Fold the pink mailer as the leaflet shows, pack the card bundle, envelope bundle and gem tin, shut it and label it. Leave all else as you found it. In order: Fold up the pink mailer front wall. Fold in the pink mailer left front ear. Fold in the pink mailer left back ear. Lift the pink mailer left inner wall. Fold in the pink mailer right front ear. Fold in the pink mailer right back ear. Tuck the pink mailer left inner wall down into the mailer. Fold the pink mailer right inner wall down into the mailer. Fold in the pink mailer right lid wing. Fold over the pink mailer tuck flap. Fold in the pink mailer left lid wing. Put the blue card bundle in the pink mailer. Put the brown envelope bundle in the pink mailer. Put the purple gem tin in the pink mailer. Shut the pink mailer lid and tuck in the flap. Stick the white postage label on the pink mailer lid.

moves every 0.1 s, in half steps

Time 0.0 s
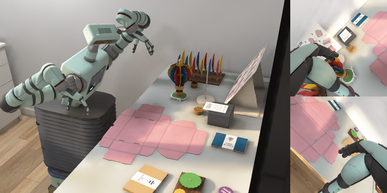C529 R419686565500600501594501465081t513490603i518589604m503590605e336683581 L491655655500600500406500535081t513510603i518411604m503410605e492635731

R499496504 L497498503
R512490520500504500500
R532478548498510499500e529480478
R545472564498514499500e547476464
R548470570500516500500e566474454
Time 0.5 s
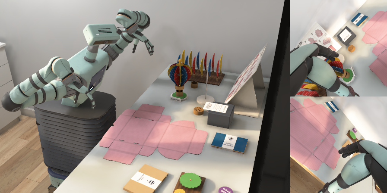C529 R426682575500600500590500457081t513490603i518589604m503590605e342679577 L491655655500600500406500535081t513510603i518411604m503410605e492635731

R548470570500516500500e577470453 L500496503
R547470569500516497500e587468456
R533478551501512498500e568476469
R513488524
hold
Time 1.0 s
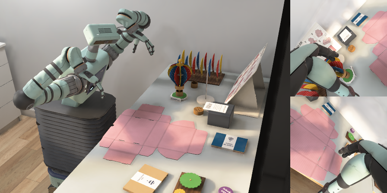C529 R435678587500600500586500448081t513490603i518589604m503590605e359672568 L492655655500600500406500535081t513510603i518411604m503410605e492635731

hold
hold
hold
R499496504
R498494506
R498492506
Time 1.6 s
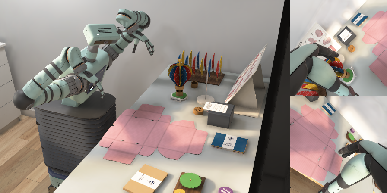C529 R435677587500600500586500449081t513490603i518589604m503590605e359672568 L492655655500600500406500535081t513510603i518411604m503410605e492635731

hold
hold
L497496503
R495484503498500499500e496488502 L495484503498500499500e480472512
R492464504e489466504 L492464506e458436525
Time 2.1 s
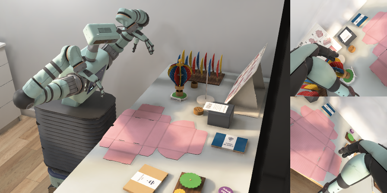C529 R435675587500600500586500449081t513490603i518589604m503590605e359671568 L491653655500600500406500535081t513510603i518411604m503410605e489632732

R490450505500500497500e489450504 L491448508498500499500e454422524
R495450506e494446500 L493450505e460428516
R502462504e498452499 L502464501e471440510
R508480499499500502500e504466495 L511482499e482458506
R508494499500500503500e509488495 L511498499500500503500e493482502
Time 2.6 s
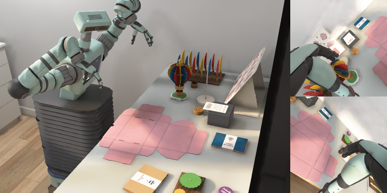C529 R434665587501600500586499449081t513490603i518589604m503590605e357658568 L490643656501600500406501535081t513510603i518411604m503410605e479614737

R504500501 L507504501
hold
hold
hold
B500499500
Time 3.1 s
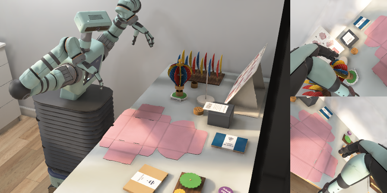C529 R435666587500600500586500449081t513490603i518589604m503590605e358659568 L491644655500600500406500535081t513510603i518411604m503410605e479613737

L497496503 B500492501
B499482503
B498471504
B498461505
B498452507
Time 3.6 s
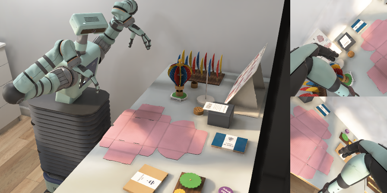C529 R431666575500600500587500450081t513490603i518589604m503590605e354659557 L486644644500600500406500534081t513510603i518411604m503410605e473613727

B498445508
B498440508
B498437508
B498436509
B498437509
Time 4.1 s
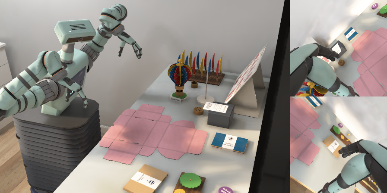C529 R422666544500600500588500453081t513490603i518589604m503590605e347659525 L475644615500600500405500531081t513510603i518411604m503410605e460613699

B498440508
B498445507
B498452507
B498460506
B499470504
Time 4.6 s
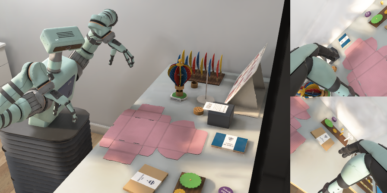C529 R416666520500600500589500455081t513490603i518589604m503590605e341658497 L467644592500600500404500528081t513510603i518411604m503410605e449613675

B499481502
B500492501
hold
hold
hold
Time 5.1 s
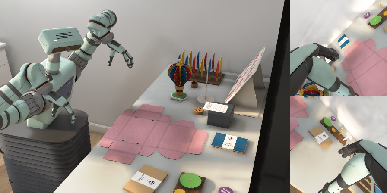C529 R415666518500600500590500455081t513490603i518589604m503590605e340658492 L467644590500600500404500528081t513510603i518411604m503410605e447614671

hold
hold
hold
hold
hold
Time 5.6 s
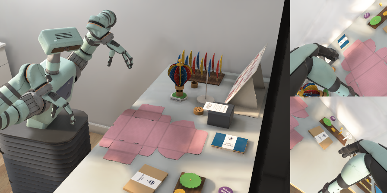C529 R415666517500600500589500455081t513490603i518589604m503590605e340659492 L466644589500600500404500528081t513510603i518411604m503410605e447613670

hold
E501500
E516505
E545513
E578522
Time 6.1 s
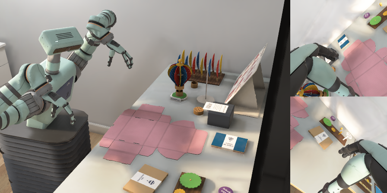C529 R415666517500600500589500455081t513490603i518589604m503590605e340659492 L466644589500600500404500528081t513510603i518411604m503410605e447613670

E604529
E612531
E602528
E573521
hold
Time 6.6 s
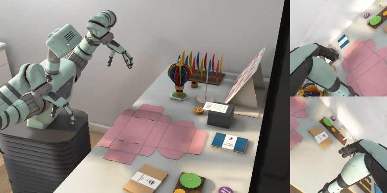C529 R415666517500600500590500455081t513490603i518589604m503590605e340659492 L466644589500600500404500528081t513510603i518411604m503410605e447613670

hold
hold
hold
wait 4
R503496504500498498500
R511498502499496496500
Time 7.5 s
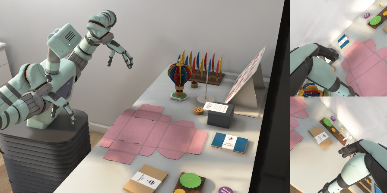C529 R415666517500600500590500456081t513490603i518589604m503590605e340659492 L466644589500600500404500528081t513510603i518411604m503410605e447613670

R518498501497496494500
R524496500496492490500
R535496500496490487500
R542496499493488485500e519508493
R548494498491484481500e521512492
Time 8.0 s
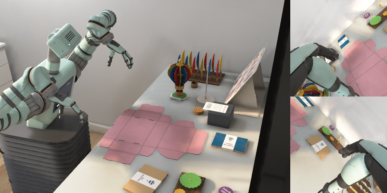C529 R423666516509600498592491462081t513490603i518589604m503590605e343660491 L466644589500600500404500528081t513510603i518411604m503410605e447613670

R557490499486480478500e519508493
R564488497480476475500e521506494
R569484499475474472500e523506494
R573478500468472469500e521506492
R575470502460468464500e523502494
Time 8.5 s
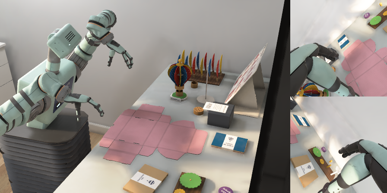C529 R444663514536592482592463490081t513490603i518589604m503590605e349661489 L466644589500600500404500528081t513510603i518411604m503410605e447613670

R574468506451466464500e523502494
R571462510443464461500e524500496
R566460517435460460500e522498498
R559460527424458460500e520494499
R551462536418458459500e520492499
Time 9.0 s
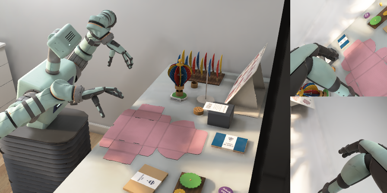C529 R463654516570560461572444542081t513490603i518589604m503590605e355660489 L466644589500600500404500528081t513510603i518411604m503410605e447613670

R540468544410456460500e520490501
R528476546400458458500e518496499
R517478540390462451500e517510495
R510478535383470445500
R508484537382478437500
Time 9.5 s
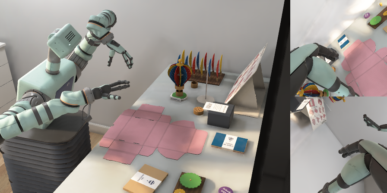C529 R474643528594478475526505596081t513490603i518589604m503590605e360661488 L466644589500600500404500528081t513510603i518411604m503410605e447613670

R508498549381482433500
R509514565381482433500
R510530582382480435500
R509546592384476434500
R510560594384474434500
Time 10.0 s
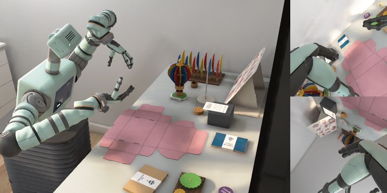C529 R476648549559436550540577550081t513490603i518589604m503590605e375672486 L466644589500600500404500528081t513510603i518411604m503410605e447613670

R509574592386472436500
R508582584390468439500
R508586572393466441500
R512588559395466445500
R514584544402466450500
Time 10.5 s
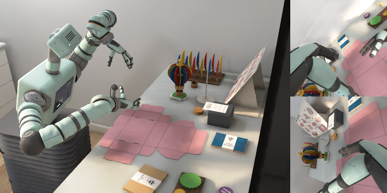C529 R477671570514493599576565494081t513490603i518589604m503590605e394672490 L466644589500600500404500528081t513510603i518411604m503410605e447613670

R515576530407466455500
R517566517414468458500
R519554507421470463500
R520544499428472468500
R519532495437476472500
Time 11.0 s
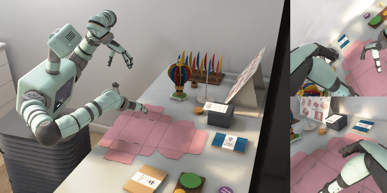C529 R483695575497572569598514490081t513490603i518589604m503590605e407666496 L466644589500600500404500528081t513510603i518411604m503410605e447613670

R519522493445480477500
R515514491457484483500
R511510492465488488500
R509504494476492490500
R504500497487496494500
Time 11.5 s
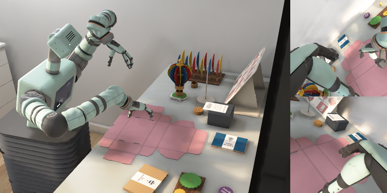C529 R487701571502593536600497502081t513490603i518589604m503590605e412661500 L466644589500600500404500528081t513510603i518411604m503410605e447613670

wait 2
R498496502
hold
Lm500501500
Li498500500m500513500
Li497500500m500540488
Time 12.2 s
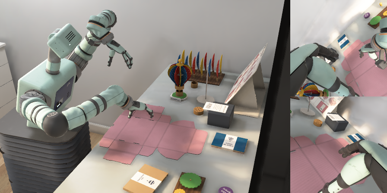C529 R487701571503594534600496503081t513490603i518589604m503590605e412661500 L466644589500600500404500528081t513510603i517411604m503418605e447613670

Li496500500m501547471
Li497500500m502536460
Lm502516469
Li499500500
Lm500501494
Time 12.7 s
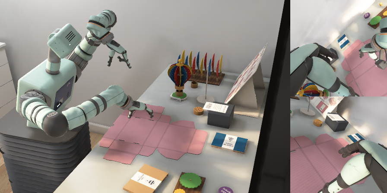C529 R487701571503594535600496503081t513490603i518589604m503590605e412661500 L466644589500600500404500528061t513511603i513411604m505463564e447613670

hold
R505516505 L500516514498488502500t500495501i500505501m500500499
R516552510 L504552536497470505500t500491500i500511498
R524576512 L507576552497456507500t500488495i500511495
R527582514 L507582556497452509500t500487489i500512488
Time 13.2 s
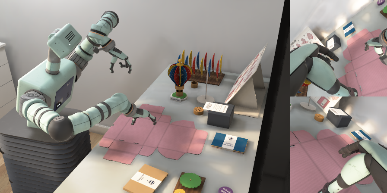C529 R492713572502594535600497503081t513490603i518589604m503590605e415667502 L468657597496600497400496503043t513499602i513424601m505463562e450615674

R518560509 L507582554495452509500t500488487i500510488
R505526505 L505580552495452509500t500492494i500504497
R498502502 L505580554497452509500t500492499i500507499m500500498
L505580554497452509500t500498497i500501498m500501500
L507582554495452509500t500496498i500505497m500500499
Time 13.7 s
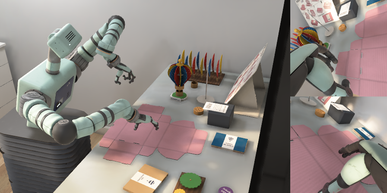C529 R493719573503594535600496503081t513490603i518589604m503590605e418671503 L469681612491599490410487459026t513488592i513434592m505464562e457623680

L507582554495452509500t500503498i500496498m500500501
L507582552497452509500t500502499i500498499
L507580552497452509500
L505582554497452509500
L505582554497454509500
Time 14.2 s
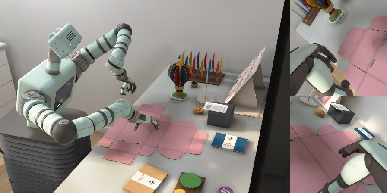C529 R493719573503594535600496503081t513490603i518589604m503590605e418671503 L472705626490598481439479423029t513489591i513432591m505463562e465636686

L505580552495454509500
L505580552495452509500
L503562540497462507500
L501526518
L499502504
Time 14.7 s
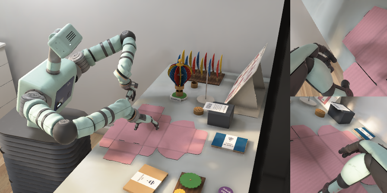C529 R494719573503594534600496503081t513490603i518589604m503590605e418671503 L473720635491596475466474410029t513489591i513432591m505463562e469649694

hold
hold
hold
hold
R498498500 L498494500
hold
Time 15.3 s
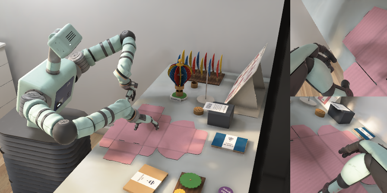C529 R493720573503594534600496503081t513490603i518589604m503590605e418672503 L473720635491596475466474410029t513489591i513432591m505463562e469649694

hold
hold
R498530498 L498510500
R498558498500502498500 L500522500
R500548500 L502528500
R500528500 L500526500
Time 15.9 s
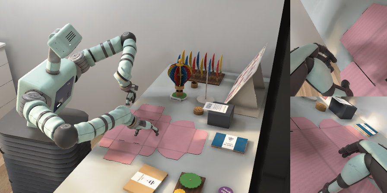C529 R494729573503594534600496502081t513490603i518589604m503590605e418677503 L474724635491596476466474410029t513489591i513432591m505463562e470651693

R498518500 L498514502
R496514501 L496502503500498498500
L498498500
hold
hold
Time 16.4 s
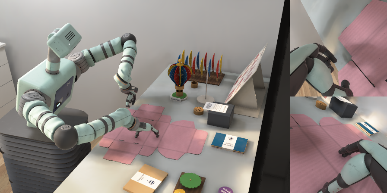C529 R494730573504594534600495502081t513490603i518589604m504590605e418678503 L473726635492597475466474409029t513489591i513432591m505463562e471653693

Rm499499501
R496512503 L500500500
Rt498500500m498499501 L499512496
L497524492
L497526492
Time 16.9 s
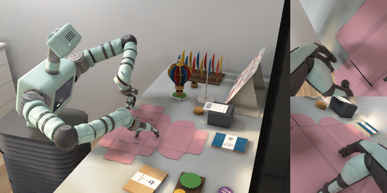C529 R494730573504594534600495502081t513490603i518589604m504590605e418678503 L473729635491597475466474409029t513489591i513432591m505463562e472655691

L497522492
L497512494500500500500
Rt498499500 Li500500501
Li500501502
Rm498498501
Lt500498500i500502502
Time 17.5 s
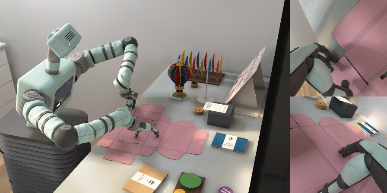C529 R494730573504594534600495502081t513489603i518589604m504590605e418678504 L473732633492597476466475409029t513489591i513432590m505463562e473657689

L500502500494500503500t500492500i500507502
L500502500492500503500t501491500
L500502500490500504500t500498500i500502501m500500499
L500502498490500504500t500499499i500502500m500500497
L500502498492502503500
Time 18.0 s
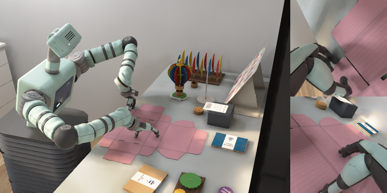C529 R494730573504594534600495502081t513489603i518589604m503590605e418678503 L473732634490595471467470411021t513483590i514436590m505463561e472657693

Lt500499499m500500497
Lt500498500i500503501m500500497
Rt499500500 L499502496i500503500
Rm499497502 Lt500498500i500504500
L499500496496500503500
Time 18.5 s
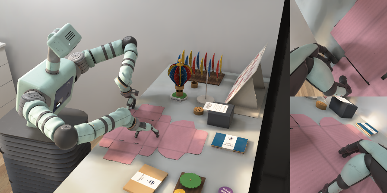C529 R494730573504594534600495502081t513489603i518589604m503590605e418678503 L473732634489595470467468411018t513481590i514437590m505463557e472658694

L500492498489500506500
L500484498481500507500
Rm499498501 L497474496479500508500
L497470492483500507500
L496468488
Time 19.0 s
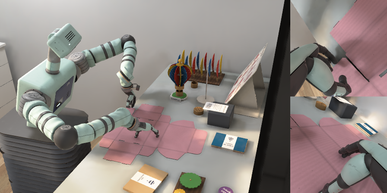C529 R494730573505594534600494502081t512489603i518589604m504589606e418678503 L472727633484589457469454417018t513480590i514437591m505463557e469658702

Rm499498500 L495468483
Rt500501500 L492472479504502497500
L492478479506502497500t501499500i501504500m500500499
Rt500502500 L496486488504500499500t501497500i501503500
Rm498498501 L500492502t501500501i500501501m500500506
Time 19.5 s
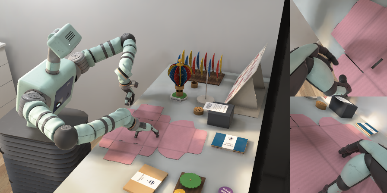C529 R494730573504594534600495502081t513488603i518589604m504589605e418678503 L471721629485590459468456416014t514479590i515442590m505463556e470654698

L505494519m500500506
Rt500503501m497498501 L505500530498490500500
Rt500504501 L495516531494462501500t499500500i500501500
Rt500505501 L487528529488438502500t500497499i501503499m500500499
Rt501505501 L480532528486430500500t500499500i500500501m500500501
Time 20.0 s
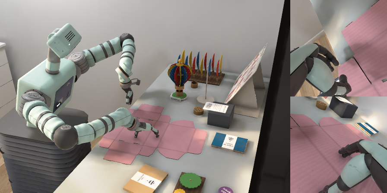C529 R493730573504594534600495502081t512489603i518589604m504590605e418678503 L471724635496588452492452413013t514479590i514443591m505463562e467658706

Rt501506501 L482528523488438500500t500498500i500502500m500500499
Rt501506501 L490516512494466501500t500501500i500499500m500500501
Lt500500501
Rm498496501 L502498500500498502500t500500501i500500501
Rt501504501 L502498500t500499500i500500501
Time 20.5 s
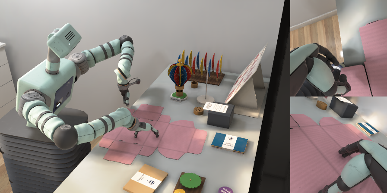C529 R493730573503594534600495503081t513490603i518589604m503591605e418678503 L469728638511585448517447417013t514478591i515443591m505463562e466662711

Rt501505501 Lt500500499
Rm498496501
Rt501505501
hold
Rm498496501 L500500500
Rm498495501
hold
hold
hold
hold
hold
hold
hold
hold
Rm498494501
hold
hold
hold
hold
hold
hold
hold
hold
hold
hold
hold
Rt500505501
Rm498493501
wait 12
Rm499493502
hold
hold
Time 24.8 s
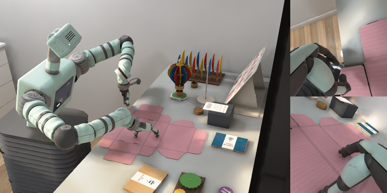C529 R493730573504594534600495503081t513490602i518589604m504590605e418678503 L469728638511585448517447417012t514478590i515443592m505463563e466662711

Rm498492502
hold
hold
Rm498492501
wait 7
L485504492495472497500
Rt499506501 L467510487491442493500
L465512484489432494500
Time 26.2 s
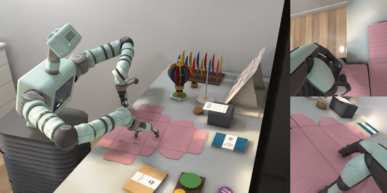C529 R493730573504594534600495503081t513489602i518589604m504590605e418678503 L466730637524583449533444424012t514478590i515443592m505463563e467665710

L470512479489432496500
Rm498492501 L477514469493432495500
L484514464495432495500
L487514462495436497500
L489512461495446497500
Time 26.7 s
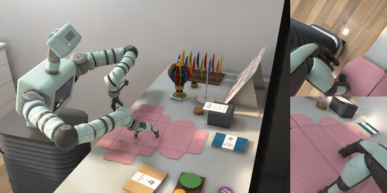C529 R493730573504594534600495503081t513489602i518589604m503590605e418678503 L461734629555578470568437462012t514478590i515443592m505463563e473675698

L496506464497466496500
L501500467500486498500
L503500471500496500500
L504500475
L507498481
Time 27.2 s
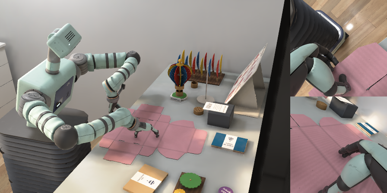C529 R493730573504594534600495503081t513489602i518589604m503590605e418678503 L461735621561577479572436474012t514478590i515443592m505463562e476678688

L510498486
L511500492
hold
Rt500505501
hold
hold
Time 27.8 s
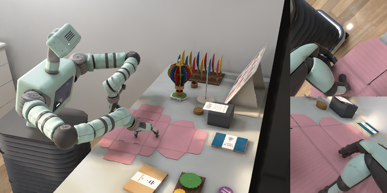C529 R493730573504594534600495502081t512490602i518589604m503590605e418678504 L462734619561577479572436474013t514478590i515443592m505463561e476678687

Rm500492502 L506494497m500501502
L505486495
Rt500505501 L503484491
L502482488
L501480480
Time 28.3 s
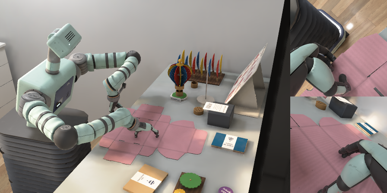C529 R494730573504594534600495502081t513490602i518589604m504589605e418678503 L463731617561577479572436474013t514478590i514441593m505464563e477676685

L499480470i500503499
Rm499494501 L497476460i500504498m500500499
L497474458i500506497
L499482470
Li500509496
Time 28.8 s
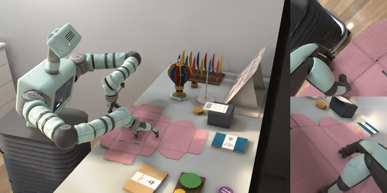C529 R494730573503594534600496502081t512490602i518589604m503589606e418678503 L461726609561577479572436474015t514478590i514437594m505464562e477674676

Rm499495501 Li501510495
Li501511495m500499501
Li502512495
Li502513494
Rt501504501m500495501
Li502514493
Rm500496501 Li502515493m500499502
Li503515492m500499503
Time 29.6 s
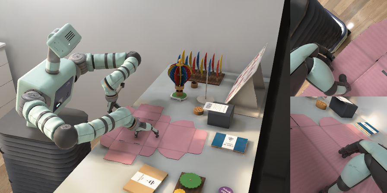C529 R493730573503594534600496502081t512491603i518589604m503589606e418678503 L461726609560577478572436474014t514478590i513439593m505464561e477674676

Rt502504501 Li503515492
Rm500496500 Li503515492m500498503
Li503516492m500498504
Li502515491
Rm500496501 Li502515491m499498504
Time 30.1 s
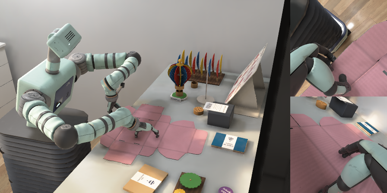C529 R494730573503594534600496502081t513491603i518589604m503589605e418678503 L461726609560577478572436474013t514478590i515442592m505464561e477674676

hold
Lm499498505
L504498497m500498505
Li502511493
hold
Lm500498505
Rt502503501
Li502510494
Lm500497506
Rm500496502 Li502509494
hold
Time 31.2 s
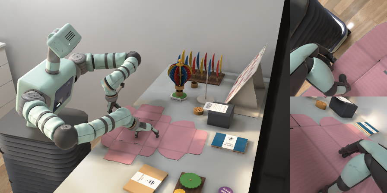C529 R494730572503594534600496502081t513491603i518589604m503589605e418678503 L461726609560577478572436474012t514478590i515445591m505463562e477674676

Li501509495
Li501509495m500498505
Rm501496501
Li501508495
Lm499499504
hold
Rm500497501 Li501508496
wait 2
Rm500497500 Li501507496
hold
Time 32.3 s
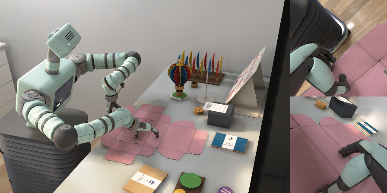C529 R493730572504594534600495502081t513492603i518589604m504590606e418678503 L461726609561577478572436474012t514478590i514444591m505463563e477674676

Lm500499503
hold
Lm500500503
hold
hold
Li501506496m501500502
Rm500497501 Li501506497
hold
hold
hold
Li500505497m500499501
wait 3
Rm500497502 Lm499500502
Li500504498
hold
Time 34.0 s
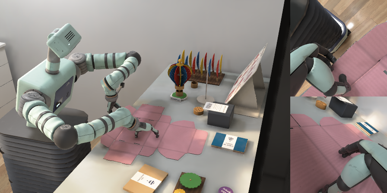C529 R493730572504594534600495502081t513492603i518589604m503590605e418678503 L461726609561577478572436474012t514478590i514444591m505463562e477674676

hold
Rm500497501 Lm500501501
Li500504498
Rm500497500
hold
hold
Li500503498
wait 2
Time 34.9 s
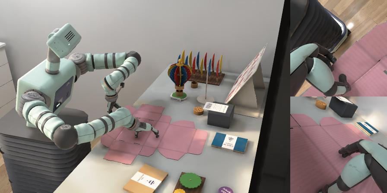C529 R493730572503594534600496502081t513492603i518589604m503590605e418678503 L461726609561577479572436474012t514478590i514444591m505464563e477674676

L517486495504500512500
L529472491508500525500i500503499
L536470488509500527500
L538474485508500523500
L542478485507500519500
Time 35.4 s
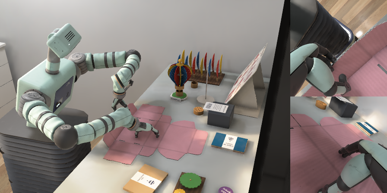C529 R494730572503594534600496502081t513492603i518589604m503590605e418678503 L467720607545588483582452470012t514478590i514442592m505464562e477670675

L546482484507500515500
L548490484504498510500
L548496484m500499500
Rt501503500 L546504486m500499499
L544512486
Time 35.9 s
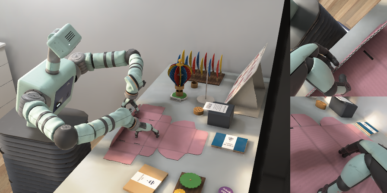C529 R494730572503594534600496502081t514492603i518589604m504590605e418678503 L479719602538592487586460469013t514478590i514443592m505464563e477668670

Rt500503500 L538518487i500505498
L531522491
Rt500502501 L523520494
L518518497i499502501
Rm500496501 L513516496i499501502
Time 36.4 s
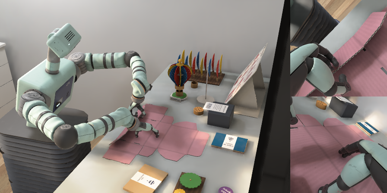C529 R493730573503594534600496502081t514495603i518589604m504589605e418678504 L486723600538592487586460469010t514478590i515447587m505463562e477670666

L513518496i499500503
Rt500499500 L512518496i498498504
L512518496i498497505
L513520496i498496506
Rm499498501 L513520496i497495507
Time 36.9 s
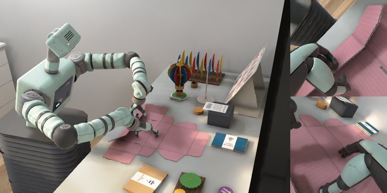C529 R493730573503594534600496502080t513496604i518589604m504589605e419678504 L487725600538592487586460469010t514478590i516448585m505463562e477671666

L512520496i497494508
L513524496i497493509
Rm500499500 L515526495i497492509
L517530495i496490510
L517536495i496489511
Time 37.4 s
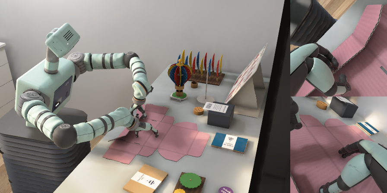C529 R493730573503594534600496503079t513498604i518589604m503589606e419678504 L487725600538592487586460469010t514478590i516449585m505463562e477671665

R506502499500500500500 L506502499500500500500i496487511
L506504499i495485512
Rt500496499 L508512497i496484509
Rt500495500m499502500
Rt499495499m499503500 Li496484508
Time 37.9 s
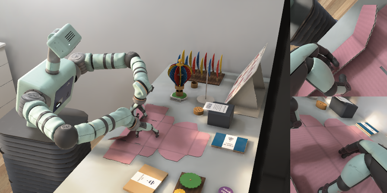C529 R494730573503594534600495503081t514493604i518589604m504587606e419678504 L487724599537592487587461469012t514478590i514445591m505463562e477670665

Rt499496500m499503500 L502512500500500500500i496485506
R500502500
R498508500500500502500 L502518500498502498500
R496516503m499503499 L504526499497502496500i496486504
R496518503501500504500 L506528499
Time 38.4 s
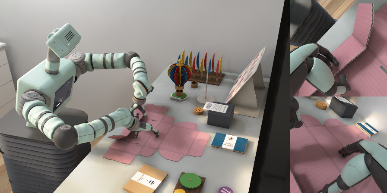C529 R493730573504594534600495503081t513489603i518589604m503590605e418678504 L487725599538592487586460468012t514478590i514444591m505463562e477670665

Rm499501500 L510530498
L512530498i496484506
R502516502m499499501 L512530498i496483507
Rm499498501 L512532498i495482508
L510530498
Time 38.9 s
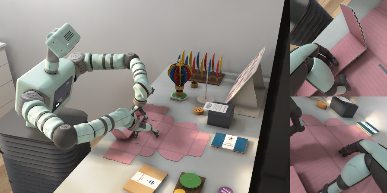C529 R493730573503594534600496503081t513489603i518589604m504591604e419678504 L488727599537592487586460468012t514478590i515444590m505463562e477672664

Rm499498502 L508528499
L510532498
Rm499497502 L510536498i495482507
L512538498i495481507
R506502499500500500500t499500500 L506502499500500500500i495480508
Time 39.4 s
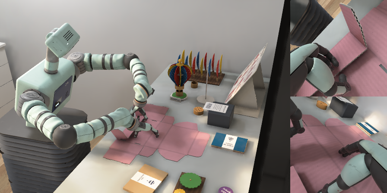C529 R493730573504594534600495503081t513489603i518589604m503592605e419678504 L488728599537592487586461468011t514478590i515446588m505463562e477672664

Rm499496502
R502504500500500502500m499497501
Rt499501500
Li496487505
Rt499501500m498500500 Li497487505
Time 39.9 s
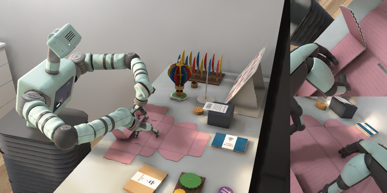C529 R494730573504594534600494503081t513489603i518589604m504589606e418678503 L489726599536592487587462468014t514478590i514439592m505463562e477671664

R500512502t500502500 L506514497497506496500i497488505
R498520500 L511516494497512494500
R498524500t500503500 L515518491497510494500i497490504
Rt500503500m499500500 L517520491i497492504
Rt501504501 L517524491i498494505
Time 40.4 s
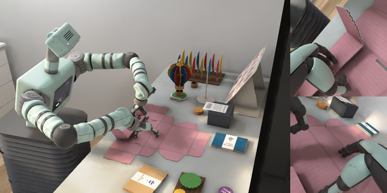C529 R493730573503594534600495503081t512491603i518589604m503591605e419678504 L489726598537591484584459463016t514478590i513436592m505463562e476670663

Rt501504501m499498500 L517528493498500498500i498497505
L517530493i498498506
Rm499497501 L517532493i498500506
L519534491i498501507
Rt502503501m499496501 L521536490i498501507
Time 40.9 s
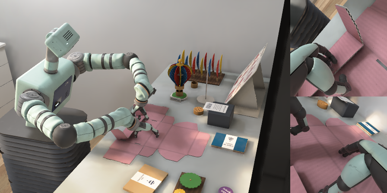C529 R493730573502594533600496503081t512492603i518589604m503592605e419678504 L489727598536592484584461463016t514478590i514437590m505463562e476671662

R508506497500500502500m500495501 L508504497500500502500t500502501i498499508
Rm500494501 L510506496t499505500i497496507
Rt501500501 Li498495504
Rt500498500 L502510500i498494503
Rt499497500m499495502 Lt500501500
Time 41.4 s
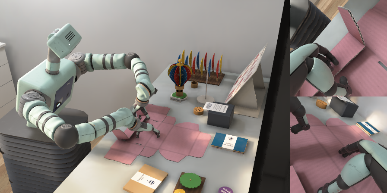C529 R494730572502594533600497504081t514494604i518589604m503591605e419677504 L490726598534593485585463463019t513482590i514439593m505463562e477670662

Rt499496499 Li498493503
Rt499496498m500494502
R498508502t499498500m500493502 L502510500i498492502
R498518502 L502506500497502494500
R498526502 L500500500497502492500
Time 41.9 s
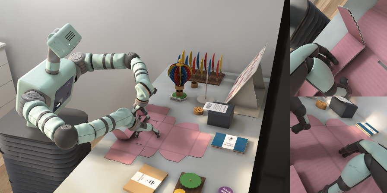C529 R494730572503594533600495503081t513489603i518589604m503591605e419678504 L490726598535592484585462463019t513483590i514439593m505463562e476670663

R496526503m500493502 L491490506497500494500
L481480509i498494501
Rt498501501 L472474515
L465474518i499499499
Rt497502500 L463480518i499501498
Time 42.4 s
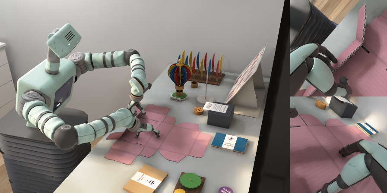C529 R494730572504594533600495503081t515489603i518589604m504590605e418678504 L484720600539591483583458463023t514483590i512432594m505463562e477667668

L461488519i500503498
Rt496501500 L459500521i501505498
Rt496501500m498492502 L465504518
L481504509
Rt495501500 Li500502500
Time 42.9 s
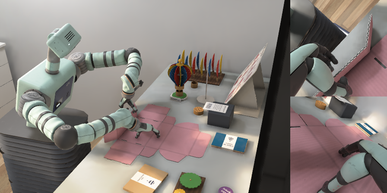C529 R494730572505594533600494503081t514489603i518589604m504590605e418678504 L474719605539591483583458463020t514483590i513437592m505463562e477667672

Li500501500
hold
hold
Rt494502500m498492503
Rt493503500 L500500502
hold
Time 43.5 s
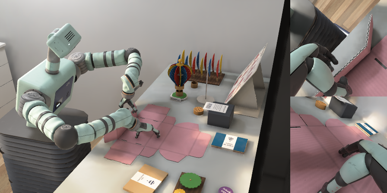C529 R494730572504594533600494503081t513489603i518589604m503590605e419678504 L474719605538591483583458463020t514483590i514438592m505463562e477667672

Rt494503500m499491503 L502500502
hold
hold
hold
R496526503501498506500t494504501 L500500500 B500501499
R494526503501496506500 L496500501 B501504497
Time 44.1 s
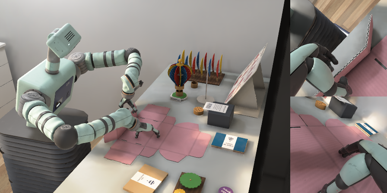C529 R494730572504594533600494503081t513489603i518589604m503590605e418678504 L474720605538591483583458463020t514483590i514438592m505463562e477667673

R491526506t492505500m499490502 L494500501500498500500 B503507494
R489526508501496506500t493504500m499490502 L492500501500496500500 B505509491
R489526508501494506500t494504500 L490500502500496500500 B506510489
R487526506501492504500 L488500500500496502500 B506511488
R487526505t495505501m499490502 L487500498500494502500 B505511489
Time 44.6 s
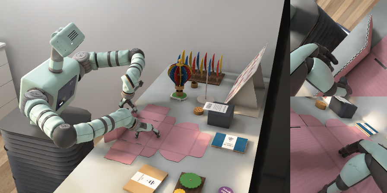C529 R494730572504594533600495503081t513488603i518589604m503590605e417678505 L474720605538591483583458463020t514483590i514438592m505463562e483668672

R489526504501494506500t495505501 L488500500 B505511490
R489526504t496505501 L490498500500498500500 B504509492
R491526504501496504500t497506501 L496498499500498500500 B503506494
R493526504 L498500498
Rt497507501
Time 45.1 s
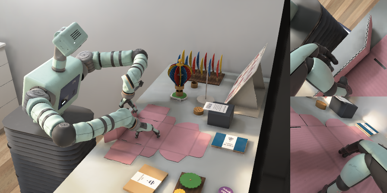C529 R494730572504594533600495503081t514488603i518589604m503590605e416677506 L474720605538591483583458463020t514483590i514438592m505463562e487669672

Rt497508501
Rm499489503
Rt497508501m499488503
Rt497508501
R499526504t497509501m499487502
Rm499486502
Rt497510502
Rt497509502
R502500501500500500500m499485503
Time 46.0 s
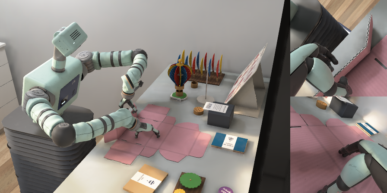C529 R494730572503594533600495504081t514489603i518589604m504591605e416677506 L474720605538591483583458463020t514483590i514438592m505463562e487669672

Rt497509502 L502496501
R500510502500500502500t498506500m499489501 L503474503
R495522503t498503500 L500454508
R495524503t498502499m499495500 L504456526501502504500
Rt498501499m500496500 L510470545504506507500
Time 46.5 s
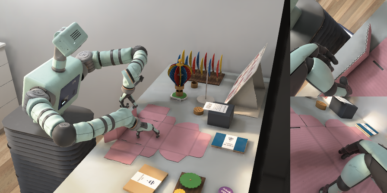C529 R495730572504594533600495504079t512495603i518589604m503585606e417677506 L475712607537591483583459462020t514483590i514438592m505463562e486664674

R499524502501502504500m500496501 L514484560504508509500
Rt498500500m499497501 L513492567505510511500
R497522503m499498501 L508496545
Rm498499501 L504498516
Rm498500501
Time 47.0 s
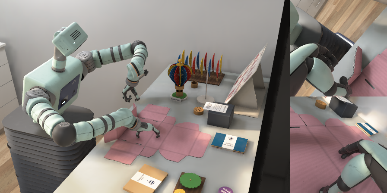C529 R495730572503594533600495503080t512495603i518589604m504585605e417677506 L477710620530594483583465456020t514483590i514438592m505463562e485662686

Rt499500500m498501501
R497522503500500502500m498501501
Rm498502501
Rm498503501
Rm498504501
R499522502t500499500
Rm498505501
Rm498506500
Rm498507500
Rm498508500
Rt501499500
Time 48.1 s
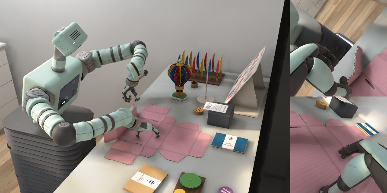C529 R495730572503594533600495504080t512495603i518589604m504586606e417677506 L477710620530594483583465456020t514483590i514438592m505463562e485662685

Rm497509499
Rm497509499
hold
L500498502
hold
Rm498502500
Rm498501500
Rt501499500m498500500
Rm498499500
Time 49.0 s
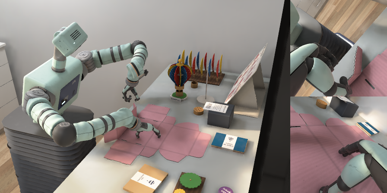C529 R495730572502594533600496504081t513495602i518589604m503593605e417677507 L477710620530594483583465456020t514483590i514438592m505463562e485662686

Rt502499500
Rm498498501
Rm498497501
hold
Rm498496501
Rt502500501
Rm498495501 Lt500501501i500499501
Lt501504506i500494507m500500508
Rm499494501 Lt501513513i501484513m499490528
Rm499494502 Lt501522512i502478511m498466540
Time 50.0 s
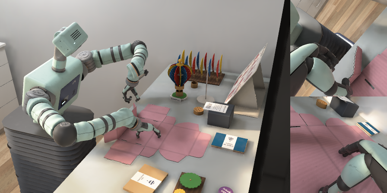C529 R495730572502594533600497504081t513494603i518589604m503592604e417677507 L477710620530594483583465456028t514487597i513430600m505463573e485662686

Rm499493502 Lt499522507i504481505m499454533
Rt502500500 Li504490500m500460515
Rm498492502 Li503496499m500475502
Lt499503499i501499500m500488500
Rm498491502
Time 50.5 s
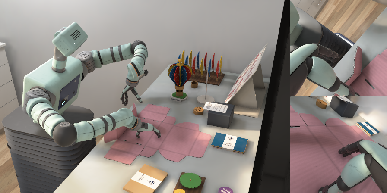C529 R495730572502594533600496504081t513494603i518589604m504592605e417677507 L477710620530594483583465456081t513509604i518413605m504413605e485662686

hold
L500502516t500491501i500506501m500507500
Rm498490502 L499504549500502500500t500485501i500511501m500512500
L502514561t500485501i500514501m500511500
Rm498489502 L508532541t500488500i500511500m500512500
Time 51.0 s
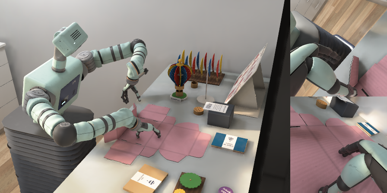C529 R495730572502594533600496504081t513494603i518589604m504592605e417677507 L477711626530594483582465455068t513500605i518420606m504419605e484662694

L510546518t500495500i500510500m500511500
Rm499488502 L513554501t500495500i500503500m500505500
Rt503500500 L516548496502504500500i500504500m500504500
Rm499488502 L520526499502510500500t500493500m500501500
Rm499487502 L527506500500518500500t500499500i500501500m500502500
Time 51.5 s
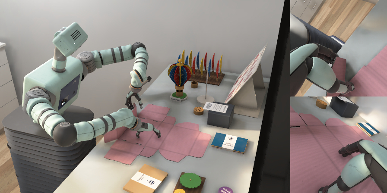C529 R495730572502594533600496504081t513494602i518589604m504592605e417677507 L482724630529594483581466452046t513490605i518431606m504431606e485668695

Rm498487502 L535498500498528500500t500495500i500503500m500502500
L540498497500536500500t500502500i500501500m500501500
Rm498486502 L542498488502538500500
L540498478502538500500
L536498471502538501500
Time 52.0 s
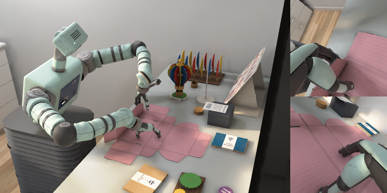C529 R495730572502594533600496504081t513494602i518589604m504591605e417677507 L492724627521594475561467428045t513489605i518432606m504432606e485663689

Rm498485502 L531498464502540501500
L523498460502542500500i500500499
L514498456502544501500
L507498451501544506500
Rm499485502 L497496451500546508500
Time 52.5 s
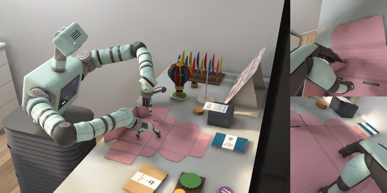C529 R495730572503594533600496504081t513494602i518589604m503590605e417677507 L497724615507596471529471409046t513490605i518432605m504430606e485659674

L487496452500546510500m500502499
L479498454500546510500i500500501
L470498458502546510500
L463498463504544509500m500502500
L458498471504542509500
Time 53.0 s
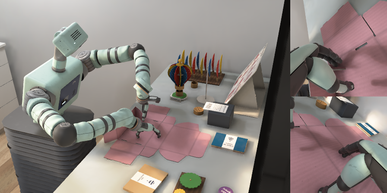C529 R495730572503594533600496504081t514493602i518589604m504590605e417677507 L491724604487596475493473404046t513490605i518432606m504431605e483656660

Rt502501501 L457500481504538509500m499503500
L457500490504534507500
L462500495503528505500
Rm498486502 L475498498501520504500
Rt501501500 L486500501500510502500
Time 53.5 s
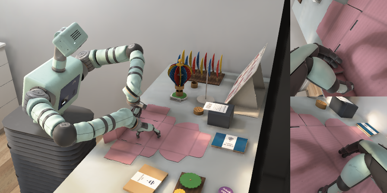C529 R495730572503594533600495504081t514494603i518589604m504589605e417677507 L479724600473595485462476411044t513490605i518432606m503433605e481654655

Lm501500500
hold
L500498502500500500500m500499500
Rm498487502 L513498503498492499500
L536496506495470497500
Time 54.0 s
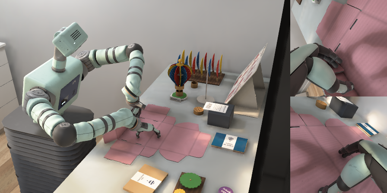C529 R495730572503594533600495504081t514494602i518589604m504589605e417677507 L480724600474595485463476410045t513490605i518432606m504433605e481654656

L553494514494456493500m500499500
L553488523496454491500m500499500
L543478527496460491500
Rm498487501 L533460527496466493500
L524446525496470493500
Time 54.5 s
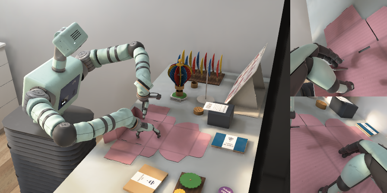C529 R495730572503594533600495504081t514494602i518589604m503589605e417677506 L492719605489596473498473404045t513490605i518432606m503432605e483654664

L518440525499474494500
L513448520499480496500
L507474511
hold
Rm498488502 L500498500
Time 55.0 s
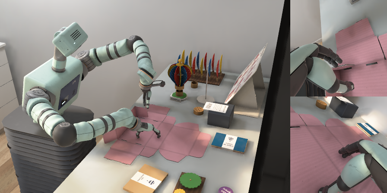C529 R495730572503594533600495504081t513494602i518589604m503589605e417677507 L496709609497595470511471405045t513490605i518432606m503432605e482648669

hold
hold
Rt501501501 Lt500501500i500498500m500501500
Rm498489502 Lt500506501i499492501m500513494
Lt500514500i497485500m501524481
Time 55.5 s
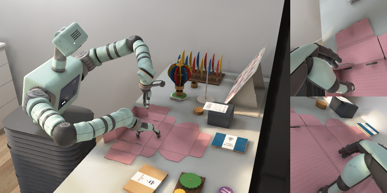C529 R495730572503594533600495504081t513494603i518589604m503588605e417677507 L496709609497596471511471405047t513493605i517427606m504440602e482648668

Lt500518499i496485499m501528468
Rt501501500m499490502 Lt500515498i496487497m501518466
Li498493498
hold
Lm500501496
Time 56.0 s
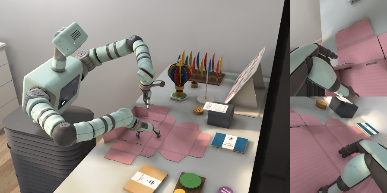C529 R495730572503594533600495504081t513494603i518589604m503589606e417677507 L496708609497596471511471405060t513510603i513411604m505463564e482648668

Rm499490501
hold
Rm498491501
hold
hold
hold
hold
hold
hold
Rm499492502
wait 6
Rm498492502
hold
hold
hold
Rm498493502
hold
hold
hold
hold
hold
Rm499493501
L502500501t500499500i500502500
L521502503501512498500t500493501i500507501
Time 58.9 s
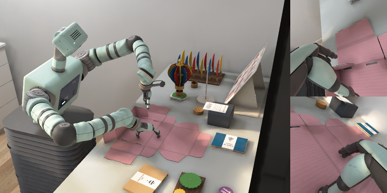C529 R495730572503594533600495504081t513494603i518589604m503589606e417677506 L496709609497596471511471405060t513510603i513411604m505464563e482648668

Rm498494501 L545504508501528496500t500490499i499511496
L556502510501536496500t500488494i499515488
L560502511501538496500t500487487i500512487
L558506509501536496500t500490488i500506492
L556508510501534494500t499496493i500503496
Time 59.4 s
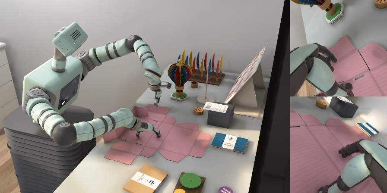C529 R495730572503594533600496504081t513494603i518589604m503589605e417677507 L508710611492596473483472405034t513494596i513430593m505464563e481647667

L551514509501528494500t499497497
L547522508501522496500i500501500m500500499
L543530507500516498500t500500499i500501500
L536536506500510498500t500499501i500502500
L532544505t500499500i500500499
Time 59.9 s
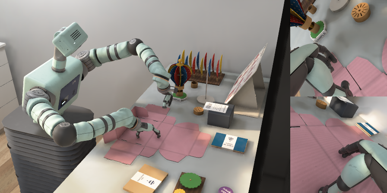C529 R495730572503594533600496504081t513494603i518589604m503589605e417677507 L522716613489596476462474412029t512490591i513433592m505464562e483652666

L530548505i500499500
L523544503i500499500
L515538501
L506532499
L499528496e504528493
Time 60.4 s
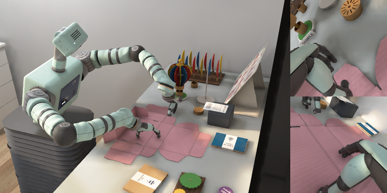C529 R495730572503594533600496504081t513494603i518589604m503589605e417677507 L528729613489597476461474412028t512489591i513432591m505464562e484660663

Rm499494502 L497524495e503526493
L496518493
L499510496
Rt502500500m499495502 L500508498
hold
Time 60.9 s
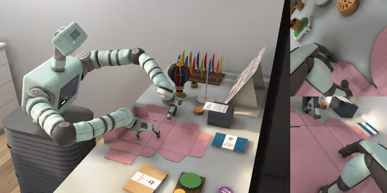C529 R495730572503594533600496504081t513495603i518589604m503590605e417677507 L527732612490597477461475412028t512489591i513433590m505464562e485664662

Li500500502
hold
Lt501498500i500502502
L500506500495502503500t502492499i501507501
Rm498494501 L500506500491502504500t501495499i501510501
L500506500491500504500i500505501
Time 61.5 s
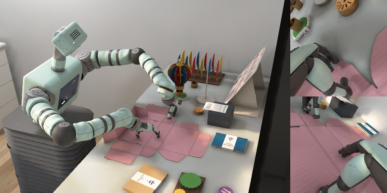C529 R495730572503594533600495504081t513495603i518589604m504590606e417677507 L527732612489596474460472413020t514484590i514438590m505464562e485664664

L500504500491500506500t500499500i500499501
L500504498493500506500
Lt500498500
Lt501496500
hold
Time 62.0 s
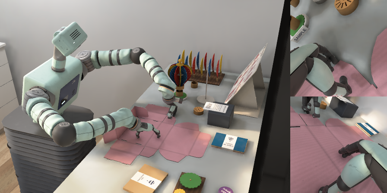C529 R495730572503594533600496504081t513495603i518589604m503590605e417677507 L527732612487595471461468413018t514481590i514438590m505464562e485664665

Lt500501500i500500501
Rm499494501 Lt500499499i500502500m500500499
Li500503500m501500498
Lt500498499m501500497
Li500503501
Lt500499500m500500498
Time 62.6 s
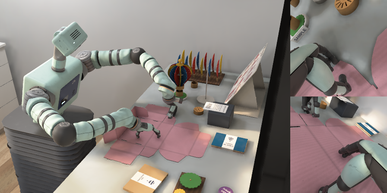C529 R495730572503594533600496504081t513495603i518589604m503590605e417677507 L527732612487595471462468413015t514479589i514439590m506464560e485664665

Lt500499500m500500498
Lt500499500i500503500
Lt500499500
Lt500499500
L497504497i500503500
hold
Li500504500
Rt503500501
Rm499495502
hold
Rt503500500m499495502
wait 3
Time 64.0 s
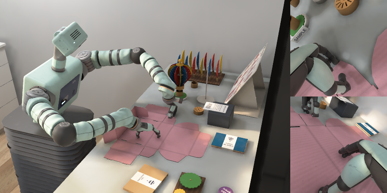C529 R495730572503594533600496504081t513494603i518589604m504589605e417677507 L527732612487595471461468413013t514477589i514439590m506464557e485664666

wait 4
Rm499495501
hold
hold
hold
Rm499496502
hold
hold
L497498497489500505500
L500488498481500508500
Rm498496501 L497478497480502511500
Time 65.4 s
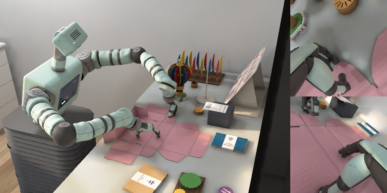C529 R495730572503594533600495504081t514494603i518589604m504589606e417677506 L527731612485593466462463415013t514477589i514438591m506464557e486664669

L496470493481502508500
L493468487
L490468482
L488468474506500499500
L484472469511500495500
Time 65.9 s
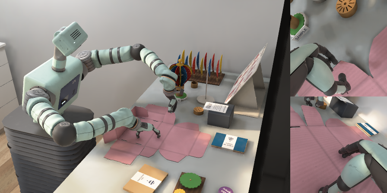C529 R495730572503595532600496504081t513494603i518589604m503589605e417677507 L526722610482590459463455418013t514477589i514439590m506464557e485660670

Rm499497501 L484482467510500498500
L485492469t500499500i500504501m500499499
L486500466t500498500i500503502m500499498
L486506464t500497500i500502503
L482512459t500496499i499501503m500500498
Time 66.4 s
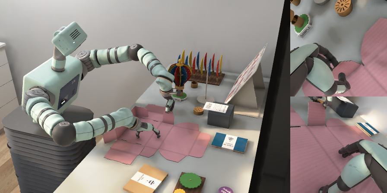C529 R495730572503594533600496504081t513495603i518589604m503590605e417677507 L522719602483592463463460416009t514475590i515444590m506463556e483658661

Rt504499501m499496501 L482504459t501495499i501504500m500500498
L480504459t500504501i500498502m500501507
L480510457m500501507
Rt502500500 L480518459i499496502
L484526465m499499502
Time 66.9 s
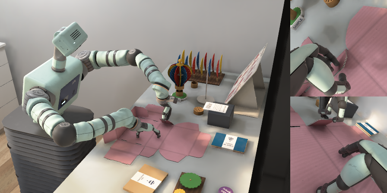C529 R495730572503594533600495504081t517493603i518589604m504590605e417677507 L517722590483591463463460416011t514477590i515443592m506464561e481661651

L488530474
Rt498502500 L492532481m500500501
L493528489i500501500
Rt497502500m498496502 L497520495
hold
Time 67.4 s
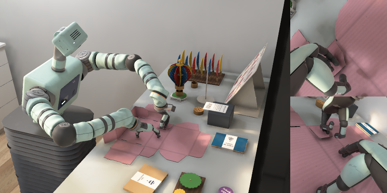C529 R495730572503594533600495504081t516493603i518589604m504590605e417677507 L515729585483591463463460416013t514478590i514442592m505464562e480666646

Rt496502501
hold
L500504500
Rt496502500 L504488507
L508470517
Rt495502500 L514458532
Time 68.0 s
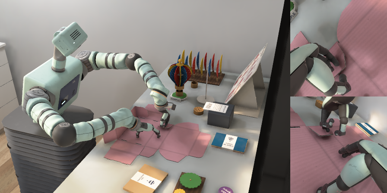C529 R495730572504594533600495503081t516493603i518589604m503590605e417677507 L516726586483591463463460416012t514478590i514443592m505464563e480664648

Rt494502500 L518460541
L517468539
Rt494502500 L513472530i500500499
Rt494502500 L509462521
Rt493503500m500495501 L508454515500500500500
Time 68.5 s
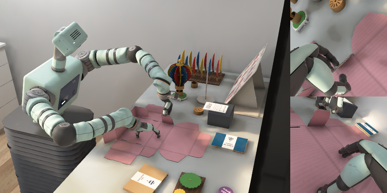C529 R495730572504594533600495503081t515493603i518589604m503590605e417677506 L520716595483591463463459417012t514478590i514443591m505464563e482657656

L504470507
hold
Rt492503500m500495502
hold
hold
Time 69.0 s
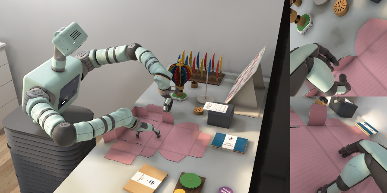C529 R495730572503594533600495503081t515493603i518589604m503590605e417677507 L520712596483591463463459417012t514478590i514443591m505464563e481654657

Rt491503500
hold
hold
Rt490503500 L492498545505500497500t500504500i500496500
L484498588511500495500t499509501i499491500
L481498603513500495500i499490500e508484588
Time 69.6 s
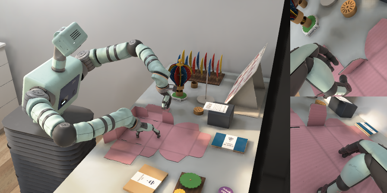C529 R495730572504594533600495503081t515493603i518589604m503590605e417677507 L518712605486593466462463415018t514482591i514439591m505464563e482651666

L481502603514500497500t498507500e502486586
Rt490503500 L482508599512500497500
L481518595512500497500
Rt489504500 L483540586508500498500t501501500
Rt489503499 L487558575t501501500
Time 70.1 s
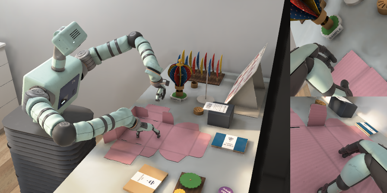C529 R495730572504594533600495502081t514493604i518589604m503590605e417677507 L513717632490596475460473412028t513488591i513432591m505464563e482649688

L489564558502500501500
Rm501495502 L491562539
Rt490503499 L491552514
L493540496
Rt491503499 L496522493
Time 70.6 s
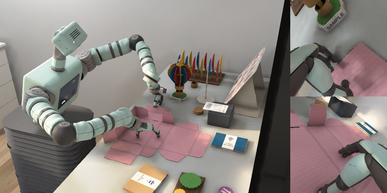C529 R495730572504594533600495502081t514493603i518589604m503590605e417677507 L510732640490596476461474412028t513489591i513433590m505464563e482657695

Rm501495501 L499508496
Rt492503500
Li499500502
hold
Rt492503500m501495502 Li499500503
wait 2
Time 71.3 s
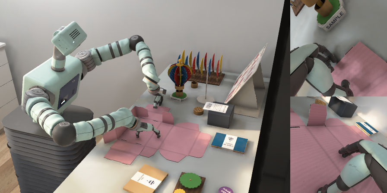C529 R495730572504594533600496502081t515493603i518589604m503590605e417677507 L510732640490597477461475412028t513489591i513433590m505464563e483657694

Li499500503
Rm501494502 Lt500495500i500504502
L499508496495502503500t501490500i501510501
L499506496491502506500t500497500i500501500
L500506498489500507500t500497499i500503500m500500498
L501504498491500504500t500499499i500502500m500500497
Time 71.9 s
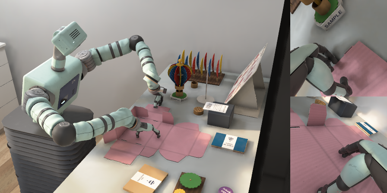C529 R495730572504594533600495502081t515493603i518589604m504590605e417677507 L510732640488595472461470413020t514483590i514438589m505464562e482657696

Rt492503500 L501504498495500503500i500501501
Lt500498500i500502501m500500497
Rm500494501 Lt500498500i500503501
Lm500500498
Rt493503500m499495501 Lt500498500
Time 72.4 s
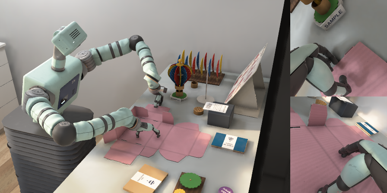C529 R495730572503594533600496503081t514493603i518589604m505588605e417677507 L510732641487595471461468413016t514480590i514439590m505464558e482657697

Rm498496501 L499502496495502503500i500503501
L499494496485502508500t500498500
L499486496479500509500i500504500
Rt494503500m497497501 L499478494479500509500
L498470490485500508500
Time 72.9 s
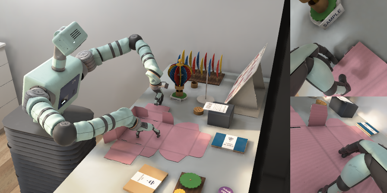C529 R495730572503594533600496503081t513492603i518589604m504588605e417677507 L510729640482589459463455419015t514478590i514438591m505464558e480658703

L494470485493500504500
Rm497498502 L491472479500500500500i501506499
Rt495503500 L490472474507500496500
Rm498499502 L489476472509502496500
Rm498499501 L490484474506502499500
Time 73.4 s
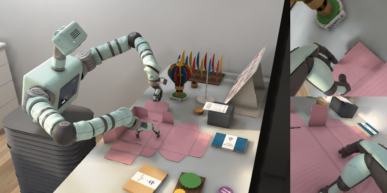C529 R495730572503594533600495503081t512493603i518589604m503588606e417677507 L509722637483591461463458417015t514478590i514437591m505464558e480654701

L492494473504500499500
Rt496502500 L491502471t501499499m500499499
Rt497502500m498499501 L489510472502502501500t501498499i501507500m500499498
L492520475508502498500
L497514488511502495500t500498500i500504500m500500498
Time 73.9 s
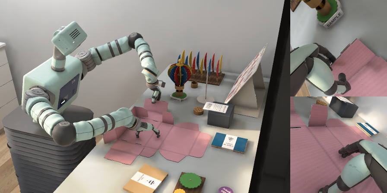C529 R495730572503594533600496503081t513493603i518589604m504589606e417677507 L507722633485593466462463415012t514477589i514442590m506462555e481653695

Rt497502500m497500501 L498510492t500498500i500504500
L498510492t500497499i501505499m500500499
Rm497500500 Lt500496499i501506499
Lt500503501i500499501m500501509
Li500498502m499501511
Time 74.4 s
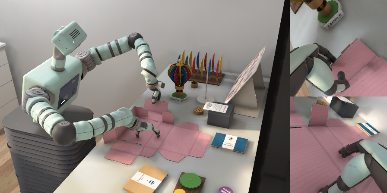C529 R495730572503594533600496504081t513493603i518589604m504589605e417677507 L507722633486594469461466414009t514474589i514443591m506463556e482653694

Lt500505502i500498502m499501512
Rt498502500 Li500501501m499499509
Rm497500501 Li500504499
Li500506498m500499504
Li500508498
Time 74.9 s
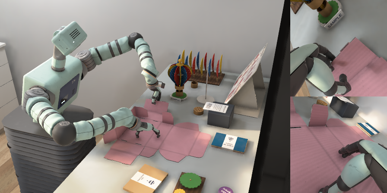C529 R495730572503594533600496504081t512493603i518589604m503589605e417677507 L507722633486594469461466414016t515478591i513437594m505463565e482653694

Rm497501501 Li501510497
Rt499502500 Li501511497m500500502
Li502512496
Li502513496m500500501
Li502513495m500500501
Li502514495m500500501
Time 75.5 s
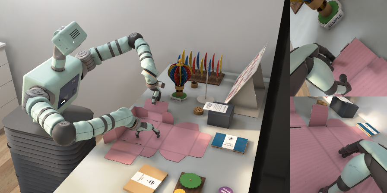C529 R495730572503594533600496504081t513493602i518589604m503589605e417677507 L507722634486594469461466414014t515478591i514439593m505464563e482653694

Li502514494m500499501
hold
Rm497502501 Li502513494
Li502513494
hold
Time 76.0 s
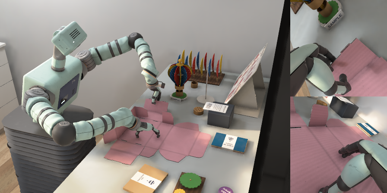C529 R495730572503594533600495504081t513493602i518589604m503589606e417677507 L507722633486594469461466414013t515478591i514441592m505465560e482653694

hold
L495508489500500500500i502510495
Rm497502500 Lt500496500i500504499m500499503
L495508489500500500500i500502500
Li500501500
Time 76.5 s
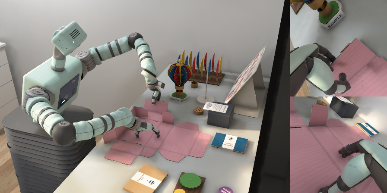C529 R495730572503594533600495504081t513493602i518589604m503589605e417677507 L507722633486594470462467414010t515475591i514440593m505464560e482653693

L496508491500500500500t500498500
Rt499501500 L496508491
L496506491t500502500i501502499
Rm497503500 Lt500501499i501505498m500500501
L496502491500500500500t500497497i501510496m500500498
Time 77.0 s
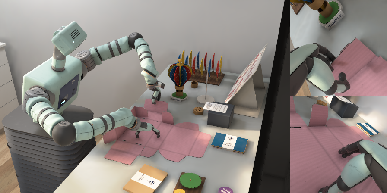C529 R495730572503594533600495504081t513493602i518589604m504589605e417677507 L507722633486595470461467414011t515475590i514439592m505464561e482652692

Rt500502501 L496496491t501492496i502513495
L495488489501500498500i502512495m500500498
L495478489t501494498i502510496m500500498
L494470485503500497500t500496499i501507497m500500498
L491464479507500496500t500497499m500500498
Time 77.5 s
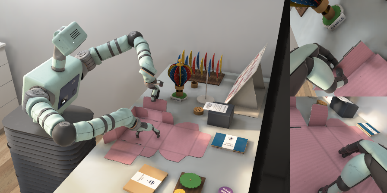C529 R495730572503594533600496504081t514493603i518589604m504590605e417677507 L505717630488596473461471413000t515466587i516451588m505464556e481649690

L489464472509500496500t500497499i500505499m500500498
Rm496503500 L486464466511500495500t501496499i501506499
L485468460515500494500t501495499m500499498
Rt498501500 L482476457517500494500t500494498i501507498
L481482455519500492500t500493497i501508497
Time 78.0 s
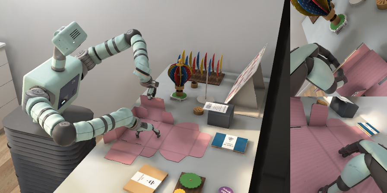C529 R495730572502594533600496504081t514493603i518589604m503590605e417677507 L501709622493599484460483410000t515466589i516452589m505463554e480642676

L481486455519500492500m500499499
L481492453519500492500t501492496
L481500455517500492500t501491495
Rm496501501 L485504462513498495500
Rt498501500 L489504472510498498500
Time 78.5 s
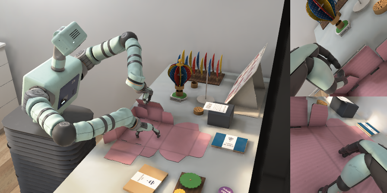C529 R495730572502594533600496504081t514494603i518589604m503591605e417677507 L496707610501600501460501409000t515468590i516452589m505462553e475639656

L494504485504500499500
hold
Lt501489493i501507498
hold
Rm496500500
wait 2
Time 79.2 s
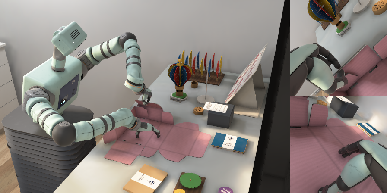C529 R495730572503594533600496504081t514493603i518589604m503591605e417677507 L496707609502600503460504409000t515468590i516452589m505462553e474639653

L507502513495500503500t501492495i501505499
L515502527491500504500t500498499i500502500
Rm496499501 L520504543483500508500t500501500i500499500
L524506552478500509500t500502500
Rt497501500 L525508554478500511500t500502500i500498500
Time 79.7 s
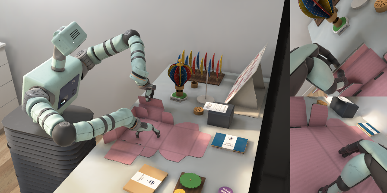C529 R495730572503594533600496504081t514493603i518589604m503590605e417677507 L500707618496599490460489409000t515469591i516451589m505462553e478640667

L524508550478500511500t500503500i500497500
Rt497502500 L523506546479500509500t500508501i499493501m500500502
L519500539483502508500t499510501i498492502m500501505
Rm497499501 L512474526491506504500m500500506
L507446513499514496500m500500505
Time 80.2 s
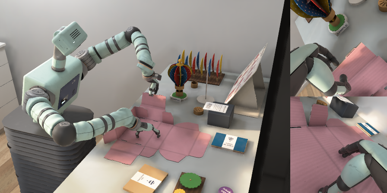C529 R495730572503594533600496504081t513493602i518589604m503590605e417677507 L504704628489596476457473414014t514479591i514442591m505463558e479642686

L501446496509534486500t500502499i500498500m500500505
L496460484515548478500i500499500m500501504
Rm497498501 L497478486510534483500t500500499
hold
L502500500500502500500
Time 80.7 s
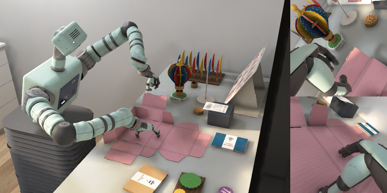C529 R495730572503594533600496504081t513493602i518589604m503590605e417677507 L504697626496599485434486426015t514480590i514441591m505464562e475634686

hold
hold
Lt500501500i500498501
Lt500507507i499490505m499498508
Rm497497501 Lt500523512i500471506m498485525
Lt500538507i502459501m498451534
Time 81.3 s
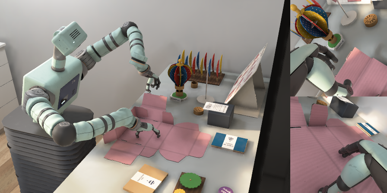C529 R495730572503594533600496504081t513493602i518589604m503590605e417677507 L504697626496599485434486426041t514493600i513422598m504457579e475635686

Lt498542493i504461493m499431520
Rm497497502 Lt497530488i504476492m500444505
Lt498515490
Lt500506495i501496498m500488495
Lt501502497m500494497
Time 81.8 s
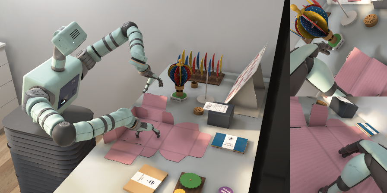C529 R495730572503594533600495504081t513493602i518589604m503590606e417677507 L504697626496599485434486426081t512530590i518390590m503392592e475635686

Rm497497501
hold
hold
hold
hold
hold
hold
Rm497496501
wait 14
R498496499501504504500t498512503i500496501m499494500 L494500483499526496500t500496505i500505504m500504504
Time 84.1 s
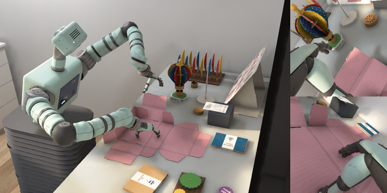C529 R495730572503594533600496504081t513494603i518589604m503590605e417677507 L504697625496599485432486428081t513531589i518390590m503390591e475635686

R495472497501510504500t499517502i500490501m500489500 L486504466498552490500t500491508i500510508m500510508e504512509
R486458491501530506500i500488501m500488500 L481502461497560488500t500489509i500512509m500512509
R474460486500552510500t501509500i500488500m501488500 L479500464497562488500t500491506i500512508m500513508
R469466483498564511500t500503500i500489500m500488500 L477500464495562489500i500513508m500513508
R469474481497570513500t500506500i500497500m500498500 L480506466495560489500t500496502i500512506m500512505
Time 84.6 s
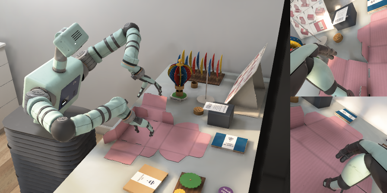C529 R491722569508595531595503469051t513510605i518573606m503573605e416670506 L500698615498599485404493473081t513519599i517405601m504405603e475637689

R471478480497572515500t501519497i500490499m500495499 L483512463496560491500t500496502i500506503m500505502
R473480480499572515500t501500500i500497500m500497500 L485516460494560491500t500494503i500505502m500505501
R471480480499572515500t501505499i500494499m500494499 L483522461494560493500t500493504m500503500
R469478483499572515500t500490501i500502500m500498500 L479528462495562495500t500492503
R468480485501572512500 L478540458493562497500t500495502
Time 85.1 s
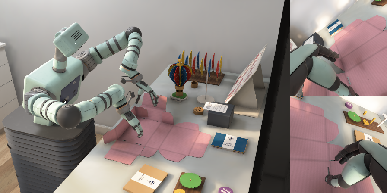C529 R482716562515596522546513412039t513515604i518567605m503568605e421660512 L494704603495598482407502537081t513510603i517414605m504414605e478643693

R467484489503572512500 L480556457494558499500t500499500m500501500
R466486494505572511500 L483570463496544501500t500495501i500504501m500502500
R466488494506572509500 L487576472497530503500t500499500i500501500m500500501
R462490496508572506500 L490580484m500499500
R461492501507572504500 L494576491498504500500m500499500
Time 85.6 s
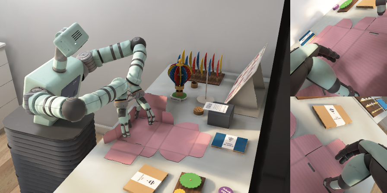C529 R474713560520597516486519403045t513511605i518568605m503568605e425656518 L490722596489598482422503563079t513507604i517416606m504415606e484657689

R460494505509572502500e511504512 L495554497
R461496509511572502500 L498532500
R460496511510572500500 L498520500
R460500511512572499500 L498524500
R461502511512572497500e496536484 L498524500
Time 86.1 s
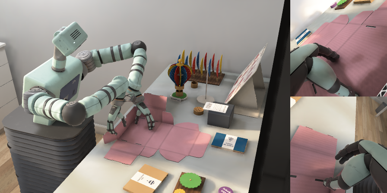C529 R462712563530595507424528442045t513511605i518568605m503568605e426661517 L490729595490598481423504563080t513507604i517415605m504414604e485662688

R463502511512572497500
R464500513512572497500 Lt500499500
R462498513512572497500 Lm500500502
R464500513512570497500
R467504510510568498500 Lm499499502
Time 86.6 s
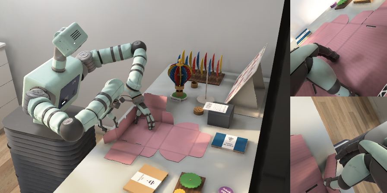C529 R453712566534594495406534500045t513511605i518568605m503568605e423675511 L490730595490598482423504563080t513508604i517415605m504415604e485662687

R475516508508556498500
R486530503506540499500 Lt499498500m499499502
R501550498504522499500
R513560493e488546501
R518540488500494502500 Lt500497500
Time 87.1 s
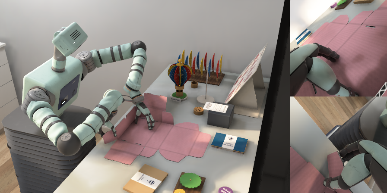C529 R450723566532594488412534532045t513511605i518568605m503568605e418691509 L490729595490598481423504563080t513507603i517415605m503414605e485662688

R518512481500484500500 Lt500495501m500500502
R521498475500474500500 Lt500494501
R528494471500466500500
R537492473500462500500
R542492478499462502500i500499500
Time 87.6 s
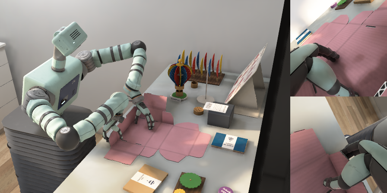C529 R459724559533594499406533504045t513511605i518569605m503568605e419683508 L490729595490598481423504563080t513507603i517415605m503414605e485662688

R546492487499462502500
R549492497499460502500
R546494506499460502500
R545494516499458502500
R542494523503456503500
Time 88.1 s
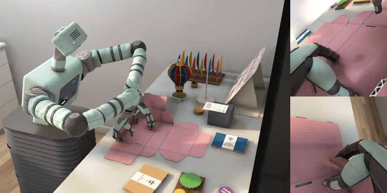C529 R471723561528595511410530467046t513510605i518568605m503570605e427673516 L490729595490598481423504563080t513507604i517415605m504414605e485662688

R538494530506454507500m500498500
R531494538506454507500 Lt500495501m499501502
R525496546506454507500
R516498550506454509500m501497500
R508500552506454509500e526494543
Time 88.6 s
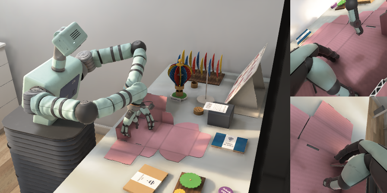C529 R477722574512596526431527433045t513510605i518568605m504569605e436667528 L490729595491598481423505563080t513507604i517415605m503414605e485662688

R499500549504458509500
R491502547504460509500m500498500
R483504543504464509500
R481506533502468508500
R485504522501478504500m499499500 Lm499501501
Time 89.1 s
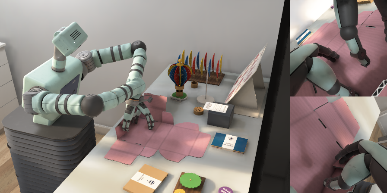C529 R473723586494595529456524413044t513510605i518568605m504567605e441665537 L490729595491598481423505563080t513507604i517415605m503414606e485663688

R489502513500486502500
hold
R500500500
Rm499500500
R503498495502504500500 Lm499502501
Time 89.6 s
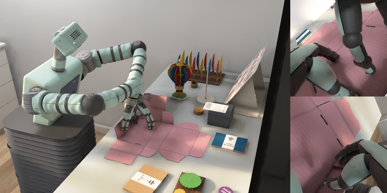C529 R472723587493595529460524412044t513510605i518568605m503567605e441664538 L490729595490598481423505563080t513507604i517415605m504414605e485662688

R514496474501522496500
R526492453498540492500m500501500
R524484443498548490500
R513474442497550488500 Lm499502502
R502454448496542491500e477490462
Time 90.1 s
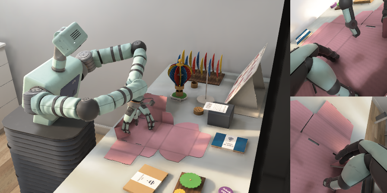C529 R477719574512596526431527433045t513510605i518568605m503568605e437665530 L490729595490598481423504563080t513507604i517415605m503414605e485662688

R495436460496536493500
R483440479497540495500
R472458496495548495500
R462480513495558495500
R453496527495564497500
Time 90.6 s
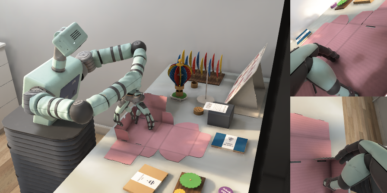C529 R471707571526595514411530464045t513510605i518568605m503568605e432663523 L490729595490598481423504563080t513507604i517415605m503414605e485663688

R450504532496566499500
R453512529498562499500 Lm499503502
R464532521498542499500
R476550514500520500500
R499540502
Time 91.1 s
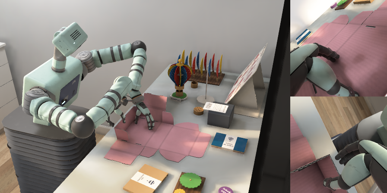C529 R460715577531595498405531506045t513510605i518568605m503568605e432679521 L490729595490598481423505563080t513507604i517415605m503414605e485663688

R519520492500502500500
R528506487
R527502485
R516500490 Lt499495501
R505498497 Lm500503502
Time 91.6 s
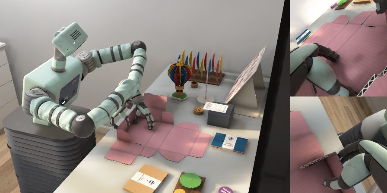C529 R465716575531595498405531507045t513510605i517569605m503568605e432679521 L490729595491598481423505563080t513507604i517415605m503414605e485663688

R498484500
R494468501
R500454500
R507450496
R507468496 Lm499502501
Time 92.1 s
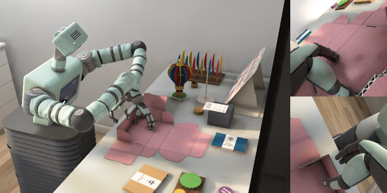C529 R466706575531595498405531507045t513510605i518568605m503568605e432672522 L490729595491598481423505563080t513507604i517415605m504414605e485663688

hold
R501498498
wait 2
R502500500
Ri500501500
Rt500495501i499507501m501492498
Rt499488501i497513501m501475483
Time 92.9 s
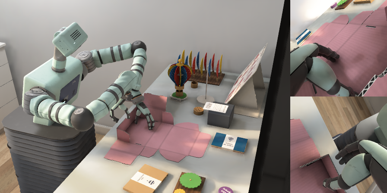C529 R466706575531595498405531507047t513508605i517572606m503563604e432671522 L490729595490598481423505563080t513507604i517415605m503414605e485663688

Rt500482499i496518499m502470466
Rt500484498i496514498m501480466
Rm501492477
Rm500498488
Lm500502502
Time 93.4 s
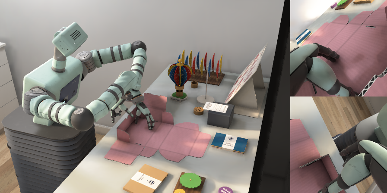C529 R466706575531595498405531507059t513490603i513587604m505537565e432671522 L490729595490598481423505563080t513507604i517415605m503414605e485663688

Rm500500496
hold
hold
hold
hold
Lm499502502
hold
hold
hold
hold
hold
hold
hold
hold
hold
hold
hold
hold
hold
hold
hold
hold
hold
hold
hold
hold
hold
hold
hold
hold
hold
hold
Lm500501501
hold
hold
hold
hold
hold
hold
hold
hold
hold
Lm499502502
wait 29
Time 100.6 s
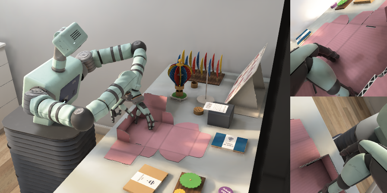C529 R466706575531595498405531507060t513490603i513587604m505537562e432671522 L490729595490598481423505563080t513507604i517415605m503414605e485663688

R503500495500496502500t500502501i500499500
R518500479499472502500t500509500i500494501
R532502462499448502500t500513496i500489494
R536502453499440502500t500512494i500490491
R538502452499438502500i500493488
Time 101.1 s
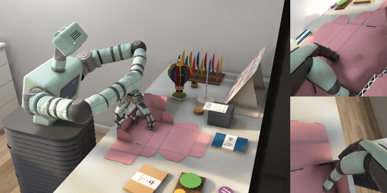C529 R472707567528596509409529470035t515507603i513573600m505537562e431662522 L490729595490598481423505563080t513507604i517415605m503414605e485663688

R540502452497436503500t501502493i500494489
R540502452497436503500i500497494 Lm500501502
R539502454499438502500i500497497
R539504454498440500500
R539510454498444500500t498496488
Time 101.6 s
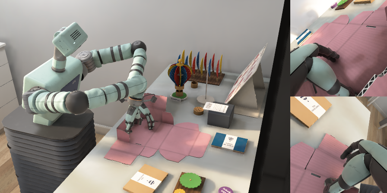C529 R483708555516596521441527424032t513507597i513568592m505537562e429652524 L490729595491598481423505563080t513507604i517415605m504414605e485663688

R539520456498452500500t499501493
R537536456498466500500t500503495
R536550459498478500500t500501500i500498500
R534562461t500504501i501494499m500500499 Lm499501501
R533568464t499500500i500499500m501500500
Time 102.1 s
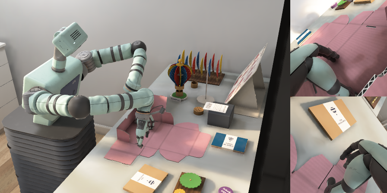C529 R492721543510597523460525412027t513511593i513565591m505537562e431658524 L490729595491598481422505563080t513507604i517415605m504414605e485663688

R525564476t500501498i500502500e515552503
R517554492m500500501
R509544504500500498500
R506534509
R503518505
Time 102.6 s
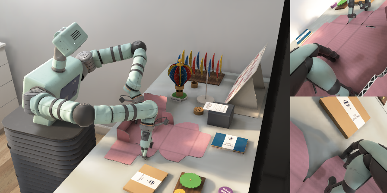C529 R496732542511597523460526412029t513511591i513568591m505537563e434667525 L490729595490598481423505563080t513507604i517415605m503414605e485663688

hold
hold
R501502498504498499500t501505500
R501502494508498498500t502511500
R501500494509500496500t500502500i500498500m500500499
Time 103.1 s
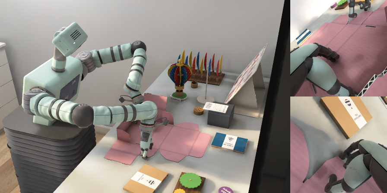C529 R496733542512596526461529413022t514517591i513566591m505537563e433668524 L490729595490598481423504563080t513507604i517415605m503414605e485663688

R501500496509500496500t500501500i501496500m500500498
Rt499500499i500495499m500500497
hold
Ri500497500m500500497 Lm500502502
Rt500501500i500496500
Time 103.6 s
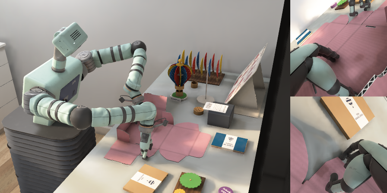C529 R496733541513595529461532414020t513517590i514564590m505537559e432668522 L490729595490598481423504563080t512507604i517415605m503414605e485663688

Rm500500498
Rt501501500i501496500
R502496501506500499500t501502500i501495500
R502488501515500494500
R502480501519500492500t500501500
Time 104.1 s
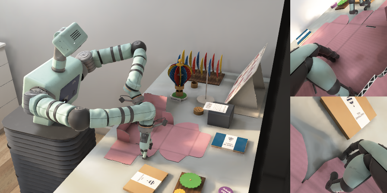C529 R496731541516592536462539416018t514519590i514564592m505537557e430669520 L490729595491598481422505563080t512507604i517415605m503414605e485663688

R501474504519500492500
R504470509513500495500
R508468517
R512468524498498500500i500495499 Lt500495501
R514470532491498504500
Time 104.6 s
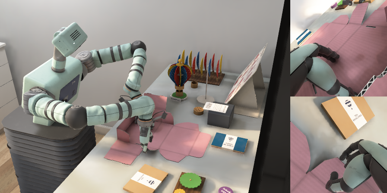C529 R497722544518590540463544418018t514520590i514563590m505537557e429665518 L490729595491598481422505563080t512507603i517415605m503414605e485663688

R514478534491500506500
R514488532495500503500t500501500i500495500m500500499
R513498530t500502500i500495501
R516502533t500504499i500496501m500500498
R519506539t501505499i500498503m500500498
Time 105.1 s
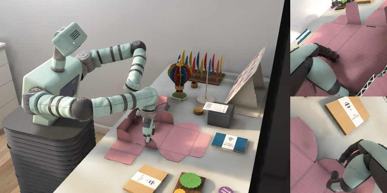C529 R500718552517592536463540416010t514522589i516553586m505537556e434662526 L490729595491598481422505563080t512507604i517415605m503414605e485663688

R522512542t501505499i500499503m500500498 Lm501502501
R522516542t501505499i500500503m500501498 Lt500496500
R521510544502500500500t500497501i499503502m500500505
R518514543i499504503 Lt499494501
R517524539i499505503m500500505 Lm499502502
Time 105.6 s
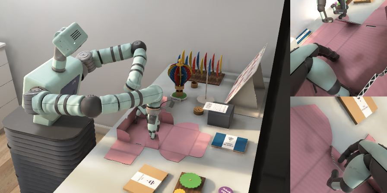C529 R506722564516592537462540417011t514523590i514556592m505537559e440665536 L490729595490598481423504563080t513507603i517415605m504414605e485663688

R515530529t500498501m500500504
R511532522
R508528515i500501500
R504522507i500500499
R503514503i500499499
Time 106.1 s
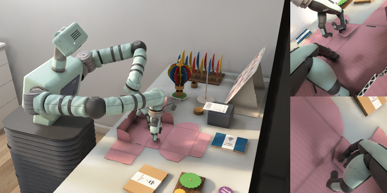C529 R508729569516591537463540417013t514522591i514559592m505537562e443670542 L490729595490598481423505563080t513507603i517415605m504414605e485663688

R502506500 Lm499502502
Ri500499500
Lt499495501
R499492494i500499501
R495472487 Lm499503501
R490460474e488482476
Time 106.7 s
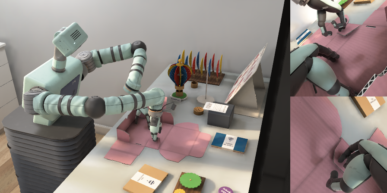C529 R508728568517592537463540416012t514522591i514557592m505537562e442668540 L490729595491598481423505563080t513507604i517415605m504414605e485663688

R483460461i500499500
R481470455493500504500
R484484457482500510500
R486498456477500516500
R486508456480498519500i500500499
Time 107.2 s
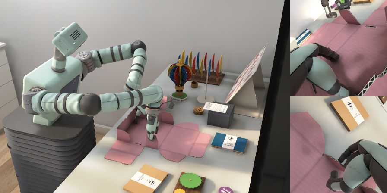C529 R503721556511596527461529413012t514522591i514556592m505537562e440662537 L490729595490598481423504563080t513507604i517415605m503414605e485663688

R488510466487498515500
R494506485
R499502496
hold
Lm499503502
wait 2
R501502498
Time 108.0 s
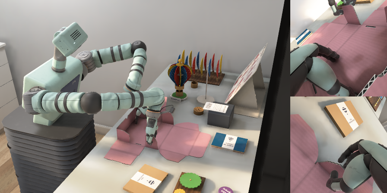C529 R501722551504598521460521411012t514522591i514556591m505537562e440661538 L490729595490598481423505563080t513507604i517415605m503414605e485663688

hold
R500502498 Lm500503502
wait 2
Rt500503500i500497501
Rt500505500i500496501
Ri500495500
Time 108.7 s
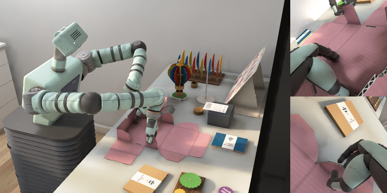C529 R501723551504598521460521411009t514524591i514555592m505537562e440662538 L490729595490598481423505563080t513507604i517415605m504414605e485663688

Ri501494500 Lm499503502
Rt500502500i501494500
Ri501495500
Rt500502500i500494500
Rt500502500i500495500
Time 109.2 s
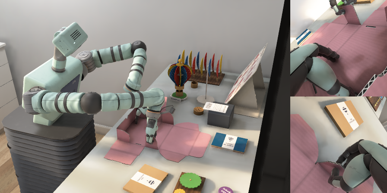C529 R501723551504598521460521411001t514528591i516547592m505537562e440662538 L490729595491598481423505563080t513507604i517415605m503414605e485663688

R498496500498500499500t500503500i500495499
R494494501497500497500t500504500
R489492505499502494500t500505499i500499499
R483490506498502492500t500502498i500497498
R479490509496502491500t500504496i501494496m500500498
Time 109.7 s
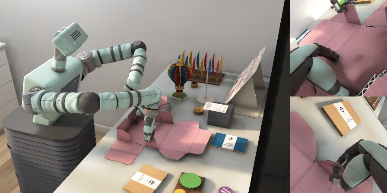C529 R499721552509598519460521411000t515531591i516544592m505537562e438660534 L490729595491598481423505563080t513507604i517415605m503414605e485663688

R476490510495502489500t501506496i502491495m500500497
R472492513495504487500
R470494513497504486500t501508496m500500497
R468498514499504486500t500508496 Lt498495501
R469502516501504485500m500500497
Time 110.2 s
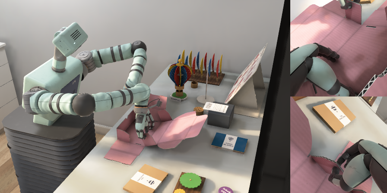C529 R492719555521597514460522411000t516530590i516543592m505537558e434657527 L490729595491598481423505563080t513507604i517415605m503415605e485663688

R471506515501504485500
R470508513501504485500e489518478
R472512513501504485500m500500498
R474516512501504487500 Lm499502501
R476518512501504487500
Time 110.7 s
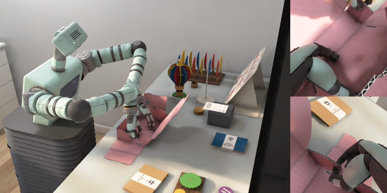C529 R485721558536592513461528412000t515530591i516543592m505537555e430661521 L490729595491598481423505563080t512508603i517415605m503415605e485662688

R479518509499504488500m500501498
R483518508500502490500
R487516507502502491500
R489514505503502493500 Lm500502502
R491514504501502496500
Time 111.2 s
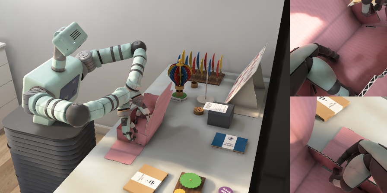C529 R480725561547588512462532413000t514529591i516543592m505538553e429664519 L490729595490598481423505563080t512508604i517415605m503415605e485662687

R495510503500502498500
Lt499495501
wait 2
Rt502514493i502489493
Rt502518489i503485489 Lm500501502
hold
R500504500t503519488
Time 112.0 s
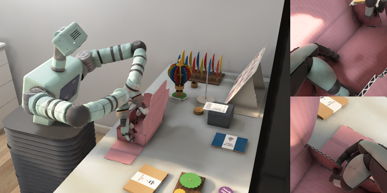C529 R480726561548587511461532414000t514530591i516543591m505538553e429664519 L490729595491598481422505563080t513507604i517415605m504415605e485662688

R500508500
R499508502497500503500 L498522500
R499508502495500503500 L498502500m499501501
R498508500493500504500 L499474502
R498506500493500504500 L497438503t500499501
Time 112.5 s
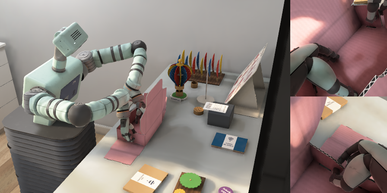C529 R479728561546588507460528412000t514530590i516542591m505538553e430664521 L490728595490598482422504563076t512504604i517415605m503415606e485661688

R498504500493500504500 L492410508500498502500t501502500m500500499
R496502501493500504500 L493408516499492504500t501503500
R498502500493500504500 L502418524498484509500
R500502502493500504500 L516440541496468517500e480472538
R500502502491500504500 L527460555494450528500t500501500e480480546
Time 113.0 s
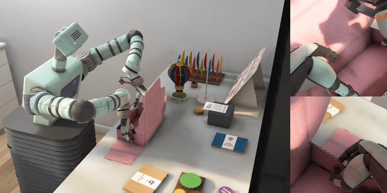C529 R479728561544590501460521411000t514531590i516543591m505538553e433662525 L490707599487597479416500555079t512506604i517415605m503415605e479648697

R500504500491500506500 L533470564491440533500
R500502500493500506500 L534474568491438533500
L532476568491438533500
L532476566493436532500
L532478566493436532500
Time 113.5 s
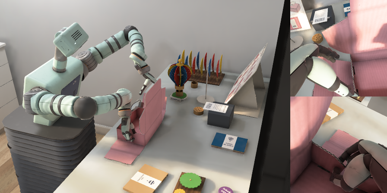C529 R479728561541591495459514410000t514531590i516543591m505538553e434660527 L500698619475587457404471496080t512507604i517415605m503415605e473647711

L532482566491438533500
L530498567491438533500
L528520565493440532500
L528544565493440532500
L526562566493440530500
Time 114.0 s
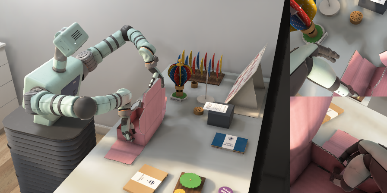C529 R479728561541591495459514410000t514531590i516543591m505538553e434660527 L509701637482574436436441450080t512507604i517415605m503415605e468651721

L526568566493440530500
L522564561494446528500e495520515
L513538536496468517500e499506504
Le503502497
L498500499502498500500
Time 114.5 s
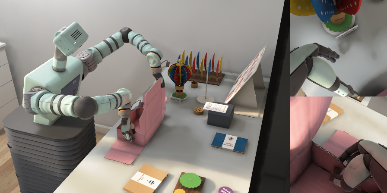C529 R479728561541591495459514410000t514531590i516543591m505538553e434660528 L515713650493568427471429436080t512507604i517415605m503415605e466654725

hold
hold
hold
hold
L495496497
L495494495
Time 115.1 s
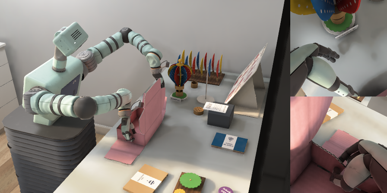C529 R479728561541591495459514410000t514531590i516543591m505538553e434660528 L514714649494569427471429435080t512507604i517415605m503415605e466655725

hold
hold
hold
L486520476t500495500i500505500m500505500
L475540456t500489500i500511500m500510500
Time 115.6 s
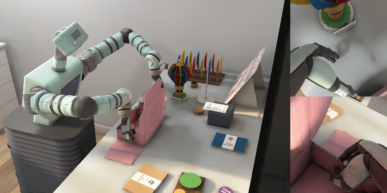C529 R479728561541591495459514410000t514531590i516543591m505538553e434660528 L513715647494569428471429435077t512506605i517416605m503416605e467655724

L479530462t500488500i500512500m500512500
L485508473t500489500i500511500m500512500
L484482469t500497500i500502500m500501500
Rt504517489i503485489 L480464457t501486499i500509499m500505499
L477460452t500496500i500503500m500503500
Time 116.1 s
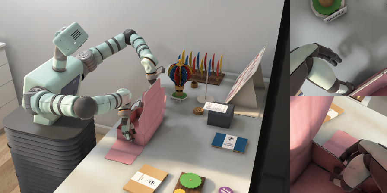C529 R479728561541591495459514410000t514531590i516543591m505538553e434660528 L508716637494569428471429435050t513491605i517430605m503428605e471655718

L478462452t500489499i500507499m500506499
L478468450502500500500t500503500i500499500m500502500
L475474446t500504500
L475482446502500500500t500507500
L475488446502500500500t500506500e519490450
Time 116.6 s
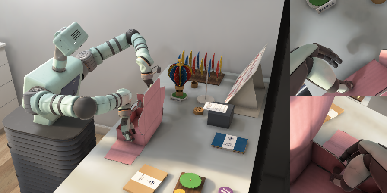C529 R479728561541591495459514410000t514531590i516543591m505538553e434660528 L502709623495570429471430434043t513488604i517433605m503432605e476652708

L476494448501500498500t500505500e517490451
L477502452503500497500
L481506463
L486510476502500500500
L490512484506500499500
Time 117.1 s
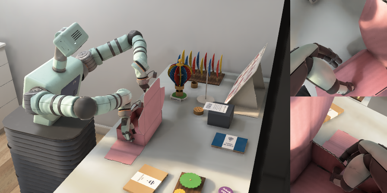C529 R479728561541591495459514410000t514531590i516543591m505538553e434661527 L497711612496572431470433432047t513492604i517433605m503432605e480650698

L493512487511500495500t499501500
L495512489517500492500t499500500
L496510491522500489500
L494510493524500488500t500499501
L494512493522500491500t500498501
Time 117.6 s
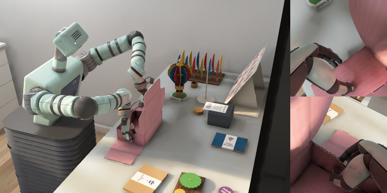C529 R479728561541591495459514410000t514531590i516543591m505538553e434660528 L496714610502583445465449422047t513492605i517433605m503432605e481648687

L497508497515500494500t500497501m501500501
Lt500497500i500502500m500501500
Lt500492499i500504500m500502500
Lt500491499i500505500
Lt500493499m500502500
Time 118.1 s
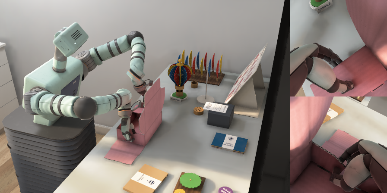C529 R479728561541591495459514410000t514531590i516543591m505538553e434661528 L496715610503586448464453419042t513489605i517435605m503432605e481647683

Lt500493500i500505500m500504500
hold
L498500499501500498500t500494499i500505499m500504499
R500502498502500500500 L497508497511500493500t500494499i500505499m500504499
R500502498504498499500 L497518495521500491500
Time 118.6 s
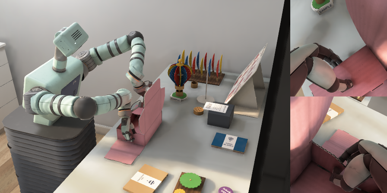C529 R479728561541591496459514410000t514531590i516543591m505538553e434661527 L496716610505587451463456418037t513486604i517438605m503435605e481646681

R500502498506496499500 L497520497519498492500
R500502498507496496500 L498516499515500494500
R500502498509496496500 L498512500511500495500t500496500i500504500m500503500
R500502500509498496500 L499510502509500496500
R500502500507498496500 L501508504509500496500t499497500i500504500m500503500
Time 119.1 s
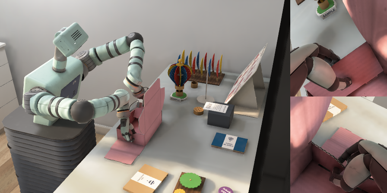C529 R479728561545589503463522410000t514531590i516543591m505538553e432662524 L496720611511593464462471412029t514481604i518441605m503439604e481645673

R500502500508496498500 L501508504509500496500t499496499i500504499m500503500
R500502500510496498500 L501508504t499496499
R500502498509496496500 L499506504506500499500t499495499i500503500m500502500
R500500500509496496500t505518489i503485490 L499506504506500499500t500495499i500503500m500502500
R500500500507496496500 L501506504504500499500t500494499i500504500m500502500
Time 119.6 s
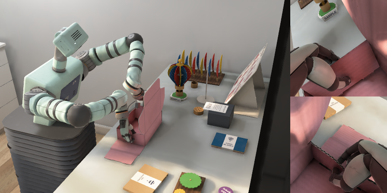C529 R479728561548587511467529410000t515530591i516543591m505538553e429664520 L497722611513594469461476411022t513478603i518445604m503442604e480645670

R500502500505496497500 L501508506t500493499i500505499m500503500
R500502502506498499500 L501508506t500492499i500505499
L501510506t500490498m500503499
L501512504t500488497i500505499m500503499
Lt500487497
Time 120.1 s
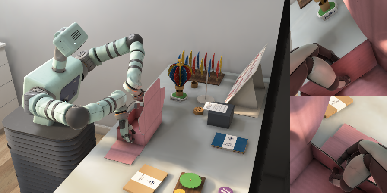C529 R479728562549586514468532411000t515530591i516542591m505538553e428665518 L497724612513594470461477411017t514477603i518448604m503446604e481646670

Lt500486497i500505499
Li499505499m500502500
Lt500485496i499506498
Lt500485495i499507498m500503499
Lt500482494i500510497m500505498
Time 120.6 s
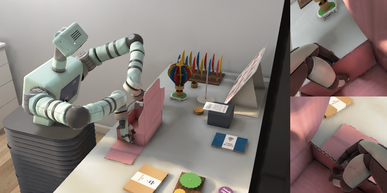C529 R479728562548586514468532411000t515529591i516542591m505538553e428665518 L497724612513594470461477411015t513475603i517449604m503447604e481646670

R500500500 Lt500481494
Lt501481494i500510497m500505499
Rt504519487 Lt501480493i499510497
hold
Lt501479492i499511496m501505498
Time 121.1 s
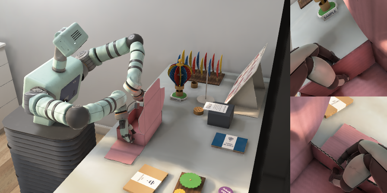C529 R479728562548586514468532411000t515530591i516542591m505538553e428665518 L497724612513594470461477411012t513474604i517450604m503449604e481646670

Rt503511494i502492495 Lt501476491i499514495m501507498
Rt500501500i500499500 Lt502475490m500508497
Rt500499500i500501500 Lt502475489i499515494m500508497
Rt500499500 L498504500500500500500t502474489i500515494
Rt500498499i500503500 Lt503473488m500508497
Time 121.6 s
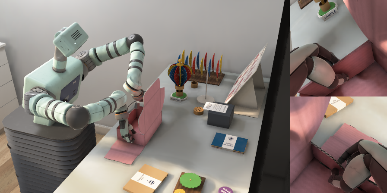C529 R479728562548586514468532411000t515528591i516543591m505538553e428665518 L497724612513594470461477411009t513473604i517451604m504450604e481646670

Rt500498499i500503500
Rt500493500i499511500m500499503
Rt499493500i498512500m500499506
Rt500496500m500498506
Rm500500505
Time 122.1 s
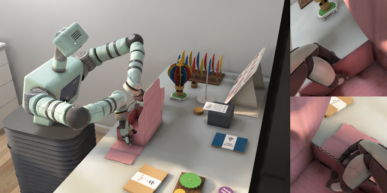C529 R479728562548586514468532411012t514521591i514556591m505536559e428665518 L497724612513594470461477411009t513472604i518452604m503450604e481646670

Rt500501500m500500504
hold
R500488500500496500500m500500502
R498468500498490499500
R499452502496480499500
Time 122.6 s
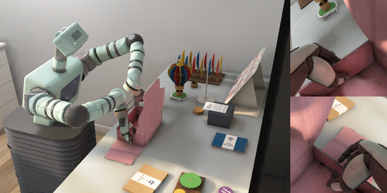C529 R479725562548586515472532409012t514522591i514557591m505536562e427663517 L497724612513595470461477411009t513472604i518452604m503450604e481646670

R499444506494468499500 Lm501509496
R500446510491458498500
R499454515489450496500
R500468516487442497500
R502486516485436497500
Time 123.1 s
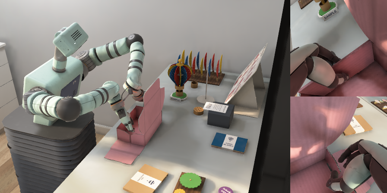C529 R479713566539588528519522404012t514522591i514557591m505536562e422654515 L497724612513595470461477411008t513472604i518452604m504450604e481646670

R501502514485434495500
R501512514485432495500
R502514516485430497500
R502514516485430497500
R502514516485430495500
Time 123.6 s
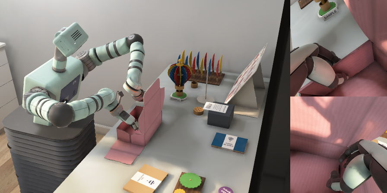C529 R480717570520592535576507436012t514522591i514557591m505536562e416656509 L497724612513595470461477411008t513472604i518452604m504450604e481646670

R502516516486430495500
R501520514487434497500
R501524514487440497500
R501536512489452498500
R499554506496472499500
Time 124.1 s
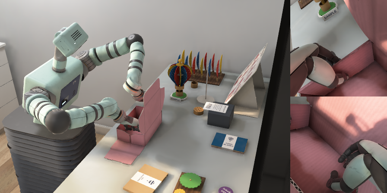C529 R480725574505595530599500484012t514522591i514557591m505536562e413661506 L497724612513595470461477411008t513472604i518452604m504450604e481646670

R499560502500490500500
R499548502500498500500
R500532502
R500522500
R500520500
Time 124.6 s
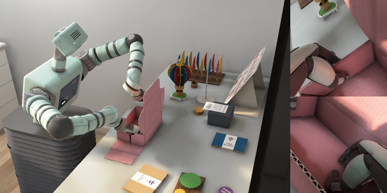C529 R479734574504595531599500487012t515522589i514557590m505536562e414668505 L497724612514594470461477411008t514472604i519452604m504450604e481646670

R500520500
Rt499501501i500498500m500500499
Rt500504501i501495500m500500498
Rt500507500i501493499m500500497
Rm500500497 L500502500t501486495i499508497m500505498
Rt499505501m500500497 L503502503t500499500i500501500m500501500
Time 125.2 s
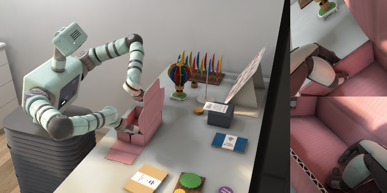C529 R479735574504595531599500487005t516526587i516552588m505536559e414668505 L497724612513594470461477411009t514472604i518452604m504450603e481646670

Rt499502502i500499501m500500497 L503500505500502500500t500501500i500499500m500499500
Rt498499503i499501502 L503500505t500500499i500498500m500498500
Rt498498503i499502503m500500497 L505500505500506500500t500500499i500497500m500497500
Rt498497503i499503503m500501498 L507498504500516500500t500500499i500497500m500496500
Rt498496503m500501500 L507496504500528502500t500505500i500491501m500491501
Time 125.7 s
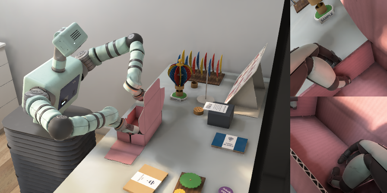C529 R480735574504595531599500487004t516527587i515552588m505537555e415668505 L498724613511595469452478415019t513479604i519449604m504447603e481646671

Ri499504503m500500502 L509492502504542501500t500511500i500485501m500485501
Rm500500503 L512486499510554500500t499511500m500488502
Rm500499503 L510482498518562496500t499508500m500493501
Rt498496504m500500503 L509480496524562488500t498504499i499496500
Ri499505503 L506478492531560474500
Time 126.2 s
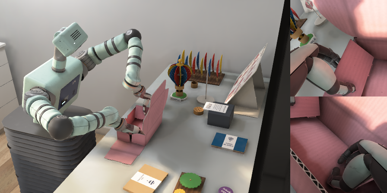C529 R480735574504595530599500487005t516527587i515551588m505536559e414668505 L500720613503598483414493449048t514494604i518434605m504434605e479641674

Rm500500502 L500476492536556461500t498498500
L494474491538548450500t498496500
L492476492535542447500t497495500
Rm500500501 L492484492530538452500t497493500
L492492492531542466500t497493500
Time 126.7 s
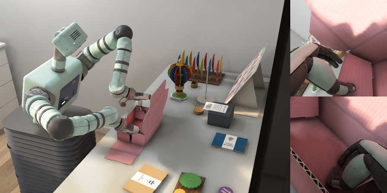C529 R479735574504595531599499487004t516527587i515552588m505536561e415668505 L499715610544590505410544496047t514493604i518433605m504434605e469630656

L493498489537548483500t496492500
L498502490537548493500t495492500
L499504494530540497500
L500504498520526497500t494493500
L502504501510512500500t493494499
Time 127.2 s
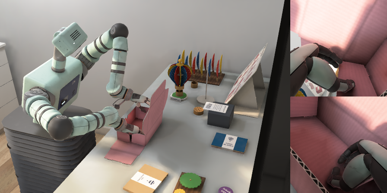C529 R479735574504595531599499487004t516527587i515552588m505536561e415668506 L498715608553584512420545539042t516488605i518433605m504434605e463626652

Lt492495499
L505502503t491496499
hold
L505504505t490498499
L506508507498498500500
L506512507500496500500t490499499
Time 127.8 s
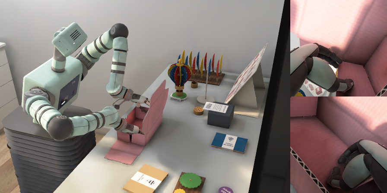C529 R479735574504595531599499487004t516528587i515552588m505536561e415669506 L498715608553584512420545539039t515485604i518433605m504434605e464626651

L506516507t490500499
L506516509t490502500
L506518509t490503500
L508522508t491505500
L510524508t492506500
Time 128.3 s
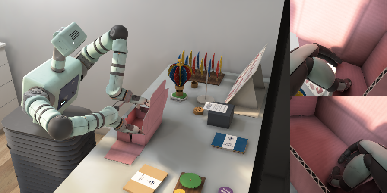C529 R479735574505595531599499487004t516528587i515553588m505536561e415669506 L498717608554583512420546539038t512483604i518433605m503431604e464627649

L511524510t492507499
L511522510t493508499
Lt494509500m501504503
Lt495509500m501505503
Lm501505504
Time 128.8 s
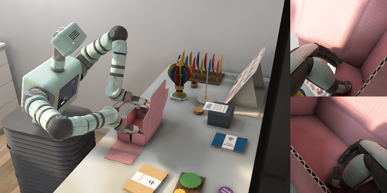C529 R479735574505595531599499487004t516528587i515553588m505536561e415669506 L498717608555582512421547539043t510487604i518433605m503431603e464628648

Lt496507500m501506504
hold
Lt499502500m500502502
Lt502494500i500503500m500501501
Lt503489499i500506500m500503500
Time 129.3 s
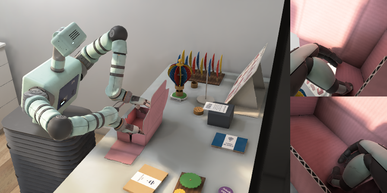C529 R479735574505595531599499487004t516528587i515553588m505536561e415669506 L498717608556582512421547540045t511490605i518434605m503431604e464628648

L510514508t502484498i500509499m500505501
L510506506498496509500t502489498i500506499m500506501
L508500506498492509500t500507500i500495500m500503502
L505498505499488506500i500492501m499502503
Lt498514502
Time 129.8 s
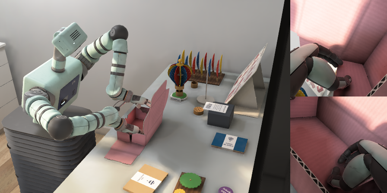C529 R479735574504595531599500487004t516528587i515552588m505536561e415669506 L498716608553583514419546537034t515481603i518436605m504433605e463627649

Lt497512501
L503504505t496510501m499501501
R500498502500500500500 L502500501500500500500t496508500
Lt495506500
hold
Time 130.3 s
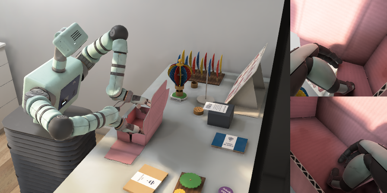C529 R480734574504595531599499488007t516526589i515555590m505536561e415668505 L499716607554583515419546537045t514491605i518433605m503434606e463627648

L497500505t496502500
hold
Lt496500499m501499499
R498508500 L501502504499498502500t496499499
R496516499500502502500 L502506508497496505500t497498499
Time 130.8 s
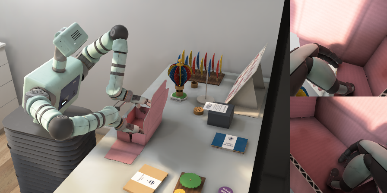C529 R480734574504595531599499488008t516525589i515556591m505536561e414668505 L498716608553583515419546536046t513492605i518433605m503434606e463627649

R494520499500504502500 L500506510499496504500t497497500
L502506508
Rt498497502i499499501 L503506505500498502500t496498500m499502500
Rt499499502i500497501m500500499
Rt498499502i500496501m500500497 Lt496498500m499504500
R498518499 L503502505
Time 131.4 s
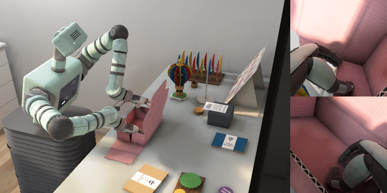C529 R479734574505595531599499487007t517527588i515556589m505536560e414669505 L498716608552584515417545534045t513489604i518433605m504431605e463627649

R498520499m500500497 L502498508499496502500
Rt498498502i500498501m500500497 L502496510499494502500t496498500m499505500
Ri500499501 L502494510500494500500m499505500
Rt497497503i499500502m500501500 Lt494498499
Rm500500502 Lm500501500
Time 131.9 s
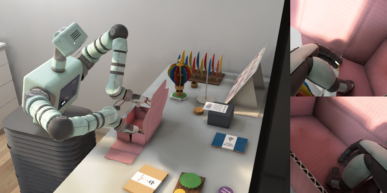C529 R479734574505595531599499487007t517526587i515555589m505537556e414669505 L498716610551584516416545531041t514488605i518433605m503435605e463626649

L503498503500498502500m501498500
Ri499501502m500500502 Lt493499499
Rm500500502
Rt498496503m500500502 L501502504500502500500t492499499m500499500
Rm500500502 L500506502500504500500
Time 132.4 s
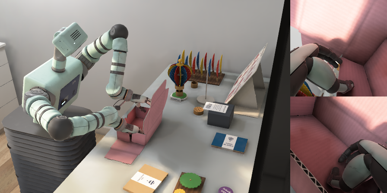C529 R479734574505595531599499487007t517526588i515556589m505537559e414669505 L498715610550585516416544530042t514488604i518433605m504434605e463626650

L500508502500504500500
Rt498497503 L503510503500504500500
Rt498498503i500499502m500500499 L503514503502506501500t494501500
Rm500500498 L505516505502506501500
Rt498498502 L505518505500506502500t494502501
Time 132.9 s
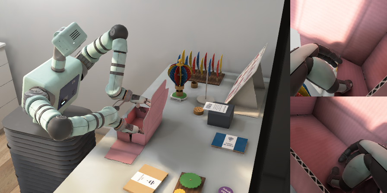C529 R479734574505595531599499487007t517527588i515556589m505537560e414669505 L497717610552584514418545534041t513486604i518433605m502431604e463627649

Rm500500498 L507518504500506502500t493503500m502503501
Rt497497503 L507518504m502505501
Rt497496503i499499502 Lt492504500m503506502
Ri499500502m500500501 Lm503507502
Lt492505500m503509502
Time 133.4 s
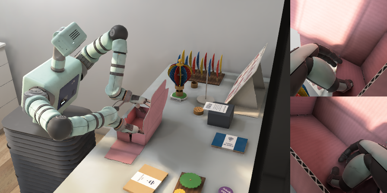C529 R479734574505595531599499487007t517527588i515556589m505537558e415669505 L497717610554583513419547535042t514486605i518433605m501429605e464628649

Rm500500502 Lm504509501
Lm504511500
L505514503501506506500t491504499m505513500
L504516501501512506500m505514499
L504518501503514505500t490504499m505515499e500500502
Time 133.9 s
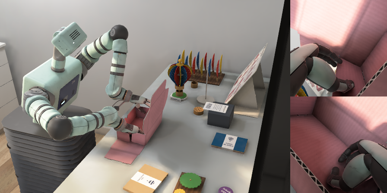C529 R479734574505595531599499487007t517527588i515556589m505537560e415669505 L497717610554584511420547537045t515488605i518433605m500428606e464627649

L504520499503512505500m506516498e491496488
Ri500499502m500500499 L504520499t488504499m506517498e495502489
L504522499t487504498m506518497e503506493
Lt486504498m507519497e506508499
Lm507520497
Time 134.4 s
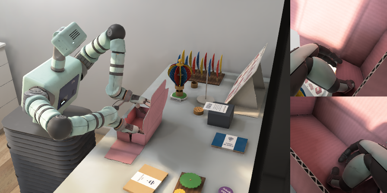C529 R479734574505595531599499487007t517527588i515556589m505537559e415669505 L497717610555583509421547539045t516488604i518433605m500427606e461626646

Lt485503499m507521497
Lm507522496
Lt484503499m507523496
Ri499500502 Lt483503498m507524495
Lm506525494
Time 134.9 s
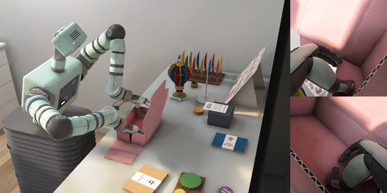C529 R479734574505595530599499487007t517527588i515556589m505537559e415669505 L497717610555583509421548539046t516489604i518433605m501428606e461626647

L504516499t482503498m506526494
Rm500500501 L504510499506506507500t481502498m506527494
L501506498506502507500t480501498m506527493
R498520499 L500502498504500507500
L498500499504502507500t478498497m503525492
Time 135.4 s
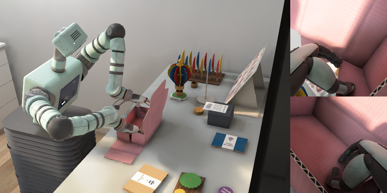C529 R479734574505595531599499487007t517526588i515555589m505537560e414669505 L498716609553584511419547537041t512492605i518434605m508441603e460625647

L500500502505500505500t481497497
L504498507t484497497m499506498
Rm500500501 Lt485497497m498488504
Rt497496503 L502498508t486496497m498483506
Lm498484505
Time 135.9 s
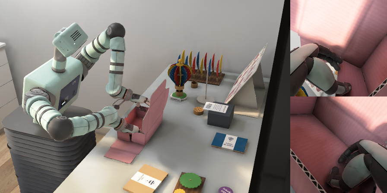C529 R479734574505595531599499487006t517527588i515554589m505537561e414669505 L498716609552584512419545537037t508489604i518433605m506444603e460624648

L503500505500500502500t489498498m498489503
Lt491499499
Lt493500499
Ri499503503 Lt495500499
R498520500 Lt496501500
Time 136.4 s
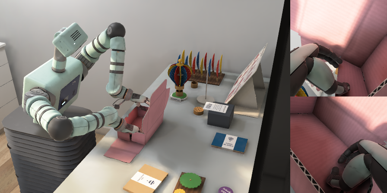C529 R479734574505595531599499487006t517527587i515553589m505537561e414669505 L498716610552585512418545537041t506487603i518433605m504434605e460624648

Rm500500501 Lt497501500
Lt499502500
Lt500502500
Lt501502500
Lt501501501
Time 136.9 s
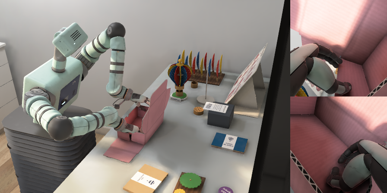C529 R479734574505595531599499487005t517527587i515553589m505537562e414669505 L498716610552585512418544537042t509488604i518433605m504434605e460624648

Lt501501501
Lt501501500
Lt501501500
Lt501501500
hold
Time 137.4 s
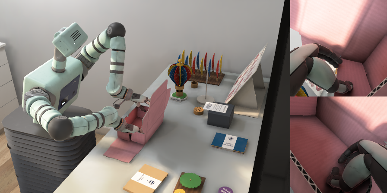C529 R479734574505595531599499487005t517527587i515553589m505537562e414669505 L498716610552585512418544537043t512489605i518433605m504434605e460624649

hold
Lt500501500
Lt500500499
R498522499 L500498500
L504496499
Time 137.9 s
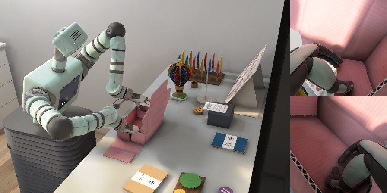C529 R479734574505595531599499487005t517527587i515553589m505537562e414669505 L498715610552585512418544537043t513489604i518433605m504434605e460624649

L512496499500498500500t499500500
L516498498500496500500
L513500501502494500500
L507502503
L504502501500498500500t497498501
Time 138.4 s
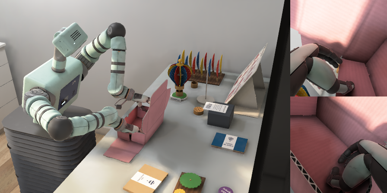C529 R479734574505595531599499487005t517527587i515553589m505537562e414669505 L500715610551585515417544534044t514490604i518433605m504434605e460624649

hold
L502500501t497498500
Lt497497500
hold
L502502501
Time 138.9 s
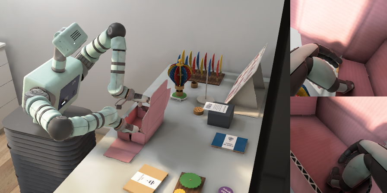C529 R479734574505595531599499487005t517527587i515553589m505537562e414669505 L500715610551585515417544534043t514489605i518433605m504434605e460624649

L504506501t496497499
L504508501500502500500
L504510501500506500500
L505514503500508500500
L505516503500508502500
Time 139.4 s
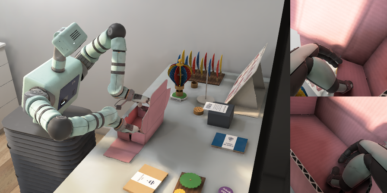C529 R479734574505595531599499487005t517527587i515554589m505537562e414669505 L500716610552584513418545536042t512487604i518433605m503433605e461625648

L505518503500508502500m500500501
L507520503500510502500t498500500
L507522503501508504500m501502502
L507522504t498501500
L509520504501502506500t498502500
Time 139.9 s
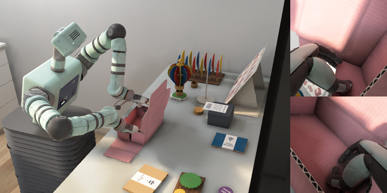C529 R479734574506595531599498487005t517527587i515554589m505537562e415669505 L500717610554583509422547541042t512486604i518433605m502430604e462626648

Rt497495503m500500499 Lt499503500m502505503
Lm503505503
Lt499503500m503506503
Rt497496503i499501502m500500499 Lt499503500m503506503
L509520502m503507503
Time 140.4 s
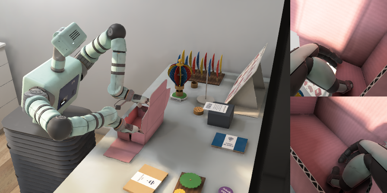C529 R479735574506595530599498487005t517528587i515554589m505537560e415669505 L500717610555583509422547541043t513487604i518433605m502431604e462626648

R499522494m500500499 L508520498t498503500m503507503 B500500501
R495522487501504504500m500500499 L506522488502504508500 B500501505
R489522478501506504500 L503522479502506508500m504508503 B500502509
R485522469499506504500 L502520473502506508500t499502500 B500503513
R482522463499508504500 L499520466502506508500m502510502 B500504516
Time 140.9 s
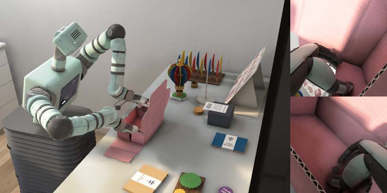C529 R479735574505595530599498487005t517528587i515555588m505537559e415669505 L500717609555583509422547542045t512489604i518433605m505430606e461626649

R479522459501510504500i499501503 L498520460502508508500t499501500m501510501 B501505518
R477522455501510504500 L496520456502508508500 B501505520
R478522455501510504500 L498520456501508508500t499500500m501511500 B500505520
R479522457501510504500m500500501 L497520458501508508500t499499500 B500505519
R480522460501510504500t497495504 L497520464501508508500m500511500 B500504518
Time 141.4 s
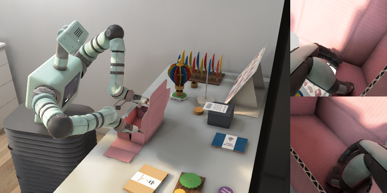C529 R479735574506595530599498487005t517528587i515554588m505537560e415668506 L500717609555583509422547542046t512490604i518433605m505431606e459628653

R483522466501508504500 L500520468503506508500t499498500 B500503516
R487522473500506504500 L501520476503504508500m500512499 B500503512
R492522481i499502503 L503520486m500512499 B500502508
L506520497501502508500t500498501 B500501504
R498522496 L506520503m500513499
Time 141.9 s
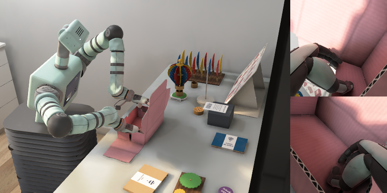C529 R479735574505595530599498488005t517528587i515554589m505537560e415667506 L500717609555583509422547542044t512489605i518433605m504431606e457629655

Lm499513498
Rm500500501 Lt499499500m499514498
hold
Lt500500499m500515499
hold
R500522498502504504500 Lt500501500
Lt500501500m500516498
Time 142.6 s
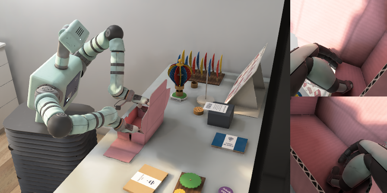C529 R479735574506595530599498487005t517528587i515554589m505537561e415667506 L500717609555583509423547543043t512487605i518433605m503431605e458629655

R500522498500502504500
R504500500500500500500 L504502502500500500500
R504508500500500502500 L507508505500500502500m501517498
R502518500 L507518511501498508500
R500522500500502504500 L505522516
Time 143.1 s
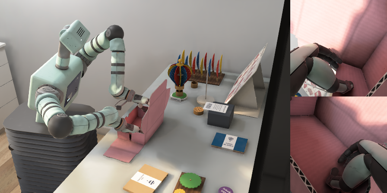C529 R480734574505595531599499488007t517525588i515554590m505537561e415667506 L501717609556583508423547543041t513488605i518433605m504435605e457629655

R500522500t497497502 Lm500513499
L507524511
hold
Lt499502500m499514499
Rt497498503i499500502m500500499 L509520511503498508500t498502500
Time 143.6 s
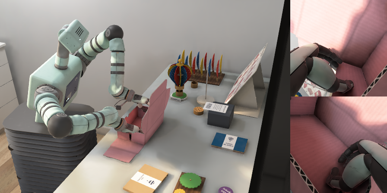C529 R479734574505595531599499487007t517526588i515555589m505537561e415667506 L500717609556583508423547543042t514487605i518433605m504433605e458629655

L509516513503500508500
Rm500500498 L509516513501502508500m498514499
Rt497498502 L509514515501502508500
R500522500t497497502 L509516515501502506500
Ri499501502 L509518515t496502500
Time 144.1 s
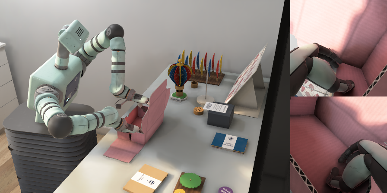C529 R480734574505595531599499488007t517526587i515555589m506537559e415667506 L500717609555583506425546547042t515488605i518433605m504434605e458629658

Rm500500501 L509522515m499512498
L509524513t495502499
Rt498498503i500500502 L509524513t494502499
Rt498499503m500500499 Lm499512499
Rm500500498 Lt494502500m499513499
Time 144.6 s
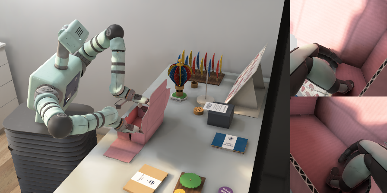C529 R479734574505595531599499487007t517526587i515555589m506537560e415667506 L500717609556583506425547547042t514488604i518433605m503433604e459629657

Lt494502500
Rt497497502i499500502 Lt493502500
L509516513503494506500m499513500
Rt497497503m500500501 L509510509501488506500
Ri499501503 L507504507501486506500
Rt497499503i499500502 L505500510501488506500t494502500
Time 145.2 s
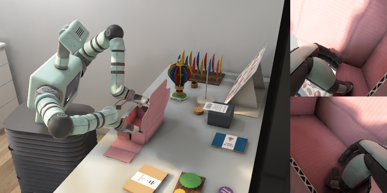C529 R480734574505595531599499488008t517525587i515554589m506537559e415667506 L500717609555583509422546543043t512489604i518433605m503435606e458629656

L505496510501488506500t495501500
Rt497499503 L505494510500486504500m499510498
Rt497498503i499501503 L505494510500486502500t496499500m499507498
L503498512500486500500m499504499
Ri499502503 L503502508500490500500t496498499m500500499
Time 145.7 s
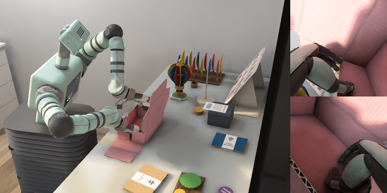C529 R480734574505595531599499488007t517525588i515554589m505537559e415667506 L501715610552584514418545535040t512490605i518433605m502442605e456628655

Rm500500501 Lm500498500
Rt497497503 L502502504502498502500t495498499m500496500
Lm501494501
Rm500500501 Lm501493501
hold
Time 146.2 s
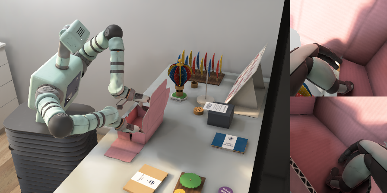C529 R480734574505595531599499488007t517525588i515554589m505537560e415667506 L501715611551584517416544532042t513489604i518433605m503436605e456628654

Rm500500501 L500500502500504500500t495498500
L498500504500510500500
L498500504500510500500m500499500
L500504502500508500500
L502506502502506500500t494499499
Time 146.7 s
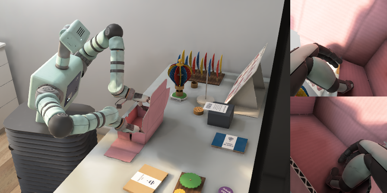C529 R480734574505595531599499488007t517525588i515554589m505537561e415667506 L500715611552584513418545537042t513488605i518433605m503433605e456628656

L502508504502504500500
L502510504500504500500
L504512504500504500500
L504514504500504500500t495501500
Ri499501502 L504518504502504502500t495502500
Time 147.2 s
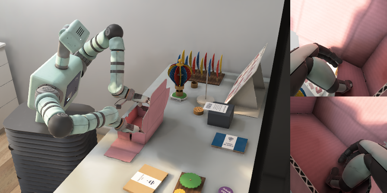C529 R480734574505595531599499488007t517526588i515555589m505537561e415667506 L500716611553584511420545539041t512486604i518433605m503431605e457628656

Rt497498503m500500499 L506520503502504502500m501502501
L506520503t496503500
L506520503t496504500m502504501
Rm500500499 Lm502505502
Lt496505500m502506502
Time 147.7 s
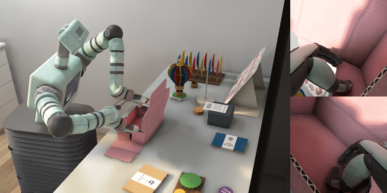C529 R480734574505595531599499488007t517527588i515555589m505537560e415667506 L500717611555583510421547540042t512486604i518433605m502429604e457629655

Lm503507502
Rt497496503 Lt497505500m503508502
Rm500500501 Lt497506500m503508502
Lm503509502
hold
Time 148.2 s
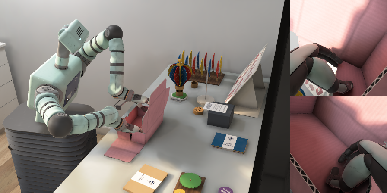C529 R480734574505595531599499488007t517526587i515555589m506537560e415667506 L500717611555583510422547540044t512488604i518433605m503430605e457629655

Lm502509502
Rt497497503 L506518503503502508500m502510502
L506520503503500508500m502510501
Rm500500499 L508520501503494508500
L506522499501490508500m502511500
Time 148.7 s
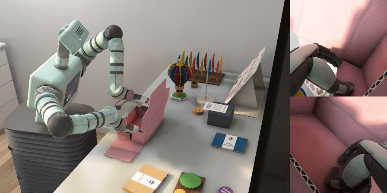C529 R480734574505595530599499488007t517526587i515555589m505537560e415667506 L500717611555583512421547539046t512490604i518433605m504431606e457629654

L506524499501492508500t497501500
L506526501503494508500t500499500
L506526501503496508500t502497500m502512500
Lt503497500m501513500
L506524503
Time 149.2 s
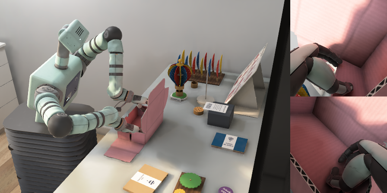C529 R480734574505595530599499488007t517526587i515555589m506537559e415667506 L500717610555583514419548534045t512489604i518433605m504430605e456630652

Lm501514500
hold
Lm501515499
Lm501516499
hold
L506520503m502517499
L506514503503502510500
L506504501
L502496498501502508500m501517498
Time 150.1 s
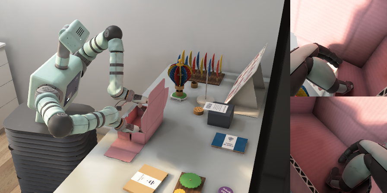C529 R480734574505595531599499488007t517526587i515555589m506537559e415667506 L500716610553583514419546536042t512489604i518433605m505434607e456629653

L497490490
L490488479m500511497
Rm500500501 L486490473m499499499
Ri499502503 L490494481m499489501
Rt497497503 Lm499487501
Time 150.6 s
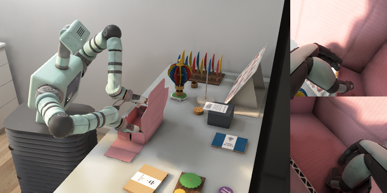C529 R480734574505595531599499488007t517525587i515554589m506537560e415667506 L498714605552584514418544536039t512488604i518433605m504440605e454628652

Lm499490501
Rm500500501
hold
Rt497498503
L502502502
Rm500500499 L504504502
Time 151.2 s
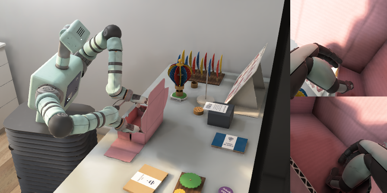C529 R480734574505595531599499488007t517525588i515554589m506536561e415667506 L498714606552585514418544536043t513488604i518433605m503433605e454628652

hold
hold
hold
Rt497496503i499503503 L498504498493512517500t500505500i500495500m500495500
R498518498t497494503i498507503m500500501 L494506499487526533500t500511500i500489500m500489500
R500496500t497487504i498512502m500500502 L494508501483530540500t500514500i500486500m500485500
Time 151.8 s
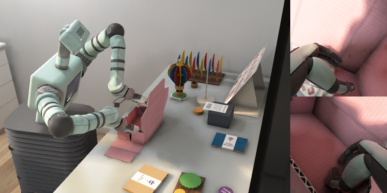C529 R480734574505595531599499488008t517525588i515554589m506536560e415667506 L497716605542591505417536542051t512493605i518428606m503429605e459628661

R500472500t497488503i498513502 L494506499482530542500m500489500
R498444500500508502500t497489501i499512501 L492504499482530542500
R492426499500518504500t497494500i499504501 L488504501483530540500
R484418497503528506500t499497500i500501500 L488508503483530540500
R481422492503538510500 L490512501483530538500
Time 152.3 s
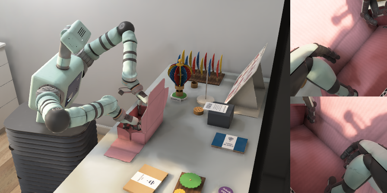C529 R479722573505595531597502478029t513511591i513568592m506536562e411659506 L495718604508599486421514559072t512503604i518418606m503418605e470633685

R480446484503550514500 L494522501485524531500
R478470476504562518500e511472513 L496532500488518525500
R475486472504568518500e520476518 L498540498493512515500
R473494470502570518500 L498544500
R473498470502572520500 L496536502498500502500
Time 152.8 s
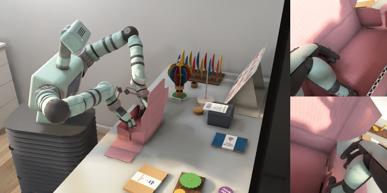C529 R473711566509595530565517426029t513511591i513568591m506536562e413652509 L493727603482596477430504572072t512503604i518418606m503418605e475643689

R473498470504574520500 L498522502
R473498470504574520500 L498516502
R475500468504572520500 L496520502
R479504466502570520500 L498522502
R479506466502568518500
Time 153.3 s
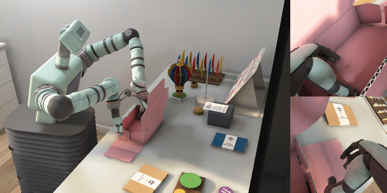C529 R466711558511596527507527404029t513511591i513568591m506536562e416650512 L493729603482596477430504572072t513503604i518418606m504418605e476645689

R479512464501560516500 Lt499501500
R481520462503550514500
R486532457501534510500 Lm498500501
R490544453501518506500
R489554449500508502500
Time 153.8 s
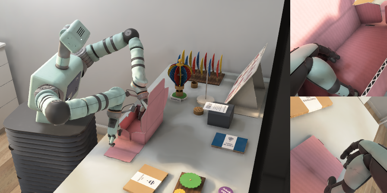C529 R461717547511597524460526412029t513511591i513568591m506536562e413654508 L493729603482596477430504572073t514504604i518418606m505418604e476645689

R492556451 Lt498500500
R495534470 Lm497499502
R499510492
R500500502 Lt498500500
hold
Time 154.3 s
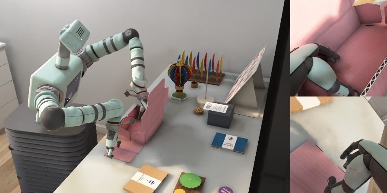C529 R459727539511597524458526413029t513511591i513568591m506536562e409658506 L493729603482596477430505572073t513504605i518418606m504418605e476645689

hold
hold
R502496502
Lm497498501
R502496502
hold
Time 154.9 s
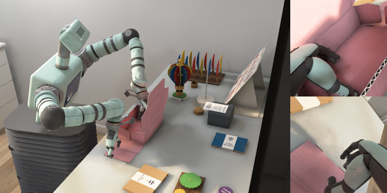C529 R459727539511597524458526413029t513511591i513568591m506536562e409658506 L493729603482596477430505572073t513504605i518418606m504418605e476645689

Lt497500500
hold
R504506502
R512520501
R516526501 L498522502
R514526501 Lm497497501
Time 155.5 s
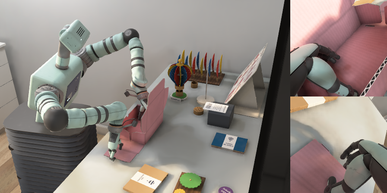C529 R461730539511597524458526413029t513511591i513568591m506536562e412659506 L493729603482596477430505572073t513504605i518418606m503418605e476645689

R510518501
R504506502
R502502502
Lm498497501
Ri500501502
R502502502502500498500t500506500i500495501 Lt498501499
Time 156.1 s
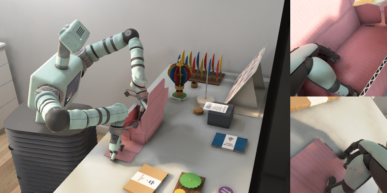C529 R462733539511597523458526413028t513511591i513567591m506536562e413661507 L493729603482596477430505572072t512503605i518418606m503418605e476645689

R502500502506500497500t501511500i501490501
R502500502508500495500t500502499i500498500
R502500500510500495500t500502499i500498499m500500498 Lm498497501
R502500502508500497500t500500499m500500497
Rt500502499i500497500
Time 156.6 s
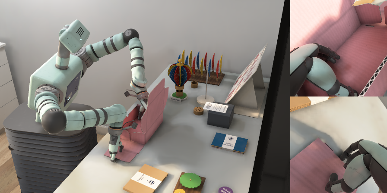C529 R462733539514595529458532415020t513518590i514563590m506537560e410661505 L493729603483596476430505572073t512504604i518418606m503418605e476646689

Rt500503499i500496500m500500497
Rt501504500i501495500m500500497
Rt501504500i501494500 Lm498496501
Rt501504500i501493499m500500497
R504496504506498497500t500503499i501493499
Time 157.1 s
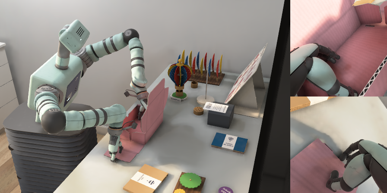C529 R462732539514595529459533415014t514523589i514562591m506537556e410661505 L493729603483596476430505572073t512504604i518418606m503418605e476646690

R504488504513498493500t500503500m500500498 Lt499500501m499496501
R502480504517500490500t500502500m500501498
R503474506519500492500t500501500i501492498
R505472512514500495500 Lm499495500
R507472515506500497500m500500499 Lt499500500
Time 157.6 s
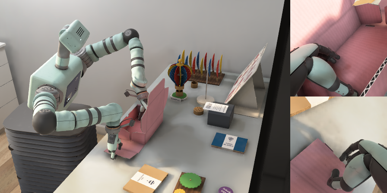C529 R462727539520589541461546420012t514525589i514561590m506538554e403660503 L493729603483596477430505571072t512504605i518418606m503419605e476645690

R512472521500498500500t500501500i501492499m500500499 Lt500499500i500502500m500499500
R512472525492498503500 Lt500494501i500504501m500502500
R512478527490500505500 Lt500492501i500506501
R512486523494500505500i500495500 Li500504501
R512492519i500497501m500500501 Lt500494501i500501500
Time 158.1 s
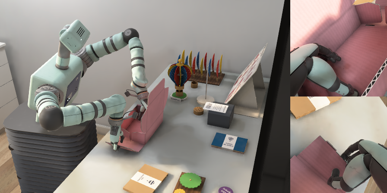C529 R465721544518591537460541418008t514526589i515555590m506538553e408658505 L493729603481596477430503572069t514503605i518424607m505418604e476644689

R510496519t500496501i499502502m500499508
R508504519496500500500m500499509 Lt499495501
R505512514488500505500m500500508e534496517 Lt499496501i500499500m499502501
R503512510488500505500m499500506
Rm499501507 Lt500497500i500498499
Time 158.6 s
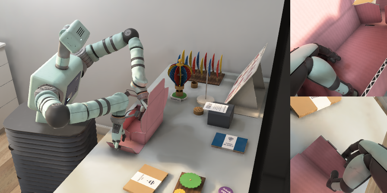C529 R466722546516594531459535416013t514522590i514560592m505536560e414657508 L493729603482596477430504572070t513503605i518422606m504418604e476644688

Ri501496499m499501507 Lt500495500i500501500
Ri501495499m500501507 Lt500493501m500503501
Ri501493498 Lt500494501i500501500m500502501
Ri501492498 Lt500495501i500499500
R503508510500500500500t500502500i500496498m500501501 Lt500497500i500498500m499501501
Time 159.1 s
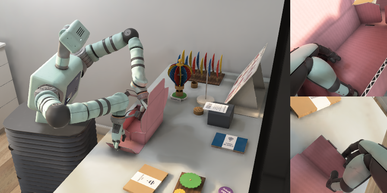C529 R466722546515594530459534415015t514522590i514562593m505536564e414657508 L493729603482596477430503571070t513503605i518422606m504418604e476644688

Rt500503500i500497498m500501499 Lt500498500i500497500
R505508512500498500500m500500498
R505506512i500498499 Lt500499500
R503506510500500500500 Li500499499
Lm500500501
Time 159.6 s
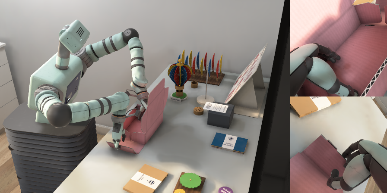C529 R466722547514595530459533415012t514525590i513562592m505537561e415656509 L493729603482596477430504572072t513504604i518420606m504418604e476645688

R503506508t500497500i501497499
Rt500500499i501494498m501500500 Li500499500
R503504508t501505498i502490496m500500498
R503502508498500500500t501508497i502488495m500500498
R503496508m500500498
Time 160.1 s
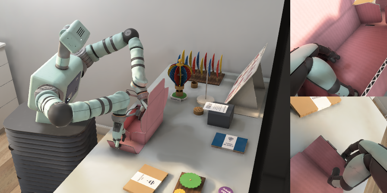C529 R466721547513595529459532414005t515529588i515557590m505536557e416656509 L493729603482596477430504571073t513504604i518419605m504418604e476645689

R503486510t500505498i501490496m500500498
R505476510498500500500t500504499i501493498m500500498
R507468515496500502500t500504500i501494499m500500498
R510464521492502503500t501504499i501495499m500500498
R512462527488500505500t501504499i501495499m500501498
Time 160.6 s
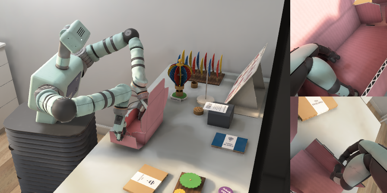C529 R468714551512596524458527413000t516535587i516549589m505537554e419653512 L493729603482596477430504571073t514504604i518419605m505418604e476645689

R517464533488500505500t501505498i501494498
R519470538486500505500i501493498m500501499
R520476542483500508500t500506498
R522482546483500510500i501492497
R522488546483500510500t500507496
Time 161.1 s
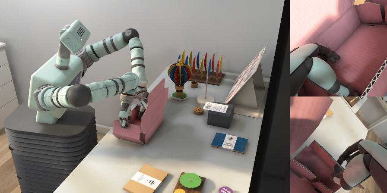C529 R473707562504599509457510410000t515534589i516549590m505538553e432646525 L493729603482596477430504572073t514504604i518419605m505418604e476645689

R522492546481500508500
R522496544483500508500t501508495
R517502537489500507500
R512504525492500505500
R505504512
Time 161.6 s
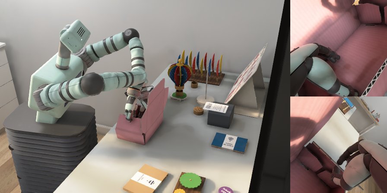C529 R477707570498600497457496410000t515532590i516548589m505538553e442642541 L493729603482596477430504572073t514504604i518419605m505418604e476645689

hold
R500502500t501510494i501493499
hold
hold
R500502496
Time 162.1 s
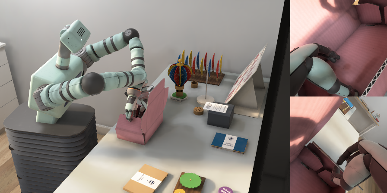C529 R477707571498600496457496410000t515532590i516548589m505538553e443642542 L493729603482596477430504572073t514504604i518419605m505418604e476645689

R495500486506500497500t500505497i500497499
R490500473510500495500t500500499i500499500
R482502457515500493500t500499500i500501500
R477504448521500490500t500498500i500502500
R475508446523500490500t500498500i500503500
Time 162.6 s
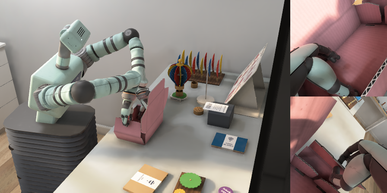C529 R473707562505599510457511410000t515531590i516550589m505538553e435644529 L493729603481596477430504572072t514503604i518419605m505418604e476645689

R477508450523500490500t500496500i499504500
R480506456519500490500t499490500i498509501m500500503
R483500461517500492500i499507502m500500505
R485478467513500493500m500500505
R483462467513502489500m500500505
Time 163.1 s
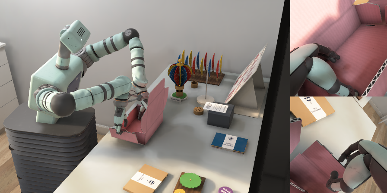C529 R468705551514595526459530414014t514521590i514558591m505538558e418648514 L493729603482596477430504572073t514504604i518419605m505418604e476645689

R475488448524508476500m500499504
R463528427537512461500i500501500m500499504
R456546416542514454500
R459544421540514454500
R476524454524510472500
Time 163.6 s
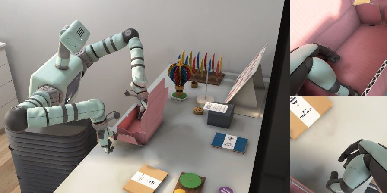C529 R459712532550570551468569435015t514521590i514559591m505536562e379655502 L493729603482596477430504571073t513504604i518419605m504418604e476645689

R495506486507504489500
hold
hold
hold
Rt500497504i499503505m500500504
Rt500490511i500512512m499504519
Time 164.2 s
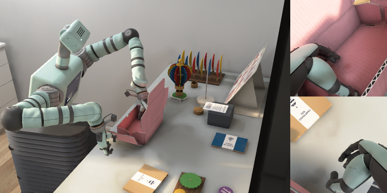C529 R459712532552569551469571436016t514520591i514560592m505536563e374655502 L493729603482596477430504572073t514504604i518419605m505418604e476645689

Rt500479514i501523513m498524537
Rt500476510i503523508m498544537
Rt500480503i504517501m499544523
Rt499489499m500529508
Rt499494498m500517500
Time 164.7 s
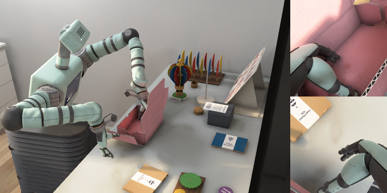C529 R459712532552569551469571436079t514492604i517588605m503581606e375655502 L493729603482596477430504571073t514504604i518419605m505418604e476645689

Rt499497499
Rm500505499
hold
hold
hold
R508526519t500508501i500497500m500497500
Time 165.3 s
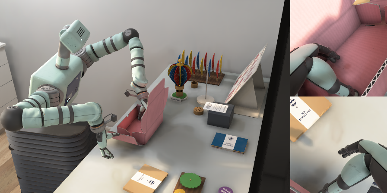C529 R460712532552569551469571436081t513489603i518588605m503590605e375655502 L493729603482596477430504571073t514504604i518419605m505418604e476645689

R515548535t500513501i500491500m500491500
R513538531t500515501i500489500m500488500
R510512525t500513500i500492499m500488500
R515484531t500506500i500491499m500488500
R520466542t500506500i500495500m500493500
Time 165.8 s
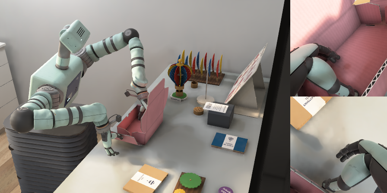C529 R464717541552569551469571436053t513507604i517572605m503573605e383656501 L493729603482596477430504571073t513504604i518419605m505418604e476645689

R522464546i500495500m500495500
R522468548t500504500m500499500
R523474550498500502500t500510499i500494500m500498500
R525478550t500516498i500490499m500495499
R527484552498498500500t499497500i500499500m500498500e562494515
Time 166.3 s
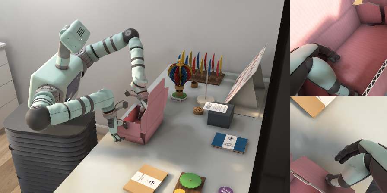C529 R470710555551570550469569435032t513521603i517563605m503568605e397656503 L493729603482596477430504572073t514504604i518419605m505418604e476645689

R525490552498500500500t499491501i500503500e562492519
R525496550498500502500t499486501
R522502548498500502500t499489500
R519508538498500500500
R515514529496500500500t500495500
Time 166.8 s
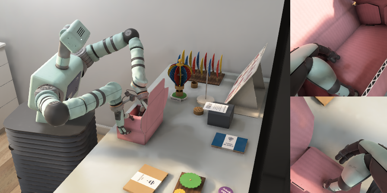C529 R476711566550572549468568434048t512508604i517568605m503568605e412655508 L493729603482596477430504572073t514504604i518419605m505418604e476645689

R508514519486500505500t500498500
R507514513477500510500
R507516509471500515500t500501500i500499500m500499500
R505516508471500515500t501508500i500495500m500497500
R502508504483500508500t501509500
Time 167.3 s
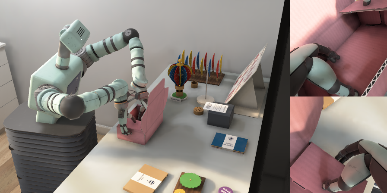C529 R477715569542585532462548421048t513507604i517566605m503568605e426653516 L493729603482596477430504572073t514504604i518419605m505418604e476645689

R500502502494500503500t501509500
Rt500508500i500496500m500497500
Ri500496500m500496500
Rt500507500i500495500
Rt500505500i500496500
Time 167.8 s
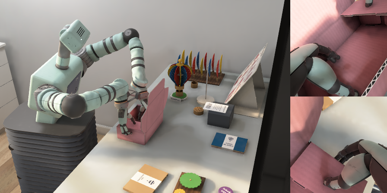C529 R477716569542586530462547420041t513512605i518565605m503567605e427652517 L493729603482596477430504572073t514504604i518419605m505418604e476645689

Rt500503500i500497500
Rt500501500i500498500m500498500
R502506502496500502500t500505499i500496499m500497499
R504516502485500507500
R504522502481500510500
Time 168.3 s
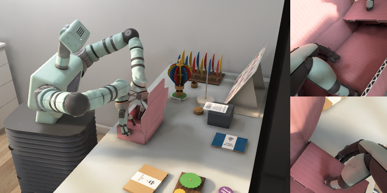C529 R477718569539589524461539417038t513513604i518563605m504565605e429652520 L493729603482596477430504571073t513504604i518419605m504418604e476645689

R504520500483500508500
R502516496487500507500t500503500
R500512496490500505500t501505500i500496500m500496500
R500510496492500505500t500505500i500496500
R498508496492500505500i500496500m500497500
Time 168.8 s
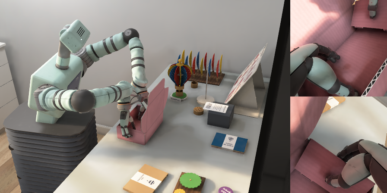C529 R477721568534593514459528413030t513517604i518559605m504561605e434651525 L493729603482596477430504572073t514504604i518419605m505418604e476645689

R498508496492500505500t500505500i500496500m500497500
R499508494494500503500t500505499m500497500
R499508494496500502500t500505499i500496499m500497500
R497508494496500502500t500506499i500495499m500497500
R497506494496500502500t500507499m500497500
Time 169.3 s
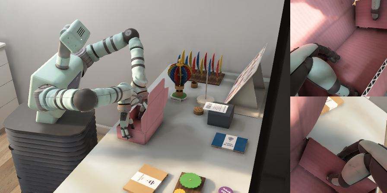C529 R476723567532594510458523412022t513520604i518554604m504557605e436651526 L493729603481596477430504572073t514504604i518419605m505418604e476645689

R498506496t500508499i499496500m500497500
R500508496t500510498i499496499m500497499
R500510496t501511497i500495499m500497499
R500510496t501513497i500495499m500497499
Rt501513497i500495499
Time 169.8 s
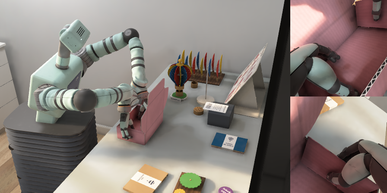C529 R476724566532594509458523412016t514522603i518551604m504553604e436652526 L493729603481596477430504572072t514503605i518419605m505418604e476645689

R500508498t500514497i500495499m500498500
Rt500514496i500494498
Rt500515496m500498500
Ri499493497m500497499
Rt500516495i499492497
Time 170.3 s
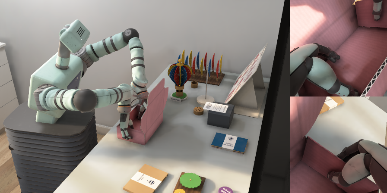C529 R476725566532594509458523412014t514524603i518550604m504552604e436652526 L493729603481596477430504572072t514503605i518419605m505418604e476645688

Rt501519494i499490497m500495499
hold
Rt501520493i500489496m500495498
Rt501521493i500488496m500494498
Rt501522492i499488495
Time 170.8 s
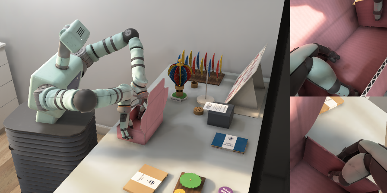C529 R476725566532594509458522412010t513526604i518548604m503550604e436652526 L493729603482596477430504572072t514503604i518419605m505418604e476645689

hold
Rt502523491i499487495
Rt502524490i500487494m501494497
hold
Rt502525489i498486494m500493497
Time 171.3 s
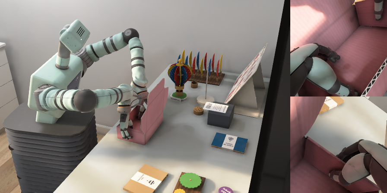C529 R476725566531594509458522412009t513527603i519548603m504549603e436652526 L493729603482596477430504572072t514503604i518419605m505418604e476645689

hold
hold
R500504498t501513496i501492497m501497499
R498502496t501500500i502499500m501500500
R498502496t501499500i502501500m501501500
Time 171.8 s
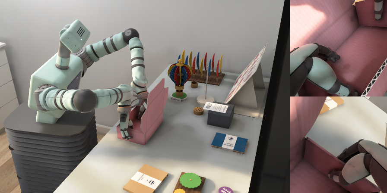C529 R476725566531594509458522412011t513524604i517548603m504549603e436652526 L493729603481596477430504572072t514503604i518419605m505418604e476645689

R500502496500496500500t501500499i501502500m500502500
R499502494500488500500t500500499i501503500m500503500
R501498492500478502500t500500499i501503500m500504500
R503492492498464504500t500494500i500510501m500510501
R505490492496450504500t500490500i500514501m500513501
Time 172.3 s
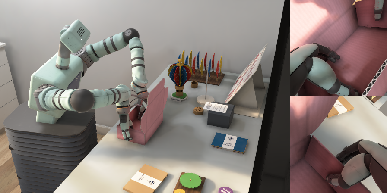C529 R476724565527595515479521405027t513517604i518555604m504557604e434651524 L493729603481596477430504572073t514504604i518419605m505418604e476645689

R509486493489440509500t500490500i500513501m500511501
R510480495479436512500t499493500i500508501m500507501
R510478501465438509500i500504501
R508476505452442504500t498500500
R505474508440450497500t498502500i500501500
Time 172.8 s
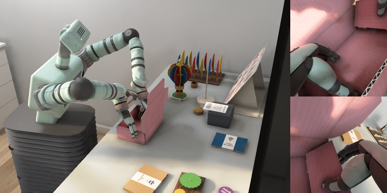C529 R478719564515599495534490407048t514506604i518566605m504566605e434642530 L493729603482596477430504572073t514504604i518419605m505418604e476645689

R501476512435458492500t498504500
R501482514441460493500t497506500
R501488514450460498500t496507500
R503496512459458510500t497504500i500499500
R505500510466460523500t498509500i500495500m500498500
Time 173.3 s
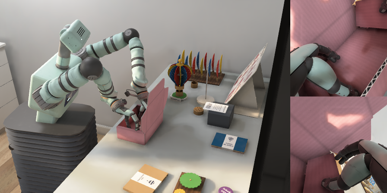C529 R479715567525587458563453439046t515508604i518567605m504566605e441631554 L493729603481595477430504572072t514503605i518419605m505418604e476645689

R505504506476466524500t498510500i500494500
R502506504484474520500t497511499i500495499m500497499
R500504500491486511500t496500500i500504500m499502500
Rt494497500
Rt493495500
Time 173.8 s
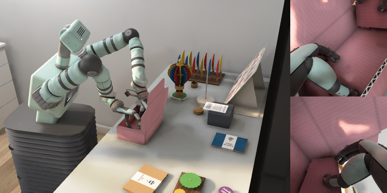C529 R480715568523584451580455460038t517515604i518566605m503566605e440628557 L493729603481596477430504572072t514503605i518419605m505418604e476645689

Rt492495500m500501500
Rt492495500
Rt491494500
hold
Rt491494499
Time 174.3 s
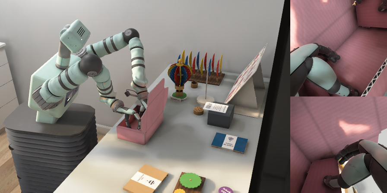C529 R480715568523584451580455460040t515514605i518567605m503567605e440628557 L493729603481595477430504572072t514503605i518419605m505418604e476645689

Rt490494499
Rt490493499
R497504494500504502500
R497508494500508502500t490494499
R497510494t489494499
R497512494502500500500
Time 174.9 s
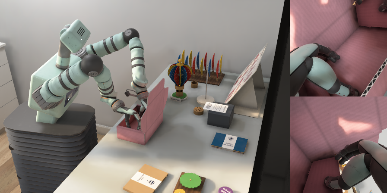C529 R480716568521584449579455458041t513514604i518567605m503567605e441629558 L493729604481595477430504572072t515503605i518419605m505418604e476645689

R497514492502496500500t491492500
R497514490502492502500
Rt491492500
R497510490
Rm501499501
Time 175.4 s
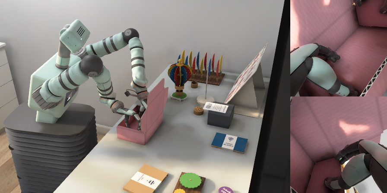C529 R480717568523584451580455461042t513512605i518567605m503568605e441629557 L493729604481595477430504572072t515502605i518419605m505417605e476644688

hold
Rt491492499
R497512490
R497516488
R499520488
R499522488m501498501
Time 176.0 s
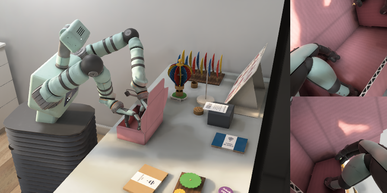C529 R480717568524583450580454461043t512512605i518567605m503569604e442630558 L493729604481595477430504572072t515502605i518419605m505417605e476645688

R499522488502498504500m501497502
Rt492492499
Rm502495502
hold
Rm502494503
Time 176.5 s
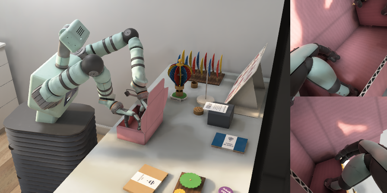C529 R480717569525583450580453463045t512510604i518567605m503570604e442630559 L493729604481595477430504572072t515502605i518419605m505416605e476644688

Rt493494499
Rm502493503
Rt494496499
Rt495497499m501492502
Rt495499500
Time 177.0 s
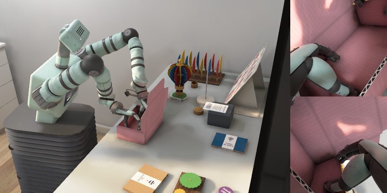C529 R480717569525582449580453463048t510507604i518567605m504569605e442630559 L493729604481595477430504572072t515502605i518419605m505416605e476644688

Rt496500500
Rt497502500m501492502
hold
Rt498504500m500492502
Rt499504500m500492501
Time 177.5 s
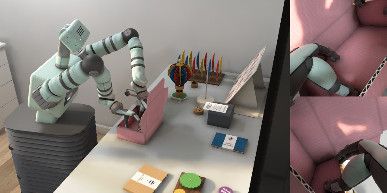C529 R480718569525582449580453463047t510507604i518567605m505568606e442630559 L493729604481595477430504572072t515502605i518419605m505416605e476644688

Rt499505500m500492501
Rt500504500
R501518488506508503500t500504500
R501520490506512503500t501503500m499491501
R501520490507512505500t502501500
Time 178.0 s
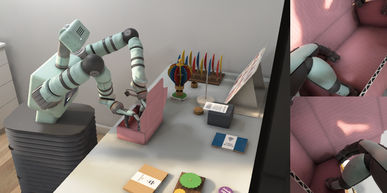C529 R480718569524582449579452461042t510513605i518567605m504568606e443631560 L493729604481595477430504572072t515502605i518419605m505417605e476644688

R501522490507512505500t502499500m499491500
Rm499490500
R501522486t501499500
R501522486m499489500
R499522486
Rm500489500
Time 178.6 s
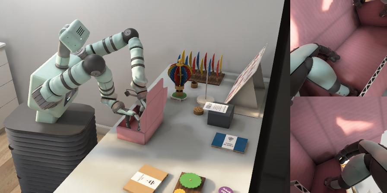C529 R480718569522582447577452458043t512512605i518567605m503569605e443631562 L493729604481595477430504572072t515502605i518419605m505416605e476644688

Rm500488500
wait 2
R499514486508502505500m500487500
R499504488m500487499
R499496492507500505500
R500488496
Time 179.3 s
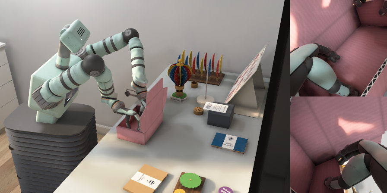C529 R480717568522583449579454459041t512512605i518567605m503564606e442630560 L493729603481595477430504572072t515503604i518419605m505418604e476644688

R498490500
Rm500503500
R500500500m500509501
Rm500509501
Rm500506500
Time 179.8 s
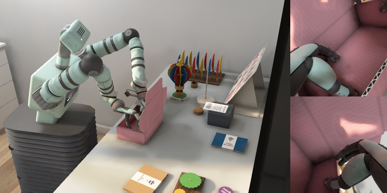C529 R480716568521584450579455458041t512512605i518567605m503564605e441629559 L493729603482596477430504572073t514504604i518419605m505418604e476645689

hold
hold
R500502498
hold
hold
hold
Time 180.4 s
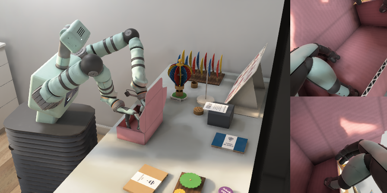C529 R480716568521584450579455457042t512512605i518567605m503567605e441629558 L493729603482596477430504572073t514504604i518419605m505418604e476645689

R502472502500498500500t500498500i500501500m500502500
R502446504502494500500
R497438494512494501500
R492444477522498502500e438482407
R486462453543498504500
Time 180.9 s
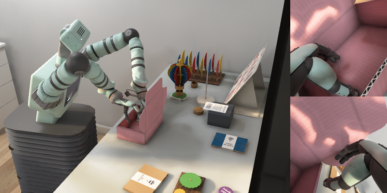C529 R479703566521590463581462455045t512510605i518568605m503568605e429622546 L493729603481595477430504572072t514503605i518419605m505418604e476645689

R480482435561496505500e383560316
R475490426569496506500e355598320
R479494424569496506500
R498494434556496503500
R519492448540498502500
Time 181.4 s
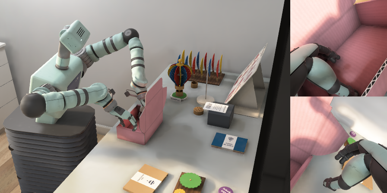C529 R476701549517596520584497446045t512510605i518568605m503568605e394644507 L493729603482596477430504571073t513504604i518419605m504418604e476645689

R542492470522500502500
R552494493
R544496524
R528498546
R507498537
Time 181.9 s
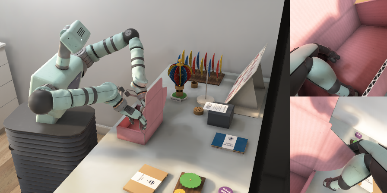C529 R486700553516595526584501445045t512510605i518568605m503568605e400642509 L493729603482596477430504572073t514504604i518419605m505418604e476645689

R488498519
R475498512
R467502515
R469504517
R473504516m500499500
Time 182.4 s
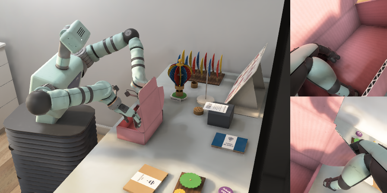C529 R479700557517595526584500445047t512510605i518570605m503570605e398642508 L493729603482596477430504572073t514504604i518419605m505418604e476645689

R478504518
R482506520m501498500
R486504523i500496500m501497500
R490502525i500495500
R497500528i500494500m500499500
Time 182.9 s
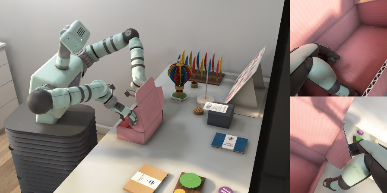C529 R475701561517595526583500445047t512510605i517572605m504567605e399642509 L493729603482596477430504572073t514504604i518419605m505419604e476645689

R503498530i500493500m500501500
R509496529i501493500
R513494529i501493500
R514494527i501493500
R516496523
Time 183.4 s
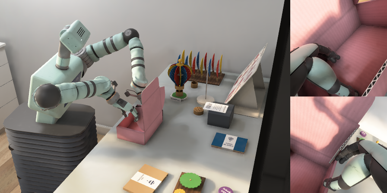C529 R477700568517595526583500445044t512510605i517566605m504568605e406638513 L493729603482596477430504572073t514504604i518419605m505419604e476645689

Ri502497500
R505498506
Ri502500500
R500498500i501501500
R488500495i501502500
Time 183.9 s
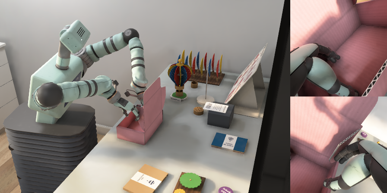C529 R477700570517595526584500445044t512510605i518564605m504568605e408638514 L493729603482596477430504572073t514504604i518419605m505418604e476645689

R475500490500498500500i500503500
R463496489496488502500i500503500
R457494492494478503500
R472496497496484502500i500501500
R492498499i500501500
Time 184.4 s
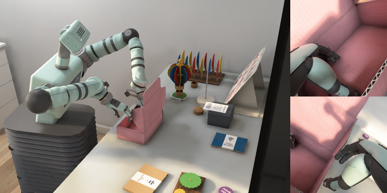C529 R469700567513596525589500454045t512510605i518568605m504568605e398641509 L493729603482596477430504572073t514504604i518419605m505418604e476645689

hold
hold
Ri500501500
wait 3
Ri499501500
R500498500
hold
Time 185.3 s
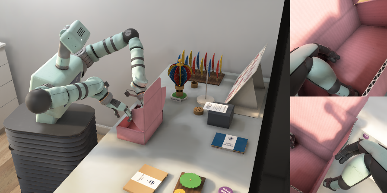C529 R469700567513596525589500454045t512510605i517568605m504568605e398641509 L493729603482596477430504572073t514504604i518419605m505418604e476645689

hold
R486472497502510502500t500502500i501498500m500498500
R473448492506524501500t500508500i501492500m500492500
R483454493512544503500t500502500i501497500m500497500
R502470498516562505500t501509499i500495500m500497500e530464525
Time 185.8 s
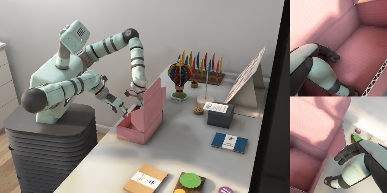C529 R465692566517595527579504439036t512514605i518564605m504563605e395639509 L493729603482596477430504572073t514504604i518419605m505418604e476645689

R510474503518570504500t500502500m499498500e543456536
R511472507518570502500t500504500i500495500m500495500e547466536
R511468511518570502500t500503500i500495500m500495500e552472538
R513466513518572504500t501508499i500495499m500498499
R517464515518572504500t502519495i499488497m500494498
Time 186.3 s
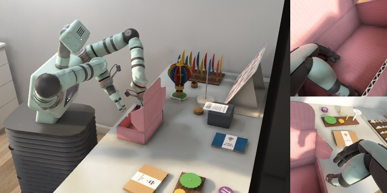C529 R468684568533591527522520405025t513520604i518558605m504559605e407629519 L493729603482596477430504572073t514504604i518419605m505418604e476645689

R520462518518570502500t500501500i500499500m500499500
R522462518518570502500t500506499i500495500m500496500
R524462518518570502500t499491502i500506501m500502501
R528464520518570502500i500504501
R532466519518570504500
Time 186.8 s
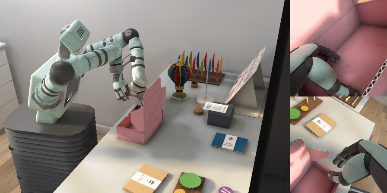C529 R475673573545588515457536418020t513524604i517556605m504557605e419624531 L493729603482596477430504572073t514504604i518419605m505418604e476645689

R536468517518570504500
R539468515518570502500
R543470512518570500500
R545474512518570500500
R551478510518570502500e538508545
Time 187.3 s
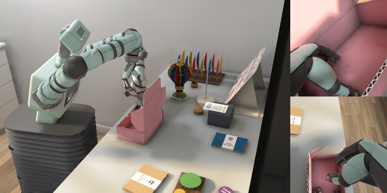C529 R486665577547588498415544471024t513521604i518557606m504558605e429624543 L493729603482596477430504572073t514504604i518419605m505418604e476645689

R555482507518570502500
R559484505518570500500
R558488501518566500500
R536494499512540499500
hold
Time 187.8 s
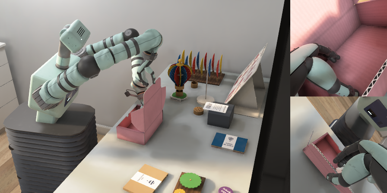C529 R500662578539591486414542530024t513521604i518557606m504558605e439629553 L493729603481596477430504572073t514504604i518419605m505418604e476645689

hold
R500498498500500500500
hold
hold
R498518500
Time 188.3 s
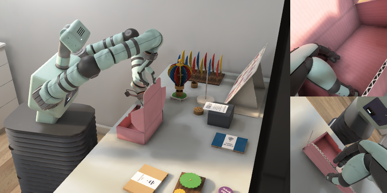C529 R500662577540591486414542531024t513521604i518557606m504558605e439629553 L493729603482596477430504572073t514504604i518419605m505418604e476645689

R498536500
R498542498
R496538500
R498524500500500500500
hold
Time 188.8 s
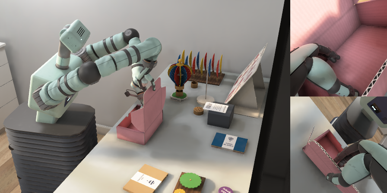C529 R500671578540591486415542530024t513521604i518557606m504558605e440633548 L493729603482596477430504572073t514504604i518419605m505418604e476645689

R500500500
hold
Rt500503500i500496500m500498500
Rt500505500i500494500m500496500
Ri500494499m500496500
Rt500504500i500494499m500496500
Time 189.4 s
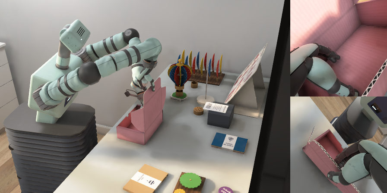C529 R500671578540591486415542530015t513525604i518552605m504554605e440633548 L493729603482596477430504572073t514504604i518419605m505418604e476645689

Rt500503500i500495500m500496500
Rt500503500m500495500
Rt500504500i500496500m500495500
Ri500494500m500495500
Rt500504500m500495500
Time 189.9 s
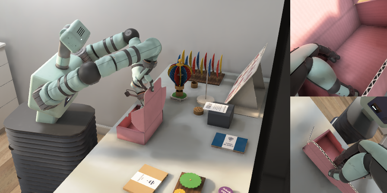C529 R500671578540591486415542530005t513529604i518546606m504547605e440633548 L493729603482596477430504572073t514504604i518419605m505418604e476645689

Rt500499500i500500499m500495500
Rm500495500
Rt500506498i500493498m500499499
Rt501514496i499489497m500499498
Rt501518493i499486495m500498497
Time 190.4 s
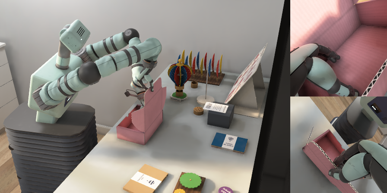C529 R499671578540591486414542530001t513531604i518544606m504544604e440633548 L493729603482596477430504572073t514504604i518419605m505418604e476645689

Rt501516494m500497498
hold
Rt501514495
hold
hold
R486502503495500486500
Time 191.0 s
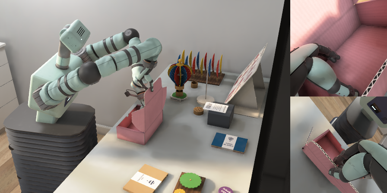C529 R500671578539591486414542531000t514531604i520544606m503543604e440633548 L493729603481596477430504572073t514504604i518419605m505418604e476645689

R475504510490500473500
R473506510487500465500
R477510508486500459500
R479512508487498461500i497487494m500499500
R481516508489498465500
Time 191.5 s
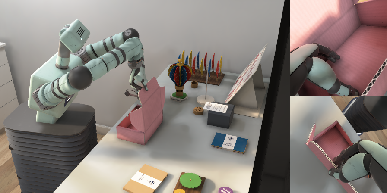C529 R493673581568569476435572523000t514531604i521543605m503543604e432632536 L493729603481596477430504572072t514503605i518419605m505418604e476645689

R483522508489500465500
R484526505487500465500
R486530503489500469500
R488534503489500471500
R492536503490498475500
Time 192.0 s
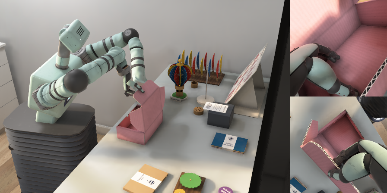C529 R489678583586541469461591514000t513528605i520539604m504542604e429633532 L493729603481596477430504572072t514503605i518419605m505418604e476645688

R498536500492498479500t502519493i496493497m500499499
R502536498494500482500
R506534497495500486500
R504522500497500492500i500492497
R502510500t503517494
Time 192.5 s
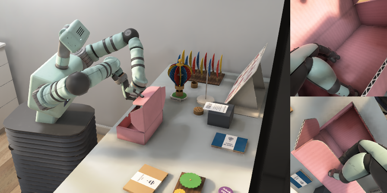C529 R489684582591527468475596510000t513529604i515541605m503542603e431636531 L493729603482596477430504572073t514504604i518419605m505418604e476645689

hold
hold
R504506498
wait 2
R506494497501500508500t501514495i500494497m500499500
R506482495503500514500t500505499i500498499m500499500
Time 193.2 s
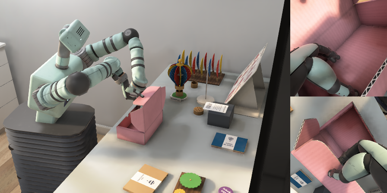C529 R489684583591527468474596510000t514528605i517541605m503542603e431636531 L493729603482596477430504572072t514503604i518419605m505418604e476645688

R504472498506500522500t500499500i500501500m500501500
R502466498508502525500t500498500i500502500
R504460498508502527500t500497500i500502500m500503500
R504456498508500525500t500497500i500503500m500503500
R494454503508500521500t500495500i500508501m500507501
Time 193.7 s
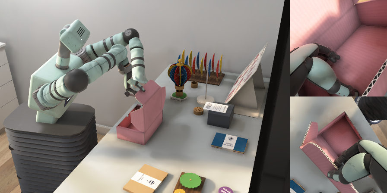C529 R490675582582550471453587517005t513526605i517543605m503544603e429633532 L493729603482596477430504572073t514504604i518419605m505418604e476645689

R485452507506500518500t500491500i500515501m500513502
R475454514505500516500t500487499i500516500m500513501e489474515
R469460517505500514500t500489500i501516500m500514501
R481476510t500495500m500510501
R494492503500500502500
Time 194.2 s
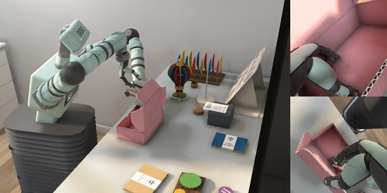C529 R484664585574561474442579521038t513512605i517563605m503562605e426627535 L493729603482596477430504572073t514504604i518419605m505418604e476645689

Rm500503500
R502500498
R498500498498498500500t500499500i500501500m500502500 Lt499496501i500503500m498503501
R480506502494488501500t500494500i500507500m500507500 Lt499486502i500509501m498507501
R464514505488476499500t500488500i500512500m500512500 Lt499474501i500517501m499511501
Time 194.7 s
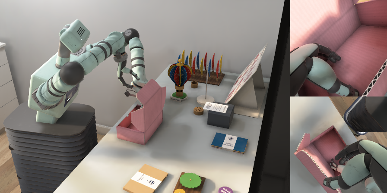C529 R480665586576561477441579514046t513510605i518569606m503569605e425627535 L493729603481596477430504572069t514503605i518424606m505418604e476645689

R472532500478458498500t500484500i500516500m500516500 Lt500465498i499520499m499514500
R489548491468442497500t500485500i500514500m500514500 Lt500465498
R499552488464436497500m500509500 Lt501463495i500512497m499516499
R501552488464434499500 Lt500466493i500508498m499513499
R501550488466434499500 Lt500468492i500508498m499511499
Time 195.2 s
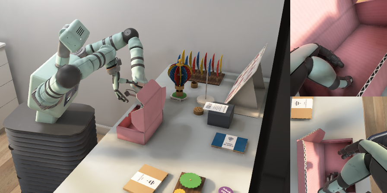C529 R477677585583555502449578463079t513493604i518586605m503585606e423628531 L492729604481596477430503572029t517480604i517446604m504432603e475644688

R501546490466436497500 Lt498481494i500504499
R499540492466436497500 Lt497518504i501489502m499502503
R498538496464434497500 Lt497527505i501483502m499495504
R498528498472448499500 Lt498524504m498494504
R498514500486476499500 Lt498523502m498492504
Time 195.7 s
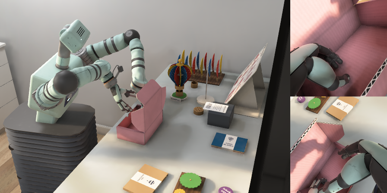C529 R477688584574559533489559420080t513493604i518585605m503585606e421631526 L493730603483596476430506572028t515476602i518434605m504437603e476647690

Lt497522502m498491505
L496518504t497523501m498490505
Lt497522501m499489505
R502498500500500500500 L500500500500500500500t496521500m499488504
L502500500m499487504
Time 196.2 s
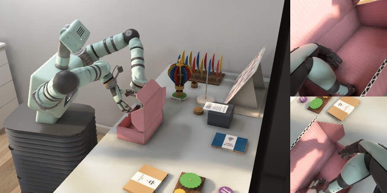C529 R477689584574559533489558419080t513493604i518585605m503585606e421631526 L493729603483596476430506572054t512499604i518432605m503432607e476646690

R500498500 Lt497506499m499489502
Lt500492500
Lt501488501
Lm499496500
Lt501494500
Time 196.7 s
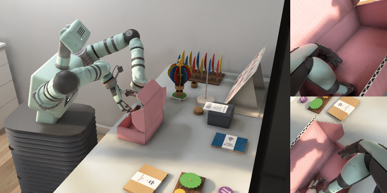C529 R477689584574559533489558419080t513493604i518585605m503585606e420631525 L493729603483595475430506572049t512492605i518432605m503428607e476646691

R500504500496494500500 L498498500t501497500m499498500
R500514500488476499500 L498478500
R500522498478458498500 L496454502m500501499
R498526496470444497500 L494434505m501505499
R498528498466438497500 L495422509m501505499e455422488
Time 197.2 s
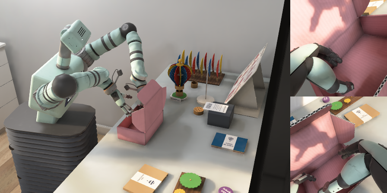C529 R478694583563564544515545412080t513493604i518585605m503585606e419633523 L493720603483595476430506571047t513490605i518432605m503428606e472636690

R500530498464436497500 L495418512500498500500m501504499e451426492
R504530496464434497500 L502426520500494502500e463450513
R506528495466434497500 L515446535502482504500e483484540
R506526497466434497500 L527466552502472504500e499508558
R506524499464436497500 L540480565500464504500e506522566
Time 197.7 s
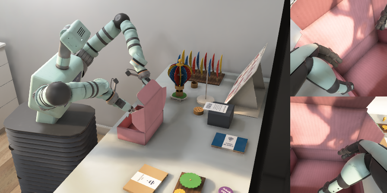C529 R478703582531581550574513434080t513493604i518585605m503585606e414638517 L498702613485595474420504559045t513490605i518432605m504432605e463625698

R506520499464436497500 L546488570501458506500e505522556
R506520497466434497500 L548492570503458506500e504522546
R506522495468436497500 L551490556502464504500e502516528
R508532495470446497500 L554492525502476504500
R510546495476458498500 L552492495502486502500
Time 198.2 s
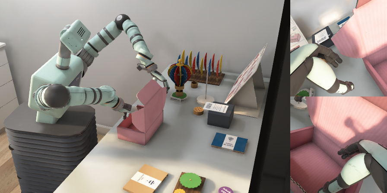C529 R479711581510593535598497479080t513493604i518585605m503585606e413640515 L511700626489595471405499533045t513490605i518432605m504432605e464630708

R510570495488476499500e539526507 L538494473
R508584495 L517496460
R504572498 L494496454
R500550500 L478496460
R498530500 L474496482
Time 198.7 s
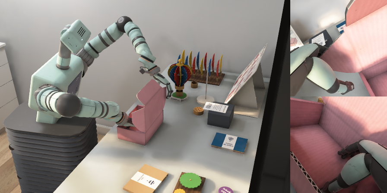C529 R482730580507595531599496490080t513493604i518585605m504585605e422649515 L514699615490595471405499530045t513490605i518432605m504432605e466630698

R498518500 L476498504
R498518502t499500500 L475502514
Rm499501500 L471504517
L471506515
Rt498500500 L471506511i499501501
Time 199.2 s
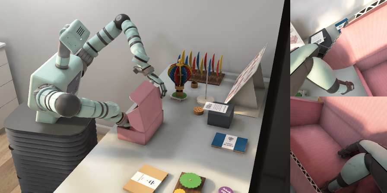C529 R482730580507595531599496490080t514493604i518585605m505585604e422650515 L507700618490595471405500530047t513490605i518430605m504430605e464628701

R496518502500500500500 L471506509m499502500
Rm498501502 L472506504i499504501
Rt497501500m498502502 L474504496m500503500
L475502490i500508500m500501500
R498518502m498502502 L478498484
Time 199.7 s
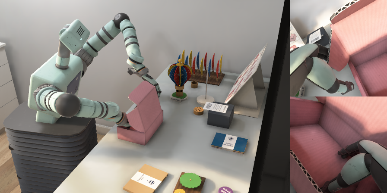C529 R481730580507595530599496491080t514493604i518585605m504585605e422650515 L500702618490595471405500530047t513490605i517427606m503433605e463626702

R498518502t497500500 L480496480i500509499
Rm497502502 L482494476i500509499
Rt497501500 L488494473i501508499
L492494473
Rt497501500 L494494478e498494478
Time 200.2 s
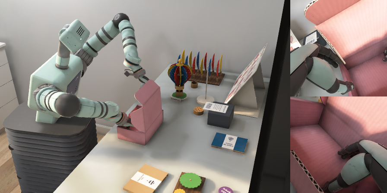C529 R482730580508595530599495491080t513493604i518585605m503585605e422650515 L496701612490595471405499530043t513490605i517436605m503432605e463625697

Rm498503501 L497496488
Li501500500
L502498498i501499501
L500498502i501498501
Rt497501500 L495500514i501497501
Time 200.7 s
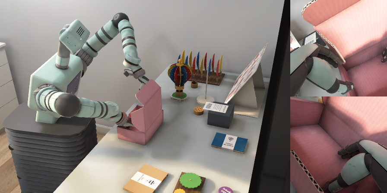C529 R481730580508595530599495491080t513493604i518585605m503585606e422650515 L496700612490595471405499530043t513490605i518435606m503432605e463624695

Rm499503501 L491500529502504500500i501497500
L483500540504514500500e498508546
Rt496501500 L481498538506520497500i500498500e499514552
L488498521i500499500e499508530
Rm498504500 L496500504502504500500
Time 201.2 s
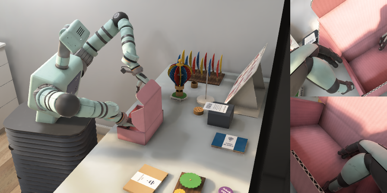C529 R481730580508595530599495490079t513493604i518585605m503585606e422650515 L492700620489596475408500540045t513490605i518432606m503432605e462626705

Li499500500
hold
hold
hold
R498512500t496500500m499504501e503520494 L500492500
R498498500500500500500e495520488 L500476500e505502512
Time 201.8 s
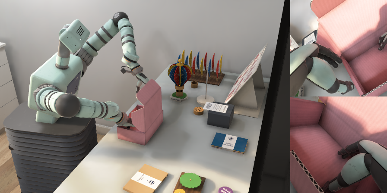C529 R481730580507595530599495491079t513493604i518585605m503586605e422651515 L492700620489596475408500540045t513490605i518432606m503432605e461625705

R498478500e489508489 L498460500e508498519
R498454502m499500500e481490492 L496450502500500498500e503484514
R494438503t502500500m501497499e480476496 L492440503e499474510
R494442501t503500500e484474499 L492444503e499474506
R498456500e488476503 L498458502e498474500
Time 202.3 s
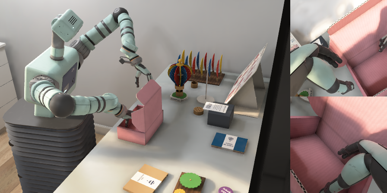C529 R481718580507595530599495491080t511494604i518585605m503586605e416647512 L491686620490596475408500540045t513490605i517432606m503432605e461620710

R502462500e490476503 L504464500e498476500
R502466500e492478505 L504468500e500480500
R498464500e490478503 L500464502e498478500
R498464502e492478505 L498464502e498476500
R496462502e492480505 L498464502e500480500
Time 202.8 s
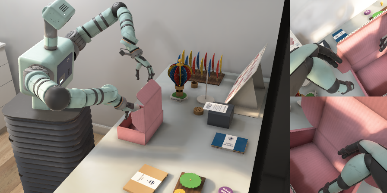C529 R481708580507595530599496491080t512494604i518585605m503586605e413640513 L492676620489596475408500540045t513490605i517432606m503432605e459612710

R498466500e492484505 L500468500500500502500e500482500
R500480500e494494504 L500480500e504490498
R500494500500500502500e498508502 L500494500e508508501
R500500500 L502500502e506512501
L500502502e502506500
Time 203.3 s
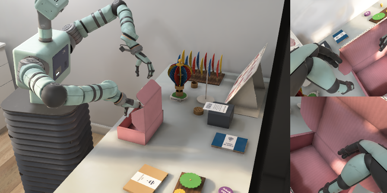C529 R481704580506595530600497491080t512493604i518585605m503586605e411638514 L492672620488596476408499540045t513490605i517432606m503432605e460611710

hold
hold
R472462506500510500500t501498499i500502499m500501500 L474494528
R451432508498518502500t501496499i500504499m500504500 L459496556500498500500
R444422505498522504500 L464494573504492500500
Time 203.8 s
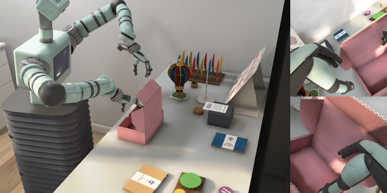C529 R478699580507595530599497486080t512493604i518585606m503587605e409634512 L490672623489596475408499540045t513490605i517432606m503432605e457610717

R446420497498526504500 L479496584510488499500
R450416476497534506500t500499500 L491498585512486497500
R456412458497540508500 L495498585512484497500
R457412445497544510500 L495498587512484499500
R457414437495548510500 L495498587514484499500
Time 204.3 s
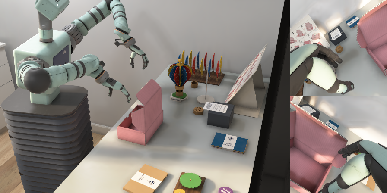C529 R464674572511596524588502452081t513489603i518588605m503590605e398620510 L486672649494598483404498527045t513490605i517432606m503432605e447608732

R458424429495548508500 L495496587514482497500
R459436419495548508500 L495498589514482497500
R460454405495550510500 L495498587514484497500
R461470395497550510500 L495498587514484497500
R461478389497550510500 L495496587514484497500
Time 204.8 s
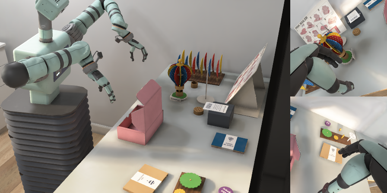C529 R453660548512598516557506418081t513489603i518588605m503590605e381614507 L485672673499600494401500511045t513490605i517432606m503432605e435610746

R460484383495550510500 L495496581512484499500
R460486383493550511500 L496498550508490499500
R460486383495550508500
R462486383495550508500
R462486381495550510500
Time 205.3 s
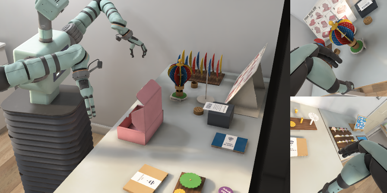C529 R443656516509599507513506401081t513489603i518588605m503590605e367617506 L485672684500600500400500504045t513490605i517432606m503432605e429612751

R462486381495550510500
R462486383493550509500
R460486385493550509500
R463486393495546508500
R476492434497528506500
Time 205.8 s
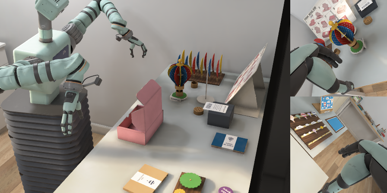C529 R433653484502600502467502406081t513489603i518588605m503590605e365618505 L485672684500600500400500504045t513490605i517432606m503432605e429612751

R490496477496510502500
hold
hold
hold
hold
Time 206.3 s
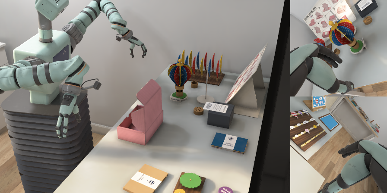C529 R432653481501600500463500407081t513489603i518588605m503590605e366618505 L485672684500600500400500504045t513490605i517432606m503432605e429612751

R496496500 L496496502
L496494502
R496494502 L496494502
hold
hold
hold
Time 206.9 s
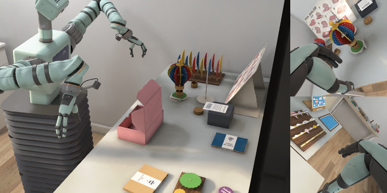C529 R431653481501600500463500407081t513489603i518588605m503590605e365618505 L484671684500600500400500504045t513490605i517432606m503432605e428612752

B500500501
B502499506
B505498515
B507498524
B509497531
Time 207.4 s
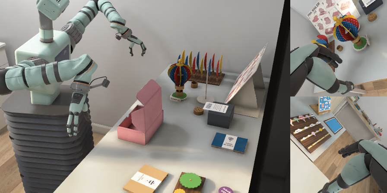C529 R442653483501600500468500405081t513489603i518588605m503590605e373618504 L484671690500600500400500498045t513490605i517432606m503432605e425612753

B512496539
B514496547
B516496553
B518495559
B520494565
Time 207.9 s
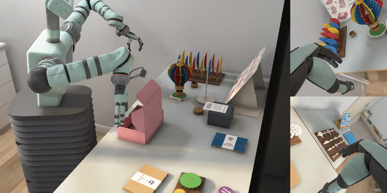C529 R475653496501600500485500401081t513489603i518588605m503590605e405618505 L480671706500600500402500480045t513490605i517432606m503432605e410612759

B521494570
B522494573
B523494577
L497498503 B524494579
B524494580
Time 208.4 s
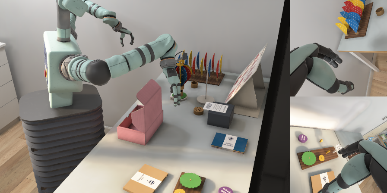C529 R527653533501600500517500401081t513489603i518588605m503590605e454618517 L466671734500600500413500451045t513490605i517432606m503432605e385612762

B524493580
B524493580
B524494578
B523494575
B522494572
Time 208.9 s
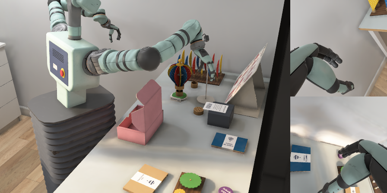C529 R564653582500600500546500411081t513489603i518588605m503590605e498618545 L445671755500600500432500427045t513490605i517432606m503432605e359612758

B520494567
B518495562
B517495557
B515496551
B513496543
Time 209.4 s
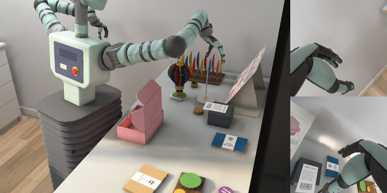C529 R580653623500600501564500424081t513489603i518588605m503590605e526618574 L426671766500600500450500413045t513490605i517432606m503432605e341612749

B511497535
B509497528
B506498520
B503499511
hold
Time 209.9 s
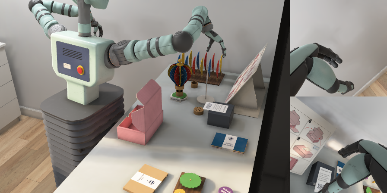C529 R584653639500600500570500429081t513489603i518588605m503590605e535618588 L419671769500600500457500410045t513490605i517432606m503432605e334612744

hold
hold
hold
hold
E496499
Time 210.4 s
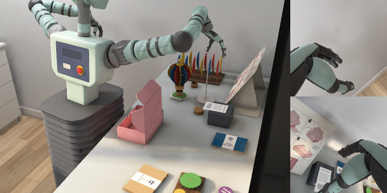C529 R584653639500600501570500429081t513489603i518588605m503590605e535618588 L418671769500600500457500410045t513490605i517432606m503432605e334612744

E479499
E450498
E418497
E388495
E367494
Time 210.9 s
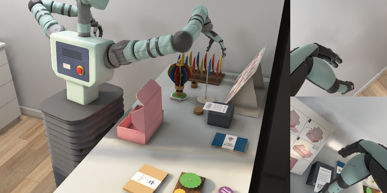C529 R584653639500600501570500429081t513489603i518588605m503590605e535618588 L418671769500600500457500410045t513490605i517432606m503432605e334612744

E354494
E353494
E362494
E381495
E409496
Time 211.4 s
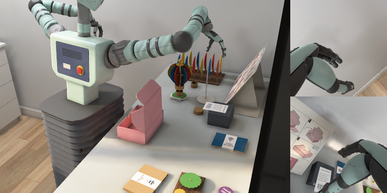C529 R584653639500600501570500429081t513489603i518588605m503590605e535618588 L418671769500600500457500410045t513490605i517432606m503432605e334612744

E444498
hold
hold
hold
hold
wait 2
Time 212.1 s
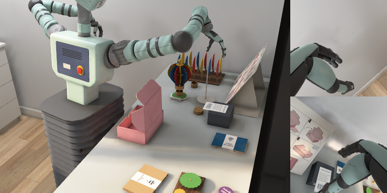C529 R584653639500600501570500429081t513489603i518588605m503590605e535618588 L418671769500600500457500410045t513490605i517432606m503432605e334612744

R499520464500516500500
R502544426500530502500
R504552414498534502500
R503554412498536502500
R502554414499536504500
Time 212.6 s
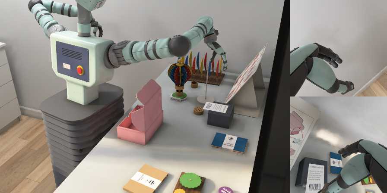C529 R585664621499600500550501413081t513489603i518588605m503590605e531620580 L418671769500600500457500410045t513490605i517432606m503432605e334612744

R503552418499534504500
R505552418498534502500
R502552416498534502500
R502550414498536502500
R502550416498536500500
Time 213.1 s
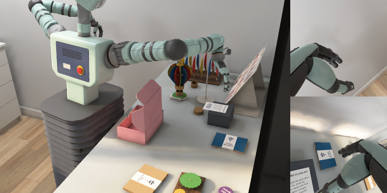C529 R586680598495600500518501402081t513489603i518588605m503590605e527622574 L418671769500600500457500410045t513490605i517432606m503432605e334612744

R503552418500534500500e498512492
R504552416500534502500e504516497
R504550416498534502500
R502550416498534502500
R500552416498534502500
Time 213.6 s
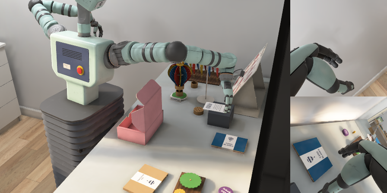C529 R587695575493600501484500401081t513489603i518588605m503590605e528624575 L418671769500600500457500410045t513490605i517432606m503432605e334613744

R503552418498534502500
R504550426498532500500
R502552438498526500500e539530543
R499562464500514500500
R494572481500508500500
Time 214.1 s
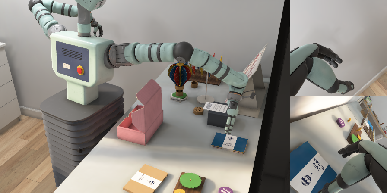C529 R589712557492600502460499408081t513489603i518588605m503590605e537630586 L418671769500600500457500410045t513490605i517432606m503432605e334612744

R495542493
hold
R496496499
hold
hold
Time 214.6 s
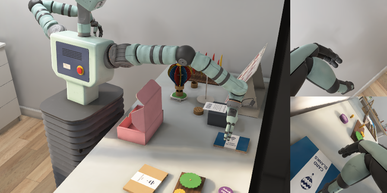C529 R588717556492600502459498409081t513489603i518588605m503590605e539634588 L418671769500600500457500410045t513490605i517432606m503432605e334612744

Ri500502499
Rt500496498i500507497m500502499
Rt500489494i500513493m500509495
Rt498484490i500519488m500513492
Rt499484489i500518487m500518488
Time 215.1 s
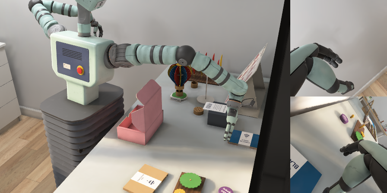C529 R588717556492600502459498409081t513480599i517597601m503597601e539634588 L419671769500600500457500410045t513490605i517432606m503432605e334612744

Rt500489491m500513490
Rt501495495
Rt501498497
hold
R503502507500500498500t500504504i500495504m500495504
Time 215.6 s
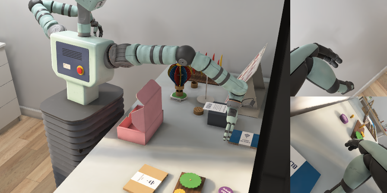C529 R588717556492600502459498409081t513470590i518610590m503610591e539634588 L419671769500600500457500410045t513490605i517432606m503432605e334612744

R517514525497500493500t500504503i500496503m500498501
R530522537493500487500t500500501i500498502
R532526541493500485500t500502502i500498501m500499500
R527530536495500485500t500507504i500493504m500496502
R517532523496500491500t500502501i500498501m500497503
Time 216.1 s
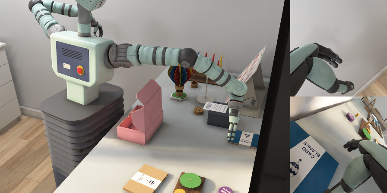C529 R596724564501600497459498409081t513473593i518606594m503607593e543640594 L419671769500600500457500410045t513490605i517432606m503432605e334612744

R506532511t500503502i500496503m500499501
R500526502500500498500t500496498i500503499m500501500
R498518498t499500500i500499500m500499500
Rt500498499i500502498m500500501
hold
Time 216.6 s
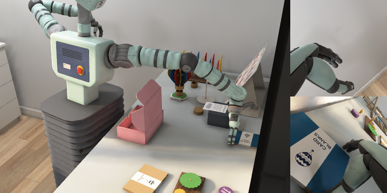C529 R597732566504600496458498409081t513474594i517603595m503605595e544646597 L419671769500600500457500410045t513490605i517432606m503432605e334612744

hold
R498496500
Rt500501501m500498502
Rt500506504i500494504m500492505
Rt500512507i500490507m500487508
Ri500490507m500487507
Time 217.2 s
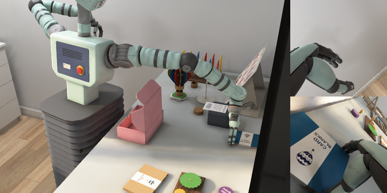C529 R598731567504600496458498409081t513479598i517598599m503597601e544646597 L418671769500600500457500410045t513490605i517432606m503432605e334612744

Rt500500501i500490506m500495503
Rt500499498i500501499m500499499
Rt500505501i500498499m500498499
Rt500512505i500496501m500497500
Ri500495502m500496501
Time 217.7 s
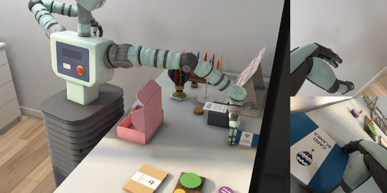C529 R597732567504600496458498409081t513480598i518596599m503596601e544646597 L419671769500600500457500410045t513490605i517432606m503432605e334612744

Rt500512504i500492503m500493502
Rt500513504i500491504m500492503
Rm500491503
hold
R487498494i499490503
R474498491
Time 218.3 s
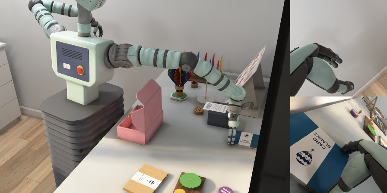C529 R596731566504600496459498409081t513482599i518596600m504595602e544645597 L419671769500600500457500410045t513490605i517432606m503432605e334612744

R467498488
R465498486
R461498489
R458498496
R457498500
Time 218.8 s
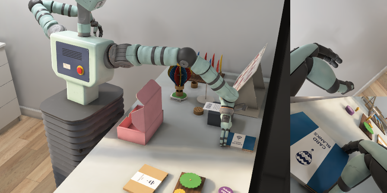C529 R587731564505600495459498409081t514482599i518596600m504596602e541637590 L418671769500600500457500410045t513490605i517432606m503432605e334612744

R453498501502500500500
R451498501
R453498501
R467498500
hold
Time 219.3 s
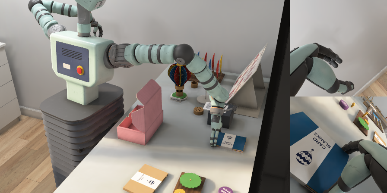C529 R576731564505600496459498409081t513482599i518596600m504596602e537631584 L418671769500600500457500410045t513490605i517432606m503432605e334612744

hold
R498500500
Rt498510504i500492503m500493502
Rt499504502i500497502m500497501
Rt501500500i500501500m499500500
Rt500500499i500501499m500501499
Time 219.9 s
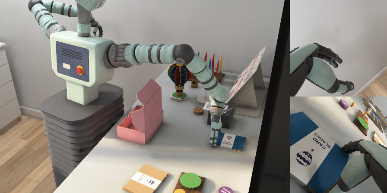C529 R576731564504600496459498409081t513481599i518597600m504596602e537631584 L418671769500600500457500410045t513490605i517432606m503432605e334612744

Rt501499499i500501498m500502498
Rt500498499i500502498m500502498
Rt500496498i500505497m500505497
Rt501494496i500507496m500507495
Rt499496497i500504497m500505496
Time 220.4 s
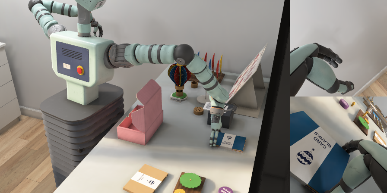C529 R576732564505600496459498409081t514476596i518602596m504602598e537631584 L418671769500600500457500410045t513490605i517432606m503432605e334612744

Ri500501499
hold
R498494498
R500492498
R513494491501500504500
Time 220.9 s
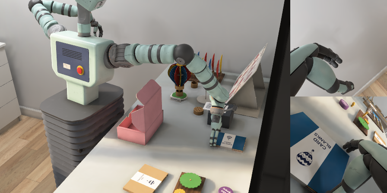C529 R576731564504600496459498409081t513475594i518603595m504604596e537631584 L418671769500600500457500410045t513490605i517432606m503432605e334612744

R530496484504500509500
R539496480504500511500
R541496478504498511500
R537496479504498509500
R531498482503500507500
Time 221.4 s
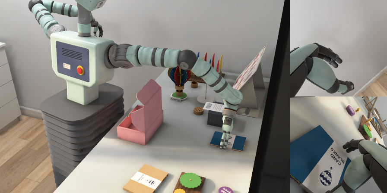C529 R587731558493600501459498409081t512475594i518603595m504604596e541640590 L419671769500600500457500410045t513490605i517432606m503432605e334612744

R519498490503500504500
hold
hold
hold
hold
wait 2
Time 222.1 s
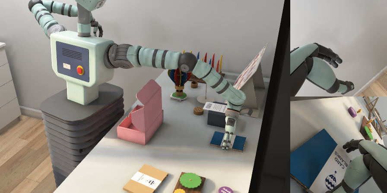C529 R588731558492600501459498409081t512475594i518603595m504604596e542644592 L418671769500600500457500410045t513490605i517432606m503432605e334612744

R496496501
hold
hold
Rt500502501i500499501m500499501
Rt500507504i500494504m500493505
Rt500512507i500489507m500488508
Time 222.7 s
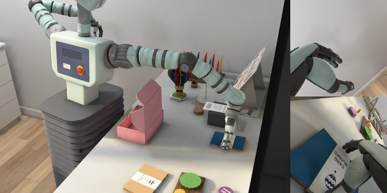C529 R588731558492600501459498409081t512478596i518600597m504601599e542644592 L418671769500600500457500410045t513490605i517432606m503432605e334612744

Rt500510506i500489507m500488507
Rt501500500i500499501m500501498
Rt501502500i500500499m500503497
Rt500503501m500502497
Rt499509504i500494502m500495502
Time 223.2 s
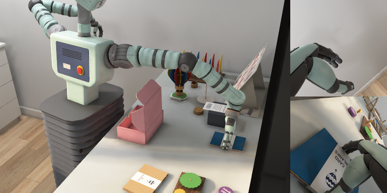C529 R588731558492600501459498409081t513481598i518597599m504598600e542644592 L419671769500600500457500410045t513490605i517432606m503432605e334612744

Rt499509504i500493503
Rt500509504i500492504
Rt501510503i499492503
Rt501512504i499491503m500496501
Rt501514505i499490504m500495502
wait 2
R498496500
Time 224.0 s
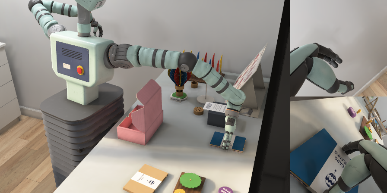C529 R588731558492600501459498409081t512482599i518596601m504596602e542643592 L418671769500600500457500410045t513490605i517432606m503432605e334612744

R498492500
R498488498
R498482498t499514504i500489503m500495501
R498470498
R498458500
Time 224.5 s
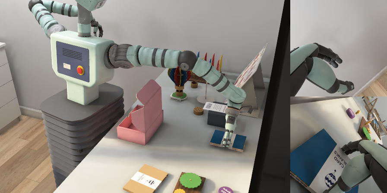C529 R588727558492600501459498409081t512482599i518595601m504595602e541640591 L419671769500600500457500410045t513490605i517432606m503432605e334612744

R496440501
R496432499
R496454499
R498482498
hold
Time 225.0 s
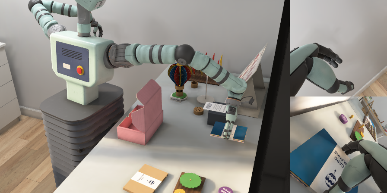C529 R588716558493600501459498409081t512482599i518595600m504596602e538632587 L418671769500600500457500410045t513490605i517432606m503432605e334612744

hold
hold
hold
R491452508500474500500
R487410517498448500500
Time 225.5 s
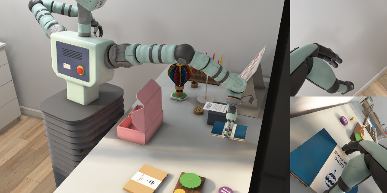C529 R588712559492600501467498406081t512482599i518595600m504596602e536629583 L419671769500600500457500410045t513490605i517432606m503432605e334613744

R482398524498440498500
R481402530500440498500e426460431
R481406540498440498500e432470444
R481412550498442498500e439472459
R477418561498446498500e447474469
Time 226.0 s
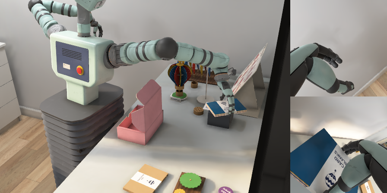C529 R584687568495600495524496403081t512482599i518595600m504596602e516616566 L418671769500600500457500410045t513490605i517432606m503432605e334612744

R474424568498448500500e455478478
R471430573498452500500e465482486
R468438577498456500500e474486491
R467444584498458500500e485488497
R468452586500462500500e494492501
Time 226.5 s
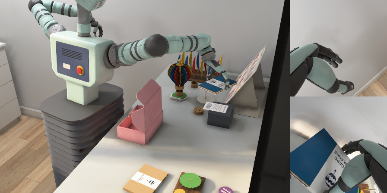C529 R577669589500600491564493423081t512482599i518595600m504596602e507612562 L418671769500600500457500410045t513490605i517432606m503432605e334612744

R468458588500466500500e505494505
R466464590500468500500e514496511
R463468593500470502500e523498516
R461472593500472502500e533502522
R461476593500474500500e540504529
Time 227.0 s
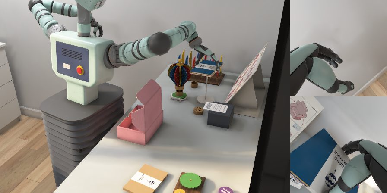C529 R568660614503599490584492446081t512482599i518595600m504596602e511611565 L418671769500600500457500410045t513490605i517432606m503432605e334612744

R461480593498476500500e550506535
R459482593500478502500
R457486594500480502500
R457490592500480502500
R458492588500482502500t499515504i500488504m500496500
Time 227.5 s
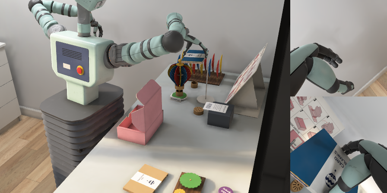C529 R557656640506599490593491464081t512482599i518595600m504596602e526614578 L418671769500600500457500410045t513490605i517432606m503432605e334612744

R469494561500490502500
R480498534500494502500e530518537
R484498523e515500526
R486494521502496500500e509490525
R486492521e506488523
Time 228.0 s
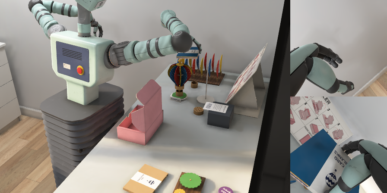C529 R552656651506599490595492470081t512483599i518596600m504596601e535618588 L418671769500600500457500410045t513490605i517432606m503432605e334613744

R486494521500498500500t501513504i499487504e508488523
R488496521500496500500
R488496521500496500500
R473496540500494500500e511482547
R458496569500490500500e513466577
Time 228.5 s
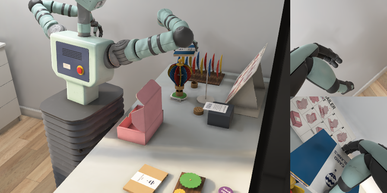C529 R547655659506599491596492474081t512483599i518596600m504596601e537614597 L418671769500600500457500410045t513490605i517432606m503432605e334612744

R447496584500490500500e510462596
R441496585500490500500e501460600
R438498581500490502500e491460600
R435500578502492502500e482462599
R430502572502494500500e473462601
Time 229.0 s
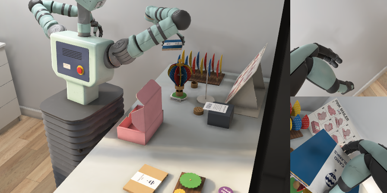C529 R532656683507599490598491483081t513483599i518596600m504596601e536603624 L418671769500600500457500410045t513490605i517432606m503432605e334612744

R428502569500494500500e464464599
R421502564e459470593
R417504555502498502500e460484587
R440502536e473496560
R474500513e490502524
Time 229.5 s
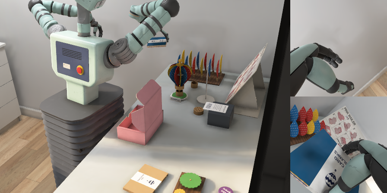C529 R513657698508599490598490485081t513483599i518596600m504596601e526596647 L418671769500600500457500410045t513490605i517432606m503432605e334612744

hold
hold
hold
hold
R500496498
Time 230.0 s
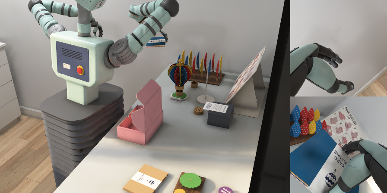C529 R512658699507599491599491486081t513483599i518596600m504596601e526596648 L418671769500600500457500410045t513490605i517432606m503432605e334613744

R501498496
R501498496
hold
hold
hold
B499500500
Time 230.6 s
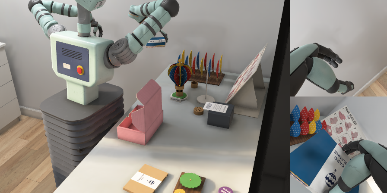C529 R512658699507599491599491486081t513483599i518596600m504596601e526596648 L418671769500600500457500410045t513490605i517432606m503432605e334613744

B493499497
Rt499513504i499486504 B484498493
B474497489
B465495484
B457494480
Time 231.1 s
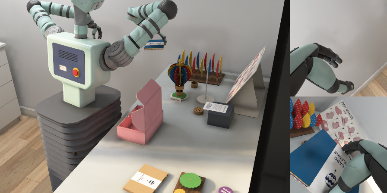C529 R509658687507599491598491482081t512482599i518595600m504596601e521596634 L417672760500600500454500411045t513490605i517432606m503432605e332613737

B450494478
B444493475
B439492473
B436492472
B434493471
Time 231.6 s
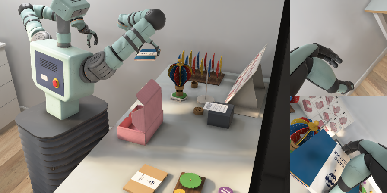C529 R497658648506599490596491473081t512482599i518595600m504596601e504596596 L413671730500600500445500416045t513490605i517432606m503432605e326613717

B434493470
B435492471
B439492473
B443493475
B449494477
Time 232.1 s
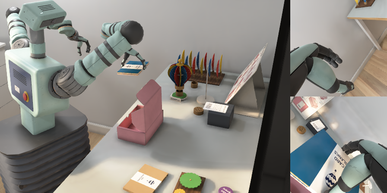C529 R481658612505599490593491463081t512482599i518595600m504596601e481596556 L406671701500600500437500422045t513490605i517432606m503432605e318612695

B456495480
B464496484
B473496488
B482497492
hold
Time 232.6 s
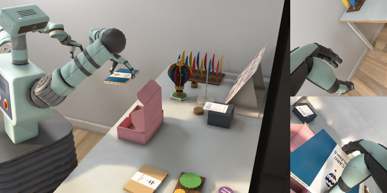C529 R469657589505599489590491457081t512482599i518595600m504596601e468597536 L400671684500600500432500426045t513490605i517432606m503432605e313612684

hold
hold
hold
hold
hold
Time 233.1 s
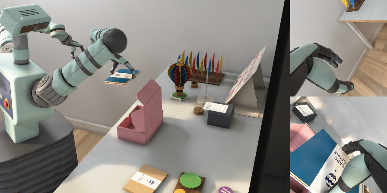C529 R469658589504599489590491457081t512482599i518595600m504596601e467596535 L400672684500600500432500426045t513490605i517432606m503432605e312613684

hold
hold
hold
hold
hold
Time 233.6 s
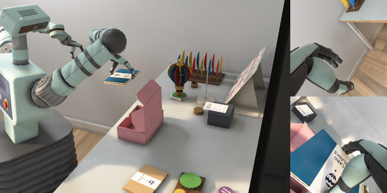C529 R469658589504599489590491457081t512482599i518595600m504596601e467596535 L400671683500600500432500426045t513490605i517432606m503432605e312613684

R498504496e495500503 L498504496e503516505
R499520498e492504506 L499520498e505544513
R502538499498500501500e494516510 L502538499498500501500e507564517
R503548501e497526511 L503550501e507570517
R500552500t501513504e501532511 L500552500e504572516
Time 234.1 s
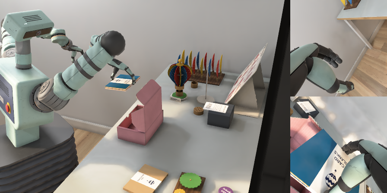C529 R469665589504599488590491457081t512482599i518595600m504596601e466600537 L400678683499600499432499426045t513490605i517432606m503432605e313625687

R499540498e501530506 L499540498e502562512
R498532496e502530504 L497534495e503556510
R497532495e504534503 L497530495e503556510
R497532495e504534503 L498532496e505558509
R497528495e500530500 L499528498e502554508
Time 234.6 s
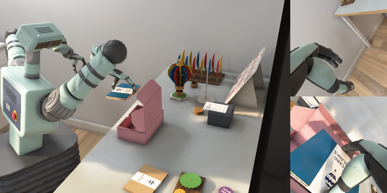C529 R469678589504599489590491458081t513482599i518595600m504596601e467609539 L400692683500600499432499426045t513490605i517432606m503432605e313642690

R496514497e494520497 L498514496502500499500e500544504
R495498496502500499500e492506497 L495498496e499524503
L495492496
hold
Rt499513504
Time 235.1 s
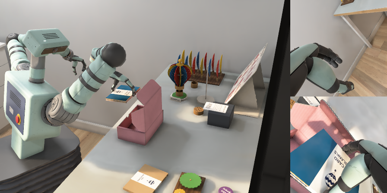C529 R468680588505599490590491457081t513482599i518595600m504596601e466611537 L400693683500600500432500426045t513490605i517432606m503432605e312647690

hold
R506512503
R517540507
R528564510
R531572513
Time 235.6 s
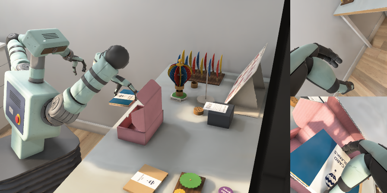C529 R471686590505599489590491457081t512482599i518595600m504596601e470615541 L400693683500600500432500426045t513490605i517432606m503432605e313647690

R531572513
R531572511
R525560509
R513530503
R502506499
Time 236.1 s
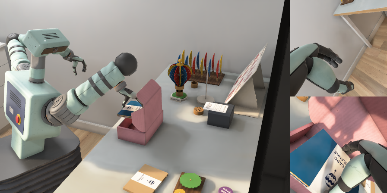C529 R479705594504599489590491457081t512482599i518595600m504596601e476625548 L400694683500600500432500426045t513490605i517432606m503432605e312647690

hold
hold
R530504484
R558516472
R545534474501500502500t499512504i500486505
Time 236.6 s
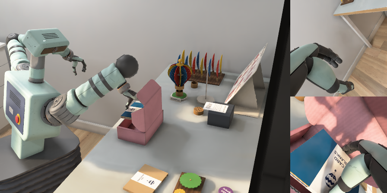C529 R484707592505599489590491457081t512482599i518595600m504596601e478627544 L400694683500600500432500426045t513490605i517432606m503432605e312647690

R522550486
R508556494502500504500
R501556497503500505500
R499556498504500507500
R499552498504500507500
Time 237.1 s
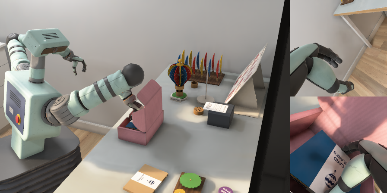C529 R488723589500600491590496457081t511481599i518595601m504595601e483637545 L400694683500600500432500426045t513490605i517432606m503432605e312647690

R499540498
R499528498503500501500
R499512498
hold
Rt501513504m500497501
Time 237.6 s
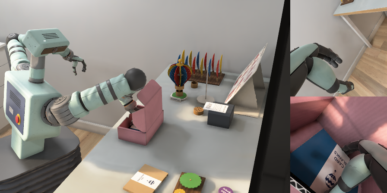C529 R488730589498600492590498457081t511481599i518595601m504595601e484641547 L400694683500600500432500426045t513490605i517432606m503432605e312647690

hold
R498500496t500510504i499490503
Rt500503501i500497501m500499500
Rt500499500i500501500m500500499
Rt499499499i500501499m500501499
Rt499498499i500501499m500502499
Rt500497498i500501498m500502498
Rt500497498i500502499m500503498
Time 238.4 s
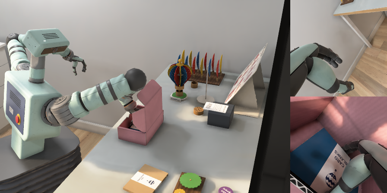C529 R488731589498600492590498457081t511479598i519598599m504597600e484642547 L400694683500600500432500426045t513490605i517432606m503432605e312647690

Rt498498498i500502499m500504498
R501494497t500499499m500504498
R499484498
R499472498
R499454498
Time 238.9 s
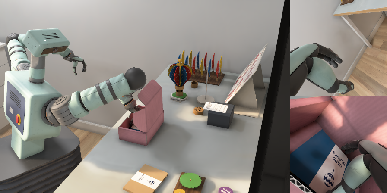C529 R488728589498600492590498457081t511478597i519600598m504600598e484640546 L400694683500600500432500426045t513490605i517432606m503432605e312647690

R497440499
R489434501
R478432505m499502499
R456436511i500501499
R438446519498498501500t501500500m500499501
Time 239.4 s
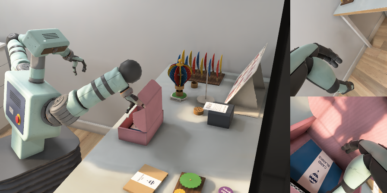C529 R483711591498600493590498457081t511477596i519600598m503602597e479629543 L400694683500600500432500426045t513490605i517432606m503432605e312647690

R425464521498496501500i499501499m500499501
R415482519500494500500
R409490520501494502500
R415494519501494502500
R449496511
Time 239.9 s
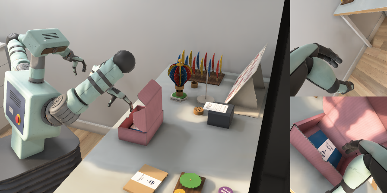C529 R461705597499600492593498462081t512478597i518601597m503601598e473625556 L400694683500600500432500426045t513490605i517432606m503432605e313647690

R482498500
hold
hold
hold
hold
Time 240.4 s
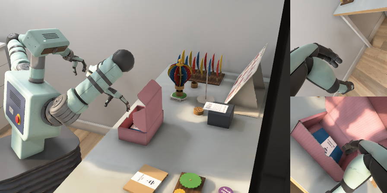C529 R459706597498600492593499462081t512478597i518601597m503601598e473625557 L400694683500600500432500426045t513490605i517432606m503432605e313647690

B497497497
B488489488
B477478477
B468470469
B464466465
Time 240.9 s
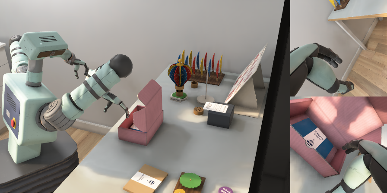C529 R459706579498600492590499456081t512478597i518601597m503601598e470625537 L405694669500600499428500431045t513490605i517432606m503432605e319647680

B465467466
B471473472
B482483482
hold
hold
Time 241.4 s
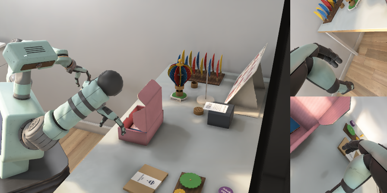C529 R456705551497600493586499449081t512478597i518601597m503601598e465625511 L411693645500600500422500437045t513490605i517432606m503432605e326647666

hold
hold
hold
hold
hold
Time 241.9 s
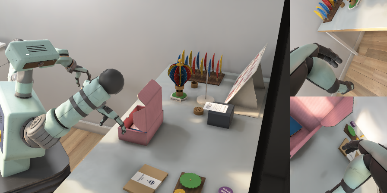C529 R456705553497600493586499449081t512478597i518601597m503601598e465625511 L411693646500600500422500437045t513490605i517432606m503432605e326647666

hold
hold
hold
E504500
E522501
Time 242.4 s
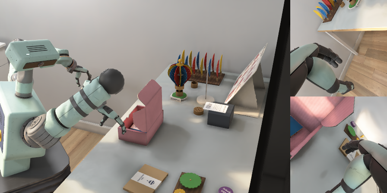C529 R457706553497600493586499449081t512478597i518601597m503601598e465625511 L411694647500600500422500437045t513490605i517432606m503432605e326647666

E553504
E586506
E613508
E626509
E624509
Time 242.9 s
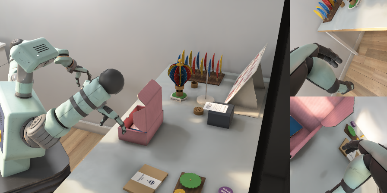C529 R457706553497600493586499449081t512478597i518601597m503601598e465625511 L411694647500600500422500437045t513490605i517432606m503432605e326647666

E605507
E573505
hold
hold
hold
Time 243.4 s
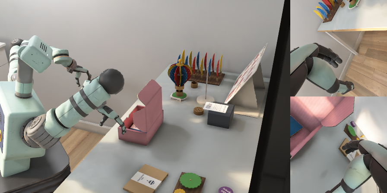C529 R457706553497600493586499449081t512478597i518601597m503601598e465625511 L411694647500600500422500437045t513490605i517432606m503432605e326647666

hold
hold
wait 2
R524504460t500494496i500506496m500506496
R551510423500502500500t501492494i500508494m500509494
R558514409i500507494m500508494
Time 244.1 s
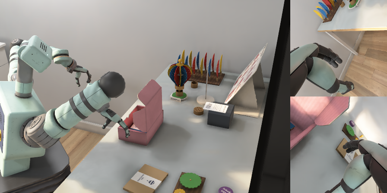C529 R462707545497600493586499448081t512473594i518605594m503606595e467625502 L411694647500600499422500437045t513490605i517432606m503432605e326647666

R556514408500502500500t500497496
R555514412
R554516416499502498500
R552518418
R552518418
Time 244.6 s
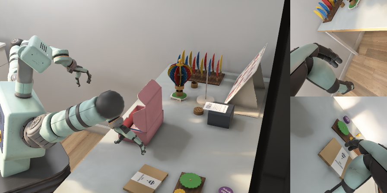C529 R478712522497600493585499447081t513470590i518609590m503610591e466629474 L411694647500600500422500437045t513490605i517432606m503432605e326647666

R554518418500502498500
R551520419e478538419
R551520419499502498500e476552418
R548518425e474554426
R530510451
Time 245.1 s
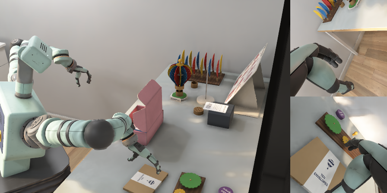C529 R491718502497600493584499446081t513470590i518609590m503610591e459641450 L411694646500600500422500437045t513490605i517432606m503432605e326647666

R508500481
hold
hold
hold
hold
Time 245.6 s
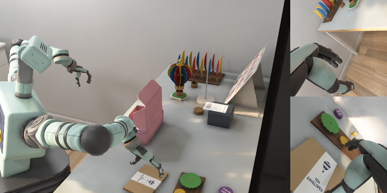C529 R493719498497600493584498446081t513470590i518609590m503610591e457642448 L411694647500600500422500437045t513490605i517432606m503432605e326647666

R499522496
R497546495
R499550498
R499542498
R497530497
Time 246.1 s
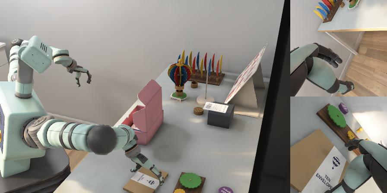C529 R493729497497600492584498446081t513470590i518609590m503610591e461644452 L412694646500600500422500437045t513490605i517432606m503432605e326647666

R496520499
R498508500
hold
hold
Rt500502503i500498502m500497502
Rt500508507i500493506m500492507
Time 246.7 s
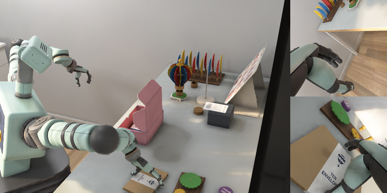C529 R493732497497600493584498446081t513471591i518608591m503609593e463645453 L411694646500600500422500437045t513490605i517432606m503432605e326647666

Rt500512509i500489509m500488509
Rt500507506i500488509m500488509
Rt500499499i500501499m500502498
Rt500500499i500500498m500503496
Rt500501499
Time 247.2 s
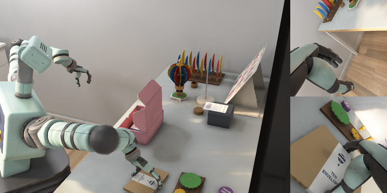C529 R493732497497600493584498446081t512474595i518603596m503603597e463645453 L411694646500600500422500437045t513490605i517432606m503432605e326647666

Rt500507503i500494503m500495502
hold
hold
Rm500497502
Ri500494503
Rt500506504
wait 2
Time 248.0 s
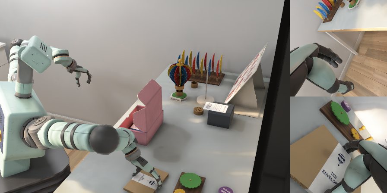C529 R493732497498600493584498446081t513476596i518601597m503601598e463645453 L411694646500600500422500437045t513490605i517432606m503432605e326647666

hold
Rt500508503i500493503m500496501
Rt500509504i500492504
Rt500510504i500491504m500495501
R499496498
Rt500511505i499489504m500494502
R498496500t500512506i499489505
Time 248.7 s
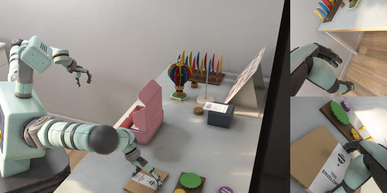C529 R493732497498600493584498446081t513477596i518601597m503601598e463645453 L411694646500600500422500437045t513490605i517432606m503432605e326647666

R498494500
R498488500
R498482500
R498474500
R499462498t501514505i500491504m500495502
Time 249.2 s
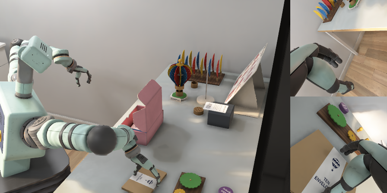C529 R493727497497600493584498446081t513487601i517591601m503596600e461644452 L411694646500600500422500437045t513490605i517432606m503432605e326647666

R499444498t500509503i500495502m500496502
R498434500t500506502i500496502
R498454500t500489496i501505499m500502501
Rt500490497m500503500
Rt500493498m500501501
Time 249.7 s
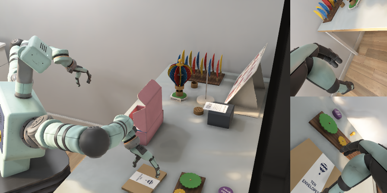C529 R493717497497600493584498446081t513485601i518593602m503595602e456643447 L411694646500600500422500437045t513490605i517432606m503432605e326647666

hold
hold
R498500500t500498499i500501499m500501499
R498504500t500494496i500507495m500507495
R498504500t502488492i500512491m500513491
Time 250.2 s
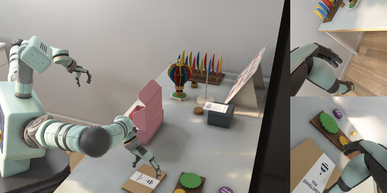C529 R493718497497600493584498446081t513481599i518597599m503598600e457643447 L411694646500600500422500437045t513490605i517432606m503432605e326647666

Rt500487490i500514490
Rt500491493m500509493
hold
R496500499t499498498
R494522501
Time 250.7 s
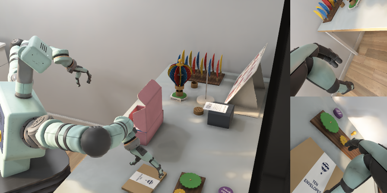C529 R493719497497600493584498446081t513470591i518609591m503609592e457643448 L411694646500600500422500437045t513490605i517432606m503432605e326647666

R491544504
R491548502
R494542501
R496532499
R498522500
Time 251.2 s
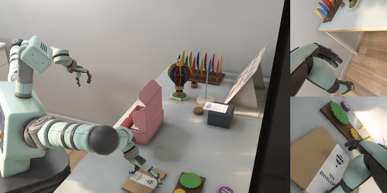C529 R492732498497600492584498446081t512469590i518609591m503610591e462645453 L411694646500600500422500437045t513490605i517432606m503432605e326647666

hold
R498500500
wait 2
Rt500502502i500497503m500498502
Rt500508506i500491507m500492507
Rt500511508i500487509m500488509
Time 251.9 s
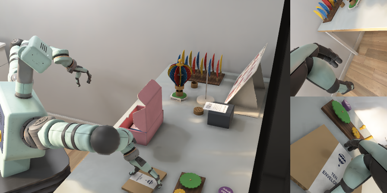C529 R491733498497600493584498446081t512470591i518608592m503609592e463646454 L411694646500600500422500437045t513490605i517432606m503432605e326647666

Rt500508507i500488508m500488509
Rt501498499i500499501m500494504
Rt500498498i500496501m500499499
Rt500502499i499494502
Rt500505502
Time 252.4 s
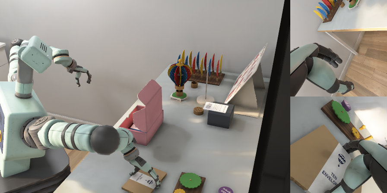C529 R492732498498600493584498446081t513473593i518600598m503600599e463646454 L411694646500600500422500437045t513490605i517432606m503432605e326647666

Rt500509505i500493503m500496501
Rm500496502
Rm500496502
hold
hold
hold
R499498498
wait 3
R498496500
hold
R499494498
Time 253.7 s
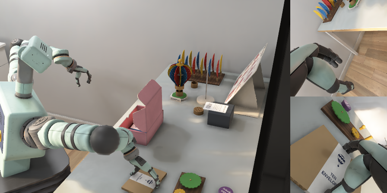C529 R491732498497600493584498446081t513475594i518599598m503599600e463646453 L411694646500600500422500437045t513490605i517432606m503432605e326647666

R499490498t499508504i500493503m500496501
R498484500
R498474500
R498462500t501506503i499491504m500495502
R499442498t501505503i499493503m500496502
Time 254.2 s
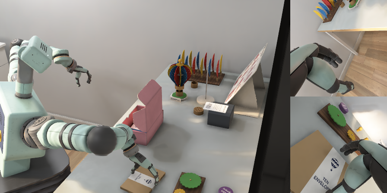C529 R491728498497600493584498446081t512482598i518593600m503596600e460644451 L411694646500600500422500437045t513490605i517432606m503432605e326647666

R499432498t501506503i500493503m500496502
R498456500t500497499i500504499m500501501
Rt501498500
Rt500498500
Rt500496498i500508496m500506496
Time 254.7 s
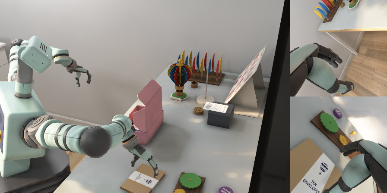C529 R491718498497600493584498446081t513484600i518593601m503594603e457643447 L411694646500600500422500437045t513490605i517432606m503432605e326647666

R498502500t498491495i500512493m500511493
R500506500t497487491i500515490m500514490
Rt500490492
hold
Rt502498497
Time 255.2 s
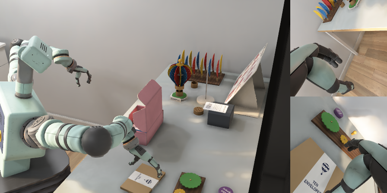C529 R492719498497600493584498446081t512471592i518608592m503608593e458643448 L411694646500600500422500437045t513490605i517432606m503432605e326647666

hold
R496500499t500499499
R494522501
R491542502
R493546503
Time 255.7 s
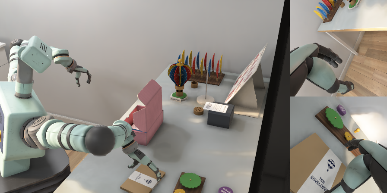C529 R491725499497600492584498446081t513470590i518609591m503609592e460644450 L411694646500600500422500437045t513490605i517432606m503432605e326647666

R496540501
R496530499
R498520500
R498508500
hold
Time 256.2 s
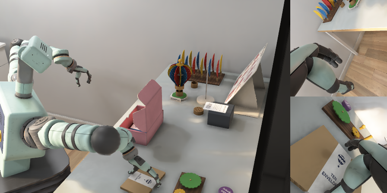C529 R490732499497600493584498446081t513470590i518609591m503609592e463646454 L411694646500600500422500437045t513490605i517432606m503432605e326647666

hold
Rt500505505i500492506m500494505
Rt500510508i500487509m500489508
Rt500511509i500486510m500488509
Rt500504504i500494504m500494504
Rt500496496i500497501m500499500
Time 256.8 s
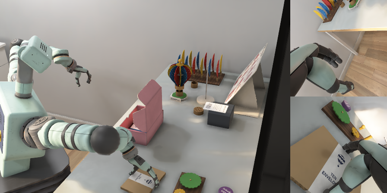C529 R490732499498600493584498446081t512475596i518601598m503600600e463646454 L411694646500600500422500437045t513490605i517432606m503432605e326647666

Rt500500498i500494502m500498499
Rt500502500m500498500
Rt500507504i500494503m500497501
Rt500507504
Ri500494503m500497501
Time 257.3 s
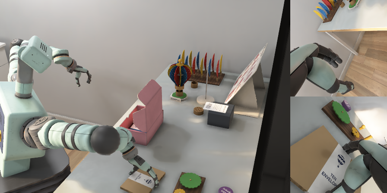C529 R490732499498600493584498446081t513476595i518599598m503599599e463646454 L411694646500600500422500437045t513490605i517432606m503432605e326647666

Rt500506503i500493503
Ri500491504m500495502
Rt499505502i500490504m500494502
hold
Rt499506503i500488505m500493502
hold
R500496498t498508503i500486505m500492502
R500492498
R499486498500500500500
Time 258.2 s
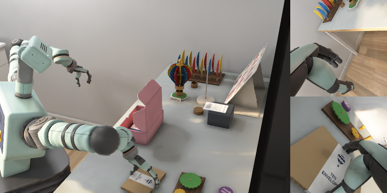C529 R491731499497600493584498446081t513478596i518600598m503600599e463646453 L412694646500600500422500437045t513490605i517432606m503432605e326647666

R496476499
R498466500
R498452500
R498434500
R499440498
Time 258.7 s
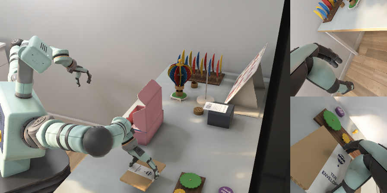C529 R490720499497600493584499446081t513478596i518600598m503600599e458643449 L411694646500600500422500437045t513490605i517432606m503432605e326647666

R499470498
hold
hold
hold
R474488531t498506503m501491502
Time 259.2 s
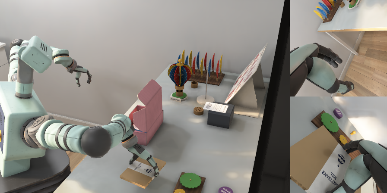C529 R490717500497600493584499446081t513478596i518600598m503600599e457643448 L412694646500600500422500437045t513490605i517432606m503432605e326647666

R450480564499498498500e540468569
R441476577497496495500
R441478577
R441480577499498498500
R442478575499496498500
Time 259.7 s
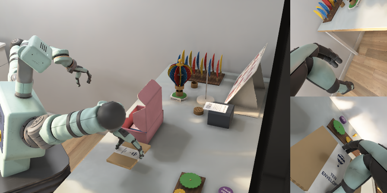C529 R475712521501600490585494448081t512478596i518599598m504600599e467635470 L411694647500600500422500437045t513490605i517432606m503432605e326647666

R444478575499496498500
R447480578499496498500
R451480581499496498500
R453480581499496498500t500506503m499491503
R458480583499496496500
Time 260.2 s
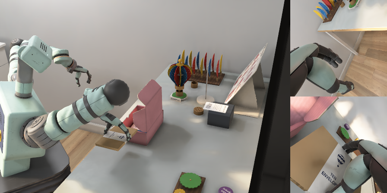C529 R461707543505599488587490452081t513477596i518599598m504599600e470630500 L411694647500600500422500437045t513490605i517432606m503432605e326647666

R464482584499496496500
R477486583499496496500
R494488581499494496500
R513490577499494496500
R530494575501496496500
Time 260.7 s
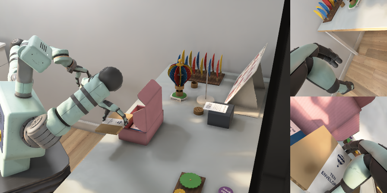C529 R460704566510599486588485456081t514477597i518599598m503599600e463628523 L411694647500600500422500437045t513490605i517432606m503432605e326647666

R543496573501496496500
R549496573499496496500
R551496573499496494500e487526546
R553496574499494494500e488530544
R553498572499494496500
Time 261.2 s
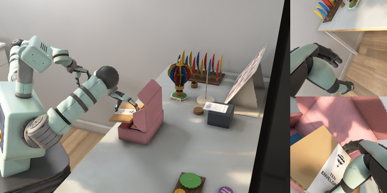C529 R472704585513598484589481459081t514477596i518599598m503599600e458633536 L411694647500600500422500437045t513490605i517432606m503432605e326647666

R549498565499496494500t497506502m501492502
R530496538
R510496510502498499500
hold
hold
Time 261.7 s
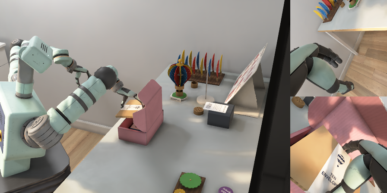C529 R479704594515598484589480460081t513478596i518599598m504599600e455636542 L411694647500600500422500437045t513490605i517432606m503432605e326647666

hold
R500496498
hold
R501496496
hold
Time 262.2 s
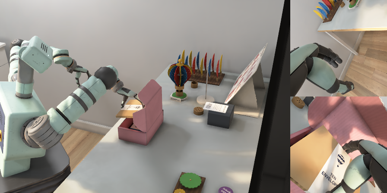C529 R479704594515598484590479460081t513478596i518599598m504599600e455636541 L411694647500600500422500437045t513490605i517432606m503432605e326647666

hold
Rt499505502i499486505m499492502
hold
R517498490500500498500
R548502472499500498500
R555518467499500498500
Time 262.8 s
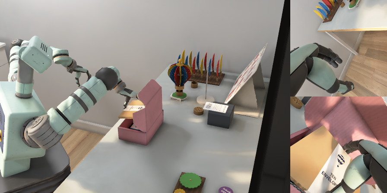C529 R484705592516597484589478460081t513478596i518599598m503599600e457637539 L411694647500600500422500437045t513490605i517432606m503432605e326647666

R538538476
R517546488
R503548495501500502500
R498548500503500505500
R499546498503500505500
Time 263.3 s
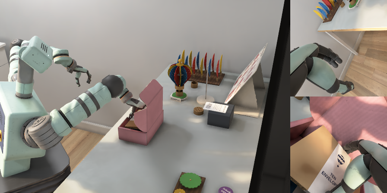C529 R489716589516597484589479460081t513478596i518599598m503599600e462645538 L411694647500600500422500437045t513490605i517432606m503432605e326647666

R499538496504500507500
R499526496506500512500
R500520498507500514500
R500518498509500516500
R501512496507500512500
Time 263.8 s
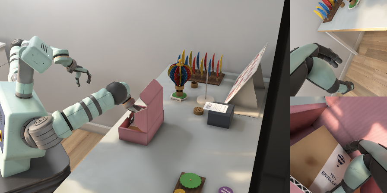C529 R489727589504599489591492459081t513478596i518599598m503599600e466651536 L411694647500600500422500437045t513490605i517432606m503432605e326647666

R501502496503500505500
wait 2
Rt499502501i500493503m500496501
Rt499500500i500499500m500499500
Rt500499499i500501499m500501499
Rt499498499i500501499m500501499
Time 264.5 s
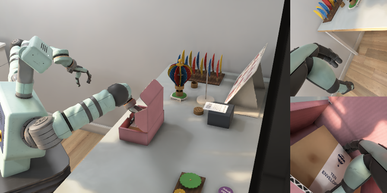C529 R489727589502600491591495459081t513477596i518601597m503601599e466652535 L411694647500600500422500437045t513490605i517432606m503432605e326647666

Rt500498498i500501499m500502498
hold
R499490498t500498498
R499478498t500497498
R499456498m500500499e499484494
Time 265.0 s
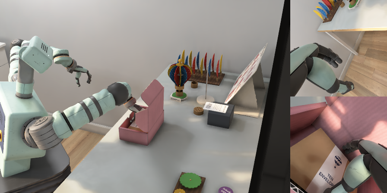C529 R489725589502600491591494459081t513476595i518602596m504601598e466651535 L411694647500600500422500437045t513490605i517432606m503432605e326647666

R499436498t499500500i500497501m500501499
R484428498t499504502i500495502m500499500
R461432501t500506503i500494502
R443442497t500506503i500496502
R427454489500502502500t500497498i500505498m500503499
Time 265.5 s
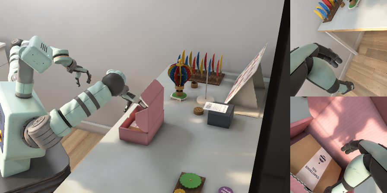C529 R480708589502600491591494459081t513481598i518596598m504600598e463639533 L411694647500600500422500437045t513490605i517432606m503432605e326647666

R425466468500506502500t500496498i500505498m500502499
R431482441500512502500t500499500i500501500m500501500
R438492422500514502500t500505503i500496502m500497501
R442498413500514502500t500508504i500494502m500496501e521494455
R451500411500514502500t500496498i500504498m500502499
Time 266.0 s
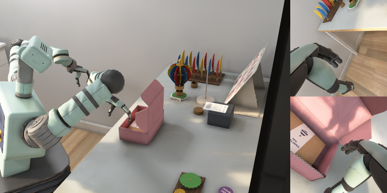C529 R462704571501600492586495450081t513483599i518596599m504599598e464632525 L411694647500600500422500437045t513490605i517432606m503432605e326647666

R461502409500512502500
R477504404
R492506400500500502500
R511506400500496502500
R530506406500494502500
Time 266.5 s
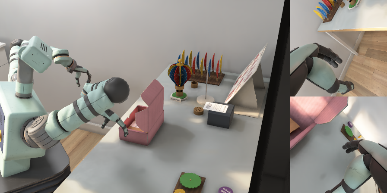C529 R460706545500600492586496449081t513476596i518603596m503603597e469631505 L411694647500600500422500437045t513490605i517432606m503432605e326647666

R546506414498496501500
R559504423498496501500
R569500432500496500500
R579500440500496500500
R585500444498496500500
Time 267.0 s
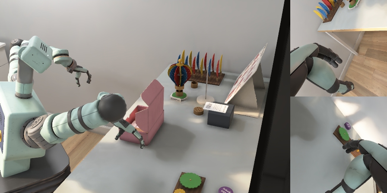C529 R479707527498600492588498453081t513476595i518603596m503603597e468632477 L411694647500600500422500437045t513490605i517432606m503432605e326647666

R589498445498496500500
R589498443500496498500
R589498443500496498500
R589498445
R589498445499498498500
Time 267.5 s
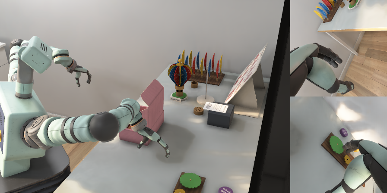C529 R503707512498600492590498455081t513476595i518603596m503603597e463637459 L411694646500600500422500437045t513490605i517432606m503432605e326647666

R589498445499496498500
R589498445500496498500
R589500445500496498500
R590500447
R590502449500498498500
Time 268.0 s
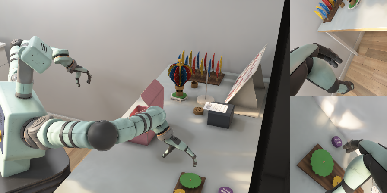C529 R528708497498600492591499458081t513476595i518603596m503603597e461642454 L411694646500600500422500437045t513490605i517432606m503432605e326647666

R589506451
R589508453499498498500
R588512457
R588516459500498498500
R589518461
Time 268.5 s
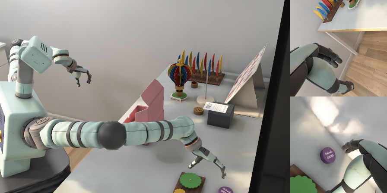C529 R553712485497600493592500460081t513476595i518603596m503603597e468647461 L411694646500600500422500437045t513490605i517432606m503432605e326647666

R589520461
R589520461499500498500
R566516472
R529506488
hold
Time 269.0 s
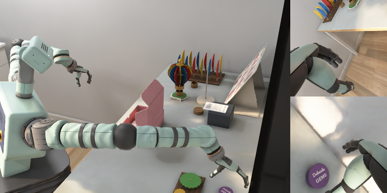C529 R570717478497600492592499460081t513476595i518603596m503603597e476659475 L412694646500600500422500437045t513490605i517432606m503432605e326647666

R496496499
hold
R498508500t500505503i500494504m500495504
R499528498t500511506i500489507m500489507
R497538497t500511507i500487508m500488508
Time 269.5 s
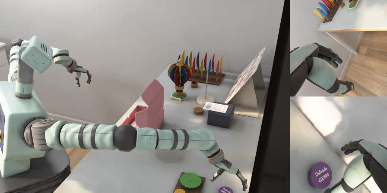C529 R570721478498600492592499460081t513482599i518596601m504596602e477660475 L412694646500600500422500437045t513490605i517432606m503432605e326647666

R497536497t500508505i500487506m500487505
R496530499i500493503m500494502
R494526501t500506502i500496501m500495500
R496520499t500506502i500497501m500496500
R496514499
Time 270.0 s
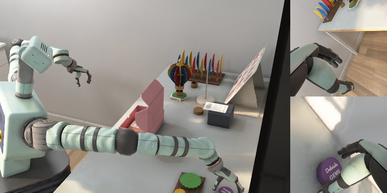C529 R569729477498600492592498460081t513491604i518586605m504586605e477666476 L411694646500600500422500437045t513490605i517432606m503432605e326647666

R496508501i500498500
Rt500502500
Rt500505501i500498500m500499500
Rt500501500i500501500
R496496499i500501500
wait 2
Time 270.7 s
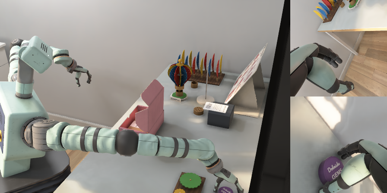C529 R569730477498600492592498460076t513495605i518584605m504583605e477666477 L411694646500600500422500437045t513490605i517432606m503432605e326647666

R494496501
R491496502
hold
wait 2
Rt500505500i500495500m500495500
Rt500511500i500489500m500489500
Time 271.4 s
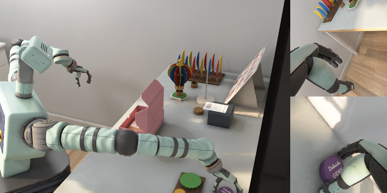C529 R569730478498600492592498460076t513495605i518584605m504583605e477666476 L411694646500600500422500437045t513490605i517432606m503432605e326647666

Rt500511500i500488500m500488500
Rt500511500i500489500m500488500
Rt500509500i500496500m500495500
Rt500499500m500495500
Rt500505500i500497500m500499500
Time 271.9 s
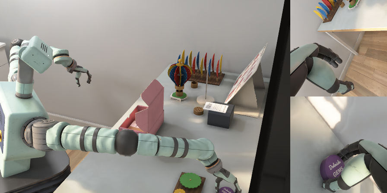C529 R569730478498600492592498460051t513507605i518571605m504570605e477666476 L411694646500600500422500437045t513490605i517432606m503432605e326647666

Rt500511499i500493499m500497499
Rt501518498i500490499m500496499
Rm500495499
Rt501518498i500488499m500493499
hold
Ri499488499
hold
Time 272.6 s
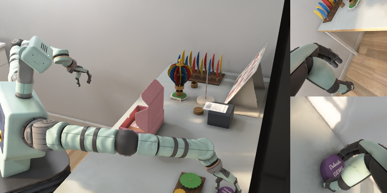C529 R569730478498600492592498460049t513508605i518570605m504569605e477666476 L411694646500600500422500437045t513490605i517432606m503432605e326647666

hold
R496492499
R496488499
R496486499
R496482499
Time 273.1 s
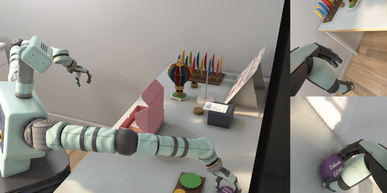C529 R569729478498600492592498460049t513508605i518570605m503569605e477665475 L411694646500600500422500437045t513490605i517432606m503432605e326647666

R496472499
R496460501
R496442501
R496432499
R496452499
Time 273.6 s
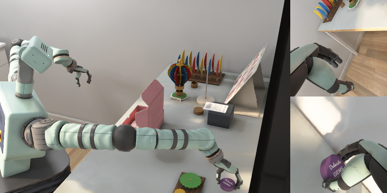C529 R569717478498600492592498460049t513508605i518570605m503569605e476658474 L411694646500600500422500437045t513490605i517432606m503432605e326647666

hold
hold
hold
hold
R456484521
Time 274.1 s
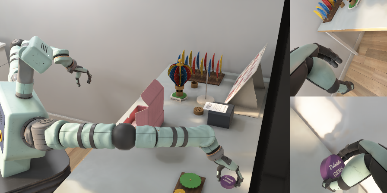C529 R569716478498600492592499460049t513508605i518570605m503569605e476658474 L412694646500600500422500437045t513490605i517432606m503432605e326647666

R417476540
R399474546
R401476547
R404480550
R404484550e476472478
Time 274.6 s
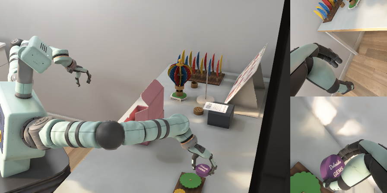C529 R545710490499600492592497460049t513508605i518570605m503569605e466645458 L411693646500600500422500437045t513490605i517432606m503432605e326647666

R404486552501502502500
R404488552
R404492552
R405494554500502502500
R405496554t500517498
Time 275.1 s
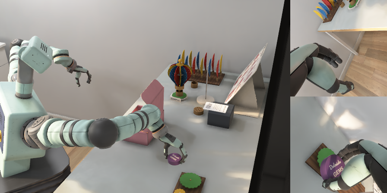C529 R519708504499600492591497459049t513508605i517570605m503569605e462640455 L411693646500600500422500437045t513490605i517432606m503432605e326647666

R405498554501502502500
R405496554501504502500
R405496554
R405496556500502502500
R405496556500502502500e520474566
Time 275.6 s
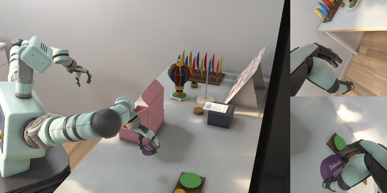C529 R496708518499600493590498457049t513508605i517570605m503569605e465636464 L411694646500600500422500437045t513490605i517432606m503432605e326647666

R407498557500504502500
R410498559
R413496564501504502500
R417496567501506502500
R420496572500506502500
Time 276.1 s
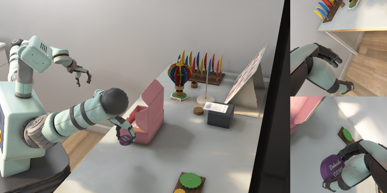C529 R470707537499600493588497453049t512508605i517570605m503569605e470630488 L411694647500600500422500437045t513490605i517432606m503432605e326647666

R427496569500506502500
R453496543
R483498512501502502500
hold
R499498496
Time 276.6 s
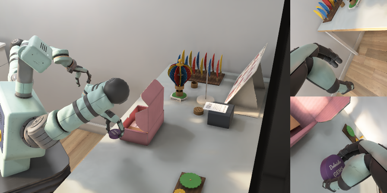C529 R460707547498600492587498451049t512508605i517570605m503569605e469630503 L411694647500600500422500437045t513490605i517432606m503432605e326647666

hold
hold
R500498500
hold
hold
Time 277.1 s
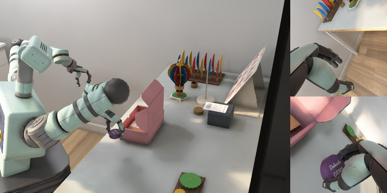C529 R460707547498600492587498451049t512508605i517570605m503569605e470630503 L411694647500600500422500437045t513490605i517432606m503432605e326647666

R501496496 L499494498
R499484498e490478500 L497482497e501496502
R497466497e477450501 L497464495500500498500e501484502
R495450497500500498500e471436500 L495452495e501474502
R495446495e472434498 L495448497e503474503
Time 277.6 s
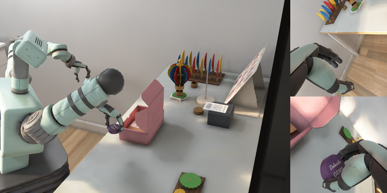C529 R459699547499600493587498451049t512508605i517570605m503569605e465621503 L411685646501600500422501437045t513490605i517432606m503432605e325643666

R499454496e476442499 L498452498e507474504
R502460498e479448501 L502460498e508474502
R504468501e483454504 L504468501e508476502
R502480500500500502500e486462509 L502480500e506480501
R500494498e492478508 L500496498500500502500
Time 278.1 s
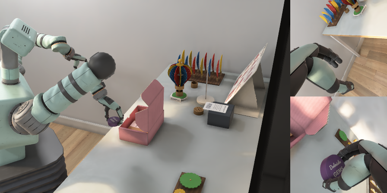C529 R460690547498600492587498451049t512508605i518570605m503569605e459606503 L411677647500600500422500437045t513490605i517432606m503432605e326636666

hold
hold
L500494498
R498496498
B500501499
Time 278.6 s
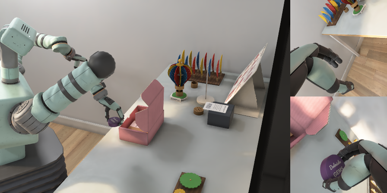C529 R460691547497600492587498451049t512508605i517570605m503569605e459605504 L412678647500600499422499437045t513490605i517432606m503432605e326636666

B502506492
B505514482
B508522472
B511530462
B515537453
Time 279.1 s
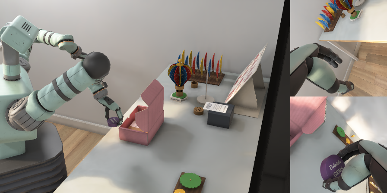C529 R460691547497600493582499443049t512508605i517570605m503569605e455606505 L420677650500600500417500444045t513490605i517432606m503432605e336636678

B517542445
B519547438
B522552432
B524555428
B524557425
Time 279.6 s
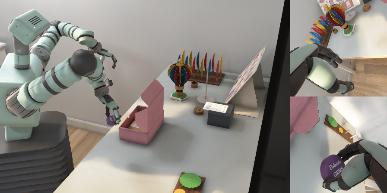C529 R458691549495600494566498425049t512508605i517570605m503569605e443605509 L445677660500600500406500466045t513490605i517432606m503432605e371636706

B525559423
B525559422
B525558424
B524556427
B523553430
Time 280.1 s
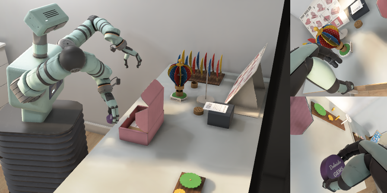C529 R458691553493600495539498408049t512508605i517570605m503569605e432605518 L480678662499600500400499498045t513490605i517432606m503432605e420636728

B520549435
B518544443
B515538451
B512531459
B510524468
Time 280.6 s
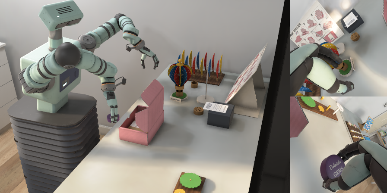C529 R458691555492600497520498402049t512508605i517570605m503569605e425605526 L501678657499600500402499517045t513490605i517432606m503432605e458636734

B507517478
B503509488
hold
hold
hold
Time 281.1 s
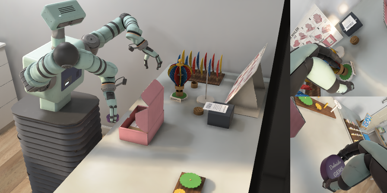C529 R458691555493600497517498401049t512508605i517570605m503569605e424605528 L504677655500600500402500520045t513490605i517432606m503432605e466636734

hold
hold
hold
hold
hold
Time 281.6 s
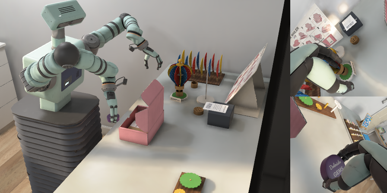C529 R458691555492600497517498401049t512508605i517570605m503569605e424605529 L505678656499600500402499520045t513490605i517432606m503432605e466636734

R512512531500490500500
R530528568500480500500
R539534579502478499500
R542532576503478500500
R547532570503478500500
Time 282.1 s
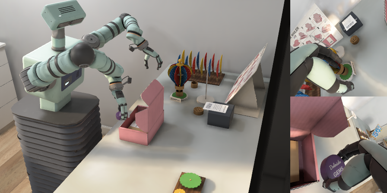C529 R466698571492600496532499405049t512508605i517570605m503569605e436611541 L505678656499600500402499520045t513490605i517432606m503432605e466636734

R554530562502478499500
R560530557502480499500
R562532553502480499500
R559538546502482499500
R551542536503486498500
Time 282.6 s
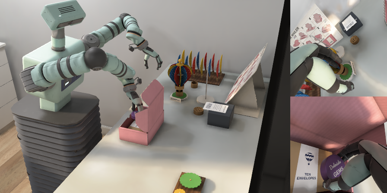C529 R484710587492600495550500413049t512508605i518570605m503569605e445621556 L504678656499600500402499520045t513490605i517432606m503432605e466636734

R536554520503492498500
R521562504500496497500
R509552498
R503536498
R500516497
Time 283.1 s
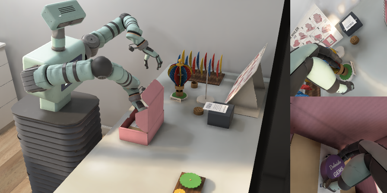C529 R489723589493600496552500415049t512508605i517570605m503569605e449633560 L504677656499600500402499520045t513490605i517432606m503432605e466636734

hold
hold
hold
R497498500
Rt501513499i500491499m500495499 L498498497500496500500t500498500i500503500m500502500
Rt500504500i500497500m500498500 L501500489501478504500t500495500
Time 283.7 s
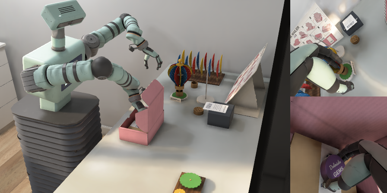C529 R489724589494600496552500415049t513508605i518570605m503569605e449633560 L504678655499600500401499517043t513489605i517433606m503433605e466636734

Rt500499500i500501500m500501500 L507502479503460508500t500498500i500502500
Rt500499500i500502500m500502500 L509502473505452509500t500495499i500504499m500502499
R499494498t500499500i500502500m500502500 L508502471505452509500t500501500i500500499m501500500
R497484500t500498500i500502500m500503500 L507502474505452509500t500501500i500499500e545488437
R494468499t500495500i500505500m500506500 L507504477505450509500m500499500e536476439
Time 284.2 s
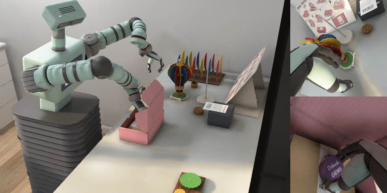C529 R489722589493600496552500415055t512505605i518573605m503572605e449632560 L507680649489599500405489471039t513486604i517435605m504434605e481637718

R488448501t500496500i500505500e492470486 L507502477505450509500e528472438
R481432502 L506502475503452508500e524470440
R470430491501508502500 L507502474503452508500e521474443
R462432477502518503500 L509502475505452509500e518476442
R456440456505532506500 L507504477503452510500e517482444
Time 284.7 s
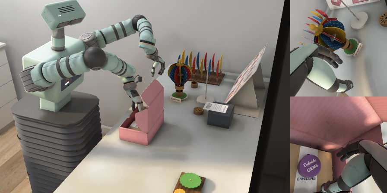C529 R483706587493600497547501412063t512502605i518577605m503577605e445620555 L510681643481598497427484434040t513487604i517434605m503434605e487630701

R449444438506546508500e485482471 L509502475502452509500e511482446
R447448429506552508500 L509504475505452509500e511486446
R451446427509556508500 L507502477505452509500e511492446
R458444426507564509500 L504502476503450508500e509494450
R463448427509568511500 L506506478503452508500e509504453
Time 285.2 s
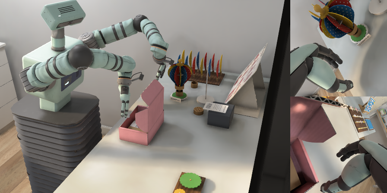C529 R470690567487599511491510401063t512502605i518577605m503577605e435611538 L512683635475596489472482406040t513487604i517434605m503434605e490626687

R477452432509570511500 L507502477502452509500
R489458437509572511500 L509504475503452510500
R501468446509570511500 L508504478503452510500
R509478453509570511500 L507504479503452508500e504510459
R519486460507570509500 L507504479503452508500e502510460
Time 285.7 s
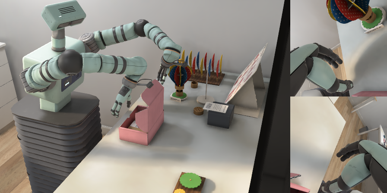C529 R469681553490596527435514425063t512502605i518577605m503577605e427612527 L515685629473594481515484402040t513487604i517434605m503434605e491629676

R527496466507568509500 L506502478502452509500e503516462
R537508473509568511500 L506504478503450510500e502518460
R546516477507568509500 L507504479505450509500e500516462
R552528482507570509500 L507506479503452508500
R553532489508564507500 L505504481502456509500
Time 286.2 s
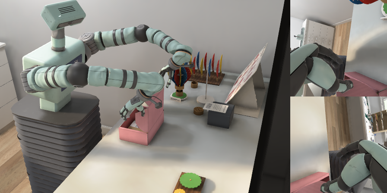C529 R483686546503593537401508490063t512502605i518577605m503577605e433624526 L518687622476593471563492423040t513487604i517434605m503434605e492633668

R532520495505538503500 L501500489502472506500
hold
R495496504499502498500
hold
hold
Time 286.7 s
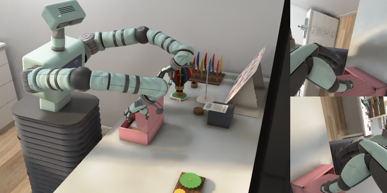C529 R486687545507592538400507501063t512502605i518577605m503577605e436629527 L518686621477593470569493428040t513487604i517434605m503434605e492635666

hold
hold
L496498501
L493498501
hold
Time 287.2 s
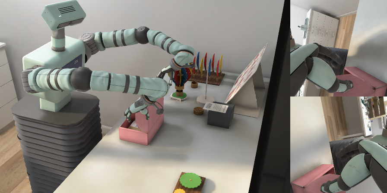C529 R486688545507592538400507501063t512502605i518577605m503577605e436629527 L518687620477593470569493428040t513487604i517434605m503434605e492635666

hold
hold
R501500504t500502500i500497500m500497500 L494502489
R504500512t500508500i500491500m500492500 L492504481
R505500513t500502500i500499500m500498500 L493500488
R504500512t501509500i500495500m500497500 L493498498
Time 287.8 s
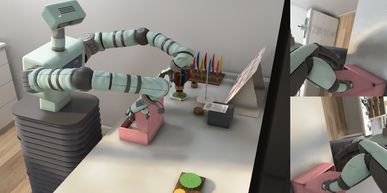C529 R487688547507592538400507501054t512505605i518572605m503572605e437629528 L518688618477593470569494428040t513487604i517434605m503434605e492636664

R503500513501500502500t500501500m500498500 L494498502498500501500
R504500515t500504500i500495500m500495500 L494498499
R504502512t500504500i500495500m500495500 L494500489
R505502513m500495500 L491502479
R505500526500502500500t500505500i500496500m500498500 L481500469500498500500
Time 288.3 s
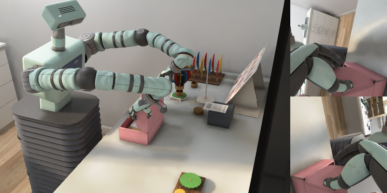C529 R490689550506592538400506501043t513512605i518566605m503567605e440631532 L517688615476592469569494428040t513487604i517434605m503434605e491637661

R505498539t501516497i500489498m500494499 L475498464500496500500
R506498543500496500500t500502500i500498500m500499500 L474500467500504500500
R501502537498490497500t500497500i500503500 L473504475500510497500
R479510529489492483500i500506501m500502500 L462512494496508482500m500501501
R458516525483496465500t499495500m500501500 L451518513489504466500
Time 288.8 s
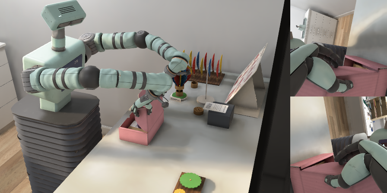C529 R491690559506593536400508497036t513516604i518564605m503565605e440631533 L512690607478593471567492426041t513487604i517434605m503433605e492639661

R453516524481500459500 L451516518484500457500
R458520520482502464500t500499500 L457520516484498460500m500502500
R465528517484502467500 L465528514487498464500
R474534513484502470500 L471534512491498469500
R479536509483504472500 L476538508491496469500t499498500e499538531
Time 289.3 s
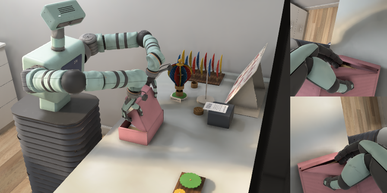C529 R481698564541589518410543492042t513512604i518565605m504566605e429628519 L501697611516589458556457429042t513489604i517434605m504435606e494647682

R482538509483504472500t499502500 L479538506491496469500t499497500
R486538508484502470500 L485538507493498468500
R490536503481500469500 L491538505491500466500t499496500m499500499
R494528502483500475500t500502500 L493530501492502471500
R497514502493500488500t500503500 L496514501t500496500
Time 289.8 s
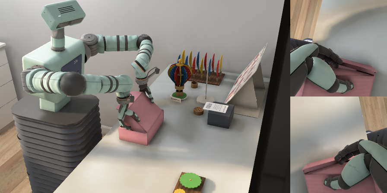C529 R479708565565576503425564484041t512512604i518565605m504566605e429629518 L499707612542576451540435435042t513488605i517434605m503434605e493654688

Rm500499501
R499498498500500500500 Lt500496500m500501500
hold
R498488494t500499500i500503500m499501500
R497470480501502502500m499502499 L500498503t500496499
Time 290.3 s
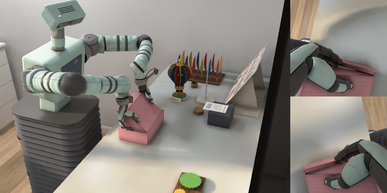C529 R479708564566575503426565484040t512513605i518566605m504566606e428629517 L499708612543575450539435435041t513488605i517434605m503434605e493654688

R493456475503510510500t500498500i500502500 L500500503
R483450488506524523500t500498500m500501499 L500504503m501501500
R475446504510536535500 L500506503t500495500
R473446511512544544500 L500508503
R472446517513544546500 L500510500t500494500
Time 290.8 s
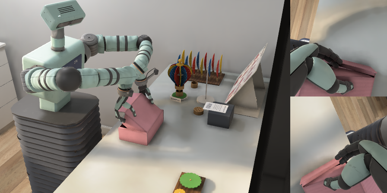C529 R474695562544589495411545509044t512511605i518568605m503568605e426623518 L499709613543575450539435435042t512489604i517434605m504436605e493655689

R475450520513544546500 L500510500
R483458526511538540500 L502510499t501492500m499498501
R492472539508526527500
R500486556504514515500 Lt501491500m499496502
R509494569502506506500 Lt501491499m499495502
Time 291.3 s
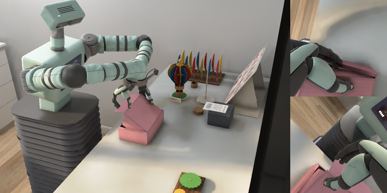C529 R469686572513599494409515538044t512511605i518568605m503568605e432624524 L499709613543576451539435434040t512489605i517434605m504438605e493655688

R513500576
R516502576 Lm499494501
R512500561 Lt501492499
R505500529 Lm499493501
Lt502492499
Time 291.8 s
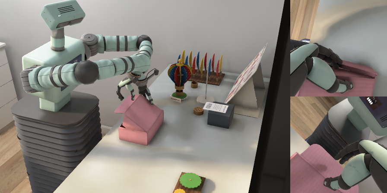C529 R472686589512599494409514539044t512511605i518568605m503568605e440626535 L499709613542576451539436434039t512487604i517434605m503438605e493655688

R499498498 Lm499492501
Lt502492499m499492501
Lm499491501
R499502498
R496530501
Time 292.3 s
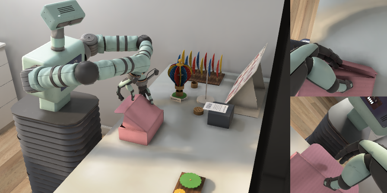C529 R472688589513599495409514539044t512511605i518568605m503568605e440626534 L499709613542576451539436434038t513486604i517434605m503437605e493655688

R491562502 Lm499490502
R496558501498500494500
R503534498495500487500
R509520495492500483500 Lt501495500m500489502
R511516494494500482500m501499501
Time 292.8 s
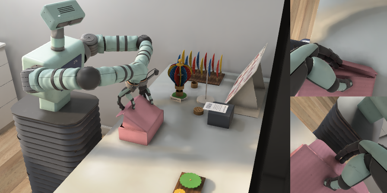C529 R472699588521597491410523538045t512511605i518568605m503570605e441631533 L499709613542576451540436434036t513484604i517434605m503437605e493655688

R513512495492500481500 Lm500488501
R515510493492500481500 Lt500497500m499488501
R517510492494500482500m500496500 Lt500498500
R517510492493498485500e501494504 Lm499487501
R509514495493500485500i500498500m500495499e501494504 Lt500499500
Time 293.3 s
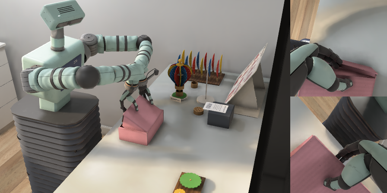C529 R477703587538591484416541536046t512511605i518569605m503570606e440630533 L499709613542576451540436434036t513484605i517434605m504437605e493655688

R499518498492500483500
R493522501492500483500i500498500 Lt500500499m499486502
R492524503493500485500i500498500 Lt500501500m499485502
R498518501500500497500 Lt499502500
R503510498506500511500 Lt499503500
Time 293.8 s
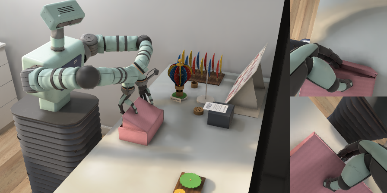C529 R476708587545587481420549534046t512509604i518568605m504568605e440631533 L499709613542576451540436434037t513485604i517434605m504436605e493655688

R505504496504500512500 Lm498484501
hold
Rm500498500
Rt501503500 Lm498483501
R500502500502500503500
R486504508509500518500t501504500i500498500
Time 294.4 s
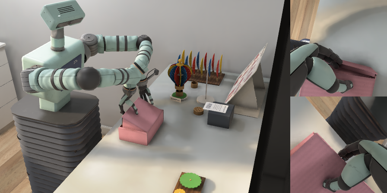C529 R476708587542589483418545535047t513508604i518569605m504568605e441632533 L499709613542576451540436434039t513487604i517434605m503436605e493655688

R471508515516500536500 Lm499482501
R473514511519500546500m500499500
R485518507519500551500t500510500i500496500m500499500
R492520503519500544500t500511500
R494522502515500532500t500505500i500502500m500502500 Lm498482501
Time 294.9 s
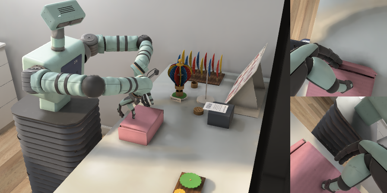C529 R471712590505600498408506539047t513505605i518564605m504566605e444642536 L499709613542576451540436434039t513487604i517434605m504436605e493655688

R494520502508500519500t499506500m500502500 Lm498482502
R496512501t499505500
R497508500 Lm498481502
R497508500
Rt499505500
Rt499506500 Lm498480502
R497506500t499505500i500498500m500498500 L499508498t500498500i500502500m499490502
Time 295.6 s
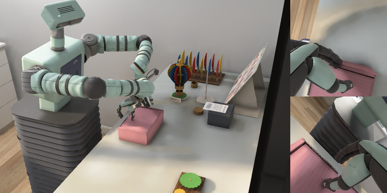C529 R470714590499600500408499539047t513509604i518568605m504568605e445644537 L499709613542576451539436434039t513487604i517434605m504436605e493655688

R497494500t500506500i500495500m500495500 L500492500t500495500i500505500m500501501
R496480498 L502470503t500497500i500502500m500499501
R490462487t500505500i500495500m500495500 L509446521498498497500t501488499i500507499m500505499
R483450475t500504500i500496500 L519436541498498497500t502478495i500514497m500510498
R477446464t500502500i500498500m500499500 L544464534490490490500t500501500i500501500m500502499
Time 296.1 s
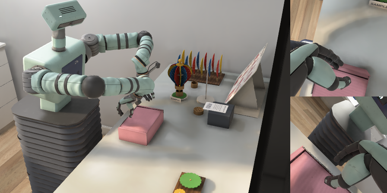C529 R469707587497600501408497539034t513515605i518562605m504562605e442640534 L502700618544575450539434435021t513475603i517443604m504439605e492649694

R477448457t501510498i500493498m500497499 L574502516481480482500t499507501m500501500
R487468470t500501500i500499500m499500500 L592522501477474477500m500498501
R496490488t500507499i500495499m500497500 L598528492476472476500
Rt499497501i500503501m500500501 L599526491476474476500
L599524491476474476500
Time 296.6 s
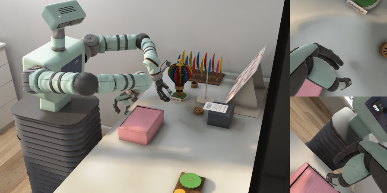C529 R466700581497600502408497539025t513521604i518557605m503560605e438635528 L525703618565556449537418457029t512481604i517440605m504439605e491657699

Rm500501500 L597524491474474477500
L596528493476474476500
L596532496477476477500
L592532497478478479500
R497498500 L558522500485484484500
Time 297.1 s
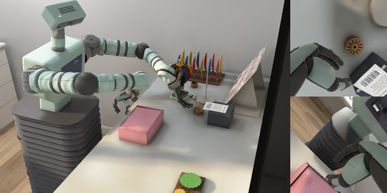C529 R466700581497600501408497539030t512518605i518560605m503561605e439635528 L554710617585530458526405485030t512482604i517439605m504439605e490670694

hold
hold
hold
hold
hold
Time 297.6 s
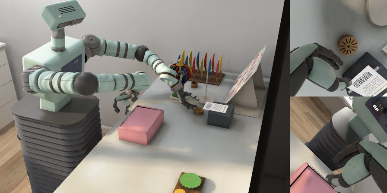C529 R466700581497600501408497539030t512518605i518560605m503561605e438635528 L559712617589524461522403490030t512482604i517439605m504439605e489672693

L499498498
R498500497
L499496498
hold
hold
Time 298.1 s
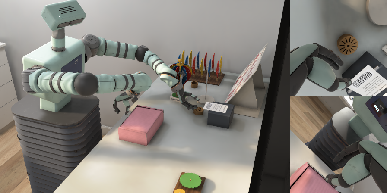C529 R466700581497600501408497539030t512518605i518560605m503561605e438635528 L559712617589524461522403490030t512482604i517439605m504439605e489672693

L517506492
L536512487500502500500
L536506484
L530498487
L526496487
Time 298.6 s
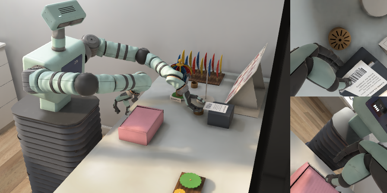C529 R466701581497600501408497539030t512518605i518560605m503561605e438635528 L566714614588524460522403490030t512482604i517439605m504439605e490673685

R496496501 L521496488
L512496493
hold
L498496501
hold
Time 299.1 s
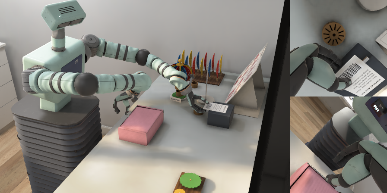C529 R466700581497600501408497539030t512518605i518560605m503561605e438635528 L571714612588524460522403490030t512482604i517439605m504439605e491673681

hold
hold
hold
L496494501
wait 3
Lt500495500i500505500m500505500
hold
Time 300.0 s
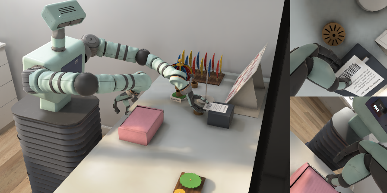C529 R466700581497600501408497539030t512518605i518560605m503561605e438635528 L570714612588524460522403490030t512482604i517439605m504439605e491673682

Lt500495500i500505500m500505500
Lt500496500i500505500m500506500
Lt500496500i500505500m500505500
Li500505500m500506500
Lt500496500i500505500m500506500
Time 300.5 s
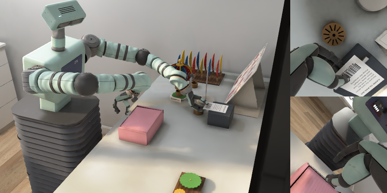C529 R466700581497600501408497539030t512518605i518560605m503561605e438635528 L570714612588524460522403490014t513475604i517448605m504448606e491673682

Lt500496500i500505500m500506500
Lt500496500i500505500m500506500
Lt500496500i500505500m500506500
Lt500496500i500506500
Lt500496500
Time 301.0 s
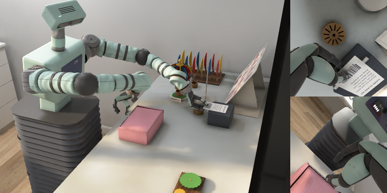C529 R466700581497600501408497539030t512518605i518560605m503561605e438635528 L570714612588524460522403490000t513469604i517455606m504457606e491673682

Lt500498500
Lt500496498i500503498m500503498
Lt501492497i500505498m500504498
Lt501490496i499506497m500505497
hold
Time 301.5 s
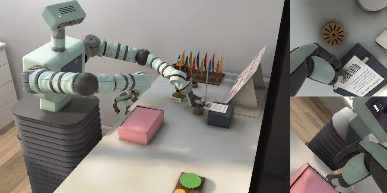C529 R466700581497600501408497539030t512518605i518560605m503561605e438635528 L571714612588524460522403490000t513468604i518458605m503458605e491673682

L496494501t501490497
L494488502
L491482502i500506498
L490476503
L492472503
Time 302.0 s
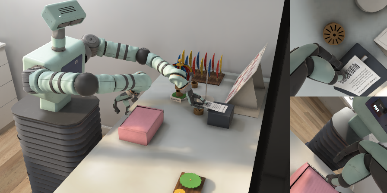C529 R466700581497600501408497539030t512518605i518560605m503561605e438635528 L570711613588524460522403490000t513467604i517458605m503459605e491671683

L494466502
L494458502
L493448501
L494456502
L496476501
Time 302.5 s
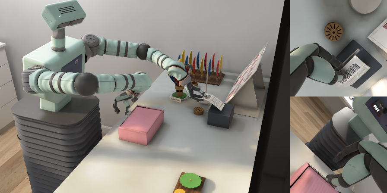C529 R466700581497600501408497539030t512518605i518560605m503561605e438635528 L569701613588524460522403490000t513467604i517458605m503459605e492665685

hold
hold
L497498500
hold
R500496500500496500500 L490494500
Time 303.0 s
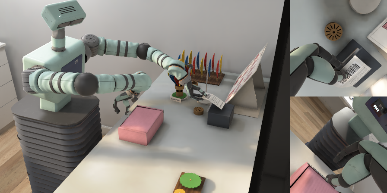C529 R466700581497600501408497539030t512518605i518560605m503561605e438635528 L569700613588524460522403490000t513467604i517458605m503459605e492665685

R510496497500478500500 L458488498501500502500
R522494493500460500500 L424484496502500503500
R527492492500452497500 L411484506502498506500
R527492492500450497500 L408486519502498506500
R527492492499448498500 L411490526502500506500
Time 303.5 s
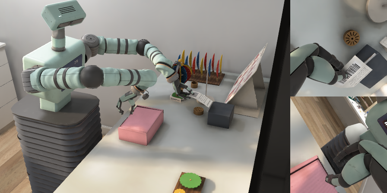C529 R472700579497600501400497505030t512518605i518560605m503561605e443631539 L550698615588527461525404489000t513467604i517458605m503459605e491662694

R527492492499448498500 L411494526502500506500
R527492489499450498500 L410496515
R527492489500450497500 L409496500502498503500t500490496
R527492489500450497500 L409498485
R527492489499448498500 L409498472501500504500e511482471
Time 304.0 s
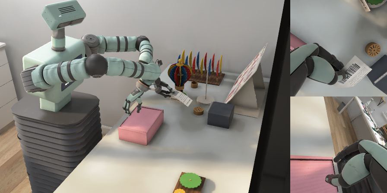C529 R481698576498600501410498457030t512518605i518560605m503561605e446626552 L525697617587530462528405488000t513467604i517458605m503459605e490660700

R525492490499448498500 L412498465e516462455
R527492492500450497500 L414500461e516454439
R528492491500450497500 L416500454501500502500e515452428
R527492489500450497500 L417502453e510450416
R527492489500450497500 L419504452e504452408
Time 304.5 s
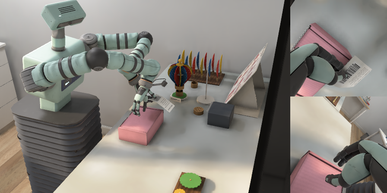C529 R489697574499600500441500419030t512518605i518560605m503561605e446622559 L502698606587532462529405488000t513467604i517458605m503459605e494647683

R525494490499454498500 L419504449e498454403
R513494495499472498500 L421504448e488456397
L422506449e481466401
R497496500502498499500 L424506448e474478401
L428506450e469480408
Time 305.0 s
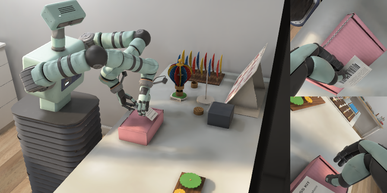C529 R493696572500600500461500408030t512518605i518560605m503561605e445620559 L481701592587532462529405487000t513467604i517458605m503459605e490636654

L455504469e477486444
hold
hold
hold
hold
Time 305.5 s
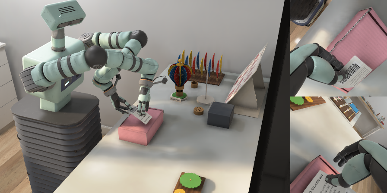C529 R493696573500600500461500408030t512518605i518560605m503561605e445620559 L476701588587532462530405487000t513467604i517458605m503459605e486634647

hold
hold
hold
R496496501
hold
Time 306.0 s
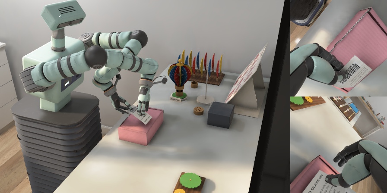C529 R493696572500600500461500408030t512518605i518560605m503561605e445620559 L476701588587532462530405487000t513467604i517458605m503459605e486634647

hold
R504512512 L497508500500494500500
R510526523 L497520500500488500500
R513530526 L498524501
R513530526 L498522501e497508490
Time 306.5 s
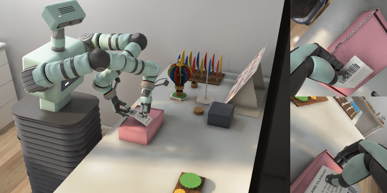C529 R495702577500600500460500408030t512518605i518560605m503561605e448625563 L476706588589532467530405489000t513467604i517458605m503459605e486637645

R509528521 L498522501e494502489
R505528513 L498520501e497506492
R501526507 L497510500
R497528502
R499524498 Lt499490496m501502499
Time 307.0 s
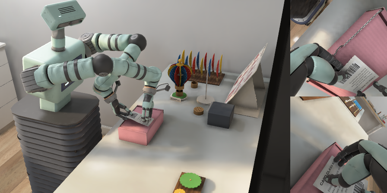C529 R497711580500600500460500408030t512518605i518560605m503561605e450633567 L476710588589532467530405489000t513467604i517458605m503459605e485637643

R499520498 L498498501
R497516500
R497512500
hold
hold
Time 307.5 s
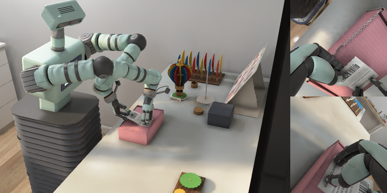C529 R497713580500600500461500408030t512518605i518560605m503560605e450635567 L475710588589532467530405489000t512467604i517458605m504458605e485637643

R498508501
hold
Rt501500500 Lt500492497i500504498m500503499
R497506500 Lt500497499i500501499m500501499
R497504500 Lt500501500i500499500m500499500
Lt500501500i500499500m500498500
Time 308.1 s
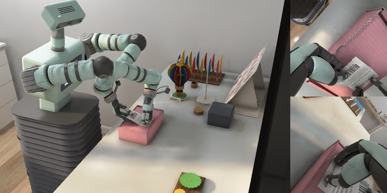C529 R497713580500600500461500408030t512518604i518560605m503560605e450635567 L476710588588533467531405489000t512468604i517458605m504458606e485637643

Ri500501500 L496498501t500502500i500498500m500497500
L487498505t500502500i500497500m500496500
L477498510t500506500i500491500m500491500e488488484
Rt501500500 L468498515t500507500i500487500m500488500e484478480
L466494519t501505500i500490500m500487499e488482484
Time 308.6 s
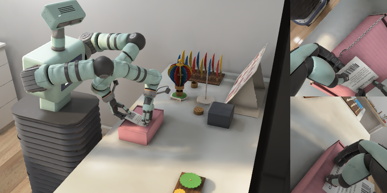C529 R497713580500600500461500408030t512518604i518561605m503560605e450635567 L472710590589532467531405489010t512474604i517450605m504453605e483634641

L469484532i500495500m500487499
L471472548m500490499
Ri500500501 L472466558500498500500i500501500
L476464557m500498500
L484476535m500501501
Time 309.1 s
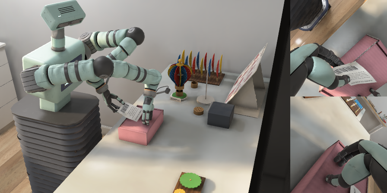C529 R497713580500600500461500408030t513518604i518561605m503561605e450635567 L465704602589532467531405489022t513476604i517445605m504439604e483628643

Lm500503501
Lm500504501
Lm499504500
Lm499504500
Ri500501500 Lm500503500
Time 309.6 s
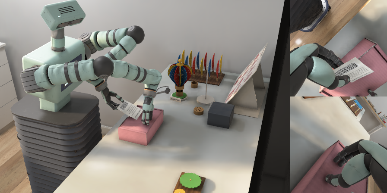C529 R497713580500600500461500408030t513518604i518560606m503561605e450635567 L463702604589532467531405489019t513476604i517446605m503443605e483627644

L500498500m500503500
hold
hold
Rt499500500 Lm500501500
Lm500500501
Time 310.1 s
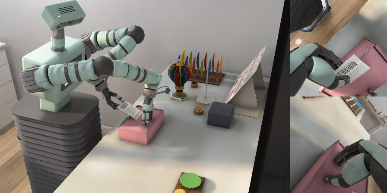C529 R497713580500600500461500408030t513518604i518560605m503561605e450635567 L464702604589532467531405489018t513476604i517446605m503446605e483627644

hold
R497500500 Lt500496500i500504500
R497492500
R497484500 Li500504500m500500499
R494478499 Lt500496500i500504500
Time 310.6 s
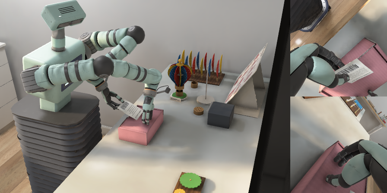C529 R497712580500600500461500408030t512518604i518561606m503561605e450634567 L464702604589533467531405489012t513473604i517449605m503446606e483627644

R492474499 Li500504500
R488470497 Lt500497500i500504500
R486468495 Lt500497500i500505500
R485470497 Lt500497500i500505500
R486470495 Lt500497500i500505500
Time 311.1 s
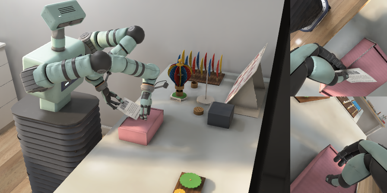C529 R494705579500600500461500408030t512518604i518561606m503561605e448627564 L464702604589532467531405489005t513468604i518455605m503446605e483627644

R486470495 Lt500497500
R488476497500502500500 Lt500496500
Lt500499499i500503499
Lt500495498i500505498m500502500
Lt501492497i499507497m501503499
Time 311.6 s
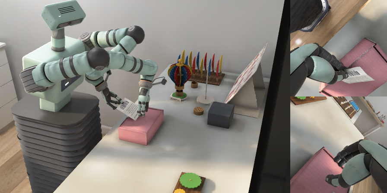C529 R492700578500600500460500408030t512518604i518561606m503561605e447624563 L464702604589532467531405489002t513467604i518458606m503446605e483627644

Lt500495498i499504498m500501499
Lt501497499i499503499
Li500504499m500499500
hold
hold
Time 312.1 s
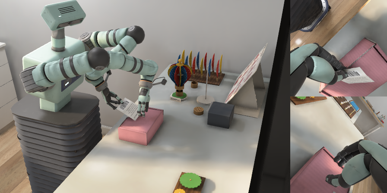C529 R492701578500600500460500408030t512518604i518561606m503561605e447624563 L464702604589532467531405489001t513466604i518458605m503447604e483627644

L499490498
L500484497
L510488484
L521494471
L526498465
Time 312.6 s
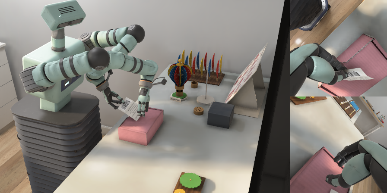C529 R492701578500600500460500408030t512518604i518561606m503561605e447624563 L466701602589533468531405489001t513467604i518458605m504447604e483626645

L526500462
L524502463t501495499m500501501
L523502464
L523504467t501494498i499504498m500501500
L521504471t501495499i499504499
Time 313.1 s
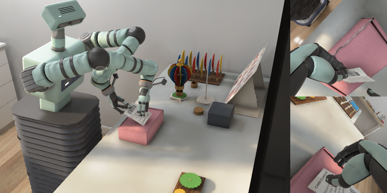C529 R492701578500600500460500408030t512518604i518561606m503561605e447624563 L474702590589533468531405489001t513466604i518458605m504448605e484629644

L512502483t501496499
hold
L497498500
hold
hold
hold
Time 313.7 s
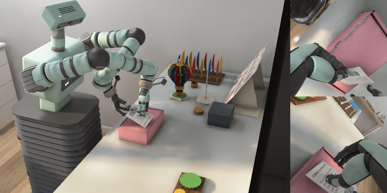C529 R492701578500600500460500408030t512518604i518561606m503561605e447624563 L476703588589532467531405489000t512466604i517458606m504448605e484630644

L500496500491492505500
L503494500481486512500
L503492500478484514500
L503492500475482514500
L504492499475482514500
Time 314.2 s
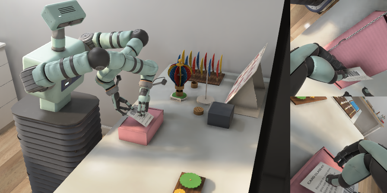C529 R492701578500600500460500408030t512518604i518561606m503561605e447624563 L477702588589537474541410511000t512466604i517458606m504448605e488634650

L504492499477482513500
L503492500477482513500
L503494500477484513500e511518530
L500496500486490508500
hold
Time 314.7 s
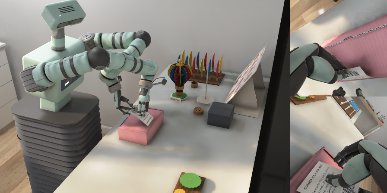C529 R492701578500600500460500408030t512518604i518561606m503561605e447623563 L478701588588543479547418532000t512466604i517458606m504448605e491638657

hold
hold
R501508504 L496508498
R505520509 L493518501497498500500
R506524511 L493522501
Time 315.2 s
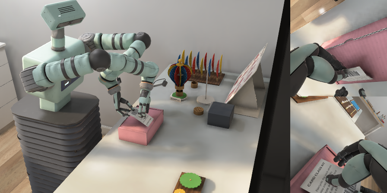C529 R493703579500600500460500408030t512518604i518561606m503561605e448626564 L477703588588542479547418533000t512466604i517458606m504448605e491640657

R505524509 L493522501498498501500
R502522506 L493522501498496501500
R500520503 L493522501498496501500
R497520500 L494512499
R497518500
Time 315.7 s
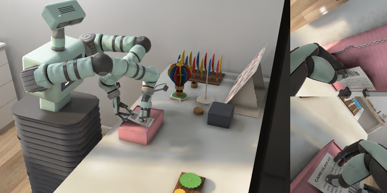C529 R494710581500600500460500408030t512518604i518561606m503561605e449631566 L476709588588543481547419536000t512466604i517458606m504448605e491645655

R497514500
R497512500
R497510500
R497508500
hold
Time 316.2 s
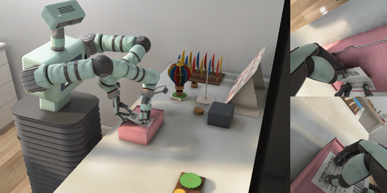C529 R494713580500600500460500408030t512518604i518561605m503561605e450634566 L476709588588543481547419536000t512466604i517458606m504448605e491645655

R498506501 L498498501
Rt501500500
hold
Lt502497499i500503499
Lt501499500i500501500
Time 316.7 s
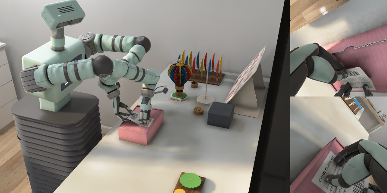C529 R494713581500600500460500408030t512518604i518561605m503561605e450634566 L476709588588543481547419536000t512466604i517457606m504448605e491645655

Lt500501500i500499500m500499500
Lt500502500i500499500m500498500
Lt500502500i500497500m500498500
Ri500499500 Lt500502500i500493501m500497500
Lt500507500i500490500m500494500
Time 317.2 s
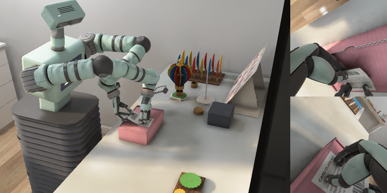C529 R494713581500600500460500408030t512518604i518561605m503561605e450634567 L476709588588543481547419536005t512469604i517457606m504445605e491645655

Rt501499501 Lt500507500i500484500
Li500484498m500497500
Li500487497m500501501
Li500496499
Rt502498500 Lt501501500i501503501
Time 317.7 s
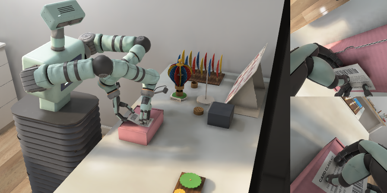C529 R494713581501600500460500408029t512519605i518561605m503561605e450634566 L476709588588543481547419536021t512475604i517440604m504443605e491645655

Li501505502m500501500
hold
Rt503498500
hold
Ri499499500 L494498502
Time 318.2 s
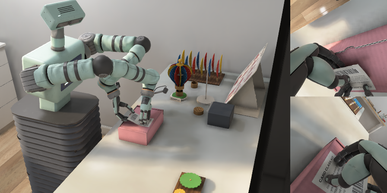C529 R494713581500600500460500408030t513518604i518561605m503561605e450634566 L476709588588543481547419536019t513476604i518445606m504443605e491645655

L487498505
L482498506
L482496506
L483496508m500502500
L485498507
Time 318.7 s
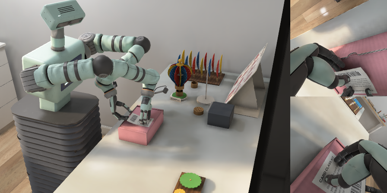C529 R494713580501600500460500408031t513517604i517561605m503561605e450634566 L472709590588543481547419536018t513476604i518445606m504444605e490645654

Rt501500500
hold
L498498501
Rt501500501i500499501
R497504500 L498494504
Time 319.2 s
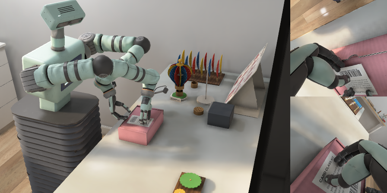C529 R494713581500600500460500408030t513517605i517561605m503561605e450634566 L471709591588543481547419536018t513476604i518445606m504445605e490645653

R497496500 L500482526503508508500
R500488500t500501500 L504470550507514512500
R512486499 L521468570508516514500
R519490495i500501499 L537472580509518515500e508472631
R513504497 L547474583512518516500
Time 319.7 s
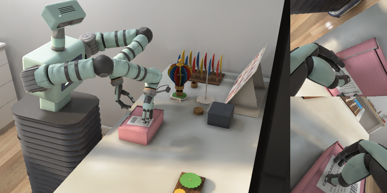C529 R498712580500600500460500408029t514518605i517560606m503561605e450634567 L477703607579555472561424522018t513476604i518445606m504445605e493639676

R502514499 L548472581512518516500
R498512497 L548472581511518514500
L548474581511516514500
R496496498t499500499 L549474579510516515500
R492488499 L547476573510516515500
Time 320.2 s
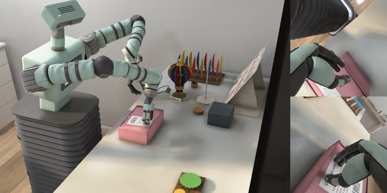C529 R497713580500600501460501408030t513518604i517561605m503561605e450635568 L490696630564568465574433504018t513476604i518445606m504445605e484632710

R466486509 L529484543507510509500
R442492520 L507492512
R454506513 L497496500502500499500
R481516502
R496512501
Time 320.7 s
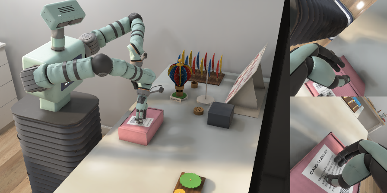C529 R489714583500600500460500408030t512518604i517561605m503560605e449632565 L492695633562571465575434500018t513476604i518445606m504445605e480631716

hold
R499496498t500500501
R494488499t500502500i500499500m500499500
R479486506t501506499i500496499m500498499
R467490510t500499500i501500500m500500501
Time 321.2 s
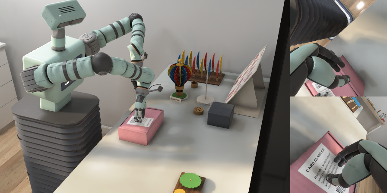C529 R487712584500600500460500408025t513521604i517559605m503559605e449630564 L493696633561571465576434500018t513476604i518445606m504445605e481631716

R475504507m500501500
R490516503t500497501i500502501
R497512500
hold
R499496498
R494488499
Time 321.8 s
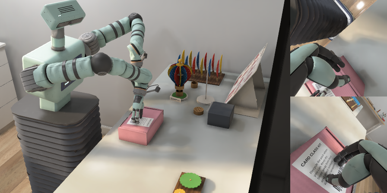C529 R485714585500600500460500408030t513518605i518561605m503561605e449630564 L493696633562571465575434500018t513476604i518445606m504445605e481631716

R481486505
R467492510
R473504508
R488514501
R499512498
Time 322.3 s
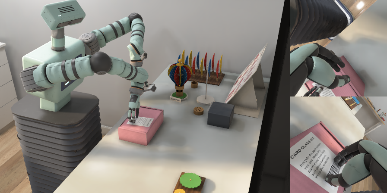C529 R480713586500600500460500408030t513518605i518561605m503561605e449629563 L492695633562571465575434500018t513476604i518445606m504445605e480631716

hold
R499496498
R497488500
R482486504e497494490
R467492510e499498493
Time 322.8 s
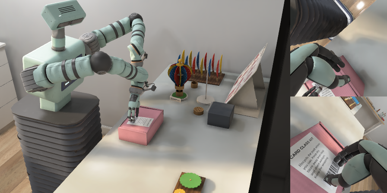C529 R479712587500600500460500408030t513518605i518561605m503561605e448628562 L493696633561571465576435500018t513476604i518445606m504445605e481631716

R475506507e503508498 Le502494496
R491514502
R497512500
R497504500 L497498500
R499496498
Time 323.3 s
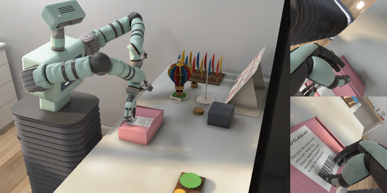C529 R476714588500600500460500408030t513518605i518561605m503561605e449629562 L492695633562571465575434500018t513476604i518445606m504445605e480630715

R499484498
R496464498
R491450492500496500500
R480446468500488500500
R467448442500478500500
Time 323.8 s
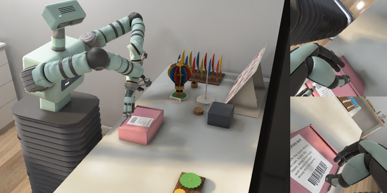C529 R475705585500600500464500407030t513518605i518561605m503561605e446621558 L493695633562571465575434500018t513476604i518445606m504445605e480630715

R461450427500474500500
R460450422498472501500
R460450422498472501500
R458450424498472501500
R458450424498472501500
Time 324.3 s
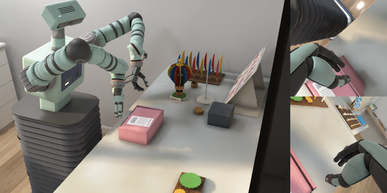C529 R464691564501600501490501401030t513518605i518561605m503561605e431605539 L493695633561571465576434500018t513476604i518445606m504445605e480630716

R461452427498474501500
R474470454498484501500
hold
hold
hold
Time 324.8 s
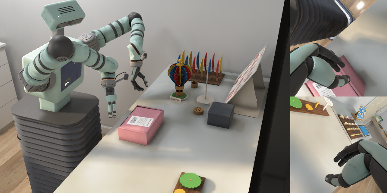C529 R459685554500600500503500400030t513518605i518561605m503561605e420599531 L492695633562571465575434500018t513476604i518445606m504445605e480630715

R497498500500500500500
hold
hold
hold
L497496500
hold
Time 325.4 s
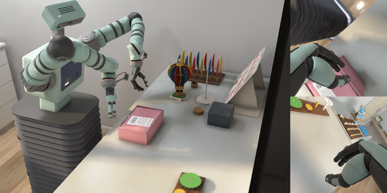C529 R459685554500600500503500400030t513518605i518561605m503561605e420599531 L492695633562571465575434500018t513476604i518445606m504445605e480630715

hold
R495494491t500497500i500502500m500502500 L499486506t500503500i500497500m500497500
R494492479t500492500i500508500m500508500 L503476510t500509500i500492500m500492500
R494492477t500487500i500513500m500513500 L503472510t500514500i500487500m500487500
R494492477t500485500i500515500m500515500 L503470510t500516500i499485500m500485500
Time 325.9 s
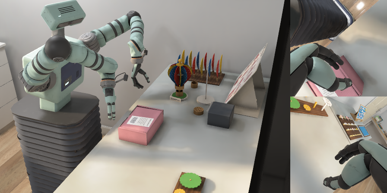C529 R459684551500600500503500400044t513512605i518568606m503568605e417599528 L493691635561571465575434500032t513483605i518438606m504438606e478628718

R493492478 L504472512
R493492478 L504474515
R494492477 L503472513i500498500
R496492478 L503472510m500499500
R495494487 L501482504
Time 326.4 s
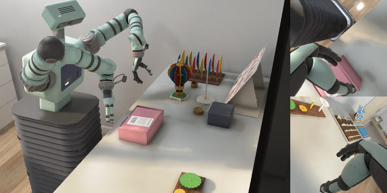C529 R458683545500600500503500400065t513501605i518578606m503578605e412598525 L495684639561571465575434500054t513494604i517427606m503427605e474626722

R496496495 L500494503
hold
hold
hold
hold
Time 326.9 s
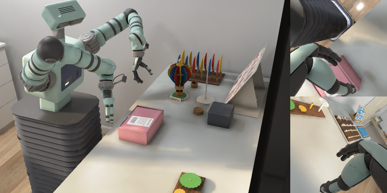C529 R457683544500600500503500400065t513501605i518578606m503578605e412598524 L495684639561571465575434500055t513495604i518427606m503427605e474626722

hold
hold
hold
hold
hold
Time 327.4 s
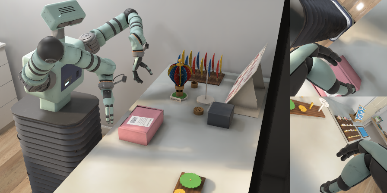C529 R457683544500600500503500400065t513501605i518578606m503578605e412598524 L495684639562571465575434500055t513495604i518427606m503427605e474626722

done
